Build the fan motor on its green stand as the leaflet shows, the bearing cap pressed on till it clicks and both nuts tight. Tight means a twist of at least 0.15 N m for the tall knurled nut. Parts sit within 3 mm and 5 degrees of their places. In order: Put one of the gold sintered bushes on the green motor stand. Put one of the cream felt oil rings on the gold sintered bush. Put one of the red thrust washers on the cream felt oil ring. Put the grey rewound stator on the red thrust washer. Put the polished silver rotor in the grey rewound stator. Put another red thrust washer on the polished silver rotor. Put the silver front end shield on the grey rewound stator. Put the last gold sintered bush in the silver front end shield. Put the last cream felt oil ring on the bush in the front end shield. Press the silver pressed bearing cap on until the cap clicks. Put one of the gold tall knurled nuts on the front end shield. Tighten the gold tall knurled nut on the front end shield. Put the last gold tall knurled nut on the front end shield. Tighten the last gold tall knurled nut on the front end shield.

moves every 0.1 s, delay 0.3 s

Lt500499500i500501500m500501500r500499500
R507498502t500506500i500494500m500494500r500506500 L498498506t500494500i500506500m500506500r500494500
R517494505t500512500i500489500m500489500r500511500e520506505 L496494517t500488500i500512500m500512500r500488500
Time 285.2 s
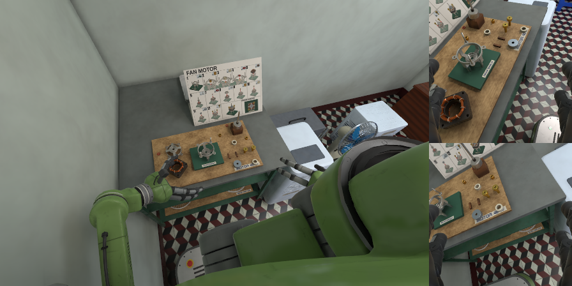C557 R575649316475562574593536501126t518426647i518574647m482574647r482426647e519629250 L475654311560554559564512424126t518574647i518426647m482426647r482574647e457637202 E482557

R531490509t500511500i500489500m500489500r500511500e535508509 L492490531t500489500i500511500m500511500r500488500
R543487512t500509499i500490499m500490499r500510499 L489487543t500491500i500511500m500511500r500489500
R550485514t500506500i500489500m500489500r500511500 L488485547500501501500t500494500i500511500m500511500r500489500
R552484515t500505500i500489500m500489500r500511500 L488486544501503503500t500495500i500511500m500511500r500489500
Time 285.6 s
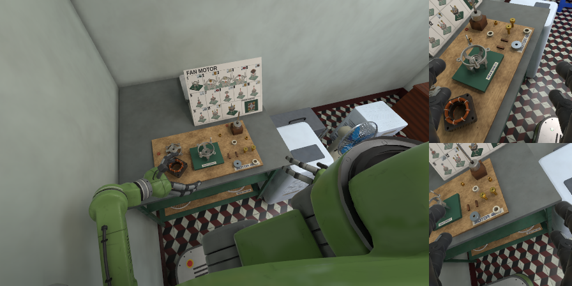C557 R580648318475562574593536501114t518435647i518565647m482565647r482435647e523630251 L474652316560554559564512424113t518565647i518435647m482435647r482565647e457637206 E482557

R551483515t500505500i500488500m500488500r500512500 L487492527503509510500t500495500i500511500m500511500r500489500
R548483514500500498500t500507500i500489500m500489500r500511500 L487499504505517518500t500493500i500511500m500511500r500489500
R533488515501494493500t500508500i500489500m500489500r500511500 L484503488506524524500t500492500i500511500m500511500r500489500
R512494519501485487500t500508500i500488500m500488500r500512500 L481505482507527526500t500492500i500512500m500512500r500488500
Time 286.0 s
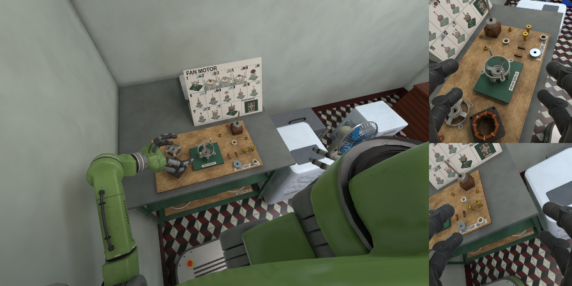C557 R600642324474562574593536502092t518444647i518552647m482552647r482448647e545631256 L468647334561556557560515421092t518556647i518448647m482448647r482551647e450639226 E482557

R492500523502478481500t500509500i500488500m500488500r500512500e513503513 L476506482507528527500t500491500i500512500m500512500r500488500
R479502526503473477500t500509500i500488500m500488500r500512500e506507512 L471506484507528528500t500491500i500512500m500512500r500488500e497497509
R472504527503470475500t500509500i500488500m500488500r500512500e501504507 L466505488506528528500t500491500i500512500m500512500r500488500e495494514
R470503526504469476500t500511500i500489500m500489500r500511500 L462502491506528528500t500489500i500507500m500507500r500493500
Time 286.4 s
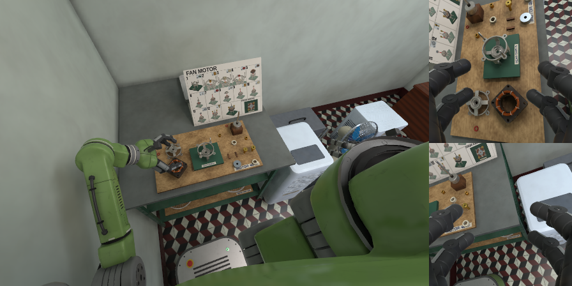C557 R611638332471565570595525517069t518453647i518538647m482538647r482462647e562627263 L461649330556572542520537409069t518547647i518462647m482462647r482538647e447636236 E482557

R469503524505468477500t500512500i500494500m500494500r500506500 L459499495506529528500t500488500i500506500m500506500r500494500
R469503522505467478500t500512500i500496500m500496500r500504500e500508514 L458496497506529528500t500487500i500504500m500504500r500496500e495488511
R469503520506467479500t500503499i500493498m500493498r500507498e499508515 L456492501507528528500t500496499i500507498m500507498r500493498e496485509
R468502519507467479500t500512496i500480493m500480493r500520493e499503508 L455489504507528528500t500487496i500522493m500522493r500479493e495488509
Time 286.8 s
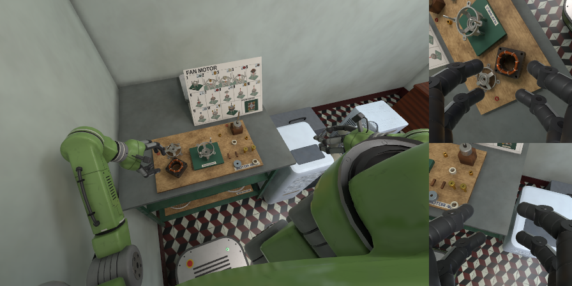C557 R600639343466573560581490558042t518466647i518524647m482524647r482476647e563628267 L446651325538587531466544417044t518534647i518474647m482474647r482526647e445633241 E482557

R467502519507467480500t500504500i500501500m500501500r500499500 L455485508507528528500t500497499i500503499m500503499r500497499e495491512
R466501518507467480500t500508499i500494498m500494498r500506498 L454482512507528528500t500490498i500509497m500509497r500491497
R465501517508467481500t500498502i500510503m500510503r500490503e497501508 L461482512506524525500t500503502i500489503m500489503r500511503e493502515
R465500516508466482500i500507502m500507502r500493502 L470484511505519520500r500509503
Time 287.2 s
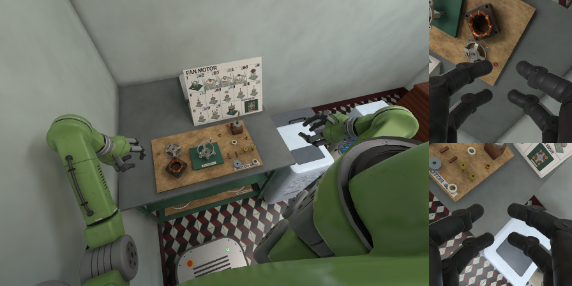C557 R586641352464579549537464586017t518478645i518512643m482512643r482488643e562630273 L427647326513595529421528445017t518520645i518488643m482488643r482512643e442628246 E482557

R464501513508466482500e490496509 L482489506504512513500
R464499512509466482500e489494507 L493495502
R464499511509466483500e489495507 L499498499
R463499510509465484500e489497508
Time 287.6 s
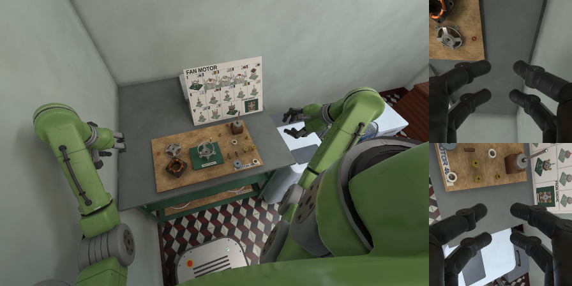C557 R571642359464584540480451585025t518478646i518520646m482520646r482480646e560630278 L412640331493593535403502475025t518521646i518480646m482480646r482520646e440627252 E482557

R462499509509465484500e489498508
R461498508509465484500e488498508
R461497507509465484500e488499508
R461497505510465485500e487499507
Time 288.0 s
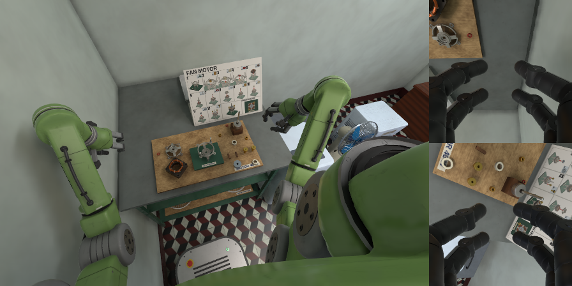C557 R555643364467588534431453555028t518478647i518522647m482522647r482478646e554629282 L411640332491593536403500477028t518522647i518478646m482478646r482522647e439629252 E482557

R460497503510465486500e487498505
R460496501509464486500e486498506
R459495500509464486500e485498505
R459496499510465486500e485499504
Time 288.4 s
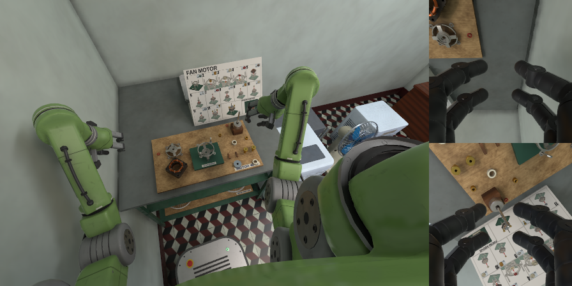C557 R539642367472591530405469505028t518478647i518522647m482522647r482478646e549628284 L411640332491593536403500477028t518522647i518478646m482478646r482522647e440629252 E482557

R464496498509469488500e486500504
R472496498507476491500
R483497498504485495500
hold
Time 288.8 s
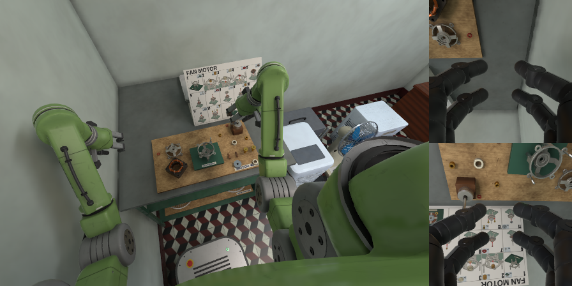C557 R522641367476593529412492453028t518478647i518522647m482522647r482478646e543627286 L411640332491593536403500477028t518522647i518478646m482478646r482522647e440629252 E482557

hold
R501499499
hold
hold
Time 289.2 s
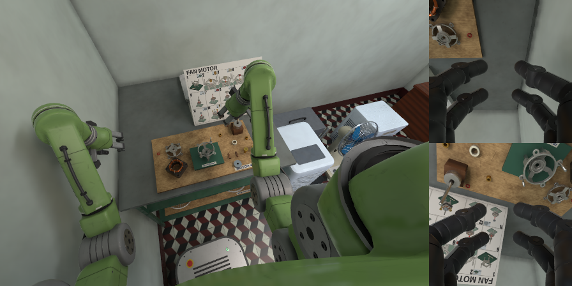C557 R516640367477593529422500438028t518478647i518522647m482522647r482478646e540627287 L411640332491593536403500477028t518522647i518478646m482478646r482522647e440628252 E482557

R500499498 L500499498
hold
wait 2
R501501499 L500502499
R501508499e500508500 L500509499e500509501
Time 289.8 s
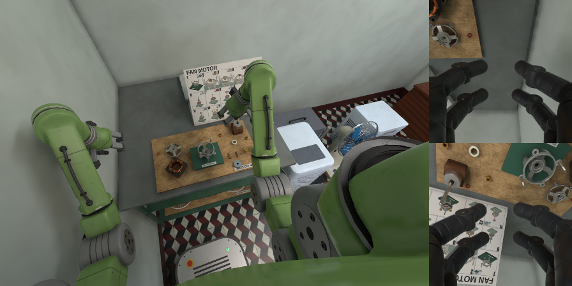C557 R515640367476593529422499438028t518478647i518522647m482522647r482478646e540627287 L411640332491593536403500477028t518522647i518478646m482478646r482522647e440628252 E482557

R500517499e500517500 L500517499e500517501
R500524499e500524500 L501523499e500523500
R500526499e500525500 L500526499e500525500
R500525499e500525500 L500526499e500525500
R500522499e500523501 L500523499e500523501
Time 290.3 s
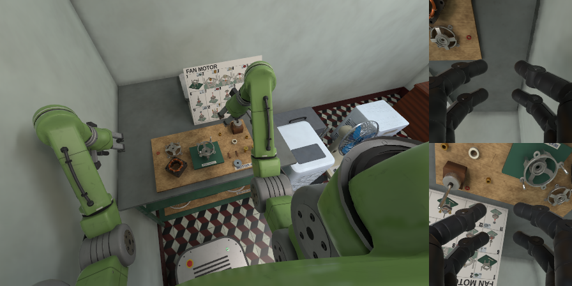C557 R516641367476593529422499438028t518478647i518522647m482522647r482478646e540628287 L411641332491593536403500477028t518522647i518478646m482478646r482522647e440629252 E482557

R500517499e499520502 L501517498e499520502
R501510499e499514502 L501510498e499514503
hold
hold
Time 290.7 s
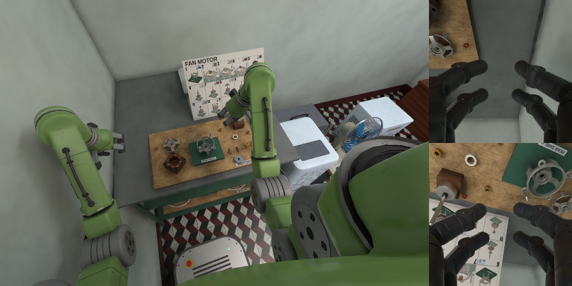C557 R515642367476593529422499438028t518478647i518522647m482522647r482478646e540628287 L411642332491593536403500477028t518522647i518478646m482478646r482522647e440630252 E482557

hold
L500500499
R500500499
B501496499
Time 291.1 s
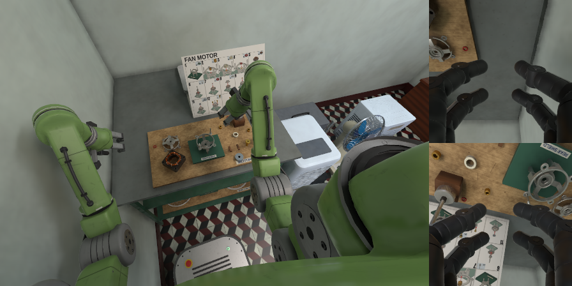C557 R516640367476593529422500438028t518478647i518522647m482522647r482478646e540628287 L411640332491593536403500477028t518522647i518478646m482478646r482522647e440629252 E482557

B504485497
B507471494
B510459492
B512453490
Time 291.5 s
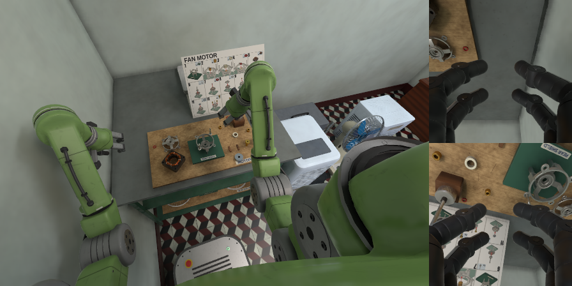C557 R516640367477593529422500438028t518478647i518522647m482522647r482478646e540628288 L411641332492593537403500477028t518522647i518478646m482478646r482522647e440629252 E482557

B512453490
B510461492
B506475495
B502490498
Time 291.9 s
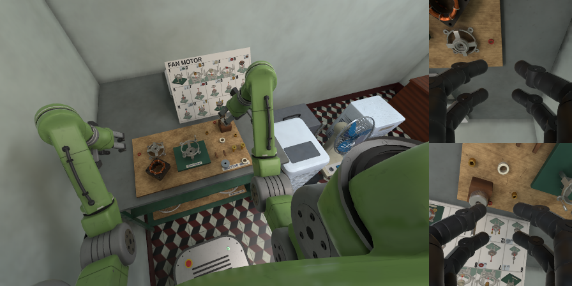C557 R516641367476593529422499438028t518478647i518522647m482522647r482478646e538628286 L411640332491593536403500477028t518522647i518478646m482478646r482522647e438629251 E482557

hold
hold
hold
R505502502500500500500
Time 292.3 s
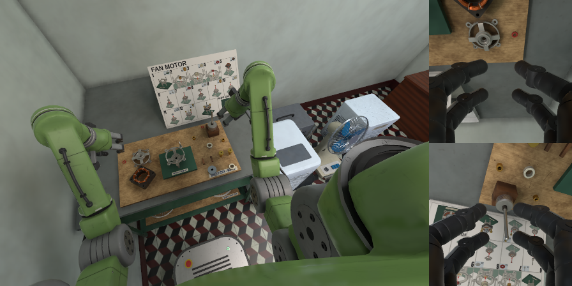C557 R514641366476593529422499438028t518478647i518522647m482522647r482478646e537628285 L409640330491593536403499477028t518522647i518478646m482478646r482522647e437629250 E482557

hold
R503500501
hold
hold
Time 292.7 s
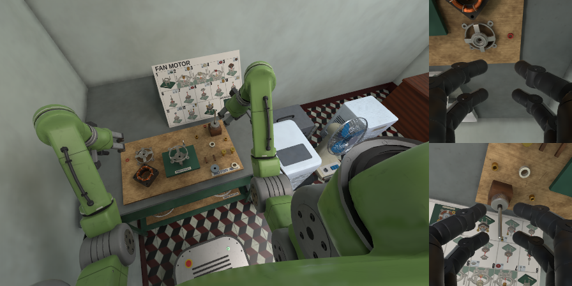C557 R516641367477593529422500438028t518478647i518522647m482522647r482478646e541628287 L411641332491593536403500477028t518522647i518478646m482478646r482522647e440629253 E482557

hold
hold
E510501
E533502
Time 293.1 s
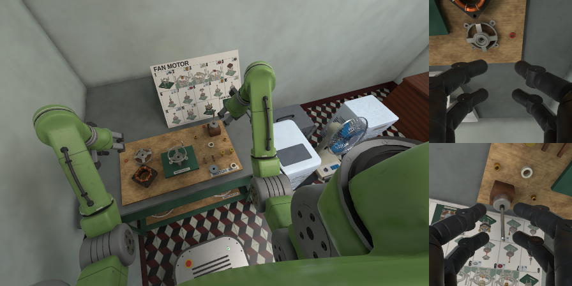C557 R516640367477593529422500438028t518478647i518522647m482522647r482478646e540628287 L411640332491593536403500477028t518522647i518478646m482478646r482522647e440629252 E482557

E558504
E571504
E560504
hold
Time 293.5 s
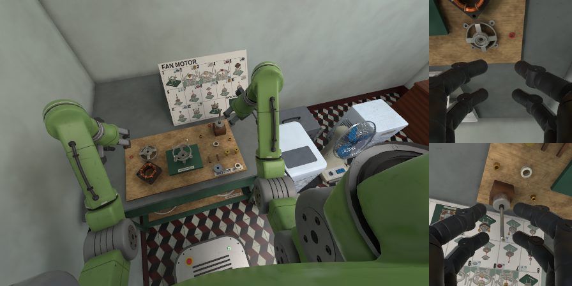C557 R525640366479593531417500444028t518478647i518522647m482522647r482478647e544628284 L418640338494593537401500484028t518522647i518478646m482478646r482522647e441629256 E486557

hold
hold
hold
hold
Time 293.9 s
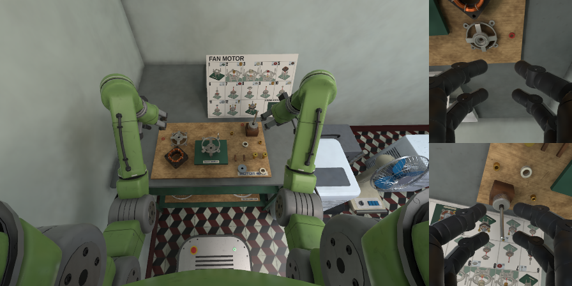C558 R556640357487593535407500464028t518478647i518522647m482522647r482478646e556628273 L446640354503593537400500507028t518522647i518478646m482478646r482522647e450629270 E499558

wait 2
R496500496
R491503495500502500500
R481511501501504500500
R472520509501506500500
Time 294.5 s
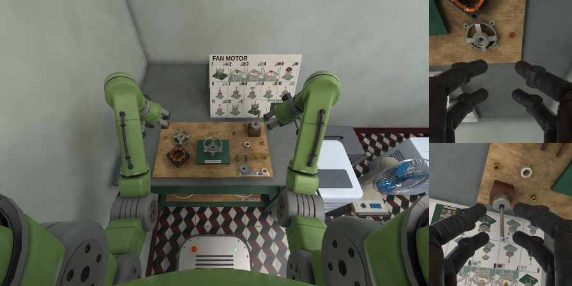C558 R558640356487593535406500465028t518478647i518522647m482522647r482478646e556628273 L447640355503593537400500508028t518522647i518478646m482478646r482522647e450629271 E500558

R468525516501508501500
R468526520502509501500
R469527522502509500500
R470528522502509500500
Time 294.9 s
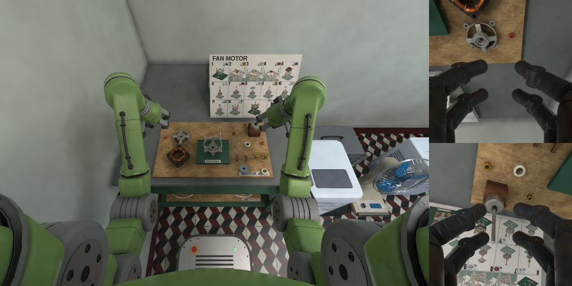C558 R550645357489593536404500470028t518478647i518522647m482522647r482478647e553631271 L447640355503593537400500508028t518522647i518478646m482478646r482522647e450629271 E500558

R471529522502509500500
R472529521503508501500
R474530519503508501500
R478529517502507500500
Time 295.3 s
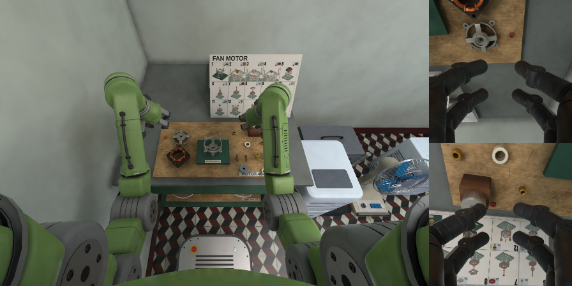C558 R537657366494592539401500483028t518478647i518522647m482522647r482478647e548634274 L447640355503593537400500508028t518522647i518478646m482478646r482522647e450629270 E500558

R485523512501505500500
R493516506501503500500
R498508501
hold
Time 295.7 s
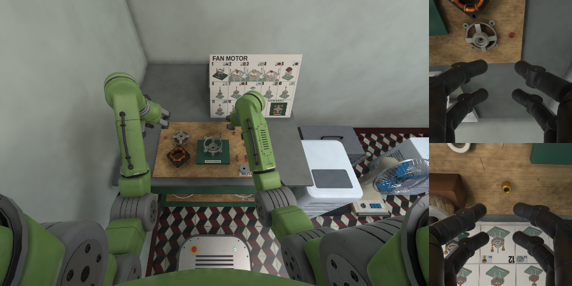C558 R526670375498591541400500495028t518478647i518522647m482522647r482478647e543635277 L447640355503593537400500508028t518522647i518478646m482478646r482522647e450629270 E500558

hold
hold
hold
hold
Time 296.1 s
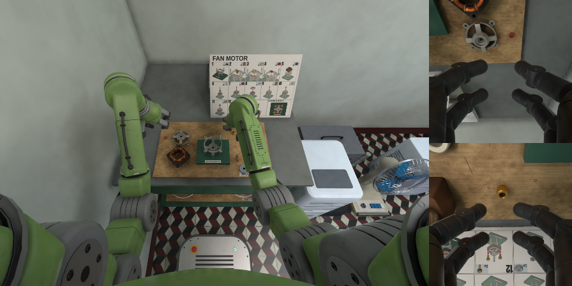C558 R524674377499591542400500498028t518478647i518522647m482522647r482478647e542635278 L447640355503593537400500508028t518522647i518478646m482478646r482522647e450629270 E500558

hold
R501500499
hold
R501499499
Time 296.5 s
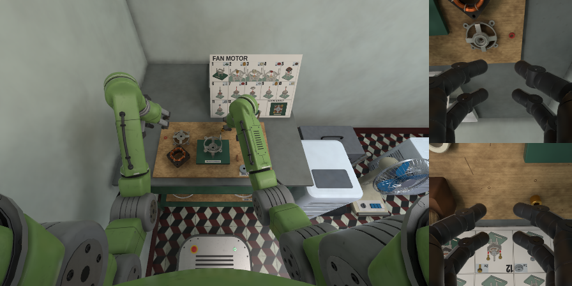C558 R524674377499591542400500497028t518478647i518522647m482522647r482478647e542636278 L447640355503593537400500508028t518522647i518478646m482478646r482522647e450629270 E500558

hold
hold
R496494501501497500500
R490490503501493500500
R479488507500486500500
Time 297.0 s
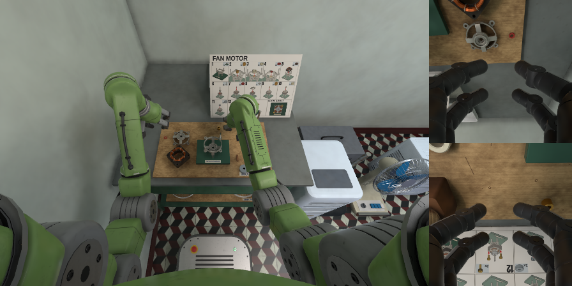C558 R524674377499591542400500498028t518478647i518522647m482522647r482478647e542636278 L447640355503593537400500508028t518522647i518478646m482478646r482522647e450629270 E500558

R470491511499480500500
R467498513500477500500
R469506511500477501500
R478510507500483501500
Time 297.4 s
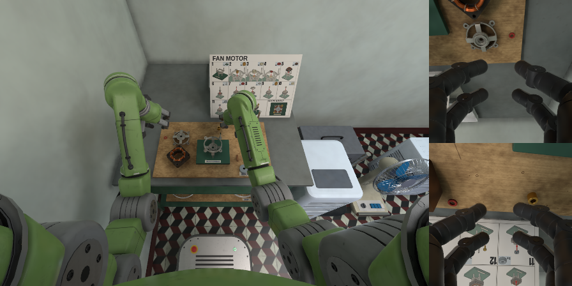C558 R518670380493591542401500483028t518478647i518522647m482522647r482478647e541634280 L447640355503593537400500508028t518522647i518478646m482478646r482522647e450629271 E500558

R488509503500490501500
R496505500501495500500
hold
hold
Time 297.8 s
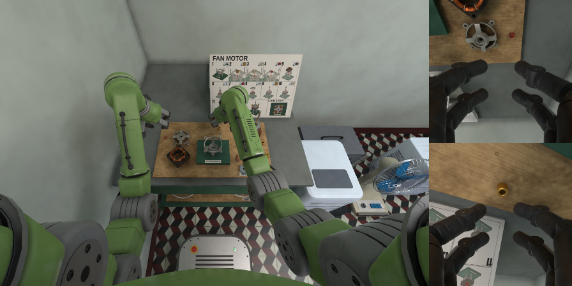C558 R506673384482591537410500456028t518478647i518522647m482522647r482478647e539631287 L447640355503593537400500508028t518522647i518478646m482478646r482522647e450629270 E500558

hold
R500507501
R499514503500500501500
R498520503
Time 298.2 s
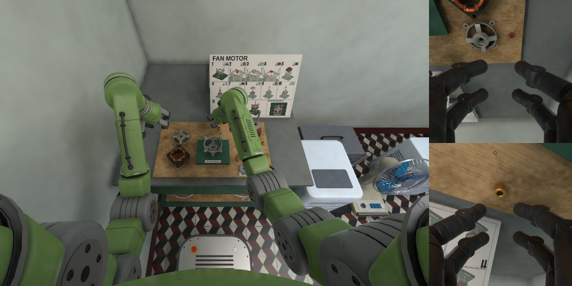C558 R505674384481591538412500453028t518478647i518522647m482522647r482478647e538631287 L447640355503593537400500508028t518522647i518478646m482478646r482522647e450629270 E500558

R498521503t500503500i500497500m500497500r500503500
R499516501t500505500i500495500m500495500r500505500
R500507500t500505500
Rt500505500i500495500m500495500r500505500
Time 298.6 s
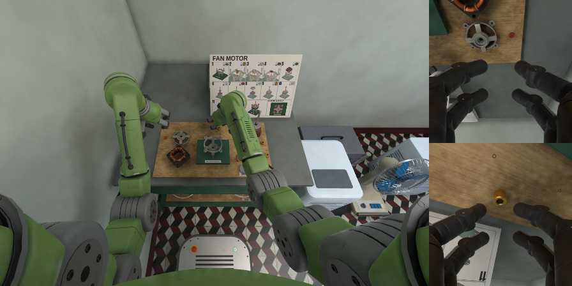C558 R505681385480591537412499453028t518478647i518522647m482522647r482478647e538631288 L447640355503593537400500508028t518522647i518478646m482478646r482522647e450629270 E500558

Rt500505500i500495500m500495500r500505500
Rt500505500i500495500m500495500r500505500
Rt500501500i500499500m500495500r500505500
Rt500503499i500495498m500497499r500503499
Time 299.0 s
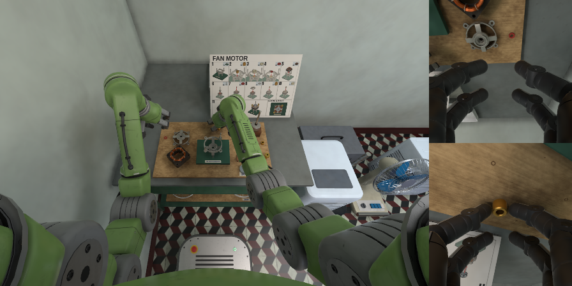C558 R504684386480591537412500453016t518484647i518516647m482516647r482484647e538631288 L447640355503593537400500508028t518522647i518478646m482478646r482522647e450629270 E500558

Rt500506497i500490496m500493497r500507497
Rt500510496i500486494m500489495r500510495
Rm500491496
Rt500510496i500486494m500493497r500507497
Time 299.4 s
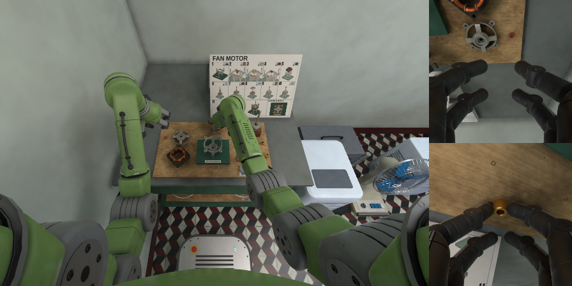C558 R504684386480590538412500453013t518486647i518515647m482511646r482489646e538631288 L447640355503593537400500508028t518522647i518478646m482478646r482522647e450629270 E500558

hold
R500498499500501500500
R500490499500502500500
R500480498500504500500
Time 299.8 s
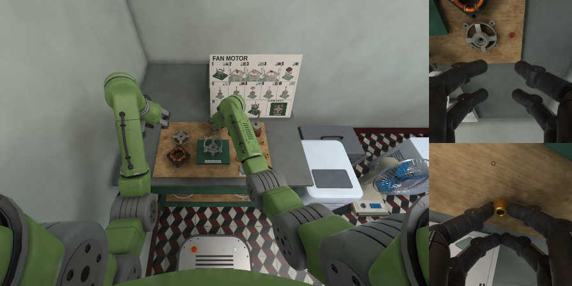C558 R504684386480590538412500453011t518487646i518514646m482506644r482494644e538631288 L447640355503593537400500508028t518522647i518478646m482478646r482522647e450629270 E500558

R500467496500511500500
R500457492500519500500
R500452487500524500500
R499452483499527500500
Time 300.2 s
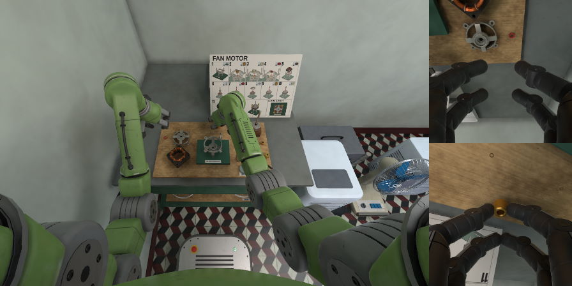C558 R505679385482591538409500458011t518487646i518514646m482506644r482494644e538631288 L447640355503593537400500508028t518522647i518478646m482478646r482522647e450629270 E500558

R497455477499528500500
R496460471499528500500e486493494
R495469463499529500500e486496491
R494479458499529499500
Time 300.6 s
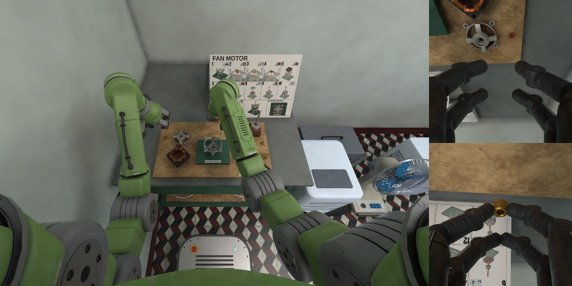C558 R504659380496590543400499492011t518487646i518514646m482506644r482494644e534628286 L447640355503593537400500508028t518522647i518478646m482478646r482522647e450629270 E500558

R493496457499529499500
R494514460499529500500
R496529469499527500500
R498535479499523500500
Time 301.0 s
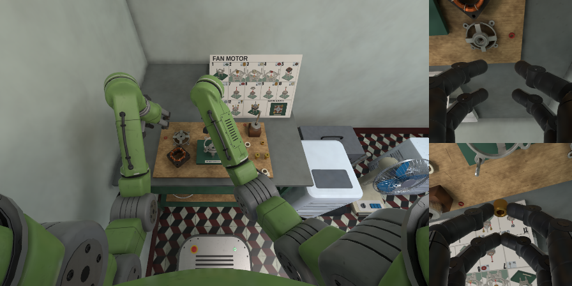C558 R503648364513590541406499533011t518487646i518514646m482506644r482494644e529627281 L447640355503593537400500508028t518522647i518478646m482478646r482522647e450629270 E500558

R500530489499515500500
R500520495500508500500
R500510498
R501502499500501500500
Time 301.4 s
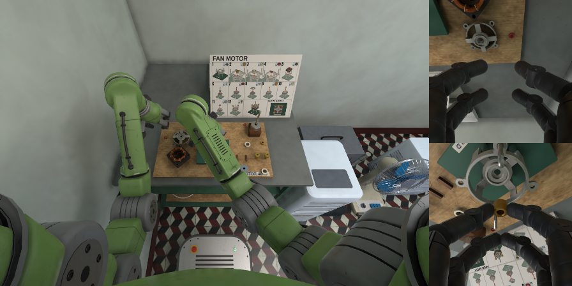C558 R502660353527591533424499565011t518487646i518514646m482506644r482494644e528628274 L447640355503593537400500508028t518522647i518478646m482478646r482522647e450629271 E500558

hold
hold
R501503498
R501508498t500507497i500490496m500495498r500505498
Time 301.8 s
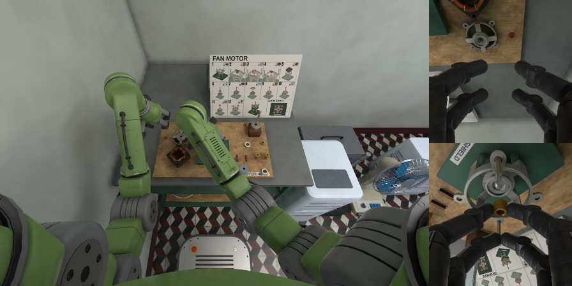C558 R502663352529591531427500568011t518487646i518514646m482506644r482494644e528629273 L447640355503593537400500508028t518522647i518478646m482478646r482522647e450629270 E500558

R501513497t500503499i500496499m500498499r500502499
R501513498t500499500i500501500m500501500r500499500
R501508498t500499500i500501500m500501500r500499500
Rt500498500i500502500m500502500r500498500
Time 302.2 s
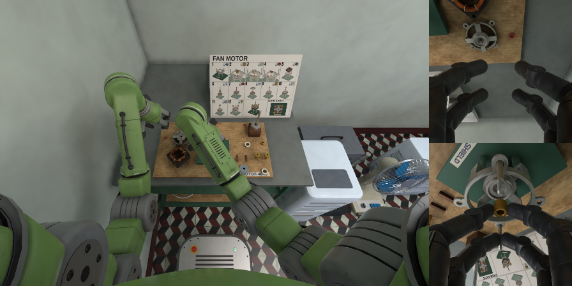C558 R502666352529591531427500568011t518487646i518514646m482506644r482494644e528630273 L447640355503593537400500508028t518522647i518478646m482478646r482522647e450629271 E500558

Rt500498500i500502500m500502500r500498500
R501497499t500497500i500503500m500504500r500496500
R501490499i500502500m500506501r500494501
R501481499i500501500m500507502r500493502
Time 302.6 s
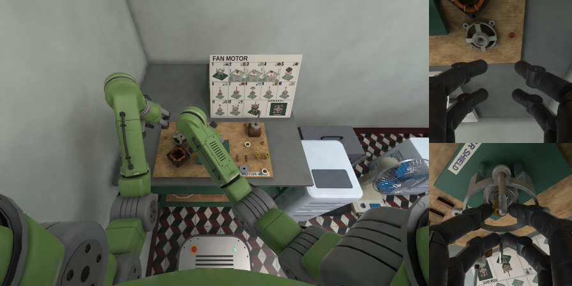C558 R502669352529591531427500568016t518485647i518516647m482508644r482492644e528631272 L447640355503593537400500508028t518522647i518478646m482478646r482522647e450629271 E500558

R500477499t500499500m500506502r500494502
R501478499m500505501r500496501
R501486499r500497501
hold
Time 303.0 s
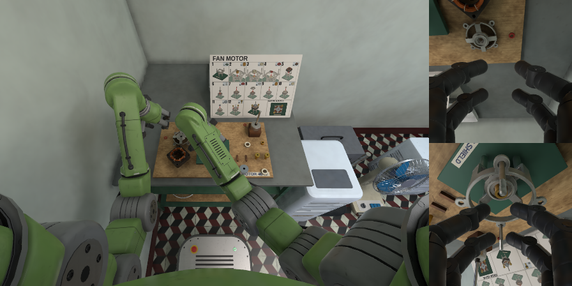C558 R502664352528591531427499568020t518482647i518518647m482514645r482485645e528630273 L447640355503593537400500508028t518522647i518478646m482478646r482522647e450629270 E500558

hold
hold
R503492500500499500500
R507485501500497500500t500497500i500503500m500503501r500497500
R519483503500493500500t500492500i500508500m500508501r500491500
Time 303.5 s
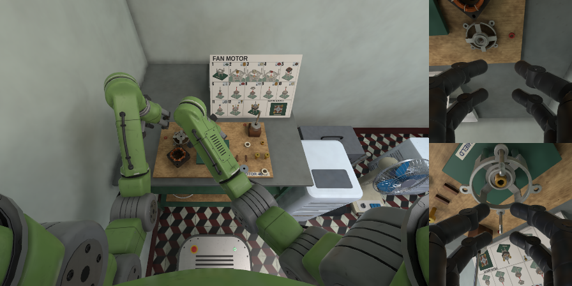C558 R502659352529591531427500568021t518482647i518518647m482518646r482482647e527628274 L447640355503593537400500508028t518522647i518478646m482478646r482522647e450629271 E500558

R531487505500488500500t500492500i500508500m500508500
R538497506500484500500m500506500
R540508507500483500500
R539515507501483500500e522521489 Le500499501
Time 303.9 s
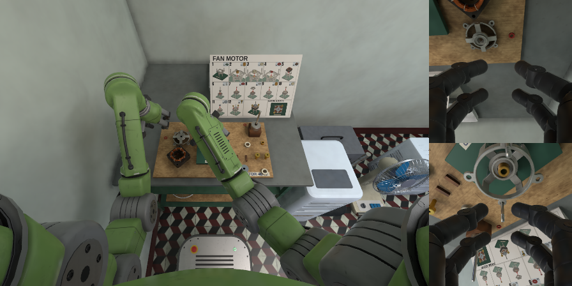C558 R505655353527591533423500564027t518478647i518521647m482521647r482479647e529627274 L447640355503593537400500508028t518522647i518478646m482478646r482522647e450629270 E500558

R537518507501483500500
R535521506500482499500
R533523505500482499500
R531527504501483500500
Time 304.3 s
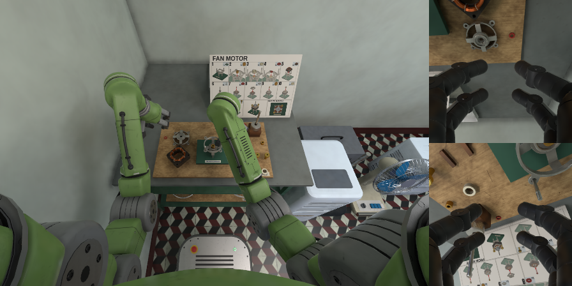C558 R521656357518591538410499544038t518473647i518527647m482527647r482473647e538633270 L447640355503593537400500508028t518522647i518478646m482478646r482522647e450628271 E500558

R527527504501484500500
R519523502500489499500
R510516501500494499500
R504508500501497500500
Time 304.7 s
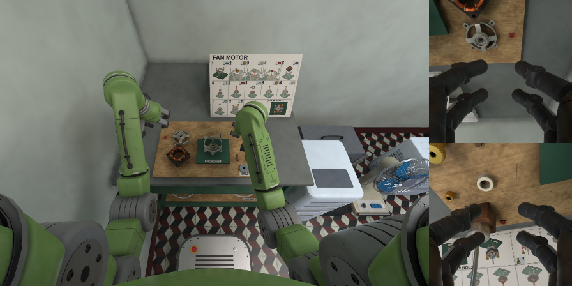C558 R535666359507591541402499519038t518473647i518527647m482527647r482473647e546639264 L447639355503593537400500508028t518522647i518478646m482478646r482522647e450628270 E500558

hold
hold
hold
R499506501
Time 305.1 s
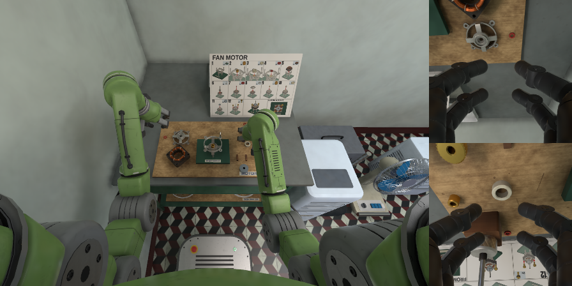C558 R540673361503591542400499508038t518473647i518527647m482527647r482473647e548641262 L447639355503593537400500508028t518522647i518478646m482478646r482522647e450628270 E500558

R498514503500501499500
R498520505
R499522505t500503500i500497500m500497500r500503500
R500516503t500509500i500491500m500491500r500509500
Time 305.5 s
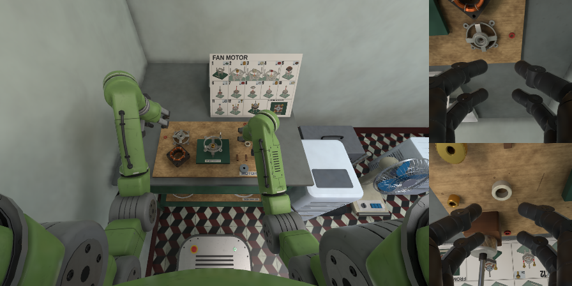C558 R540674361503590542400499508038t518473647i518527647m482527647r482473647e548641262 L447639355503593537400500508028t518522647i518478646m482478646r482522647e450628271 E500558

R500509500t500502499i500498499m500498499r500502499
Rt500505498i500492498m500492498r500508498
Rt500504500i500496500m500496500r500504500
Rt500503501i500497501r500503501
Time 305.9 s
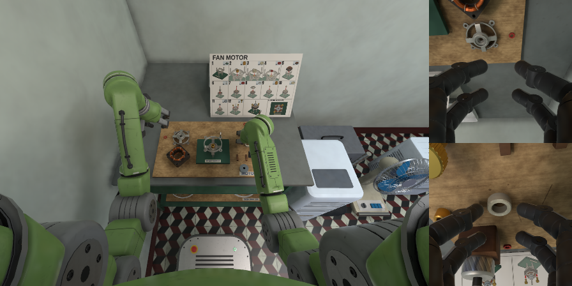C558 R539683363504591542400500508031t518477647i518524647m482524647r482476647e548642262 L447639355503593537400500508028t518522647i518478646m482478646r482522647e450628270 E500558

Rt500497501i500502501m500497501r500503501
Rt500502499i500497499m500498499r500502499
Rt500506497i500492497m500494497r500507497
Rt500510497i500487496m500490496r500511496
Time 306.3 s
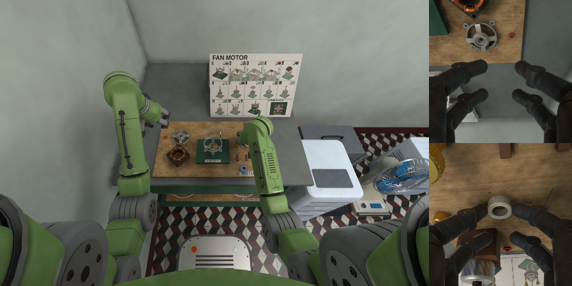C558 R539683363504591542400500508024t518480647i518520647m482518646r482482646e548642262 L447639355503593537400500508028t518522647i518478646m482478646r482522647e450628271 E500558

hold
Ri500486496m500493498r500506498
Rt500509498
Rt500506498i500490497m500502501r500498501
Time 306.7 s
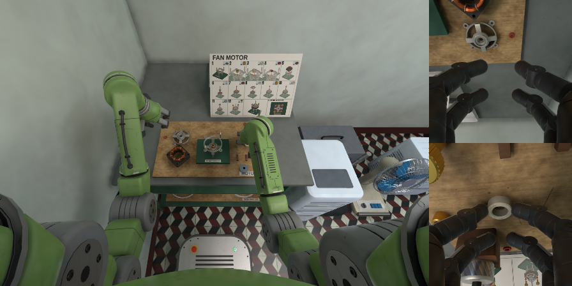C558 R539683363504591542400500508022t518481646i518519646m482512644r482488644e548642262 L447639355503593537400500508028t518522647i518478646m482478646r482522647e450628271 E500558

Ri500491497 Lt500507502i500492503m500492503r500508502
Lt500524505i500475505m500476505r500524504
Lt500539503i500460503m500460503r500541502
Lt500539498i500458497m500458497r500543497
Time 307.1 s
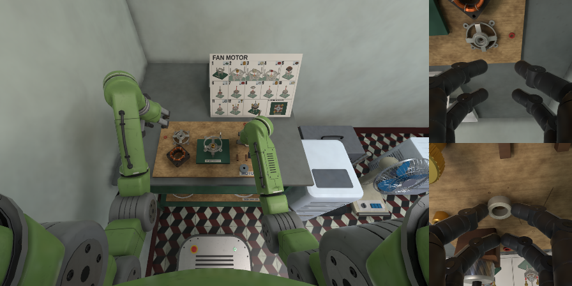C558 R539683363504591542400500509022t518481646i518519646m482508643r482492643e548642262 L447639355503593537400500508028t518522647i518478646m482478646r482522647e450628271 E500558

Lt500527495i500471495m500470495
Lt500514496
hold
hold
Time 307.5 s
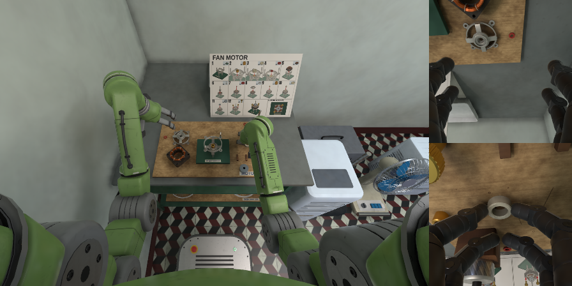C558 R539683363504591542400500509022t518481646i518518646m482509644r482491644e548642262 L447639355503593537400500508113t518565649i518435649m482436649r482565649e450628271 E500558

Lr500501500
R500499499t500505499i500493498m500502501r500498501 Lt500494500i500503500m500503500r500497500
R497493495500501500500 Lt500487500i500508500m500508500r500491500
R493485489500503500500t500504499i500494498m500503501r500497501 Lt500488500i500512500m500512500r500488500
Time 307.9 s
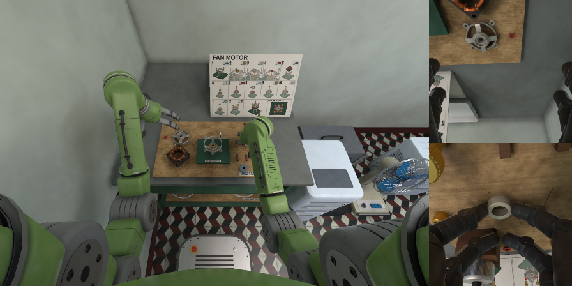C558 R539683363504591542400500509022t518481646i518519646m482509644r482491644e548642262 L447639355503593537400500508126t518574647i518427647m482426647r482573646e450628271 E500558

R486477479500508500500 Lt500491500i500511500m500511500r500488500
R479472472500513500500t500505498m500501500 Lt500494500i500511500m500511500r500490500
R473470470500516500500t500506498i500492497m500499499r500501499 Lt500496500i500504500m500504500r500495500
R469470473499517500500t500507498i500490497m500497499r500503499 Lt500496500i500504500m500504500r500496500
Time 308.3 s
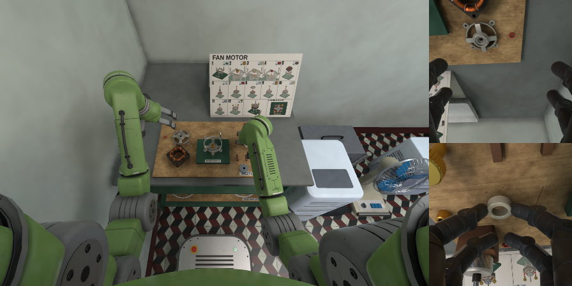C558 R537679360505591542401500512023t518480647i518519646m482511644r482489645e548642260 L447639355503593537400500508108t518561647i518437647m482437647r482563647e450628270 E500558

R465472479499518500500i500489496m500496498r500504498 Lt500503500i500506500m500506500r500493500
R462473485499518500500t500508497i500488496m500495498r500504498 Lt500491501i500523500m500523500r500476500
R460476495499518500500t500509496i500486495m500496498r500504498 Lt500499500i500500499m500501500r500501500
R458480504500518500500m500497499 Lt500499499i500494499
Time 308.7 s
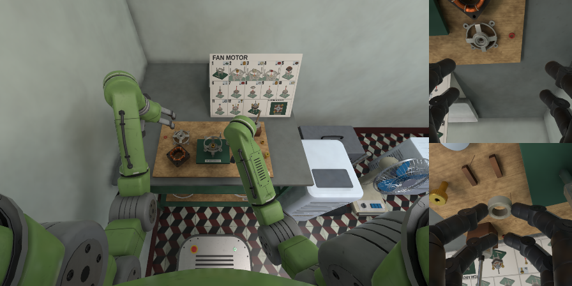C558 R526667348515590540406500535022t518481647i518519646m482510644r482490644e545640257 L447639355503593537400500508095t518555647i518444647m482444647r482555647e450628271 E500558

R461490512500517501500t500509497 Lm500489499
R467501516500515501500 Li500495500
R479509514500510501500
R490511508500505501500
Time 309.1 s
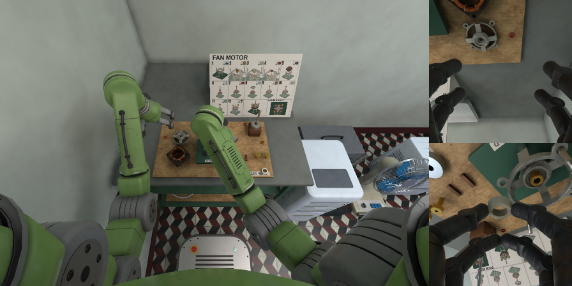C558 R509658347525590535419500558021t518481646i518518646m482507642r482493642e535633265 L447639355503593537400500508089t518554647i518449647m482449647r482552647e450628271 E500558

R498507502
Rt500508498i500489497m500500501r500500501
Rt500505499i500493498m500504502r500496502
R501500499t500504499i500494498m500505502r500495502
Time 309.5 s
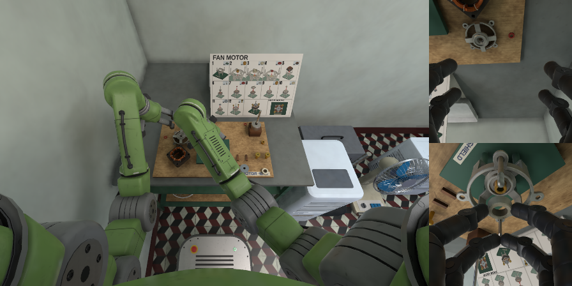C558 R502662352529591531427500568022t518481646i518518646m482507642r482493642e528628273 L447639355503593537400500508093t518554646i518445647m482446647r482554647e451628270 E500558

hold
hold
hold
L502499499
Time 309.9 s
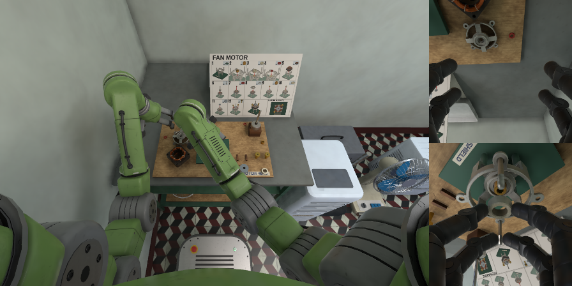C558 R501662352529591531427500568022t518481647i518519646m482510644r482489644e527628274 L447639355503593537400500508093t518554646i518445647m482446646r482554647e450628271 E500558

hold
hold
hold
R501503500 Lt500491500i500505500m500506500r500495500
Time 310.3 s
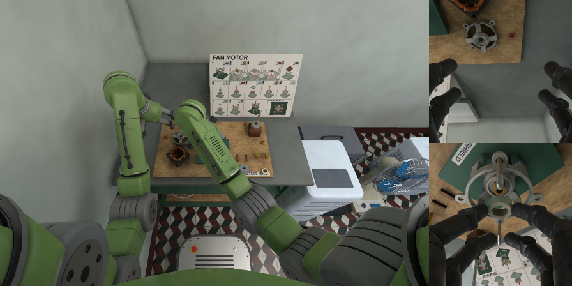C558 R502662352529591531427500568022t518481647i518519646m482512644r482488645e528628273 L448639355503593537400500508093t518554646i518445647m482446646r482554647e450628270 E500558

R501508500t500503499i500495499 Lt500486495i500511500m500512499r500489500
R502511499t500501500i500498500 Lt500487494i500512497m500512496r500488497
R501511499t500499500i500501500 Lt500494496i500512492m500511492r500488492
R501506499t500499500i500501500m500502500r500498500 L501499499t500496496i500506495r500494495
Rt500498500i500502500m500503500r500497500 Lt500498499i500501500m500501501r500499500
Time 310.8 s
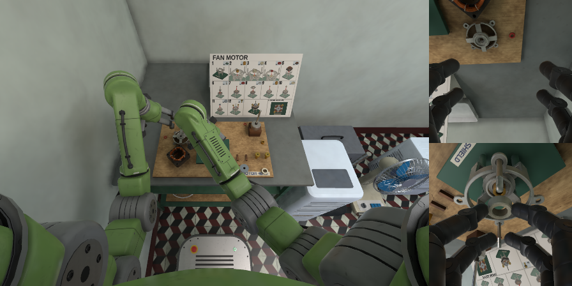C558 R502664352529591531427500568023t518480647i518519646m482512644r482488645e528629273 L448639355503593537400500508080t518546645i518450647m482451646r482550647e450628270 E500558

Rt500498500i500502500m500503500r500497500 Lt500494498i500506501m500506501r500494501
R500498499t500496499i500504499m500504500r500496500 Lt500501500i500502497m500501499r500498497
R500491499t500498500i500502500m500507501r500493501 Lt500499502i500505499m500505499r500496499
R501483499t500499500m500508502r500493502 Lt500494500i500511497m500512496r500489497
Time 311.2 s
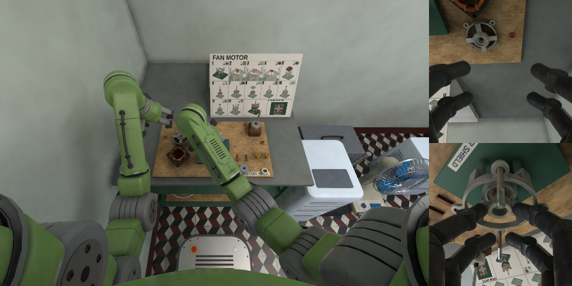C558 R502667352529591531427500568026t518479647i518521647m482513644r482486645e528630273 L448639355503593537400500508061t518538640i518461641m482461640r482539641e450628270 E500558

R501479499r500494501 Lt500501498i500498498m500498498r500502498
R501479499m500504501r500496501 Lt500499499i500501499m500500499r500499499
R501486499 Lt500496498i500506497m500505498r500494497
Lt500502499i500495499m500495500r500504499
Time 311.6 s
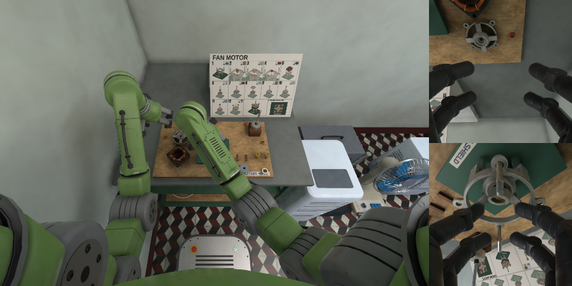C558 R502663352529591531427500568032t518476647i518524647m482520645r482480645e528628273 L448639355503593537400500508051t518535641i518467640m482468640r482533640e450628270 E500558

hold
hold
R500500499t500503500i500497500m500498500r500502500 Lt500500498i500500496m500500496r500501496
Rt500506500i500495500m500495500r500505500 Lt500492493i500508493m500507493r500493493
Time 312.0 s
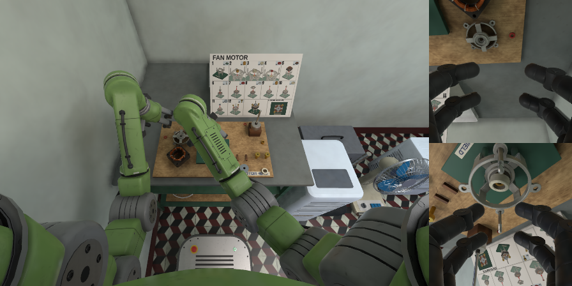C558 R502658352529591531427500568032t518476647i518524647m482523646r482476646e527626274 L448639355503593537400500508045t518532638i518471637m482470637r482529637e450628271 E500558

R499501498500501500500i500495500 Lt500488494i500512494m500511494r500489494
R499502497t500505500i500495500m500495500r500505500 Lt500491495i500511496m500511496r500489496
R499502497t500505500i500495500m500495500r500505500 Li500506499m500509499r500494499
R500502498t500505500i500495500m500495500r500505500 Lt500498499i500505499r500495499
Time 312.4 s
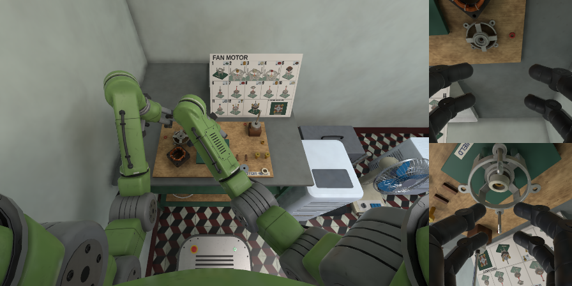C558 R502658352529591531427500568027t518479647i518521647m482522646r482478646e527626274 L448639355503593537400500508051t518534635i518467634m482467634r482533634e450628270 E500558

R500502498500501500500t500505500i500494500m500495500r500505500 Lt500498500i500503500m500503500r500497500
R499502498t500505500i500494500m500495500r500505500 Lt500495500i500501499m500501499r500499499
R499505498t500505500i500494500m500495500r500505500 Lt500493499i500504498m500504497r500496498
R500510498t500505500i500494500m500495500r500505500 Lt500501500i500501500m500501499r500499500
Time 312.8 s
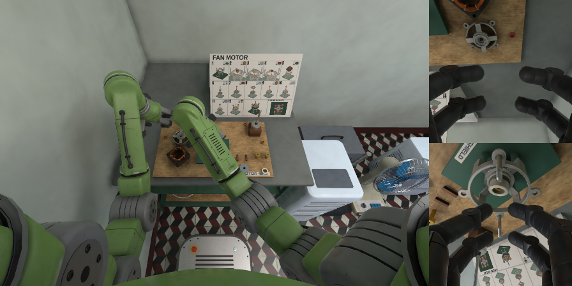C558 R501659352529591531427500569014t518485647i518515647m482516646r482484646e527626274 L448639355503593537400500508032t518525630i518477631m482478631r482523631e450628271 E500558

R501513498t500505500i500494500m500495500r500505500 Lt500500499i500505499m500505499r500495499
R501513499501500500500t500504500m500495500r500505500 Lt500502500i500499501m500498501r500501501
R501510499t500501500i500498499m500498500r500503500 Lt500500501m500498501
R500507499t500505498i500492497m500494498r500506498
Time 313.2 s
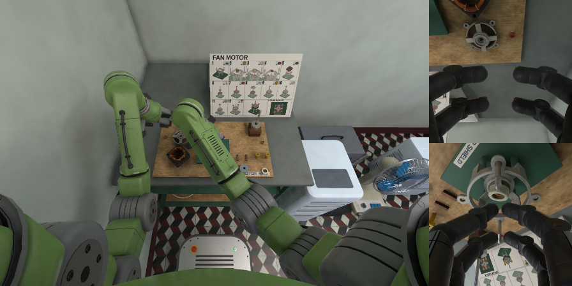C558 R501662351529591530428500569001t518492647i518509647m482510647r482490647e527627273 L448639355503593537400500508023t518519630i518480629m482481629r482520629e450628271 E500558

R501504499
R501500500
R503491501t500502498i500497497m500498498r500502498
R504482502t500496499i500504499m500504499r500496499
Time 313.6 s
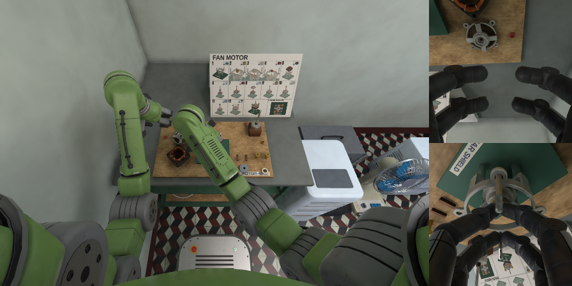C558 R501667351530590531428500570000t518493647i518506647m482507647r482493647e527629272 L448639355503593537400500508026t518521631i518480630m482480630r482520630e450628271 E500558

R504478501t500492499i500508499m500508500r500492500
R502480500t500492500i500508500
R501487500m500506501
hold
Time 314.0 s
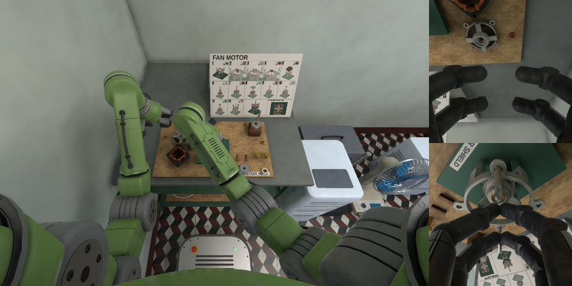C558 R501663352529590531428500569000t518493646i518507646m482507646r482493646e528628273 L448639355503593537400500508026t518521631i518479630m482480630r482521630e450628270 E500558

Rm500501500r500499500
hold
R502498498 L501500500
R505492498500499500500 L499501503500497500500
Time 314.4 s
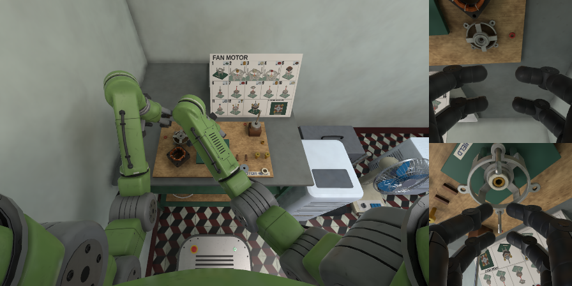C558 R502658352529590531428500569014t518485646i518514646m482515647r482486647e527626274 L448639355503593537400500508026t518521631i518479630m482480630r482521630e450628271 E500558

R510485499500497500500t500497500i500503500m500503500r500497500 L497505508500493500500
R523478501499489500500t500493500i500507500m500507500r500493500 L495517514500484500500
R536474501499481501500r500493500 L494530519499476500500
R545475501499475501500 L493537520499470500500
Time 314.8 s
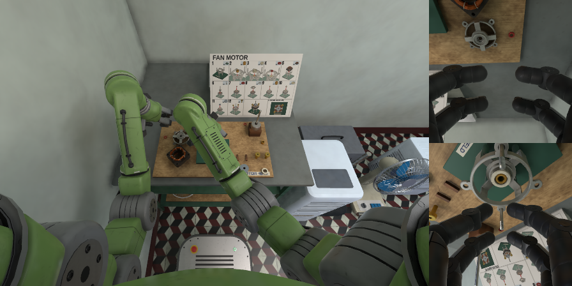C558 R503656352529590531427500569014t518485646i518515646m482515647r482485647e527626274 L447640357502593537400500505026t518521631i518479630m482480630r482521630e450628271 E500558

R549478501499472500500 L493540518500467501500
R550481502498470500500 L493541516500465501500
R550482502498469500500 L493542514500465500500
R550484501499469499500 L493541512500468500500
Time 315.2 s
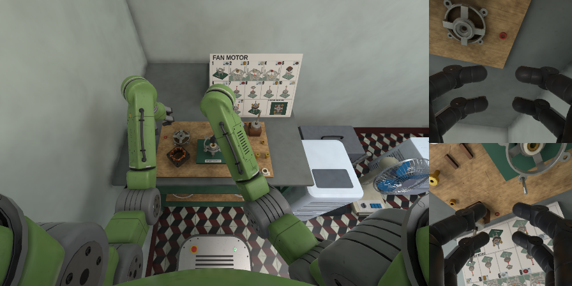C558 R518646353517591537410499544027t518478646i518521646m482521647r482478647e535627271 L443653365489594533405500469026t518521631i518479630m482479630r482521630e451630275 E500558

R550488500499469499500 L494538509500472500500
R549492500499471499500 L497528506501480500500
R545497500499475499500 L498518502501488500500
R533502499499482499500 L499508500
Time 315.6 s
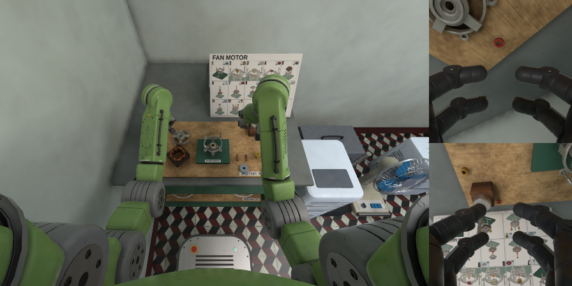C558 R539639354499592539400500499028t518478646i518522646m482522647r482478647e546628269 L440671370475594523430499428026t518521631i518479630m482479630r482521630e453631280 E500558

R519505499499490499500
R508504499
hold
R499499499500500500500
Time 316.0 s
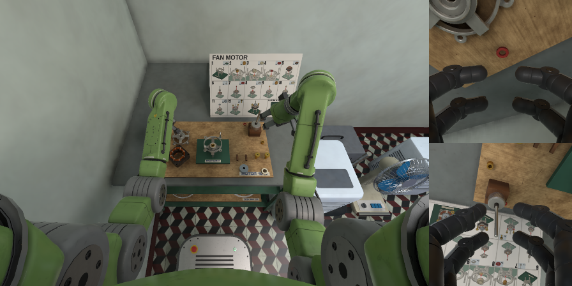C558 R555639355487593536405500467028t518478646i518522646m482522647r482478647e554627271 L439678372472594519442499418026t518521631i518479630m482479630r482521630e453631283 E500558

hold
hold
L499506499
L497513500
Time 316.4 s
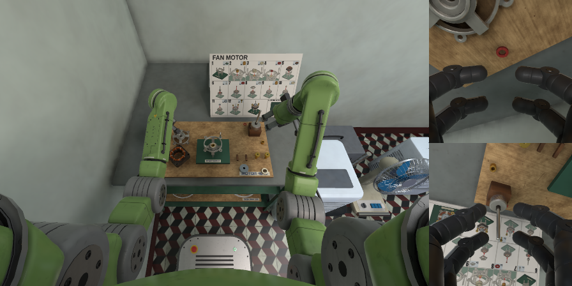C558 R556639355487593535406500466028t518478646i518522646m482522647r482478647e555627271 L439678372472594520442500418026t518521631i518479630m482479630r482521630e454631283 E500558

L495519500501499500500
L495521501t500496500i500502501m500502501r500498501
L497517501t500494500i500504501m500504501r500496501
L498509500i500505500m500505500r500495500
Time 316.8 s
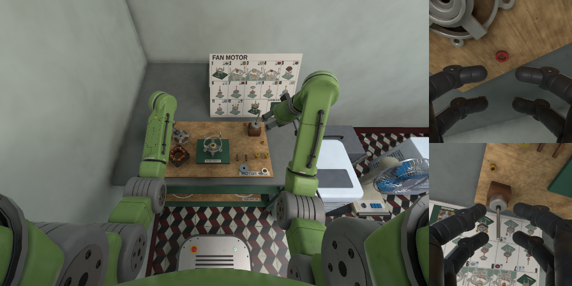C558 R556639355487593535406500466028t518478646i518522646m482522647r482478647e555627271 L438682372472594519442500418026t518521631i518479630m482479630r482521630e453631283 E500558

Lt500497500i500505500m500505500r500495500
L500501498t500498500i500505500m500505500r500495500
Lt500498500i500505500m500505500r500495500
Lt500497500i500505500m500505500r500495500
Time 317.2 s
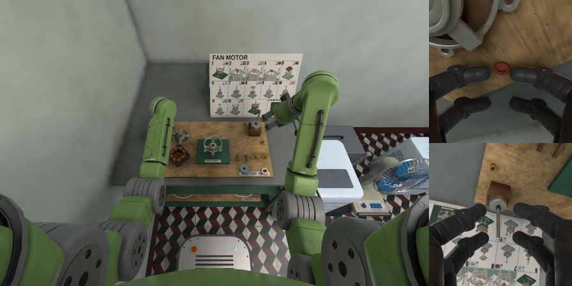C558 R556639355487593535406500466028t518478646i518522646m482522647r482478647e555627271 L437688373472594520443500418016t518516631i518483630m482483631r482517631e453633283 E500558

Lt500497500i500505500m500505499r500495499
Lt500502500i500499500m500505500r500495500
Li500499500m500505500r500495500
Lm500505500r500495500
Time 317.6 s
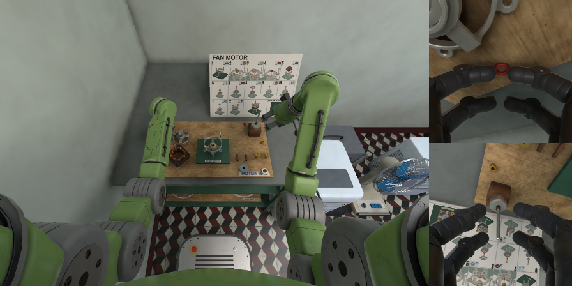C558 R556639355487593535406500466028t518478646i518522646m482522647r482478647e555627271 L437688373472594520443500418010t518514631i518488631m482489631r482511631e453633283 E500558

Lt500497500i500504499m500502498r500498498
Lt500495499i500507498m500504497r500496497
hold
L499498499i500507497
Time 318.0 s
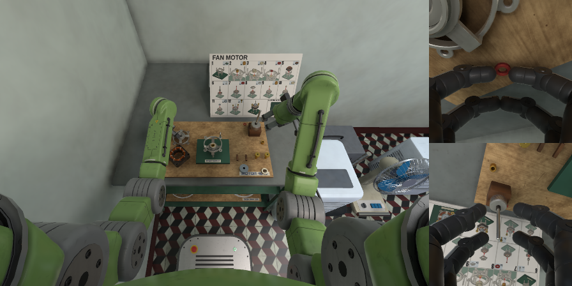C558 R556639355487593535406500466028t518478646i518522646m482522647r482478647e555627271 L437688373472594520443500418011t518515630i518488630m482494631r482507631e453633283 E500558

L500494499500501500500
L505484498500502500500i500506497m500503498r500497498
L512476496500506500500i500504498m500502499r500498499
L525472493500516500500t500497498
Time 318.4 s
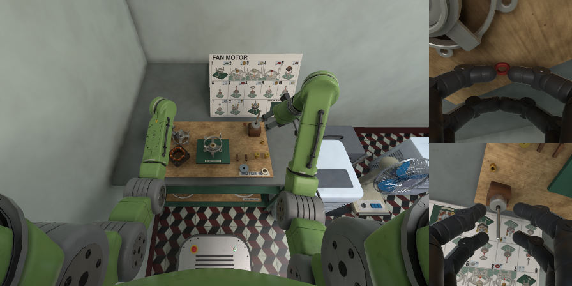C558 R556639355487593535406500466028t518478646i518522646m482522647r482478647e555627271 L437687372472594520443500418010t518514631i518488631m482494630r482506630e453633283 E500558

L536472489500527500500
L543474487500534500500i500505497
L546477487499537500500t500496498i500506497m500503498r500497498
L547480487499538500500
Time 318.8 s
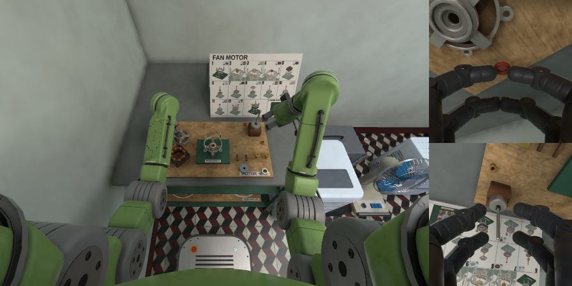C558 R556639355487593535406500466028t518478646i518522646m482522647r482478647e555627271 L445678371476594525430500429009t518514631i518488631m482494630r482507630e454632280 E500558

L547482486499539499500i500507497m500504498r500496498
L548484485499539499500m500504498
L548485484500539500500
L548487483500539499500t500495497
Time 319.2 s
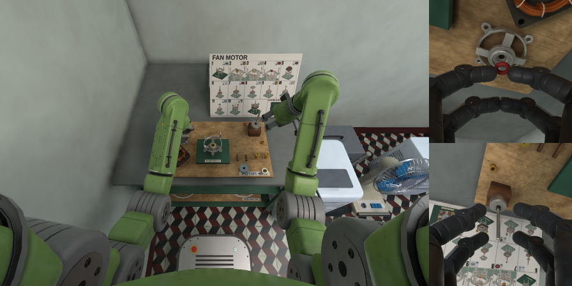C558 R556639355487593535406500466028t518478646i518522646m482522647r482478647e555627271 L464668366491594533403500475009t518514631i518488631m482494630r482506630e457634273 E500558

L548488482499539499500
L547492482499537499500
L543496483500533499500
L532501487500523499500
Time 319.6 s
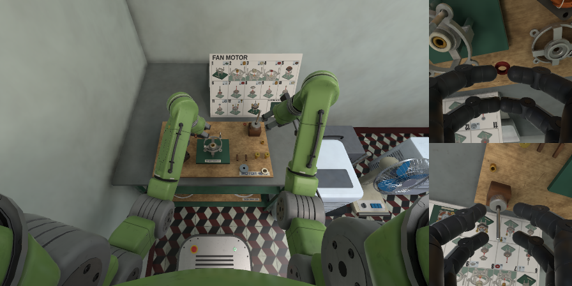C558 R556639355487593535406500466028t518478646i518522646m482522647r482478647e555627271 L485662359511594533405500532009t518514631i518489631m482494630r482506630e460634270 E500558

L519504491500513500500
L508503495499506500500t500496498i500506496m500503498r500497498
Lt500497498i500504497m500502499r500498499
L500499500500500499500
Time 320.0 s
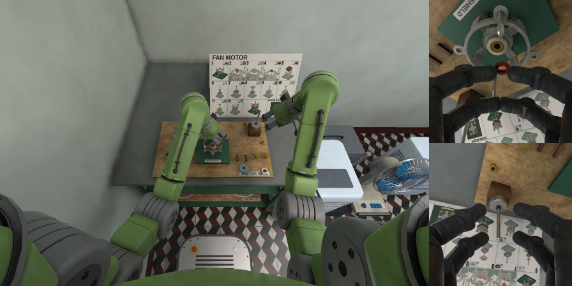C558 R556639355487593535406500466028t518478646i518522646m482522647r482478647e555627271 L501661353523594526425500567009t518514631i518489631m482494630r482506630e462633270 E500558

hold
Lm500502499
hold
hold
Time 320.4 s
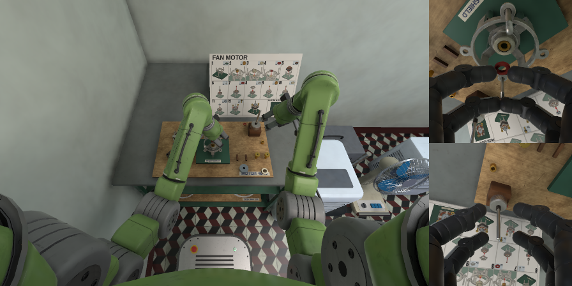C558 R556639355487593535406500466028t518478646i518522646m482522647r482478647e555627271 L503662353524594524428500569010t518514631i518488631m482494630r482507630e463633270 E500558

L499499498
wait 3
L499502500
L499504500
L499507500
L499509501
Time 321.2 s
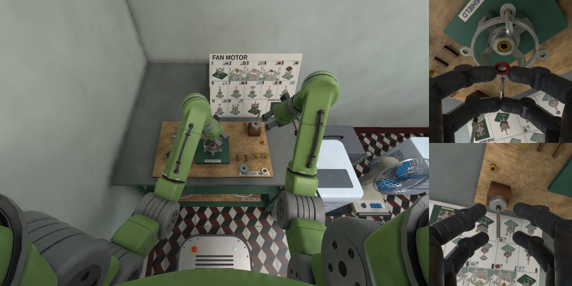C558 R556639355487593535406500466028t518478646i518522646m482522647r482478647e555627271 L503662352524594525428500569010t518514631i518488631m482494630r482507630e463633270 E500558

L499508501
L500505500
hold
L500500499
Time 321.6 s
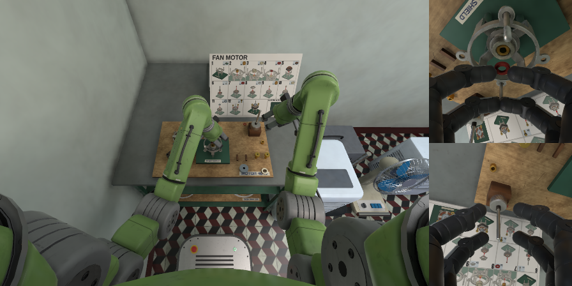C558 R556639355487593535406500466028t518478646i518522646m482522647r482478647e555627271 L503665353524594524428501569010t518514631i518488631m482494630r482507630e463634270 E500558

hold
hold
L499503499
L499506499t500498499i500504498m500501499r500499499
L499507499t500499500i500501500m500501500
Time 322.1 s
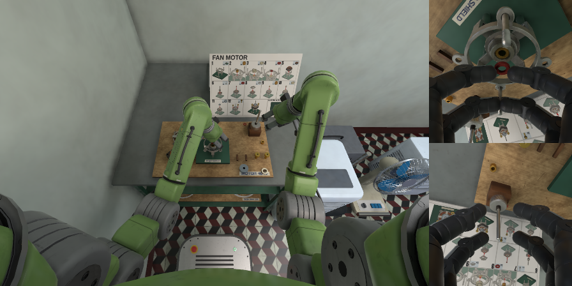C558 R556639355487593535406500466028t518478646i518522646m482522647r482478647e555627271 L503666353524594525428500569010t518514631i518488631m482494630r482507630e463634270 E500558

L499506500t500501500i500499500m500499500r500501500
L500504500t500502500i500498500r500501500
L500501499t500503500i500497500m500498500r500502500
Lt500506500i500493500m500490500r500510500
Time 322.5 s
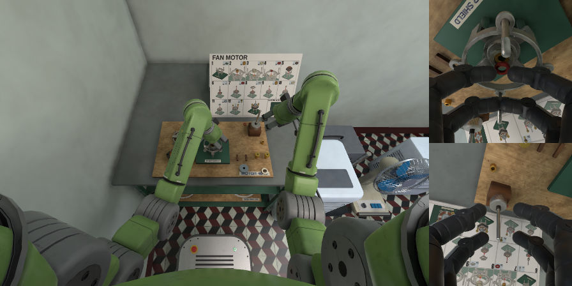C558 R556639355487593535406500466028t518478646i518522646m482522647r482478647e555627271 L502669353524594524428500569010t518514631i518488631m482493630r482507630e462635269 E500558

Lt500504500m500489501
Lt500501500i500496500r500508501
L499498499m500496500
L499492499
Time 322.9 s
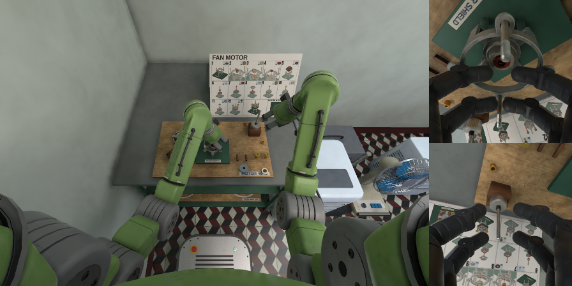C558 R556639355487593535406500466028t518478646i518522646m482522647r482478647e555627271 L503670353524594525428500569019t518519631i518484631m482488630r482513630e462635269 E500558

L499485499r500501500
L500481499
L500481499
L500488499
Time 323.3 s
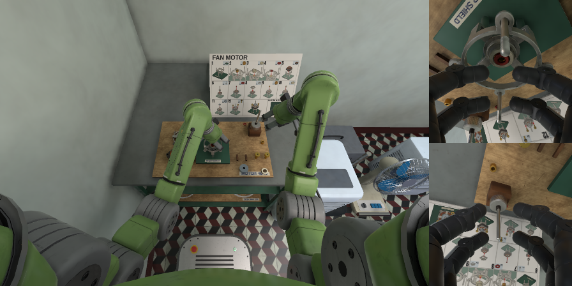C558 R556639355487593535406500466028t518478646i518522646m482522647r482478647e555627271 L502668353524594525428500569021t518518631i518481631m482482631r482518631e462635269 E500558

hold
hold
L495495496500498500500
L489491492500494500500
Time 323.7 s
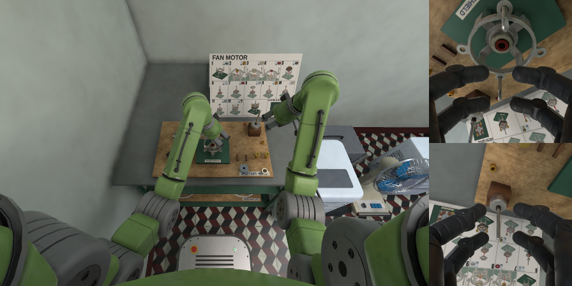C558 R556639355487593535406500466028t518478646i518522646m482522647r482478647e555627271 L503662353524594525427500569021t518518631i518481631m482482631r482518631e463633271 E500558

L479488487500483500500
L470487485499471501500
L464490485499464501500
L462493486499462501500
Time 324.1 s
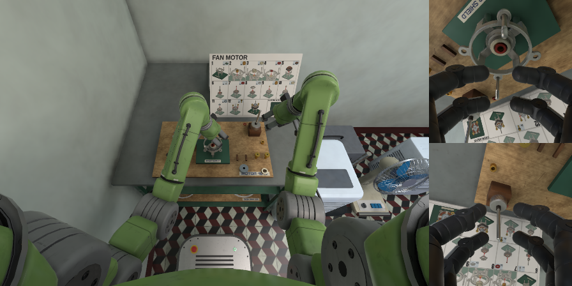C558 R556639355487593535406500466028t518478646i518522646m482522647r482478647e555627271 L499659351522594526423500564021t518518631i518481631m482482631r482518631e462632269 E500558

L461497488498460501500
L461501490498460501500
L462507491498460500500
L464512491498460500500e496500493
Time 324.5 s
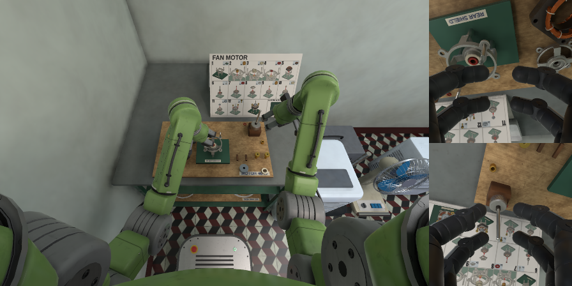C558 R556639355487593535406500466028t518478646i518522646m482522647r482478647e555627272 L484656346506594532401500517021t518518631i518481631m482482631r482518631e459632261 E500558

L469519491498461500500e497503496
L475524493499464501500
L485522495499473501500
L493517497500484500500
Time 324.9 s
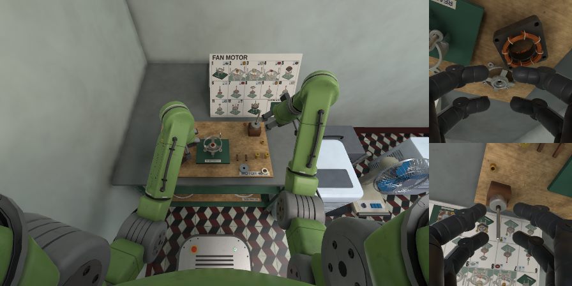C558 R556639355487593535406500466028t518478646i518522646m482522647r482478647e555627272 L468659342488595528409501459021t518518631i518481631m482482631r482518631e457631257 E500558

L498509498500493500500
hold
hold
hold
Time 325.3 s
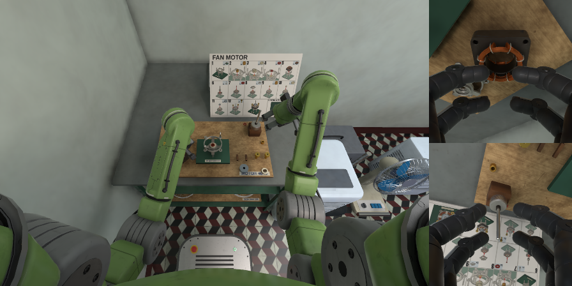C558 R556639355487593535406500466028t518478646i518522646m482522647r482478647e555627272 L462668340480596521428500430021t518518631i518481631m482482631r482518631e456632256 E500558

Lt500506506i500494506m500494506r500506506
Lt500520513i500477515m500477515r500523515
Lt500539516i500458516m500457516r500543516
Lt500545509i500454508m500453509r500547509
Lt500530503r500532501
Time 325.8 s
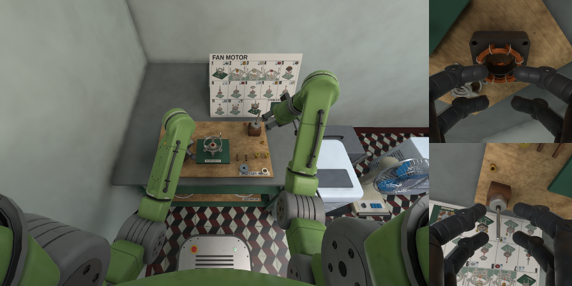C558 R556639355487593535406500466028t518478646i518522646m482522647r482478647e555627272 L462668340479596521428499430029t518522635i518478635m482478634r482522635e456632256 E500558

Lt500517498i500484498m500485498r500515498
Lm500495499
Lt500504499
Lt500496500i500503500m500502500r500498500
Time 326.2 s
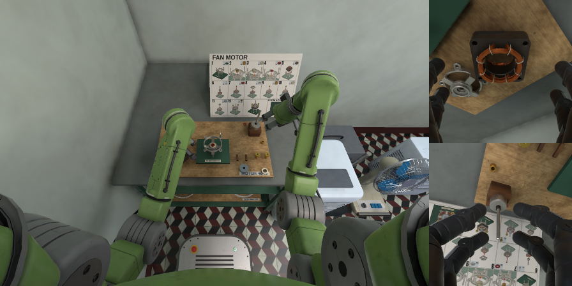C558 R556639355487593535406500466028t518478646i518522646m482522647r482478647e555627272 L462668340479596521428499430123t518569648i518430647m482429647r482571648e456632256 E500558

L499501499t500487500i500509500m500509500r500492500
L499502500i500511500m500511500r500489500
L499503500t500491499i500511499m500510499r500490499
L499504500501499500500t500495499i500510499m500510499r500490499
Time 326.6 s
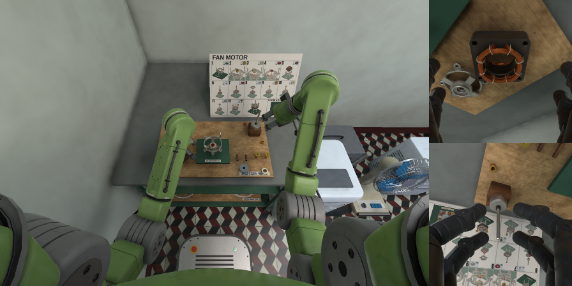C558 R556639355487593535406500466028t518478646i518522646m482522647r482478647e555627272 L462668340479596521428499430126t518570647i518428647m482428647r482572647e456632256 E500558

L499505500t500496500i500504500m500504500r500497500
L499505500t500497500i500504500m500504500r500496500
L499505500t500498502i500514501m500513501r500487501
L499505500500499499500t500503500i500502500m500502500r500499500
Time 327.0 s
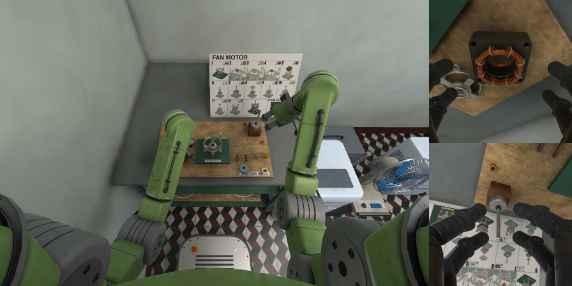C558 R556639355487593535406500466028t518478646i518522646m482522647r482478647e555627272 L462670340479595521429500430099t518558646i518443646m482442646r482558647e456633256 E500558

L499505500t500499500i500501500m500501500r500499500
L499508500i500495499m500495499r500504499
L498515500i500497500
L497520501t500497500i500503500m500502500r500499500
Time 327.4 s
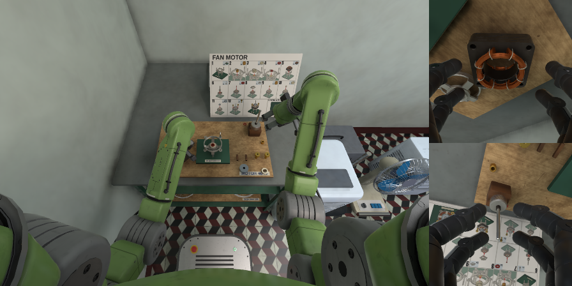C558 R556639355487593535406500466028t518478646i518522646m482522647r482478647e555627272 L462672341479596521430500429092t518557647i518449647m482448647r482552647e456633256 E500558

L498518501t500492500i500509500m500509500r500492500
L498513501t500487500i500512500m500512500r500488500
Li500510500m500511500r500488500
L500502499i500501500m500505500r500495500
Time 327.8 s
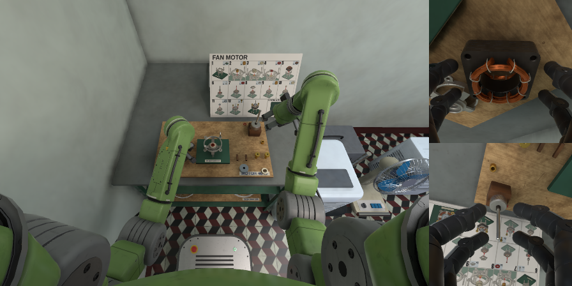C558 R556639355487593535406500466028t518478646i518522646m482522647r482478647e555627272 L461679342479596520430500429090t518554647i518448647m482447647r482553647e456635256 E500558

Lt500501500i500510500m500509500r500491500
Lt500487499i500529496m500528496r500472496
Lt500473495i500545487m500545488r500456488
Lt500469494i500548485m500548485r500451485
Lm500546485
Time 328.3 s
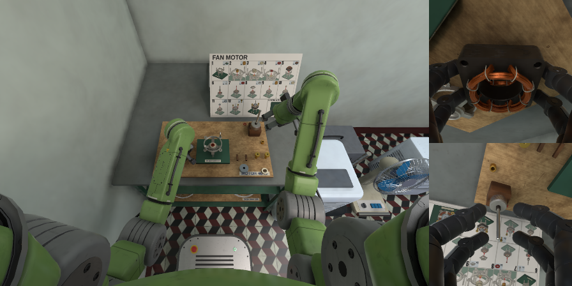C558 R556639355487593535406500466028t518478646i518522646m482522647r482478647e555627272 L461682342479596521430500429075t518546647i518455647m482455647r482545647e456636255 E500558

Lt500471494i500545486m500545486r500452485
Lt500472495i500544487m500544487r500454487
Lt500473495i500543487m500543487r500455487
Lt500474495i500542488m500542488r500456488
Lt500475496i500541489m500541489
L499499498r500457489
L500493498i500540489m500540489
L500483499500501500500
L503467501501506500500
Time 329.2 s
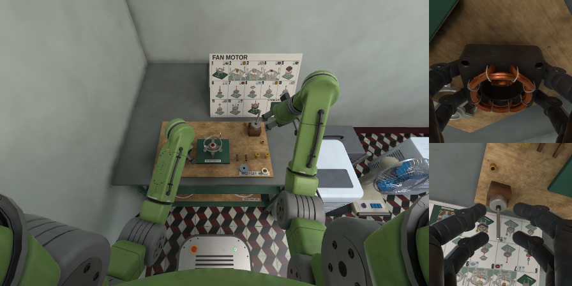C558 R556639355487593535406500466028t518478646i518522646m482522647r482478647e555627271 L461682342479596521430500429072t518545647i518457647m482457646r482544647e455636255 E500558

L506455501501511500500
L512449501500515500500
L516450502500517500500
L522456504501518500500
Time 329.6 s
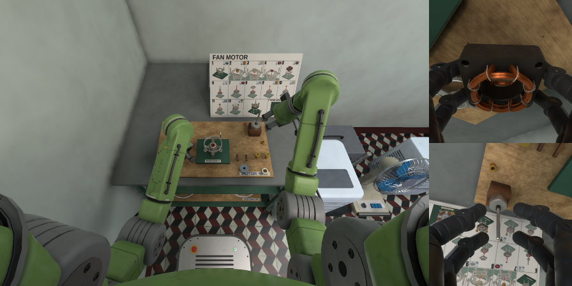C558 R556639355487593535406500466028t518478646i518522646m482522647r482478647e555627271 L462674341481596522426500433072t518545647i518457647m482457646r482545647e456635255 E500558

L527463505500518500500
L532469506500518500500
L536475507500518500500e512491517
L539483507500518500500e513494517
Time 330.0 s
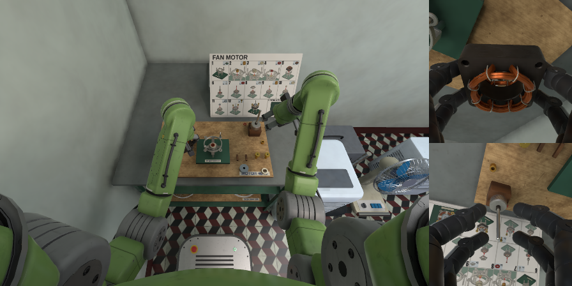C558 R556639355487593535406500466028t518478646i518522646m482522647r482478647e555627271 L469656343487596526411500454072t518545647i518457647m482457646r482545647e457629259 E500558

Re500499501 L541489507500518499500e514497516
L539498507500517499500
L536506506501516499500
L525509503501511500500
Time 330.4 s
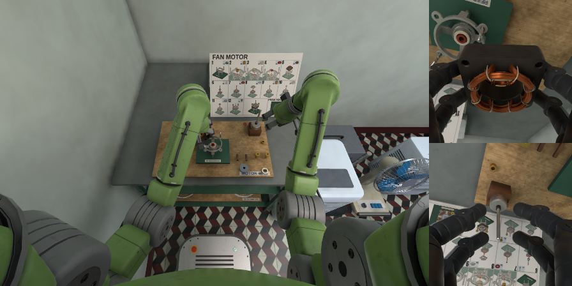C558 R556638355487593535406500466028t518478646i518522646m482522647r482478647e555626271 L485647347493596528402500479072t518545647i518457647m482457646r482545647e462624265 E500558

L514508501501506500500
L505504500
L501500499500501499500
L499497498
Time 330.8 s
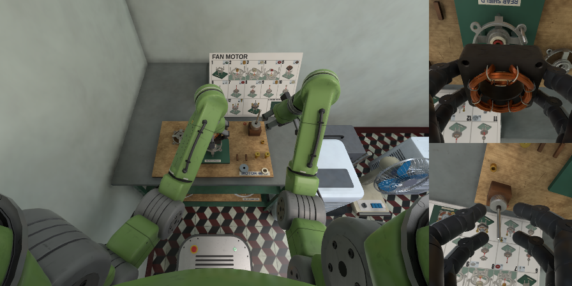C558 R556638355487593535406500466028t518478646i518522646m482522647r482478647e555626271 L498651349499596529400499498072t518545647i518457647m482457646r482545647e467625269 E500558

hold
hold
hold
L499500499500500499500
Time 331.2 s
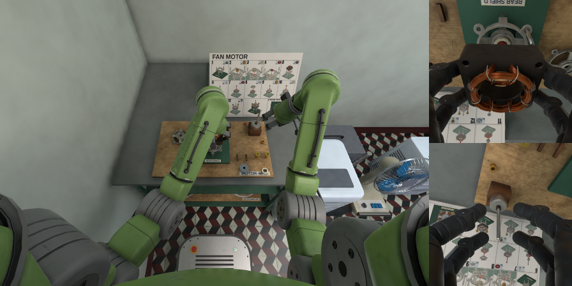C558 R556638355487593535406500466028t518478646i518522646m482522647r482478647e555626271 L499652350500596529400500500072t518545647i518457647m482457646r482545647e467626270 E500558

L498503499
L498506499
L499507498499500499500
L499505498
L500503498
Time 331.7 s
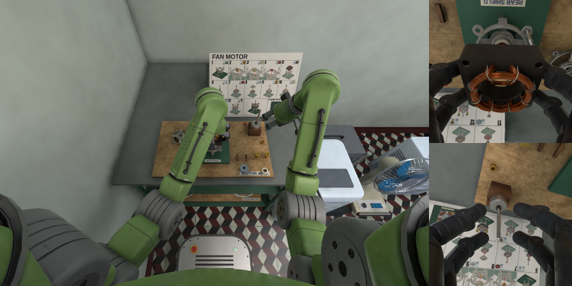C558 R556638355487593535406500466028t518478646i518522646m482522647r482478647e555626271 L499654350501596529400501500072t518545647i518457647m482457646r482545647e467627269 E500558

hold
hold
hold
L499500499
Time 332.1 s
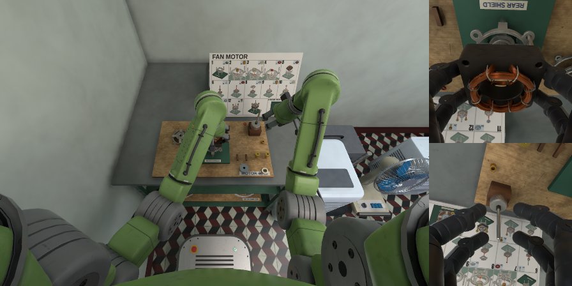C558 R556638355487593535406500466028t518478646i518522646m482522647r482478647e555626271 L499657350502596528400502500072t518545647i518457647m482457646r482545647e466628269 E500558

L499504499
L499510499
L499514499
L499512499
L499506499
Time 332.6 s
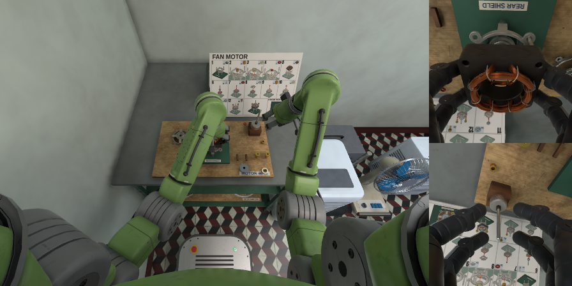C558 R556638355487593535406500466028t518478646i518522646m482522647r482478647e555626271 L499659350502596528400502500072t518545647i518457647m482457646r482545647e466629269 E500558

L499501498
hold
L499498499
hold
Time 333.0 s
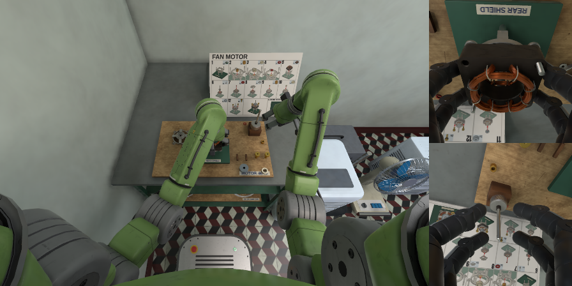C558 R556638355487593535406500466028t518478646i518522646m482522647r482478647e555626271 L499664350502596528400502500072t518545647i518457647m482457646r482545647e465631268 E500558

L499500499500500500500t500481498i500531494m500531494r500467494
R496499501500503500500 Lt500494499i500511499m500511499r500488499
R491500505500508500500 L499499499500500500500t500501500i500499500m500499500r500501500
R485509510500516500500 Lt500501500i500499500m500499500r500501500
R481519514499523499500 Lt500501500i500499500m500499500r500501500
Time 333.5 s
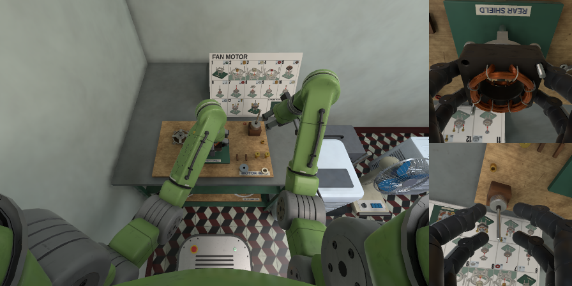C558 R556638355487593535406500466028t518478646i518522646m482522647r482478647e555626271 L499665350501596528400501500072t518545647i518457647m482457646r482545647e465631267 E500558

R482524517499526499500 Lt500502500i500499500m500499500r500502500
R486525517500525500500 Lt500505500i500494500m500494500r500505500
R491519514500519500500 Lt500507500i500490500m500490500r500508500
R496511510501511500500 Li500492500m500492500r500506500
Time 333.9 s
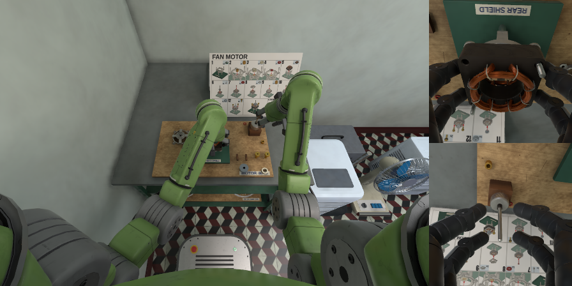C558 R551642359495593536401500487028t518478646i518522646m482522647r482478647e552628273 L499665350501596528400501500077t518547647i518455647m482454647r482547646e465631268 E500558

R499504504501505500500 L500498498i500496500m500496500r500503500
R499501500 L499494498
L496482499
L491471500500501500500t500501500r500501500
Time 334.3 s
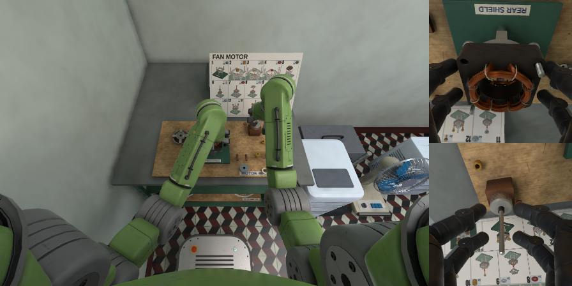C558 R547651366505593535401500515028t518478646i518522646m482522647r482478647e549629276 L499665350501596528400501500091t518553647i518446647m482446647r482553647e466631267 E500558

L478467501501503500500
L465468502502506500500
L455471503502508500500
L451475503502509501500
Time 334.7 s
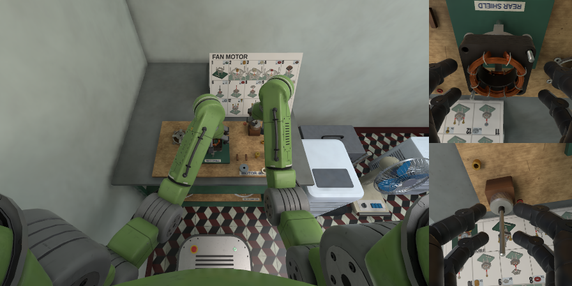C558 R547651366506593535401500516028t518478646i518522646m482522647r482478647e548629276 L497658350502596528400502500093t518554647i518446647m482445647r482554647e465629268 E500558

L449478503502509501500
L448480503503509501500
L448483503503509500500
L448485503503509500500
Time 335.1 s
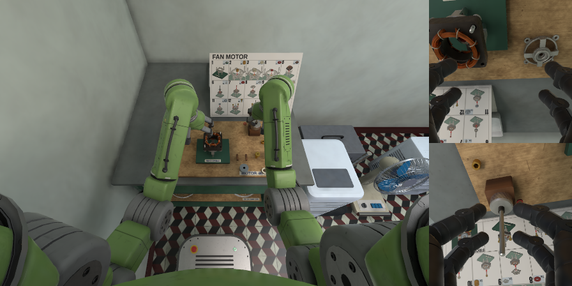C558 R547651366506593536401500516028t518478646i518522646m482522647r482478647e548629276 L480646351505595531401501511094t518555647i518446647m482445647r482555647e459626268 E500558

L449490503502509501500e483498506
Re500500501 L453494502502508501500e483501508
L465500501502505500500
L479503501501502500500
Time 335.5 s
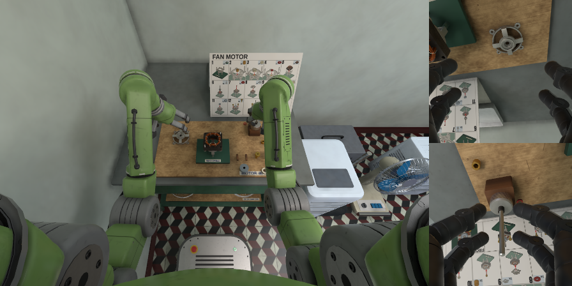C558 R547651366506593536401500516028t518478646i518522646m482522647r482478647e548629276 L458638353510593534403501525094t518555647i518446647m482445647r482555647e452624268 E500558

L492503500
hold
hold
hold
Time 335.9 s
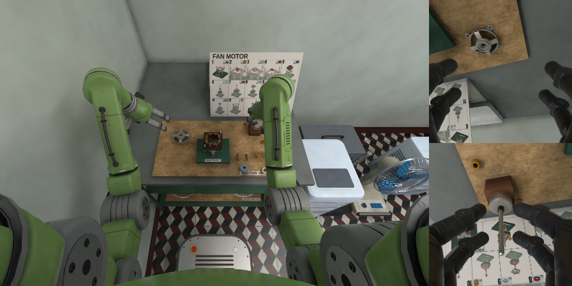C558 R547651366506593536401500516028t518478646i518522646m482522647r482478647e549629276 L443637354513593535406501533094t518555647i518446647m482445647r482555647e447624270 E500558

L500500499
hold
R501502503e500494500
R502506509e501494506 Le500497500
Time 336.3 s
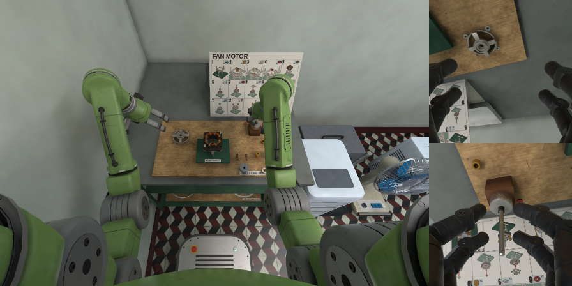C558 R547651366506593536401500516028t518478646i518522646m482522647r482478647e548629276 L442637354512593535406500533094t518555647i518446647m482445647r482555647e446624270 E500558

R503510518
R504516526500500500500
R505517529
R505516526
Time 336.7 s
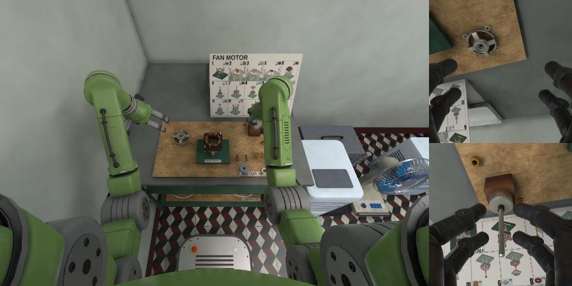C558 R548654369506593535401500516028t518478646i518522646m482522647r482478647e549628277 L442639354512593535406500533094t518555647i518446647m482445647r482555647e447625270 E500558

R504510518t500505500i500495500m500495500r500505500
R502504509
R501501502t500505500m500495500r500505500
Rt500505500i500495500m500495500r500505500
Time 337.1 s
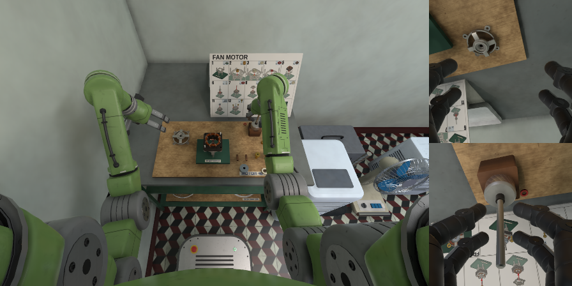C558 R549661380506594534401500516028t518478646i518521646m482522647r482478647e549627285 L442639354512593535406500533094t518555647i518446647m482445647r482555647e447625269 E500558

Rt500505500i500495500m500495500r500505500
Rt500505500i500495500m500495500r500505500
Rt500505500i500495500m500495500r500505500
Rt500505500i500495500m500495500r500505500
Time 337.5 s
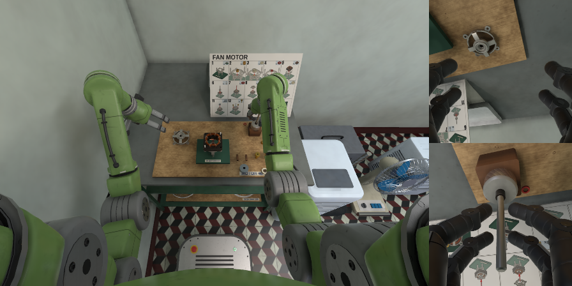C558 R550662382506593535401500516014t518485646i518515647m482515647r482484647e549627287 L442639354512593535406500533094t518555647i518446647m482445647r482555647e447625270 E500558

Rt500505500i500495500m500495500r500505500
Rt500499500i500500499m500494500r500505500
Rt500501499i500498499m500497499
Rt500509496i500488495m500491495r500509495
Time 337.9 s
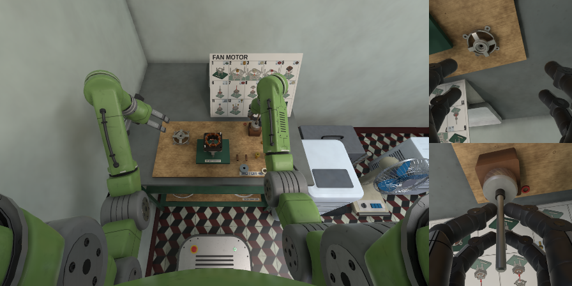C558 R550662382506593535401500516005t518490647i518511647m482509647r482490647e549627286 L442639354512593535406500533094t518555647i518446647m482445647r482555647e447625270 E500558

Rt500516493i500479490m500482490r500518490
Rt500520490i500473485m500476485r500524485
Rm500477486
Rr500522487
Rt500518491m500478487
R499498498
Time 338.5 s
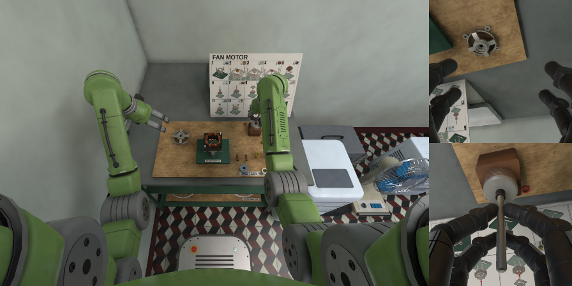C558 R550662382506593535401500516002t518492646i518510646m482505645r482495645e549627286 L442639354512593535406500533094t518555647i518446647m482445647r482555647e446625270 E500558

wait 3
R500492499
R500483499
R498471498
R494462495
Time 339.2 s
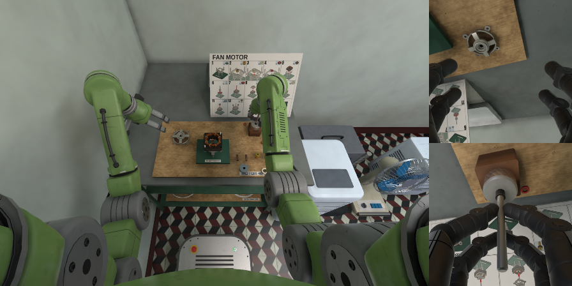C558 R549662382506593535401500516002t518492646i518510646m482505645r482495645e549627286 L442639354512593535406500533094t518555647i518446647m482445647r482555647e446625270 E500558

R484460489500498500500
R474462484499495500500
R465467479499493500500
R461470477499493500500
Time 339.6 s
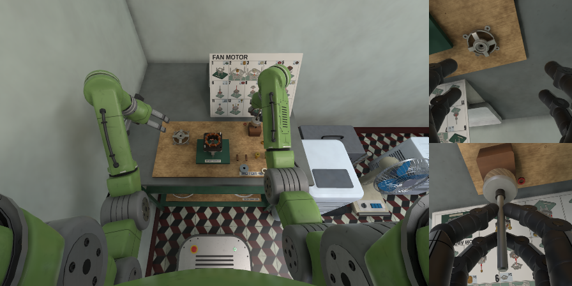C558 R548652381506593536401500516002t519492646i518510646m482505645r482495645e548623288 L442639354512593535406500533094t518555647i518446647m482445647r482555647e446625269 E500558

R458475475499493501500
R457477474499492501500e485494493 Le500499501
R456482473499491500500
R455487473499492500500
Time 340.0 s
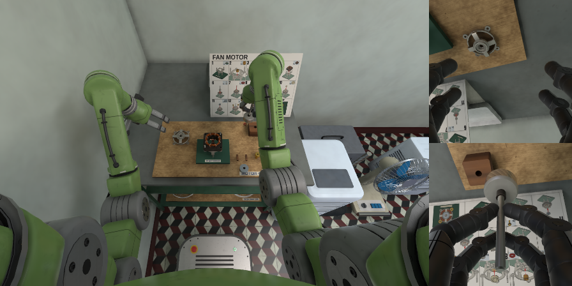C558 R535637373503593536400500507002t519492646i518510646m482505645r482495645e544619285 L442639354512593535406500533094t518555647i518446647m482445647r482555647e447625270 E500558

R454495473499492500500
R456504473499492500500
R463517477500492501500
R473526483500493501500
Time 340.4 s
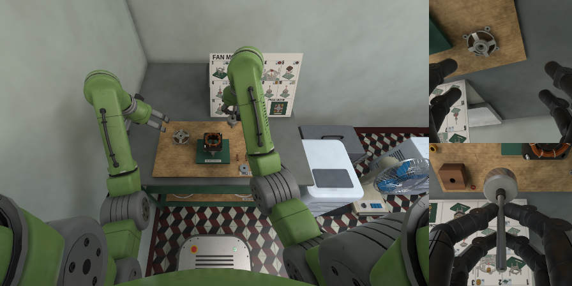C558 R516630363499593536400500496002t519492646i518510646m482505645r482495645e537616281 L442639354512593535406500533094t518555647i518446647m482445647r482555647e447624269 E500558

R485526490499495500500
R494518496
R499509498500499501500
hold
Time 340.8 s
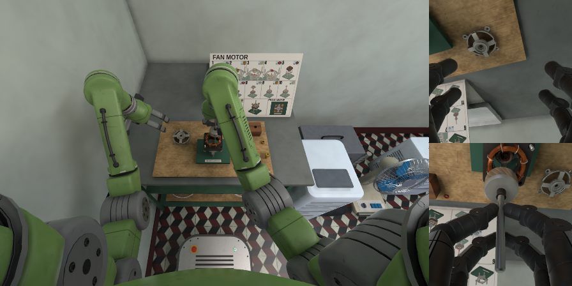C558 R500636354495593536401500485002t519492646i518510646m482505645r482495645e534621275 L442639354512593535406500533094t518555647i518446647m482445647r482555647e447624270 E500558

hold
hold
hold
hold
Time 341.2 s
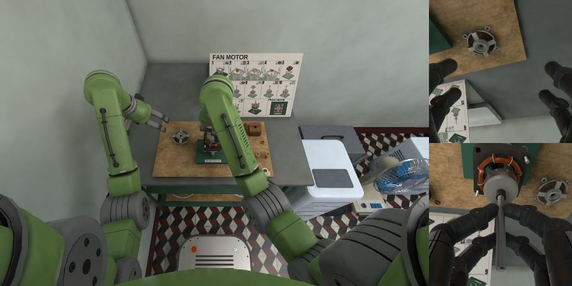C558 R498642353494593535402500483002t519492646i518510646m482505645r482495645e534624273 L442639354512593535406500533094t518555647i518446647m482445647r482555647e447624269 E500558

R501499499
R502499499
hold
hold
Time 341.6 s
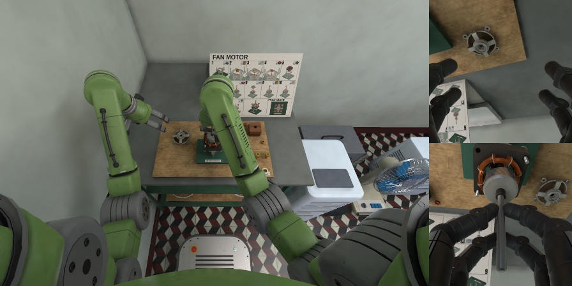C558 R499642353494593535402500483002t519492646i518510646m482505645r482495645e534624273 L442639354512593535406500533094t518555647i518446647m482445647r482555647e447624270 E500558

hold
R501503499
R501507500
R501510500
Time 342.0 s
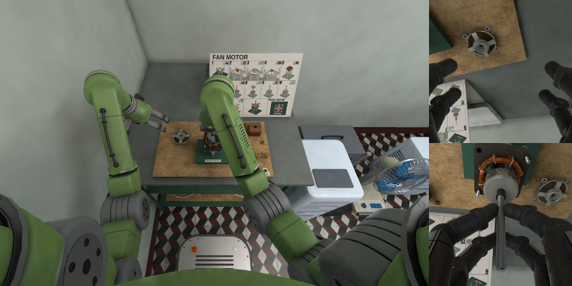C558 R499642353493593535402500483002t519492646i518510646m482505645r482495645e534624273 L442639354512593535406500533094t518555647i518446647m482445647r482555647e447624270 E500558

R501511500
R500515499
R501516499
R501514498
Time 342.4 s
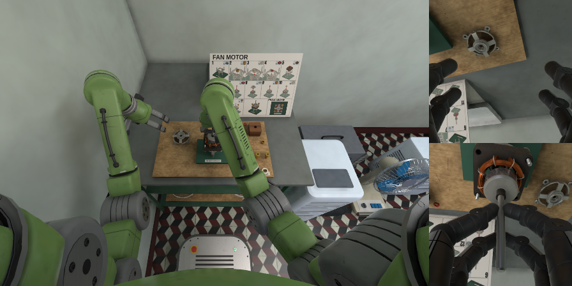C558 R499645353494593535402500483002t519492646i518510646m482505645r482495645e535625272 L442639354512593535406500533094t518555647i518446647m482445647r482555647e447624270 E500558

R501509499
hold
hold
hold
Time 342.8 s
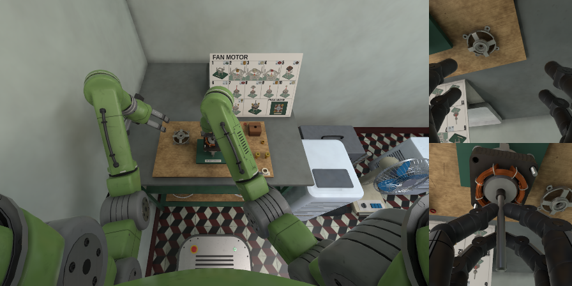C558 R499652353494593535402500483002t519492646i518510646m482505645r482495645e535628271 L442639354512593535406500533094t518555647i518446647m482445647r482555647e447624270 E500558

R501500499t500514493i500480490m500483491r500517491
Rt500505498i500493497m500494497r500506497
Rt500499500i500501500m500501500r500499500
Rt500499500i500501500m500501500r500499500
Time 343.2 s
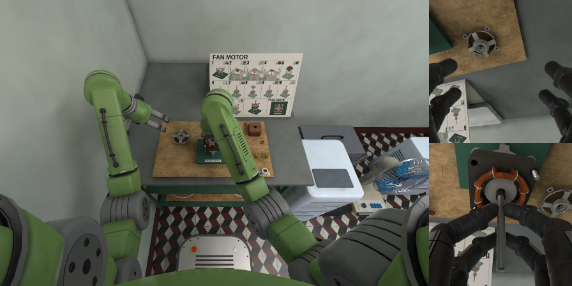C558 R499653353494593535402500483002t519492646i518510646m482505645r482495645e536629270 L442639354512593535406500533094t518555647i518446647m482445647r482555647e447624270 E500558

Rt500498500i500501500m500501500r500499500
Rt500498500i500502500m500502500r500498500
Rt500494500i500505500m500506500r500494500
Rt500490500i500510500m500512501r500488501
Ri500508500m500511501
Ri500504500m500508501
Rm500504500r500496500
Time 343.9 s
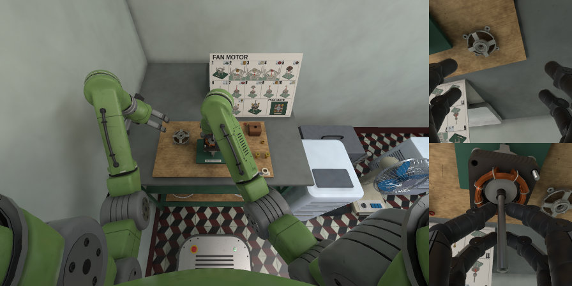C558 R499653353494593535402500483010t519488647i518514647m482509646r482491646e536629270 L442639354512593535406500533094t518555647i518446647m482445647r482555647e447624270 E500558

Rr500498500
hold
hold
hold
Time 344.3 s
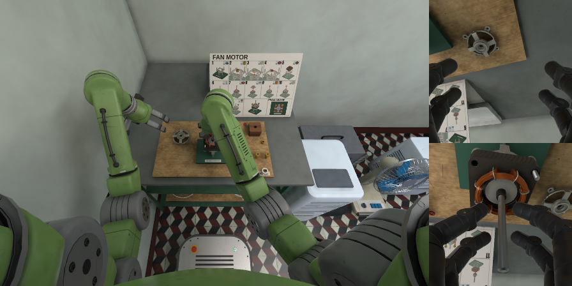C558 R499653353494593535402500483026t519479647i518521647m482520647r482480647e536629271 L442639354512593535406500533094t518555647i518446647m482445647r482555647e447624270 E500558

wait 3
R500498499
R500493499
R501486499
R501471498
R501459499
R501460499
R501471500
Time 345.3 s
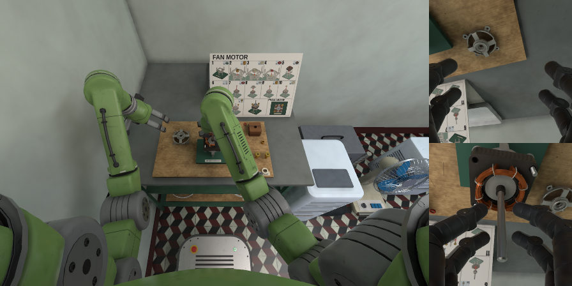C558 R499650353494593535402500483026t519479647i518521647m482521646r482479647e535627271 L442639354512593535406500533094t518555647i518446647m482445647r482555647e447624270 E500558

R501484500
hold
hold
hold
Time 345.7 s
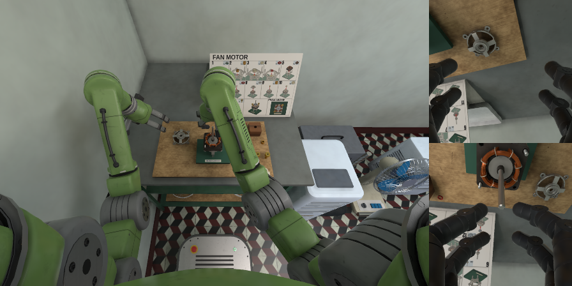C558 R499635353493593535402500482026t519479647i518521647m482521646r482479647e533620275 L442639354512593535406500533094t518555647i518446647m482445647r482555647e447624270 E500558

Rt500497501i500503501m500503501r500497501
Rt500484504i500515504m500516504r500485504
Rt500466504i500534504m500534504r500466504
Rt500458500i500544500m500545500r500456500
Rt500465496i500538496m500538496r500462496
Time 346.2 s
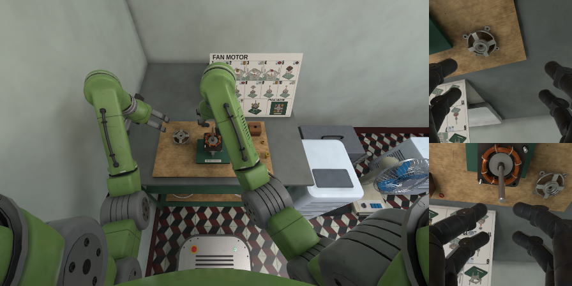C558 R499634354494593535402500483029t519477648i518523648m482522647r482477647e533619275 L442639354512593535406500533094t518555647i518446647m482445647r482555647e447624270 E500558

Rt500480495i500522495
Rt500491497m500509497
hold
hold
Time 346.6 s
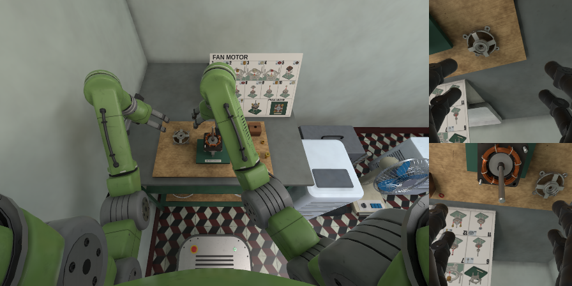C558 R499634354494593535402500483122t519431648i518569649m482569649r482431649e533619275 L442639354512593535406500533094t518555647i518446647m482445647r482555647e447624270 E500558

hold
R507500505
R514502512t500504500i500497500m500497500r500503499
R522509520500499500500t500510500i500492500m500492500r500508499
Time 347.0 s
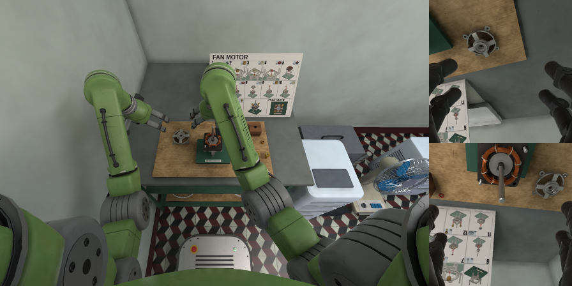C558 R499634354494593535402500483126t519426646i518574647m482574647r482426647e533619275 L442639354512593535406500533094t518555647i518446647m482445647r482555647e447624270 E500558

R527515524t500512500i500489500m500488500r500511500
R523515521500499500500t500511500i500489500m500489500r500511500
R517513515t500507500i500490500m500489500r500511500
R513510510t500505500i500490500m500489500r500511500
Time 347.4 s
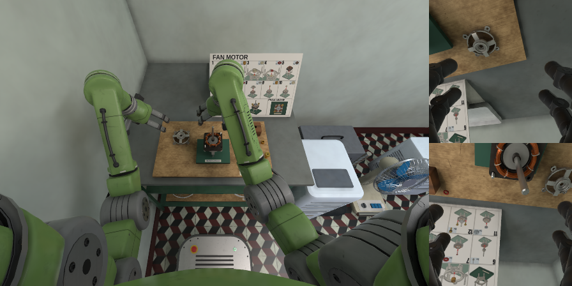C558 R506637360493594535402500482119t519433647i518568647m482568647r482433647e535619278 L442639354512593535406500533094t518555647i518446647m482445647r482555647e447624270 E500558

R511509508501499500500t500505500i500490500m500489500r500511500
R510508508t500506500i500490500m500489500r500511500
R510509508t500507500i500490498m500489496r500511496
R510509509500500500500t500508500i500489493m500489491r500512491
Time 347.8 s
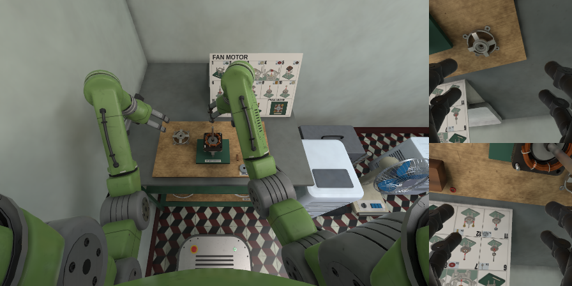C558 R512642367493594534402500481095t519443647i518555647m482554647r482446647e538621281 L442639354512593535406500533094t518555647i518446647m482445647r482555647e447624269 E500558

R510510509500499500500t500508499i500488488m500488485r500513485
R511510509t500508496i500488486m500489488r500511488
R511510508t500509492i500489490m500489493r500510493
R510510507t500509489i500490495m500490497r500510497
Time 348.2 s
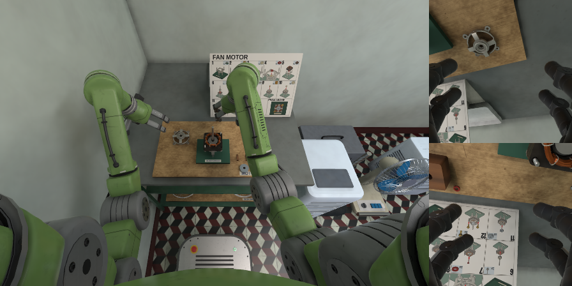C558 R516647371493594534402500480072t519452647i518540643m482538641r482462641e539623283 L442639354512593535406500533094t518555647i518446647m482445647r482555647e447624270 E500558

R510509508500499500500t500512488i500491499m500494499r500506499
R510509508t500510492i500495500m500495500r500505500
R510510508t500508496i500496500m500497500r500503500
R510510508t500505499
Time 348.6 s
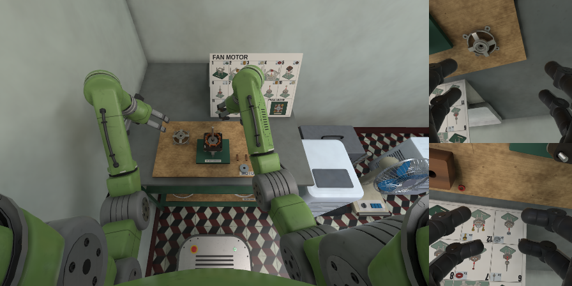C558 R521651375492594534402500479046t519465637i518526631m482525631r482475631e541624285 L442639354512593535406500533094t518555647i518446647m482445647r482555647e447624270 E500558

R509510508501499500500t500505500
R509510508t500505499i500499499m500499499
R510510508t500505499i500496498m500495498r500504498
R510510508500500500500t500500499i500499500m500499500r500501500
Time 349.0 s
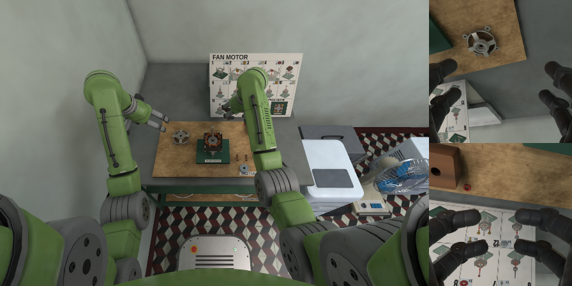C558 R525656379492594533402500478031t519475631i518521631m482522631r482479631e543624287 L442639354512593535406500533094t518555647i518446647m482445647r482555647e447624269 E500558

R509510508t500501500i500496499m500496499r500504499
R509511507500499500500t500500501i500502501m500502501r500498501
R509511507
R509511508
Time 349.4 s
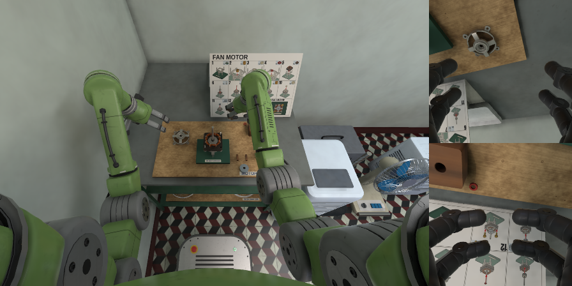C558 R528661383492594533403500477025t518479630i518519630m482519630r482481630e544625289 L442639354512593535406500533094t518555647i518446647m482445647r482555647e447624270 E500558

R509511508
R509511507
R509511507500499500500
R508511506
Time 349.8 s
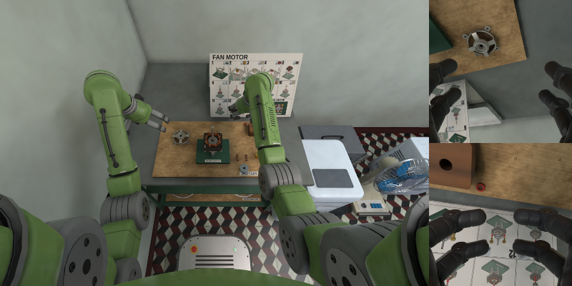C558 R532666387491594533403499476025t519479631i518521630m482520630r482479630e545624291 L442639354512593535406500533094t518555647i518446647m482445647r482555647e447624269 E500558

R508511506
R507511505501500499500
R506510504
R504509503501499500500
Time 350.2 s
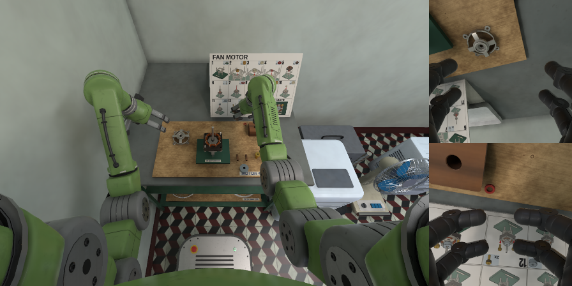C558 R536671390491594532403499475026t519479631i518521630m482521630r482479631e547624293 L442639354512593535406500533094t518555647i518446647m482445647r482555647e447624269 E500558

R504508502
R503506501
R501504500
R500502500
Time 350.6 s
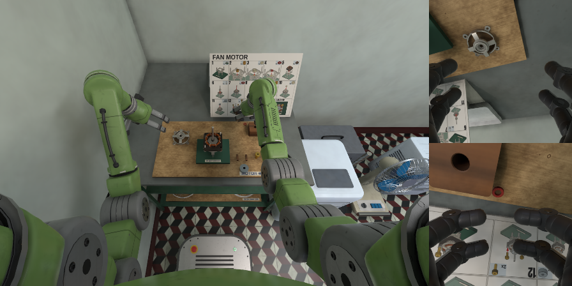C558 R538676392491594533403500474026t519479631i518521630m482521630r482479631e548624295 L442639354512593535406500533094t518555647i518446647m482445647r482555647e447624269 E500558

hold
hold
hold
R500505500
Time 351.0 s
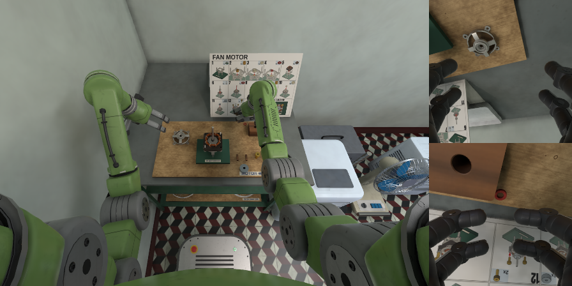C558 R538678393491594533403500474026t519479631i518521630m482521630r482479631e548624295 L442639354512593535406500533094t518555647i518446647m482445647r482555647e447624269 E500558

R500512501
R499519502500501500500
R499521503t500504500i500497500m500497500r500503500
R499515502t500506500i500495500m500495500r500505500
R500508500r500505500
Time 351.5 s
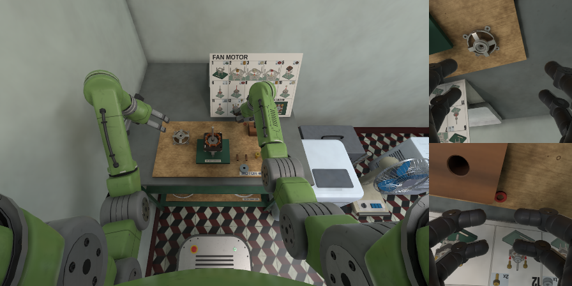C558 R538680394491594533403500474026t519479631i518521630m482521630r482479631e548625296 L442639354512593535406500533094t518555647i518446647m482445647r482555647e447624269 E500558

Rt500503500i500495500m500495500r500505500
R500500499t500502500i500495500m500495500r500505500
Rt500502500i500495500m500495500r500505500
Rt500503500i500495500m500495500r500505500
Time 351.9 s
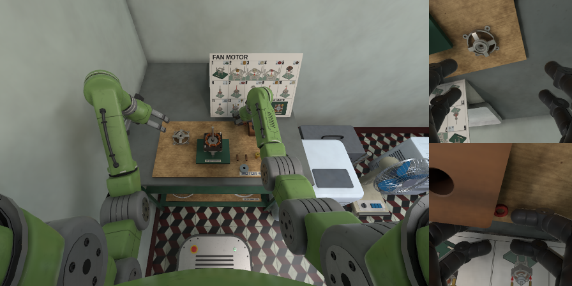C558 R538687395491594533403500475017t519484631i518517630m482517630r482483631e548625297 L442639354512593535406500533094t518555647i518446647m482445647r482555647e447624269 E500558

Rt500504500i500495500m500495500r500505500
Rt500499500i500500499m500495500r500505500
Ri500500499m500495500r500505500
Rt500502498i500497498m500499499r500501499
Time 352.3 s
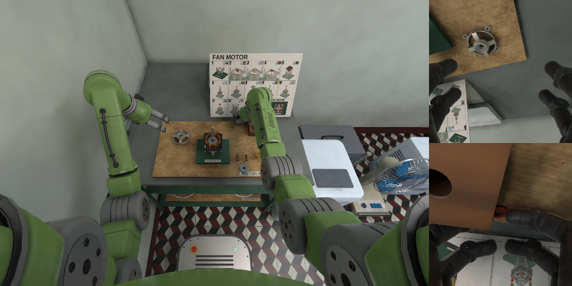C558 R538687395492594533403500475010t519487631i518512631m482511631r482489631e548625297 L442639354512593535406500533094t518555647i518446647m482445647r482555647e447624269 E500558

Rt500504498i500494497m500497497r500503497
hold
Rt500504498i500493497
R500496499
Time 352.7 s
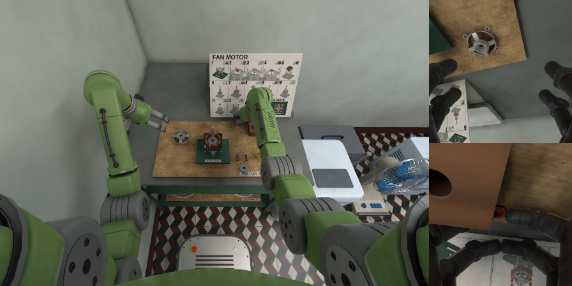C558 R538687395492594533403500475010t519486631i518512631m482507631r482493631e548625297 L442639354512593535406500533094t518555647i518446647m482445647r482555647e447624269 E500558

R500492498r500503499
R498481497t500505498m500497499
R495469494
R489460488
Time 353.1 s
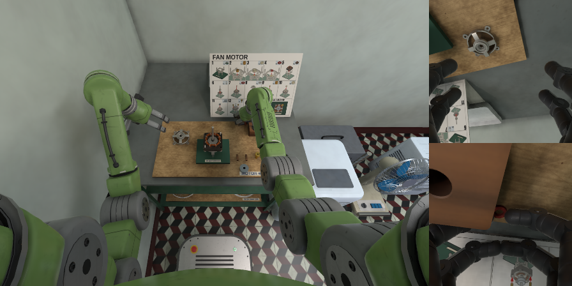C558 R538687395492594533403500475010t519487631i518512631m482506629r482493629e548625297 L442639354512593535406500533094t518555647i518446647m482445647r482555647e447624269 E500558

R482456481500501500500
R477456476499502500500
R474458474
R472461472499501500500
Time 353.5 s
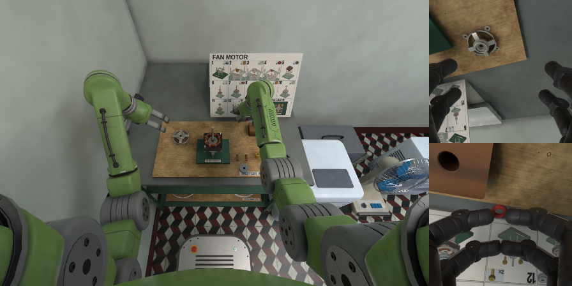C558 R535675392492594534403500475009t519487631i518512631m482506629r482494630e547624294 L442639354512593535406500533094t518555647i518446647m482445647r482555647e446624269 E500558

R471463470499502500500
R470464469
R469465469499502501500
R468467468
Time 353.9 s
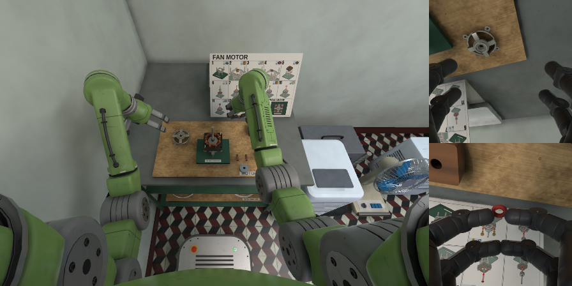C558 R525658382493594534403500478009t519487631i518512631m482506629r482494630e543624288 L442639354512593535406500533094t518555647i518446647m482445647r482555647e447624270 E500558

R467469467499501500500
R468474467499502500500
R469480468
R477489476
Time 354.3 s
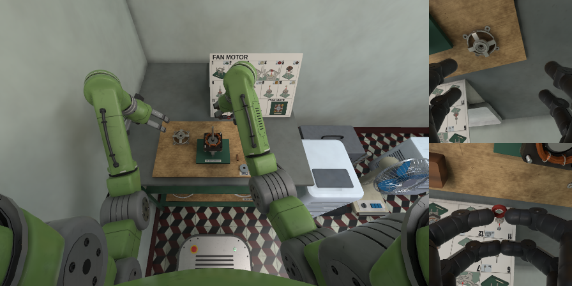C558 R512643369493594534402500480009t519487631i518512631m482506629r482494630e538621282 L442639354512593535406500533094t518555647i518446647m482445647r482555647e447624270 E500558

R486497484
R494501492
R498500497
hold
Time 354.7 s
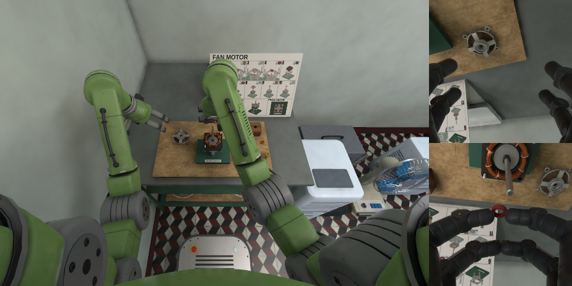C558 R500635357494594534402500482009t519487631i518512631m482506629r482494630e533617277 L442639354512593535406500533094t518555647i518446647m482445647r482555647e447624270 E500558

hold
R501504499
R501509498
R501512498
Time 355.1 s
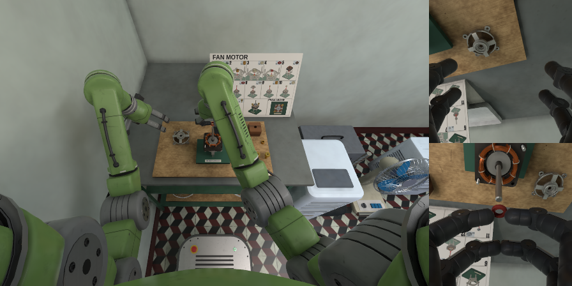C558 R498635355494594534402500482009t519487631i518512631m482506629r482494630e533617276 L442639354512593535406500533094t518555647i518446647m482445647r482555647e447624270 E500558

R501516499
R501523500
R501530499
R501534499
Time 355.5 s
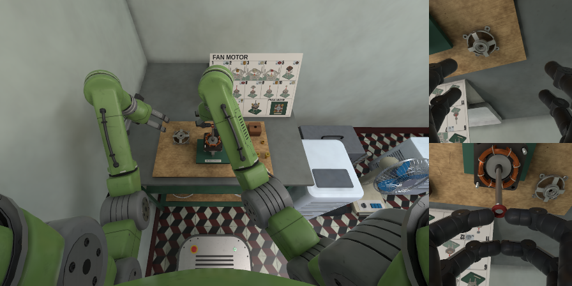C558 R498638354494594533402500482009t519487631i518512631m482506629r482494630e533619275 L442639354512593535406500533094t518555647i518446647m482445647r482555647e447624270 E500558

R500534499t500504498i500495498m500498499r500502499
R500527498t500501499i500498499m500499499r500501499
R501517498t500499500i500501500m500501500r500499500
R501508499t500498500
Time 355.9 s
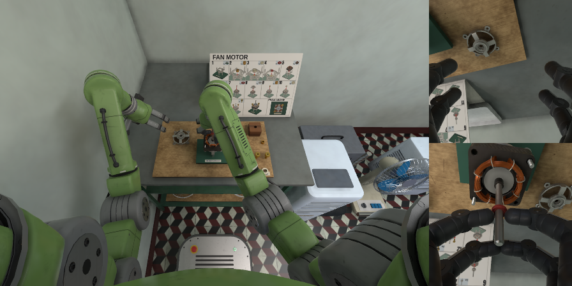C558 R498650355494594533402500482009t519487631i518512631m482506629r482494630e535625272 L442639354512593535406500533094t518555647i518446647m482445647r482555647e447624270 E500558

Rt500497500i500503500m500502500r500498500
Rt500494500i500506500m500509501r500491501
Ri500506500m500511501r500489501
hold
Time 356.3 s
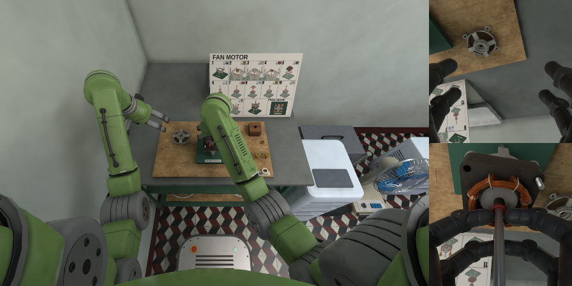C558 R498659355494594533402500482010t519486631i518513631m482507630r482492630e536628270 L442639354512593535406500533094t518555647i518446647m482445647r482555647e447624270 E500558

Rt500500499
hold
Rm500501500
Ri500500499
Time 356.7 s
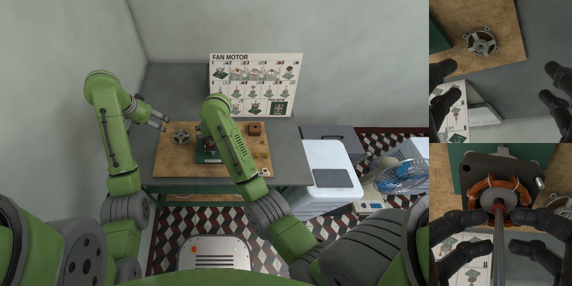C558 R498659355494594533402500482022t519480631i518518631m482517631r482483631e536628270 L442639354512593535406500533094t518555647i518446647m482445647r482555647e447624270 E500558

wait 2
R501491499 L506500503500499500500
R501481499 L512503509500497500500
R501467499 L520515517500492500500
R502458499 L526528522499487501500
R508456499 L528538523499485501500
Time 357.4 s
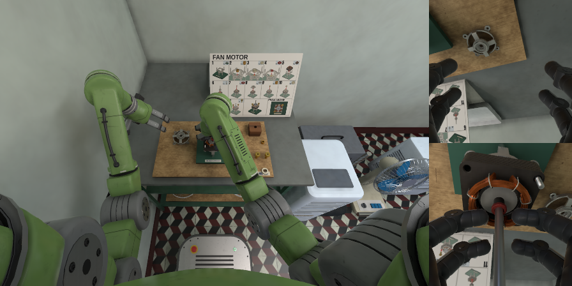C558 R498658355494594533402500482022t519481630i518519630m482519631r482481631e536628271 L443639355512593535405500533094t518555647i518446647m482445647r482555647e447624270 E500558

R517461499 L526542521499484500500
R530472499500498500500 L523543518500484500500
R542482499500496500500 L519541515500486500500
R549489498501496500500e519503497 L513532509500490500500e505504502
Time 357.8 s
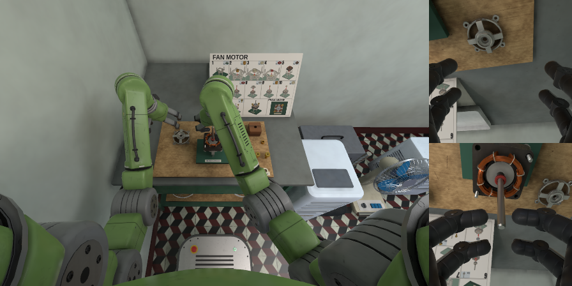C558 R499642355494594534402500482022t519481630i518519630m482519631r482481631e535621274 L452650364506594535401500517094t518555647i518446647m482445647r482555647e451628274 E500558

R551493498501496500500e511503499 L507522504501494500500e503506501
R551497498501496500500e519503495 L503511501
R551499499501496500500e519503496 Le500501500
R551501499501495499500
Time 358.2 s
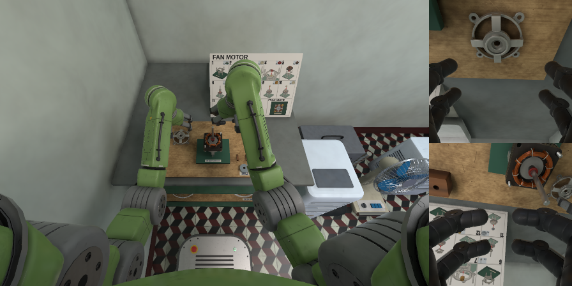C558 R515633355492594534403499478022t519481630i518519630m482519631r482481631e541619273 L459667370499594533400500497094t518555647i518446647m482445647r482555647e455631276 E500558

R551504499500495499500
R547508499500496500500
R542511499501497500500
R529511499
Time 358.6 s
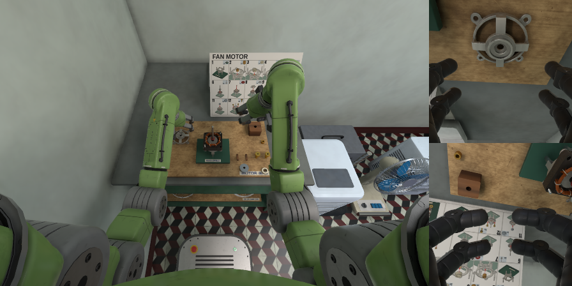C558 R537632355489593535404500471022t519481630i518519630m482519631r482481631e549620271 L460669371498594534400500495094t518555647i518446647m482445647r482555647e455631276 E500558

R517510498500499499500
R506505498
R501501499
hold
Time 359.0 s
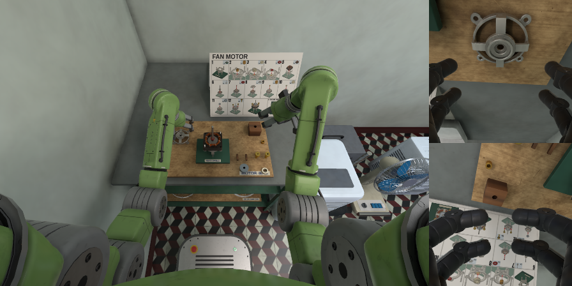C558 R554636355487593535406499466022t519481630i518519630m482519631r482481631e554622270 L460669371498594534400500495094t518555647i518446647m482445647r482555647e455631275 E500558

hold
hold
hold
hold
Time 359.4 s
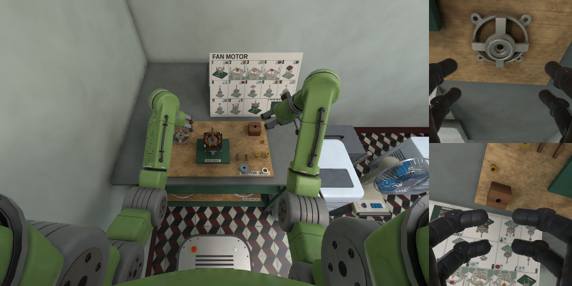C558 R556638355487593535406500466022t519481630i518519630m482519631r482481631e555623270 L460669371498594534400500495094t518555647i518446647m482445647r482555647e455631276 E500558

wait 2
L500507500e500495499
L500515501e500497499
Re500498500 L500523501e500503500
L500526502500499500500t500497500i500502500m500502500r500497500
R499499499 L500520503t500491500i500507500m500508500r500492500
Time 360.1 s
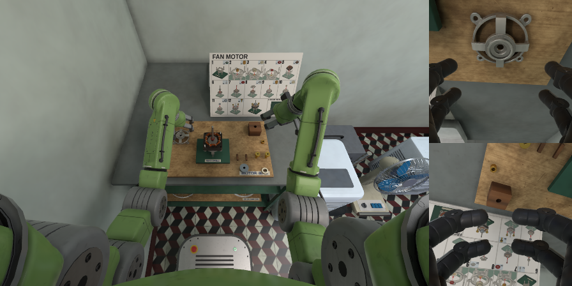C558 R556639355487593535406500466022t519481630i518519630m482519631r482481631e555623270 L460671371498594534400500495094t518555647i518446647m482445647r482555647e455632275 E500558

L500514501500500500500t500488500i500511500m500512500r500488500
Li500511500m500511500r500489500
L500501499t500494500i500504500m500505500r500495500
Lt500502501i500507500m500507500r500493500
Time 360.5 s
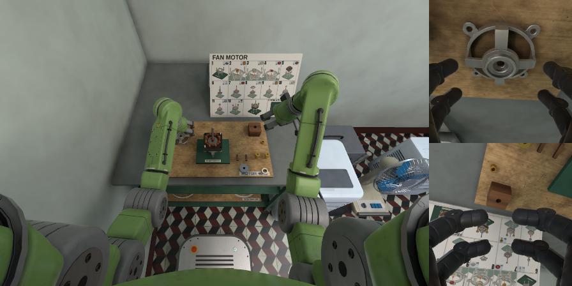C558 R556639355487593535406500466022t519481630i518519630m482519631r482481631e555623269 L460681373498594534400500494088t518551647i518448647m482448647r482552647e455633275 E500558

Lt500488499i500527496m500524496r500476496
Lt500474495i500543488m500540488r500460488
Lt500469494i500543488m500537487r500463487
Lt500471495i500541489m500521493r500479493
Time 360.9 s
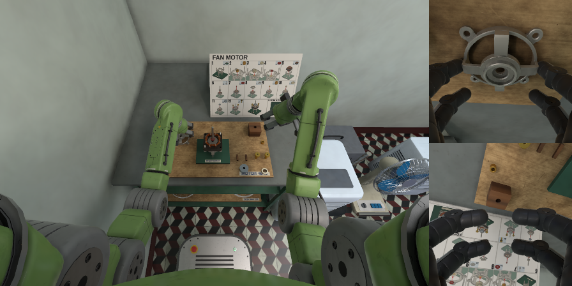C558 R556639355487593535406500466022t519481630i518519630m482519631r482481631e555623269 L460683373498594534400500495076t518545647i518454647m482458647r482542647e455634275 E500558

Lt500477497i500531494m500496504r500504504
Lt500483498i500523497m500487506r500513506
Lt500487499i500518498m500484506r500516506
Lt500489499i500515498m500485504r500515504
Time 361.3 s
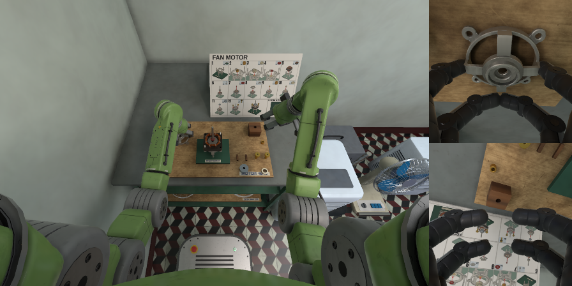C558 R556639355487593535406500466022t519481630i518519630m482519631r482481631e555623269 L460683373498594534400500495071t518545647i518458646m482494637r482506637e455634275 E500558

Lt500491500i500513499m500489503r500511503
Lt500493499i500511499m500492501r500508501
Rt500494506i500506506m500506506r500493506 Lr500505501
Rt500482513i500523515m500523515r500477515
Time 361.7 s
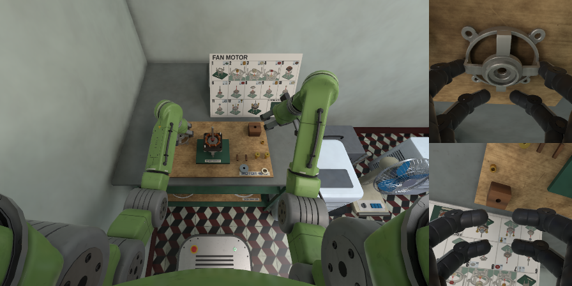C558 R556639355487593535406500466022t519481630i518519630m482519631r482481631e555623269 L460683373498594534400500495073t518545647i518457647m482479644r482521644e455634275 E500558

Rt500463516i500542516m500542516r500458516 Lt500492500
Rt500457510i500546509m500546508r500454508
Rt500466503m500532501
Rt500481498i500516498m500516498r500484498
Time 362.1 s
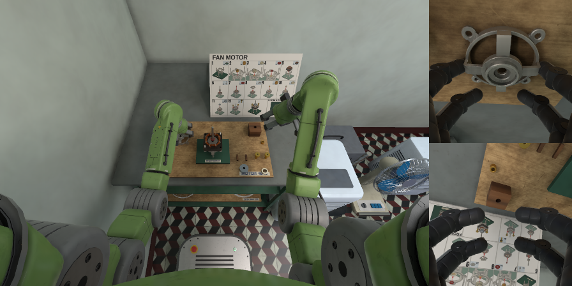C558 R556639355487593535406500466037t519474637i518527638m482527638r482473638e555623269 L460683373498594534400500495073t518546646i518457647m482471646r482529646e455634275 E500558

hold
hold
Rt500505500i500497500m500497500r500504500 L501489499t500493500m500499500r500501500
Rt500513500i500491500m500491500r500510500 L502477498t500494500i500510500m500498501r500502500
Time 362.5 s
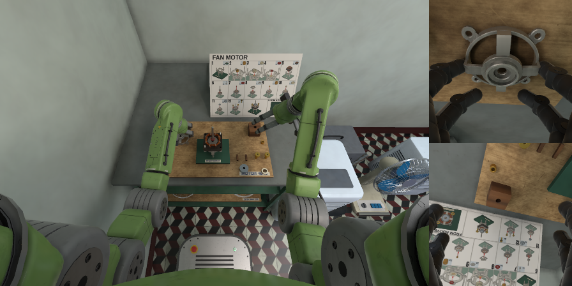C558 R556639355487593535406500466126t519429647i518572647m482573647r482428647e555623269 L460683373498594534400500495073t518546646i518457647m482471646r482529646e455634275 E500558

Rt500513500i500488500m500488500r500512500 L505462497i500509500m500497501r500503500
Rt500509500i500489500m500489500r500511500 L508452494t500495500r500503500
Rt500506500i500489500m500489500r500511500 L513447492500501500500i500508499m500497500
Rt500504500i500490500m500490500r500510500 L518448490r500502500
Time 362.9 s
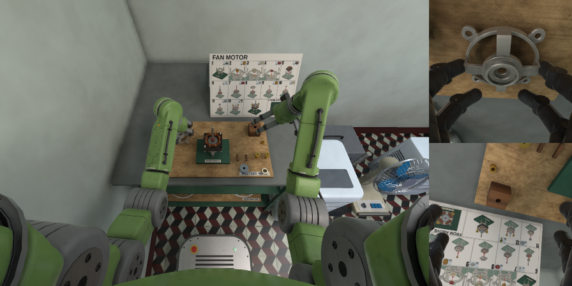C558 R556639355487593535406500466121t519433647i518569647m482570647r482431647e555623269 L461678373498594534400500495074t518546646i518457647m482470646r482529646e455633275 E500558

Rt500504500i500496500m500496500r500504500 L523451488499501500500
Rt500505500i500497500m500496500r500503500 L526453486499501500500
Rt500499500i500494500m500494500r500506500 L530456484499501500500t500493500i500510500m500502500r500498500
Ri500498500m500498500r500502500 L534460482499501500500i500511500m500503500r500497500e515482503
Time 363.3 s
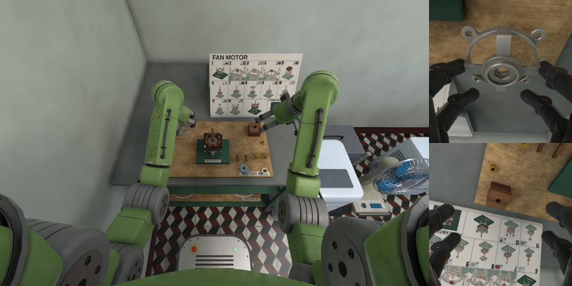C558 R556639355487593535406500466096t519444647i518555647m482555647r482445647e555623269 L466657370498594535400500495074t518546647i518456647m482467646r482532646e457627277 E500558

Rt499500500 L539466480499501500500t500492500m500504500e516485502
Rt500504500e500500500 L541472478t500493500m500502500r500499500e517484498
L541486478499501500500t500494500i500510499m500499500r500501500
L537499480t500495500i500509499r500502500
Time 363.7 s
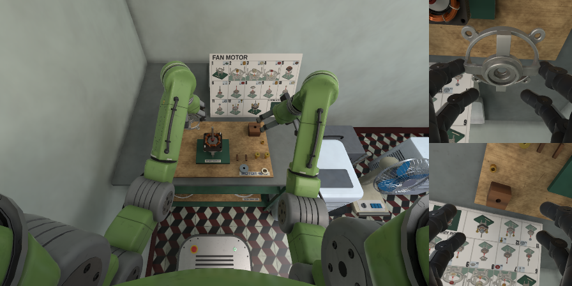C558 R556639355487593535406500466089t519445647i518550647m482550647r482450647e555623269 L479639364499594534400500497074t518546647i518456647m482468646r482531646e462619278 E500558

L525508486m500498500
L512511493m500498500r500502500
L503508497t500495500i500508500
L500503498500501499500
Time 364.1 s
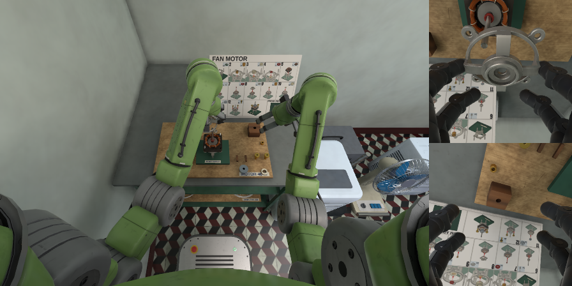C558 R556641355487593535406500466087t518448647i518551647m482551647r482449647e554625269 L495634355498594534400499498074t518546647i518456647m482469646r482531646e468617275 E500558

Lt500494500i500509499m500501500r500499500
Lt500493500i500511499m500503500r500497500
Rt500503500i500498500m500498500r500502500 L500499499t500492500i500512499m500504500r500496500
Rt500508500i500492500m500492500r500508500 L500502499m500502500
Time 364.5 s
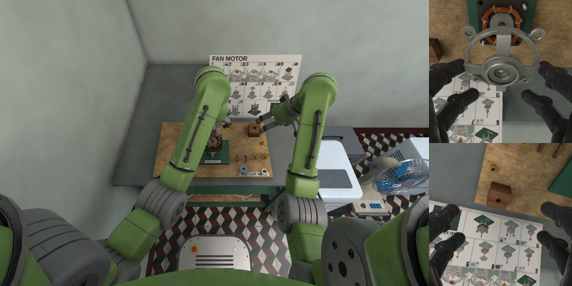C558 R556641355487593535406500466087t519449647i518551647m482551647r482449647e555625269 L499637354499594534400500498074t518546647i518456647m482467646r482533646e469618274 E500558

Rt500512500i500488500m500489500r500512500 L499507499t500493500i500510499m500500499r500501500
Ri500488500m500488500r500512500 L499511498t500494500m500498500
Rt500506500i500495500m500490500r500505500 L499515498i500509499m500497500r500503500
Rt500503500i500495500m500495500r500505500 L499523499500501500500t500495500i500508500
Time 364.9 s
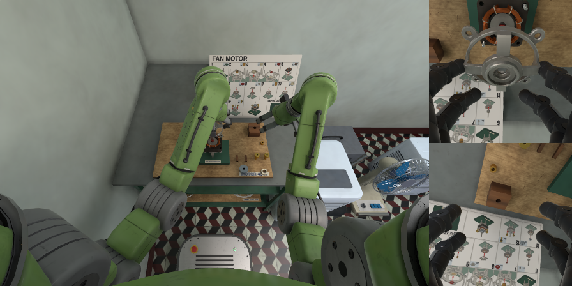C558 R556641355487593535406500466081t519452647i518549647m482549647r482451647e555625269 L499638354500594534400500499073t518546647i518457647m482470646r482530646e469619274 E500558

Rt500504500i500496500m500497500r500504500 L499530499
Ri500494499m500495499r500506499 L499529499r500501501
Ri500498500m500499500r500502500 L500525499t500494500i500510499m500501500r500499500
Rt500503499i500496499m500495499r500504499 L500518499t500493500i500511499m500502500r500498500
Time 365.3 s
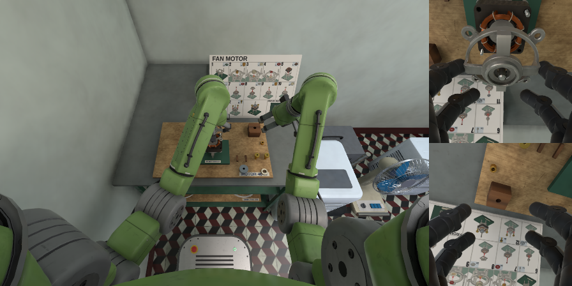C558 R556641355487593535406500466061t519462647i518539647m482536647r482462647e555625269 L499645354500594534400500499074t518546647i518456647m482468646r482532646e468623272 E500558

Rt500501500i500501500m500501500r500499500 L499513499
L499509499m500501500
L499507498t500494500i500509500m500499500r500501500
L499503499t500495500
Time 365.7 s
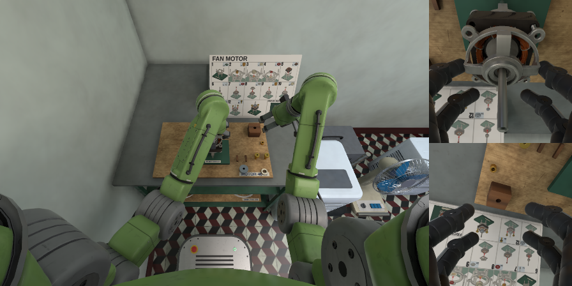C558 R556641355487593535406500466053t519465646i518534646m482534646r482466646e555625269 L499656354500594533400500499074t518546647i518457647m482468646r482532646e467627269 E500558

Lm500498500r500502500
L500499499i500508499
Li500509499
R500499499501501500500 Lt500496500i500507500r500499500
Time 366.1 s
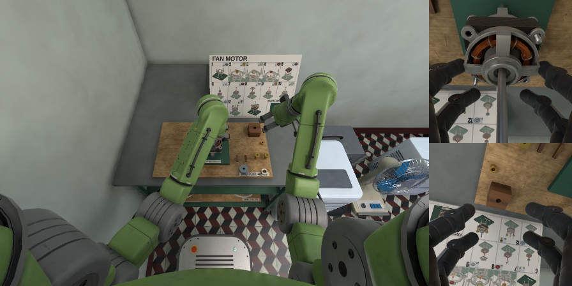C558 R556641355487593535406500466053t519466647i518535646m482534646r482465646e555625269 L499659354500594534400500499074t518546647i518456647m482468646r482532646e466629269 E500558

R500500502500505500500 Lt500499500i500502500m500501500r500499500
R500503505500511500500t500503500i500498500m500498500r500502500 Lt500501500i500499500m500499500r500501500
R501509508499523500500t500508500i500492500m500492500r500508500 Lt500501500i500499500r500502500
R502516508497533500500t500512500i500488500m500488500r500512500 Lt500502500i500498500m500497500r500503500
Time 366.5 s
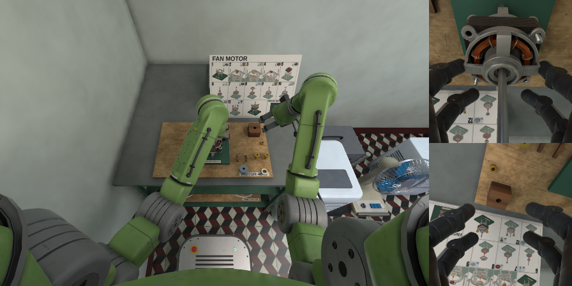C558 R556640355487593535406500466053t519466647i518535646m482534646r482465646e555625269 L499659354500594534400500499074t518546647i518456647m482467646r482533646e466629269 E500558

R503520508496538500500t500501500i500499500m500499500r500501500 Lt500502500i500497500m500497500r500503500
R504520507496539501500t500505499i500493499m500493499r500507499 Lt500505500i500494500m500492500r500508500
R504520505496539503500t500503500i500498500m500498500r500502500 Lt500510500i500489500m500482500r500518500
R504520504496539504500i500496500m500496500r500504500 Li500491500m500482501r500519501
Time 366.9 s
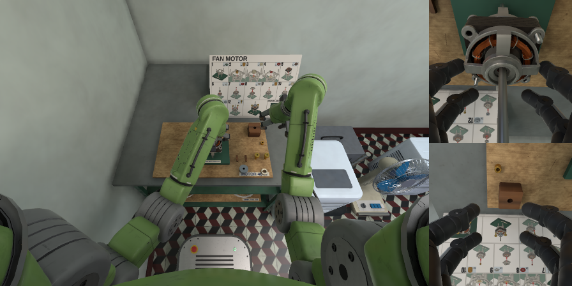C558 R557645358498594535400499497039t519473647i518528646m482528646r482472646e553625270 L499659354500594534400500499078t518548647i518454647m482466646r482534646e466629269 E500558

R504520503495539504500t500501500i500499500m500499500r500501500e498496516 L499498499t500504500i500496500m500487500r500513500
R504519503496540505500t500504499i500493499m500493499r500507499 L499495499t500498500
R503520502497539506500t500501500i500500501m500500501r500500501 L499483499
R503520500497539507500t500504499i500496499m500495499r500504499 L498470499
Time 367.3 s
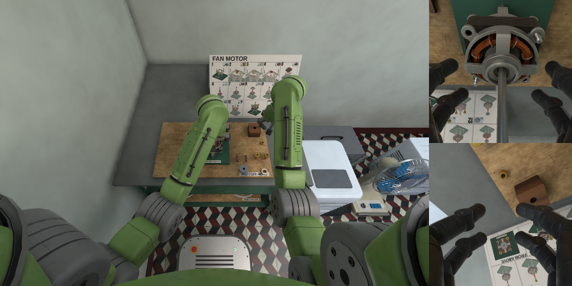C558 R559654361512596524415498552031t519477647i518524646m482524646r482476646e551624274 L499659354500594534400500499096t518557647i518445647m482451647r482549647e466629269 E500558

R503520499497539507500t500498501i500501501m500502501r500499501 L493459499500502500500
R502520499498539507500m500501500 L485454499501505500500
R501521498499539507500 L474455499501507500500
R500520497499537506500 L464461499500508501500
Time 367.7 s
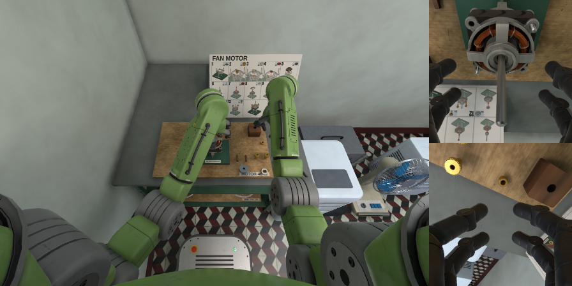C558 R561663361514599510458497591026t519480646i518522646m482521646r482479646e551620280 L499652353500594534400500499095t518555647i518444647m482445647r482555647e467626270 E500558

R499517497499528505500 L455471500500508501500
R499512498500518503500 L449482500501508500500
R499507499500509501500 L446492500501508500500
L445498500501508500500
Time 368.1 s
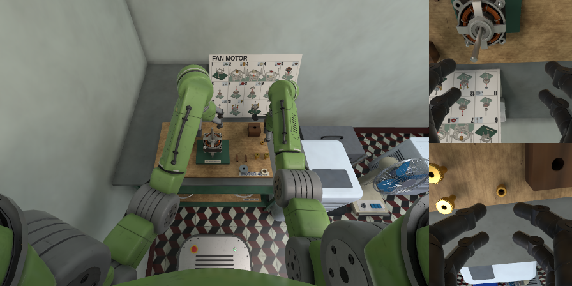C558 R562672361507600500514499599028t519478647i518522647m482522646r482478647e553618284 L489634353503594535400500509095t518555647i518444647m482445647r482555647e464618272 E500558

L446505500501508500500
L447511499500508500500
L452517499500508501500
L458520500501507501500
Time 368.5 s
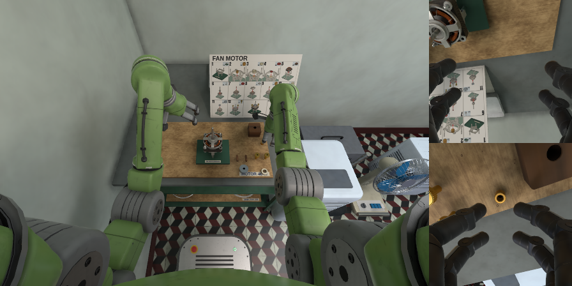C558 R561676361504600498531500595028t519478647i518522647m482522646r482478647e554618285 L467629354508593536402500521095t518555647i518444647m482445647r482555647e455618270 E500558

L471519500501504500500
L484514499
L494507498500500501500
hold
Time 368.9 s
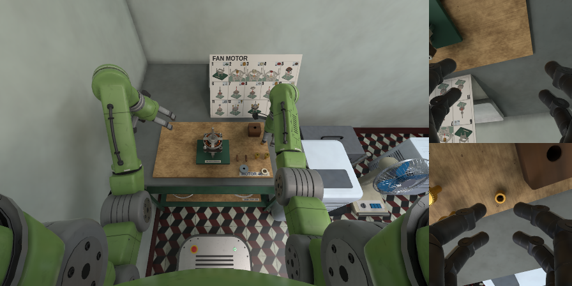C558 R562676361504600498531500595028t519478647i518522647m482522646r482478647e554618285 L447636354512593535405500533095t518555647i518444647m482445647r482555647e448622269 E500558

hold
hold
R500506499
R500514499501500500500
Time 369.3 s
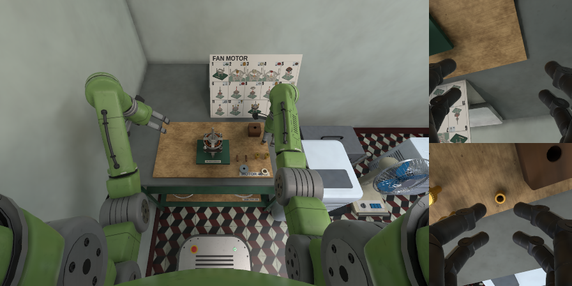C558 R562676361504600498531500595028t519478647i518522647m482522646r482478647e554618285 L442640354513593535406500534095t518555647i518444647m482445647r482555647e447624268 E500558

R501520499
R501521499t500504500i500496500m500498501r500504500
R500515499t500506500i500494500m500496501r500506500
R500507499t500506500i500494500m500495500r500506500
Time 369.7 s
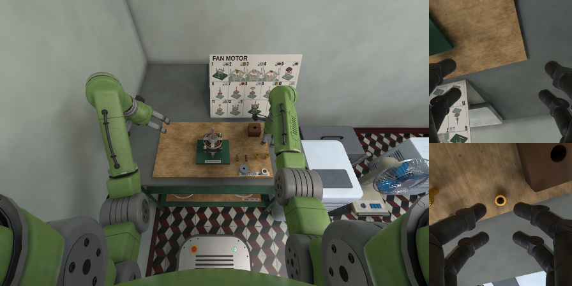C558 R562679361504600499531500595028t519478647i518522647m482522646r482478647e554619284 L442640354512593535406500534095t518555647i518444647m482445647r482555647e447624268 E500558

R500502499t500506500i500494500m500494500r500506500
Rt500506500i500494500m500494500r500506500
Rt500505500i500494500m500494500r500506500
Rt500503499i500496499m500497499r500503499
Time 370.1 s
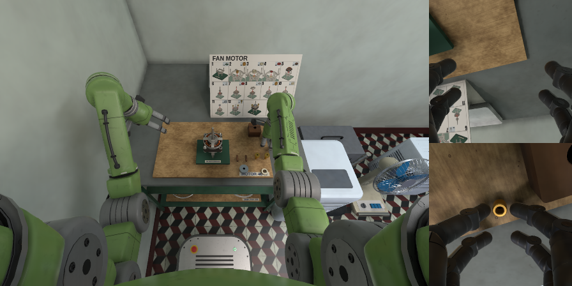C558 R562685361504600499531500595018t519483647i518517647m482519647r482483647e554621284 L442640354512593535406500534095t518555647i518444647m482445647r482555647e447624268 E500558

Rt500506497i500491496m500494497r500506497
Rt500509495i500486493m500490495r500510495
Rt500510495i500486493m500490495r500509495
Ri500486494r500507497
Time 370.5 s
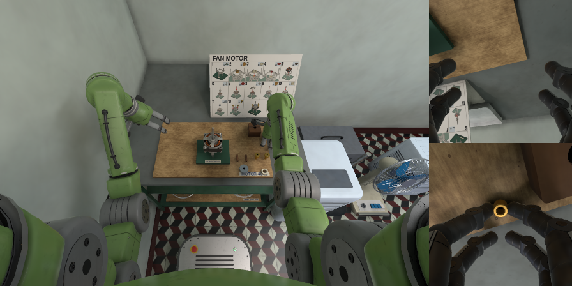C558 R562686361504600499531499595012t519487648i518515648m482512647r482489647e554621284 L442640354512593535406500534095t518555647i518444647m482445647r482555647e447624268 E500558

hold
hold
R496491498500498501500
R490482498500494501500
R481471498500484500500
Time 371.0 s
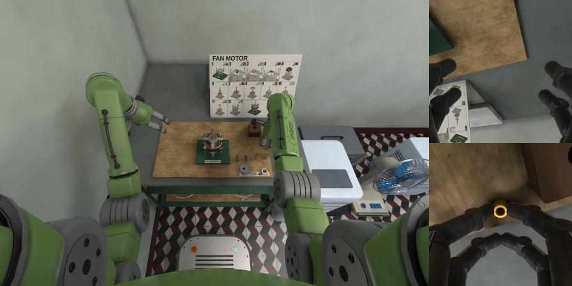C558 R562686361504600499531499595010t519487646i518514646m482507644r482495644e554621284 L442640354512593535406500534095t518555647i518444647m482445647r482555647e447624268 E500558

R473465497500473500500e490494499
R468462497500465500500e489494501
R465462497499461500500
R463463498499460500500
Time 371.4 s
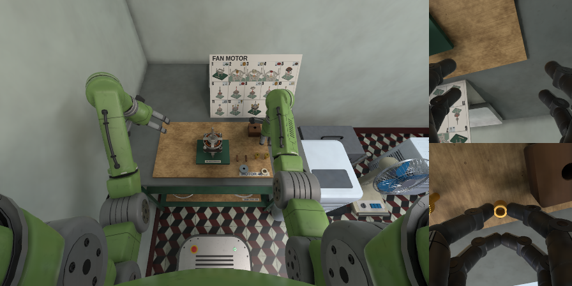C558 R557679360504600500520499598010t519487646i518514646m482507644r482495644e552620283 L442640354512593535406500534095t518555647i518444647m482445647r482555647e447624268 E500558

R462465498499459500500
R461466498499459500500
R460466497500459500500
R459467496500459501500e485479505 Le500501501
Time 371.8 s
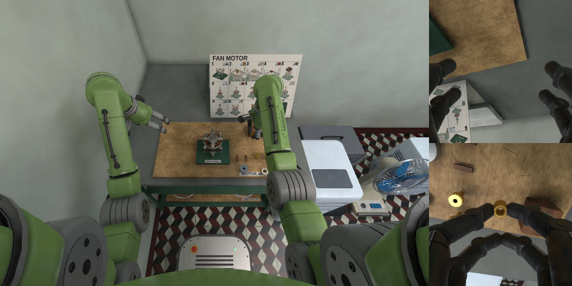C558 R543663360504600502466499594010t519487646i518514646m482507644r482495644e547616283 L442640354512593535406500534095t518555647i518444647m482445647r482555647e447624268 E500558

R459468495499460501500
R458469494499461500500 L500500499
R458472493499461500500
R458474492500464500500
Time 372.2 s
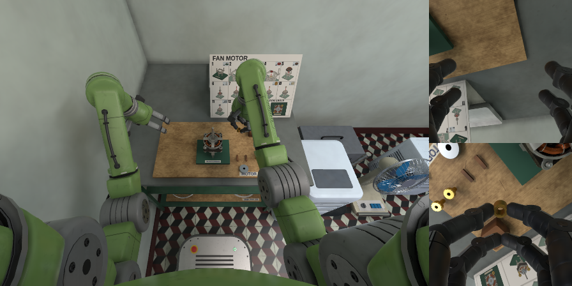C558 R526649358502600504418499558010t519487646i518514646m482507644r482495644e541610284 L442640354512593535406500534095t518555647i518444647m482445647r482555647e447624268 E500558

R461478492500468501500
R470487493500478501500
R482495495500489500500
R492499497500496500500
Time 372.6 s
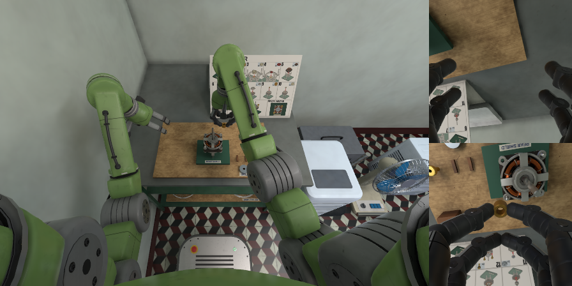C558 R508637356500600504400500504010t519487646i518514646m482507644r482495644e534602286 L442641354512593535406500534095t518555647i518444647m482445647r482555647e447625268 E500558

R498499499500499501500
R501500499
hold
hold
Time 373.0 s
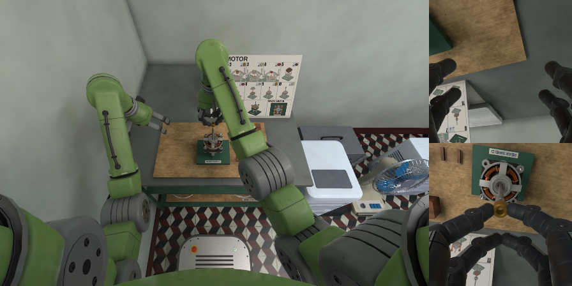C558 R499634354500600504402500483010t519487646i518514646m482507644r482495644e530600287 L442641354512593535406500534095t518555647i518444647m482445647r482555647e447625268 E500558

R501503498
R502508498
R502513499e501506499
R502516499e502505498
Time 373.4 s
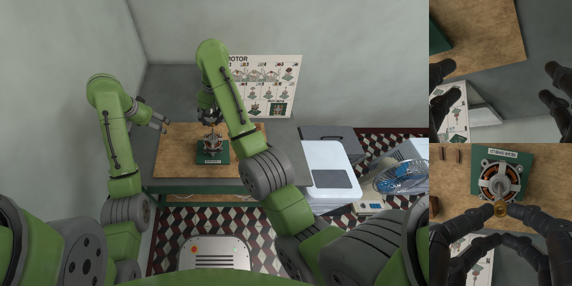C558 R498634354499600504402499482010t519487646i518514646m482507644r482495644e530600287 L442641354512593535406500534095t518555647i518444647m482445647r482555647e447625268 E500558

R501523499e502509496
R501530498
R501532498
R501529499t500507497i500489496m500496498r500504498
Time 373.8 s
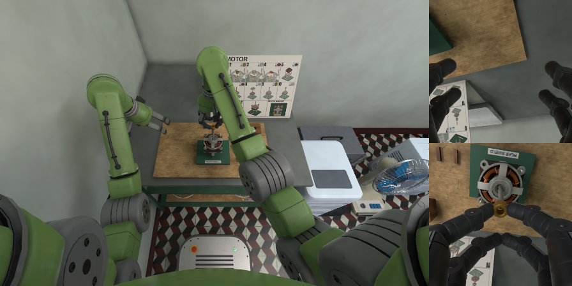C558 R499640354499600504402499483010t519487646i518514646m482507644r482495644e531603286 L442641354512593535406500534095t518555647i518444647m482445647r482555647e447625268 E500558

R501519499t500502499i500496499m500499499r500501499
R501509499t500499500i500501500m500501500r500499500
Rt500499500i500501500m500501500r500499500
Rt500498500i500502500m500502500r500498500
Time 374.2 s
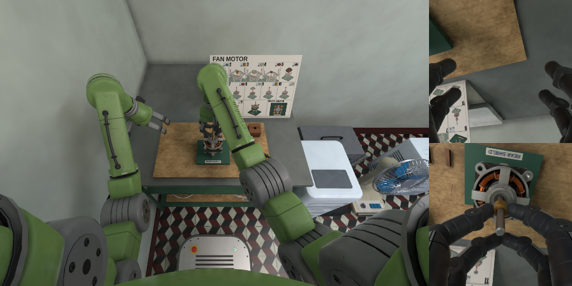C558 R499653354499600503402499483011t519487646i518514646m482507644r482495644e531610284 L442641354512593535406500534095t518555647i518444647m482445647r482555647e447625268 E500558

Rt500498500i500502500m500502500r500497500
Rt500496500i500505500m500506501r500493501
Ri500503500m500507502r500491502
Rm500507502r500492502
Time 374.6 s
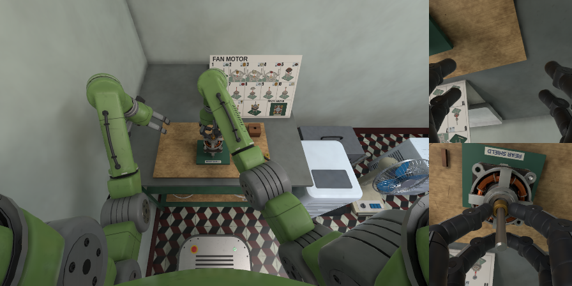C558 R499655354499600504402499483015t519485647i518516647m482509644r482493644e532611284 L442641354512593535406500534095t518555647i518444647m482445647r482555647e447625268 E500558

Rt500499500m500505502r500494502
Rm500504501
hold
Rr500499500
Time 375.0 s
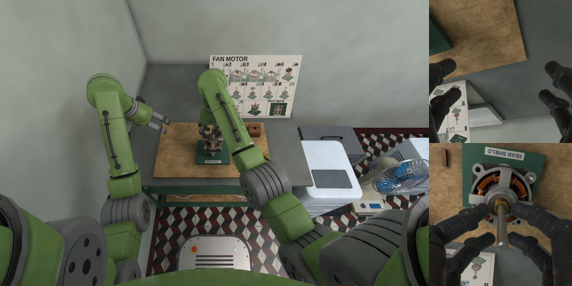C558 R499655354499600504402499483022t519481647i518519647m482515645r482485645e531611284 L442641354512593535406500534095t518555647i518444647m482445647r482555647e447625268 E500558

Rr500499500
hold
R501499499
R502499499
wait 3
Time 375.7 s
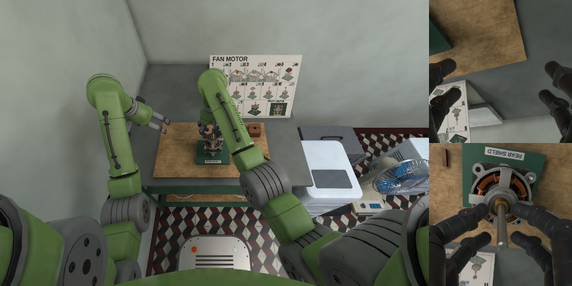C558 R499655354499600504402499483022t519481647i518519647m482519646r482481647e532611284 L442641354512593535406500534095t518555647i518444647m482445647r482555647e447625268 E500558

R500491499
R500481499
R501467498
R502456498502500500500
R506451496506501501500
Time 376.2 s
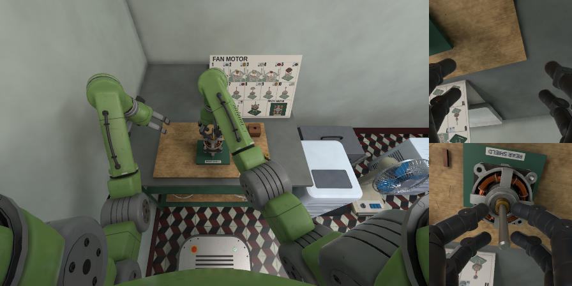C558 R499654354499600504402499483022t519481647i518519647m482519646r482481647e532610284 L442641354512593535406500534095t518555647i518444647m482445647r482555647e447625268 E500558

R513454492509502502500t500497500i500503500m500503500r500497500
R526468485510504503500t500492500i500508500m500508500r500492500
R538484481511506504500
R544503478510507503500
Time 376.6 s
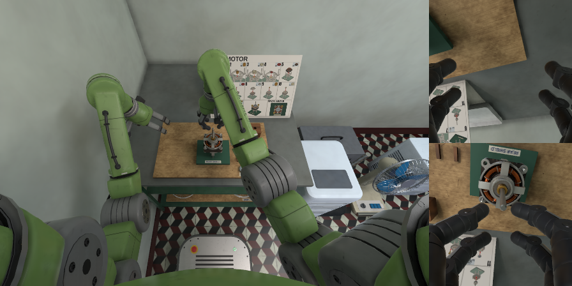C558 R500637354498600508401499483022t519481647i518519647m482519646r482481647e532602283 L442641354512593535406500534095t518555647i518444647m482445647r482555647e447625268 E500558

R545517478507506503500
R543527480504506502500
R541532482503507502500
R539535483501507501500
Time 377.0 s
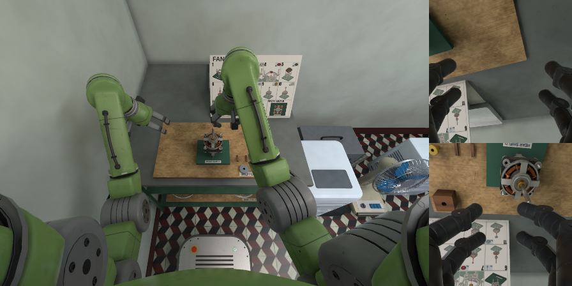C558 R513629347494597525401496490037t519473647i518526647m482526647r482474647e541607269 L442641354512593535406500534095t518555647i518444647m482445647r482555647e447625269 E500558

R537537483498507501500
R535538483495507500500
R534539484494507499500
R533540486492507499500
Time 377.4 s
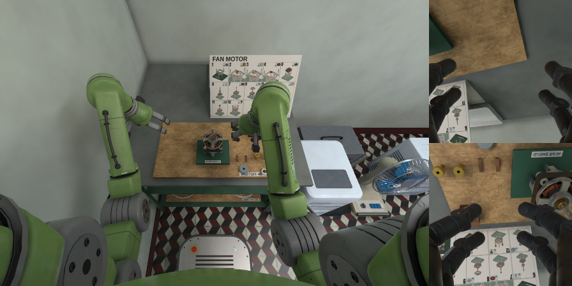C558 R531642340493595530400493499038t519473647i518527647m482527647r482473647e548619255 L442641354512593535406500534095t518555647i518444647m482445647r482555647e447625269 E500558

R531540487490506498500
R528540489489506497500
R523538491489505497500
R516529493491504498500 L500499499
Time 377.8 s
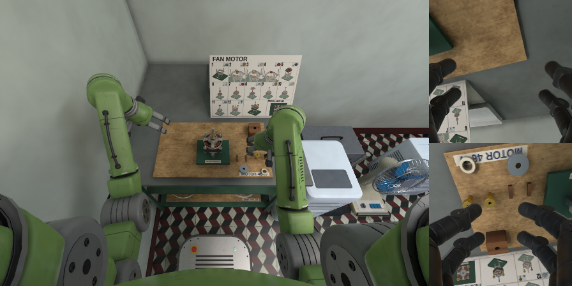C558 R545659334495597522401493510038t519473647i518527647m482527647r482473647e551624248 L442641354512593535406500534095t518555647i518444647m482445647r482555647e447625269 E500558

R509519495494502498500
R504508497
Re500510504
R500499499500500500500e500510503 Le500499501
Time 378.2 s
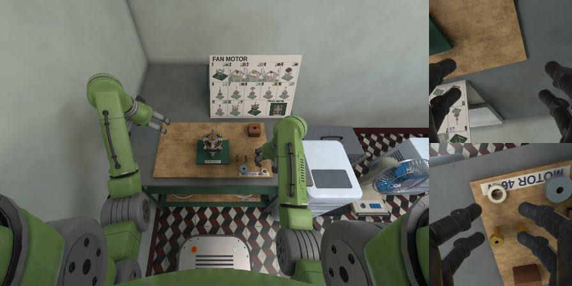C558 R555675330499600507402498518038t519473647i518527647m482527647r482473647e551626250 L442641354512593535406500534095t518555647i518444647m482445647r482555647e447625269 E500558

hold
hold
R499505501
R498513502
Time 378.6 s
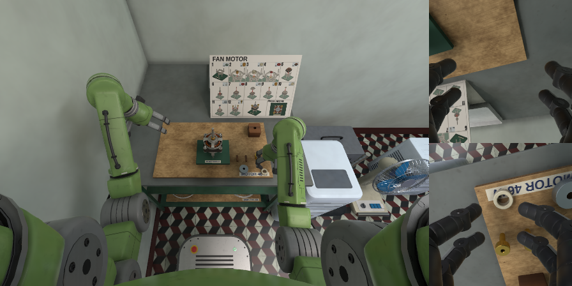C558 R557676329501600504402500518038t519473647i518527647m482527647r482473647e552628251 L442640354512593535406500534095t518555647i518444647m482445647r482555647e447625269 E500558

R497519502
R498521501t500503500i500496500m500497500r500503500
R499516500t500509500i500491500m500492500r500508500
R500508499t500504500i500497499m500497500r500503500
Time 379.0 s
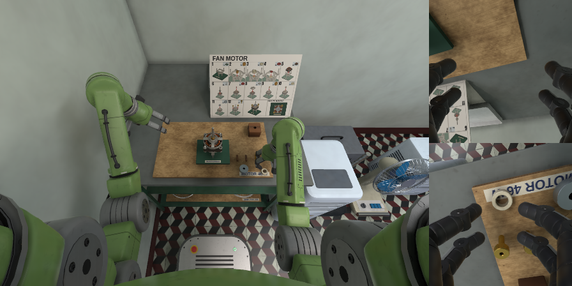C558 R556679330501600504402500518038t519473647i518527647m482527647r482473647e552630251 L442640354512593535406500534095t518555647i518444647m482445647r482555647e447624269 E500558

R500503499t500505498i500492497m500493498r500508498
Rt500502500i500497500m500498500r500502500
Rt500504500i500496500m500496500r500504500
Rt500499501i500502501r500503501
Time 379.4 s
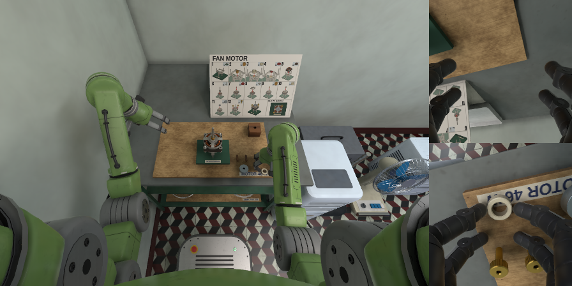C558 R555686330501600504402500518026t519479647i518521647m482522647r482478647e551632251 L442640354512593535406500534095t518555647i518444647m482445647r482555647e447624269 E500558

Rm500496500r500504500
Rt500504499i500495499m500497499r500503499
Rt500509498i500488497m500493498r500507497
Rt500511496i500484495m500489496r500511495
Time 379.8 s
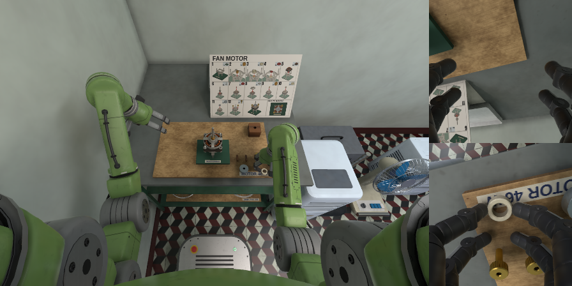C558 R556686330501600504402500518024t519480647i518520647m482518646r482482646e551632251 L442640354512593535406500534095t518555647i518444647m482445647r482555647e447624269 E500558

hold
Rt500511496i500485495r500506498
R500498499
R498490500
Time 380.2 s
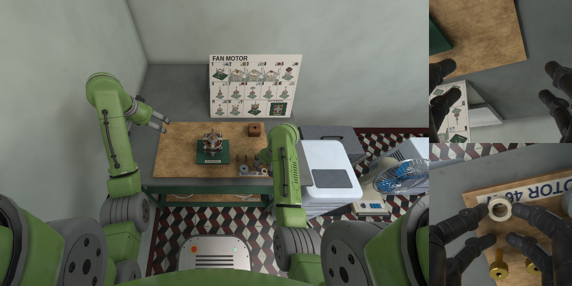C558 R556686330500600504402500518022t519481647i518519647m482511644r482489644e551632251 L442640354512593535406500534095t518555647i518444647m482445647r482555647e447624269 E500558

R494481502501499500500
R486470505500497500500
R478462508500495500500
R472459511500494500500
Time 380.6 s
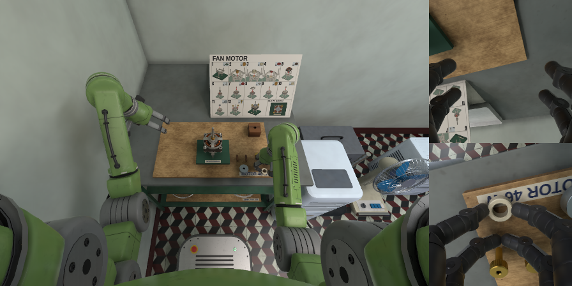C558 R555684330501600504402500518021t519482646i518519647m482507643r482494642e551631251 L442640354512593535406500534095t518555647i518444647m482445647r482555647e447624269 E500558

R469460513500494500500
R467462514499493500500
R465464515499493500500
R464465515500493501500
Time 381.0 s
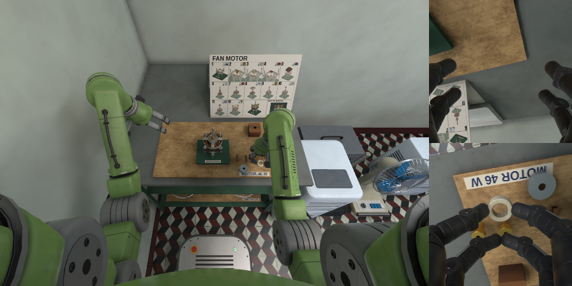C558 R547670334501600505401500512021t519482646i518519647m482507643r482494642e550625256 L442640354512593535406500534095t518555647i518444647m482445647r482555647e447624269 E500558

R463465515500493501500
R463467515500493500500
R462469515500493500500
R461470516500493501500
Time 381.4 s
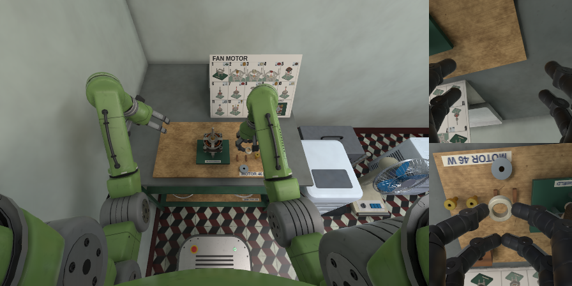C558 R532654340500600505400500502021t519482646i518519647m482507643r482494642e546616266 L442640354512593535406500534095t518555647i518444647m482445647r482555647e447624269 E500558

R460471516501493501500
R461475515501493501500
R464480514500494501500
R473489511500496501500
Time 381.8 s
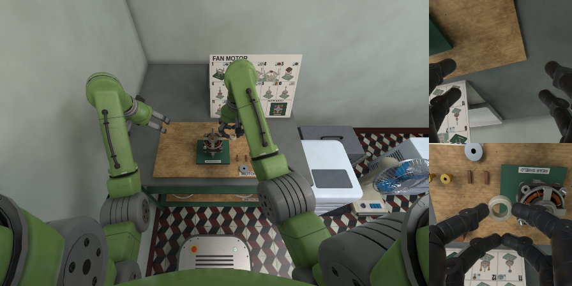C558 R515641347500600504400501492021t519482646i518519647m482507643r482494642e539604276 L442640354512593535406500534095t518555647i518444647m482445647r482555647e447624269 E500558

R483497507e491492509
R493501502e497497503
Re500500501
hold
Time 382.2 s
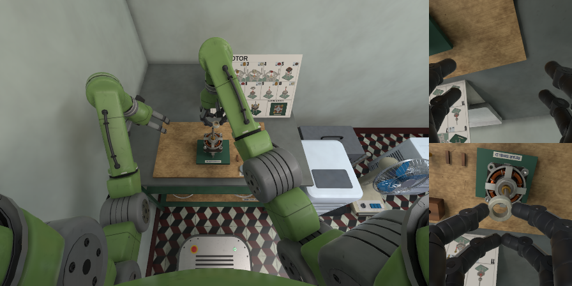C558 R500633353500600504401500483021t519482646i518519647m482507643r482494642e531596285 L442640354512593535406500534095t518555647i518444647m482445647r482555647e447624268 E500558

hold
R502504499
R502509499
R503512499
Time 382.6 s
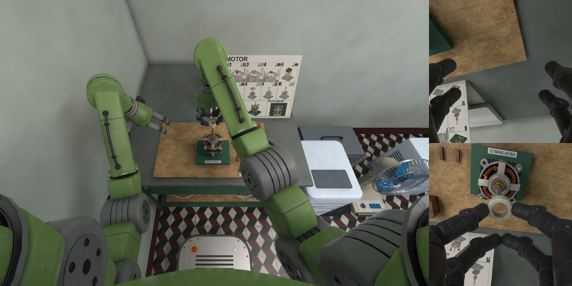C558 R498634354499600504401500483021t519482646i518519647m482507643r482494642e530596285 L442641354512593535406500534095t518555647i518444647m482445647r482555647e447625268 E500558

R502514498
R501520498
R501527499
R501530499
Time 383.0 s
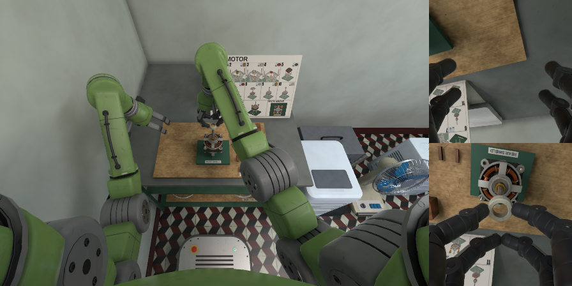C558 R499637354499600504401500483021t519482646i518519647m482507643r482494642e531598285 L442641354512593535406500534095t518555647i518444647m482445647r482555647e447625268 E500558

R501529499
R501522499
R501514499t500508498i500488497r500501500
R501506498t500503499i500496499m500499500
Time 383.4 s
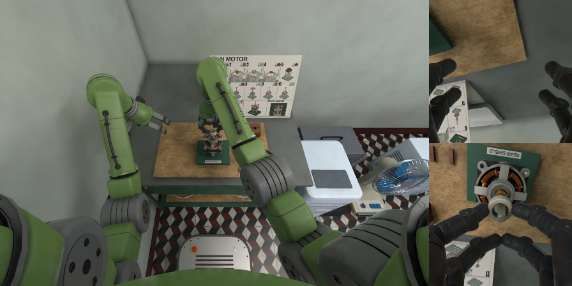C558 R499648354499600504401500483021t519482646i518519647m482507643r482494642e531605284 L442641354512593535406500534095t518555647i518444647m482445647r482555647e447625268 E500558

R501502498t500499500i500501500m500501500r500499500
Rt500499500m500502500r500499500
Rt500498500i500501500m500502500r500498500
Rt500498500i500502500m500503500r500497500
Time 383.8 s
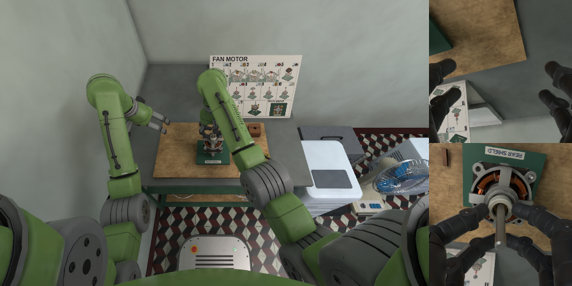C558 R499655354499600504401500483022t519481647i518519647m482507643r482493643e532609283 L442641354512593535406500534095t518555647i518444647m482445647r482555647e447625268 E500558

Rt500494499i500505499m500508501r500491501
Rt500496499m500512502r500487502
R500498499t500498500i500502500m500511503r500488503
Rm500508502r500491502
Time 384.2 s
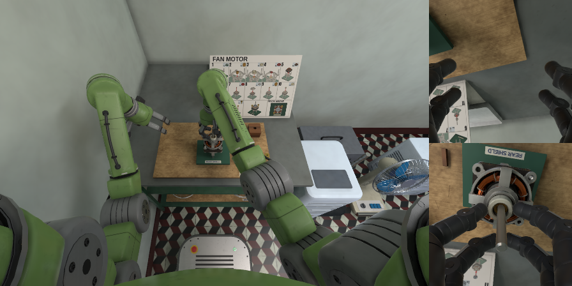C558 R499655354499600504401500483027t519479647i518521647m482510643r482492643e532609283 L442641354512593535406500534095t518555647i518444647m482445647r482555647e447625268 E500558

Rm500505502r500495502
Rm500503501r500497501
hold
R501498499
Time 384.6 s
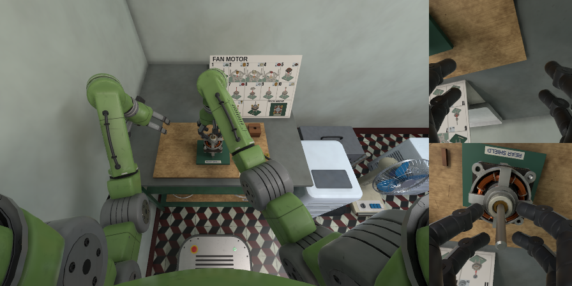C558 R499655354499600504401500483034t519475646i518525647m482522646r482478645e532609283 L442641354512593535406500534095t518555647i518444647m482445647r482555647e447625268 E500558

R501491499m500501500
R501482499
R501468499501500500500
R502457497502500500500
R509457493505502501500
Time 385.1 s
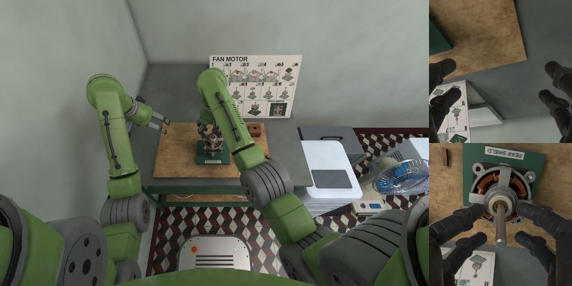C558 R499654354499600504401500483033t519475647i518525647m482524647r482476646e532608283 L442641354512593535406500534095t518555647i518444647m482445647r482555647e447625268 E500558

R517467487508505503500t500497500i500503500m500502500r500497500
R526489480510508504500t500492500i500508500m500508500r500491500
R534510475511510504500t500492500
R536526473511512503500
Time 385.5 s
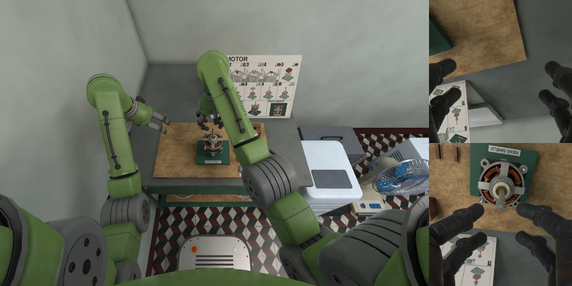C558 R500638353498600509401500484033t519475647i518525647m482525647r482476646e533601281 L442641354512593535406500534095t518555647i518444647m482445647r482555647e447625268 E500558

R535534474509513502500
R532539477507513501500
R529541479505512500500
R527543480502512499500
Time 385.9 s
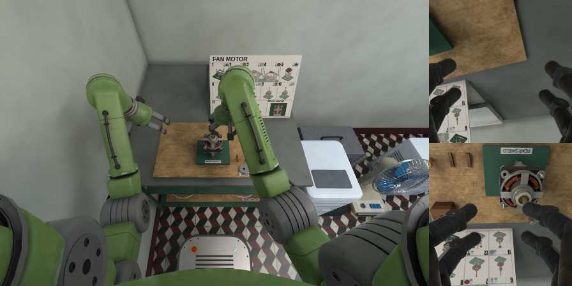C558 R512639345495597525400495497049t519467647i518532647m482532647r482468646e542611264 L442641354512593535406500534095t518555647i518444647m482445647r482555647e447625268 E500558

R525543481500513498500
R522543484499512497500
R518540486497510496500
R513531490497507497500
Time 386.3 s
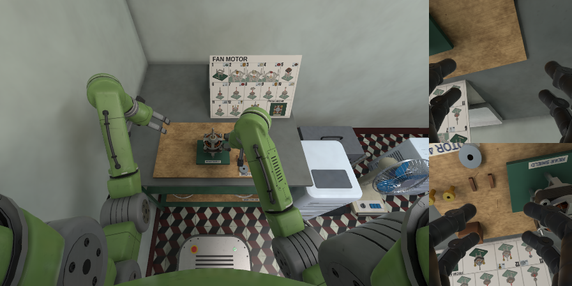C558 R525657336499594533401494515050t519467647i518533647m482533647r482467646e549622247 L442641354512593535406500534095t518555647i518444647m482445647r482555647e447625269 E500558

R507520495498504498500
R502509497
Re498515504
Re498514504
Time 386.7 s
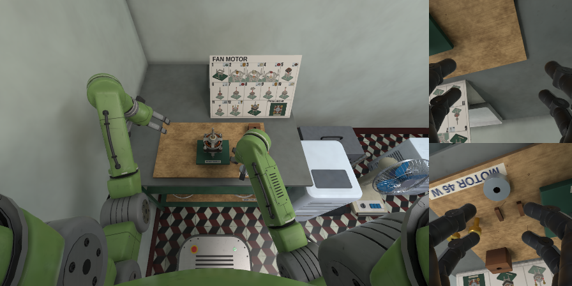C558 R533673331508595529405499530050t519467647i518533647m482533647r482467646e552626240 L442641354512593535406500534095t518555647i518444647m482445647r482555647e447625269 E500558

R501499499e499513504 Le500499500
hold
hold
R500506501
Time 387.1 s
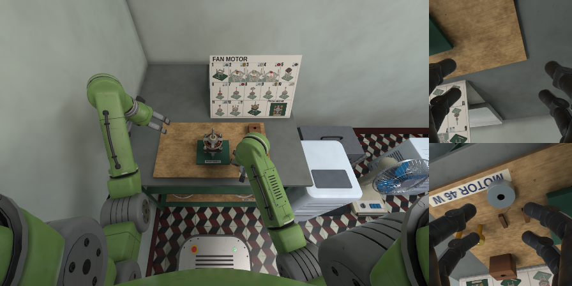C558 R534676330509595529405500531050t519467647i518533647m482533647r482467646e552628240 L442641354512593535406500534095t518555647i518444647m482445647r482555647e447625269 E500558

R500515503499501500500
R500520504
R500521504t500503500i500497500m500497500r500502500
R501516502t500508500i500491500m500492500r500508500
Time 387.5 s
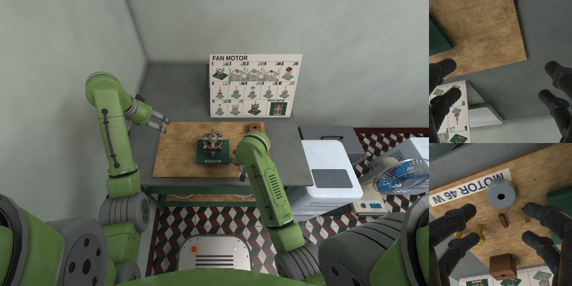C558 R534676331509595529405500531050t519467647i518533647m482533647r482467646e551630241 L442640354512593535406500534095t518555647i518444647m482445647r482555647e447623269 E500558

R501507500t500512500i500488500m500488500r500512500
R501502499t500505500i500498499m500496500r500505500
Rt500509497i500486495m500487496r500513496
R500500499t500520492i500469487m500473488r500526489
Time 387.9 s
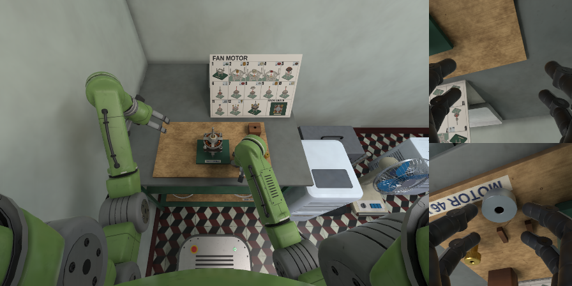C558 R534684332509596527405500532044t519470647i518530647m482530647r482469646e551632242 L442640354512593535406500534095t518555647i518444647m482445647r482555647e447623268 E500558

Rt500530486i500456477m500461478r500538479
Rm500472484r500528484
Rt500531486i500458479m500481490r500519490
Rt500528488i500461482m500484493r500516493
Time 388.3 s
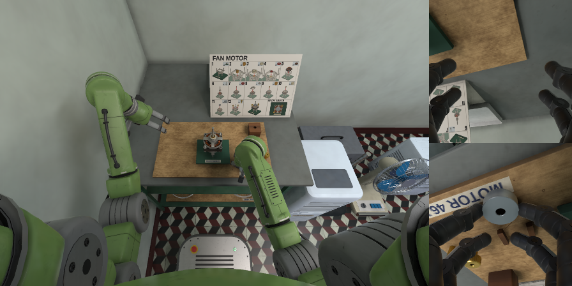C558 R534685333509596528405500532033t519476646i518525646m482513643r482486643e551632242 L442640354512593535406500534095t518555647i518444647m482445647r482555647e447623269 E500558

Rt500526489i500463483m500486494r500514494
Rt500524491i500465485m500488495r500512495
Rt500522492i500468487m500490496r500510496
R500498499t500520493i500471489m500493497r500507497
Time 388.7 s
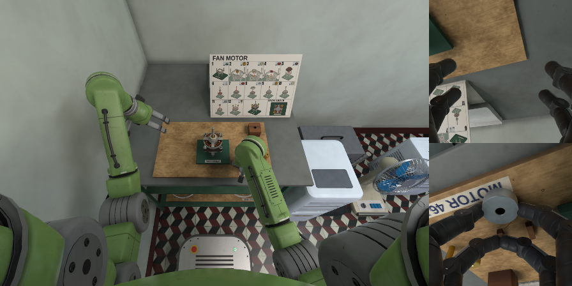C558 R534684332509596528405500532031t519477646i518524646m482504639r482494640e551632242 L442640354512593535406500534095t518555647i518444647m482445647r482555647e447623268 E500558

R500489499500499500500t500518493i500473490m500495497r500506497
R498478500500496500500t500517494i500475491m500496498r500504498
R495464503500491500500t500516495i500476492m500497499r500503499
R491453505500487500500m500498499r500502499
R487449507500484500500i500477492
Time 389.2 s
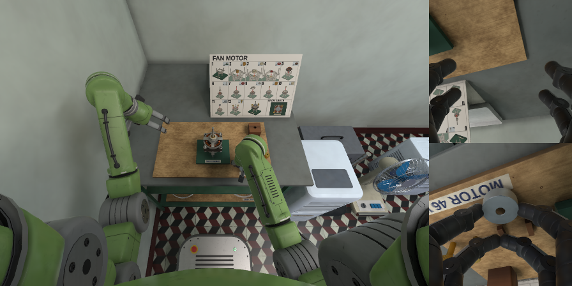C558 R534681332509596528405500531032t519477646i518524646m482505641r482493641e551632242 L442640354512593535406500534095t518555647i518444647m482445647r482555647e447623268 E500558

R483450509500482500500t500515495i500478493m500498499r500502499
R479453512499481500500m500499499r500501499
R476455514499481500500m500499500r500501500
R474458516500481500500i500479494
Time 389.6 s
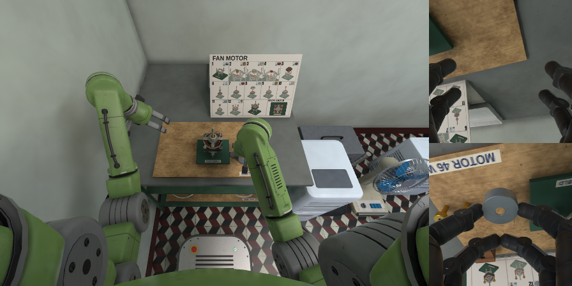C558 R529662335503595530401500511032t519476647i518524646m482506641r482493641e550627246 L442640354512593535406500534095t518555647i518444647m482445647r482555647e447623269 E500558

R471460517500481500500
R468463518500481500500
R466467520500481500500t500514496i500479493m500500499
R465474521500482501500t500513496i500480493r500500499
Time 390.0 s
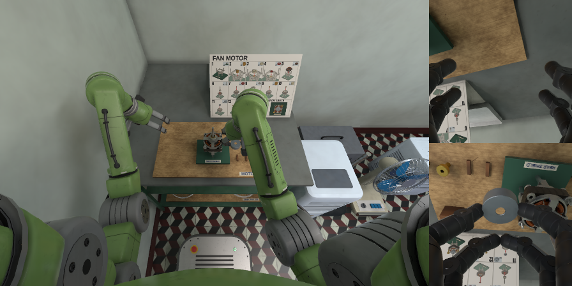C558 R518644342495596529401500483032t519476646i518525647m482506642r482492642e546619257 L442640354512593535406500534095t518555647i518444647m482445647r482555647e447623268 E500558

R465481520500484501500i500481494m500501500r500499500
R474491515501489500500
R484500509501494501500t500514496i500479493m500499500r500501500
R494503503501498501500
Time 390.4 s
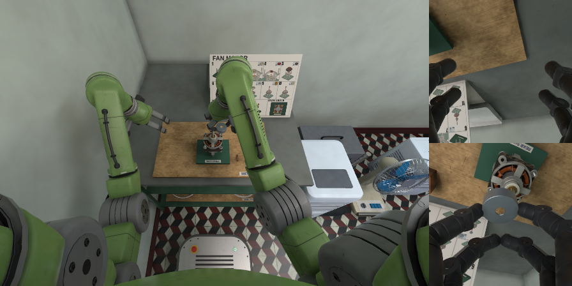C558 R503631350488596526410500457032t519476647i518524647m482507641r482492642e539610271 L442640354512593535406500534095t518555647i518444647m482445647r482555647e447623268 E500558

hold
hold
Rt500513496i500481494m500501500r500499500
Rt500512496i500482494
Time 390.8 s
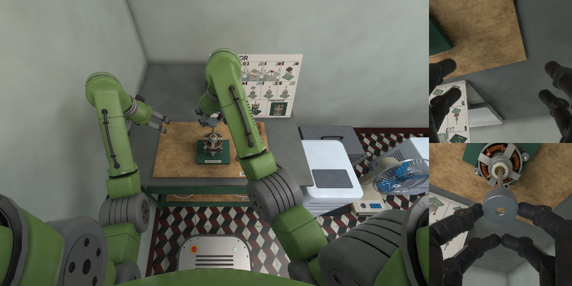C558 R497631354486596525414500450032t519476647i518524647m482507641r482492642e535607276 L442640354512593535406500534095t518555647i518444647m482445647r482555647e447623268 E500558

R500504499m500502501r500498501
R500509499499500500500
R501514498t500513496i500481494m500500501r500500501
R501517498499500500500
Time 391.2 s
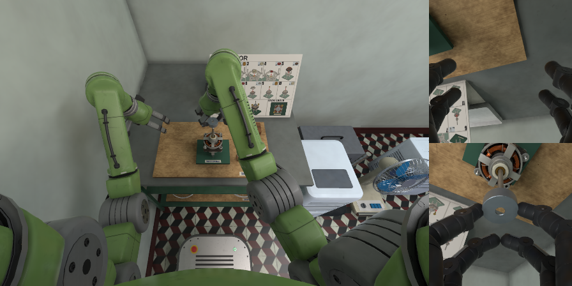C558 R497631354486596525414500450033t519476647i518524647m482508641r482491642e535608277 L442640354512593535406500534095t518555647i518444647m482445647r482555647e447623268 E500558

R501517498
R501515499
R501518499t500511497i500483495m500501500r500499500
R501522499i500484495m500502500r500498500
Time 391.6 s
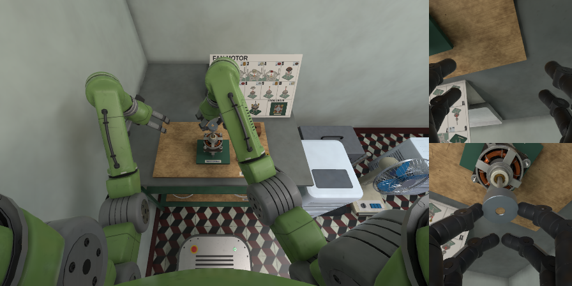C558 R497638354486596524414500450032t519476647i518524647m482508643r482491643e535610276 L442640354512593535406500534095t518555647i518444647m482445647r482555647e447623268 E500558

R500526499500500500500t500510497i500485496m500503501r500497501
R500527498
R501520498t500511497i500484495m500501500r500500499
R501511499t500512496i500482494m500498499r500502499
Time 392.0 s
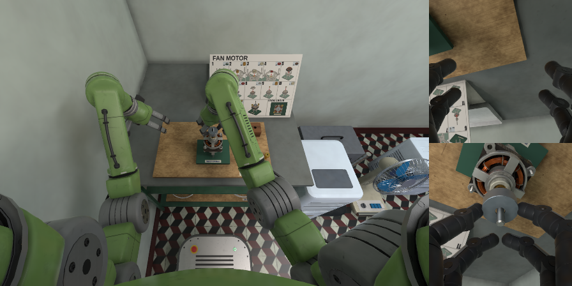C558 R497646354486596523414500450033t519476647i518524647m482509643r482490643e536615274 L442640354512593535406500534095t518555647i518444647m482445647r482555647e447623268 E500558

R501505499
Rt500513496i500481494m500498499
Rm500498499r500502499
hold
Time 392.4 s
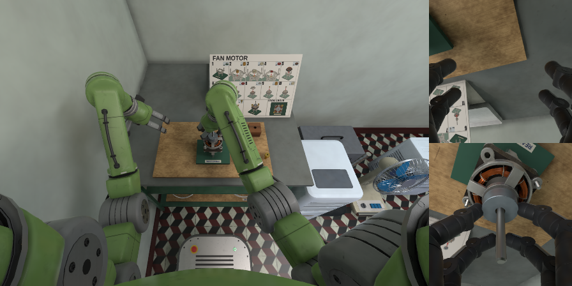C558 R497654354486596523414500450033t519476647i518524647m482510643r482490643e537619273 L442640354512593535406500534095t518555647i518444647m482445647r482555647e447623268 E500558

hold
R500502499
R500504499
R500506499i500482494r500499500
R501508499
R501508499
R501506499t500513496i500481495r500501500
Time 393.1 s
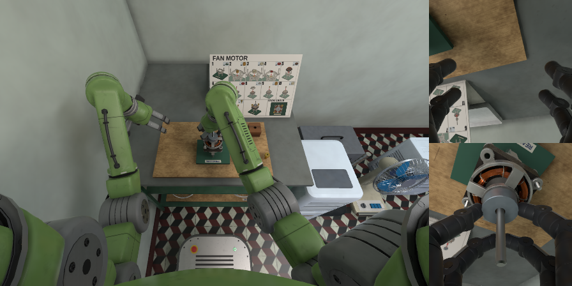C558 R497654354486596524414500450032t518476647i518524647m482508642r482492642e537619273 L442640354512593535406500534095t518555647i518444647m482445647r482555647e447623268 E500558

R501502499t500514495i500480494m500498499r500502499
R501498499t500515495i500479494r500503499
R501495499
R501493498r500501500
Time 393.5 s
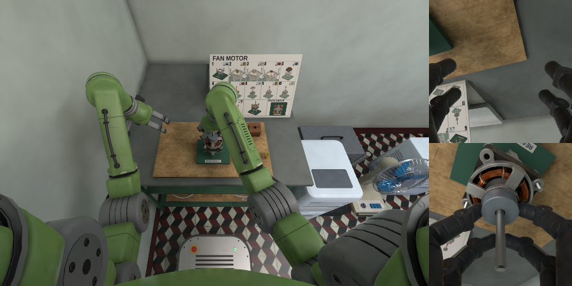C558 R497655354486596524414500450032t518476647i518524646m482508642r482491642e537620273 L442640354512593535406500534095t518555647i518444647m482445647r482555647e447623269 E500558

R501493498t500514495m500499500
hold
R500498499t500513496i500480494m500500501r500500501
Ri500481494
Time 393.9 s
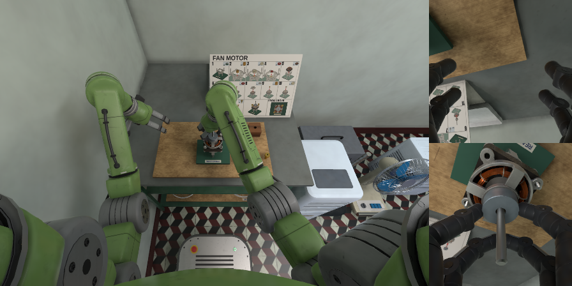C558 R497654353486596523414499450032t518477647i518525647m482507641r482492641e537619273 L442640354512593535406500534095t518555647i518444647m482445647r482555647e447623268 E500558

Rm500501500r500499500
Rt500512496i500482495m500501500
R501500499t500511497i500484496m500503501r500497501
R501501499i500484495
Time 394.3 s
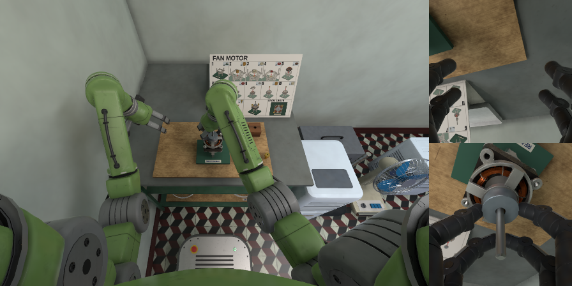C558 R497653354486596524414500450032t518476647i518525647m482507642r482492642e537618273 L442640354512593535406500534095t518555647i518444647m482445647r482555647e447623268 E500558

R501502499t500505498i500491498m500501500r500499500
R501502499t500500499i500499500m500498499r500502499
R501502499t500499500i500501500m500499499r500501499
Rt500499500i500501500m500501500r500499500
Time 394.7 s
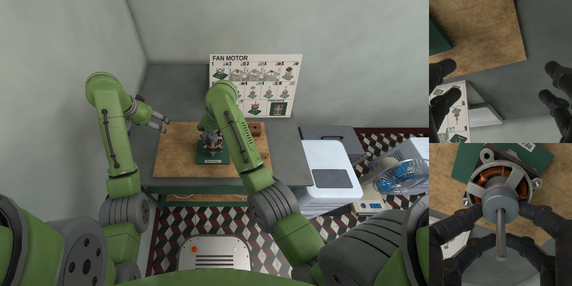C558 R497653354486596523414500450033t518476647i518525647m482509643r482490643e537619273 L442640354512593535406500534095t518555647i518444647m482445647r482555647e447623268 E500558

Rt500498500i500502499m500502500r500498500
Rt500497500i500502499m500503500r500497500
R500497499t500492500i500508500m500516503r500485503
R500494499t500495500i500506500m500518504r500483504
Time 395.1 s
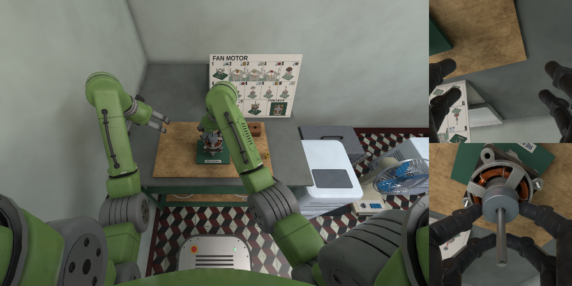C558 R497654354486596524414500450037t518474647i518527648m482509642r482490642e537619273 L442640354512593535406500534095t518555647i518444647m482445647r482555647e447623268 E500558

R500484499t500498500i500502500m500516503r500485503
R501468498m500509502r500491502
R505458498501501500500m500505501r500495501
R512458497503503500500
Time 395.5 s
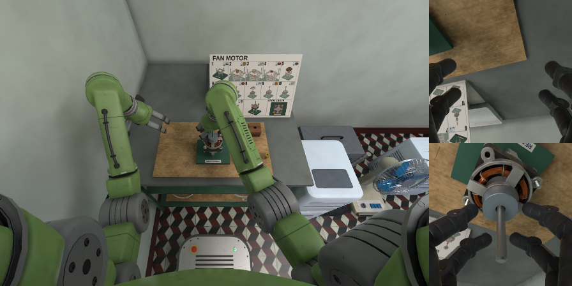C558 R497653354486596524414500450049t518468647i518533647m482521645r482479645e537619273 L442640354512593535406500534095t518555647i518444647m482445647r482555647e447623268 E500558

R524471495503509501500t500505500i500494500m500495500r500505500
R539489494504517501500m500495500r500505500
R549505493503524502500t500505500i500494500m500495500r500505500
R552516493500527503500t500504499i500495499m500495499r500505499
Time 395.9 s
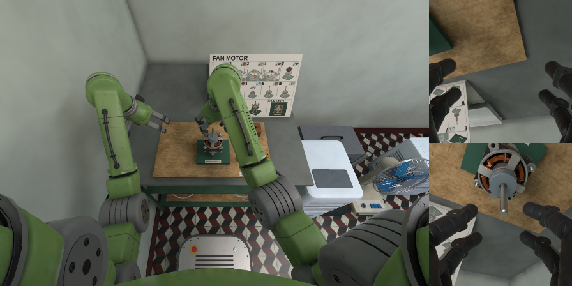C558 R499638353486596526413501451048t518468647i518532647m482530647r482470647e537612274 L442640354512593535406500534095t518555647i518444647m482445647r482555647e447623268 E500558

R551522493498528503500t500510497i500487496m500487496r500513496
R549526494496529503500t500501500i500499500m500500501r500500501
R547528494494529504500m500504501r500497501
R546530493492528505500m500506502r500494502
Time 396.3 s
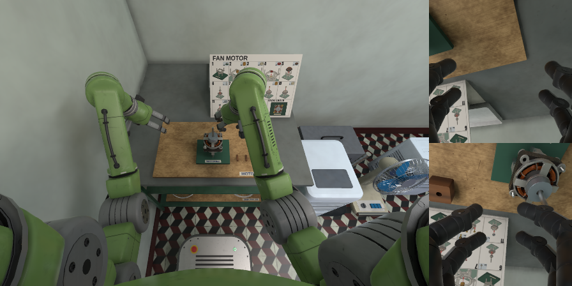C558 R518638351492594533402498481035t518475647i518525647m482524646r482475646e543615266 L442640354512593535406500534095t518555647i518444647m482445647r482555647e447623268 E500558

R546531493490528505500
R545532493488528504500
R542533494487527503500
R538534494487526502500
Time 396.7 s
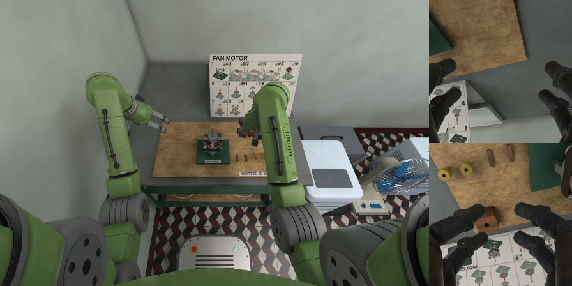C558 R539650349499597526403492523031t518476646i518523647m482524646r482477647e549617261 L442640354512593535406500534095t518555647i518444647m482445647r482555647e447623268 E500558

R530530495489521501500
R519522497493512500500
R509513498496505500500
R503505498499502500500
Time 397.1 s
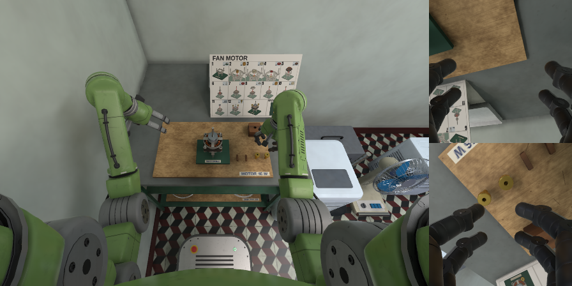C558 R557665346500600507421496561032t518476647i518524647m482524647r482476647e552616266 L442640354512593535406500534095t518555647i518444647m482445647r482555647e447623268 E500558

hold
hold
hold
hold
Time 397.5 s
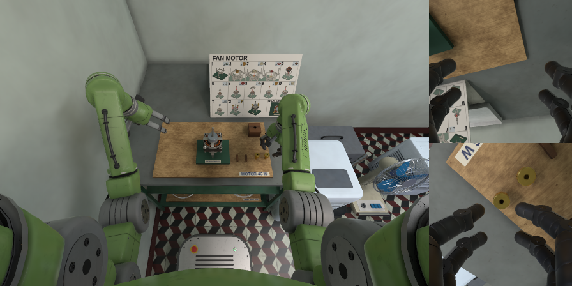C558 R562672345500600499429500570032t518476647i518524647m482524647r482476647e554617269 L442640354512593535406500534095t518555647i518444647m482445647r482555647e447623268 E500558

hold
R499499500
hold
hold
hold
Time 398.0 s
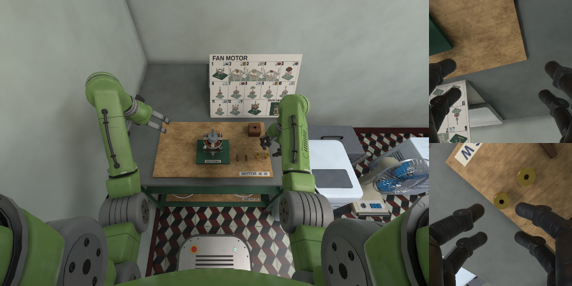C558 R562672345500600500429500570032t518476647i518524647m482524647r482476647e554617269 L442640354512593535406500534095t518555647i518444647m482445647r482555647e447623268 E500558

R500506499
R501513500
R501518500
R500518500t500503500i500497500m500497500r500503500
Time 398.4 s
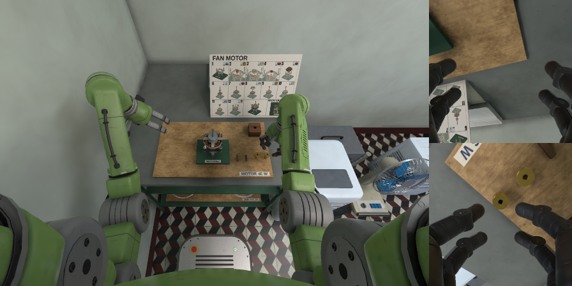C558 R562672345500600500429500570032t518476647i518524647m482524647r482476647e554617269 L442640354512593535406500534095t518555647i518444647m482445647r482555647e447623268 E500558

R500513499t500508500i500491500m500491500r500509500
R500506499t500509500m500491500
Rt500508497i500488496m500488496r500512496
Rt500518492i500474487m500474487r500526487
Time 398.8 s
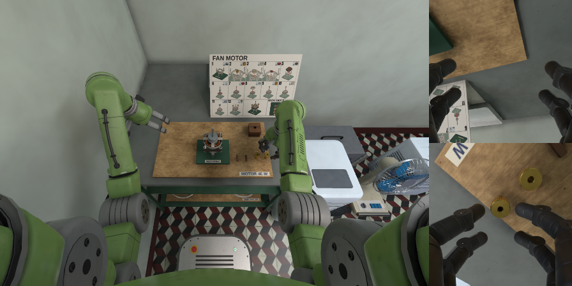C558 R562679346500600500429500570029t518477647i518523647m482523647r482477647e554620269 L442640354512593535406500534095t518555647i518444647m482445647r482555647e447623268 E500558

Rt500527485i500461476m500464477r500537477
Rt500529484i500460475m500470480r500531480
Rt500529484
hold
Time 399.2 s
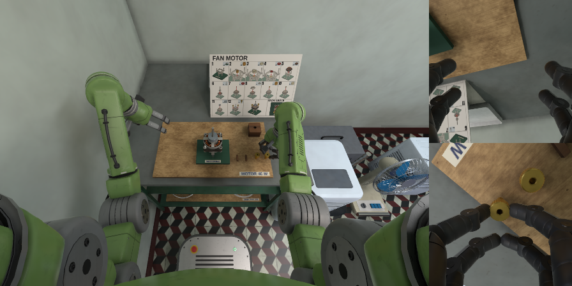C558 R562680346500600500429500570015t518484646i518515645m482505641r482495641e554620269 L442640354512593535406500534095t518555647i518444647m482445647r482555647e447623268 E500558

hold
R500492499
R499483499501499500500
R498468498504498501500
R497456497508495501500
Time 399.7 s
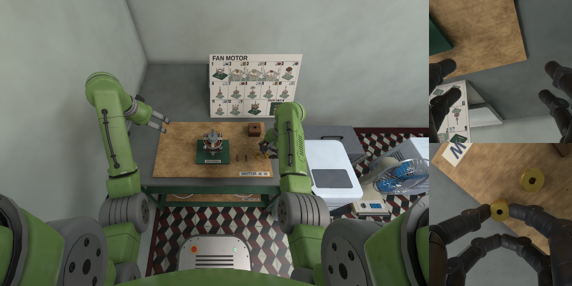C558 R562680346500600500429500570014t518485645i518515645m482505641r482496641e554620269 L442640354512593535406500534095t518555647i518444647m482445647r482555647e447623268 E500558

R494448497510491501500
R489446498510487500500
R484446501509484499500
R479448503507483499500
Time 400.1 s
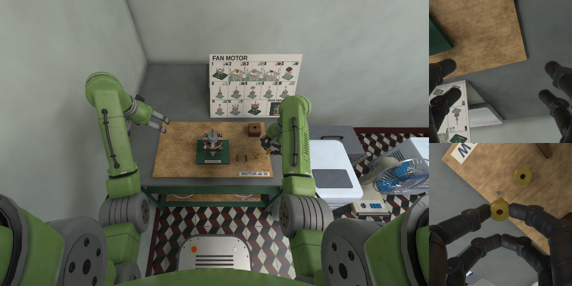C558 R561668345499600506426495567014t518485645i518515645m482505641r482496641e553617265 L442640354512593535406500534095t518555647i518444647m482445647r482555647e447623268 E500558

R473450506506483498500
R468453508504482497500
R463458510503482497500
R458464511501482497500
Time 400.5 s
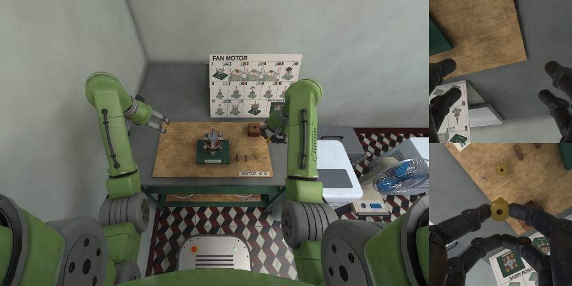C558 R555646347497598520414487549014t518485645i518515645m482505641r482496641e552611262 L442640354512593535406500534095t518555647i518444647m482445647r482555647e447623269 E500558

R454473513499483496500
R450482515498483496500
R449497516497483496500
R451510515495483496500
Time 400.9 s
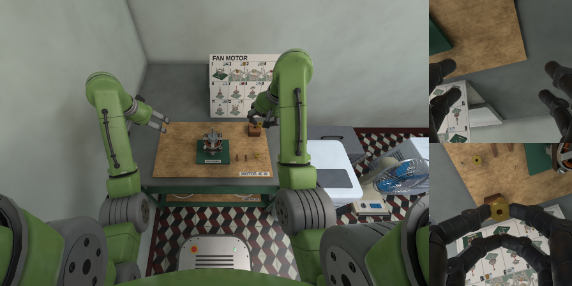C558 R539628351496597523403490524014t518485645i518515645m482505641r482496641e548606270 L442640354512593535406500534095t518555647i518444647m482445647r482555647e447623268 E500558

R458525514494483497500
R466536512493483498500
R477544509492485498500
R486544506492487498500
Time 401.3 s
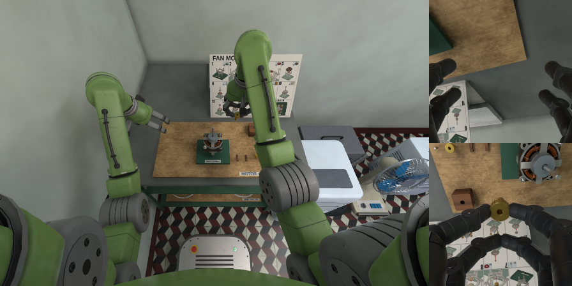C558 R518626357498599517400498500014t518485645i518515645m482505641r482496641e539599281 L442640354512593535406500534095t518555647i518444647m482445647r482555647e447623268 E500558

R493535503493491499500
R498523501496495500500
R501512500
hold
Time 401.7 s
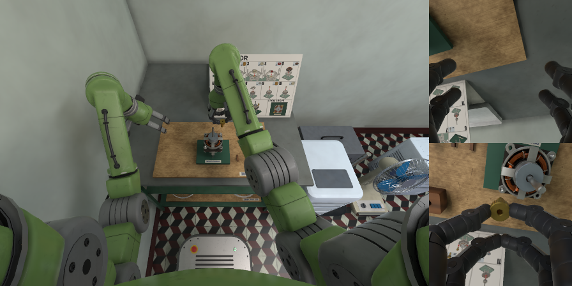C558 R507643361500600504403501477014t518485645i518515645m482505641r482496641e533603290 L442640354512593535406500534095t518555647i518444647m482445647r482555647e447623268 E500558

hold
hold
hold
hold
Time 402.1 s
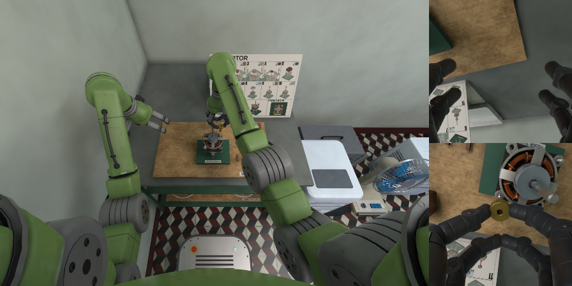C558 R506649362500600500404500473014t518485645i518515645m482505641r482496641e532605291 L442640354512593535406500534095t518555647i518444647m482445647r482555647e447623268 E500558

hold
hold
R501499498
hold
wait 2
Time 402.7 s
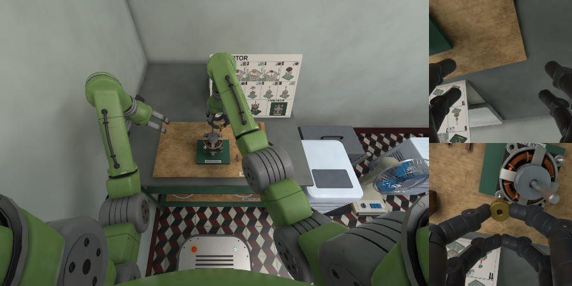C558 R506649362500600500404500473014t518485645i518515645m482505641r482496641e533605291 L442640354512593535406500534095t518555647i518444647m482445647r482555647e447623268 E500558

R501503500499500499500
R501506500499500498500
R500508499499500498500
R500508499
R501507499
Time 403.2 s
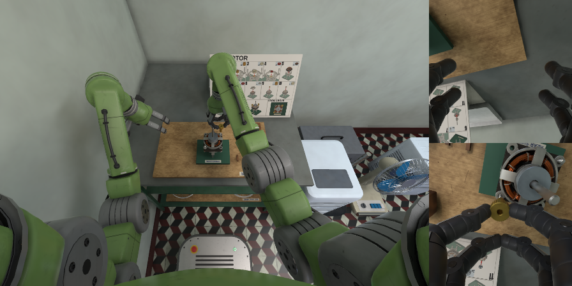C558 R506650362500600500404500473014t518485645i518515645m482505641r482496641e532605292 L442640354512593535406500534095t518555647i518444647m482445647r482555647e447623268 E500558

R501505499
hold
hold
hold
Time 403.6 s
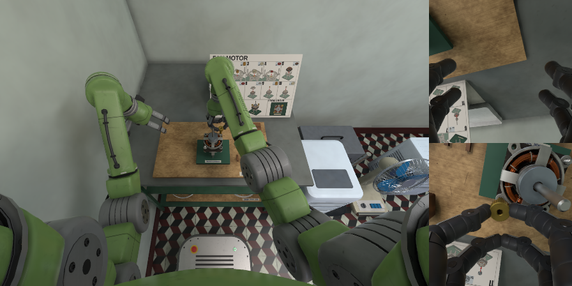C558 R506653362502600499404502473014t518485645i518515645m482505641r482496641e532607292 L442640354512593535406500534095t518555647i518444647m482445647r482555647e447623268 E500558

R503499499500510500500t500526485i500464479m500474484r500525484
R505499499500522500500t500523488i500469484m500479488r500520488
R507499499500538500500t501520491i500472487m500482491r500517491
R509499498500551500500t501518492i499475489m500485493r500514493e505493498
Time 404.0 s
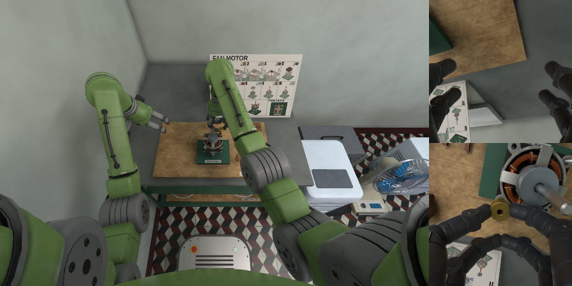C558 R506654362502600499404502473014t518485645i518515645m482505641r482496641e532607292 L442640354512593535406500534095t518555647i518444647m482445647r482555647e447623268 E500558

R509500496500557500500t500516493i499476490m500487494r500513494e505493497 Le499502502
R508500494500558500500t500515493i499478490m500488494r500512494e506494495
R507500493500558500500t500515494i499479491m500489495r500511495
R506499492500559500500t500514494i499480492r500510495
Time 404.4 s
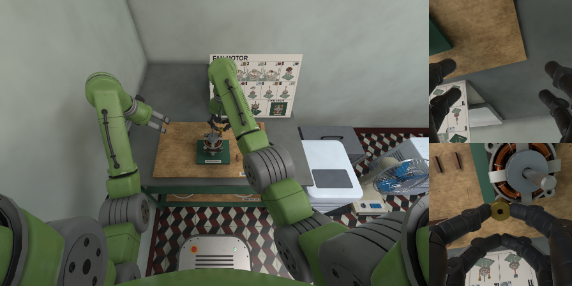C558 R509654362501600498403502525015t519485645i518516646m482506642r482495642e533605291 L442640354512593535406500534095t518555647i518444647m482445647r482555647e447623268 E500558

R504500490500559500500m500490495
R502500490500557500500t500511496i500485495m500493497r500507497
R501500492500545500500t500504499i500495499m500497499r500503499
R500500495500528500500t500499500i500501500m500501500r500499500
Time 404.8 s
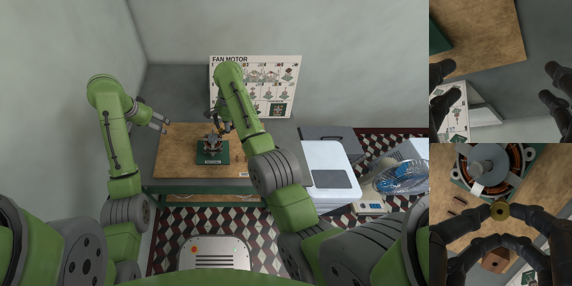C558 R511655360499600498456502590015t518484646i518516646m482506642r482495642e536603288 L442641354512593535406500534095t518555647i518444647m482445647r482555647e447625268 E500558

R501500499500505500500t500499500m500501500r500499500
R501500502500484500500t500499500i500502500m500502500r500498500
R500499505500464500500t500498500i500502500m500502500r500498500e497507510 Le500499501
R499499507500449500500t500498500i500503500m500502500r500498500e496509513 Le500498501
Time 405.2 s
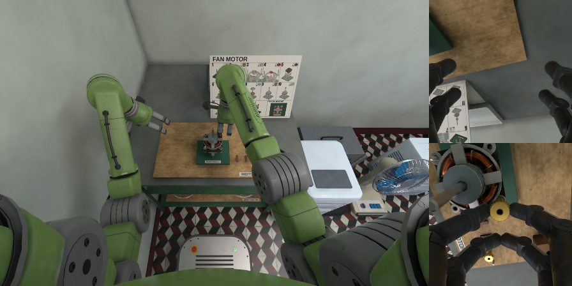C558 R512655357498600499519501598017t518483646i518517646m482507643r482494643e537600284 L442641354512593535406500534095t518555647i518444647m482445647r482555647e447625268 E500558

R497499507500442500500t500498500i500502500
R496498507500441500500i500501500m500506501r500494501
R494498505500441500500m500508502r500491502
R493499504501441500500i500501500m500508503r500491503
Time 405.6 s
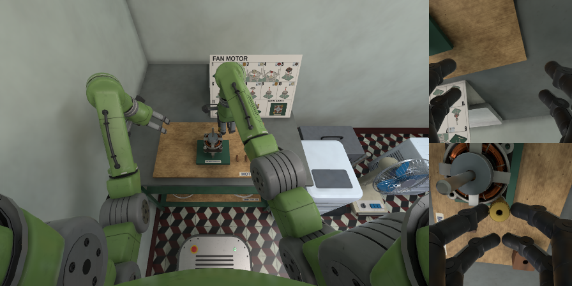C558 R512655359499600498474502596022t518481646i518519646m482509643r482491643e536601287 L442640354512593535406500534095t518555647i518444647m482445647r482555647e447623268 E500558

R492499502501441500500m500506502r500493502
R492499500500443500500t500502500i500498500m500501501r500499501
R494499499500455500500t500504500i500495500m500497501r500503501
R497500498500472500500t500504500
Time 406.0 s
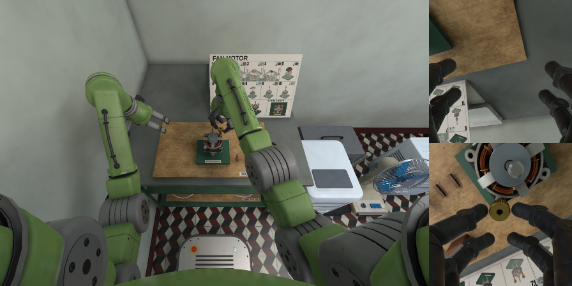C558 R509654362501600498409502542025t518480646i518520646m482516645r482484645e534604291 L442640354512593535406500534095t518555647i518444647m482445647r482555647e447623268 E500558

R500500499500495500500t500501500i500498500m500499500r500501500
R503499499500516500500t500505498i500491497m500493497r500508497e501501502 Le500499501
R507499499501537500500t500511496i500484494m500486494r500514494
R509499498501552500500t500514494i500481491m500483492r500517492
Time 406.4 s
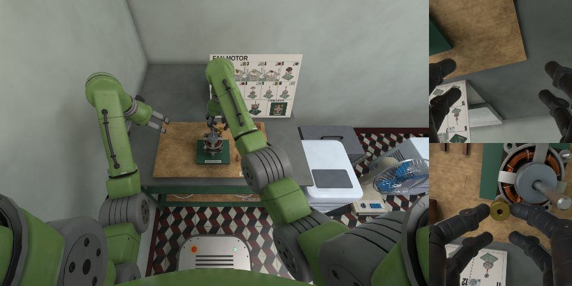C558 R506654362502600498403502478019t518482646i518518647m482516647r482483647e532606292 L442640354512593535406500534095t518555647i518444647m482445647r482555647e447623268 E500558

R510499496500558500500i500482492m500488495r500511495
R509499495500559500500t501513495i500481492r500509497
R508499493500559500500r500508497
R506499492500559500500i500482493e505494492
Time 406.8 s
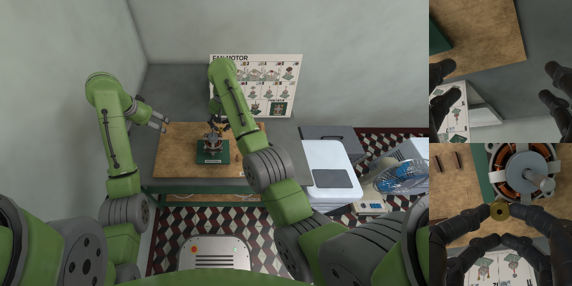C558 R508654362501600498403502524016t518484646i518516646m482506642r482494642e533605291 L442640354512593535406500534095t518555647i518444647m482445647r482555647e447623268 E500558

R504499491500559500500t500512495i500483493m500493497r500507497e505496491
R502499490500557500500t500511496i500484494m500494498r500505498 Le499504503
R501499492500544500500t500510496i500485494m500495498r500504498
R500499495500530501500t500510497i500486495m500496499
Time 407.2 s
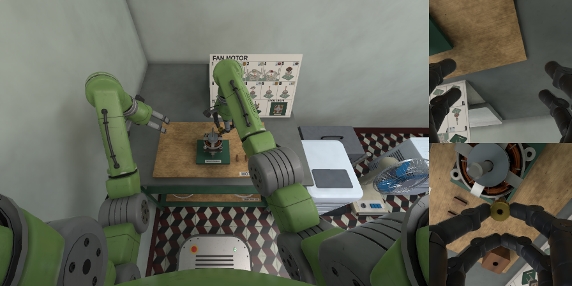C558 R511654360500600498456502590016t519484646i518516646m482506643r482494643e536601288 L442640354512593535406500534095t518555647i518444647m482445647r482555647e447623268 E500558

R500499497500515500500t500509497i500487495r500503499
R501499498500505500500i500488496m500497499
Rt500509497i500489496m500498499r500501499
Rt500508498i500490497m500499500r500501500
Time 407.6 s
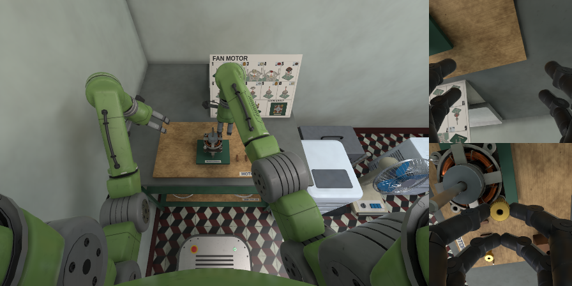C558 R512654357498600499520502598016t518484646i518516646m482506643r482494643e537600285 L442640354512593535406500534095t518555647i518444647m482445647r482555647e447624268 E500558

R501499499500498500500t500505498i500493498m500500499r500501500
R501499501500490500500t500502499i500498499m500499500r500501500
R501500502500479500500t500499500i500500499m500500499r500500499
R500500505500463500500t500499500i500501500m500501500r500499500
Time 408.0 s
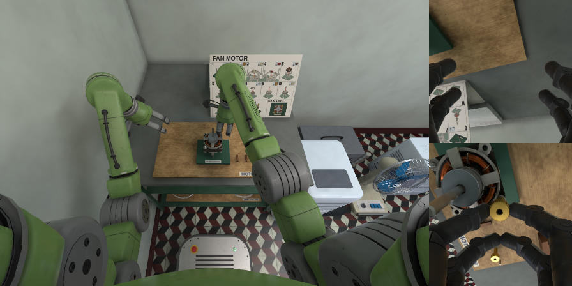C558 R512654357498600499525502597017t518483647i518516646m482506643r482493643e537600284 L442640354512593535406500534095t518555647i518444647m482445647r482555647e447624268 E500558

R499499507500449500500t500498500i500501500m500502500r500498500
R498499507500443500500t500498500i500502500m500503500r500497500
R496499506500441500500t500497500i500503500m500504500r500496500
R494500505500441501500t500498500i500503500
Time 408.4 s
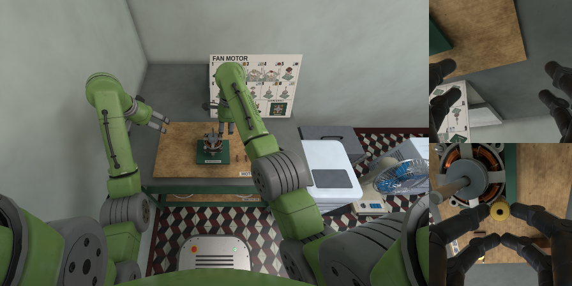C558 R512654358499600498493502600020t518482647i518518646m482507643r482492643e536600286 L442640354512593535406500534095t518555647i518444647m482445647r482555647e447624268 E500558

R493500504500441501500t500499500i500501500m500507502r500493502
R493499502501441500500m500508503r500492503
R492499500501443500500t500504500i500497500m500503503r500497503
R493499499500455500500t500506500i500495500
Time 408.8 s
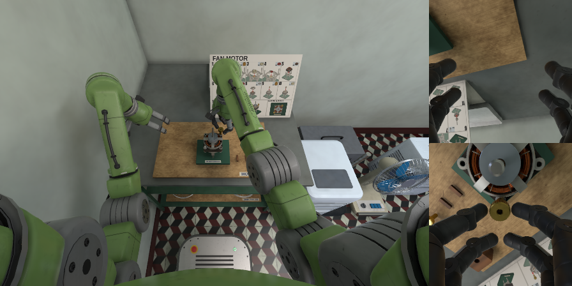C558 R510654361500600497420502560025t518479647i518520647m482511643r482489643e534603290 L442640354512593535406500534095t518555647i518444647m482445647r482555647e447624268 E500558

R496500498500472500500i500495500r500502500
R500500499500495500500t500504498i500495498m500495498r500505498
R504499499500516500500t500508497i500489496m500489496r500511496e501502501 Le500499501
R507499499500537500500t500510495i500486494m500486494r500514494
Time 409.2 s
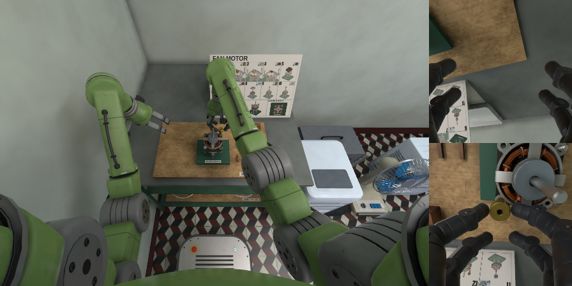C558 R506654362502600498401502486020t518482647i518518647m482517647r482483647e532606292 L442640354512593535406500534095t518555647i518444647m482445647r482555647e447624268 E500558

R509499498501552500500t500511496i500485494m500489495r500512495
R509499496501558500500t500509497i500486495m500495498r500505498
R509499494500559500500t500508497i500488496
R508499493500559501500m500497499r500503499
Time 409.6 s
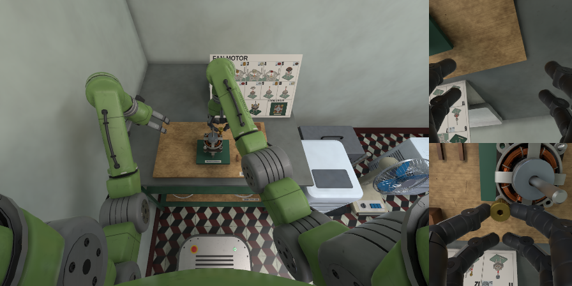C558 R507654362502600498400502503016t518484646i518516646m482507643r482493643e533606292 L442640354512593535406500534095t518555647i518444647m482445647r482555647e447624268 E500558

R506499492500559500500t500507497i500489496m500498499r500502499e505493493
R504499491500559500500t500506498i500490497m500499500r500501500e504496492
R503499491500557500500t500505499i500493498 Le500502502
R502499492500545500500t500502499i500498499m500499500r500501500
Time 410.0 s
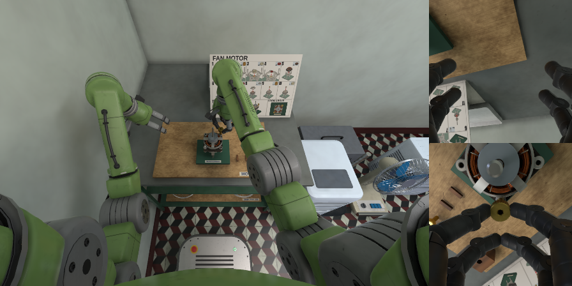C558 R511654360500600498438501578016t518484646i518516646m482506643r482494643e535602289 L442640354512593535406500534095t518555647i518444647m482445647r482555647e447624268 E500558

R501499494500528500500t500500499i500501500m500500499r500500499
R500499498500505500500t500499500i500501500m500501500r500499500
R500500501500484500500t500499500i500502500m500502500r500498500
R500499505500463500500t500498500i500502500m500503500r500497500
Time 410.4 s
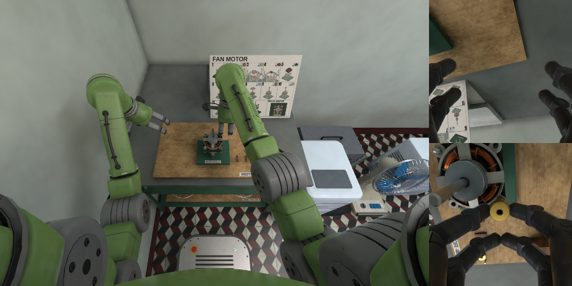C558 R512655357498600499512501599017t518483647i518517646m482507644r482493643e537601285 L442641354512593535406500534095t518555647i518444647m482445647r482555647e447625268 E500558

R500499507500448500500t500497500i500503500m500504500r500496500
R498499508500442500500t500498500m500505501r500495501
R496500507500441500500i500501500m500507502r500493502
R494499505500441500500m500508502r500492502
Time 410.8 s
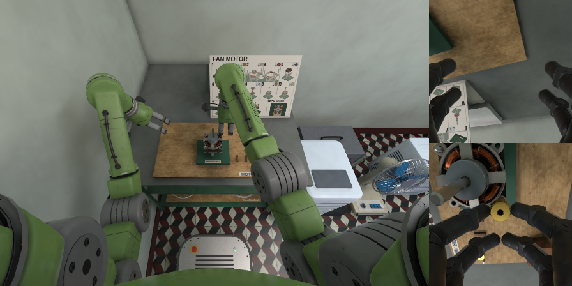C558 R512655358499600498494502600021t518482647i518519647m482509643r482491643e536601286 L442641354512593535406500534095t518555647i518444647m482445647r482555647e447625269 E500558

R493499503500441500500m500506502r500493502e494510509 Le500499501
R492499502500441500500m500504502
R492500500500444500500t501503500i500497500m500500501r500500501
R493499499500456500500t501505500i500495500m500496501r500503501
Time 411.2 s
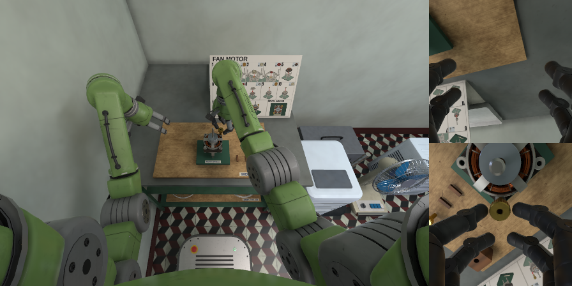C558 R510655361501600498420502560025t518480647i518521647m482516645r482484645e534603290 L442641354512593535406500534095t518555647i518444647m482445647r482555647e447625268 E500558

R497500498500472500500i500495500
R500499499501495501500t500501499i500498499m500498499r500501499
R503499499500516500500t500506498i500492497m500493497r500507497
R507499499500537500500t500510496i500486494m500488494r500512495
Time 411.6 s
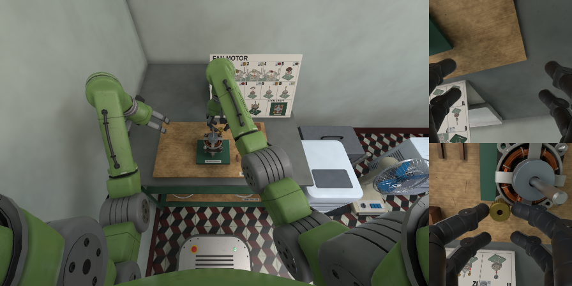C558 R507655362502600498401502486021t519482647i518519647m482518647r482481646e532606292 L442640354512593535406500534095t518555647i518444647m482445647r482555647e447624268 E500558

R509499499500551500500t500512495i500483493m500485494r500515494e505493498
R509499497500558500500t500512495i500482493m500488495r500512495e506495497
R509499495500559500500t500513495i500480492m500492497r500509497
R508499493500559500500i500482493r500508497
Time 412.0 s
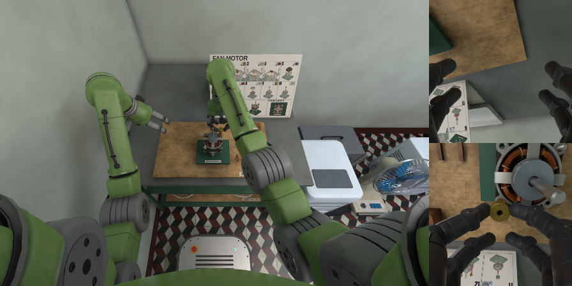C558 R507654362502600498400502503017t519484646i518517646m482510644r482489644e533605292 L442640354512593535406500534095t518555647i518444647m482445647r482555647e447624268 E500558

R506498492500560500500t500512495i500483493m500494497r500507497
R504499491500559500500t500511496i500484494m500495498r500505498
R503499490500556500500t500510497i500486495m500496499r500503499
R502499492500545500500i500487495m500497499
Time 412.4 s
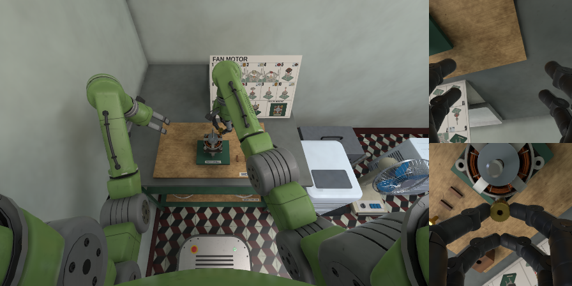C558 R511656360500600497437502578016t519484646i518516646m482506642r482494643e535604289 L442641354512593535406500534095t518555647i518444647m482445647r482555647e447625268 E500558

R501499494500530500500t500509497i500488496m500498500r500502500
R501499497500515500500t500507497i500490497m500501500r500499500
Rt500505498i500493498m500504501r500496501
R501499499t500504498i500494498m500504501r500496501
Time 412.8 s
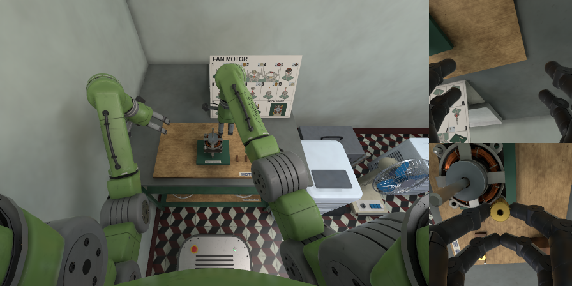C558 R512656357498600498511502599016t519484647i518516646m482506643r482493643e537600285 L442641354512593535406500534095t518555647i518444647m482445647r482555647e447625268 E500558

Ri500495498r500496501
R501499499500499500500t500504499i500496499m500501501r500499501
R501499500500491500500t500501500i500498500m500499500r500501500
R501499502500479500500t500499500i500501500
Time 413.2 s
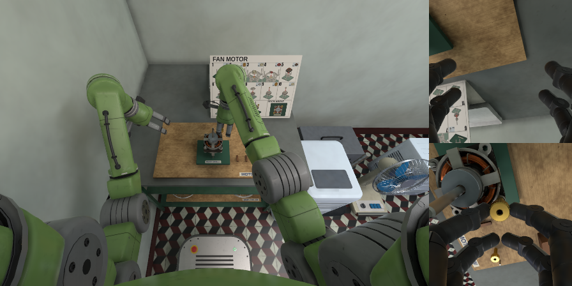C558 R512655357498600499525502597017t519483647i518516646m482509644r482490644e537599284 L442641354512593535406500534095t518555647i518444647m482445647r482555647e447625268 E500558

R501499505500462500500t500499500m500500499r500500499e498508509 Le500499501
R500500507500449500500t500498500i500501500m500502500r500498500
R497500507500442500500t500498500i500502500m500503500r500497500
R495499507500441500500t500497500i500504500m500504500r500496500
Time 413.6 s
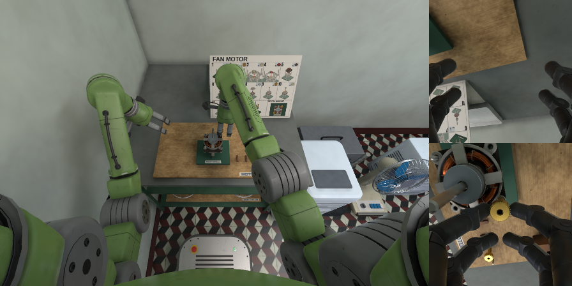C558 R512655357498600498510502599019t519482647i518518647m482509644r482490645e537600285 L442641354512593535406500534095t518555647i518444647m482445647r482555647e447625268 E500558

R494499505500441501500i500503500
R493499503500441501500i500501499m500506501r500495501
R493499502501441500500m500506502r500495502
R492500500501444500500t500504500i500497500m500502503r500498503
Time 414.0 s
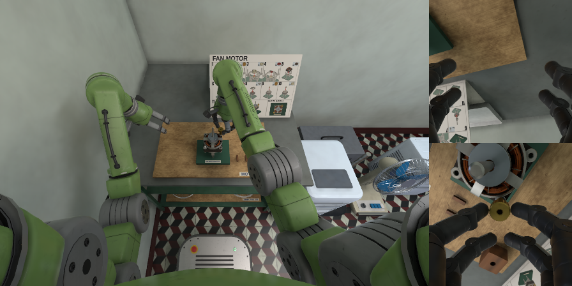C558 R511655361500600497435502576024t519480647i518520647m482512644r482487644e535602289 L442640354512593535406500534095t518555647i518444647m482445647r482555647e447624268 E500558

R494499499500455500500t500506500i500496501m500499502r500502502
R496499498500472500500
R500500499500495500500t500503499i500498499m500498499r500503499
R503500499500516500500i500497500m500499500r500501500
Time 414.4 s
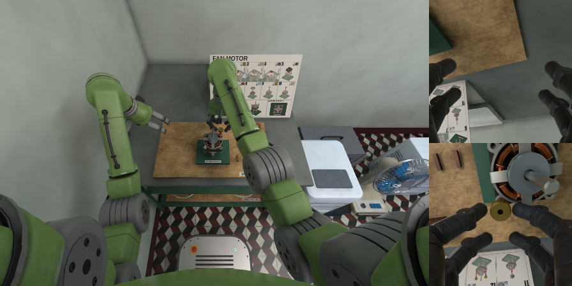C558 R507655362502600498400502501025t519480647i518520646m482518646r482482646e533606291 L442640354512593535406500534095t518555647i518444647m482445647r482555647e447624268 E500558

R507499499500537500500t500503499i500497500e503499501 Le499504503
R509499498500551500500i500498499m500499500r500501500
R509499496500558500500t500506498i500493497m500494498r500507498
R509499495500559500500t500507497i500489495m500490496r500510496
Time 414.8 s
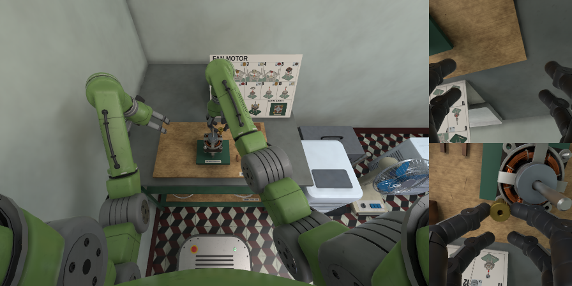C558 R507655362502600498401502487019t519483647i518518647m482515646r482485647e532606292 L442640354512593535406500534095t518555647i518444647m482445647r482555647e447624268 E500558

R507499493501559500500i500491497m500493498r500507497
R506499492500559500500t500505498i500493498m500498499r500502499
R504499490500559500500i500494498m500502500r500498500e505493491
R503499490500557500500t500503499i500496498m500502500e504495491
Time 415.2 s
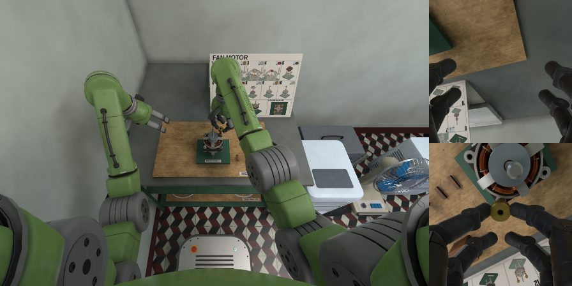C558 R510654361500600497422502563017t519484647i518517646m482510645r482491645e535602290 L442639354512593535406500534095t518555647i518444647m482445647r482555647e447623268 E500558

R501499492500545500500t500501500i500498499m500500501r500501500e502496493
R501499495500528500500t500499500i500500499m500499500r500501500
R501499498500505500500t500499500i500501500m500500499r500499500
R501500501500484500500t500498500i500502500m500502500r500498500
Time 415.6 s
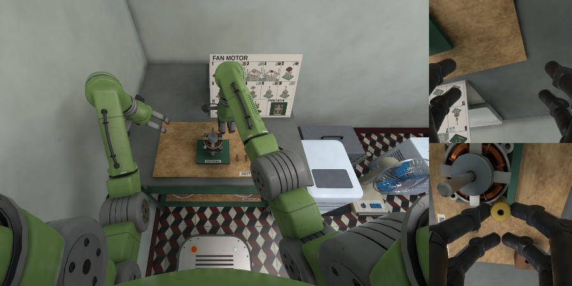C558 R512655358499600498497502600017t519484646i518517646m482509644r482492644e537600285 L442640354512593535406500534095t518555647i518444647m482445647r482555647e447624268 E500558

R500500505500463500500i500502500m500503500r500497500
R499499507500449500500t500497499i500504500m500504500r500496500
R497499508500442500500t500498500i500503500m500507501r500493501
R495499507500441500500i500501500m500508502r500492502
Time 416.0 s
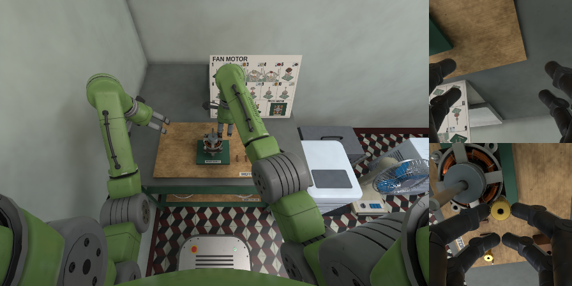C558 R512655357499600498510502599021t518482647i518519646m482509644r482491644e537600285 L442641354512593535406500534095t518555647i518444647m482445647r482555647e447624268 E500558

R494499505500441500500i500499500m500507502r500493502e494510510 Le500499501
R494499503500441500500r500495502
R493499502500441500500m500503501r500497501
R492499501500444501500t500504500i500498501m500499501r500502501
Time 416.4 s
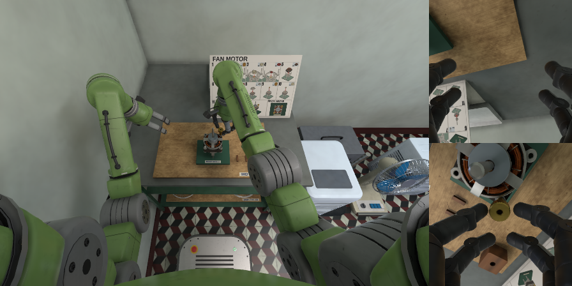C558 R511655360500600497435502576027t518479647i518522646m482516645r482485645e535603289 L442641354512593535406500534095t518555647i518444647m482445647r482555647e447624268 E500558

R493500499500456501500t500506499i500496500m500496500r500504500
R496500498500472500500t500505500i500495500m500495500
R500499499501494500500t500502499i500497499m500497499r500503499
R503499499501516500500t500506498i500491497m500493497r500508497
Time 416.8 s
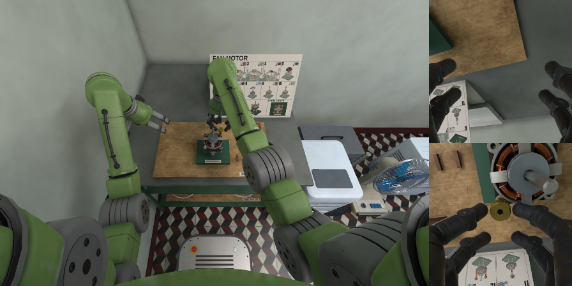C558 R507654362502600498400502501025t518480647i518521647m482520646r482481647e533606292 L442640354512593535406500534095t518555647i518444647m482445647r482555647e447623268 E500558

R507499499500537500500t500511495i500485494m500486494r500515494
R509499498500552500500t500513494i500483492m500485493r500516493e505492499
R509499497500558500500t500512495i500483493m500490496r500510495e506493497 Le499502502
R509498495500559500500t500512496e506494496
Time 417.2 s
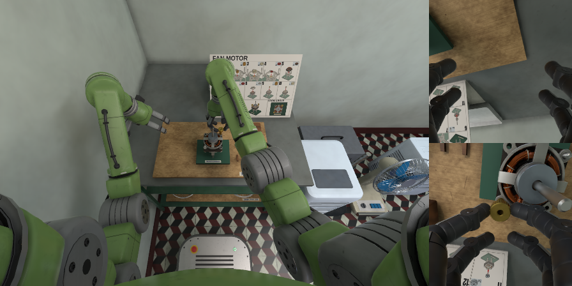C558 R507654362502600499401502487018t519483647i518517646m482514645r482486646e532606292 L442640354512593535406500534095t518555647i518444647m482445647r482555647e447623268 E500558

R508499493500559500500i500484494m500494498r500506498e506493494 Le500501501
R506499492500559500500
R504499491500559500500t500511496i500486495m500496499r500504499
R503499490500557500500t500509496i500488496m500498499r500503499
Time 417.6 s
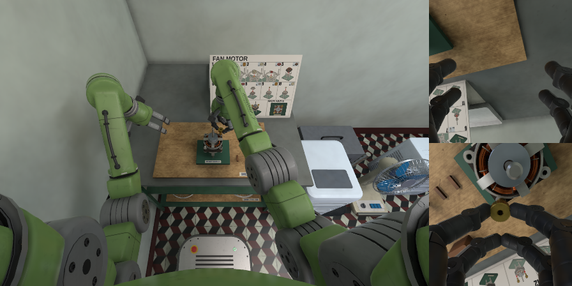C558 R510655361500600498422502563016t518485646i518516646m482507642r482495642e535604290 L442641354512593535406500534095t518555647i518444647m482445647r482555647e447624268 E500558

R502499492500544500500t500508497i500490497m500499500r500501500
R501499495500530500500t500506498i500492498m500501501r500499501
R501499497500515500500t500505498i500493498m500502501r500498501
R501499498t500505498i500494498m500503501r500497501
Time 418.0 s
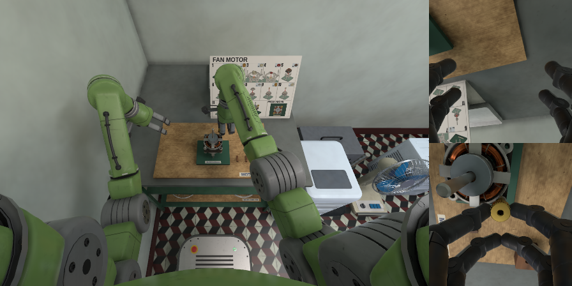C558 R512656358499600498497502600016t518485646i518517646m482507643r482494643e537602286 L442642354512593535406500534095t518555647i518444647m482445647r482555647e447625268 E500558

Rt500504498i500496498m500504501r500496501
Rt500503499i500497499m500504501r500496501
R501499499500499500500t500503499m500502501r500498501
R501499500500491500500t500501500i500499500m500499500r500501500
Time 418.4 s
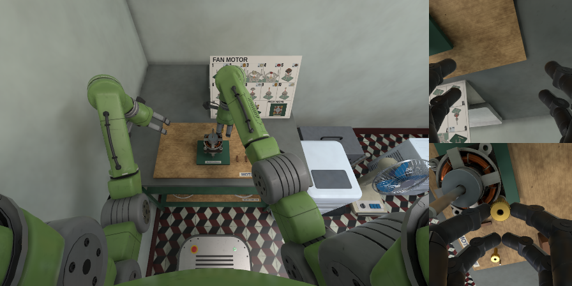C558 R512656357498600499525502597017t518484647i518517647m482509644r482492644e537600284 L442642354512593535406500534095t518555647i518444647m482445647r482555647e447625268 E500558

R501499502500479500500t500499500i500501500
R501499505500462500500i500501500m500499499r500501499
R500499507500449501500t500498500i500501500m500501500r500499500e497509511
R497500507500443501500t500498500i500502500m500503500r500497500
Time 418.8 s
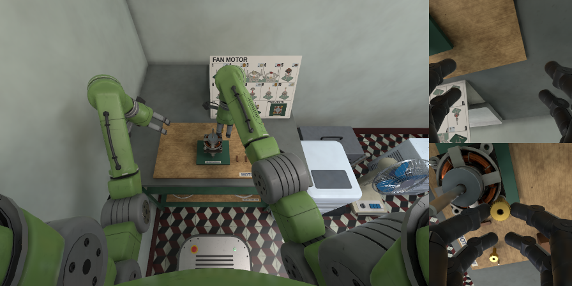C558 R512656357498600498519502598018t518483647i518518647m482512645r482489645e537600284 L442642354512593535406500534095t518555647i518444647m482445647r482555647e447625268 E500558

R495500507500441500500t500497500i500504500m500504500r500496500
R494499506501441500500
R493500503501441500500i500501500m500505501r500494501
R492499501500441500500i500499500m500505502r500493502
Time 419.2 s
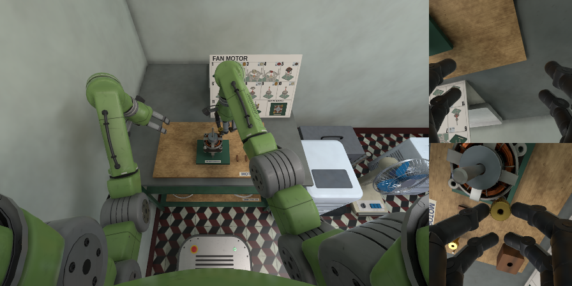C558 R511655360499600497453502588022t518481647i518519647m482512644r482489645e536602288 L442640354512593535406500534095t518555647i518444647m482445647r482555647e447625269 E500558

R492499500500443500500t500504500i500497500m500501502r500499502
R494499499500455500500t500506500i500494500m500498501
R497500499500472500500
R500500499500495500500t500503499i500496499m500497499r500503499e499505502 Le500499501
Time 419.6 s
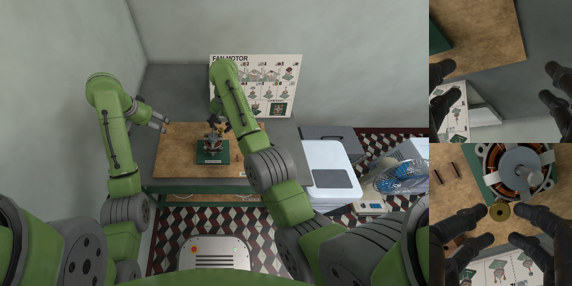C558 R508655362501600498402502521027t518479647i518522647m482517645r482483646e533605291 L442640354512593535406500534095t518555647i518444647m482445647r482555647e447625268 E500558

R503499499501516500500t500505497i500492497m500493497r500508497
R506499499501537500500t500506497i500492496m500493497
R509499498500552500500t500507497i500491496m500493497r500507497
R510499496500558501500t500510496i500488495m500492497r500508496
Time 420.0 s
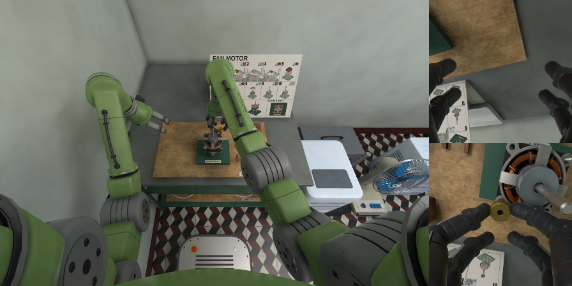C558 R506655362502600498402502479019t518483647i518518647m482515646r482485647e532607292 L442640354512593535406500534095t518555647i518444647m482445647r482555647e447624268 E500558

R509499495500559501500t500510496i500486494m500493497r500508496
R508499493500559500500t500512496i500484494m500493497r500508497e505492494
R506498492500559500500t500511496r500507498e505495493
R504498491500559500500m500494498r500506498
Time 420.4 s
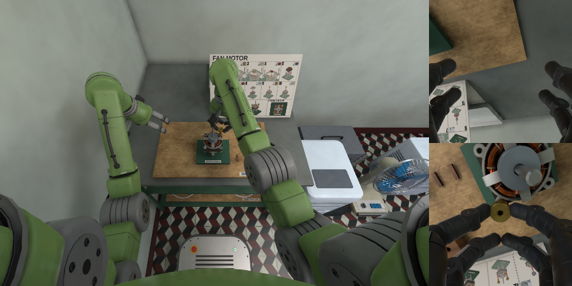C558 R509655361501600498410502544017t518484646i518517646m482507643r482493643e534604290 L442640354512593535406500534095t518555647i518444647m482445647r482555647e447624268 E500558

R503499491500557500500t500508497i500489496m500496498r500504498
R502499492500544500500t500503499i500496499m500498499r500501499
R501499494500528500500t500500499i500501500m500501500r500499500
R501499498500506500500t500499500i500501500r500499500
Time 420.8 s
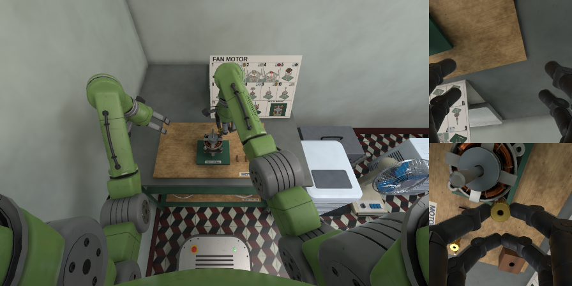C558 R512656359499600498477502597016t518484646i518516646m482507643r482495643e536602287 L442641354512593535406500534095t518555647i518444647m482445647r482555647e447625268 E500558

R501499502500484500500t500498500i500502500m500502500r500498500
R500499505500463500500t500498500i500502500m500502500r500498500
R499499507500449500500t500497500i500503500m500503500r500497500
R498499507500442500500t500498500i500501500m500506501r500493501e496509513 Le500499501
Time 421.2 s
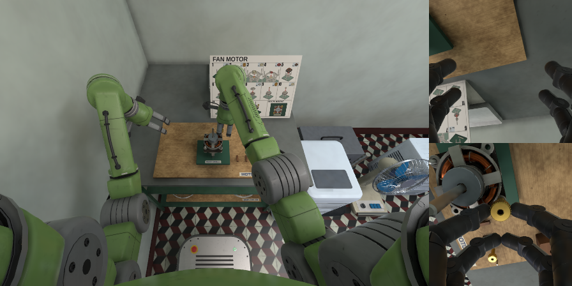C558 R512656357498600499519501598019t518483646i518518646m482508643r482493643e537600284 L442641354512593535406500534095t518555647i518444647m482445647r482555647e447625268 E500558

R496499506500441500500m500507502r500492502e495510512 Le500498501
R494500505500441500500m500508502r500492502
R493499504500441500500i500501500m500506502r500494502
R493499502500441500500m500504502r500495502
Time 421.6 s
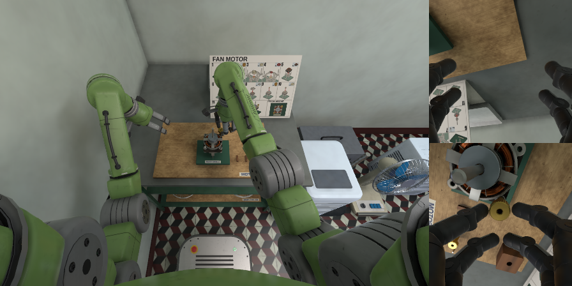C558 R511655360499600498453502588025t518480647i518520646m482511643r482489643e536602288 L442641354512593535406500534095t518555647i518444647m482445647r482555647e447624268 E500558

R492499500500443500500t500503500i500498500m500500501r500500501
R493499499500455500500t500505500i500495500m500497501r500504501
R496500498500472500500m500496500
R500500499500495500500t500501500i500499500m500499500r500501500
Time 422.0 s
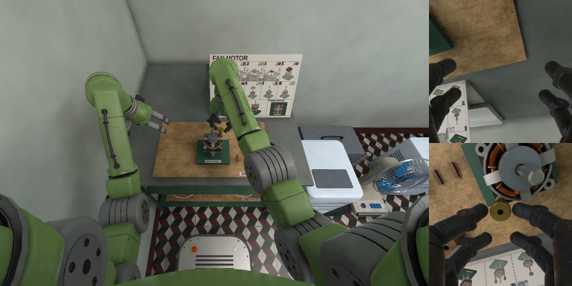C558 R508654362501600498402502521025t518480647i518521646m482519646r482481646e533605291 L442640354512593535406500534095t518555647i518444647m482445647r482555647e447623268 E500558

R503499499501516500500t500505498i500493497m500493497r500507497
R507499499501537500500t500510495i500486494m500487494r500513493e504498500
R509500498500552501500t500513494i500482492m500484493r500516492
R509499497500558501500r500511495
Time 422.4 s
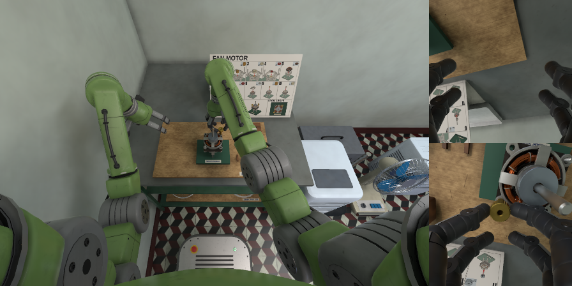C558 R506654362502600498402502479019t518483647i518518647m482516646r482484647e532606292 L442640354512593535406500534095t518555647i518444647m482445647r482555647e447623268 E500558

R509499495500559500500t500513495i500481493m500492497r500508497
R508499493500559500500i500482493
R506499492500559500500
R504499491500559500500e504495491
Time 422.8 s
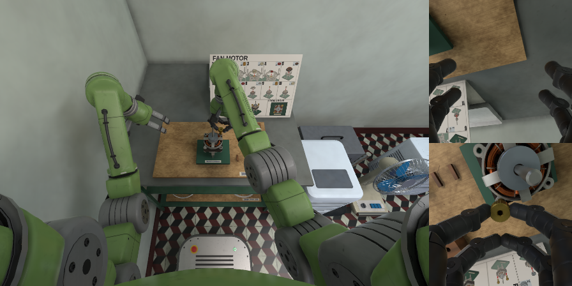C558 R509655361501600498410502544016t518484646i518516645m482506642r482494642e534604290 L442640354512593535406500534095t518555647i518444647m482445647r482555647e447623268 E500558

R503499490500557500500
R502499492500545500500t501512495i500483493m500493497r500506497
R501499494500529500500
R501499497500515500500t500511496i500484494m500494498r500506498
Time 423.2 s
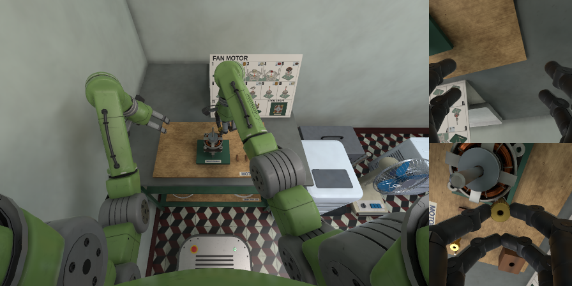C558 R512655359499600498476502597016t518485646i518516646m482506642r482494642e536601287 L442640354512593535406500534095t518555647i518444647m482445647r482555647e447623268 E500558

R501499498t500509497i500487495m500497499r500503499
Rt500508498i500489496m500499500r500501500
Rt500506498i500491497m500501500r500499501
R501499499500498500500t500505498i500493498
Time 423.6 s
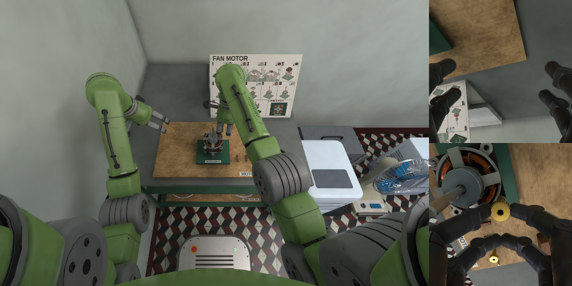C558 R512655356498600499524501597016t519485646i518516646m482506642r482494642e537599284 L442640354512593535406500534095t518555647i518444647m482445647r482555647e447623268 E500558

R501499500500490500500t500502499i500497499m500499500r500501500
R501499502500479500500t500500499i500500499m500499500r500500499
R501500505500463500500t500499500i500501500m500501500
R500499507500449500500t500498500i500501500m500502500r500498500
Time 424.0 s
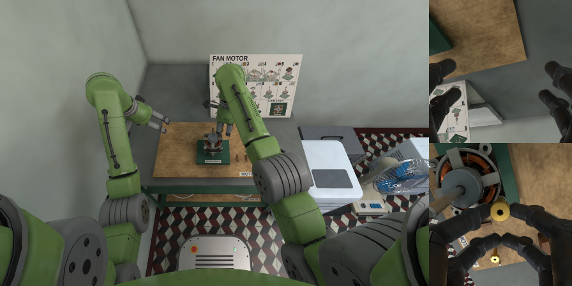C558 R512655356498600499524501597017t519484646i518517646m482508643r482493643e537599284 L442640354512593535406500534095t518555647i518444647m482445647r482555647e447623268 E500558

R498499507500442500500t500498500i500502500m500503500r500497500
R496499507500441500500t500497500i500503500m500503500r500497500
R494500505500441500500t500499500
R493500504500441500500t500499500i500501500m500506502r500493502
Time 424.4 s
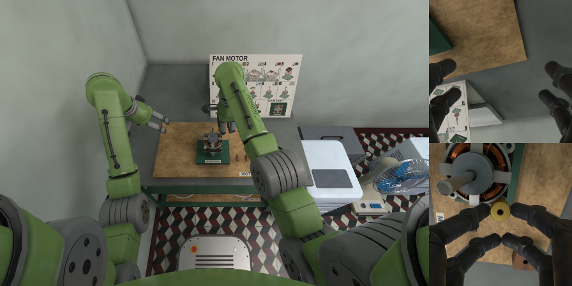C558 R512655359499600498473502596020t519482646i518518646m482509643r482493643e536600287 L442640354512593535406500534095t518555647i518444647m482445647r482555647e447623268 E500558

R492500502500441500500m500508502r500492503
R492499500500443501500t500502500i500498500m500503503r500496503
R494499499500456501500t500505500i500496500
R497499498501472500500
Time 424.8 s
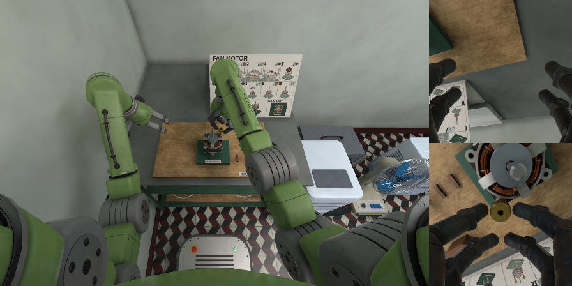C558 R509655361501600497409502542025t519480646i518521646m482512644r482489643e534603291 L442640354512593535406500534095t518555647i518444647m482445647r482555647e447623268 E500558

R500499499501495500500i500496500
R503500499500516500500t500503499i500496499m500495498r500504499
R506499499500537500500t500508497i500489496m500488495r500511496 Le499504503
R509499498500551500500t500512495i500483493m500483493r500517493
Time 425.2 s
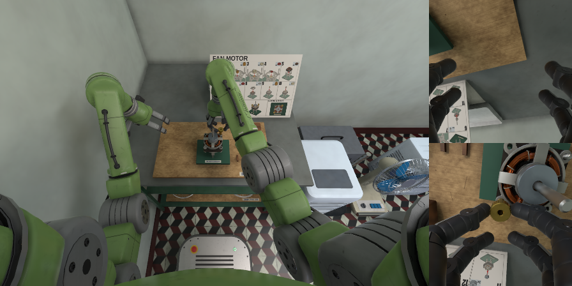C558 R506655362502600499403502478019t519483647i518518646m482516647r482484646e532606291 L442640354512593535406500534095t518555647i518444647m482445647r482555647e447623268 E500558

R509499496500558500500i500485494m500488495r500512495
R509499495500559500500t500511496m500493498
R508499493500559500500t500510497i500487496m500495499r500505499
R506499492500559500500t500508497i500489496m500496499r500504499
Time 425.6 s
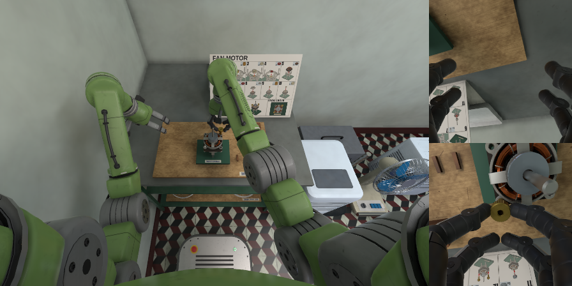C558 R508655362501600498403502524016t519484646i518517646m482506643r482493643e533603291 L442640354512593535406500534095t518555647i518444647m482445647r482555647e447624268 E500558

R504499491500559500500t500507497i500490496m500498499r500502499
R503499491500557500500t500505499i500493498m500499500r500501500
R501499492500545500500t500502500i500498500m500499500
R501499494500528500500t500500499i500501500m500500499r500500499
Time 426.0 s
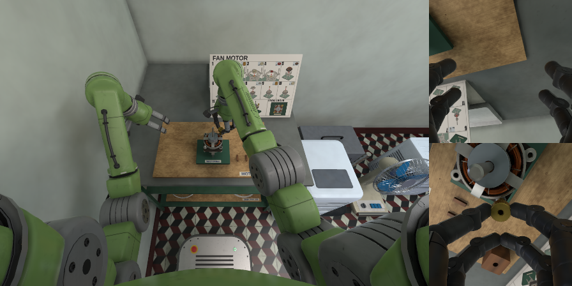C558 R511654359499600498456502590016t518485646i518517646m482506644r482493644e536599288 L442640354512593535406500534095t518555647i518444647m482445647r482555647e447624268 E500558

R501500498500505500500t500499500i500501500m500501500r500499500
R501500502500484500500t500498500i500502500m500502500r500498500
R500499505500464500500t500498500i500502500m500503500r500497500
R499499507500449500500t500496500i500504500m500507501r500493501
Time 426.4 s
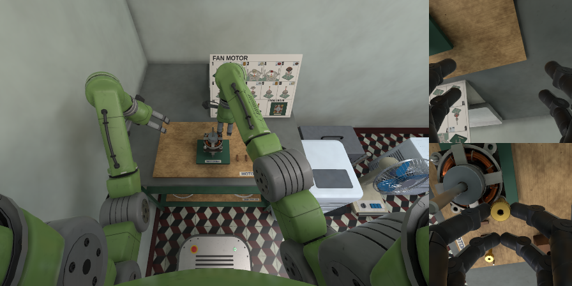C558 R512654357498600499519502598018t518483647i518518647m482506644r482492644e537596284 L442640354512593535406500534095t518555647i518444647m482445647r482555647e447624269 E500558

R498499507500442500500t500497500i500502500m500510502r500491502
R496500506500441500500m500510502r500492502
R494500505500441500500r500494502
R493499504500441500500m500504501r500496501
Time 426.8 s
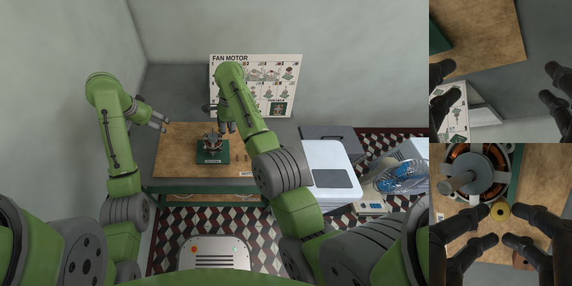C558 R511654359499600498473502596024t518481647i518520647m482510644r482489644e536597287 L442640354512593535406500534095t518555647i518444647m482445647r482555647e447624268 E500558

R493499502500441500500
R492499500500443501500t500504500i500497500m500499501r500503500
R493499499500456501500t500506500i500495500m500496501r500505500
R496499498501472500500i500495500m500495500
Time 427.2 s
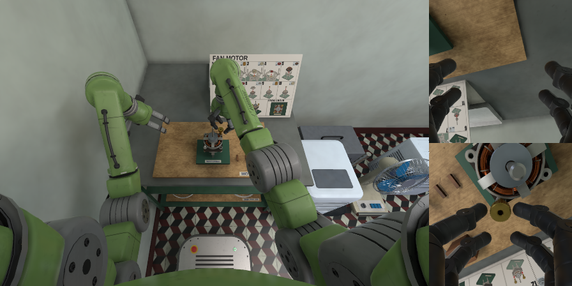C558 R509654362501600497409502542027t518479647i518521647m482519646r482480647e534600290 L442640354512593535406500534095t518555647i518444647m482445647r482555647e447624268 E500558

R500500499501495500500t500502499i500497499m500497499r500502499
R503500499500516500500t500506497i500493497m500493497r500507497
R507499499500537500500t500509496i500488495m500489495r500511495
R509499499500551500500t500511496i500486495m500488495r500513495
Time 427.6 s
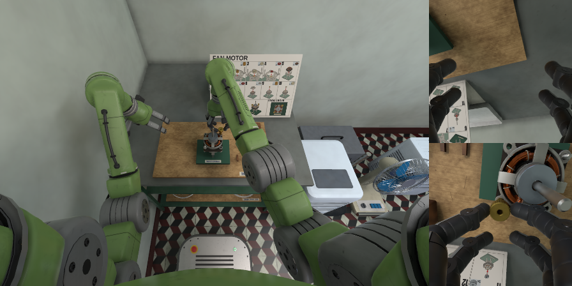C558 R506654362502600499403502478019t519483647i518518647m482517647r482484647e532603291 L442640354512593535406500534095t518555647i518444647m482445647r482555647e447624268 E500558

R509499497500558500500t500512495i500483493m500488495r500512495
R509499494500559500500i500483493m500492497r500508497
R508499493500559500500t500513495i500483493
R507499492500559500500t500512496i500484494m500494498r500506498
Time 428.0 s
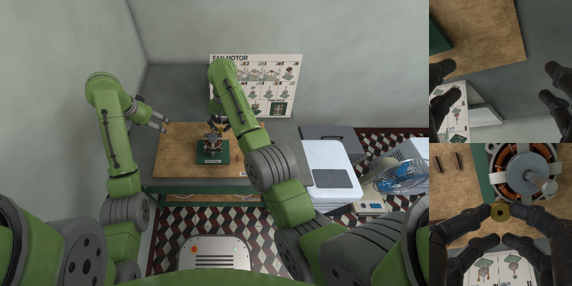C558 R508655362501600498403502524017t518484646i518517646m482507643r482493642e534600290 L442640354512593535406500534095t518555647i518444647m482445647r482555647e447624268 E500558

R505499490500560500500t500511496i500485494m500495498r500505498
R503499490500557500500t500510496i500486495m500496498r500504498
R502499492500544500500t500508497i500488496m500498499r500502499
R501499494500529500500t500507498i500489497m500499500r500501500
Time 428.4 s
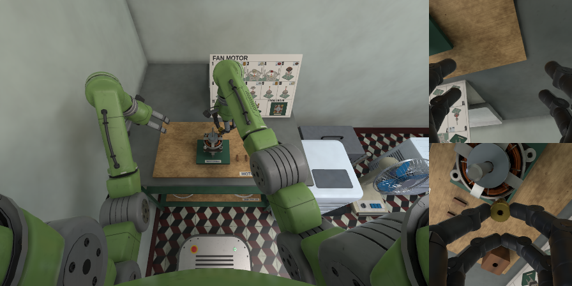C558 R511655359499600498456502590016t518485646i518516646m482506643r482494643e536596287 L442640354512593535406500534095t518555647i518444647m482445647r482555647e447624268 E500558

R501499497500515500500i500490497m500500501r500500501
Rt500506498i500491497m500501501r500499501
Rt500505498i500493497m500502500r500498500
Rt500504498i500495498m500503501r500497501
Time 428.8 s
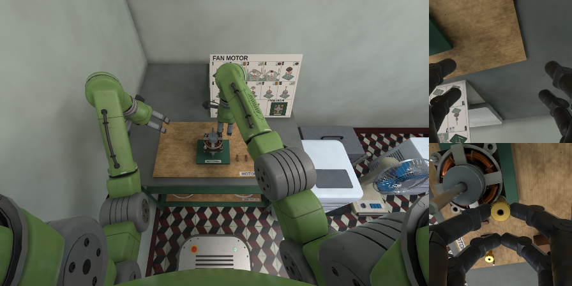C558 R512654357498600499520502598016t518484646i518517646m482507643r482494643e537593284 L442640354512593535406500534095t518555647i518444647m482445647r482555647e447624268 E500558

R501499499500498500500t500503499i500497499
R501499500500490500500t500501500i500499500m500500501r500500501e499509503 Le500499501
R501499502500479500500t500500501i500501500m500499499r500501499
R501500505500463500500t500499500i500501500m500499499r500501499
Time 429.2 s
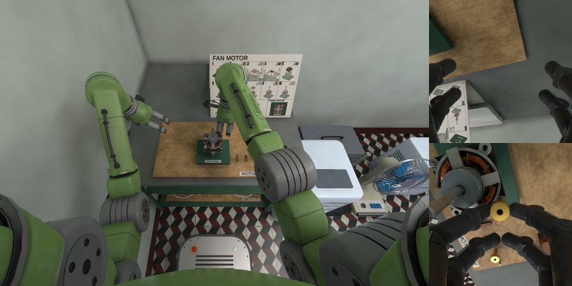C558 R512654357498600499525502597017t518483647i518517646m482509644r482492644e537593284 L442640354512593535406500534095t518555647i518444647m482445647r482555647e447624268 E500558

R499500507500449500500t500498500i500501500m500501500r500499500
R497499507500443500500t500498499i500502500m500503500r500497500
R495499507500441500500t500496500i500504500m500507501r500493501
R494500505500441500500t500498500m500508502r500491502
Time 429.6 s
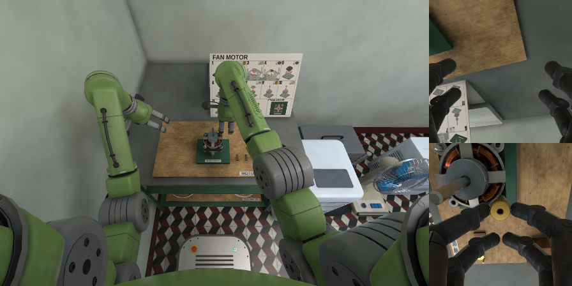C558 R512654358499600498493502600020t518482648i518518647m482509644r482492644e537595286 L442639354512593535406500534095t518555647i518444647m482445647r482555647e447623268 E500558

R493499504500441501500t500499500i500501500m500508502r500492502
R493499502500441501500r500494501
R493499500501443500500t500504500i500497500m500498501r500501501
R494499499501456500500t500506500i500495500r500504501
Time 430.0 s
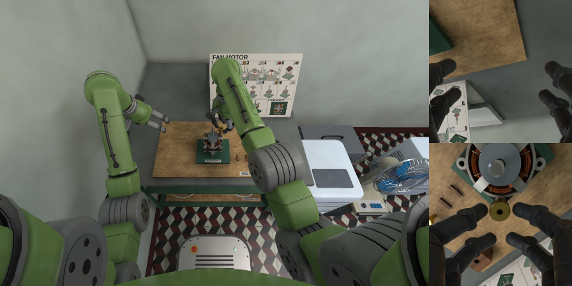C558 R510654361501600497420502560027t518479647i518521647m482515645r482486645e535598290 L442639354512593535406500534095t518555647i518444647m482445647r482555647e447623268 E500558

R496500498500472500500i500495500
R500500499500494500500t500503499i500497499m500497499r500503499
R503499499500516500500t500502499i500497500m500499500r500501500
R506499499500537500500i500496500
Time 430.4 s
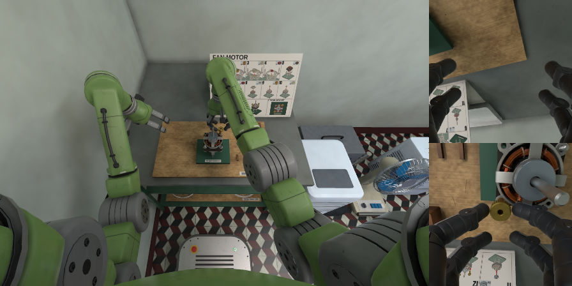C558 R507654362502600499401502486021t518482647i518519647m482517647r482483647e533601291 L442639354512593535406500534095t518555647i518444647m482445647r482555647e447623268 E500558

R508500498500552500500
R509500496500558500500t500503499i500496499
R509499494500559500500t500504499i500496499
R508499493500559500500i500495499
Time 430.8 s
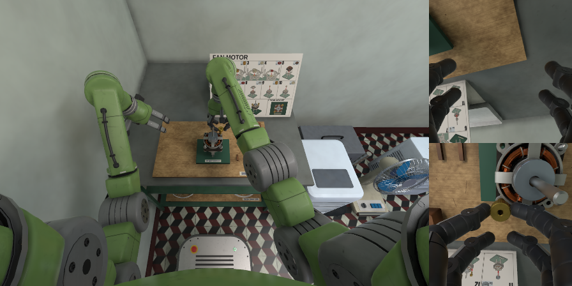C558 R507654362502600498400502503018t518483647i518517647m482515647r482485647e533600291 L442639354512593535406500534095t518555647i518444647m482445647r482555647e447623268 E500558

R506499492500559500500
R504500491500559500500t501504499i500494498
R503500490500557500500t501502499i500497498m500503500r500497500
R502500492500544500500t500498499i500501498m500506500r500494500
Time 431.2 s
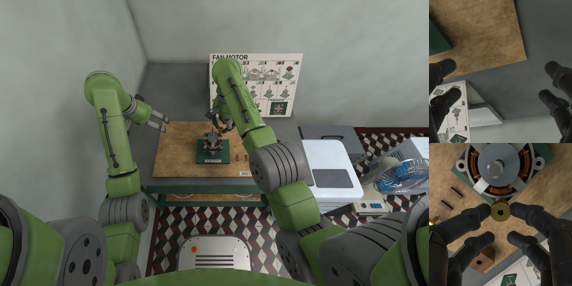C558 R511654360500600497438502578018t518483647i518517648m482515647r482485647e535595288 L442639354512593535406500534095t518555647i518444647m482445647r482555647e447623268 E500558

R501499495500528500500i500502498
R500499498500506500500t500497499
R500499501500484500500t500498499i500502500
R500500505500463500500t500498500i500502501
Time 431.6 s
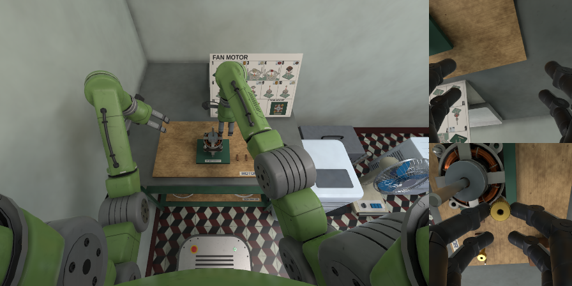C558 R512654357498600498511502599019t519483647i518518647m482517647r482483647e537593284 L442639354512593535406500534095t518555647i518444647m482445647r482555647e447623268 E500558

R499499507500448500500i500502501
R498499507500442500500
R496499507500441500500
R494499505500441500500
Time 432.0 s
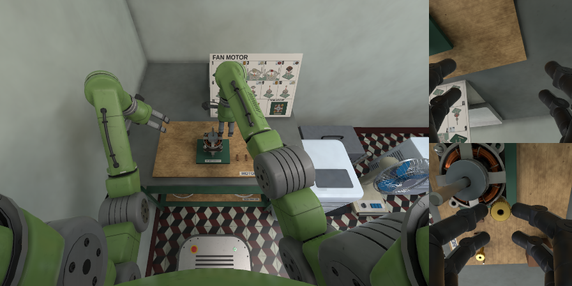C558 R512654358498600498494502600024t519479646i518520646m482521647r482479647e537593286 L442639354512593535406500534095t518555647i518444647m482445647r482555647e447623268 E500558

R493499504501441500500
R492499502501441500500
R492500500500444500500t500502500i500497500m500496499r500504499
R494499499500456500500t500504500i500495500m500494499r500506499
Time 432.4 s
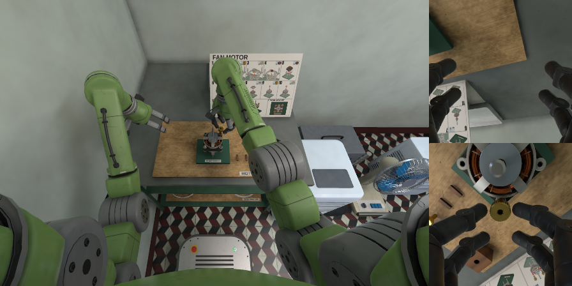C558 R510654361501600497420502560026t518479646i518521647m482521647r482479647e535596290 L442639354512593535406500534095t518555647i518444647m482445647r482555647e447623268 E500558

R497499499500472500500m500495500r500505500
R500500498500494500500t500504500i500496500
R504500499500516500500t500502499i500495498m500496498r500504498
R507500499500537500500t500508497i500488495m500489495r500511495
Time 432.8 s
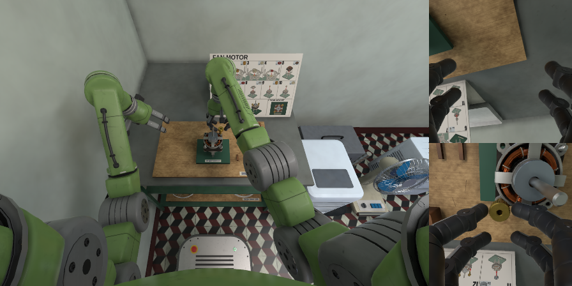C558 R507653362502600499401502486022t518481646i518519647m482518646r482482646e532600291 L442639354512593535406500534095t518555647i518444647m482445647r482555647e447623268 E500558

R509500498500552500500t500512495i500481492m500483492r500517492
R510499496501558500500t500512495
R509499495501559500500t500513495i500480492m500490496r500510496
R508499493500559500500
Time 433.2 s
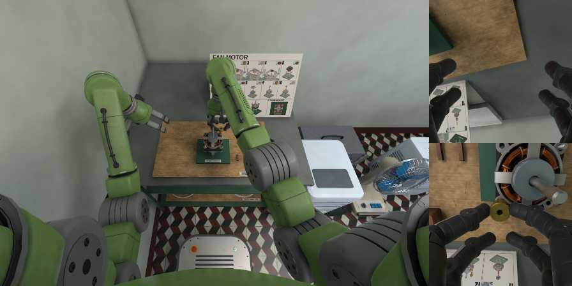C558 R507654362502600498400502504017t518483646i518516646m482512644r482488644e533598291 L442639354512593535406500534095t518555647i518444647m482445647r482555647e447623268 E500558

R507499491500559501500i500481492
R505499490500559500500r500508496
R503499490500556500500t500511496i500482493m500493497r500507497
R501499492500544500500t500510496i500483493
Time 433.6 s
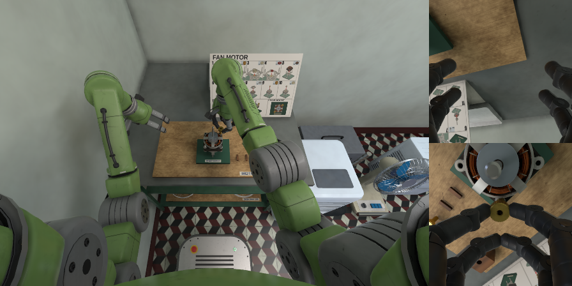C558 R511654360500600498438502578015t518484646i518515646m482506642r482494642e535594288 L442639354512593535406500534095t518555647i518444647m482445647r482555647e447623268 E500558

R501499494500530500500i500484494m500494498r500506498
R501499496500515500500t500510496m500495498r500505498
Rt500509497i500485494
Rm500496498r500504498
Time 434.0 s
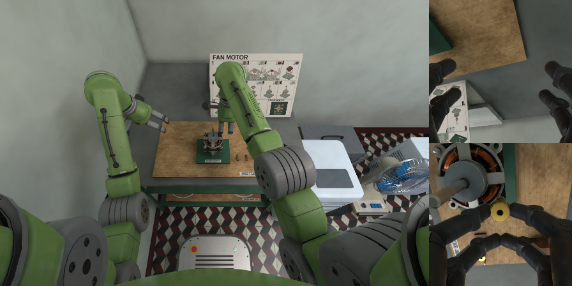C558 R512654357498600499511501599016t518484646i518516646m482506643r482494643e537592284 L442639354512593535406500534095t518555647i518444647m482445647r482555647e447623268 E500558

Rt500508497i500486495
R501499499500498500500t500506498i500490497m500497499r500503499
R501499500500490500500t500502499i500496499m500499500r500501500e499509504 Le500499501
R501499502500479500500t500499500i500501500m500501500r500499500
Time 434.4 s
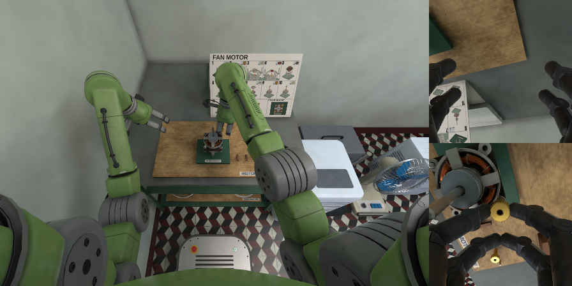C558 R512654356498600499525501597016t518484646i518516646m482506643r482494643e537593283 L442639354512593535406500534095t518555647i518444647m482445647r482555647e447623268 E500558

R501500505500463500500t500499500m500501500r500499500
R500500507500449500500t500498500i500501500m500502500r500498500
R498499507500443500500t500498500i500502500m500502500r500498500
R496499507500441500500t500497500i500503500m500503500r500497500
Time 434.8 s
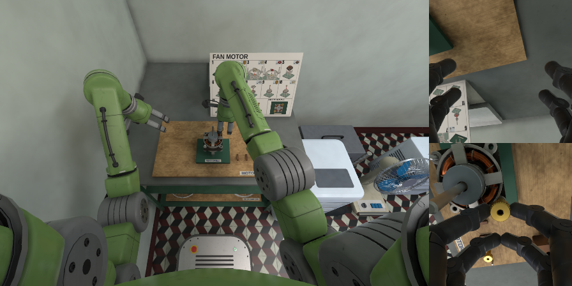C558 R512653357499600499510501600018t518483646i518517647m482507644r482493644e537594285 L442638354512593535406500534095t518555647i518444647m482445647r482555647e447622268 E500558

R493499505500441500500t500499500i500503499
R493499504500441500500i500501499m500506501r500494501
R492499502500441500500m500508502r500492502
R492500500500443500500t500502500i500498500m500504503r500496503
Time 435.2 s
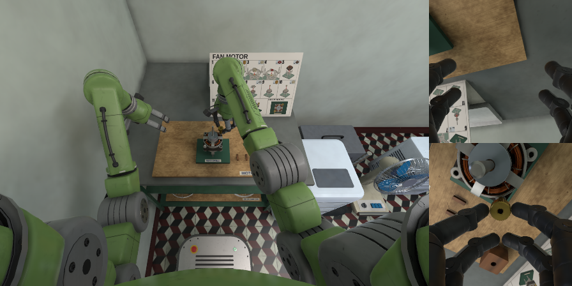C558 R511653360500600498435502576023t518480646i518520647m482509643r482491643e535597289 L442638354512593535406500534095t518555647i518444647m482445647r482555647e447622268 E500558

R494499499500455500500t500504500i500496500m500501502
R497500498500472501500t500504500
R500499499500495501500t500503500i500496500
R503500499500516500500t500502499i500497499m500496499r500504499
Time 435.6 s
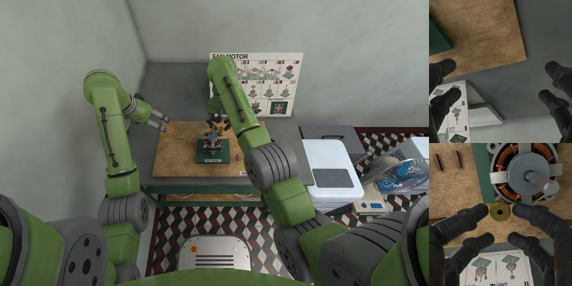C558 R507653362502600498400502500024t518481646i518520646m482516645r482484645e533600291 L442638354512593535406500534095t518555647i518444647m482445647r482555647e447622268 E500558

R506499499501537500500t500507497i500490496m500489496r500512495
R509500498500552500500t500513495i500483493m500483493r500518492
R509499496500558500500t500513495i500483493m500485493r500515493
R509499495500559500500t500513495i500482493r500510496
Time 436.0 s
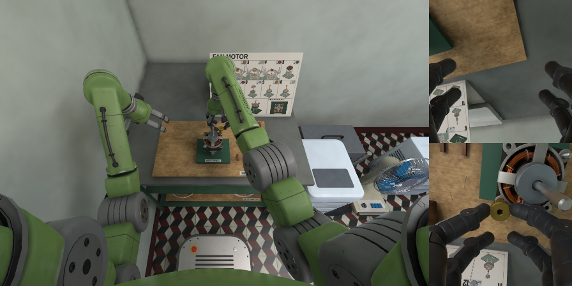C558 R507653362502600498401502487019t518483647i518517646m482515646r482485646e532600291 L442638354512593535406500534095t518555647i518444647m482445647r482555647e447622268 E500558

R508499494500559500500t500512496i500484494m500491496r500508497
R507499492500559500500t500511496i500485495m500493497r500507497
R505499491500559500500t500510497i500487496m500494498r500506498
R503499491500557500500t500507498i500490497m500496499r500504499
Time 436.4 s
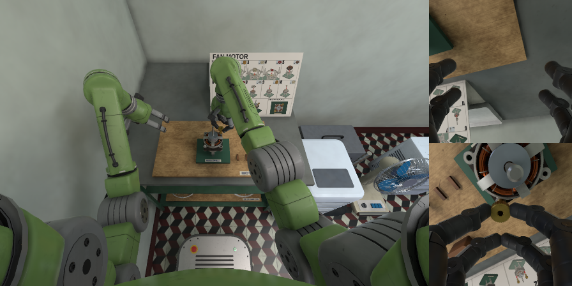C558 R510653361500600498422502563016t518484646i518516645m482506643r482495643e535596289 L442638354512593535406500534095t518555647i518444647m482445647r482555647e447622268 E500558

R502499492500545500500t500502499i500496498m500498499r500501499
R501499495500528500500t500500499i500500499m500500499r500500499
R501500498500505500500t500499500i500501500m500501500r500499500
R501500501500484500500t500499500i500502500m500502500r500498500
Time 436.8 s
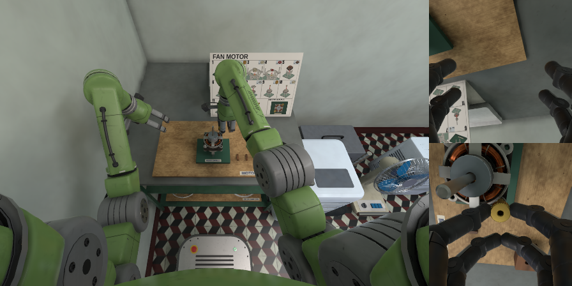C558 R512653358498600498497502600016t518484647i518517646m482507644r482494643e537592285 L442638354512593535406500534095t518555647i518444647m482445647r482555647e447622268 E500558

R501499505500463500500t500498500i500502500m500502500r500498500
R499499507500449500500t500496500i500503500m500503500r500497500
R497499507500442500500t500498500m500506501r500493501
R496499507500441500500t500499500i500501500m500508502r500491502
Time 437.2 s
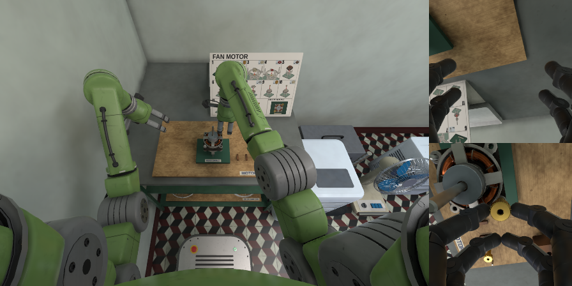C558 R512653357498600499510502600020t518482647i518519646m482508644r482493643e537593284 L442638354512593535406500534095t518555647i518444647m482445647r482555647e447622268 E500558

R494499505500441500500m500508502r500491502
R493500503500441500500m500506502r500493502
R492499502501441500500m500504502
R492499501501444500500t500503500i500498501m500499501r500500501
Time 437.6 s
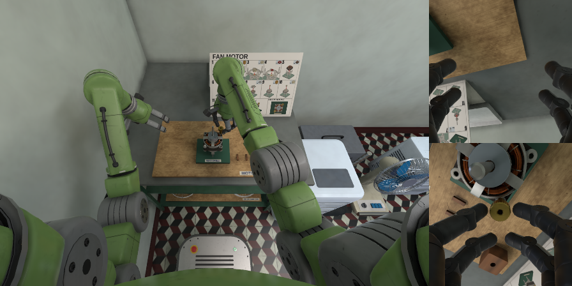C558 R511653360500600497435502576026t518479647i518521646m482514644r482486644e535595289 L442638354512593535406500534095t518555647i518444647m482445647r482555647e447622268 E500558

R494499499500456500500t500505500i500496501m500496500r500503501
R497500498500472500500t500505500
R500500499500494500500t500501500i500498500m500498500r500501500
R503500499500516500500t500504498i500493497m500493497r500506497
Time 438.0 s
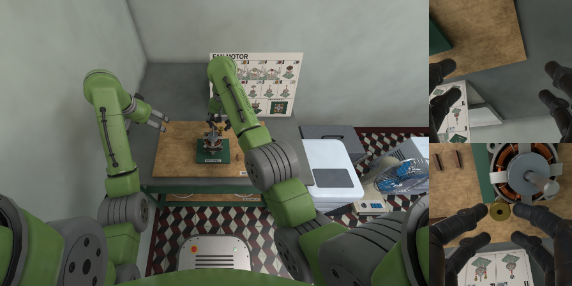C558 R507653362502600499400502501025t518480647i518521646m482519647r482480646e533599291 L442638354512593535406500534095t518555647i518444647m482445647r482555647e447622268 E500558

R507499499500537500500t500509496i500486494m500487495r500513495
R509499498500552500500t500512495i500484493m500485493r500515494
R509499496500558500500t500512495i500483493m500488495r500512495
R509499494501559500500t500513495i500482493m500491497r500509497
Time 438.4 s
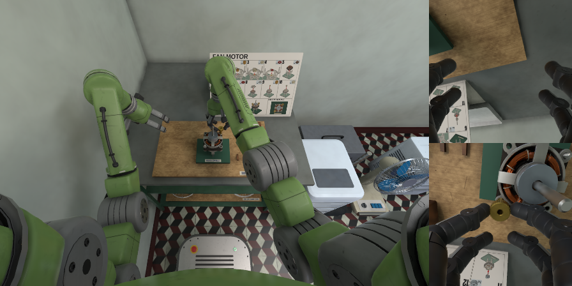C558 R507653362502600498401502487019t518483647i518517647m482514646r482484646e532599291 L442638354512593535406500534095t518555647i518444647m482445647r482555647e447622268 E500558

R508499493501559500500i500483493m500493497r500507497
R506499492500559501500t500512496i500484494m500494498
R504499491500559501500t500510496i500485495m500495498r500505498
R503499491500556500500t500509497i500487496m500497499r500503499
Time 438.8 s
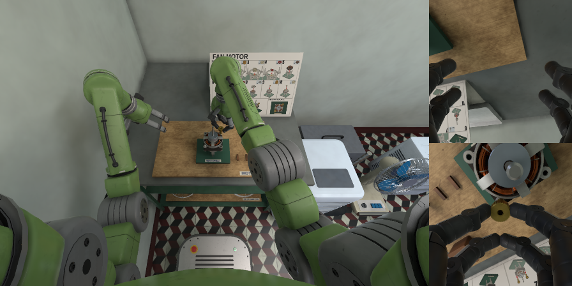C558 R510653361501600498422502563016t518484646i518516646m482505642r482493643e535595289 L442638354512593535406500534095t518555647i518444647m482445647r482555647e447622268 E500558

R501499492500544500500t500508497i500489496m500499499r500501499
R500499494499530500500t500507498i500491497m500501500r500500499
R501499497499516500500t500506498i500492497r500499500
R501499498i500493497m500502501r500498501
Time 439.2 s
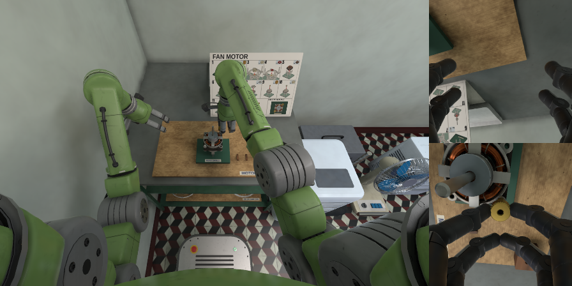C558 R512653358498600499497501600016t518484646i518516646m482505643r482493643e537592285 L442638354512593535406500534095t518555647i518444647m482445647r482555647e447622268 E500558

Ri500493498
Rt500506498
R501499499501498500500t500504498i500494498
R501499501501490500500t500501500i500498500e500509503 Le500499501
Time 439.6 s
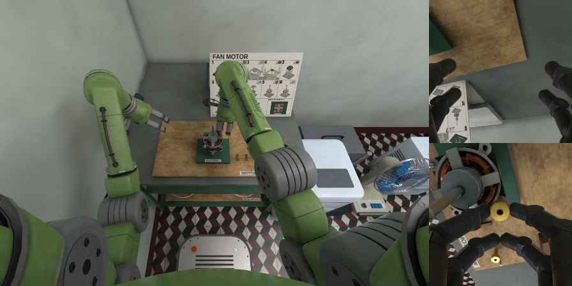C558 R512653356498600498525502597017t518484647i518517646m482507643r482491643e537592284 L442638354512593535406500534095t518555647i518444647m482445647r482555647e447622268 E500558

R501499502500479500500t500499500i500501500
R501499505500463500500t500499500m500501500r500499500
R500500507500449500500t500498500i500502500m500502500r500498500
R498500507500442500500t500498500i500502500m500503500r500497500
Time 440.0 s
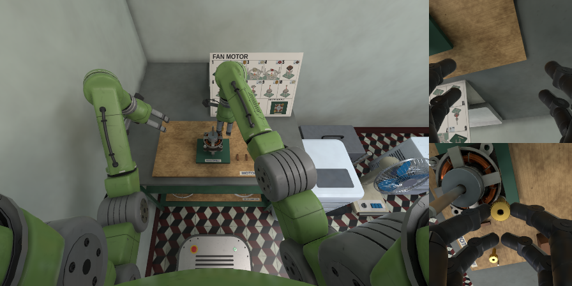C558 R512652357498600499519501598018t518484647i518517647m482508644r482490644e537593284 L442638354512593535406500534095t518555647i518444647m482445647r482555647e447621268 E500558

R495500507500441500500t500497500i500503500m500504500r500496500
R494499505500441500500m500507501r500495501
R493499504500441500500i500501500m500508502r500494502
R492499502500441500500m500507502r500494502
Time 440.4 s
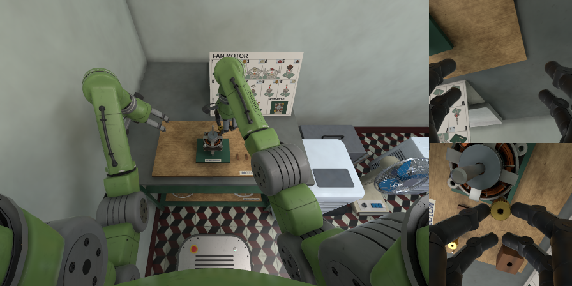C558 R511652360500600498453502588022t518481647i518519647m482509644r482489644e536596288 L442637354512593535406500534095t518555647i518444647m482445647r482555647e447621268 E500558

R492500500500444500500t500504500i500497500m500501502r500499502
R494499499501456501500t500506500i500494500m500498501r500503501
R497499498500472500500
R500499498500495500500t500504498i500494498m500495498r500505498
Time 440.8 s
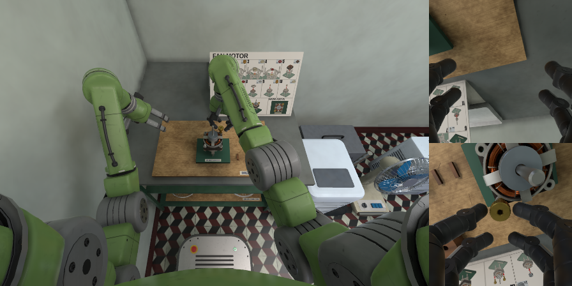C558 R508652362502600498402502521026t518479647i518521647m482517645r482483646e533599291 L442637354512593535406500534095t518555647i518444647m482445647r482555647e447621268 E500558

R503500499500516500500t500508496i500488495m500490496r500510496
R506500499500537500500t500510495i500487494m500489495r500511495
R509499498500551500500i500487494m500491496r500509496
R510499497501558500500i500487495m500495498
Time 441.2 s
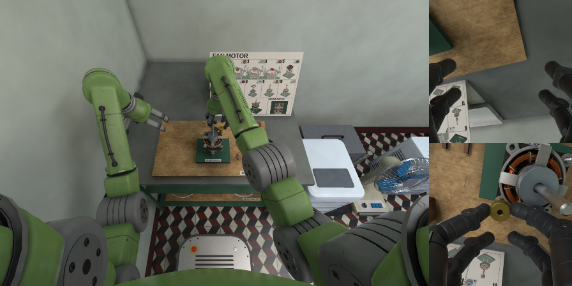C558 R506652362502600498402502479018t518483647i518517647m482515646r482485646e532601291 L442637354512593535406500534095t518555647i518444647m482445647r482555647e447621268 E500558

R509499495501559500500t500511496i500485494m500494498r500506498
R508498493500559500500t500512495i500483493m500493497r500507497
R507499492500559500500t500513496i500482493m500492497r500508497
R505499491500559500500
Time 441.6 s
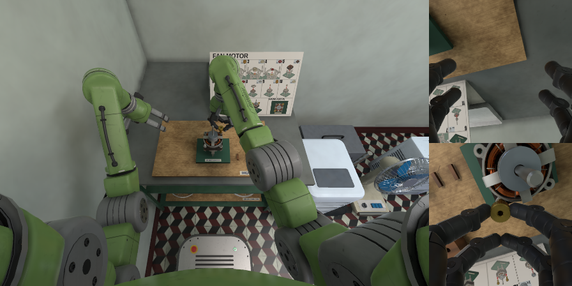C558 R509652361501600498410502544016t518484646i518516646m482507642r482494642e534597290 L442637354512593535406500534095t518555647i518444647m482445647r482555647e447621268 E500558

R503498491500557500500t501512496i500483494m500493498r500506498
R502499492500545500500t501510496i500485495m500495498r500504498
R502499494500530500500t500508497i500488496m500499500r500501500
R501499496500515500500t500506498i500491497m500502501r500499501
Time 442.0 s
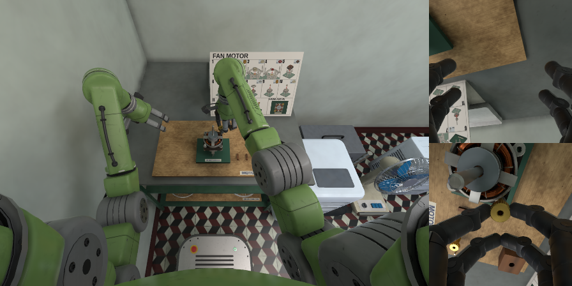C558 R512652358499600498476502597016t518484646i518516646m482506643r482494643e537593286 L442637354512593535406500534095t518555647i518444647m482445647r482555647e447621268 E500558

R501499498t500504498i500493497m500504501r500497501
Rt500503498i500495498m500505501r500496501
Rt500503499i500496499r500495502
Rt500504499i500495499m500502501r500498501
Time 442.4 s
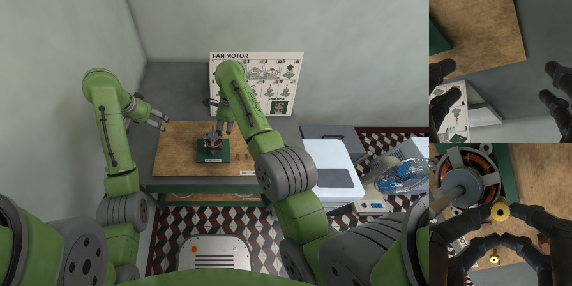C558 R512652356498600499524501597017t518484647i518517647m482507644r482493644e537592284 L442637354512593535406500534095t518555647i518444647m482445647r482555647e447621268 E500558

Rt500507498i500490497m500496499r500504499
Rt500509497i500487496m500493498r500507497
Rt500509497
R500499498t500508497i500489496m500498499r500502499
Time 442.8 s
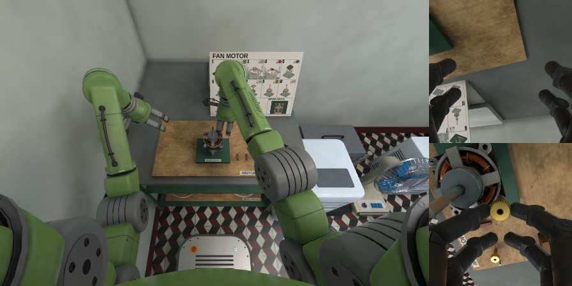C558 R512652356499600499525502597018t518483647i518517647m482511645r482488645e537592284 L442637354512593535406500534095t518555647i518444647m482445647r482555647e447621268 E500558

Rt500506498i500492497m500501500r500499500
Rt500505498i500493497m500503501r500497501
Rt500504499i500494498m500504502r500496502
R501499500500495501500t500502500i500497500m500501501r500499501e500506503 Le500499501
R501499501500486501500t501500500i500499500m500498499r500502499
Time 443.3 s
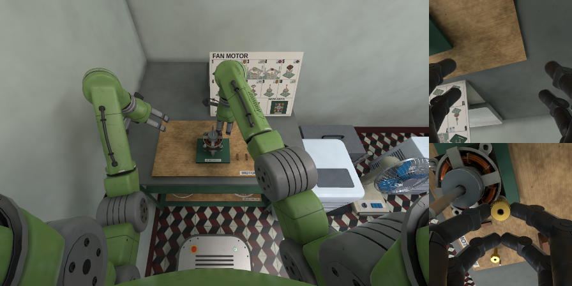C558 R512652356499600499524502597017t518484647i518517647m482508644r482492644e537592283 L442637354512593535406500534095t518555647i518444647m482445647r482555647e447621268 E500558

R500499503500471500500t500499500i500501500m500498499r500502499
R500499506500455500500t500498499m500500499r500500499
R498499508500445500500t499498500i500501500m500502500r500498500
R497497507500441500500t500497500i500502500m500503500r500497500
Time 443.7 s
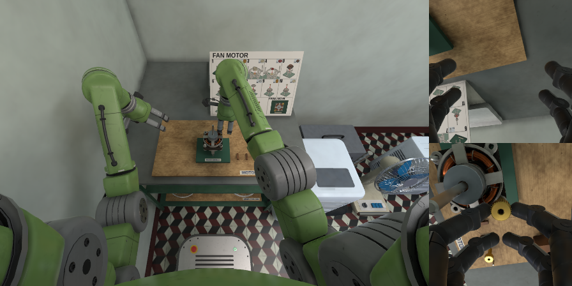C558 R512651357498600498510502599019t519483647i518519647m482509644r482491644e537593284 L442637354512593535406500534095t518555647i518444647m482445647r482555647e447620268 E500558

R495495506500441500500t500497500i500503500m500506501r500494501
R494495505501441500500i500502499m500507501r500493501
R492496503501441500500m500507502r500493502
R492498501500441500500m500506502r500494502
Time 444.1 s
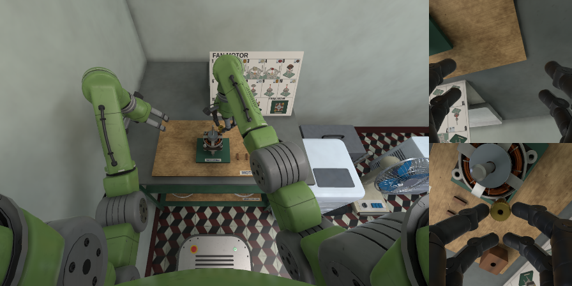C558 R511651360500600497435502576024t518481647i518520647m482510644r482490644e535595288 L442637354512593535406500534095t518555647i518444647m482445647r482555647e447620268 E500558

R493498500500449500500
R495499499500463500500m500503501r500497501
R497499498500478500500i500499500
R499500498500491500500
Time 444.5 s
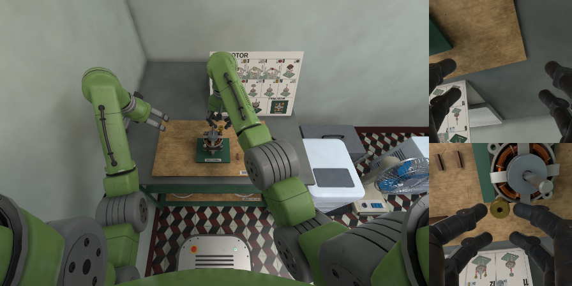C558 R507649362502600498400502500027t518479647i518522646m482518646r482482646e533598291 L442637354512593535406500534095t518555647i518444647m482445647r482555647e447620268 E500558

Rm500501500
hold
hold
R501499500
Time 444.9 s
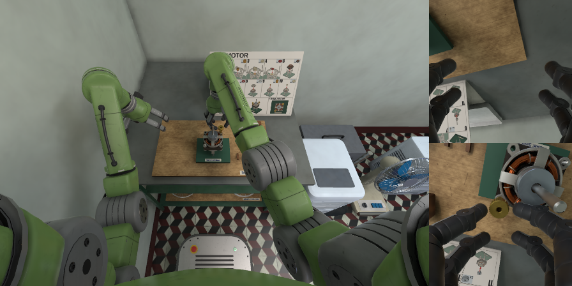C558 R506650362502600499404502473026t518479647i518521646m482520647r482480647e532600291 L442637354512593535406500534095t518555647i518444647m482445647r482555647e447620268 E500558

R501500501t500503500i500498500m500497500r500503500
Rt500505500i500496500m500495500r500505500
Rt500505500i500496500m500495500r500505500
Rt500505500i500496500m500495500r500506500
R501499498t500500499i500496500m500495500r500506500
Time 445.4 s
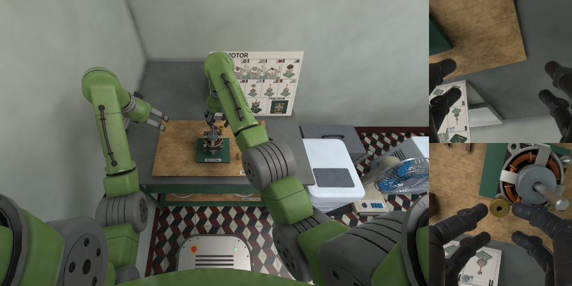C558 R506650362503600499404502473023t518480647i518520646m482520647r482481647e532599292 L442637354512593535406500534095t518555647i518444647m482445647r482555647e447620268 E500558

Ri500501500m500495500r500506500
Ri500501500m500495500r500506500
Rm500495500r500506500
Rt500499501m500494500r500506500
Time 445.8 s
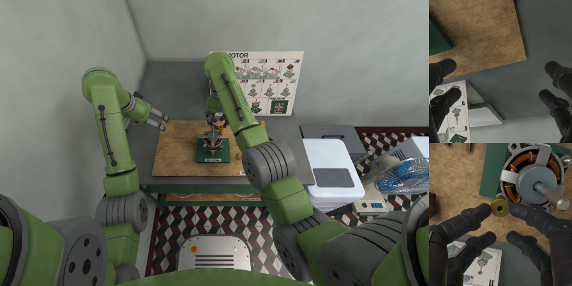C558 R506650362502600499404502473018t518483647i518517647m482513647r482488647e532599292 L442637354512593535406500534095t518555647i518444647m482445647r482555647e447620268 E500558

Rm500494500
Rt500506499i500490497m500491496r500509496
Rt500519492i500472488m500475485r500526484
Rt500529485i500460476m500462472r500539471
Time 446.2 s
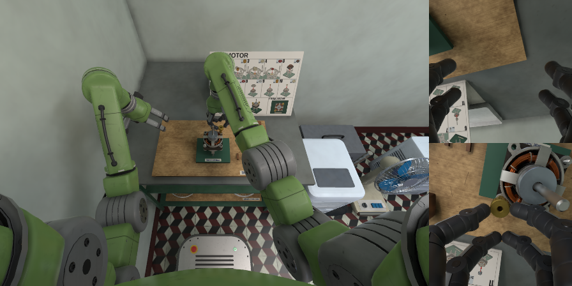C558 R506650362502600499404502473020t518482647i518518647m482508647r482494647e532600292 L442637354512593535406500534095t518555647i518444647m482445647r482555647e447620268 E500558

Rt500525487i500464479m500465475r500536474
Rt500519490i500469481m500466477r500535476
Rt500520489i500468480m500466476r500535475
R502502499t500521488i500467479m500465474r500536473
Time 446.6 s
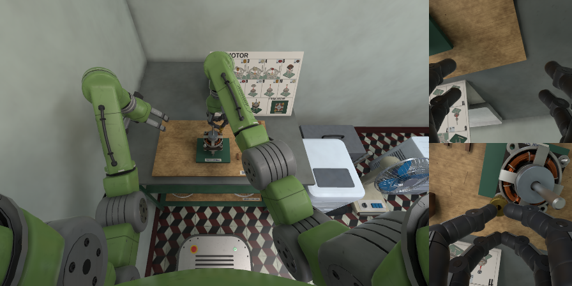C558 R506649362502600499404502473005t518490644i518511645m482505646r482496646e532599292 L442637354512593535406500534095t518555647i518444647m482445647r482555647e447620268 E500558

R502503499i500466478m500464473r500537472
R502505499t500522487i500465477m500463472r500538471
R502506499t500523486i500464476m500462471r500539470
R502508499500502500500i500463475r500539469
R504508499500513500500
R506508500500525500500
R507508499500532500500
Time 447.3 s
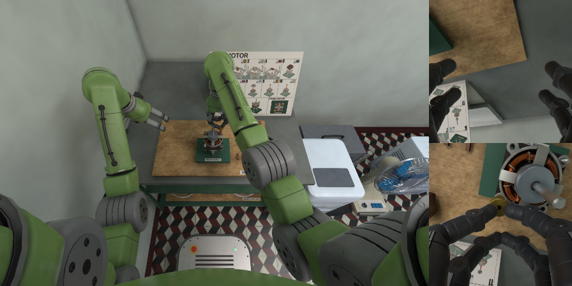C558 R506649363502600499404502473006t518490644i518511645m482505646r482496646e532599293 L442637354512593535406500534095t518555647i518444647m482445647r482555647e447620269 E500558

R508508499500534500500
R507508498500534500500
R507508497500531500500e504503496
R505508498500520500500e503506497
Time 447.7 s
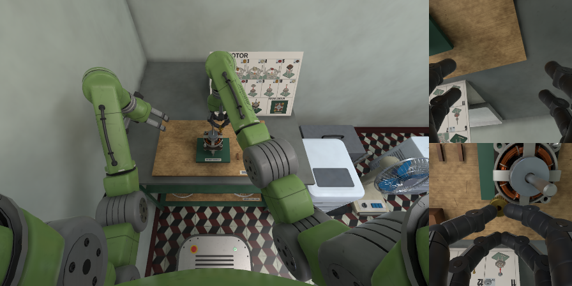C558 R507649363502600498400502503006t517490644i518511645m482505646r482496646e533597293 L442637354512593535406500534095t518555647i518444647m482445647r482555647e447620269 E500558

Re501506498
hold
hold
R503508498501510499500
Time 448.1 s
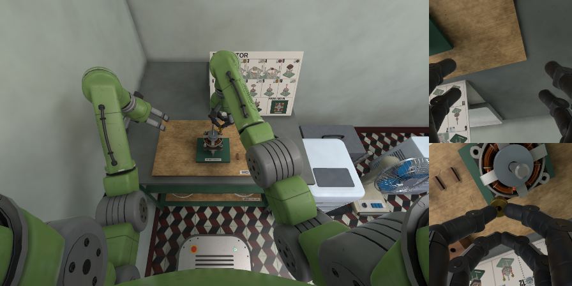C558 R509649363500600497410501543006t517490644i518511645m482505646r482496646e534596292 L442636354512593535406500534095t518555647i518444647m482445647r482555647e447620269 E500558

R504508497501520499500e502506496
R505508496500524500500e503509496
R505508496500523500500e503507497
R503508497500515500500e501504497
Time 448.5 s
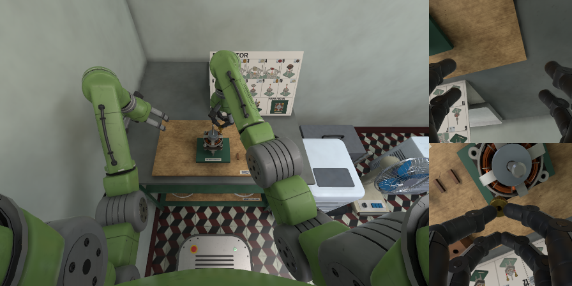C558 R509649363501600498412502548006t517489644i518511645m482505646r482496646e534596292 L442636354512593535406500534095t518555647i518444647m482445647r482555647e447620269 E500558

Re500503498
R502508498500502499500
hold
hold
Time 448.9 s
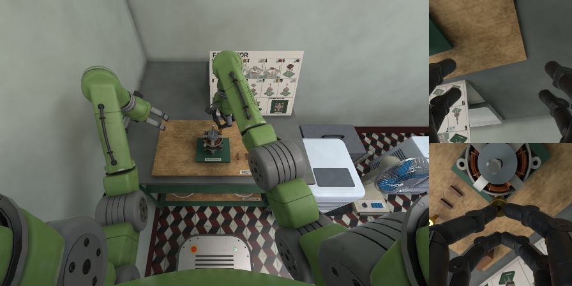C558 R510649362499600498430501571006t516489644i518511645m482505646r482496646e535596291 L442636354512593535406500534095t518555647i518444647m482445647r482555647e447620269 E500558

R502508497500512499500
R503508496500522499500e502506496
R503508496500517500500e502507496
Re501507498 Le500499500
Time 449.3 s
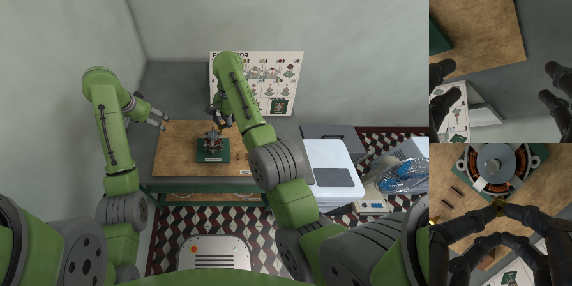C558 R510649362499600498431501572006t516489644i518511645m482505646r482496646e535596291 L442636354512593535406500534095t518555647i518444647m482445647r482555647e447620269 E500558

R501508498500502499500
hold
R501508498500503499500
R502508497500513499500
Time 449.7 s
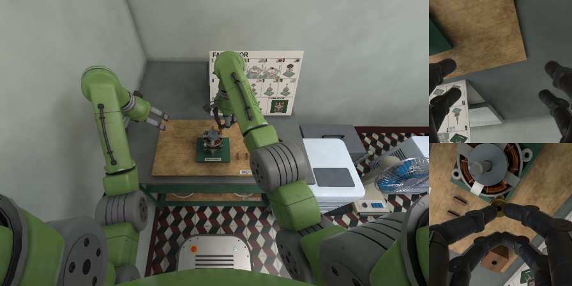C558 R511649361498600498446501584006t516489644i518511645m482505646r482496646e536596290 L442636354512593535406500534095t518555647i518444647m482445647r482555647e447619269 E500558

R503508495500521499500
R502508496500517499500
hold
hold
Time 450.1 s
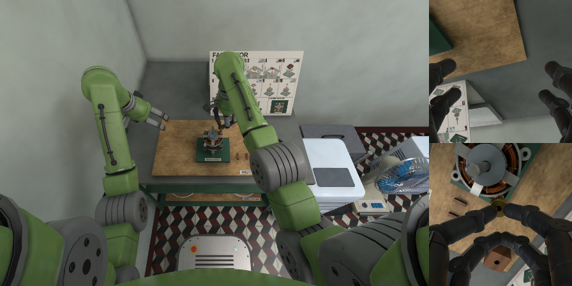C558 R511649361499600498453501588006t516489644i518511645m482505646r482496646e536596290 L442636354512593535406500534095t518555647i518444647m482445647r482555647e447619269 E500558

R501506498e500507500 Le500499500
R501504498
R501502498t502517491i500472484m500472481r500528480
R501501498t501503499i500491496m500494495r500505495
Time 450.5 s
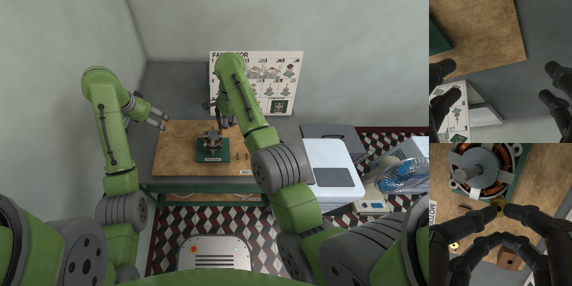C558 R511649360499600498465501594006t516489644i518511645m482505646r482496646e536596289 L442636354512593535406500534095t518555647i518444647m482445647r482555647e447619269 E500558

R501501498500501500500t502493502i500506501m500511500r500487500
Rt501491503i500509502m500513501r500486501
Rt502490503i500511502m500512502
R500501498t501491502i500506501
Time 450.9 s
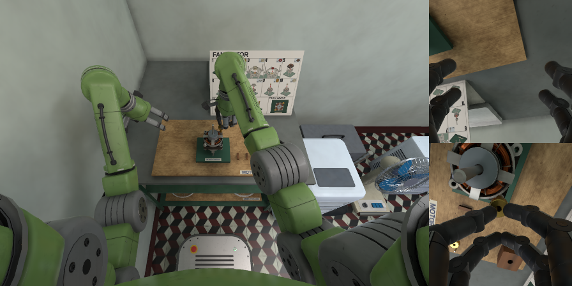C558 R512648360499600498466501594006t516489644i518511645m482506645r482495646e536596288 L442636354512593535406500534095t518555647i518444647m482445647r482555647e447619268 E500558

R500497499t501498501i500501501
R501493498501499500500t500501500i500499500
R506488496504494500500t500502500
R512485495508488501500t500502499
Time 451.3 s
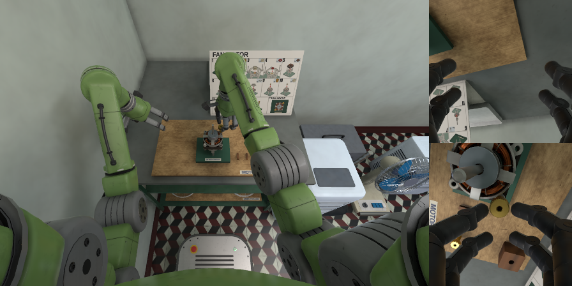C558 R511649359499600498466502594025t518479647i518520647m482518646r482482646e536596288 L442635354512593535406500534095t518555647i518444647m482445647r482555647e447619268 E500558

R517490494511476500500
R519498493512465498500t500498500i500503500m500503500r500497500
R518503494511460496500t500494500i500505500m500506500r500494500
R516505494509459494500t500495500i500505500
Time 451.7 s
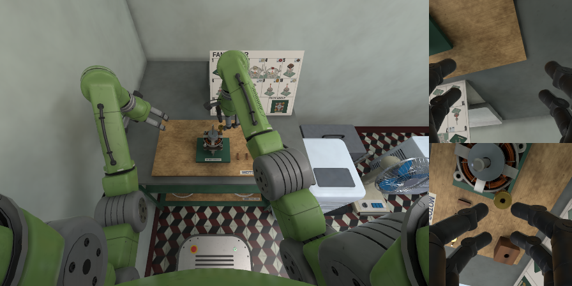C558 R514644359498600504458496591023t519480647i518519647m482519646r482482646e538597283 L442636354512593535406500534095t518555647i518444647m482445647r482555647e447619268 E500558

R514506494508459492500
R513507494508458491500
R512507493507458491500
R512508491505458490500
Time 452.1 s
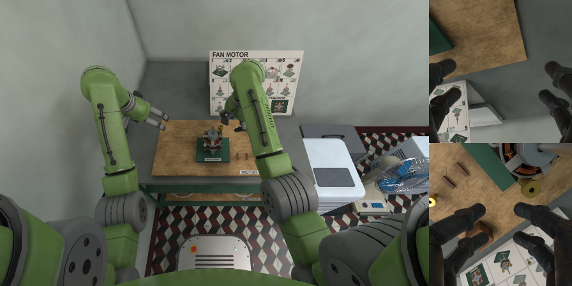C558 R521644357496598519417486553031t519476647i518523647m482523646r482477646e542607275 L442635354512593535406500534095t518555647i518444647m482445647r482555647e447619268 E500558

R512509491504458489500
R511509491504459488500
R511510490503459488500
R512511489501458488500
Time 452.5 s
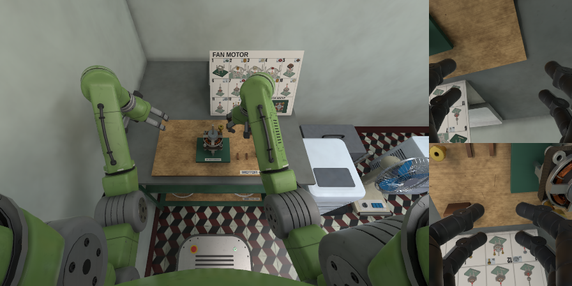C558 R526648355495596526400496493033t519476646i518524647m482525646r482476646e545615268 L442636354512593535406500534095t518555647i518444647m482445647r482555647e447619268 E500558

R512511488499458488500
R512511488498458489500
R513513488497459489500
R514513488496458490500
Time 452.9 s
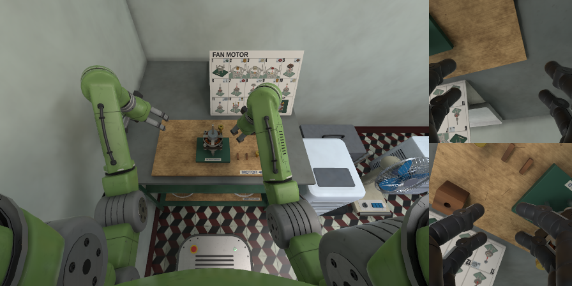C558 R531652351495596527423513437033t519476646i518524647m482525646r482476646e547621263 L442636354512593535406500534095t518555647i518444647m482445647r482555647e447619268 E500558

R514513488495458491500
R514514489493458491500
R515515490492459492500
R515516490490462494500
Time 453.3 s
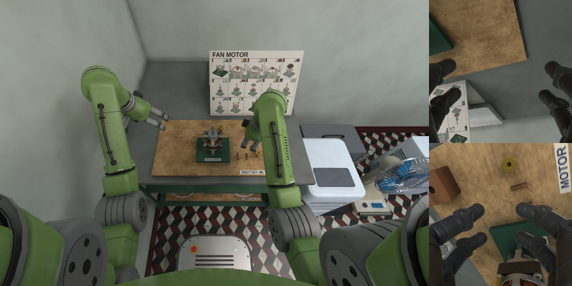C558 R536657346495598520477518404033t519476646i518524647m482525646r482476646e548624262 L442636354512593535406500534095t518555647i518444647m482445647r482555647e447619268 E500558

R511514492491471496500
R507510495493482498500
R503506497496491499500
hold
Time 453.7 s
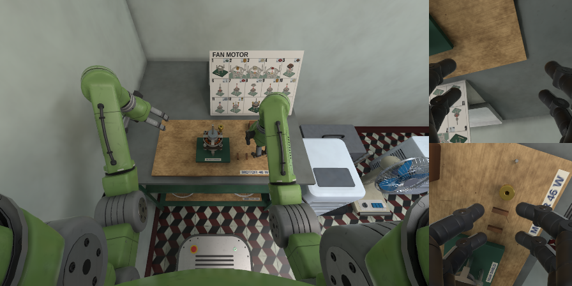C558 R543664341498600506537506407033t519476646i518524647m482525646r482476646e549625264 L442636354512593535406500534095t518555647i518444647m482445647r482555647e447619268 E500558

hold
hold
R500506499501501500500
R499513499502501499500
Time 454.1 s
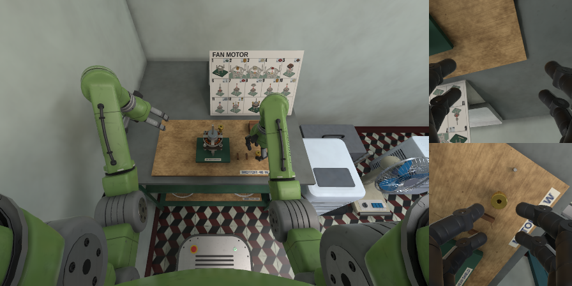C558 R544667340500600499553499415033t519476646i518524647m482525646r482476646e549625266 L442636354512593535406500534095t518555647i518444647m482445647r482555647e447619268 E500558

R499518499e499506494
R499518499t500503500i500497500m500498500r500503500
R500513499t500508500i500492500m500492500r500508500
R500506499t500512500i500488500m500488500r500512500
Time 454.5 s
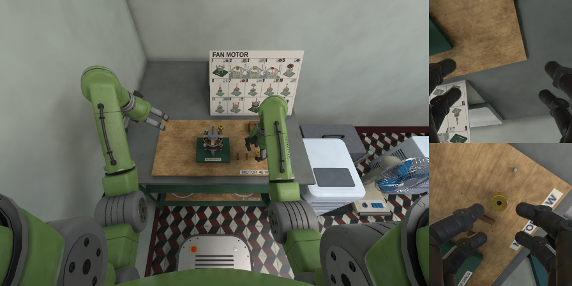C558 R544670340500600500552500414033t519476646i518524647m482525646r482476646e549627266 L442636354512593535406500534095t518555647i518444647m482445647r482555647e447619268 E500558

R500501499t500503499i500496499m500496499r500504499
Rt500512495i500482492m500483493r500518493
Rt500522488i500467482m500470483r500530483
Rt500529484i500460475m500464477r500536477
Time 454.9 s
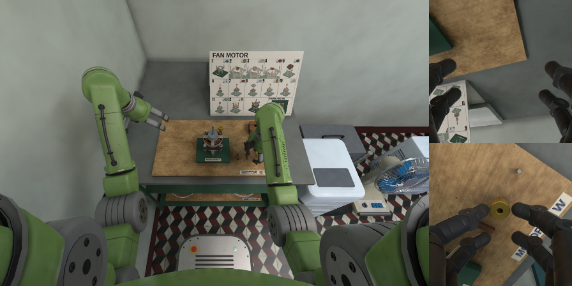C558 R544676340500600500552500414020t519483647i518518647m482518647r482482647e549629264 L442636354512593535406500534095t518555647i518444647m482445647r482555647e447619268 E500558

Rm500473482r500527482
Rt500524488i500467482m500479488r500521487
Rt500518493i500476489m500487494r500513494
Rt500513495i500481493m500493498r500507497
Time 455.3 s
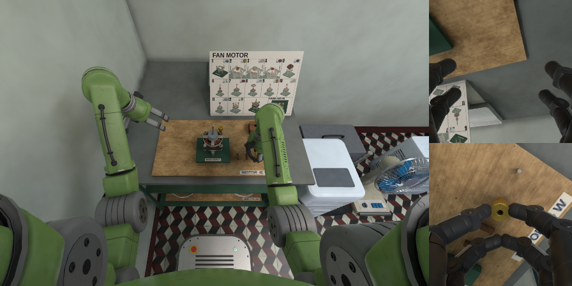C558 R544677340500600501552500414014t519485645i518515645m482505641r482495641e549629264 L442636354512593535406500534095t518555647i518444647m482445647r482555647e447619268 E500558

Rm500492497
Rr500508496
hold
hold
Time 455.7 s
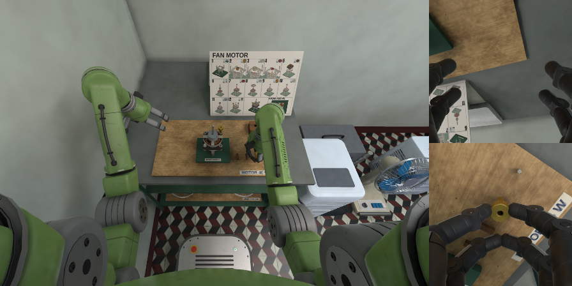C558 R544676340500600501552500414015t519484646i518516646m482506642r482495642e549629264 L442636354512593535406500534095t518555647i518444647m482445647r482555647e447619268 E500558

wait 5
R500493498e500492499
R498485496502499501500e500491495
R491476488506498502500e500496482
R483471478510496502500
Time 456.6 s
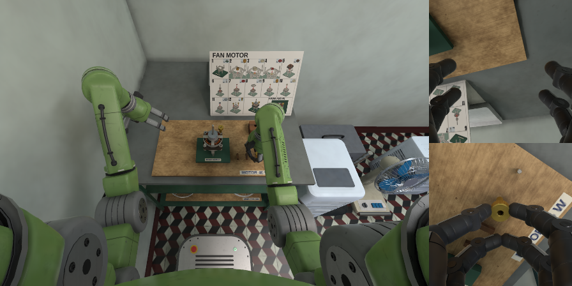C558 R544676340500600501552500414015t519484646i518516646m482506642r482495642e549629264 L442636354512593535406500534095t518555647i518444647m482445647r482555647e447619268 E500558

R473469472512493503500t500515494i500479490m500490495r500510495
R465471470512489503500t500518492i500475488m500486493r500514493
R459473475509488501500t500520491i500471485m500483491r500517491
R455474482506487500500t500523489i500467482m500479488r500520488
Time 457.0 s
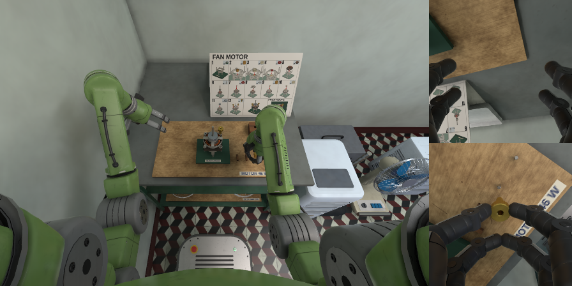C558 R540670335498600509554508416015t519484646i518516646m482506642r482495642e549629256 L442638354512593535406500534095t518555647i518444647m482445647r482555647e447620267 E500558

R452475491503487499500t500525487i500464479m500477485r500523485
R451476499499487498500t500527485i500462476m500474483r500526483
R449477509495487497500t500526486i500463477m500475484r500525484
R450480517492487496500i500463478m500476485
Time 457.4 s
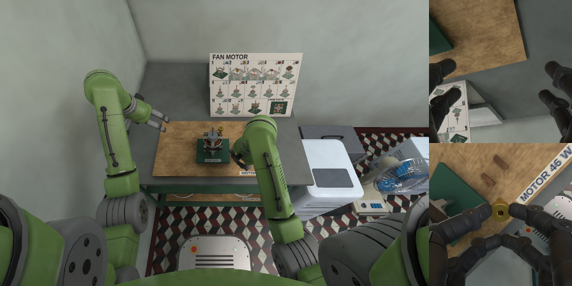C558 R523658326494597523567521429014t519485646i518516646m482506642r482495642e550629246 L442638354512593535406500534095t518555647i518444647m482445647r482555647e447620268 E500558

R455484524490488495500
R461489527489489496500
R472495522490493497500t499525487i500464479r500524485
R483500514493496499500
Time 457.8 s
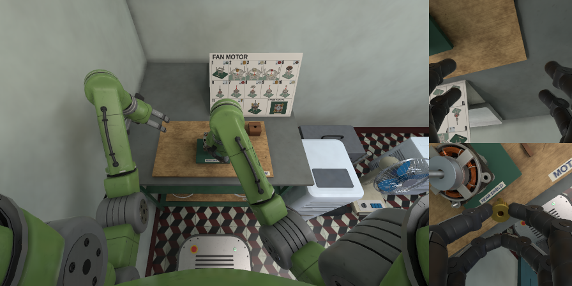C558 R502649329495599516580513442014t519486646i518515646m482505642r482495642e541620259 L442638354512593535406500534095t518555647i518444647m482445647r482555647e447620268 E500558

R494501506
hold
R502499499t500522489i501467482m500480488r500520488
Rt500516493i501476489m500488494r500512494
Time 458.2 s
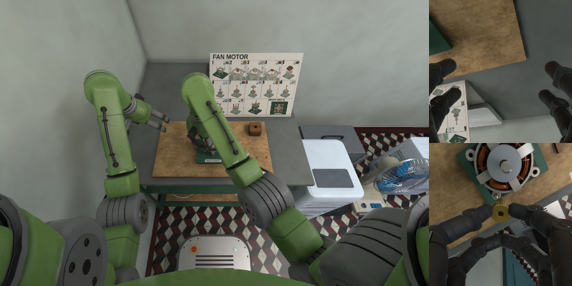C558 R490647337501600501587500450014t518485646i518515646m482505642r482495642e530609275 L442638354512593535406500534095t518555647i518444647m482445647r482555647e448620267 E500558

Rt501511496i500483493m500495498r500505498
R500503500500500499500
R501507500
R501509500t500512495
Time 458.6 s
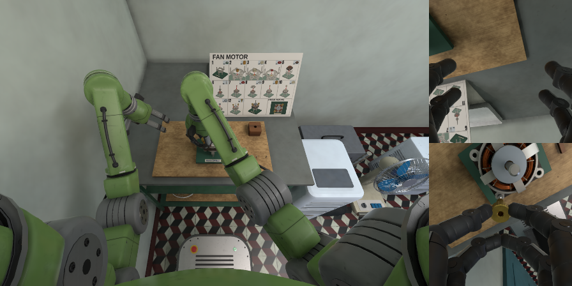C558 R489647338500600501587501451014t518485646i518515646m482506642r482495642e529609276 L442638354512593535406500534095t518555647i518444647m482445647r482555647e447620268 E500558

R501509500499500500500
R501507499i500484494m500495498
R501507498t499513495i500482493m500493497r500507497
R501507498500500500500t499516494i500479491m500489495r500511495
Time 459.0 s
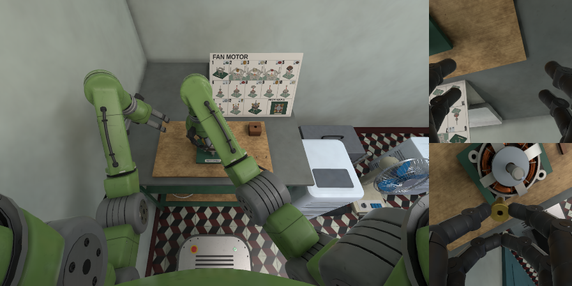C558 R490650338501600500587500451015t519484646i518515646m482506642r482494643e529610276 L442638354512593535406500534095t518555647i518444647m482445647r482555647e447620267 E500558

Rt500517492i500475488m500486492r500514492
Rt500519490i500472486m500483490r500517490
Rt500521490i500470485m500481489r500519489
R501502498t500523489i500467482m500478487r500522487
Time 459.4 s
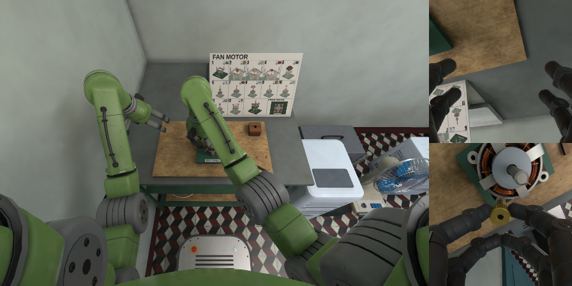C558 R489651339501600501587500451014t518485646i518515646m482506643r482495643e529611277 L442638354512593535406500534095t518555647i518444647m482445647r482555647e447620268 E500558

R501498498t500524487i500465480m500477485r500523485
R501494498
R501494498t500521489i500469483m500480488r500520488
Rt500514494i500477490m500489495r500512494
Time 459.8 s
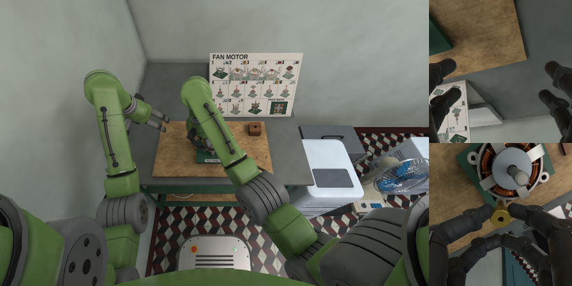C558 R489651339501600501587500451013t518486645i518515645m482506642r482495642e529612276 L442638354512593535406500534095t518555647i518444647m482445647r482555647e447620268 E500558

Rt500509496i500484494m500496498r500505498
Rm500495498
R501500499
R502504501498500501500t500511496
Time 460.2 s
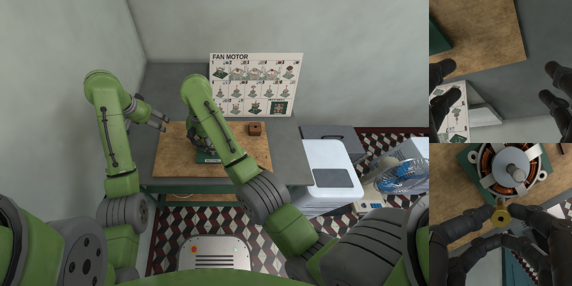C558 R490650338501600500587499451013t518486645i518515646m482506642r482495642e529610276 L442638354512593535406500534095t518555647i518444647m482445647r482555647e447620267 E500558

R502508503497500502500
R502506502498500502500
R502504500499500501500t500512495i500482492m500492496r500508496
R501503498t500515493i500478490m500488494r500511494
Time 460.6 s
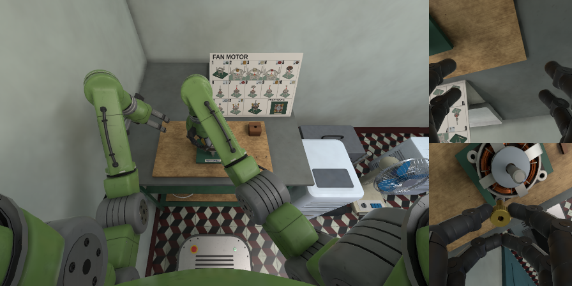C558 R490651339500600499587499451014t518485646i518515646m482507643r482495643e529610277 L442638354512593535406500534095t518555647i518444647m482445647r482555647e447620267 E500558

Rt500518492i500475488m500485492r500515492
Rt500522490i500470485m500480489r500519489
R500498498t500524488i500467482m500477486r500523486
R500494498t500524487i500465480m500476485r500524485
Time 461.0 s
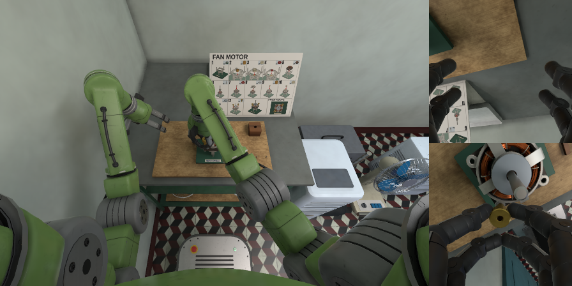C558 R490652340499600497587500451013t519485646i518515645m482506642r482495642e529611278 L442638354512593535406500534095t518555647i518444647m482445647r482555647e447620267 E500558

R500494498i500466481m500477486r500523485
Rt500518491i500474487m500484491r500515491
Rt500511495i500483493m500493497r500507497
Rt500509497i500486495m500496499r500504499
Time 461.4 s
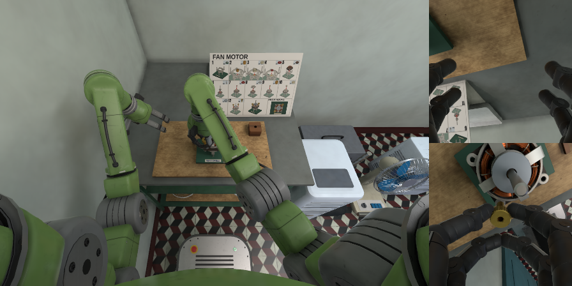C558 R490651339499600497587499451012t519486646i518514645m482506642r482496642e529610278 L442638354512593535406500534095t518555647i518444647m482445647r482555647e447620267 E500558

R501500499t500510496m500496498r500504498
R502504500501500499500r500505497
R503507500502500499500
R502505499
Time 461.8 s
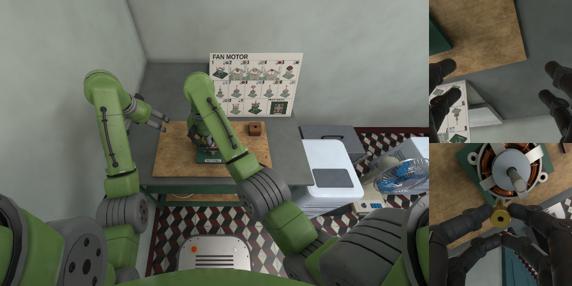C558 R490650339499600497587499451013t519485646i518515646m482506643r482495643e529609278 L442638354512593535406500534095t518555647i518444647m482445647r482555647e447620267 E500558

R501503498t500511495i501484493m500493497r500507497
Rt499514494i501480491m500489495r500510495
Rt499517492i501476489m500486493r500514493
Rt500521490i501470485m500480489r500520489
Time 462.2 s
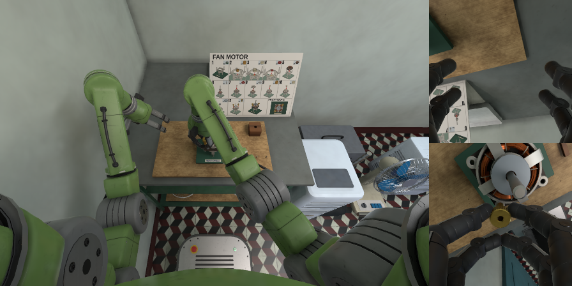C558 R490652340500600499587500451014t519485646i518515646m482507642r482494642e529611277 L442638354512593535406500534095t518555647i518444647m482445647r482555647e447620267 E500558

R500497498t500524488i501467482m500478487r500523486
R501493498t500524487i501466481m500477485r500523485
R501493499t500522489i501470484m500480488r500520488
Rt500510496i500485493m500486493r500514493
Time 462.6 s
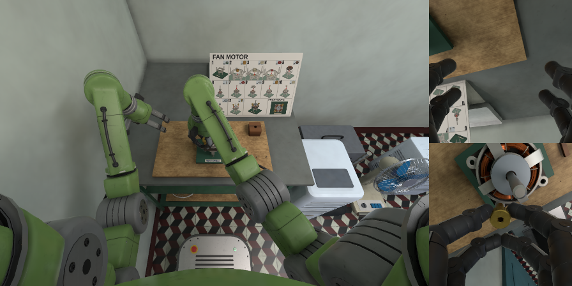C558 R490652340500600499587500451013t518486645i518514645m482506642r482495642e529611277 L442638354512593535406500534095t518555647i518444647m482445647r482555647e447620267 E500558

Rm500485493
Rt500494503i500506504m500506504r500494504
Rt500501500i500496499m500495499r500505499
R502499498t500495502i500507503m500505503r500493503
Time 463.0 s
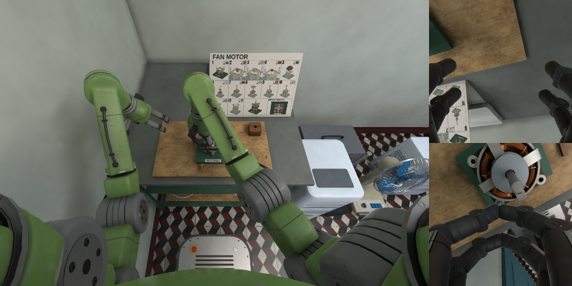C558 R490650340500600498587499451000t518494643i518504642m482505642r482496642e529610278 L442638354512593535406500534095t518555647i518444647m482445647r482555647e447620267 E500558

R506494495501503501500t500497502
R506493495
hold
hold
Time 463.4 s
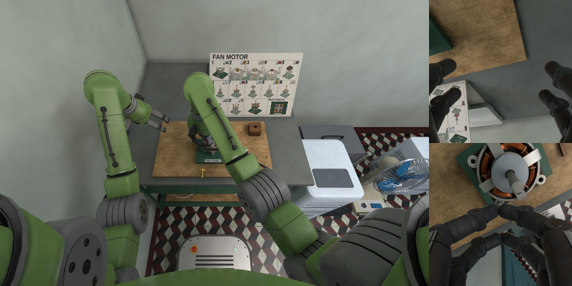C558 R491650340500600498587499451000t518491645i518506644m482507645r482493644e529610277 L442638354512593535406500534095t518555647i518444647m482445647r482555647e447620267 E500558

R506494495501503501500m500501500
R513488491502508502500
R524484487502519504500
R533483485502531506500t500497500i500503500m500503500r500497500e522499476
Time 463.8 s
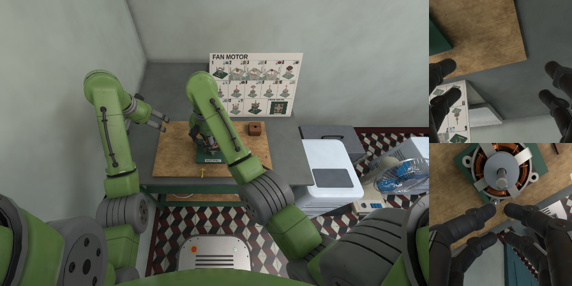C558 R492648339499600499586501448007t518488647i518512646m482511646r482488646e530609276 L442638354512593535406500534095t518555647i518444647m482445647r482555647e447620268 E500558

R538484487500538508500t500491500i500509500m500509500r500491500e523506479 Le500499501
R541487492499540510500t500488500i500512500m500512500r500488500
R542490498498541511500
R542491503498541511500
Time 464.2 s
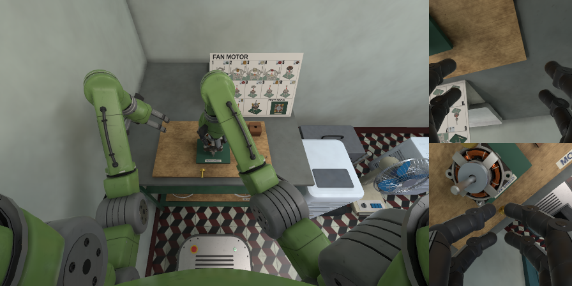C558 R501642334493600504569508428009t518488647i518512646m482512646r482487646e538608268 L442638354512593535406500534095t518555647i518444647m482445647r482555647e447620267 E500558

R542492507498541511500
R543493510498541511500
R543495514499541511500
R542496517499541510500
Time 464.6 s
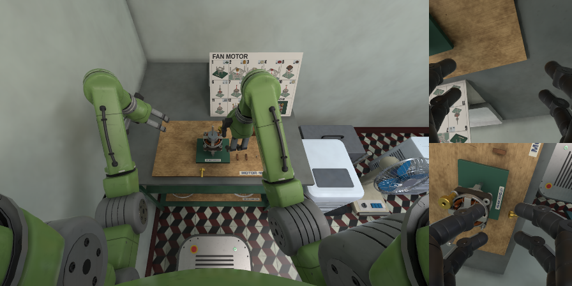C558 R517637334481598510514513402032t518476647i518523646m482524646r482476646e546611261 L442638354512593535406500534095t518555647i518444647m482445647r482555647e447620268 E500558

R541498520499541509500
R541499522500541507500
R539503525500540505500
R534506525499537503500
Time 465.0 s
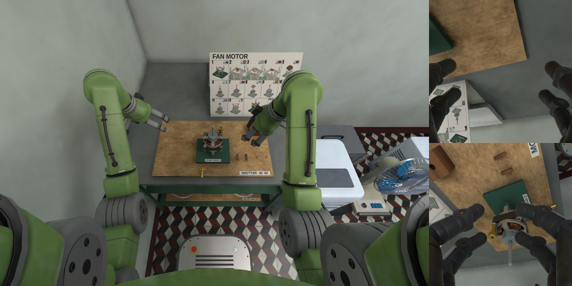C558 R535634340474594522453508412033t518476647i518524646m482524646r482475646e551612259 L442638354512593535406500534095t518555647i518444647m482445647r482555647e447620268 E500558

R524507520499527502500
R515507512500515500500
R507505505500506499500
Re500513506
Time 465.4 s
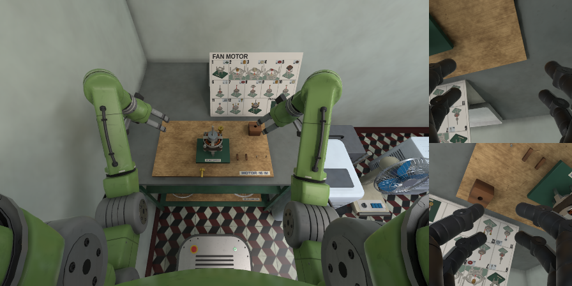C558 R552636351482593533412500452033t518476647i518524646m482524646r482475646e554612262 L442638354512593535406500534095t518555647i518444647m482445647r482555647e447620268 E500558

hold
Re500509503
hold
hold
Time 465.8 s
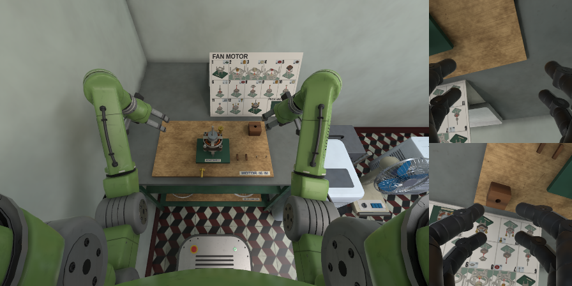C558 R556638355487593535406499465033t518476647i518524646m482524646r482475646e554614265 L442638354512593535406500534095t518555647i518444647m482445647r482555647e447620267 E500558

hold
hold
hold
R499499499
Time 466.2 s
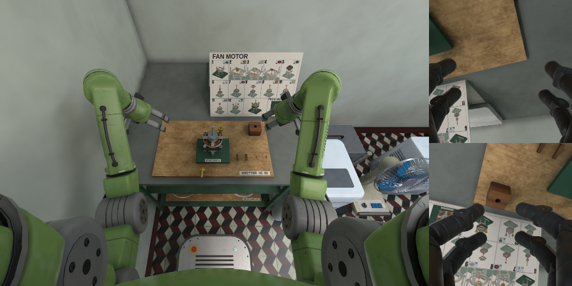C558 R556638355487593535406500465033t518476647i518524646m482524646r482475646e554615265 L442638354512593535406500534095t518555647i518444647m482445647r482555647e447620267 E500558

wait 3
L506497495501497500500
L512496491502491500500
L519500486501480499500
L523505483500469498500t500495500i500501500m500503500r500497500
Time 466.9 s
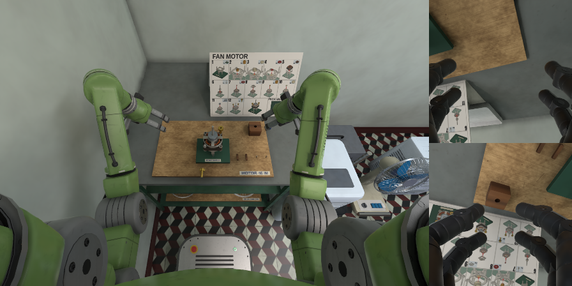C558 R556638355487593535406500465033t518476647i518524646m482524646r482475646e554615265 L442638354512593535406500534095t518555647i518444647m482445647r482555647e447620267 E500558

L523508483499464498500t500490500i500507500m500509500r500492500
L521510485498464497500t500487499i500510499m500512500r500488500
L518512486497465495500t500492499i500510499m500512500r500488500
L516512486497465494500t500496500i500511500m500512500r500488500
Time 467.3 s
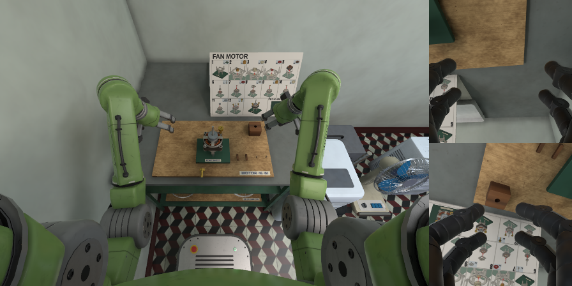C558 R556638355487593535406500465033t518476647i518524646m482524646r482475646e554615265 L449638349503592539400501506094t518554647i518444647m482446646r482554647e451621260 E500558

L516512485497465494500t500497500i500512500m500512500r500488500
L516512485496466493500t500496500i500512500m500512500r500488500e504493498
L516512485496466492500t500492500i500512500m500512500r500488500e504497503
L516513485496466492500t500488500i500512500m500505500r500495500e503498503
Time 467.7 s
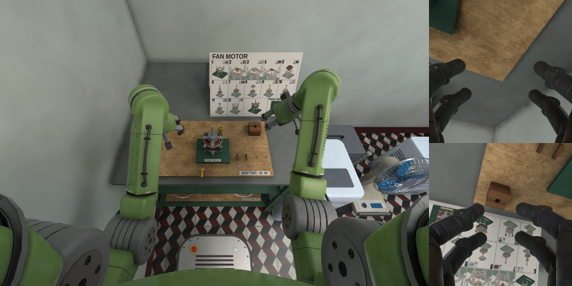C558 R556638355487593535406500465033t518476647i518524646m482524646r482475646e554615265 L457643343489594533411506455071t518542646i518456646m482460646r482540647e454620255 E500558

R500500499e500504501 L516514485497466492500t500488500i500505500m500505500r500495500e503497501
L516513484497466492500t500494500i500505500e502498501
L516514483497466491500t500495500e501500500
L516514484497466491500i500506499m500505499r500495499e501501499
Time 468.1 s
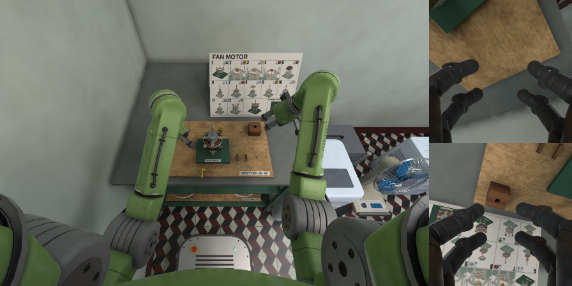C558 R556638355487593535406500465033t518476647i518524646m482524646r482475646e554616265 L464649337485597521445510417047t518534646i518471647m482473647r482527647e456619255 E500558

L516515484497466492500t500491498i500513496m500513496r500487496e500500498
L517515483497465492500t500499500i500502500m500502500r500498500e500501496
L518516483498465493500i500496501m500496501r500504501
L518517484498466493500e499503493
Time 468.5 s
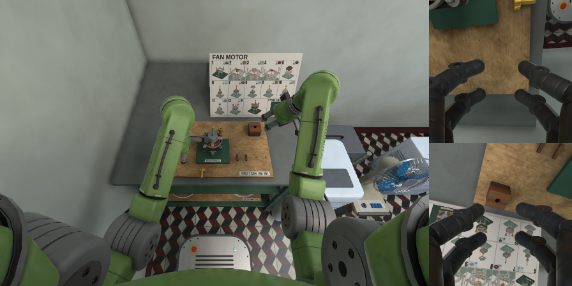C558 R556639355487593535406500465033t518476647i518524646m482524646r482475646e554617266 L471656330489599510494509401034t518525646i518476646m482476646r482524646e456619254 E500558

L518518485498467494500e499506493
L517518486498469495500e499505493
L513515490499478497500
L507512494499487499500
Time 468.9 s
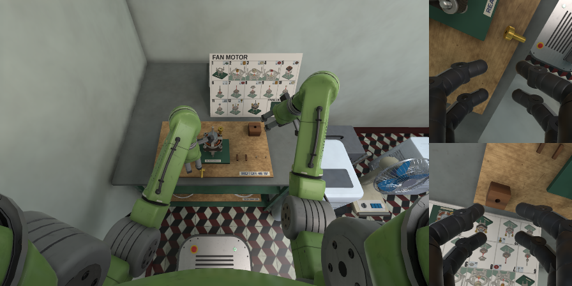C558 R556639355487593535406500465033t518476647i518524646m482524646r482475646e554617266 L479663323496600503544504410031t518524646i518477646m482477646r482523646e456619251 E500558

L503507497499494499500
hold
hold
hold
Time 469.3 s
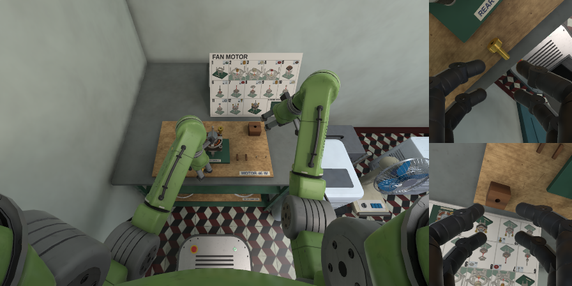C558 R556638355487593535406500465033t518476647i518524646m482524646r482475646e554616266 L485669319500600500571500430032t518524646i518476646m482476646r482524646e455621249 E500558

L501491501
L504481503
L510470509
L513466513
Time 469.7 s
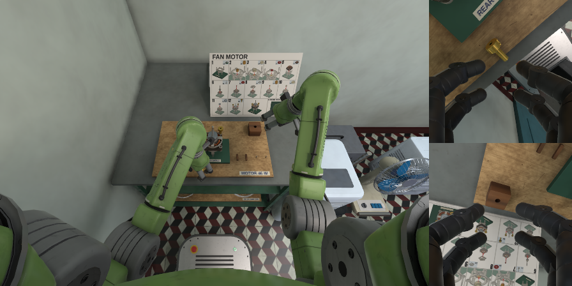C558 R556638355487593535406500465033t518476647i518524646m482524646r482475646e554616266 L485670319500600499573499431032t518524646i518476646m482476646r482524646e455621249 E500558

L512475512
L509488508
L505496504
hold
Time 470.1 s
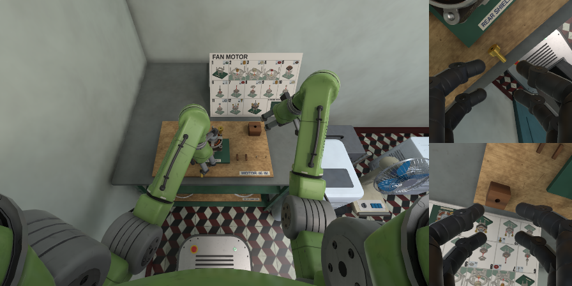C558 R556638355487593535406500465033t518476647i518524646m482524646r482475646e554616266 L489659323501600500572499431032t518524646i518476646m482476646r482524646e458614255 E500558

hold
hold
hold
hold
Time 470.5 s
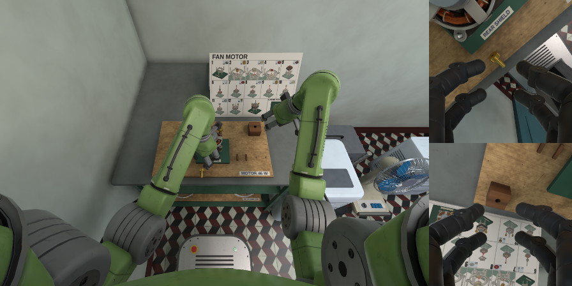C558 R556638355487593535406500465033t518476647i518524646m482524646r482475646e554616265 L491656325500600499572499431032t518524646i518476646m482476646r482524646e460612258 E500558

hold
L499500499
L499500499
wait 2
L496502495
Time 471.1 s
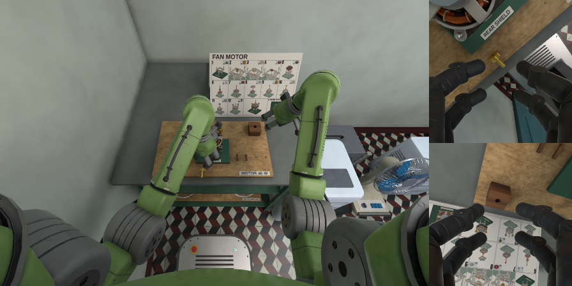C558 R556638355487593535406500465033t518476647i518524646m482524646r482475646e554616266 L491656325500600499572499431032t518524646i518476646m482476646r482524646e460612258 E500558

L491507491
L486520487
L484531485
L487530487
L493521492
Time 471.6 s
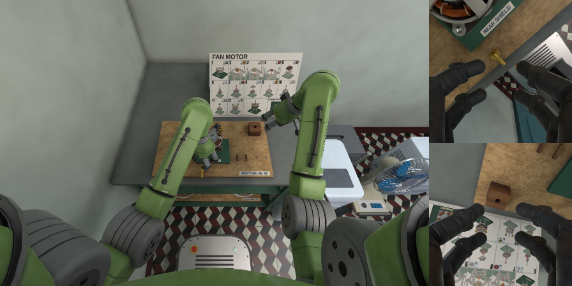C558 R556638355487593535406500465033t518476647i518524646m482524646r482475646e554616266 L489658324501600499572499431032t518524646i518476646m482476646r482524646e458613255 E500558

L497510497
L499504499
hold
hold
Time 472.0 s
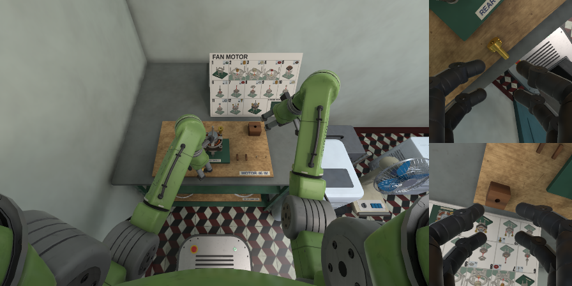C558 R556638355487593535406500465033t518476647i518524646m482524646r482475646e554616266 L484669319501600499572499431032t518524646i518476646m482476646r482524646e456619249 E500558

hold
hold
L502490501
L504480504
L509470509
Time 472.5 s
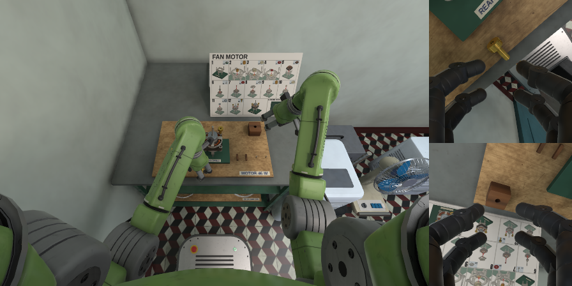C558 R556638355487593535406500465033t518476647i518524646m482524646r482475646e554616266 L484670319500600499572499431032t518524646i518476646m482476646r482524646e455620249 E500558

L513467513
L513475512
L509488508
L504496504
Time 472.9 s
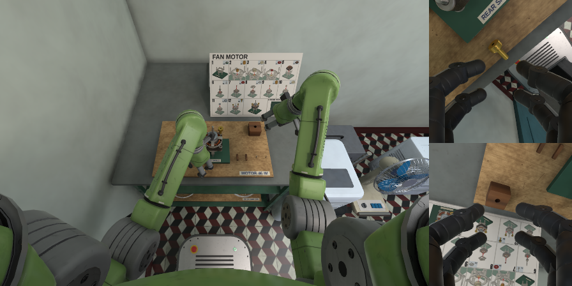C558 R556638355487593535406500465033t518476647i518524646m482524646r482475646e554616266 L486663321501600499572499431032t518524646i518476646m482476646r482524646e457616252 E500558

hold
hold
hold
L496503495
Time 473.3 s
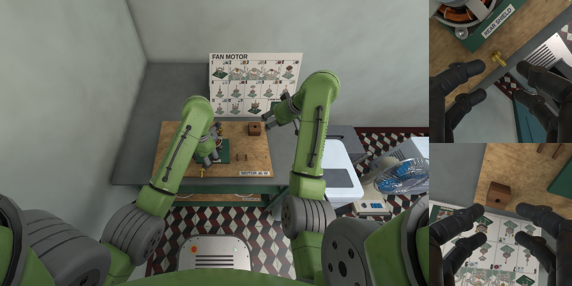C558 R556638355487593535406500465033t518476647i518524646m482524646r482475646e554616265 L490656325500600499572499431032t518524646i518476646m482476646r482524646e459611257 E500558

L492508491
L487520486
L485531484
L488530488
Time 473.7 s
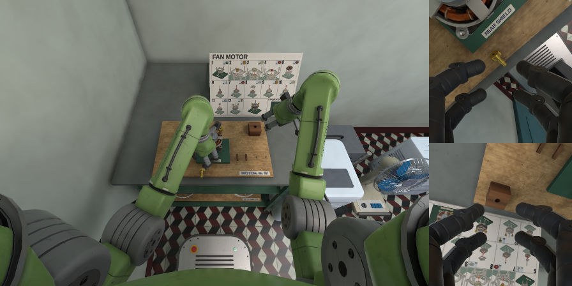C558 R556638355487593535406500465033t518476647i518524646m482524646r482475646e554616266 L490657325500600499572499431032t518524646i518476646m482476646r482524646e459612257 E500558

L494521494
L498510497
hold
hold
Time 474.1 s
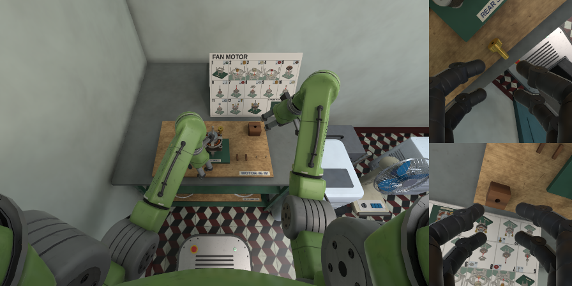C558 R556638355487593535406500465033t518476647i518524646m482524646r482475646e554616266 L485667320501600499572499431032t518524646i518476646m482476646r482524646e456617250 E500558

hold
hold
hold
L501491501
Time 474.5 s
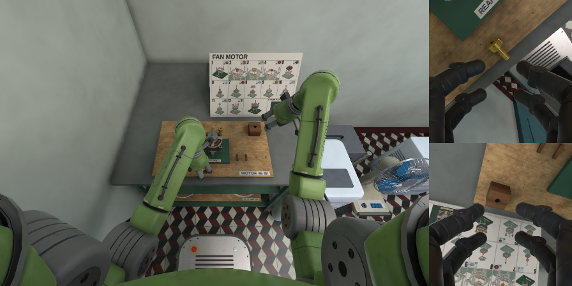C558 R556638355487593535406500465033t518476647i518524646m482524646r482475646e554616266 L484670319500600499572499431032t518524646i518476646m482476646r482524646e455619249 E500558

L504481504
L510471509
L513466513
L512475512
L509488509
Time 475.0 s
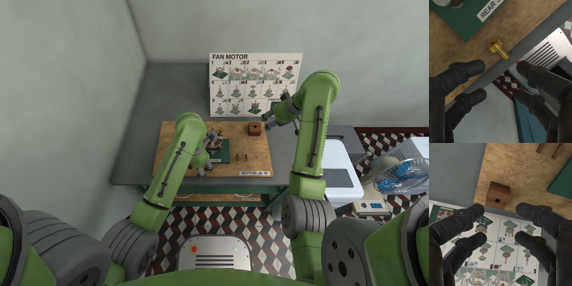C558 R556638355487593535406500465033t518476647i518524646m482524646r482475646e554616266 L485665321500600499572499431032t518524646i518476646m482476646r482524646e456617250 E500558

L505496504
hold
hold
hold
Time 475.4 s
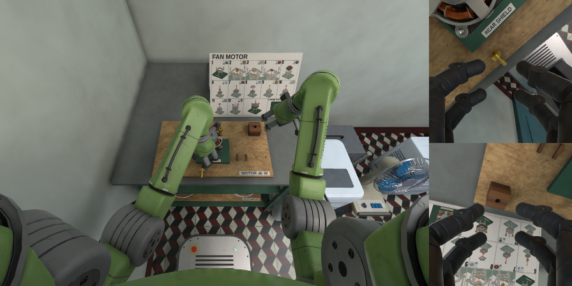C558 R556638355487593535406500465033t518476647i518524646m482524646r482475646e554616266 L490656325500600499572499431032t518524646i518476646m482476646r482524646e459611257 E500558

hold
L496503495
L492508491
L487520487
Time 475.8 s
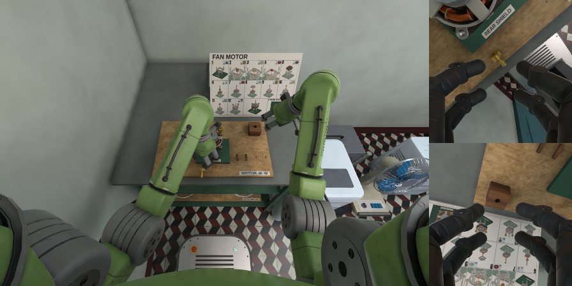C558 R556638355487593535406500465033t518476647i518524646m482524646r482475646e554616266 L490656325500600499572499431032t518524646i518476646m482476646r482524646e459611257 E500558

L485531485
L488530488
L494521493
L498510497
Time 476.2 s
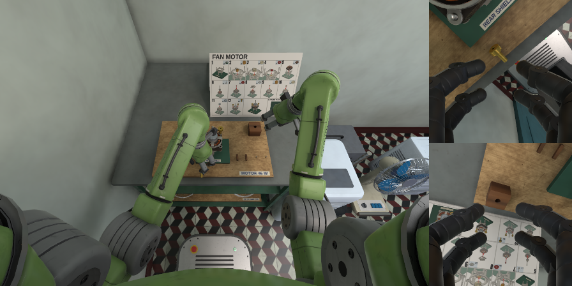C558 R556638355487593535406500465033t518476647i518524646m482524646r482475646e554616266 L486662322500600499572499431032t518524646i518476646m482476646r482524646e457614253 E500558

hold
hold
hold
hold
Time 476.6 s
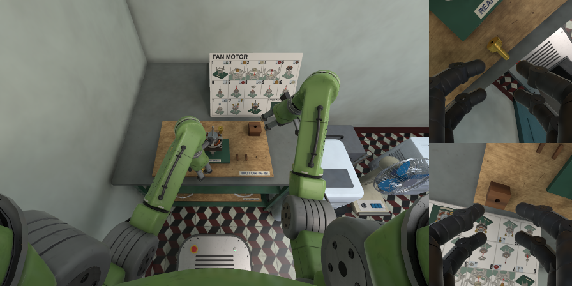C558 R556638355487593535406500465033t518476647i518524646m482524646r482475646e554616266 L484670319501600499572499431032t518524646i518476646m482476646r482524646e455618249 E500558

hold
L501491501
L504481504
L510471509
L513466513
L512475512
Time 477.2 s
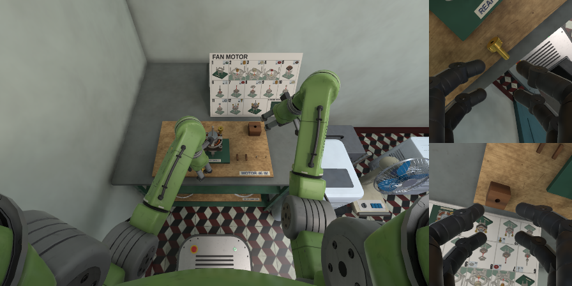C558 R556638355487593535406500465033t518476647i518524646m482524646r482475646e554616266 L484669320500600499572499431032t518524646i518476646m482476646r482524646e455618249 E500558

L509488508
L505496503
hold
hold
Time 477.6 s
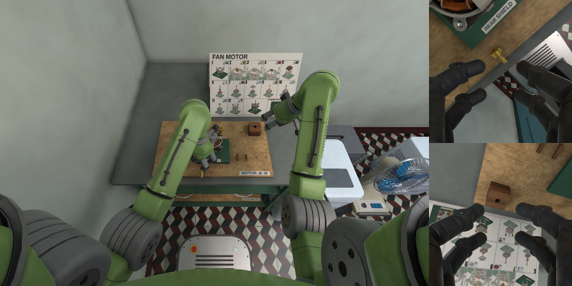C558 R556638355487593535406500465033t518476647i518524646m482524646r482475646e554616266 L489657324500600499572499431032t518524646i518476646m482476646r482524646e458612256 E500558

L499500499
hold
L497496501501502500500
Re500499501 L492490503502506500500e499506501
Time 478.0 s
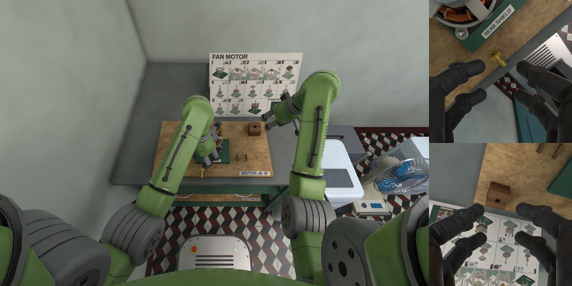C558 R556638355487593535406500465033t518476647i518524646m482524646r482475646e554616266 L490656325500600499572499431032t518524646i518476646m482476646r482524646e459611257 E500558

R496497497 L484484506503516502500
R489492495500501500500 L475481511504528504500
R477487491501502500500 L471481515504537506500
R464488486501504500500 L470484516503541508500
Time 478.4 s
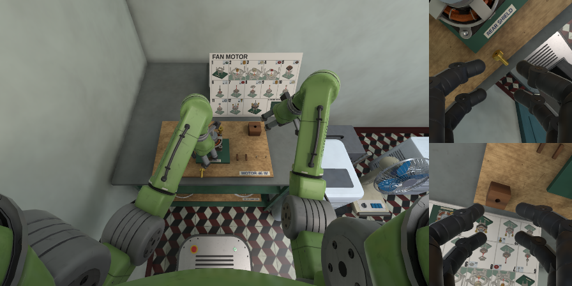C558 R556638355487593535406500465033t518476647i518524646m482524646r482475646e554616266 L489654326500600501570500428032t518524646i518476646m482476646r482524646e459612257 E500558

R455492483501505500500 L472485516503543510500
R452496482500506500500 L473486516504543511500
R452500481500507501500 L474488516504542511500
R452504481501507501500 L475489515504542512500e497508504
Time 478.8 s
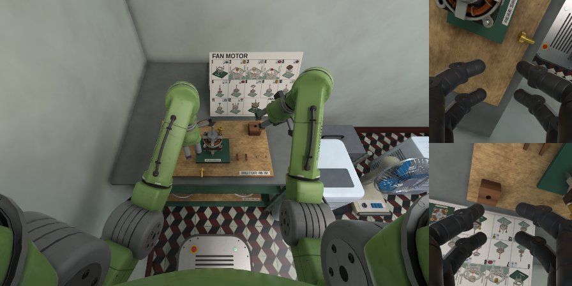C558 R547633351488592536405500468033t518476647i518524646m482524646r482475646e551614262 L477646332495600507526508404032t518524646i518476646m482476646r482524646e458612260 E500558

R452508482501507501500 L476489515504542512500
R453511482501508501500 L477490514504543511500e495505498
R454516482501508501500e497500495 L477491514504543510500e493505497
R456519482501507501500 L477491513504543510500
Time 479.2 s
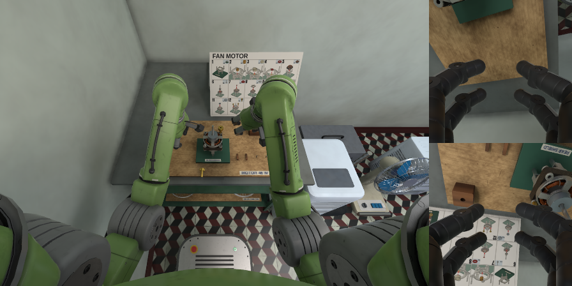C558 R527633344492592538402501478033t518476647i518524646m482524646r482475646e548615255 L466641340487597518463513408032t518524646i518476646m482476646r482524646e458617263 E500558

R458525483500507501500 L477492513504544509500
R461529485501507501500 L477494512503544507500
R466534487501507501500 L477497512503543505500
R471539488501507501500 L476499511502543504500
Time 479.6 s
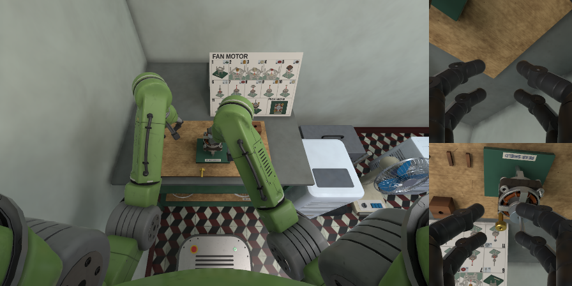C558 R507640337496591540401501490033t518476647i518524646m482524646r482475646e545616252 L456637347489594532415507448032t518524646i518476646m482476646r482524646e455620263 E500558

R478542490501507500500 L479502509501536503500
R485543493501506500500 L484505506500524502500
R492536495501505501500 L491505503499513501500
R497525497
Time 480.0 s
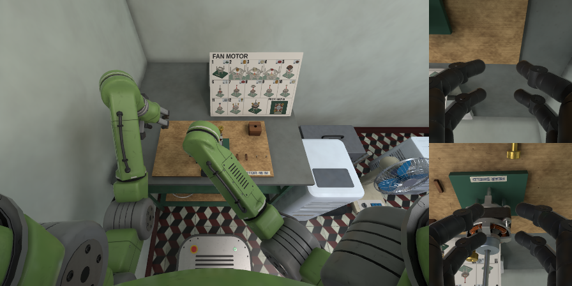C558 R492655331501591542400500501033t518476647i518524646m482524646r482475646e542620251 L446636352505592538400501510032t518524646i518476646m482476646r482524646e450623267 E500558

R500514498
hold
hold
hold
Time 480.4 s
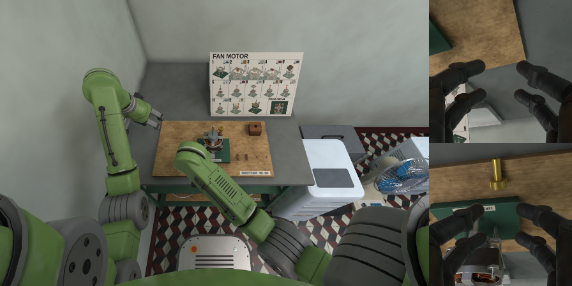C558 R488670329504590542400500509033t518476647i518524646m482524646r482475646e542624251 L442638354512593535406500533032t518524646i518476646m482476646r482524646e447623270 E500558

hold
hold
hold
L502499499
hold
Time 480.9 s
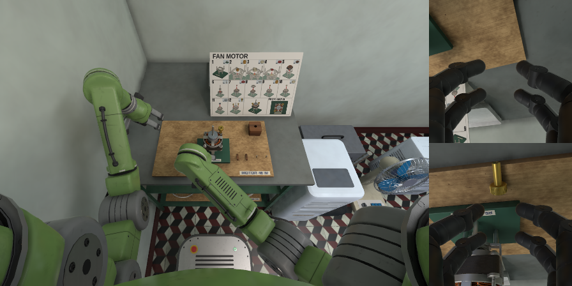C558 R488671329503590542400500508033t518476647i518524646m482524646r482475646e542625250 L442638354512593535406500533032t518524646i518476646m482476646r482524646e447623270 E500558

hold
hold
R501506500500499500500e501495499
R501513500500497500500
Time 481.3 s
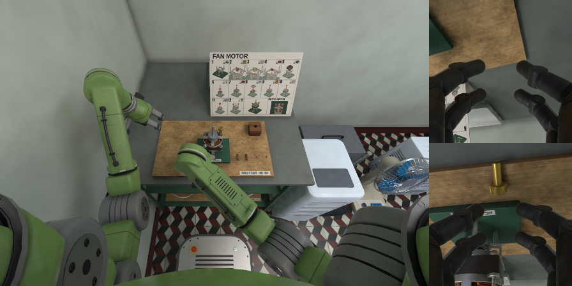C558 R488671329503590542400500508033t518476647i518524646m482524646r482475646e542625250 L442638354512593535406500533032t518524646i518476646m482476646r482524646e447623270 E500558

R501518500500496500500
R501519500500497500500t500503500i500498500m500498500r500502500
R501515500500498500500t500509500i500493500m500492500r500508500
R501511499t500512500i500489500m500488500r500511500
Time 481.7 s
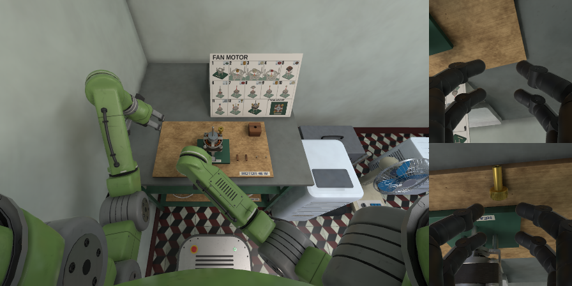C558 R488676329503591542400500505033t518476647i518524646m482524646r482475646e542625250 L442639354512593535406500533032t518524646i518476646m482476646r482524646e447623269 E500558

R501505499t500501500i500498500m500498500r500502500
Rt500505498i500492498m500492498r500508498
Rt500512494i500484493m500485493r500515493
Rt500519491i500475488m500476488r500524488
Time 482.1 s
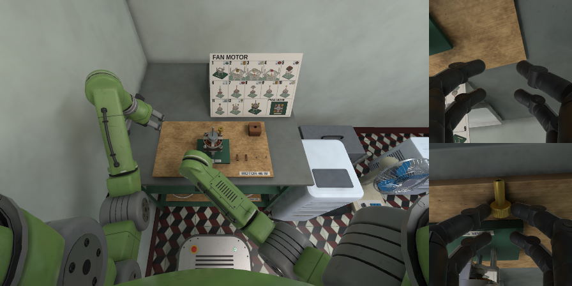C558 R488682329502591542400501503018t518484647i518518647m482516647r482483646e543627250 L442639354512593535406500533032t518524646i518476646m482476646r482524646e447623269 E500558

Rt500517493m500482491r500518491
Rt500517493i500475489r500513494
hold
Rm500487494
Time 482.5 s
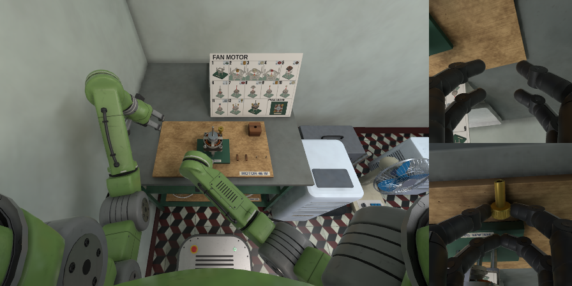C558 R488683329502591542400500503015t518485645i518516645m482505642r482494641e543627250 L442639354512593535406500533032t518524646i518476646m482476646r482524646e447623269 E500558

hold
hold
R500493498
R501484496
R503471496
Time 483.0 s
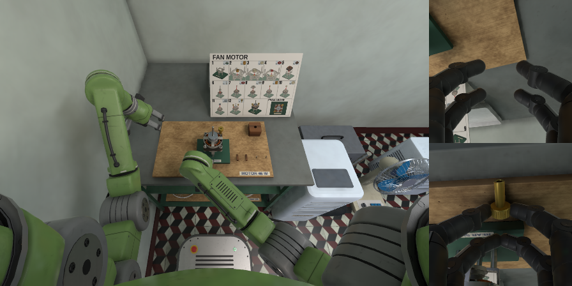C558 R488683329502591542400500503015t518485646i518516646m482505642r482494642e543627250 L442639354512593535406500533032t518524646i518476646m482476646r482524646e447623269 E500558

R505461497502500500500
R512455501504500500500
R520453505506500500500
R529459511507500500500
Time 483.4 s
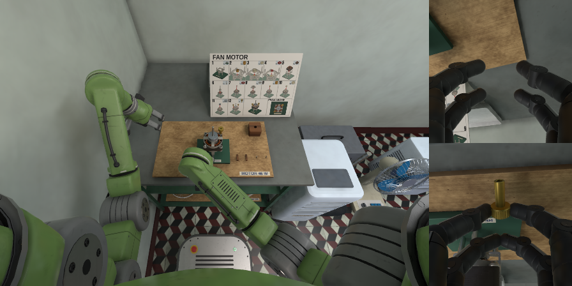C558 R489674328501590543400500503015t518485646i518516646m482505642r482494642e544625249 L442639354512593535406500533032t518524646i518476646m482476646r482524646e447623269 E500558

R536467517508500499500
R540476524509500499500
R541483529509500499500
R541490532510500499500
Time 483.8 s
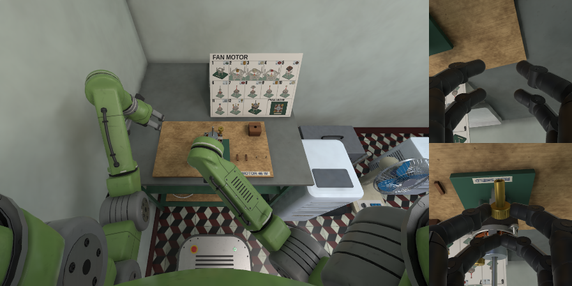C558 R498656332501586550400499502015t518485646i518516646m482505642r482494642e547622246 L442639354512593535406500533032t518524646i518476646m482476646r482524646e447623270 E500558

R539494535510500499500 L500499499
R538498537510500499500
R536502538510499500500
R534505539511499500500
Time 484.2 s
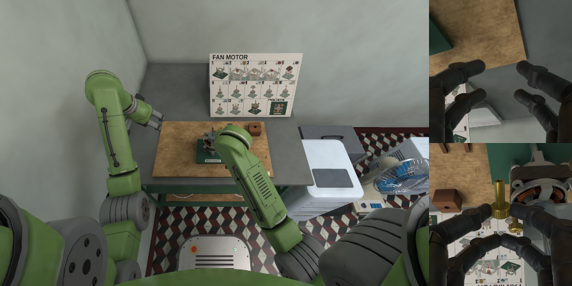C558 R515650345501579561400500502015t518485646i518516646m482505642r482494642e550623243 L442639354512593535406500533032t518524646i518476646m482476646r482524646e447623269 E500558

R533506540511500499500
R532509541510500499500
R530511542510500500500
R528513542510500500500
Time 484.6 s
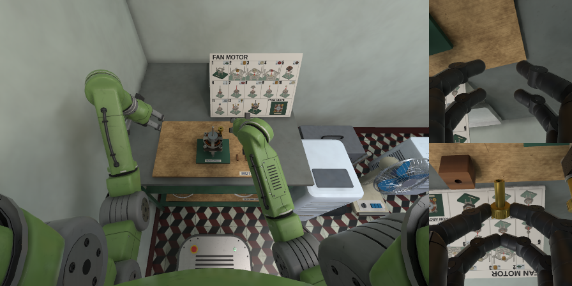C558 R530651363500570572400500500015t518485646i518516646m482505642r482494642e550627246 L442639354512593535406500533032t518524646i518476646m482476646r482524646e447623269 E500558

R526516541510500500500
R523520537510500500500
R519522532508500500500
R512519521505500500500
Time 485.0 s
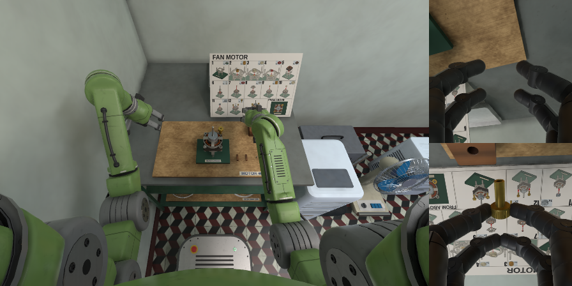C558 R542655381500560580400500500015t518485646i518516646m482505642r482494642e550630254 L442639354512593535406500533032t518524646i518476646m482476646r482524646e447623269 E500558

R506514511503500500500
R502508504
R500503500
hold
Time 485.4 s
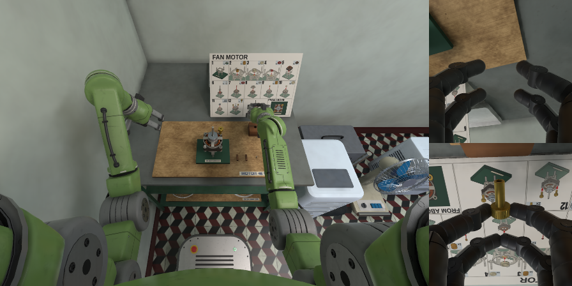C558 R549664393500552585400500500015t518485646i518516646m482505642r482494642e550633262 L442639354512593535406500533032t518524646i518476646m482476646r482524646e447623269 E500558

hold
Rt500515494i500479491m500490495r500510496
Rt500512496i500483494m500494498r500506498
Rt500509496i500487495m500498499r500502499
Rt500508497i500489496m500500501r500500501
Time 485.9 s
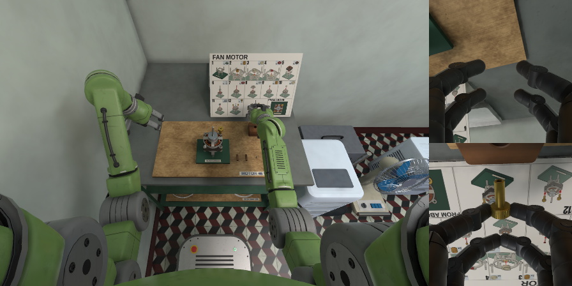C558 R549665394500551586400500500015t518485646i518516646m482505642r482494642e551633263 L442639354512593535406500533032t518524646i518476646m482476646r482524646e447623269 E500558

Rt500506498i500491497m500501501r500498501
Rt500506498i500492498m500502501r500498501
Rt500505498i500493498m500503500r500497500
R500500499i500494498m500503501r500497501
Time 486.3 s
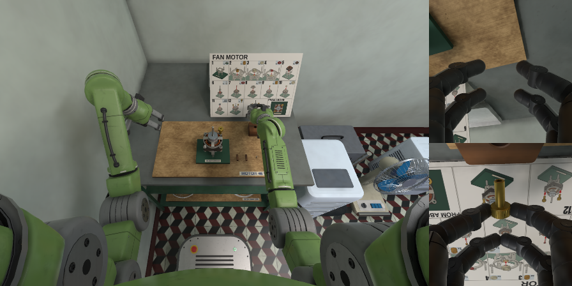C558 R549665394500551586400500500016t518485646i518516646m482506643r482493643e551633263 L442639354512593535406500533032t518524646i518476646m482476646r482524646e447623269 E500558

R500505499t500504499i500494498m500503501
R500509498i500495498r500498501
R500511496
R500511493m500501500
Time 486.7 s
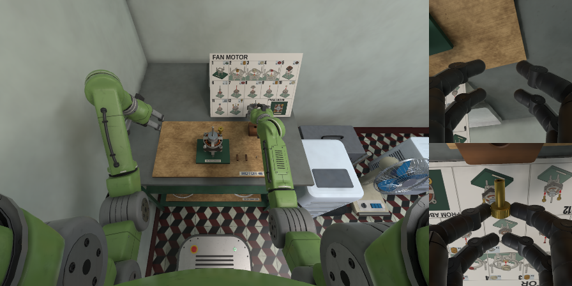C558 R549665394500551586400500500017t518484647i518517646m482509644r482490644e551633263 L442639354512593535406500533032t518524646i518476646m482476646r482524646e447623269 E500558

R500507491
R500501489r500499500
R500499488m500501500
R500499489
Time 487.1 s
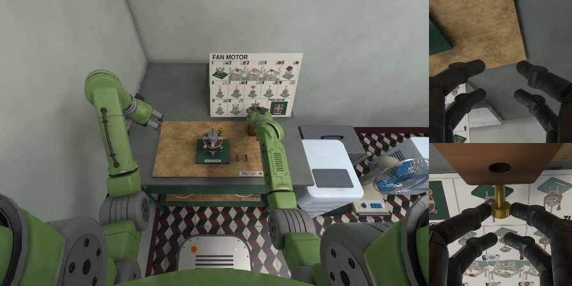C558 R549670393500551586400500500017t518484647i518517646m482511645r482489645e551634262 L442639354512593535406500533032t518524646i518476646m482476646r482524646e447623269 E500558

R500499489
R501499489499500500500
R501499492496500500500
R500499497491500500500
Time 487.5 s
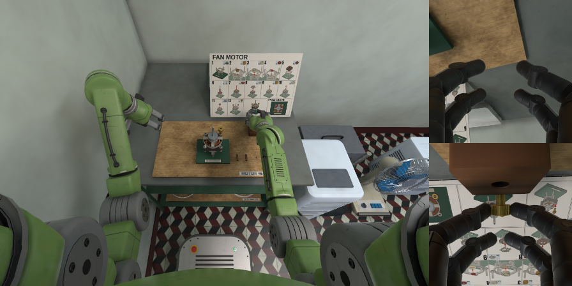C558 R549670389500551586400500500017t518484647i518517646m482512645r482488645e551635258 L442639354512593535406500533032t518524646i518476646m482476646r482524646e447623269 E500558

R500500500487500500500
R500500502485500500500
R500499503483500500500
R500498503483500500500
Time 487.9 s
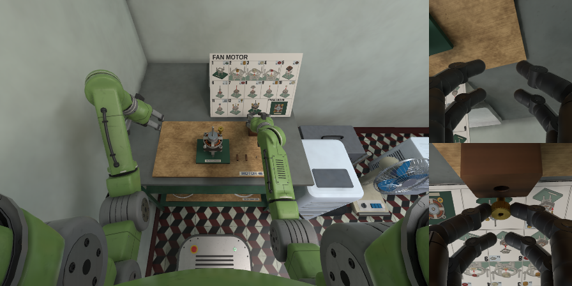C558 R549670386500557582400500500017t518484647i518517646m482512645r482488645e551634257 L442639354512593535406500533032t518524646i518476646m482476646r482524646e447623269 E500558

R500499502483500500500
R500499502483500500500
R500499502483500500500
R500500503483500500500
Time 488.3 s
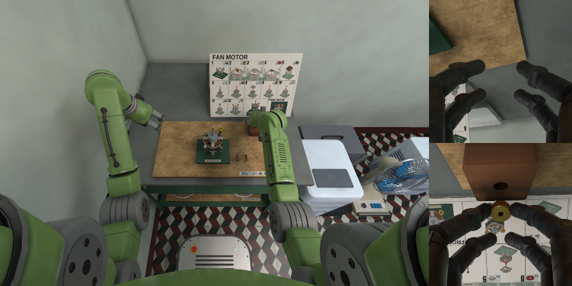C558 R549671387500574567400500500017t518484647i518517646m482512645r482488645e551629267 L442639354512593535406500533032t518524646i518476646m482476646r482524646e447623269 E500558

R501500503483500500500
R501500502483500500500
R500500502484500500500
R500501502484500501500
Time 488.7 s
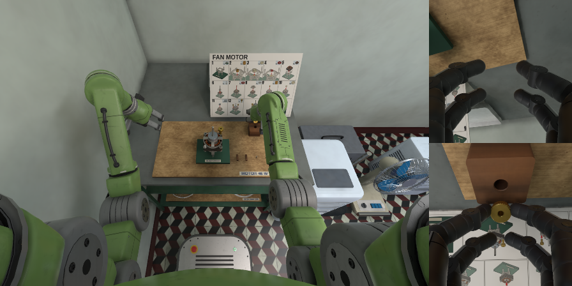C558 R549672388500588547400500500017t518484647i518517646m482512645r482488645e550621281 L442639354512593535406500533032t518524646i518476646m482476646r482524646e447623269 E500558

R500501502483500501500
R500500501484500500500
R500500501485500500500
R500500500488500500500
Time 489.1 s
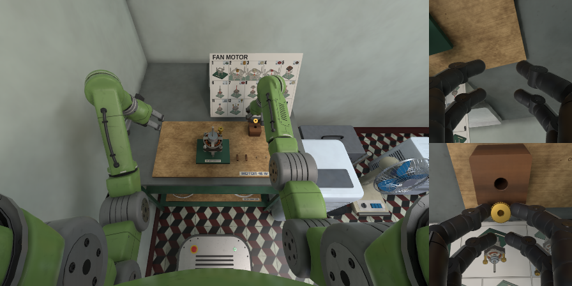C558 R549673388500597525400500500017t518484647i518517646m482512645r482488645e550611295 L442639354512593535406500533032t518524646i518476646m482476646r482524646e447623269 E500558

R500499501493500500500
R500498502497500500500
R500497506
R500496508
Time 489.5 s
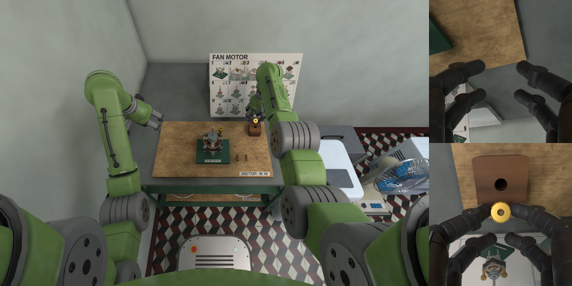C558 R549674388500600503400500500017t518484647i518517646m482512645r482488645e550599310 L442639354512593535406500533032t518524646i518476646m482476646r482524646e447623268 E500558

R500490508
R500484505
R500482502
R500484498
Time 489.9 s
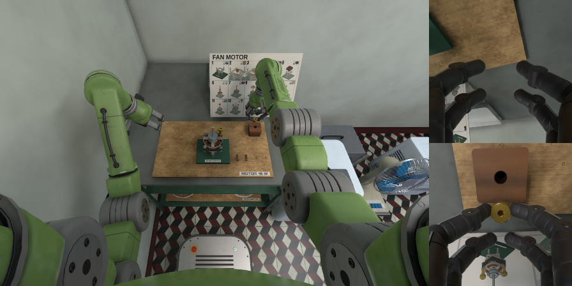C558 R549673391500600500400500500017t518484647i518517646m482512645r482488645e550595315 L442639354512593535406500533032t518524646i518476646m482476646r482524646e447623269 E500558

R500490497
Ri500496499
hold
hold
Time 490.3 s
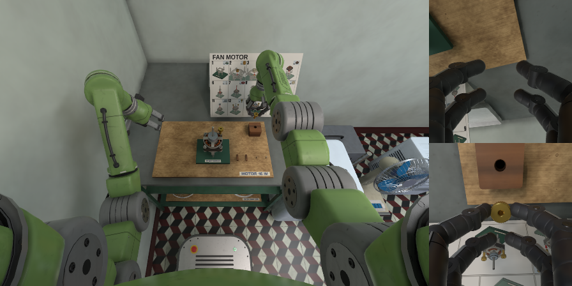C558 R549667393500600500400500500017t518484647i518517646m482512645r482488645e550591316 L442639354512593535406500533032t518524646i518476646m482476646r482524646e447623268 E500558

Rt500507497i500489496m500495498r500505498
Rt500513495i500481493m500487495r500512495
Rt500516493i500477490m500483493r500516493
Rm500488494
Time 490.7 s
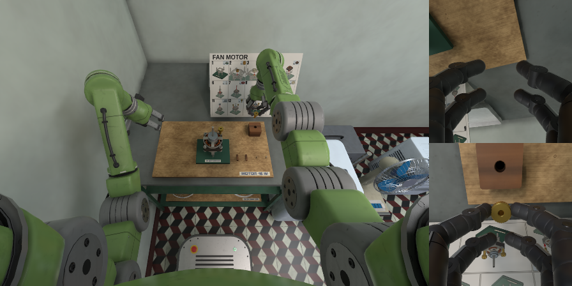C558 R549666393500600500400500500017t518484647i518518646m482512645r482488645e550591316 L442639354512593535406500533032t518524646i518476646m482476646r482524646e447623269 E500558

Rt500517492i500476490m500488494r500512494
Rr500512495
hold
hold
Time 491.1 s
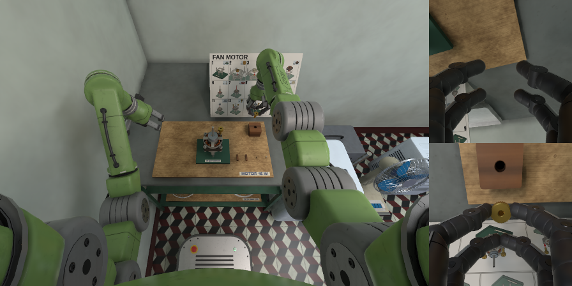C558 R549666393500600500400500500015t518485646i518517646m482505642r482494642e550591316 L442639354512593535406500533032t518524646i518476646m482476646r482524646e447623269 E500558

R497494490501497500500e499511489 L503496496500506500500e500501502
R493489479503493500500 L506494493500513500500t500504500i500497500m500496500r500503500
R487487466504483500500e495530461 L507494491500517500500t500509500i500491500m500491500r500509500
R482485457504473500500 L508497489500519500500t500514500i500486500m500486500r500514500
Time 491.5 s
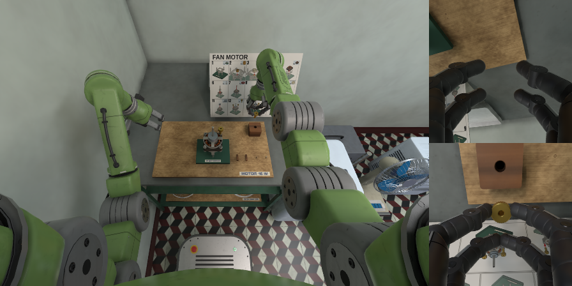C558 R549666393500600500400500500015t518486646i518517646m482505642r482494643e550591316 L442639354512593535406500533032t518524646i518476646m482476646r482524646e447623268 E500558

R478486452503464498500 L508499490500519500500t500516500i500483500m500483500r500517500
R475487450502458496500 L507501492499517500500t500517500i500482500m500482500r500518500
R473488452501456495500 L506502493499516501500t500515500i500484500m500484500r500516500
R471490453500456493500 L506502493500516501500
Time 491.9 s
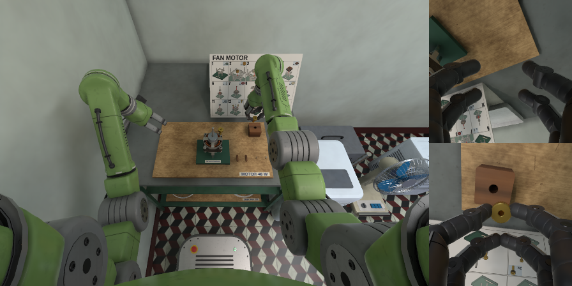C558 R544662381499600506403501477015t518486646i518517646m482505642r482494643e548603299 L445638350519593531416499553049t518533646i518468646m482468646r482532646e446623268 E500558

R470490454500456492500 L506502493500516500500
R469490455499455491500 L506503492499515500500
R467490457499456491500 L506503492500515500500
R465490459498456490500 L506503493500516500500
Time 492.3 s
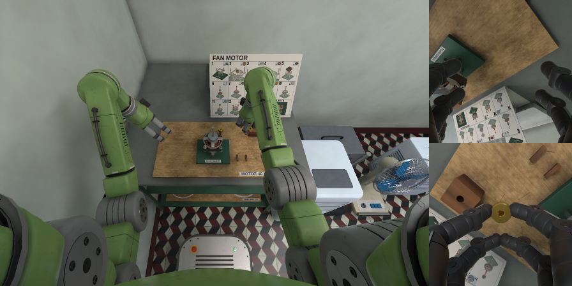C558 R533657361502599511435510425015t518486646i518517646m482505642r482494643e545611280 L448639348526593525431499573087t518552647i518449647m482449647r482551647e446621268 E500558

R462490462498456490500 L505504493500516501500
R460490467498456491500 L505504493500516501500
R458491476497456491500 L505505494500515500500
R456491485496456491500 L505505494500515500500
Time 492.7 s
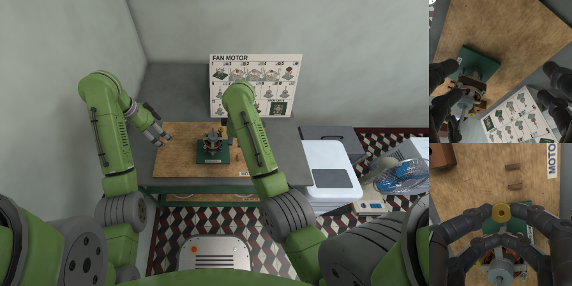C558 R520652343508599514495515401015t518486646i518517646m482505642r482494643e542614266 L451640345531593518450500587090t518553647i518447646m482447647r482553647e446619268 E500558

R457495498496458493500 L504506494500515501500
R461499509496461495500 L503506494500515501500
R472502513496472497500 L503506496500512500500
R483504511497484499500 L502504497500508500500
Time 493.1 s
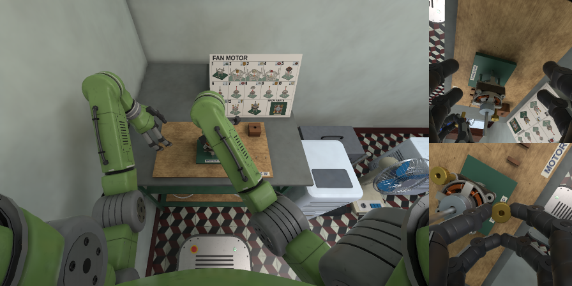C558 R502648333512598518557508419015t518486646i518517646m482505642r482494643e536614263 L453643343533594510471499596090t518553647i518447646m482447647r482553647e447617268 E500558

R493504506499493500500 L502502498500504500500
hold
hold
hold
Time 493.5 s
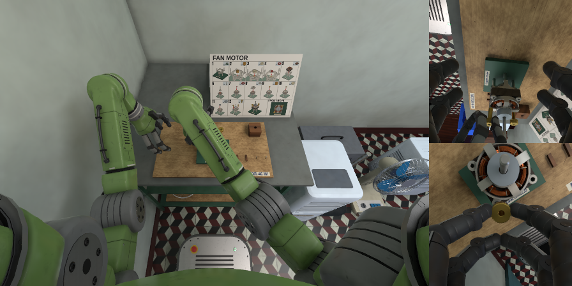C558 R490649337510598517586500449015t518486646i518517646m482505642r482494643e529614270 L454645341534594504489499599090t518553647i518447646m482447647r482553647e447615267 E500558

hold
L500499499
hold
R501500500
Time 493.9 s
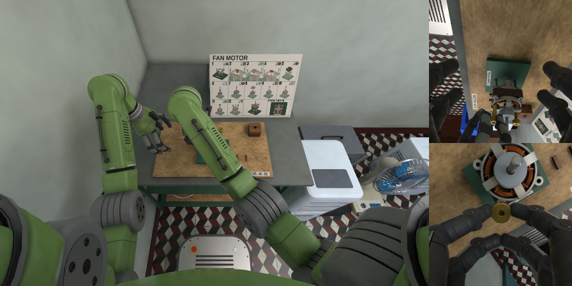C558 R489650338510598517587500451015t518486646i518517646m482505642r482494643e528615271 L454645341534594504490500599090t518553647i518447646m482447647r482553647e447615268 E500558

hold
hold
R501500499499500501500
R501501499
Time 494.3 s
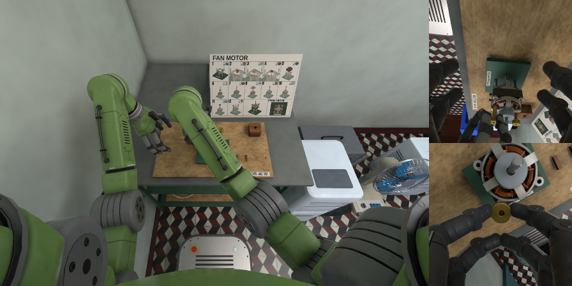C558 R489650338510598517587500451015t518486646i518517646m482505642r482494643e528615270 L454645340534594504490500599090t518553647i518447646m482447647r482553647e447615267 E500558

R501502498498500502500
R501503498
hold
R501501499
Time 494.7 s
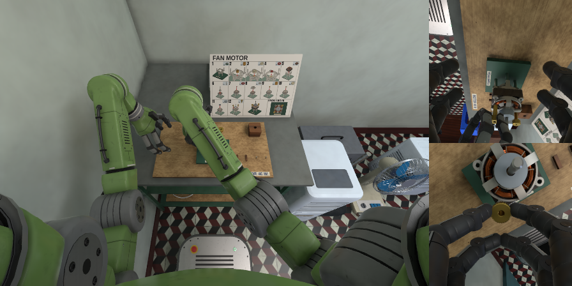C558 R489650338509598516587500451015t518486646i518517646m482505642r482494643e528615271 L454645340534594504490500599090t518553647i518447646m482447647r482553647e447615268 E500558

Re499505502
hold
hold
Rt500516493i500475489r500512494
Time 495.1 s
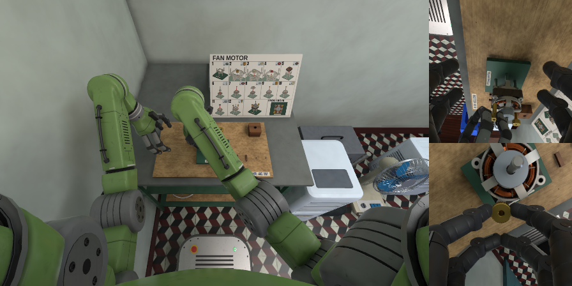C558 R489652338508599515587501451015t518486646i518517646m482505642r482494643e529615271 L454645340534594504490500599090t518553647i518447646m482447647r482553647e447615267 E500558

hold
hold
hold
R501499498
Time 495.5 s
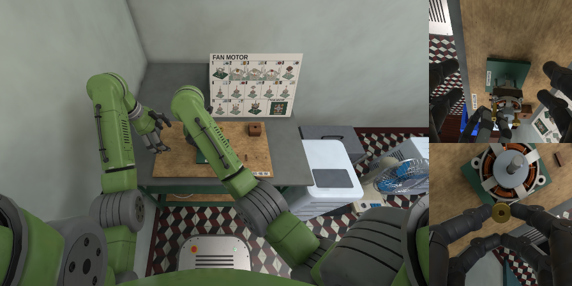C558 R489651338508599515587501451015t518486646i518516646m482505642r482494643e529615271 L454645340534594504490500599090t518553647i518447646m482447647r482553647e447614267 E500558

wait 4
R500500499
R500502499
R501502499
R501502499
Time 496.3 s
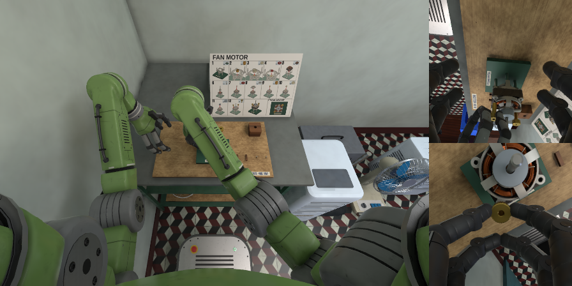C558 R489651338508599515587501451015t518486646i518516646m482505642r482494643e529615271 L454645340534594504490500599090t518553647i518447646m482447647r482553647e447614267 E500558

hold
R501501499
hold
hold
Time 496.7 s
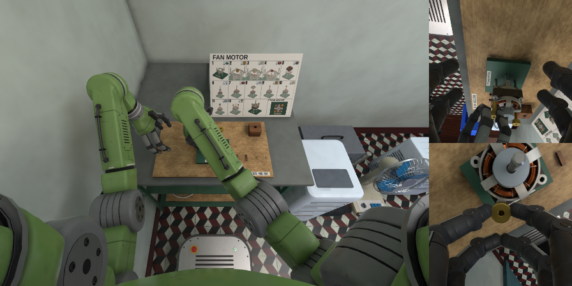C558 R489652338508599515587501451015t518486646i518516646m482505642r482494643e529616271 L454645340534594504490500599090t518553647i518447646m482447647r482553647e447614267 E500558

hold
hold
hold
R501500499
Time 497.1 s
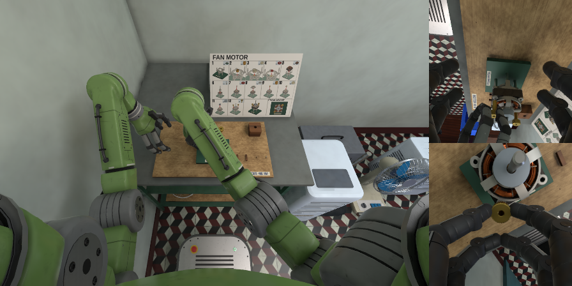C558 R489652338508599515587501451015t518486646i518516646m482505642r482494643e529616271 L454645340534594504490500599090t518553647i518447646m482447647r482553647e447614267 E500558

R501501499t500512495i500481492m500491496r500509496
R500502499t500504499i500493498m500497499r500503499
R500502499t500499500i500501500m500501500r500499500
Rt500499500r500499500
R501500499t500499500i500501500m500501500r500498500
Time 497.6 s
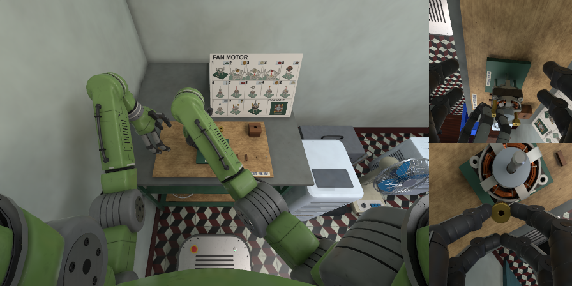C558 R489653338508599515587501451015t518485646i518517646m482505643r482494643e529616271 L454645340534594504490500599090t518553647i518447646m482447647r482553647e447614267 E500558

Rt500498500i500502500m500502500r500498500
Rt500496500i500504500m500507501r500494501
R500499499499500501500t500496500m500510502r500491502
R501499499498499501500i500501500m500510503r500491503
R502498499495496502500m500507502r500493502
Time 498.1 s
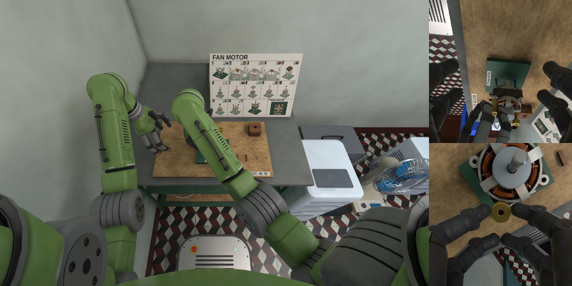C558 R489654338508599515587501451021t518482647i518520647m482508643r482491643e529617271 L454645340534594504490500599090t518553647i518447646m482447647r482553647e447614268 E500558

R503498499492493504500
R503497499491492505500m500503501r500497501
R503498499492493504500
R502498499495496502500
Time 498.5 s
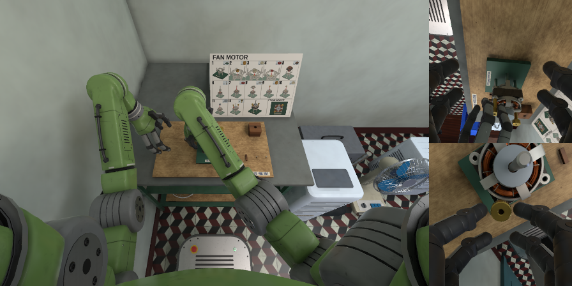C558 R489653338505599510589500454027t518479647i518522647m482519646r482482646e529616272 L454645340534594504490500599090t518553647i518447646m482447647r482553647e447614268 E500558

R501499499
hold
hold
Rt500506500i500495500m500495500r500505500
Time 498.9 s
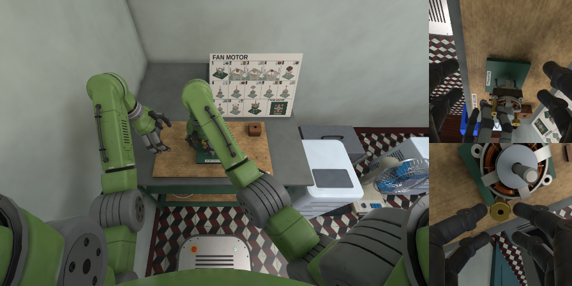C558 R490653337500600500592500461027t518479647i518521647m482521647r482480647e530612275 L454645340534594504490500599090t518553647i518447646m482447647r482553647e447614267 E500558

hold
Ri500495500m500495500r500505500
Rt500504498i500494498m500495498r500506498
Rt500509496i500487495m500489495r500511495
Rt500510496i500486494m500488495r500512495
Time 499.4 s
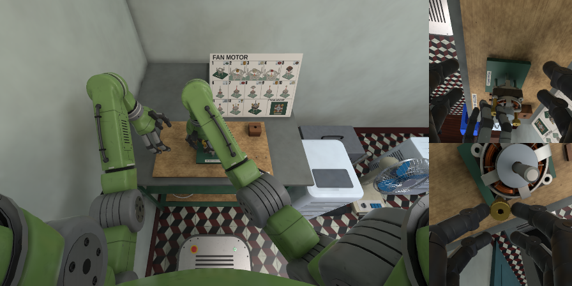C558 R490653338500600500592500461020t518483647i518518647m482518647r482483647e530612275 L454645340534594504490500599090t518553647i518447646m482447647r482553647e447614267 E500558

Rt500508497i500488495m500493497r500507497
Rt500509497i500487496m500496499r500504499
Ri500488496m500498500r500502500
R501500499t500508497i500489496m500499500r500501500
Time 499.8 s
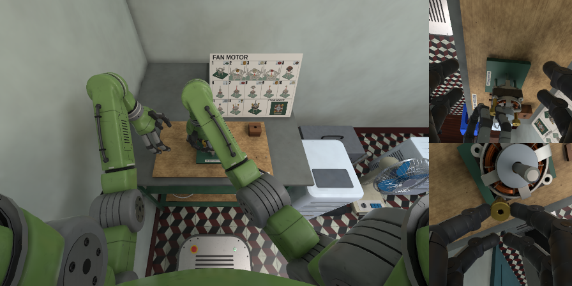C558 R490653337500600500592500461016t518484646i518517646m482508643r482493643e530612275 L454645340534594504490500599090t518553647i518447646m482447647r482553647e447614267 E500558

Rt500507498i500491497m500500501r500500501
Rt500506498i500492498m500502501r500498501
Rt500505499i500494498m500503501r500497501
Rt500504499i500495499m500504501r500496501
Rt500503499i500496499m500504501r500496501
Ri500497499m500504501r500496501
Rt500502499
R501500499500501500500t500503499i500496499m500501501r500499501
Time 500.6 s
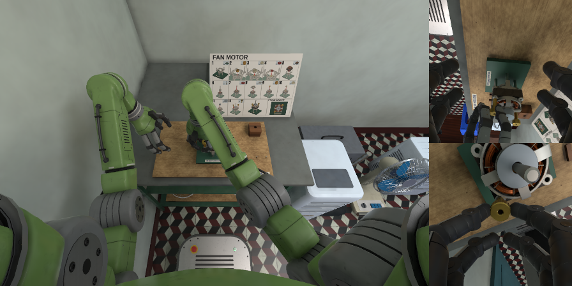C558 R490653338500600500592500461017t518484647i518517647m482510645r482490645e530613275 L454645340534594504490500599090t518553647i518447646m482447647r482553647e447614268 E500558

R500500500500509500500t500505498i500493498m500498499r500503499
R498500501500520500500t500507497i500491497m500495498r500505498
R496500502500533501500i500492497
R496500503500544501500t500506498
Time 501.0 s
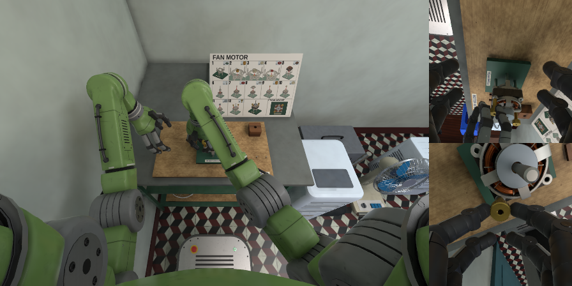C558 R490653338500600500591500459018t518484647i518517647m482513646r482487646e530613275 L454645340534594504490500599090t518553647i518447646m482447647r482553647e447614268 E500558

R497499505500549500500i500491496r500502499
R497499506500549500500t500507498i500490497m500498500
R498499506500549500500i500491497
R500499506500548500500t500505498i500493498m500499500
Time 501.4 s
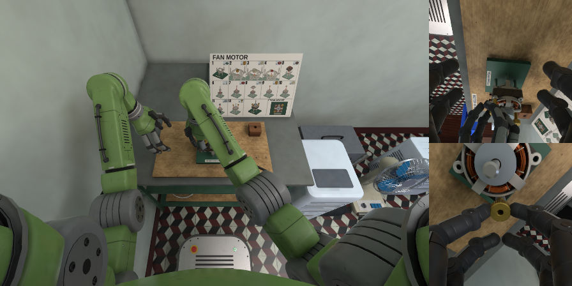C558 R488653339500600500558500419017t518484646i518517646m482509644r482492644e529610276 L454645340534594504490500599090t518553647i518447646m482447647r482553647e447614267 E500558

R501500505500538500500t500502499i500498499m500501500
R501500503501525500500t500499500i500501500r500499500
R501499499501505500500t500498500i500501500m500502500r500498500
R500499496500484501500t500498500i500501500m500503500r500497500
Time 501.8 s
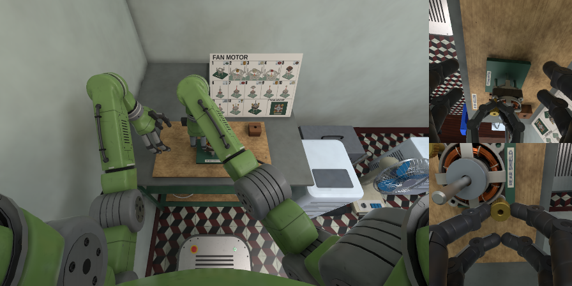C558 R487653342500600500492500400017t518484647i518517646m482508644r482492643e528604278 L454645340534594504490500599090t518553647i518447646m482447647r482553647e447614267 E500558

R501499493500463501500t500497500i500502500m500504500r500497500
R502499491500449500500t500497500i500503500m500504500r500496501
R503499490500442500500t500498500
R505499491500441500500i500501500m500505502r500494502
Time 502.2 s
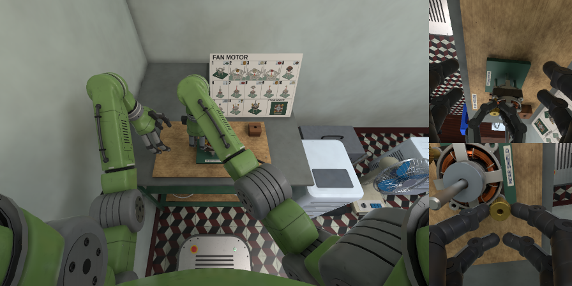C558 R487653342500600500496500400021t518482647i518519647m482510644r482490643e528604278 L454645340534594504490500599090t518553647i518447646m482447647r482553647e447614267 E500558

R508500492500440500500m500506502r500493502
R508500493500443500500t500503500i500497500m500502502r500498502
R507499496500455500500t500505500i500495500m500499501e502512500
R505499498500472500500i500495500
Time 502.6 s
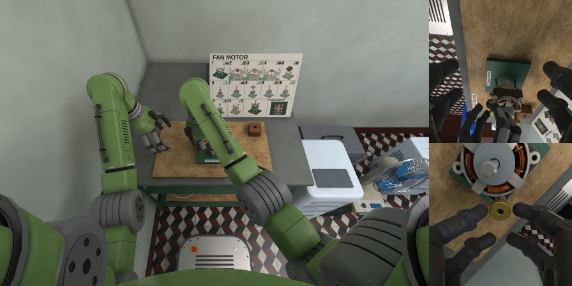C558 R488653338500600500572500431026t518479647i518521647m482515645r482485645e529609276 L454645340534594504490500599090t518553647i518447646m482447647r482553647e447614267 E500558

R501499499500495500500t500502499i500497499r500502499
R498499500500516500500t500506497i500491496m500492497r500509496
R496500501500537500500t500511495i500484493m500485493r500515493
R494499503500552500500t501513495i500482493m500484493r500516494
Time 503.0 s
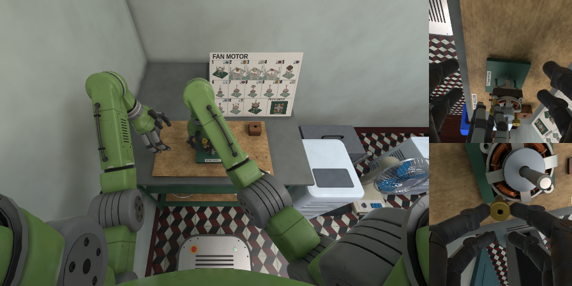C558 R490652337500600500598500479019t518483647i518518647m482516646r482484646e530612275 L454644340534594504490500599090t518553647i518447646m482447647r482553647e447613267 E500558

R494499505500558500500t501513495i500482493m500489495r500511496
R495499506500559500500t500513495
R498499507500560500500
R500499507501558500500t500512495i500483493m500492497r500507497
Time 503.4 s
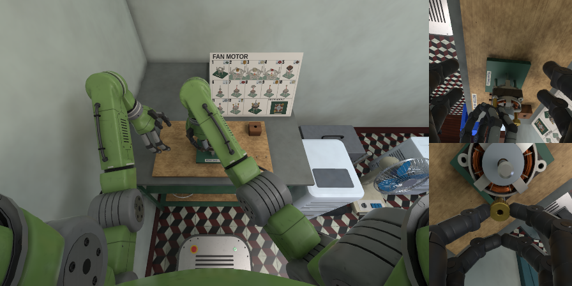C558 R488652338500600500570500428016t518484646i518516646m482506642r482494642e529609276 L454644340534594504490500599090t518553647i518447646m482447647r482553647e447613267 E500558

R501498506501545500500t500511496i500484494m500493498
R501499503500530500500i500485494m500494498r500506498
R501499501500515500500t500510496i500486494r500505498
Ri500487495m500495498r500504498
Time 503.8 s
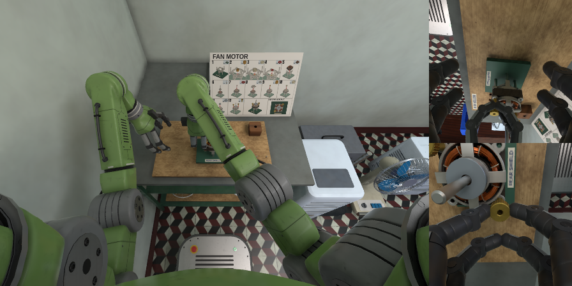C558 R487652342500600500493500400016t518484646i518516646m482506643r482495642e528603277 L454644340534594504490500599090t518553647i518447646m482447647r482553647e447613267 E500558

Rt500509497i500488496m500497499r500503499
Rt500508497i500489496r500502499
R501499498500498500500t500506498i500492497m500498499r500502499
R501499497500490500500t500502499i500497499m500499499r500501499
R500499496500479500500t500499500i500501500m500501500r500500499
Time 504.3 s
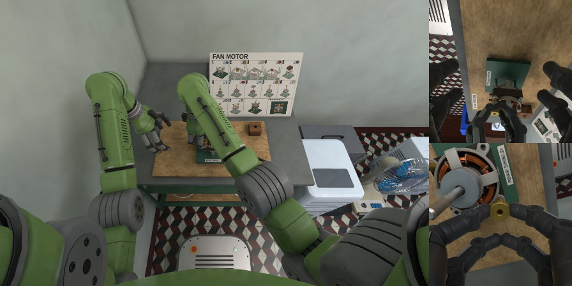C558 R487652343500600500474500404016t518484646i518516646m482507643r482494643e528602278 L454644340534594504490500599090t518553647i518447646m482447647r482553647e447613267 E500558

R501499493500463500500t500499500i500501500m500501500r500499500
R502499491500449500500t500498500i500501500m500502500r500498500
R504500490500442500500t500498500i500502500m500502500r500497501
R505500491500440500500t500497499i500503499m500503500r500497500
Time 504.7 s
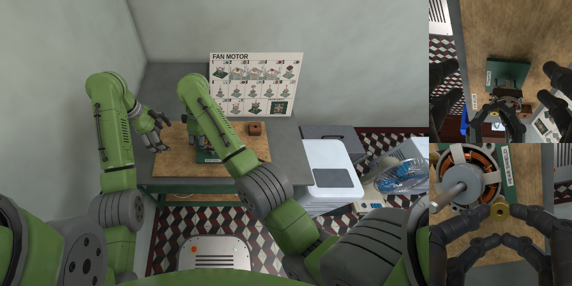C558 R487652342500600500489500401018t518483646i518517646m482508643r482493643e528602278 L454644340534594504490500599090t518553647i518447646m482447647r482553647e447613267 E500558

R507500492500440500500t500499500i500502500m500506501r500494501
R508500494500443500500t500503500i500498500m500505503r500494503
R507500496500456500500i500497501
R504499498500472500500t500504500i500496500
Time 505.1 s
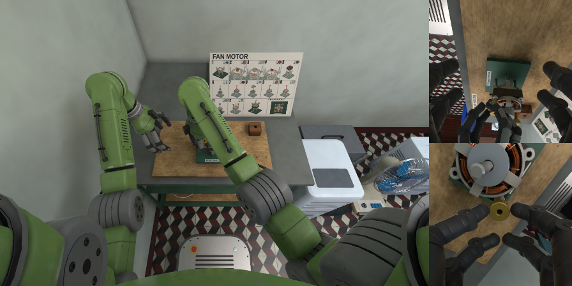C558 R488652339500600500564500423023t518480646i518519646m482510644r482491643e529607276 L454644340534594504490500599090t518553647i518447646m482447647r482553647e447613267 E500558

R501499499499494500500t500501500i500499500m500499500
R498500500499516500500t500505498i500492497m500492497r500508497
R496500501500537500500t500510496i500485494m500485494r500515494e497496503
R494499503501552500500t500512495i500482492m500483492r500517492e496494504
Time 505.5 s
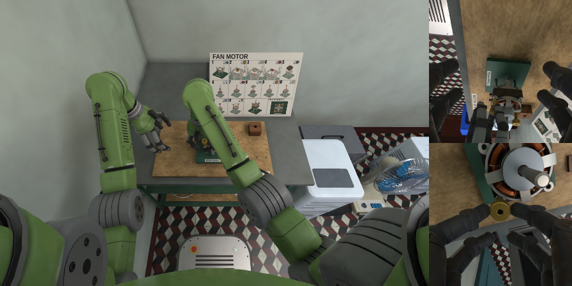C558 R490652337500600500598500478020t518482646i518518647m482515646r482485646e530611275 L454644340534594504490500599090t518553647i518447646m482447647r482553647e447613267 E500558

R494499505500558500500t501514495i500481492m500487494r500513494e496491505
R496499506500560500500t501513495i500482493m500490496r500510496e497488505 Le500501501
R498499507501560500500t500512496i500483494m500491497r500509497
R499499507501557500500t500509497i500488496m500494498r500506498
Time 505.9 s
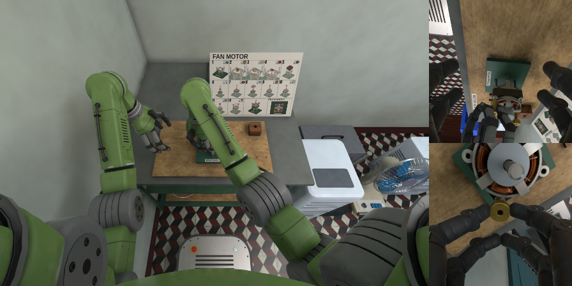C558 R489652338500600500577500437016t518484646i518516646m482506643r482494643e529610276 L454644340534594504490500599090t518553647i518447646m482447647r482553647e447613267 E500558

R501499505500544500500t500503499i500496499m500498499r500502499
R502499503500528501500t500500499i500501500m500500499r500500499
R501499500501506501500t500499499m500501499r500499499
R500499496501484500500t500499499i500502499m500502499r500498499
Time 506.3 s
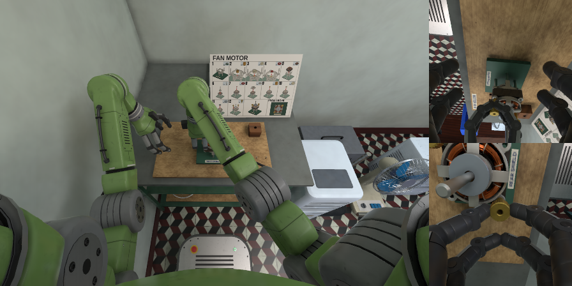C558 R487654341500600500501500400016t518484646i518516646m482506644r482494643e528606277 L454645340534594504490500599090t518553647i518447646m482447647r482553647e447615267 E500558

R501499493500463500500t500498500i500502499m500502500r500498500
R502500491500448500500t500497500i500503499m500503500r500497500
R503500490500442500500i500501501m500504501r500496501
R505499491500441500500t500499501m500508502r500492502
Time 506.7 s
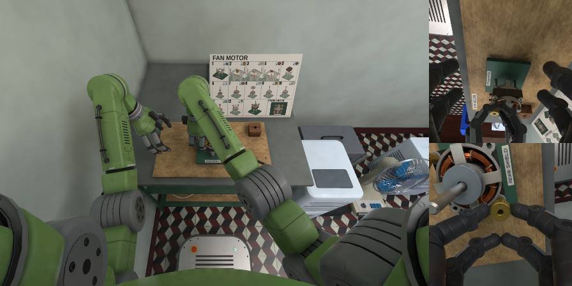C558 R487654342500600500489500401020t518482646i518518646m482507643r482492643e528605278 L454645340534594504490500599090t518553647i518447646m482447647r482553647e447615267 E500558

R507499493500441500500i500500501m500509503r500492503
R508499494500443500500t500501501i500499500m500503503r500497503
R507500495500455500500t500505500i500495500
R505500497500472500500t500505500r500502501
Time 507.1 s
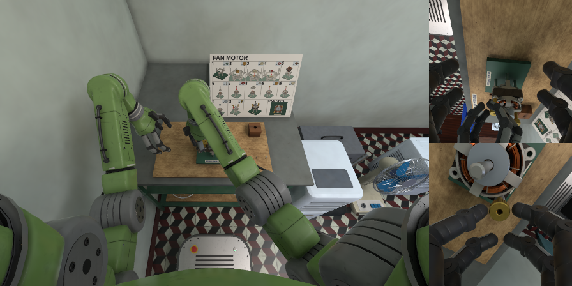C558 R488654339500600500564500423025t518479646i518520646m482512644r482488644e529610276 L454645340534594504490500599090t518553647i518447646m482447647r482553647e447615267 E500558

R501499499500494500500t500503499i500497499m500497499r500503499
R498499500500516500500t500507497i500490496m500490496r500510496
R496499502500537500500t500511495i500484493m500484493r500516493
R494499504500552500500t500512495i500483493m500485494r500514494
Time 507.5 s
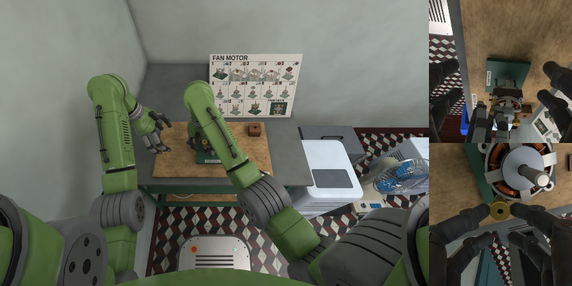C558 R490654337499600500598500478019t518482647i518518647m482516647r482484647e530613275 L454645340534594504490500599090t518553647i518447646m482447647r482553647e447615267 E500558

R494499505500558500500t500512495i500483493m500490496r500510496
R496499506500560500500m500492497r500508497e496490506 Le500501501
R498499507500560500500t501511496i500484494
R499499507501557500500i500485494m500493497r500507497
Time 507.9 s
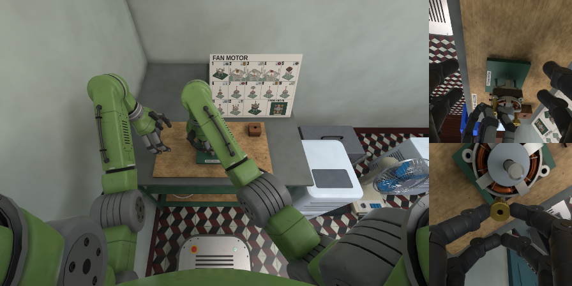C558 R489654338500600500577500437016t518484646i518516646m482506643r482494643e529610275 L454645340534594504490500599090t518553647i518447646m482447647r482553647e447615267 E500558

R501498506501545500500t500510497i500486495m500494498r500506498
R502498503500530500500t500509497i500487496m500495498r500505498
R502499501500515500500t500508497i500488496m500496498r500504498
Rt500507497i500490496m500498499r500502499
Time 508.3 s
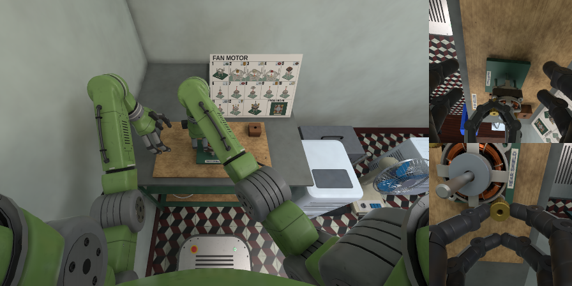C558 R487654341500600500502500400016t518484646i518516646m482506643r482494643e528606277 L454645340534594504490500599090t518553647i518447646m482447647r482553647e447615267 E500558

Rt500505498i500492497m500500499r500499500
Ri500494498m500501501r500499501
R501499498500498500500t500503499i500495499
R500499497500490500500t500501500i500498500m500499500r500501500
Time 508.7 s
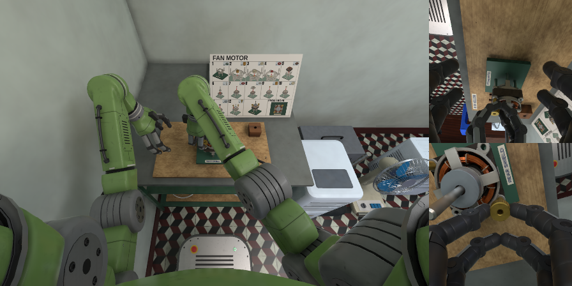C558 R487654343500600500474500404016t518484646i518516646m482506644r482493643e528604278 L454645340534594504490500599090t518553647i518447646m482447647r482553647e447615267 E500558

R500499496500479500500t500499500i500500499m500499499r500501499
R501499493500463500500i500501499m500501499r500499499
R502500491500449500500t500499500i500501500m500502500r500498500
R504500490500442500500t500498500i500502500m500503500r500497500
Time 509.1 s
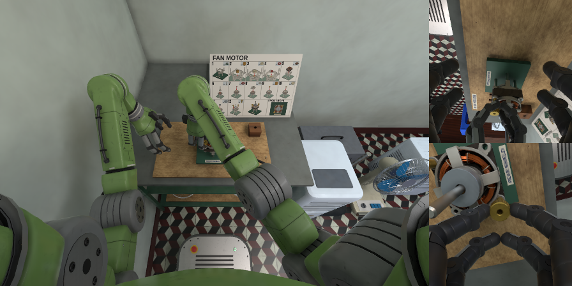C558 R487654342500600500480500402018t518483647i518517647m482507645r482492644e528604278 L454645340534594504490500599090t518553647i518447646m482447647r482553647e447615267 E500558

R505499491500441500500t500496499i500504500m500504500r500496500
R507500492500441500500t500497500i500503500m500504500r500496500
R508500494500443500500t501504500i500497500m500505503r500495503
R507500496500455500500t501504500
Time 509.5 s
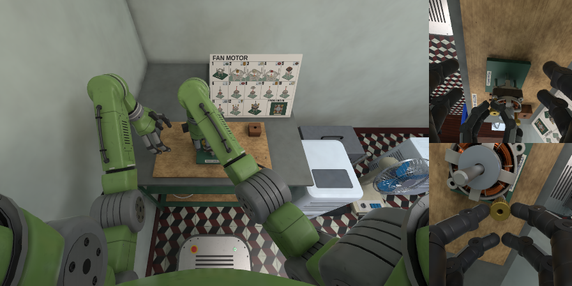C558 R487654340500600500546500411022t518481647i518519646m482509644r482491644e529608276 L454645340534594504490500599090t518553647i518447646m482447647r482553647e447615267 E500558

R505499498500471500500t500505500r500498502
R501499499500494500500t500501500m500499500r500501500
R498500500500516500500t500506498i500491497m500491497r500509497
R495499501500537500500t500511495i500484494m500484493r500516493
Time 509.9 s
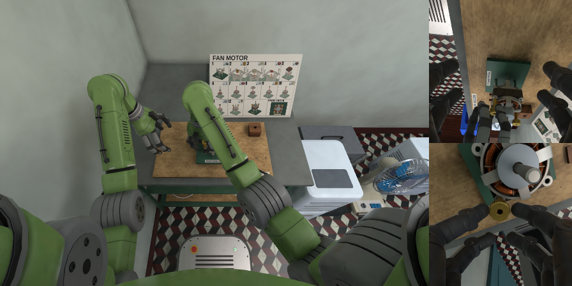C558 R490654337500600500595500470020t519482646i518518646m482514646r482485646e530613275 L454645340534594504490500599090t518553647i518447646m482447647r482553647e447615267 E500558

R494499503500552500500t500512495i500483493m500484493r500516493e496492504 Le500501501
R494499505500559500500r500510496
R496499506500560500500t500510496i500485494m500493497r500507497
R497499507500560500500t500510497i500487495r500506498
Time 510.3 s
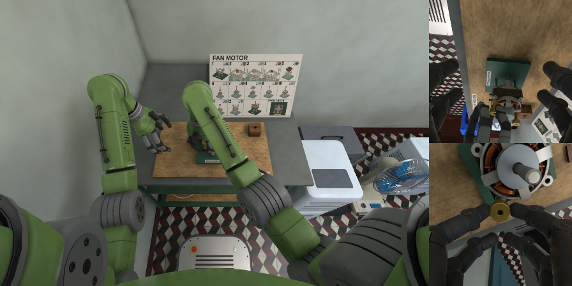C558 R489654338500600500589500454017t519484646i518516646m482507644r482493644e530612275 L454645340534594504490500599090t518553647i518447646m482447647r482553647e447615267 E500558

R499499507501557500500t500507498i500490497m500496499r500504499
R501499505501544500500t500503499i500497499m500498499r500502499
R501499503500528500500t500500499i500501500m500500499r500500499
R501499500500505500500t500499500i500501500m500501500r500499500
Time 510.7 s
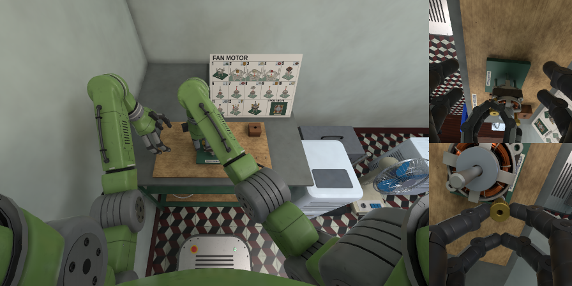C558 R487654341500600499522499402016t518484646i518516646m482506643r482494643e528606277 L454645340534594504490500599090t518553647i518447646m482447647r482553647e447615267 E500558

R500499496500484501500t500498500i500502500m500502500r500498500
R501499493500463501500t500498500i500502500m500502500r500498500
R502499491500448500500t500497500i500503500m500503500r500497500
R503500490500442500500t500498500i500501500
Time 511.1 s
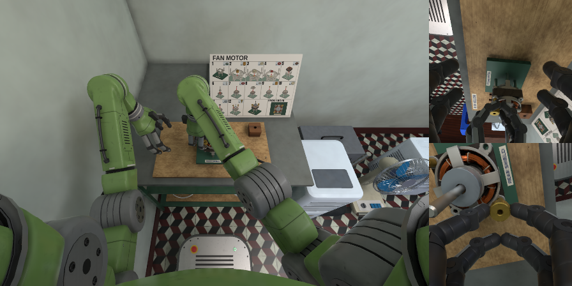C558 R487654342500600500480500402019t518483646i518518646m482507643r482493643e528604278 L454645340534594504490500599090t518553647i518447646m482447647r482553647e447615267 E500558

R505499491501441500500t500499500m500508502r500492502
R507500492500441500500i500501500m500509502r500491502
R508499494500443500500t500502500i500498500m500504502r500497502
R507500496500455500500t500504500i500496500m500500502r500500502
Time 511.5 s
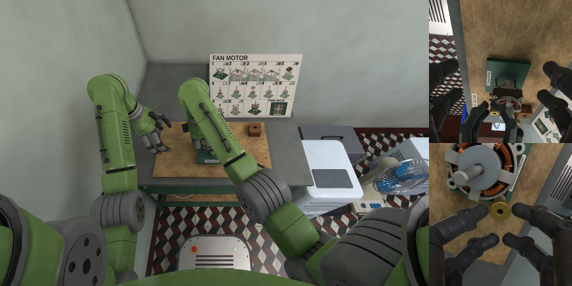C558 R487654340500600500546500411025t518480646i518520646m482510644r482490644e529608276 L454645340534594504490500599090t518553647i518447646m482447647r482553647e447615267 E500558

R505500498500472500500t500504500
R501500499500495500500t500501500i500499500m500499500
R498499500500516500500t500505498i500492497m500492497r500508497
R496499501500537500500t500510496i500484494m500485494r500515494e497495504
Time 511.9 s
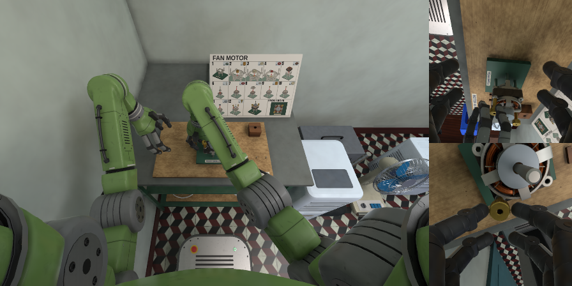C558 R490654337500600500596500470021t518481646i518519646m482516646r482484646e530613275 L454645340534594504490500599090t518553647i518447646m482447647r482553647e447615268 E500558

R494499503500551500500t500513495i500480492m500483492r500518492
R494499505500558500500i500482492r500512494
R495499506500560500500t500513495i500482493m500491496r500509496
R497499507500560500500t500511496i500484494m500493497r500507497
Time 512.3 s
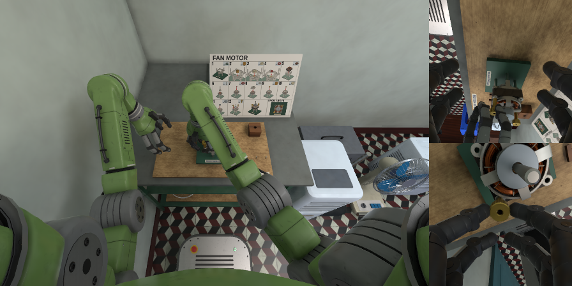C558 R489654338500600500589500454017t518483646i518516646m482509644r482491644e530612275 L454645340534594504490500599090t518553647i518447646m482447647r482553647e447615267 E500558

R499499507501557500500i500485494
R501499506501545500500t500510497i500486495m500494498r500506498
R501499503500530500500i500487495m500495498r500505498
R501499501500515500500t500509497m500496499r500504499
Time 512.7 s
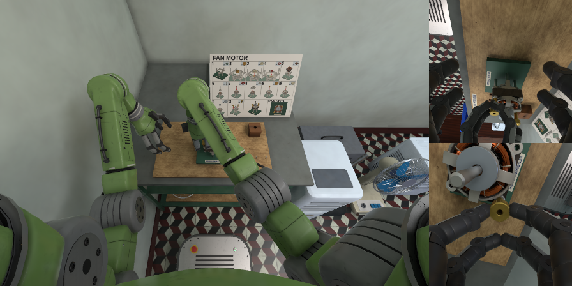C558 R487654340500600499522499402016t518484646i518516646m482506643r482494643e528606277 L454645340534594504490500599090t518553647i518447646m482447647r482553647e447615267 E500558

Rt500508497i500490496m500498499r500502499
Rt500506498i500492498m500499500r500501500
Rt500505498i500493498m500501500r500499500
R501499499500498500500t500504498i500495498
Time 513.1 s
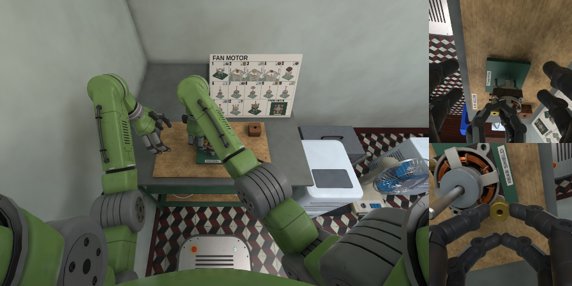C558 R487654343500600500474500403016t518484646i518516646m482506643r482494644e528603278 L454645340534594504490500599090t518553647i518447646m482447647r482553647e447615267 E500558

R500499497500490500500t500501500i500498500
R500499495500479501500t500499500i500500499
R501499493500463501500t500499500i500501500m500501500r500499500
R502500491500449500500t500498500i500502500m500502500r500498500
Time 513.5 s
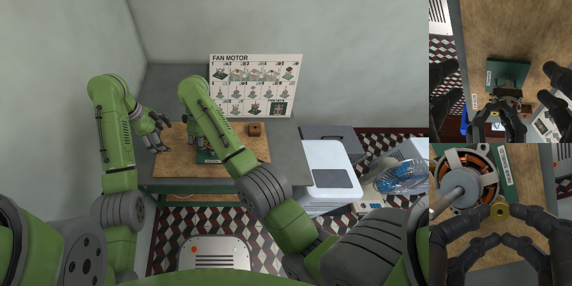C558 R487654343500600500475500403017t518483646i518516646m482508644r482493644e528603278 L454645340534594504490500599090t518553647i518447646m482447647r482553647e447615267 E500558

R504500490500442500500t500498500i500502500m500503500r500497500
R505500491500440500500t500497500i500503500m500504500r500496500
R507500493500440500500t500498500i500502500m500508502r500492502
R508500494500443500500t500504500i500497500m500504503r500495503e503515498
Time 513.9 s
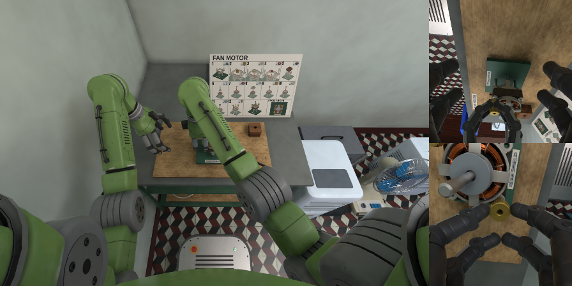C558 R487654340500600500525500403021t518481647i518518647m482508644r482492644e528606277 L454645340534594504490500599090t518553647i518447646m482447647r482553647e447615267 E500558

R507500496500455500500t500503499i500497499m500502501r500499501e502512499
R505499497500472500500t500507498i500491497m500493498r500508498e501506500
R501498499500495500500t500503500i500497500m500500501r500500501e500500501
R498499500500516500500t500505499i500494499m500495499r500504499e498496502
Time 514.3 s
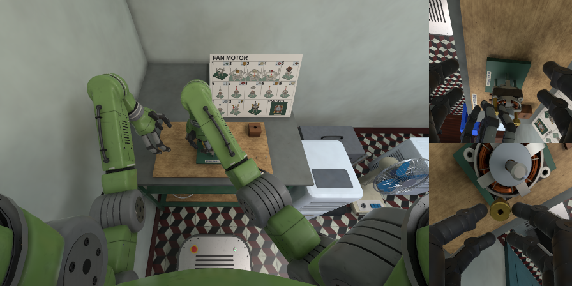C558 R490654338500600500590500457024t518480647i518520647m482515645r482485646e530612275 L454645340534594504490500599090t518553647i518447646m482447647r482553647e447614268 E500558

R495499501500537500500t500509496i500487495m500490496r500510496
R494500503500552500500t500512495i500482492m500485493r500515493
R494500505500559500500t500510496i500485494m500491496r500509496
R496499506500560500500
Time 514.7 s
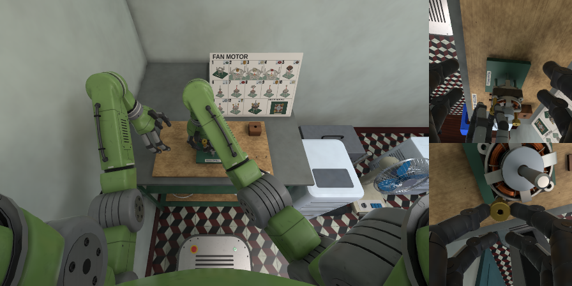C558 R490653337500600500595500469018t518483647i518517647m482512646r482488646e530612275 L454644340534594504490500599090t518553647i518447646m482447647r482553647e447613267 E500558

R498499507501559500500i500486495m500494498
R499499508501557500500t500507498i500490497m500496499r500504499
R501499506500545500500t500503499i500496499m500498499r500501499
R502499503500528500500t500499500i500500499m500500499r500499500
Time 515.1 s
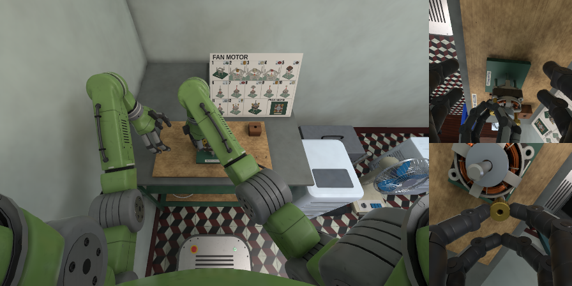C558 R487653340500600499543499410016t518484646i518516646m482506643r482494643e529606276 L454644340534594504490500599090t518553647i518447646m482447647r482553647e447614267 E500558

R501499499500505500500t500499500i500501500m500501500
R500499496501484501500t500498500i500502500m500502500r500499500
R501499493501463501500t500498500i500502500m500503500r500498500
R502499491500448500500t500497500i500503500m500503500r500497500
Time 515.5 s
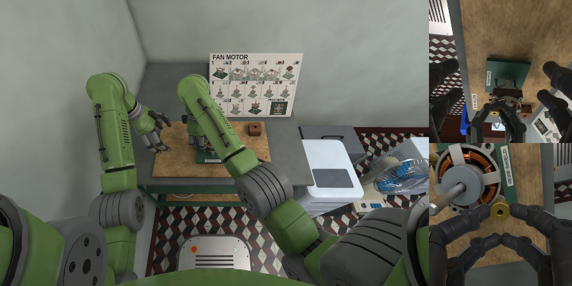C558 R487653343500600500479500402018t518483646i518517646m482507643r482493644e528602278 L454644340534594504490500599090t518553647i518447646m482447647r482553647e447614267 E500558

R504499490500442499500t500499500i500502500m500507501r500493501
R505500491500441500500m500508502r500491502
R507500493500441500500t501500500m500508502r500491502
R508500494500443500500t501502500i500498500m500502502r500499502
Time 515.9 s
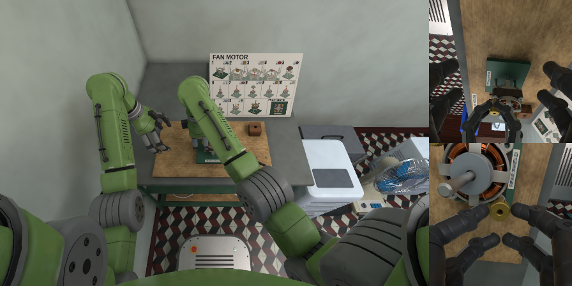C558 R487653340500600500526500403023t518480646i518519646m482510643r482491644e529605277 L454644340534594504490500599090t518553647i518447646m482447647r482553647e447614267 E500558

R507500496500455500500t500505500i500496500m500499501
R505500497500472500500m500497501e500510502 Le500499501
R501499498500495500500t500501500i500499500m500501500r500500501
R498499500500516500500t500504498i500494498m500494498r500507498
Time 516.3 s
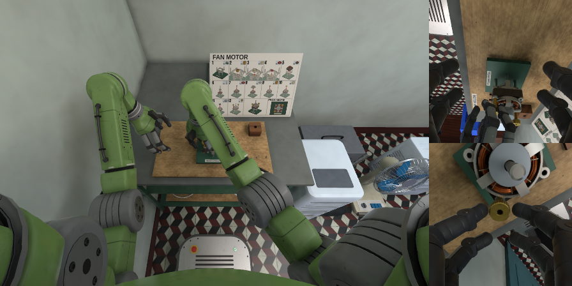C558 R489653338500600500590500457024t519480646i518520646m482518645r482482646e530610275 L454644340534594504490500599090t518553647i518447646m482447647r482553647e447614267 E500558

R496499502500537500500t500510496i500487495m500487495r500514494
R494499503500552500500t500513494i500481492m500483492r500518491
R494499505500558500500m500487495r500513494
R496499506500559500500t500513495i500482493
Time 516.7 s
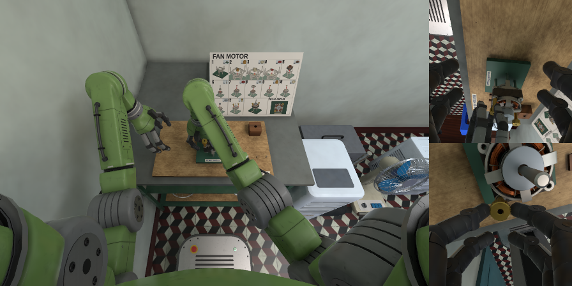C558 R490652337500600500595500469019t518483647i518518646m482515646r482486647e530611275 L454643340534594504490500599090t518553647i518447646m482447647r482553647e447612267 E500558

R498499507500560500500
R499499507500557500500
R500499506501545500500t501512496i500484494m500492497r500508497
R501499503501530500500t501511496i500485494m500494497r500507497
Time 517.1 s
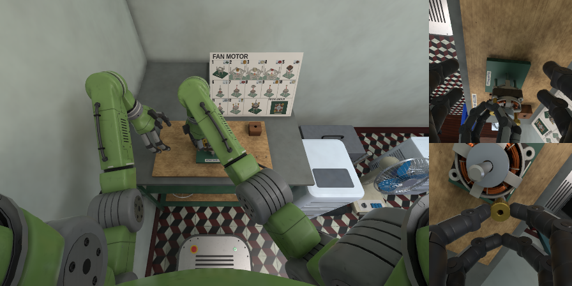C558 R487652340500600500543500410016t518484646i518516646m482507643r482495643e529606276 L454643340534594504490500599090t518553647i518447646m482447647r482553647e447613267 E500558

R501499501500515501500t500510497i500486495m500495498r500506498
Rt500509497i500488496m500497499r500504499
Rt500507497i500490496m500498499r500502499
Rt500506498i500491497m500500499r500500499
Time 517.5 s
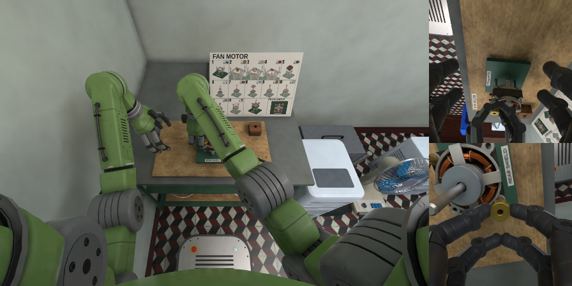C558 R487652343500600500478500402016t519484646i518516646m482506643r482495643e528601278 L454643340534594504490500599090t518553647i518447646m482447647r482553647e447613267 E500558

R501499498500498500500t500504498i500494498m500501500r500499500
R500499497500491500500t500502499i500498499m500499500r500501500
R500499496500480500500t501500500i500501500m500499500r500501500
R501499493500462500500t500499500i500501500m500501500r500499500
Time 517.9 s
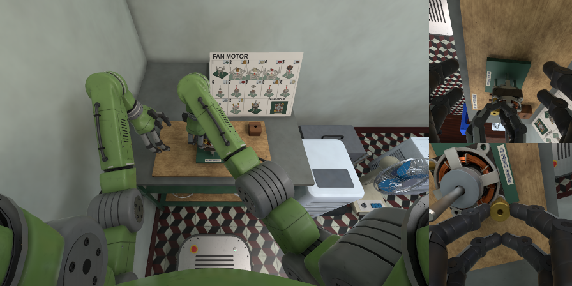C558 R487652343500600500474500403017t518484646i518516646m482507643r482494643e528601278 L454643340534594504490500599090t518553647i518447646m482447647r482553647e447613267 E500558

R502500490501448500500t500498500i500501500m500502500r500498500
R504500490501442500500t499498500i500502500m500503500r500497500
R505499491500441500500t500497500i500504500m500504500r500496500
R507500493500441500500i500502500
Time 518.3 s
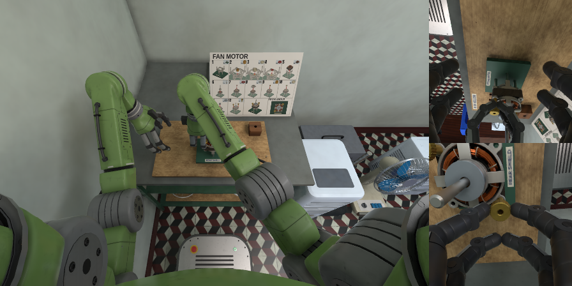C558 R487652341500600500505500400020t519482647i518518646m482508644r482493644e528603277 L454643340534594504490500599090t518553647i518447646m482447647r482553647e447613267 E500558

R508500494500443500500t500503500i500497500m500504503r500494503
R507500496500455499500t500505500
R505499498500471499500t500505500i500496500
R501500498500494500500t500502499i500498499m500498499r500502499
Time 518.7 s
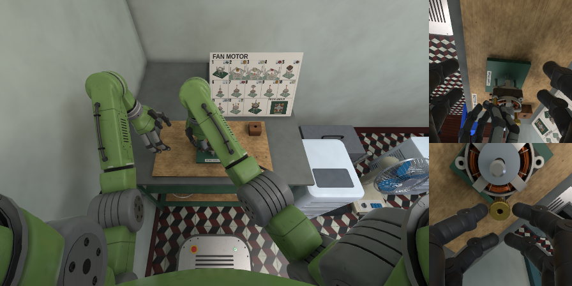C558 R489652338499600500579501439026t518479647i518521646m482512644r482490644e530608275 L454643340534594504490500599090t518553647i518447646m482447647r482553647e447613267 E500558

R499500499500516500500t500506497i500491496m500491496r500510496
R496500501500538500500t500511495i500484493m500485493r500516493e497496504 Le500499501
R494499503500552500500t500512495i500483494m500485494r500515494
R494499505500558500500t500513495i500484494
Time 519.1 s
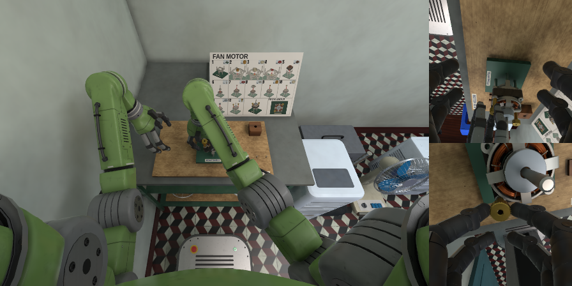C558 R490652337500600500598500478019t518483647i518518647m482514646r482486646e530611274 L454643340534594504490500599090t518553647i518447646m482447647r482553647e447613267 E500558

R496499507500559500500i500483494m500490496r500510496
R498498507501560500500t500512496i500484494m500491496r500509496
R499499507501558500500t500508497i500488496m500494497r500506497
R501499506501545501500t500503499i500496499m500498499r500502499
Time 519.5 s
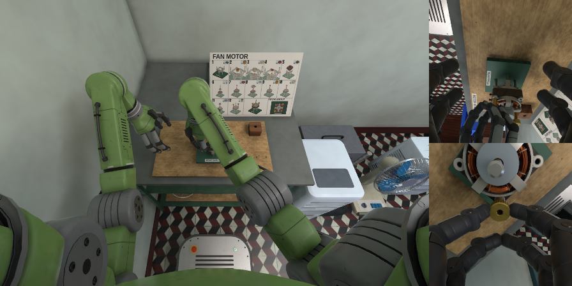C558 R488653339500600500562500421016t518484646i518516645m482506643r482495643e529607276 L454643340534594504490500599090t518553647i518447646m482447647r482553647e447612267 E500558

R502499503500528501500t500500499i500501500m500501500r500499500
R501499499500505500500t500499500i500501500m500501500r500499500
R500499497500484500500t500499500i500502500m500502500r500498500
R501499493500463500500t500498500i500502500m500502500r500498500
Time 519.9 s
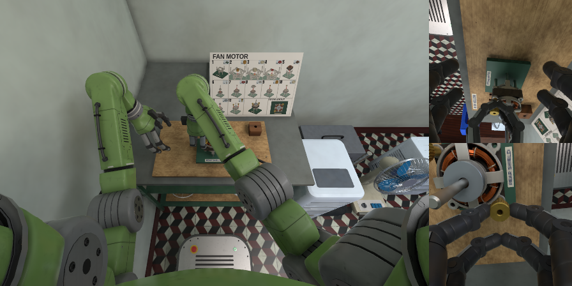C558 R487652342500600500487500401017t518484646i518516646m482507643r482494643e528602278 L454644340534594504490500599090t518553647i518447646m482447647r482553647e447612267 E500558

R502499491500448500500t500497500i500503500m500503500r500497500
R504500490500442500500i500502499m500502500
R505500491500441500500t500499500i500500499m500506501r500493501
R507500492500441500500i500500501m500508502r500491502
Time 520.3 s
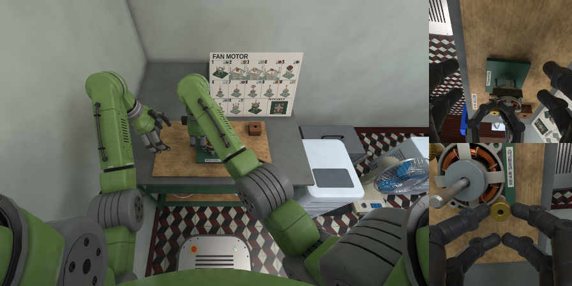C558 R487652341500600500505500400021t518482646i518519646m482509643r482492643e528603277 L454644340534594504490500599090t518553647i518447646m482447647r482553647e447612267 E500558

R507499494500443500500t500502500i500499501m500504503r500496503
R507500496500455500500t500504500i500497501
R505499498500472500500t500504500i500495500
R502499499500495500500t501500500i500498500m500499500r500501500
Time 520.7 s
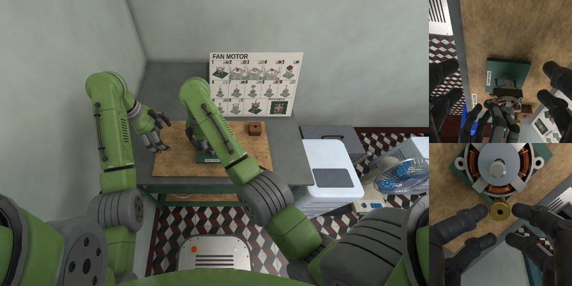C558 R489652338500600500579500439025t518479646i518520646m482514644r482486644e530608275 L454643340534594504490500599090t518553647i518447646m482447647r482553647e447612267 E500558

R498499500500516500500t500504498i500493497m500493497r500507497
R495500501500537500500t500509496i500486494m500486494r500514494e497495503
R494499503500552500500t500513495i500481492m500482492r500518492e496493504
R494499505500558500500r500513494
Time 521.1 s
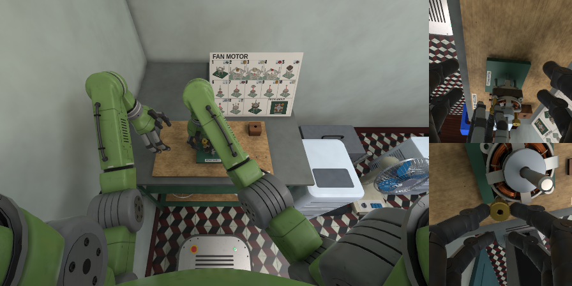C558 R490652337500600500597500477019t518482647i518517647m482516647r482485647e530611274 L454644340534594504490500599090t518553647i518447646m482447647r482553647e447612267 E500558

R495499506500559500500t500513496m500490496r500510496
R497499507501560500500
R499499508501557500500
R501499506500544500500t500511495i500484493m500492496r500508496
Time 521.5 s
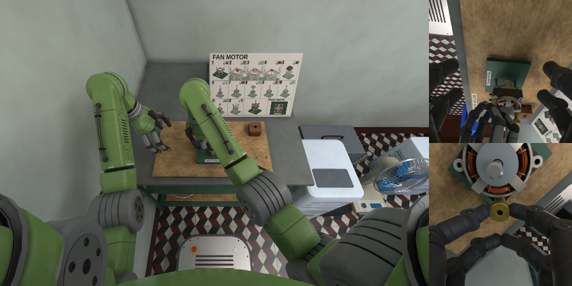C558 R488653339500600499562500421016t518484646i518515646m482506642r482494642e529608276 L454644340534594504490500599090t518553647i518447646m482447647r482553647e447613267 E500558

R501499503500530501500t500509496i500486494m500494497r500506497
R501499501501515500500t500508497i500488496m500496499r500504499
R501499499501505500500t500507497i500489496m500497499r500503499
hold
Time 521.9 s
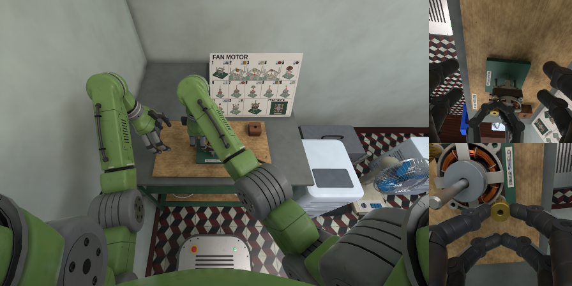C558 R487653342500600500487500401016t518484646i518516646m482506643r482494643e528603278 L454644340534594504490500599090t518553647i518447646m482447647r482553647e447613267 E500558

R501499499
R501499499500498500500t500506498i500492497m500498499r500502499
R500499497500490500500t500502500i500497500m500499500r500501500
R500499496500479500500t500499500i500501500m500501500r500499500
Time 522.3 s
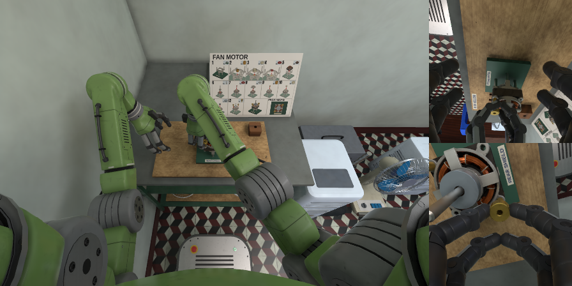C558 R487653343500600500474500404017t518483646i518516646m482507644r482494644e528602278 L454644340534594504490500599090t518553647i518447646m482447647r482553647e447613267 E500558

R501499493500463500500t500499500i500501500m500501500r500499500
R502500491500449500500t500498500i500502500m500502500r500498500
R504500490500442500500t500497500i500502500m500503500r500497500
R505500491500440500500t500497500i500503500m500503500r500497500
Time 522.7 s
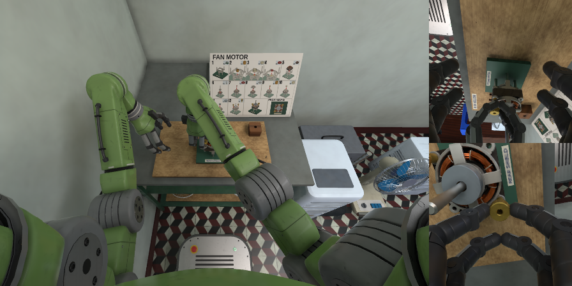C558 R487653342500600500489500401018t518483646i518517647m482507644r482493644e528603278 L454644340534594504490500599090t518553647i518447646m482447647r482553647e447613267 E500558

R507499493500440500500t500499500i500501500m500508501r500492501
R508500494500443499500t500503500i500497500m500505503r500495503
R507500496500456500500t500505500i500495500
R505500497500472500500
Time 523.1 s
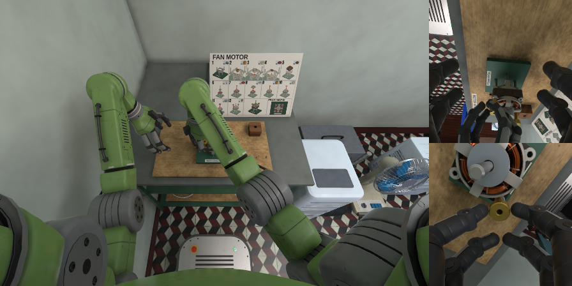C558 R488653339499600500564501423024t518479646i518520647m482510644r482490644e529608275 L454644340534594504490500599090t518553647i518447646m482447647r482553647e447613267 E500558

R502500498500494500500i500495499m500497499r500504499
R498499500500516500500t500507497i500489495m500489495r500511495
R495499502500537500500t500512495i500483493m500483493r500516493
R494499503500552500500t500510496i500485494m500488495r500511495
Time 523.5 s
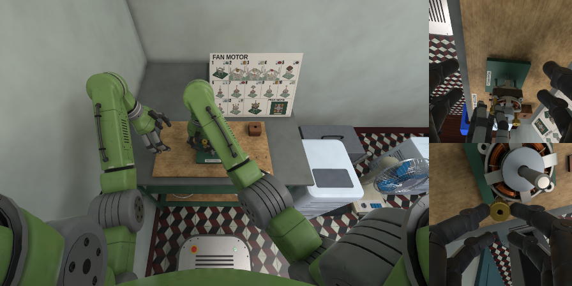C558 R490653337500600500598500478019t518482647i518517647m482515647r482485647e530612274 L454644340534594504490500599090t518553647i518447646m482447647r482553647e447613267 E500558

R494499505500559500500t500511496i500485494r500507497e496490506
R495499507500560500500t500510497i500486495m500494498r500506498
R497499507500559500500m500495498
R499499507500557500500t500507498i500490497m500496499r500504499
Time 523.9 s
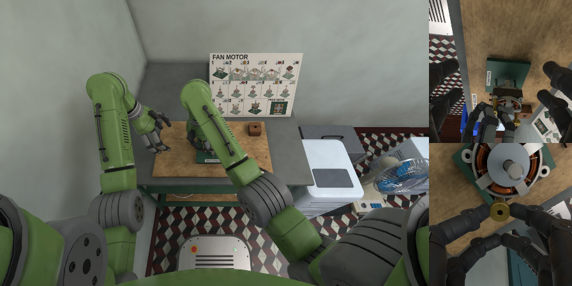C558 R489653338500600500577500437016t518483646i518516646m482506643r482494643e529609275 L454644340534594504490500599090t518553647i518447646m482447647r482553647e447613267 E500558

R501499506501545500500t500502499i500496499m500499499r500501499
R502499503501528500500t500500499i500500499m500500499r500500499
R501499499500506501500t500499499i500501499m500501499r500499499
R501499496500484500500t500498500i500501500m500502500r500498500
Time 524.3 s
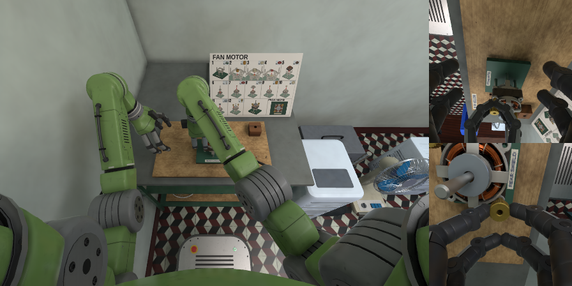C558 R487653341500600499502499400016t518484647i518516646m482506643r482494643e528604278 L454644340534594504490500599090t518553647i518447646m482447647r482553647e447613267 E500558

R501499493500463500500t500498500i500502500m500502500r500497500
R501500491500448500500t500497500i500503500m500503500r500497500
R503500491500442500500t500499500i500502500m500507501r500493501
R505499491500441500500m500509502r500492502
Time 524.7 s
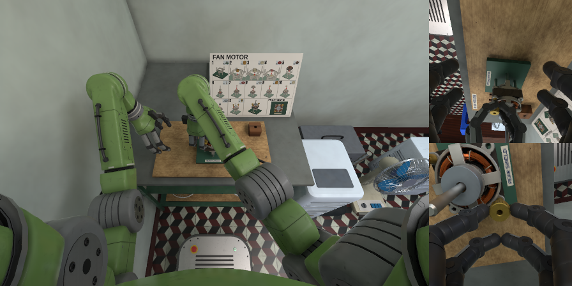C558 R487653342500600500488500401020t518482646i518518646m482508643r482492643e528603278 L454644340534594504490500599090t518553647i518447646m482447647r482553647e447613267 E500558

R507499492500440500500i500501500m500508503r500492503
R508500494500443500500t500502501i500498501m500502503r500498503
R507500496500455500500t500504501i500496501m500499502r500501502
R505499498500472500500t500505500i500495500m500497500
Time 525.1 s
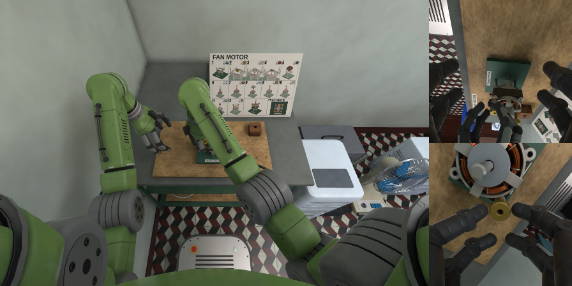C558 R488653339500600500564500423024t518480646i518520646m482514644r482486644e529608276 L454644340534594504490500599090t518553647i518447646m482447647r482553647e447613267 E500558

R502500499500495500500t500505498i500494498m500494498r500506498
R499500500500516500500t500508496i500488495m500488495r500512495
R496499501500537500500t500511496i500485494m500486495r500514494
R494499503500552500500m500490496
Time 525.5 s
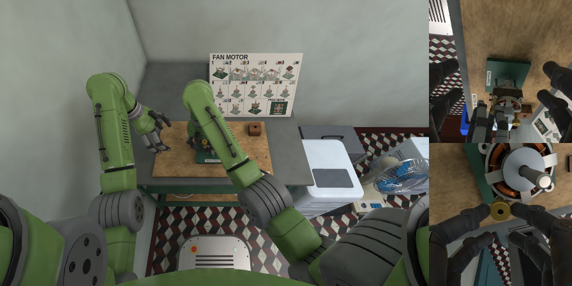C558 R490653337500600500598500478019t518483647i518518647m482516647r482484647e530612274 L454644340534594504490500599090t518553647i518447646m482447647r482553647e447613267 E500558

R494499505500558500500t501511496e496490506
R496499506500559500500t501509496i500487495m500496498r500504498
R498499507500560500500t500508497i500489496m500498499r500502499
R499499507501558500500t500507498i500490497m500499500r500501500
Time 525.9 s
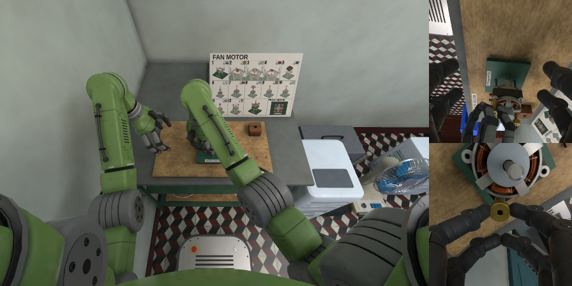C558 R489653338500600500577500436017t518484646i518516646m482506643r482494643e530608275 L454644340534594504490500599090t518553647i518447646m482447647r482553647e447613267 E500558

R500499505501545500500
R501499503500529500500i500491497m500499500r500501500
R501499501500515501500t500506497i500492497m500501500r500500501
R501499500t500505498i500494498m500502501r500499501
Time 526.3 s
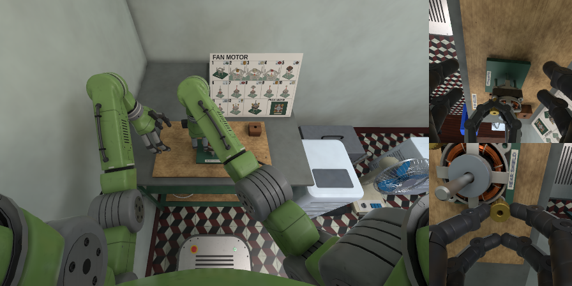C558 R487653341500600500501500400017t518483647i518516646m482507643r482493643e528604277 L454644340534594504490500599090t518553647i518447646m482447647r482553647e447613267 E500558

Rt500504498i500495498m500503501r500498501
Ri500494498m500502501
R501499498500498500500t500504499i500495498m500501500r500499500
R500499497500490500500t500501500i500498500m500499500r500501500
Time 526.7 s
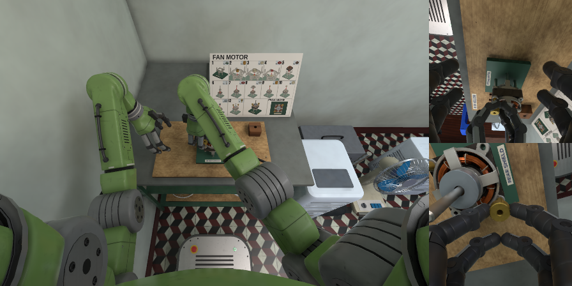C558 R487653343500600500474500403017t518483646i518517647m482508644r482492644e528602278 L454644340534594504490500599090t518553647i518447646m482447647r482553647e447613267 E500558

R500499496500479500500t500499500i500501500r500501500
R501499493500463500500i500501500m500501500r500499500
R502499491500449500500t500498500i500502500m500502500r500498500
R504500490500442500500t500497500i500503500m500503500r500497500
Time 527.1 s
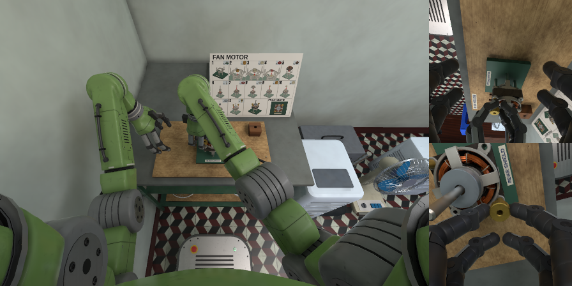C558 R487653342500600500480500402018t518483647i518517647m482509644r482491645e528602278 L454644340534594504490500599090t518553647i518447646m482447647r482553647e447613267 E500558

R505500491500441500500t500497500i500504500m500504500r500496500
R507500492500441500500t500499500i500502500m500507501r500492501
R508500494500443500500t500504500i500496500m500503502r500496502
R507500496500455500500t500505500i500494500
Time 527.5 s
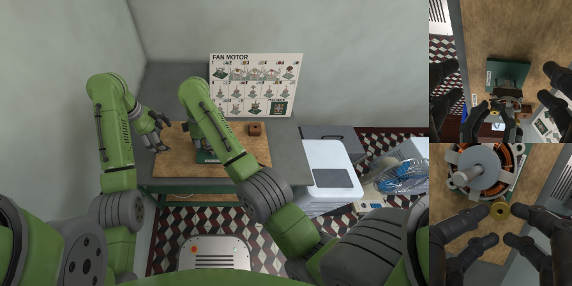C558 R488653339500600500546500411023t518480647i518519647m482510644r482490645e529606276 L454644340534594504490500599090t518553647i518447646m482447647r482553647e447613267 E500558

R505499498500471500500t500503500i500497500m500502501r500498501
R502500499500495500500t500504498i500494497m500496498r500505498
R498500500500516500500t500508497i500488495m500489496r500512496
R495499501500537500500t500513495i500482493m500483493r500517493
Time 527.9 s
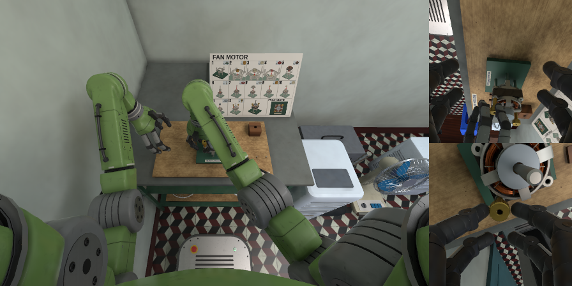C558 R490653337500600500596500470020t518482647i518518647m482515646r482484646e530611275 L454644340534594504490500599090t518553647i518447646m482447647r482553647e447613267 E500558

R494499503500552500500t500513495i500482493m500486494r500514494
R494499505500558500500t500513495i500481493m500490496r500510496e496491505
R496499506501559500500t500512496i500484494m500492497r500508497
R498499507501560500500t501510496i500485494m500494498r500506498
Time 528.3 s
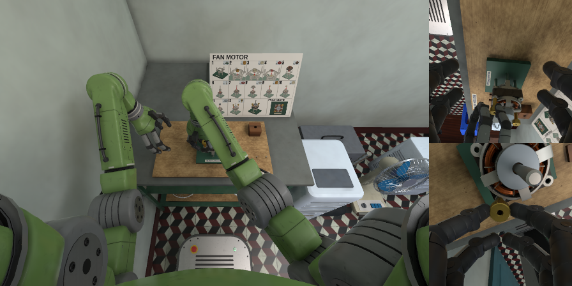C558 R489654338500600499589500454016t518484646i518516646m482507643r482494643e530610275 L454644340534594504490500599090t518553647i518447646m482447647r482553647e447613267 E500558

R499499507500557500500t500507497i500490496m500496498r500504498
R501499506500545500500t500503499i500496499m500499499r500502499
R501499503500529500500t499500500i500501500m500500499r500500499
R501499499500505500500t500499500i500501500m500501500r500499500
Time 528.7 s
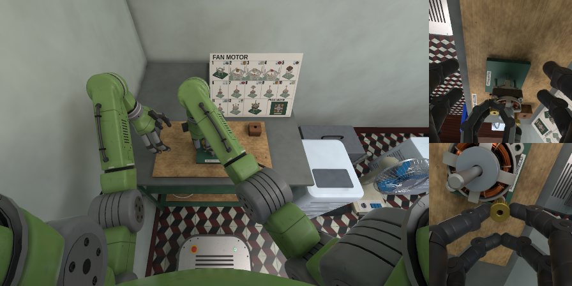C558 R487654341500600500522500402016t518484646i518516646m482506643r482494643e529605277 L454644340534594504490500599090t518553647i518447646m482447647r482553647e447613267 E500558

R501499496500484500500t500498500i500502500m500501500r500498500
R501499493501463500500t500498500i500502500m500502500r500498500
R501499491500448500500t500497499i500503499m500503500r500497500
R503500490500442500500i500502500m500507501r500494501
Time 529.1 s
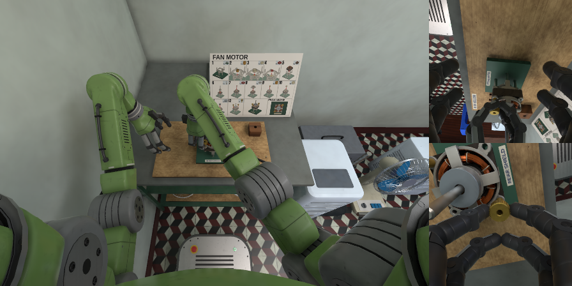C558 R487653342500600500480500402019t517482647i518517647m482507643r482493643e528602278 L454644340534594504490500599090t518553647i518447646m482447647r482553647e447613267 E500558

R505500491500441501500t501499500m500509502r500491502
R508500493500440500500m500508503r500491503
R508499494500443500500t501501500i500498500m500502502r500498502
R507499496500455500500t500504500i500495500m500498501
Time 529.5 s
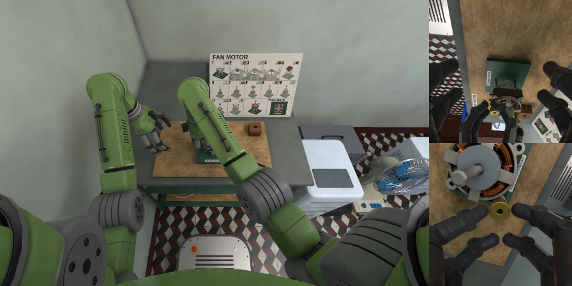C558 R487653339500600500546500411025t518479646i518520646m482511643r482490644e529606276 L454644340534594504490500599090t518553647i518447646m482447647r482553647e447613267 E500558

R505499497500472500500t500504500
R501500498500494500500t500504500i500496500
R498500500500516500500t500502499i500496499m500498499r500503499
R495500502500537500500t500506497i500489495m500491496r500510496
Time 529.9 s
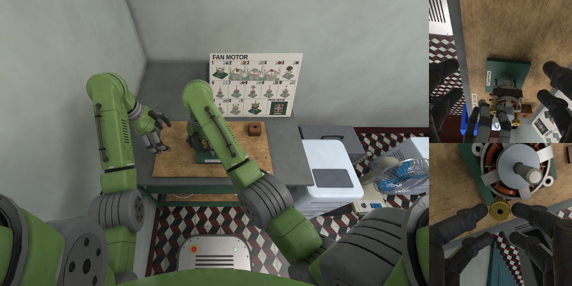C558 R490653337500600500595500470023t519480646i518519646m482517646r482484646e530611274 L454644340534594504490500599090t518553647i518447646m482447647r482553647e447613267 E500558

R494500503500552500500t500511495i500482492m500484493r500517493
R494499505500558500500t500512495i500481492m500484493r500516493
R495498507500560500500t500512496m500490496e496489507
R497498507500560500500r500509496
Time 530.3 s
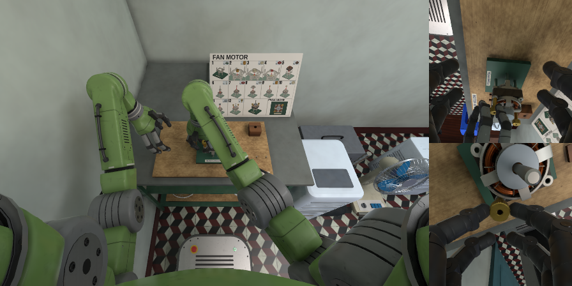C558 R489654338500600500589500454017t518483646i518516646m482512645r482488645e530610275 L454644340534594504490500599090t518553647i518447646m482447647r482553647e447613267 E500558

R499499508500557500500
R501499506501545500500
R502498503501530500500
R501499501500515500500t500510496i500483493m500493497r500507497
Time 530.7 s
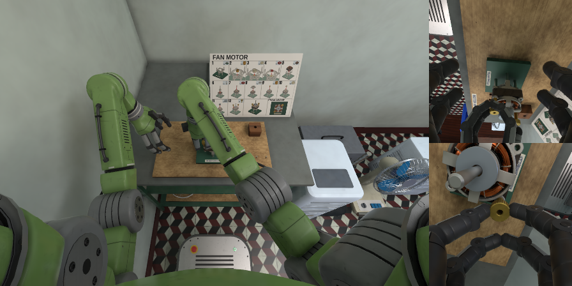C558 R487654341500600500522500403016t518484646i518515646m482506642r482494642e528605277 L454645340534594504490500599090t518553647i518447646m482447647r482553647e447613267 E500558

Rt500510496i500484494m500494498
Rt500509496i500485494r500506498
Ri500486494m500495498r500505498
R501499499501498500500t500507497i500489496m500496498r500504498
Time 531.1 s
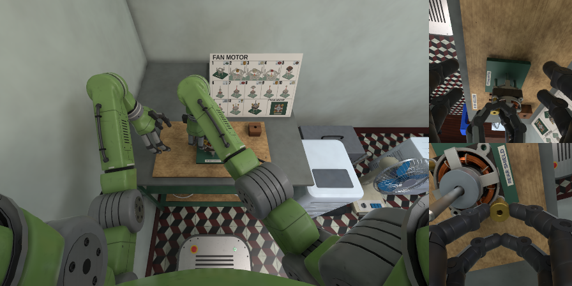C558 R487654343500600500474500403016t518484646i518515646m482506642r482494643e528602278 L454645340534594504490500599090t518553647i518447646m482447647r482553647e447613267 E500558

R501499497500490500500t500502499i500496499m500499499r500502499
R500499496500479500500t500499500i500501500m500501500r500500499
R501499493500463500500t500499500m500501500r500499500
R502499491500449500500t500498500i500501500m500502500r500498500
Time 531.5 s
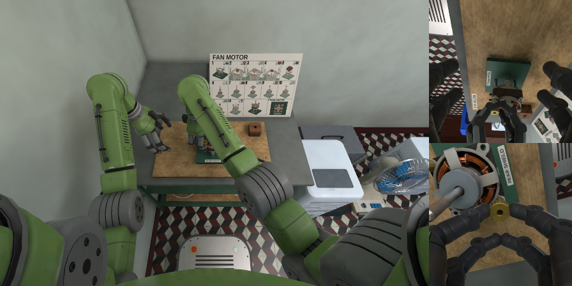C558 R487654343500600500475500403016t518484646i518516646m482506643r482494643e528602278 L454645340534594504490500599090t518553647i518447646m482447647r482553647e447613267 E500558

R504500490500442500500t500498500i500501500m500502500r500497500
R505500491500440500500t500497500i500503500m500503500r500497500
R507500492500440500500t500499500
R508500494499443500500t500502501i500497500m500505504r500494504
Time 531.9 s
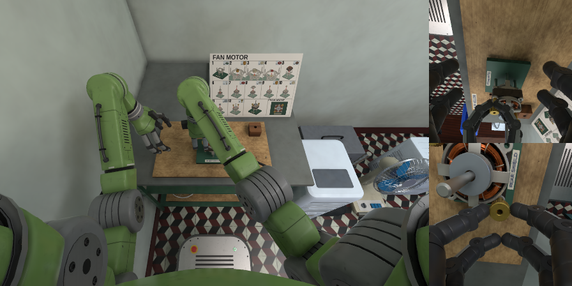C558 R487653340500600500525500403020t518481646i518518647m482508643r482493643e529605277 L454645340534594504490500599090t518553647i518447646m482447647r482553647e447613267 E500558

R507500496499456500500t500504501i500495500
R504499498500472500500t500504500
R501500499500495500500t500503499i500495499m500496499r500504499
R498500499500516500500t500507497i500488495m500489495r500512495
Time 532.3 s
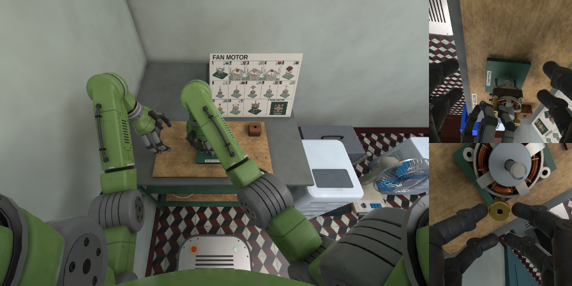C558 R490654338500600500590500457023t518480646i518520647m482512644r482489644e530610275 L454645340534594504490500599090t518553647i518447646m482447647r482553647e447613267 E500558

R496499501500537500500t500510496i500484493m500485493r500515493
R494499503500552500500t500508497i500487495m500491496r500509496
R494499505500558500500t500509497e496491505
R495499507501559500500t500508497m500495499r500504499
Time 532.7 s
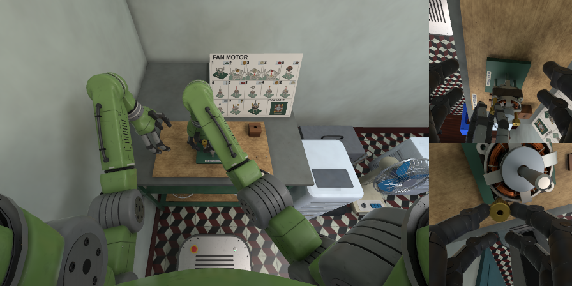C558 R490654337500600500595500469017t518483646i518516647m482510645r482490645e530611275 L454645340534594504490500599090t518553647i518447646m482447647r482553647e447613267 E500558

R498499508501559500500i500489496m500496499
R499499507500557500500t500505498i500491497m500497499r500503499
R501499506500545500500t500502499i500497499m500499499r500501499
R501499503501529500500t500499500i500501500m500501500r500500499
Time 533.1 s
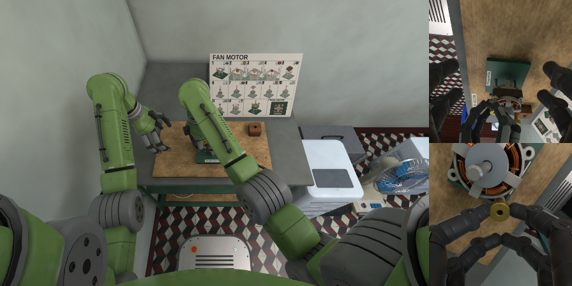C558 R487654340500600500543500410016t518484646i518516646m482506644r482494643e529607276 L454645340534594504490500599090t518553647i518447646m482447647r482553647e447613267 E500558

R501499499501506500500m500501500r500499500
R501499496500484500500t500498500i500501500m500502500r500498500
R501499493500463501500t500498500i500502500m500503500r500497500
R502499491500448500500t500497500i500503500m500503500r500497500
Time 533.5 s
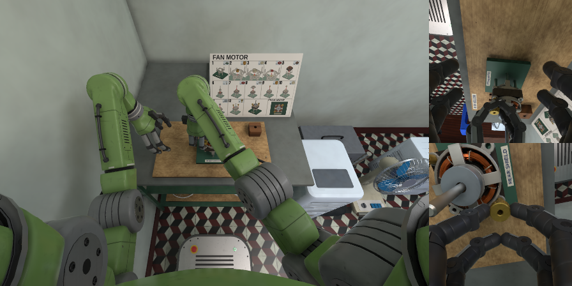C558 R487654342500600500479500402019t518483646i518517647m482507644r482493643e528602278 L454645340534594504490500599090t518553647i518447646m482447647r482553647e447613267 E500558

R503500490500441500500t500499500m500504500r500497500
R505500491500441500500m500508501r500492502
R507500493500441500500m500508502r500491502
R508500494500443500500t500502500i500497500m500502502r500497503
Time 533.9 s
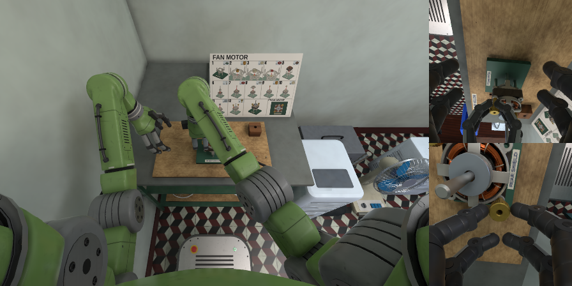C558 R487654340500600500525500403023t518480646i518519647m482510644r482490643e529605276 L454645340534594504490500599090t518553647i518447646m482447647r482553647e447613267 E500558

R507499496500455500500t500505500i500495500m500499502
R505499497500472500500i500495500
R501500498500495500500t500502499i500497499m500498499r500502499
R498500500500516500500t500506497i500491496m500491496r500509496
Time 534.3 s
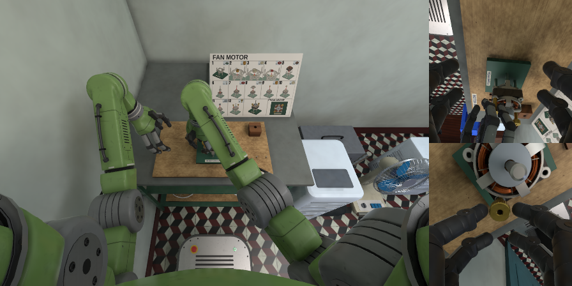C558 R490654338500600500590500457024t518480646i518520647m482517646r482483646e530611274 L454645340534594504490500599090t518553647i518447646m482447647r482553647e447613267 E500558

R495499502500537500500t500511495i500484493m500485493r500515493
R494499503500552500500t500512495i500482492m500485493r500515493
R494499505500558500500m500490496
R495499506500559500500t501513495i500481492m500491496r500509496
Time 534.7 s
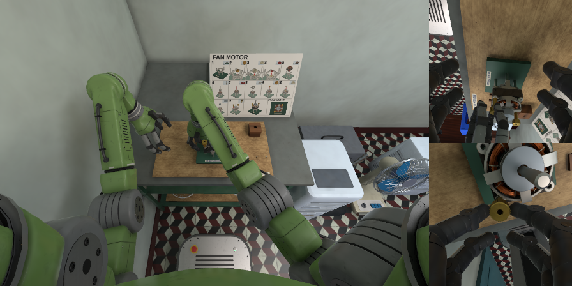C558 R490654337500600500595500469018t518483646i518517646m482513645r482487645e530611274 L454645340534594504490500599090t518553647i518447646m482447647r482553647e447613267 E500558

R497498507500559500500e497490507
R499498508501557500500
R501499506501545500500
R502498503501530501500
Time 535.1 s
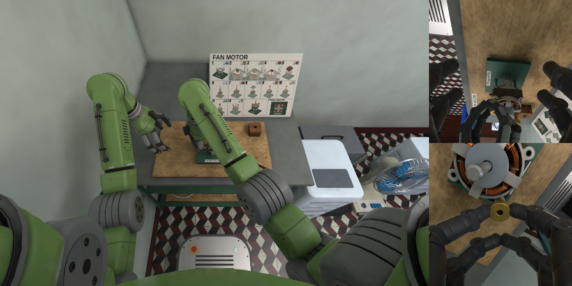C558 R487654340500600500543500410016t518484646i518516646m482505642r482494642e529606276 L454645340534594504490500599090t518553647i518447646m482447647r482553647e447613267 E500558

R502498501500515501500
R501499500500505500500
R501499499
Rt500512496i500482493m500492497r500509497
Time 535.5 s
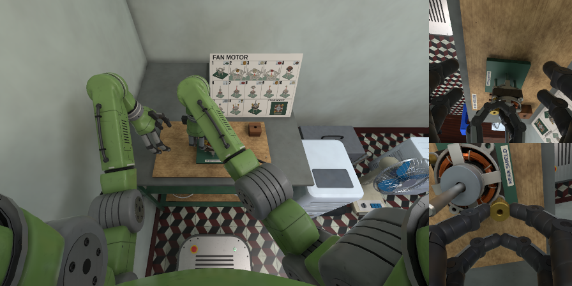C558 R487654342500600500478500402016t519484646i518516646m482505642r482494642e528603278 L454645340534594504490500599090t518553647i518447646m482447647r482553647e447613267 E500558

R501499499500498500500t500509497i500486495m500494498r500506498
R501499497500490500500t500503499i500495499m500498499r500502499
R501499495500479500500t500499500i500501500m500500499r500499500
R501499493500463500500m500501500
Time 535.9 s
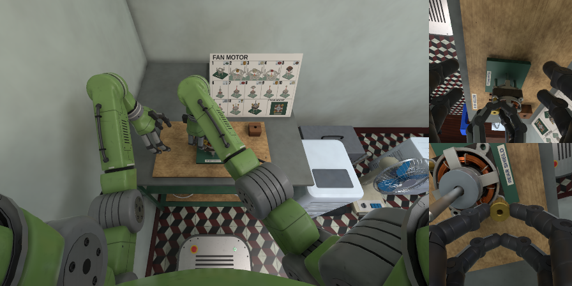C558 R487654343500600500474500403016t519484646i518516646m482506642r482494643e528602278 L454645340534594504490500599090t518553647i518447646m482447647r482553647e447613267 E500558

R502499491500449500500t500499499i500501499m500502499r500498499
R503500490500442500500t500498500i500502500m500502500r500498500
R505500491500441500500t500498500i500502500m500502500r500498500
R507500493500440500500t500498500
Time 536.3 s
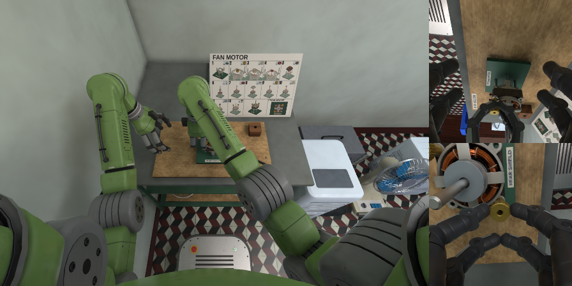C558 R487654341500600500505500400019t519482646i518518646m482507643r482492643e528604277 L454645340534594504490500599090t518553647i518447646m482447647r482553647e447613267 E500558

R508500494500443500500t500501501i500498501m500507504r500494504
R507500495500455500500t500504501i500496501m500506504
R504499497500472500500i500496500
R501500499500495500500t500502499i500496499m500498500r500501500
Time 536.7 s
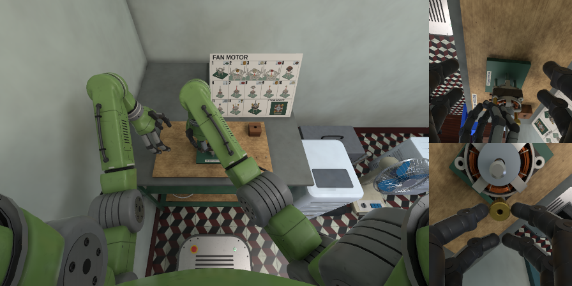C558 R489654338500600500579500439023t519480646i518519646m482509643r482491643e530609275 L454645340534594504490500599090t518553647i518447646m482447647r482553647e447613267 E500558

R498500500500516500500t500506497i500491496m500492497r500509497
R496499501500537500500t500508496i500487495m500488495r500512495
R494499503500552500500t500507497
R494499505500558500500t500508497m500494498r500506498
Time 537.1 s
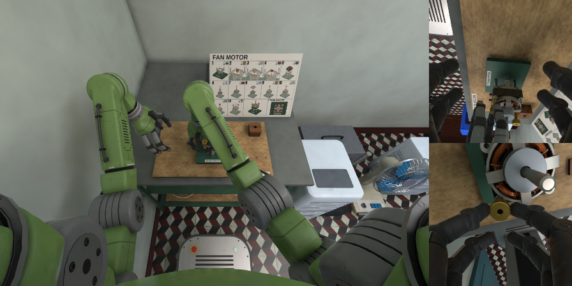C558 R490654337500600500597500477019t519482647i518517647m482514646r482486647e530612274 L454645340534594504490500599090t518553647i518447646m482447647r482553647e447613267 E500558

R495499507500559500500
R498499508500559500500i500488495
R499498508501557500500t500506498i500491497m500496499r500504498
R501499506501545500500t500502499i500497499m500499499r500501499
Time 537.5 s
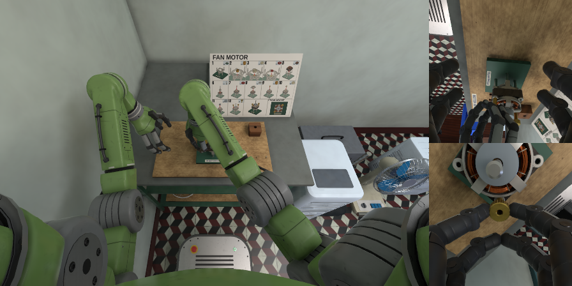C558 R488654339500600500562500421016t518483646i518516646m482506643r482494644e529607275 L454645340534594504490500599090t518553647i518447646m482447647r482553647e447613267 E500558

R501499503501529500500t500499500i500501500m500501500r500499500
R501499500500506500500t500498500i500501500r500499500e500502501
R501499496500484501500t500498500i500501500m500502500r500498500
R501499493500463500500t500498500i500502500m500503500r500497500
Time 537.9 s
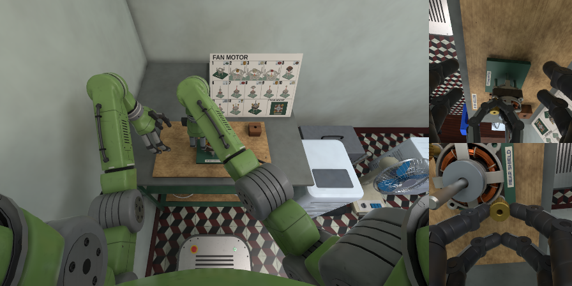C558 R487654342500600500487500401017t518483646i518516646m482507644r482494644e528602278 L454645340534594504490500599090t518553647i518447646m482447647r482553647e447613267 E500558

R502499491500448500500t500498500i500503500m500503500r500497500
R503500490500441500500t500499500
R505500491500441500500m500508501r500492501
R507500492500441500500m500509502r500491502
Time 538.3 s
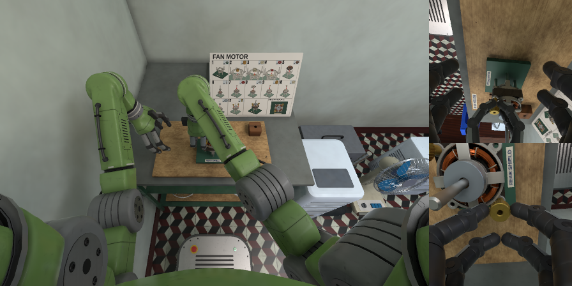C558 R487653341500600500505500400022t518481646i518518647m482509644r482491644e528603277 L454644340534594504490500599090t518553647i518447646m482447647r482553647e447613267 E500558

R508499494500443500500t500502500i500497500m500503502r500497502
R507499496500455500500t500504501i500495500
R505500497500472500500i500495500m500498501
R501500499500494500500t500501500i500498499r500501500
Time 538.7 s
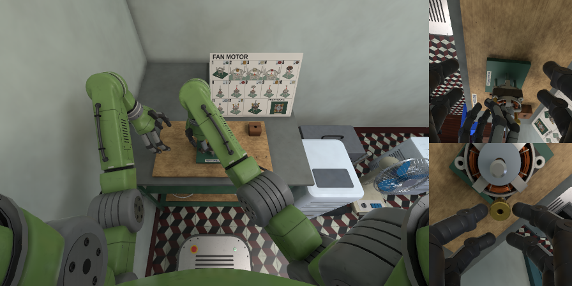C558 R489653338500600500579500439025t518480646i518521647m482516645r482484645e530608275 L454644340534594504490500599090t518553647i518447646m482447647r482553647e447613267 E500558

R498500500500516500500t500505497i500492496m500493497r500508497
R495499501500537500500t500510495i500485494m500486494r500514494
R494499503500552500500t500512495i500482493m500484493r500516493
R494499505500558500500i500482493
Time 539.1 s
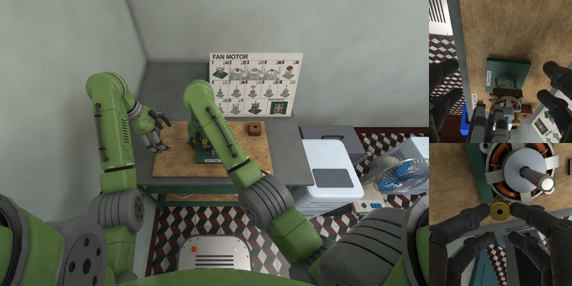C558 R490653337500600500597500477019t518482647i518517647m482516646r482485646e530611274 L454644340534594504490500599090t518553647i518447646m482447647r482553647e447613267 E500558

R495498507500560500500t500513495i500481493m500490496r500510496
R497498507500560500500
R499499508501557500500m500491496r500509496e498491506
R501499506501544500500t500512496i500483493m500492497r500508497e499495504
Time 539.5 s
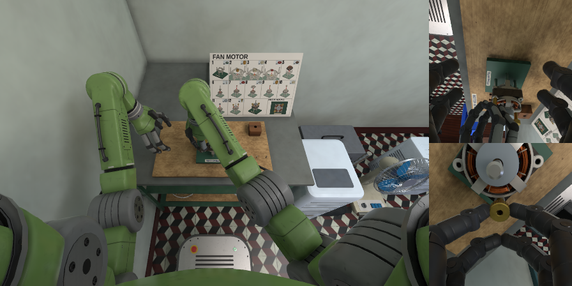C558 R488653339500600500562500421016t518484646i518515646m482506642r482494642e529606275 L454644340534594504490500599090t518553647i518447646m482447647r482553647e447613267 E500558

R502499503501530501500t500510496i500484493m500494497r500506497e500497503
R501499501500515500500t500509497i500486494m500495498r500505498
R501499500500505500500t501508497i500487495m500497499r500503499
Rt501507497i500489496m500498499r500502499
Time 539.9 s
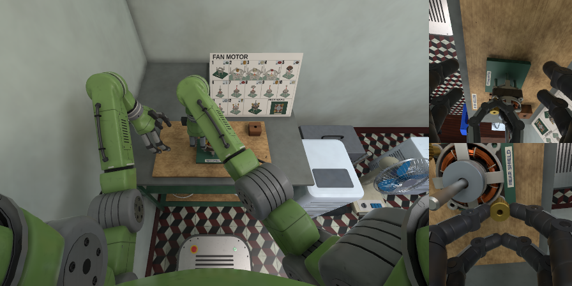C558 R487653342500600500487500401016t518484646i518515646m482506643r482494643e528602278 L454644340534594504490500599090t518553647i518447646m482447647r482553647e447613267 E500558

Ri500490496m500499499r500501499
R501499499500498500500t500505499i500493498m500499500r500501500
R501499497500490500500t500502500i500497499m500499500r500501500
R501499496500479500500t500499500i500501500m500500501r500500501
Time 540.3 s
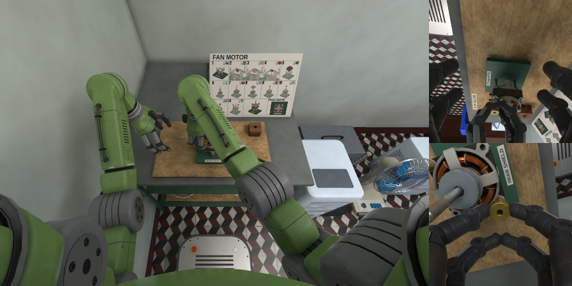C558 R487654343500600500474500404016t519483646i518516646m482507643r482494643e528602278 L454644340534594504490500599090t518553647i518447646m482447647r482553647e447613267 E500558

R501499493500463500500m500501500r500499500
R502499491500448500500t500498500i500501500m500502500r500498500
R503500490500442500500t500497500i500501500m500503500r500497500
R505500491500441500500t500497500i500503500m500503500r500496500
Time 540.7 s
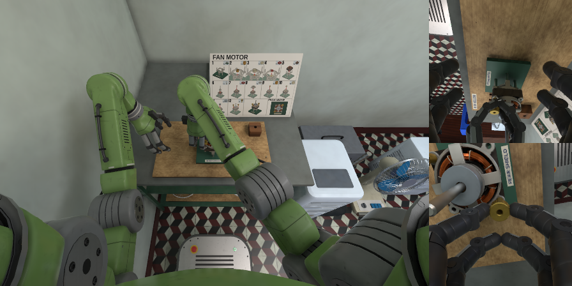C558 R487654342500600500489500401018t519483647i518517647m482508644r482493644e528603278 L454644340534594504490500599090t518553647i518447646m482447647r482553647e447613267 E500558

R507500492500440500500t500499500m500504500r500496500
R508500494500443500500t500503500i500496500m500505503r500495503
R507500496500456500500t500505500
R505500497500472500500t500505500m500502502
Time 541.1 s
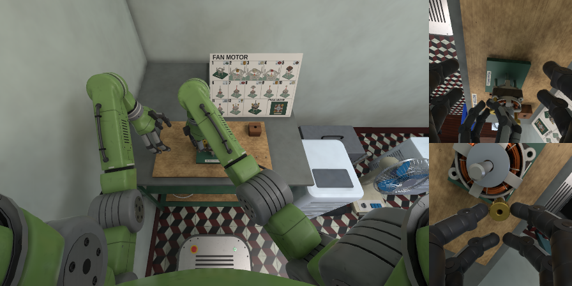C558 R488654339500600500564500423023t519479647i518519647m482510644r482490644e529607275 L454644340534594504490500599090t518553647i518447646m482447647r482553647e447613267 E500558

R501500499500494500500t500504499i500494498m500495498r500505498
R498500500500516500500t500508497i500487495m500487495r500513495
R495499501500537500500t500509496i500486494m500486494r500514494
R494499503500552500500t500507497i500489495m500493497r500507497
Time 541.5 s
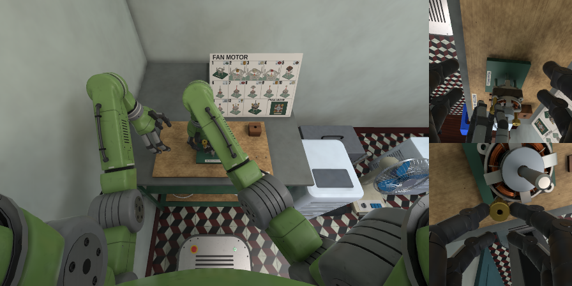C558 R490654337500600500598500478019t519482647i518517647m482515647r482485647e530612274 L454644340534594504490500599090t518553647i518447646m482447647r482553647e447613267 E500558

R494499505500558501500t500505498i500491497m500499500r500501500
R495499506500559501500i500493497m500501500r500499500
R498499507500560500500t500504498
R499499508500557500500t500503499i500495498
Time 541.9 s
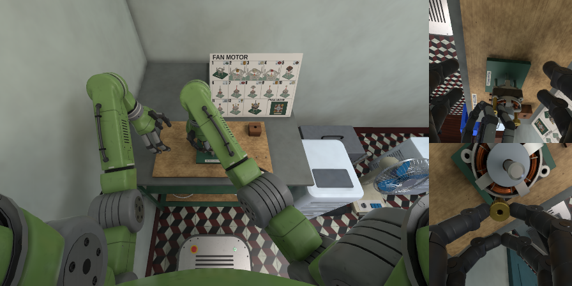C558 R489654338500600500577500436016t519483646i518516646m482506643r482494643e529608275 L454644340534594504490500599090t518553647i518447646m482447647r482553647e447613267 E500558

R500499506501545500500t500501500i500498500
R501498503501529500500t500499500i500501500
R501499499500505500500t500499500i500501500m500501500r500499500
R500499497500484500500t500498500i500502500m500502501r500498501e500506500
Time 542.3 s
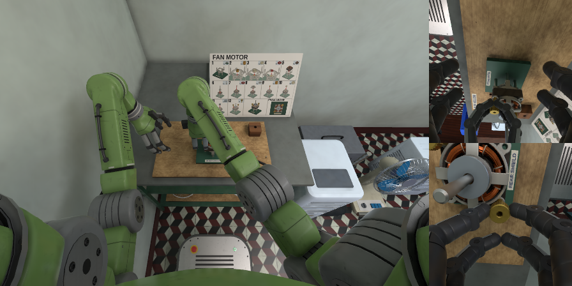C558 R487654341500600499502499400017t518483646i518516646m482508644r482493644e528603277 L454644340534594504490500599090t518553647i518447646m482447647r482553647e447613267 E500558

R500499493500463500500t500498500i500502500m500503501r500497501
R502500491500448500500t500497500i500503500m500504500r500496500
R504500490500442500500t500499500i500502500m500508501r500492501
R506500491500441500500m500508502r500491502
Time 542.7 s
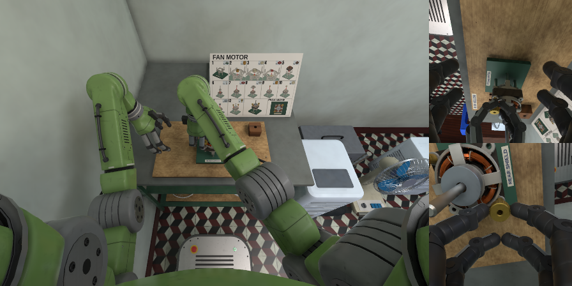C558 R487653342500600500488500401021t518481646i518518647m482508644r482492644e528602278 L454644340534594504490500599090t518553647i518447646m482447647r482553647e447613267 E500558

R507499492500440500500m500507502r500492502
R508500494500443500500t500503500i500497500m500500502r500500502
R506500496500455500500t500505500i500495500r500503501
R505500497500472500500t500505500i500495500m500497500
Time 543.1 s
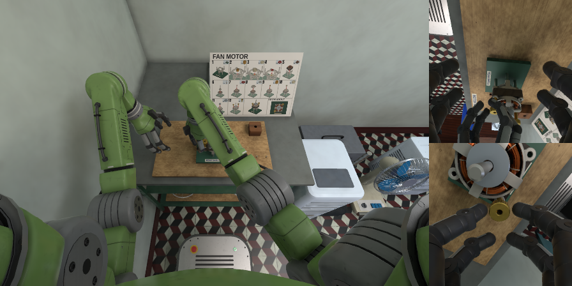C558 R488653339500600500564500423026t518479647i518521647m482515645r482485645e529607275 L454644340534594504490500599090t518553647i518447646m482447647r482553647e447612267 E500558

R502499499500495500500t500503499i500495498m500495498r500504498
R498499500500516500500t500507497i500489496m500489496r500510496
R495499501500537500500t500512495i500483493m500484493r500516493
R494499503500552500500
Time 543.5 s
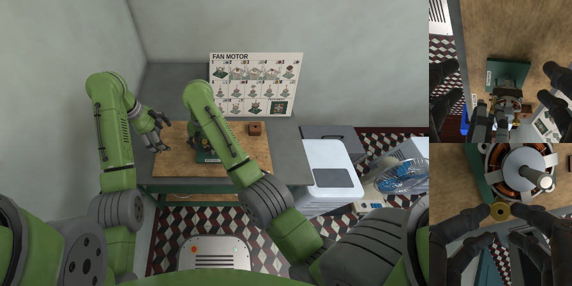C558 R490653337500600500598500478019t518482647i518518647m482516647r482484647e531611274 L454644340534594504490500599090t518553647i518447646m482447647r482553647e447612267 E500558

R494499505500558500500t500512496i500484494
R496499507500559500500t500511496i500485494m500494497r500506497
R498499507500560500500t501510496i500486495m500495498r500505498
R499499507501558500500t501509497i500488496m500496499r500504499e498491506
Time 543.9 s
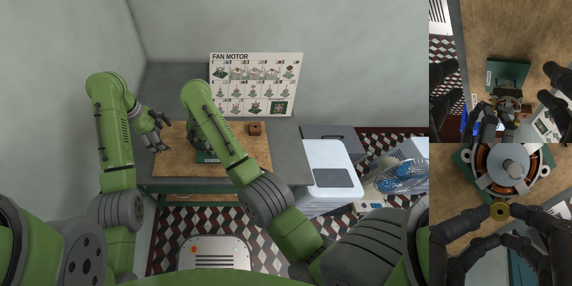C558 R489653338500600500577500436016t518484646i518515646m482506643r482494643e530607275 L454644340534594504490500599090t518553647i518447646m482447647r482553647e447612267 E500558

R501499506501545500500t501508497i500489496m500497499r500503499e499494505
R502499503500530501500i500489496m500498499r500502499e499496504
R502499501500515500500t501507498i500490497m500499500r500501500
R501499500500505500500t500506498i500492497m500500501r500500501
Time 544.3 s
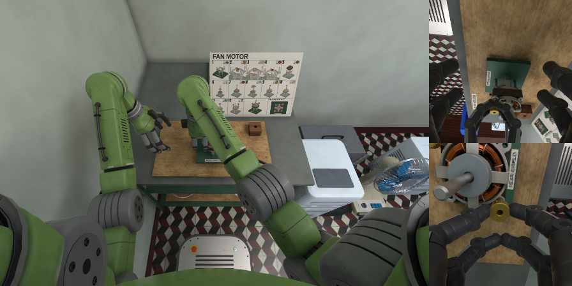C558 R487653341500600500502500400016t518484646i518516646m482506643r482494643e528602277 L454644340534594504490500599090t518553647i518447646m482447647r482553647e447612267 E500558

Rt500505498
Ri500493497m500501500r500499500
R500499498501498500500t500503499i500495499m500501500r500499500
R500499497501490500500t500501500i500498500
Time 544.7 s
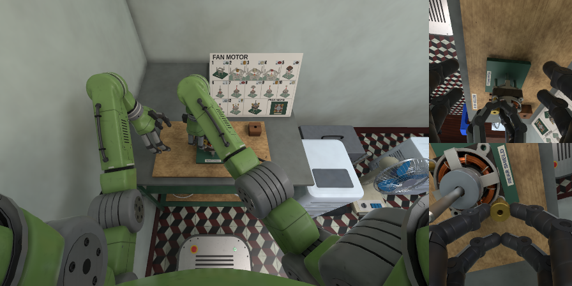C558 R487654343500600500474500403017t518484646i518516647m482507644r482493644e528601278 L454644340534594504490500599090t518553647i518447646m482447647r482553647e447613267 E500558

R500499495500479500500t500499500i500501500
R501500493500463500500t500499500m500501500r500499500
R502500491500449500500t500499500i500502500m500502500r500498500
R503498490500442500500t500498500i500502500m500503500r500497500
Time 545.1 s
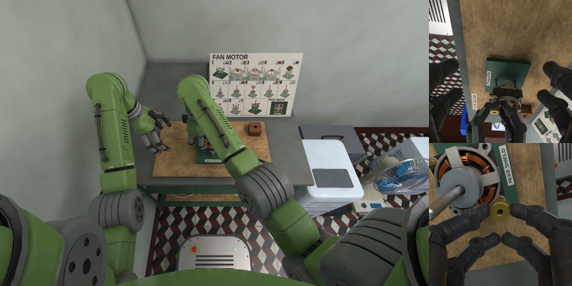C558 R487653342500600500480501402018t518483647i518517647m482508644r482492644e528602278 L454644340534594504490500599090t518553647i518447646m482447647r482553647e447613267 E500558

R505496491500440500500t500496500i500504500m500504500r500496500
R507495492500441500500i500502499
R508496493500443500500t500499500i500501500m500507501r500493501
R507498496500455500500m500508502r500493502
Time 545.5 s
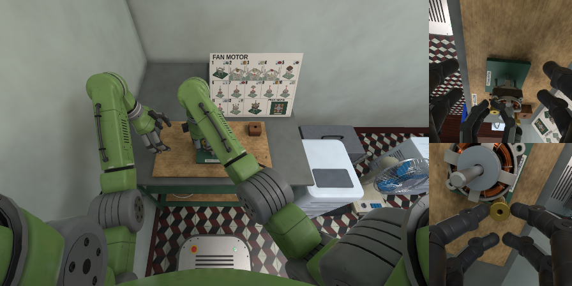C558 R487653339500600500546500411022t518481647i518519647m482510644r482490644e529606276 L454644340534594504490500599090t518553647i518447646m482447647r482553647e447613267 E500558

R505499498500470499500r500493502
R503499499500485500500m500504501
hold
hold
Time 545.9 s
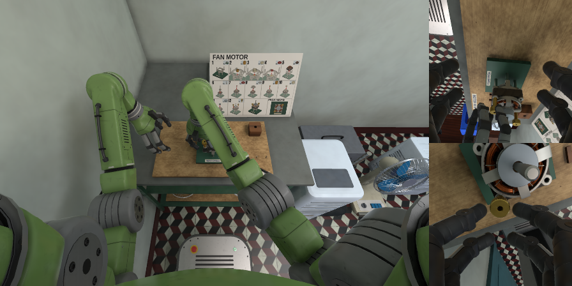C558 R490652337500600500596501470027t518478647i518521647m482516645r482484645e530610274 L454644340534594504490500599090t518553647i518447646m482447647r482553647e447613267 E500558

Rm500501500r500499500
hold
R501499498
Rt500503500i500497500m500498500r500503500
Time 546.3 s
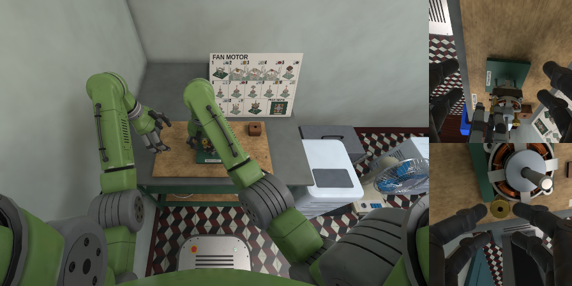C558 R491652337500600500599500483026t518479647i518521647m482520646r482480647e531611274 L454644340534594504490500599090t518553647i518447646m482447647r482553647e447613267 E500558

Rt500506500i500494500m500496500r500505500
hold
Rt500506500i500494500m500496500r500505500
R501499499t500500499i500499499m500496500r500505500
Ri500499499m500496500r500505500
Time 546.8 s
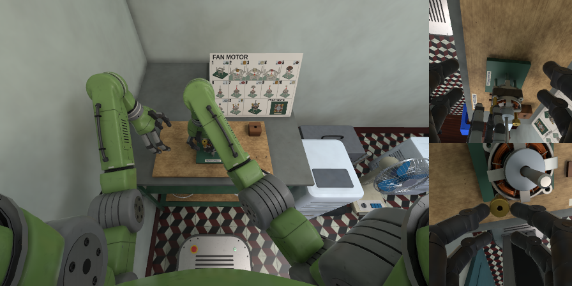C558 R491652337500600500599501483019t518482647i518517647m482518646r482482647e531610274 L454644340534594504490500599090t518553647i518447646m482447647r482553647e447613267 E500558

Rm500496500r500505500
Rm500496500r500505500
Rm500496500r500505500
Rm500496500r500505500
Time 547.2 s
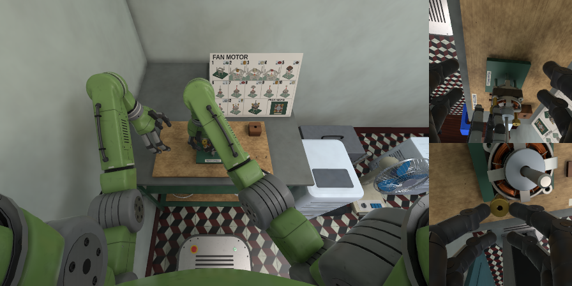C558 R491652337500600500599500483019t518482647i518517647m482514646r482488647e531610274 L454644340534594504490500599090t518553647i518447646m482447647r482553647e447613267 E500558

Rm500496500r500504500
Rm500496500r500503500
Rm500495500
Rt500506498i500490497m500492496r500510495
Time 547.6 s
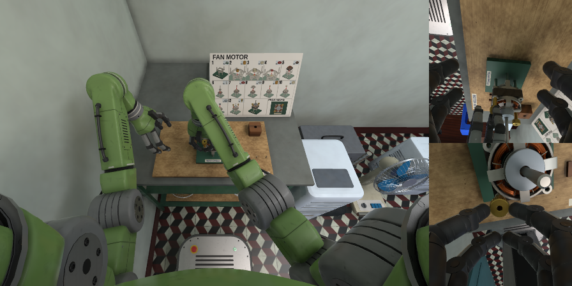C558 R491652337500600500599500483019t518482646i518517647m482509646r482494647e531610274 L454644340534594504490500599090t518553647i518447646m482447647r482553647e447613267 E500558

Rt500518493i500474488m500476486r500526485
Rt500526487i500463478m500466475r500536473
Rt500519491i500471484m500472482r500530480
Ri500474486
Ri500473485m500472482r500530480
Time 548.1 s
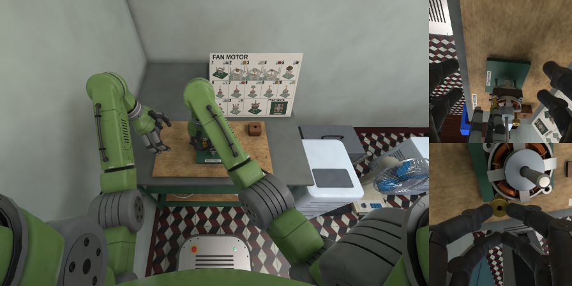C558 R491651337500600501599500483006t518489644i518511645m482506646r482496646e531610274 L454644340534594504490500599090t518553647i518447646m482447647r482553647e447613267 E500558

R500503499t500516492i500472484m500470481r500531479
R500504499t500517491i500471483m500469480r500532478
R500506499i500470482m500469479r500533477
R499507499499502499500t501519490i500469481m500468478r500534476
R498508499499513499500t501519489i500468480m500467477r500535475
R496508500498525500500t501520489i500467479m500466476r500536474
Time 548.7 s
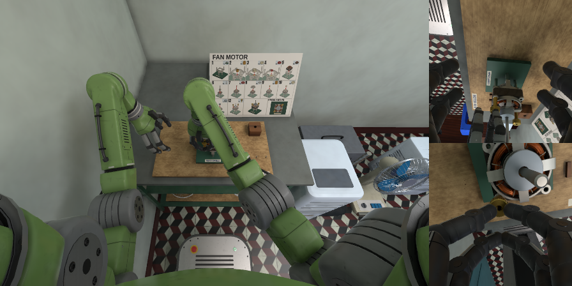C558 R491651337499600501599501483006t518489644i518511645m482506645r482496646e530611275 L454644341534594504490499599090t518553647i518447646m482447647r482553647e447613268 E500558

R495507501498532501500t501521488i500466478m500465474r500536472
R496507501499534501500i500465477m500464473r500537471
R496507502499534500500t502522487i500464476m500463472r500538470
R496507502498531500500
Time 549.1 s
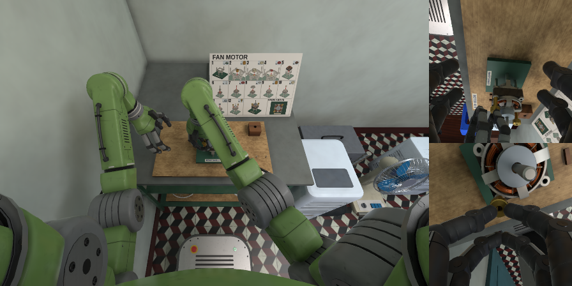C558 R489651338500600501592500460006t517490644i518511645m482506645r482496646e530609275 L454644341534594504490499599090t518553647i518447646m482447647r482553647e447613268 E500558

R498507501498520501500 L500500500
R499507500499508501500
R500507499
hold
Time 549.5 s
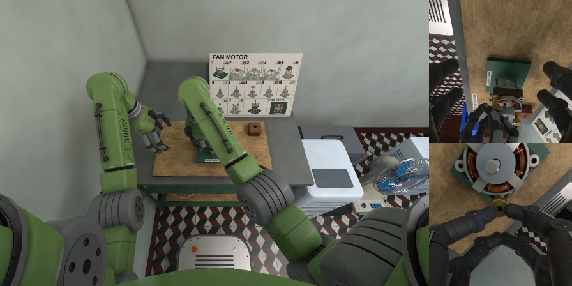C558 R488651339501600501565500424006t517490644i518511645m482506645r482496646e529606276 L454644341534594504490499599090t518553647i518447646m482447647r482553647e447613268 E500558

R500507499499503501500
R499507500499513501500
R499507502499521501500
R499507501499517500500
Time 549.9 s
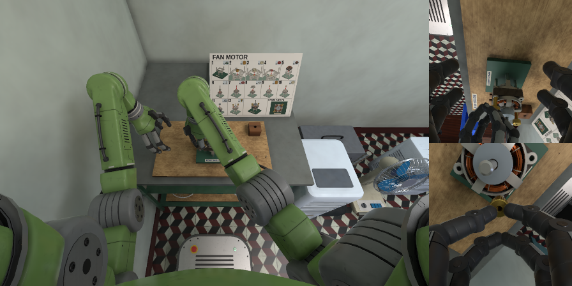C558 R488651339500600501563501422006t517490644i518511645m482506645r482496646e529606276 L454644341534594504490499599090t518553647i518447646m482447647r482553647e447613268 E500558

hold
hold
hold
R500507501499513501500
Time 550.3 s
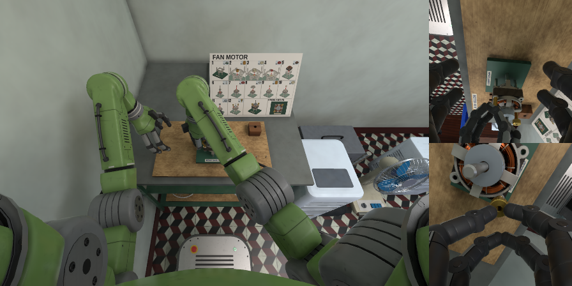C558 R487651340501600501546501411006t517490644i518511645m482506645r482496646e528604277 L454644341534594504490499599090t518553647i518447646m482447647r482553647e447613268 E500558

R499507502499523501500
R500507502499518501500
hold
hold
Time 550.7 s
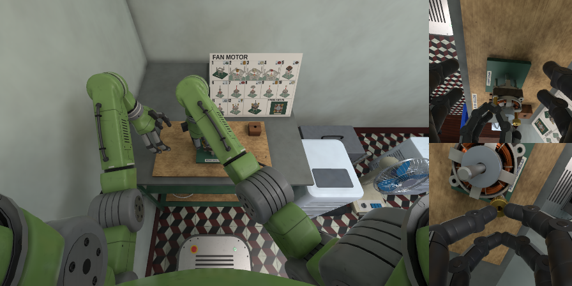C558 R487651341501600501535501406006t517490644i518511645m482506645r482496646e528604277 L454644341534594504490499599090t518553647i518447646m482447647r482553647e447613268 E500558

R501506499 L499495502500494500500
R501504499t501522487 L497490505500486500500
R501502499t501516492i500473484m500473482r500528481 L493487510500475499500
R501501499t501503499i500491496m500495496r500505495 L490487513500466499500
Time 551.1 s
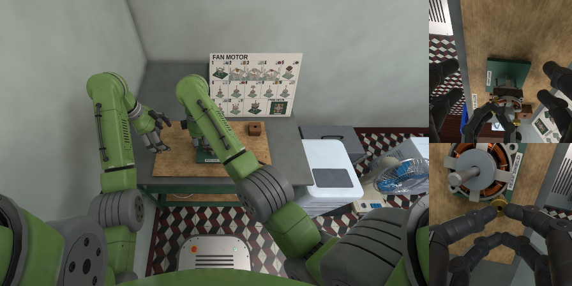C558 R487651341501600501526501403006t517489644i518511645m482506645r482496646e528603277 L454644341534594504489500599090t518553647i518447646m482447647r482553647e447613268 E500558

Rt501493502i500506501m500511501r500487500 L488488514501461499500
Rt501491503i500508502m500513502r500485501 L487490515501460499500
R501501499t501490503i500510502 L486494515501461499500
Rt502490503m500506501 L487498515501463500500
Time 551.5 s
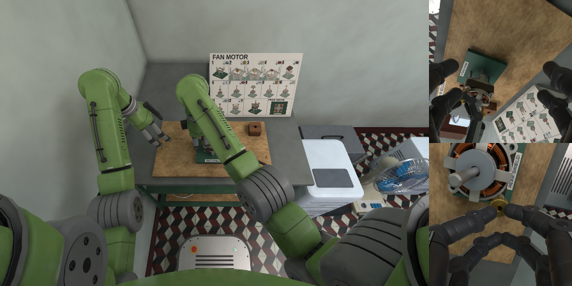C558 R487651340501600500526500403006t517489644i518511645m482507645r482495645e528603277 L450639346531594517451500587090t518553647i518447646m482447646r482553647e447613267 E500558

R501498500t502494502i500502501 L490502511501470500500
R501494499t501500500i500499500 L494504506501479500500
R502482499501501501500t499503499 L497502502501489500500
R505470499503504502500e503494499 Le500500500
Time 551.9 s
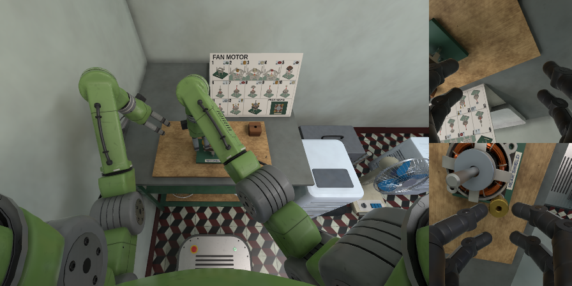C558 R487651340500600500525500403026t519479647i518520647m482518647r482482646e528603276 L444637353517593532412500547090t518553646i518447646m482447646r482553647e447615266 E500558

R512461501504511505500e507495497
R520457503505519507500t500498500i500503500m500504500r500497500e512497497 Le500499500
R531460506505524509500t500492500i500509500m500509500r500491500
R541468508504527511500t500489500i500511500m500511500r500489500 L502500499e500505502
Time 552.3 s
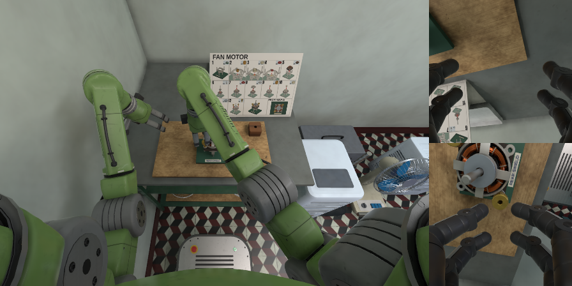C558 R488642340498600503521503402023t518480646i518519647m482519647r482481646e529600276 L442638354513593535406500534090t518553646i518447646m482447646r482553647e448616265 E500558

R548478509503528511500t500492500e523511496 Le500504503
R552486509503528511500
R553495509502528510500
R553499508502529510500
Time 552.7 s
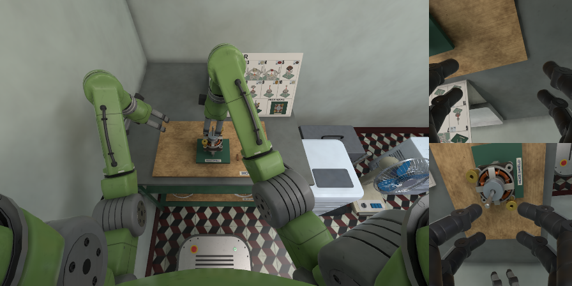C558 R502627344486598513484511402041t518471647i518528647m482528647r482472647e536600273 L442638354513593535406500534090t518553646i518447646m482447646r482553647e448617266 E500558

R553505508501529509500
R553509508501528508500
R552513508501528507500
R550516507501528505500
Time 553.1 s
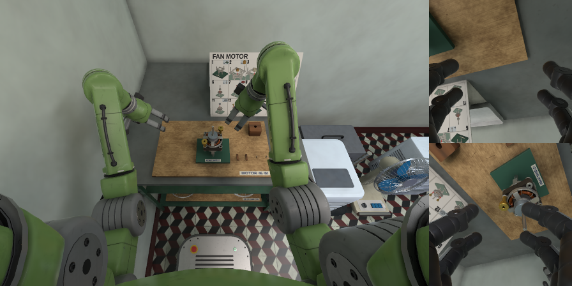C558 R524624349479595524443508418045t518470647i518531647m482530647r482470647e546605270 L442638354513593535406500534090t518553646i518447646m482447646r482553647e447616266 E500558

R546519506500526503500
R540521505499523502500
R528519504499516501500
R515514502499509500500
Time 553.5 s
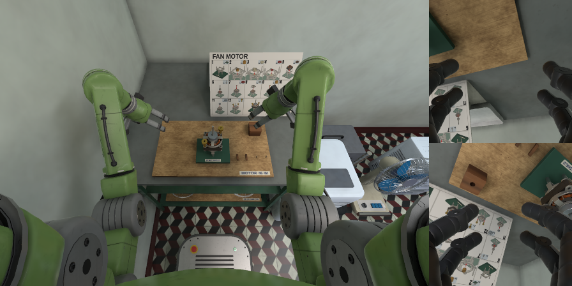C558 R546630353481592533415501448045t518470647i518531647m482530647r482470647e552611266 L442638354513593535406500534090t518553646i518447646m482447646r482553647e447617266 E500558

R506507500
hold
hold
hold
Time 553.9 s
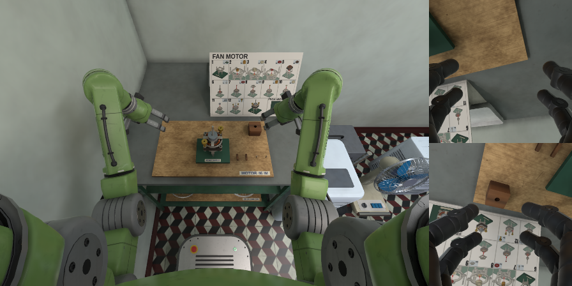C558 R556637355486593535406498466045t518470647i518531647m482530647r482470647e554614265 L442638354513593535406500534090t518553646i518447646m482447646r482553647e447617266 E500558

hold
R500500499
R499500499
hold
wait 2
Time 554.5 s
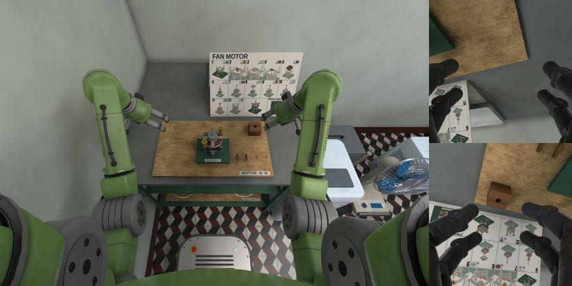C558 R556638355487593535406499466045t518470647i518531647m482530647r482470647e554615265 L442638354513593535406500534090t518553646i518447646m482447646r482553647e447617266 E500558

hold
hold
hold
hold
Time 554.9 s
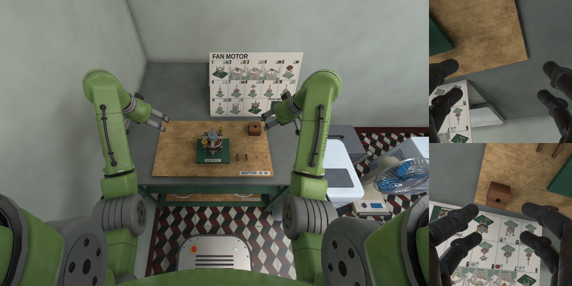C558 R556638355487593535406499466045t518470647i518531647m482530647r482470647e554615265 L442638354513593535406500534090t518553646i518447646m482447646r482553647e447617266 E500558

hold
hold
hold
hold
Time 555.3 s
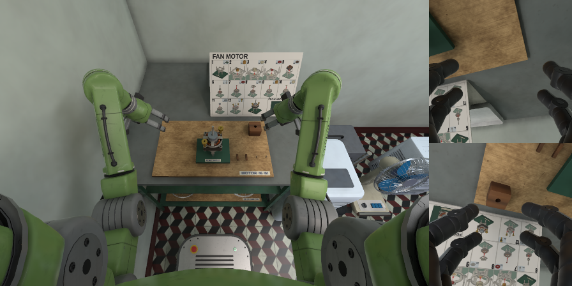C558 R556638355487593535406499466045t518470647i518531647m482530647r482470647e554615265 L442638354513593535406500534090t518553646i518447646m482447646r482553647e447617266 E500558

done
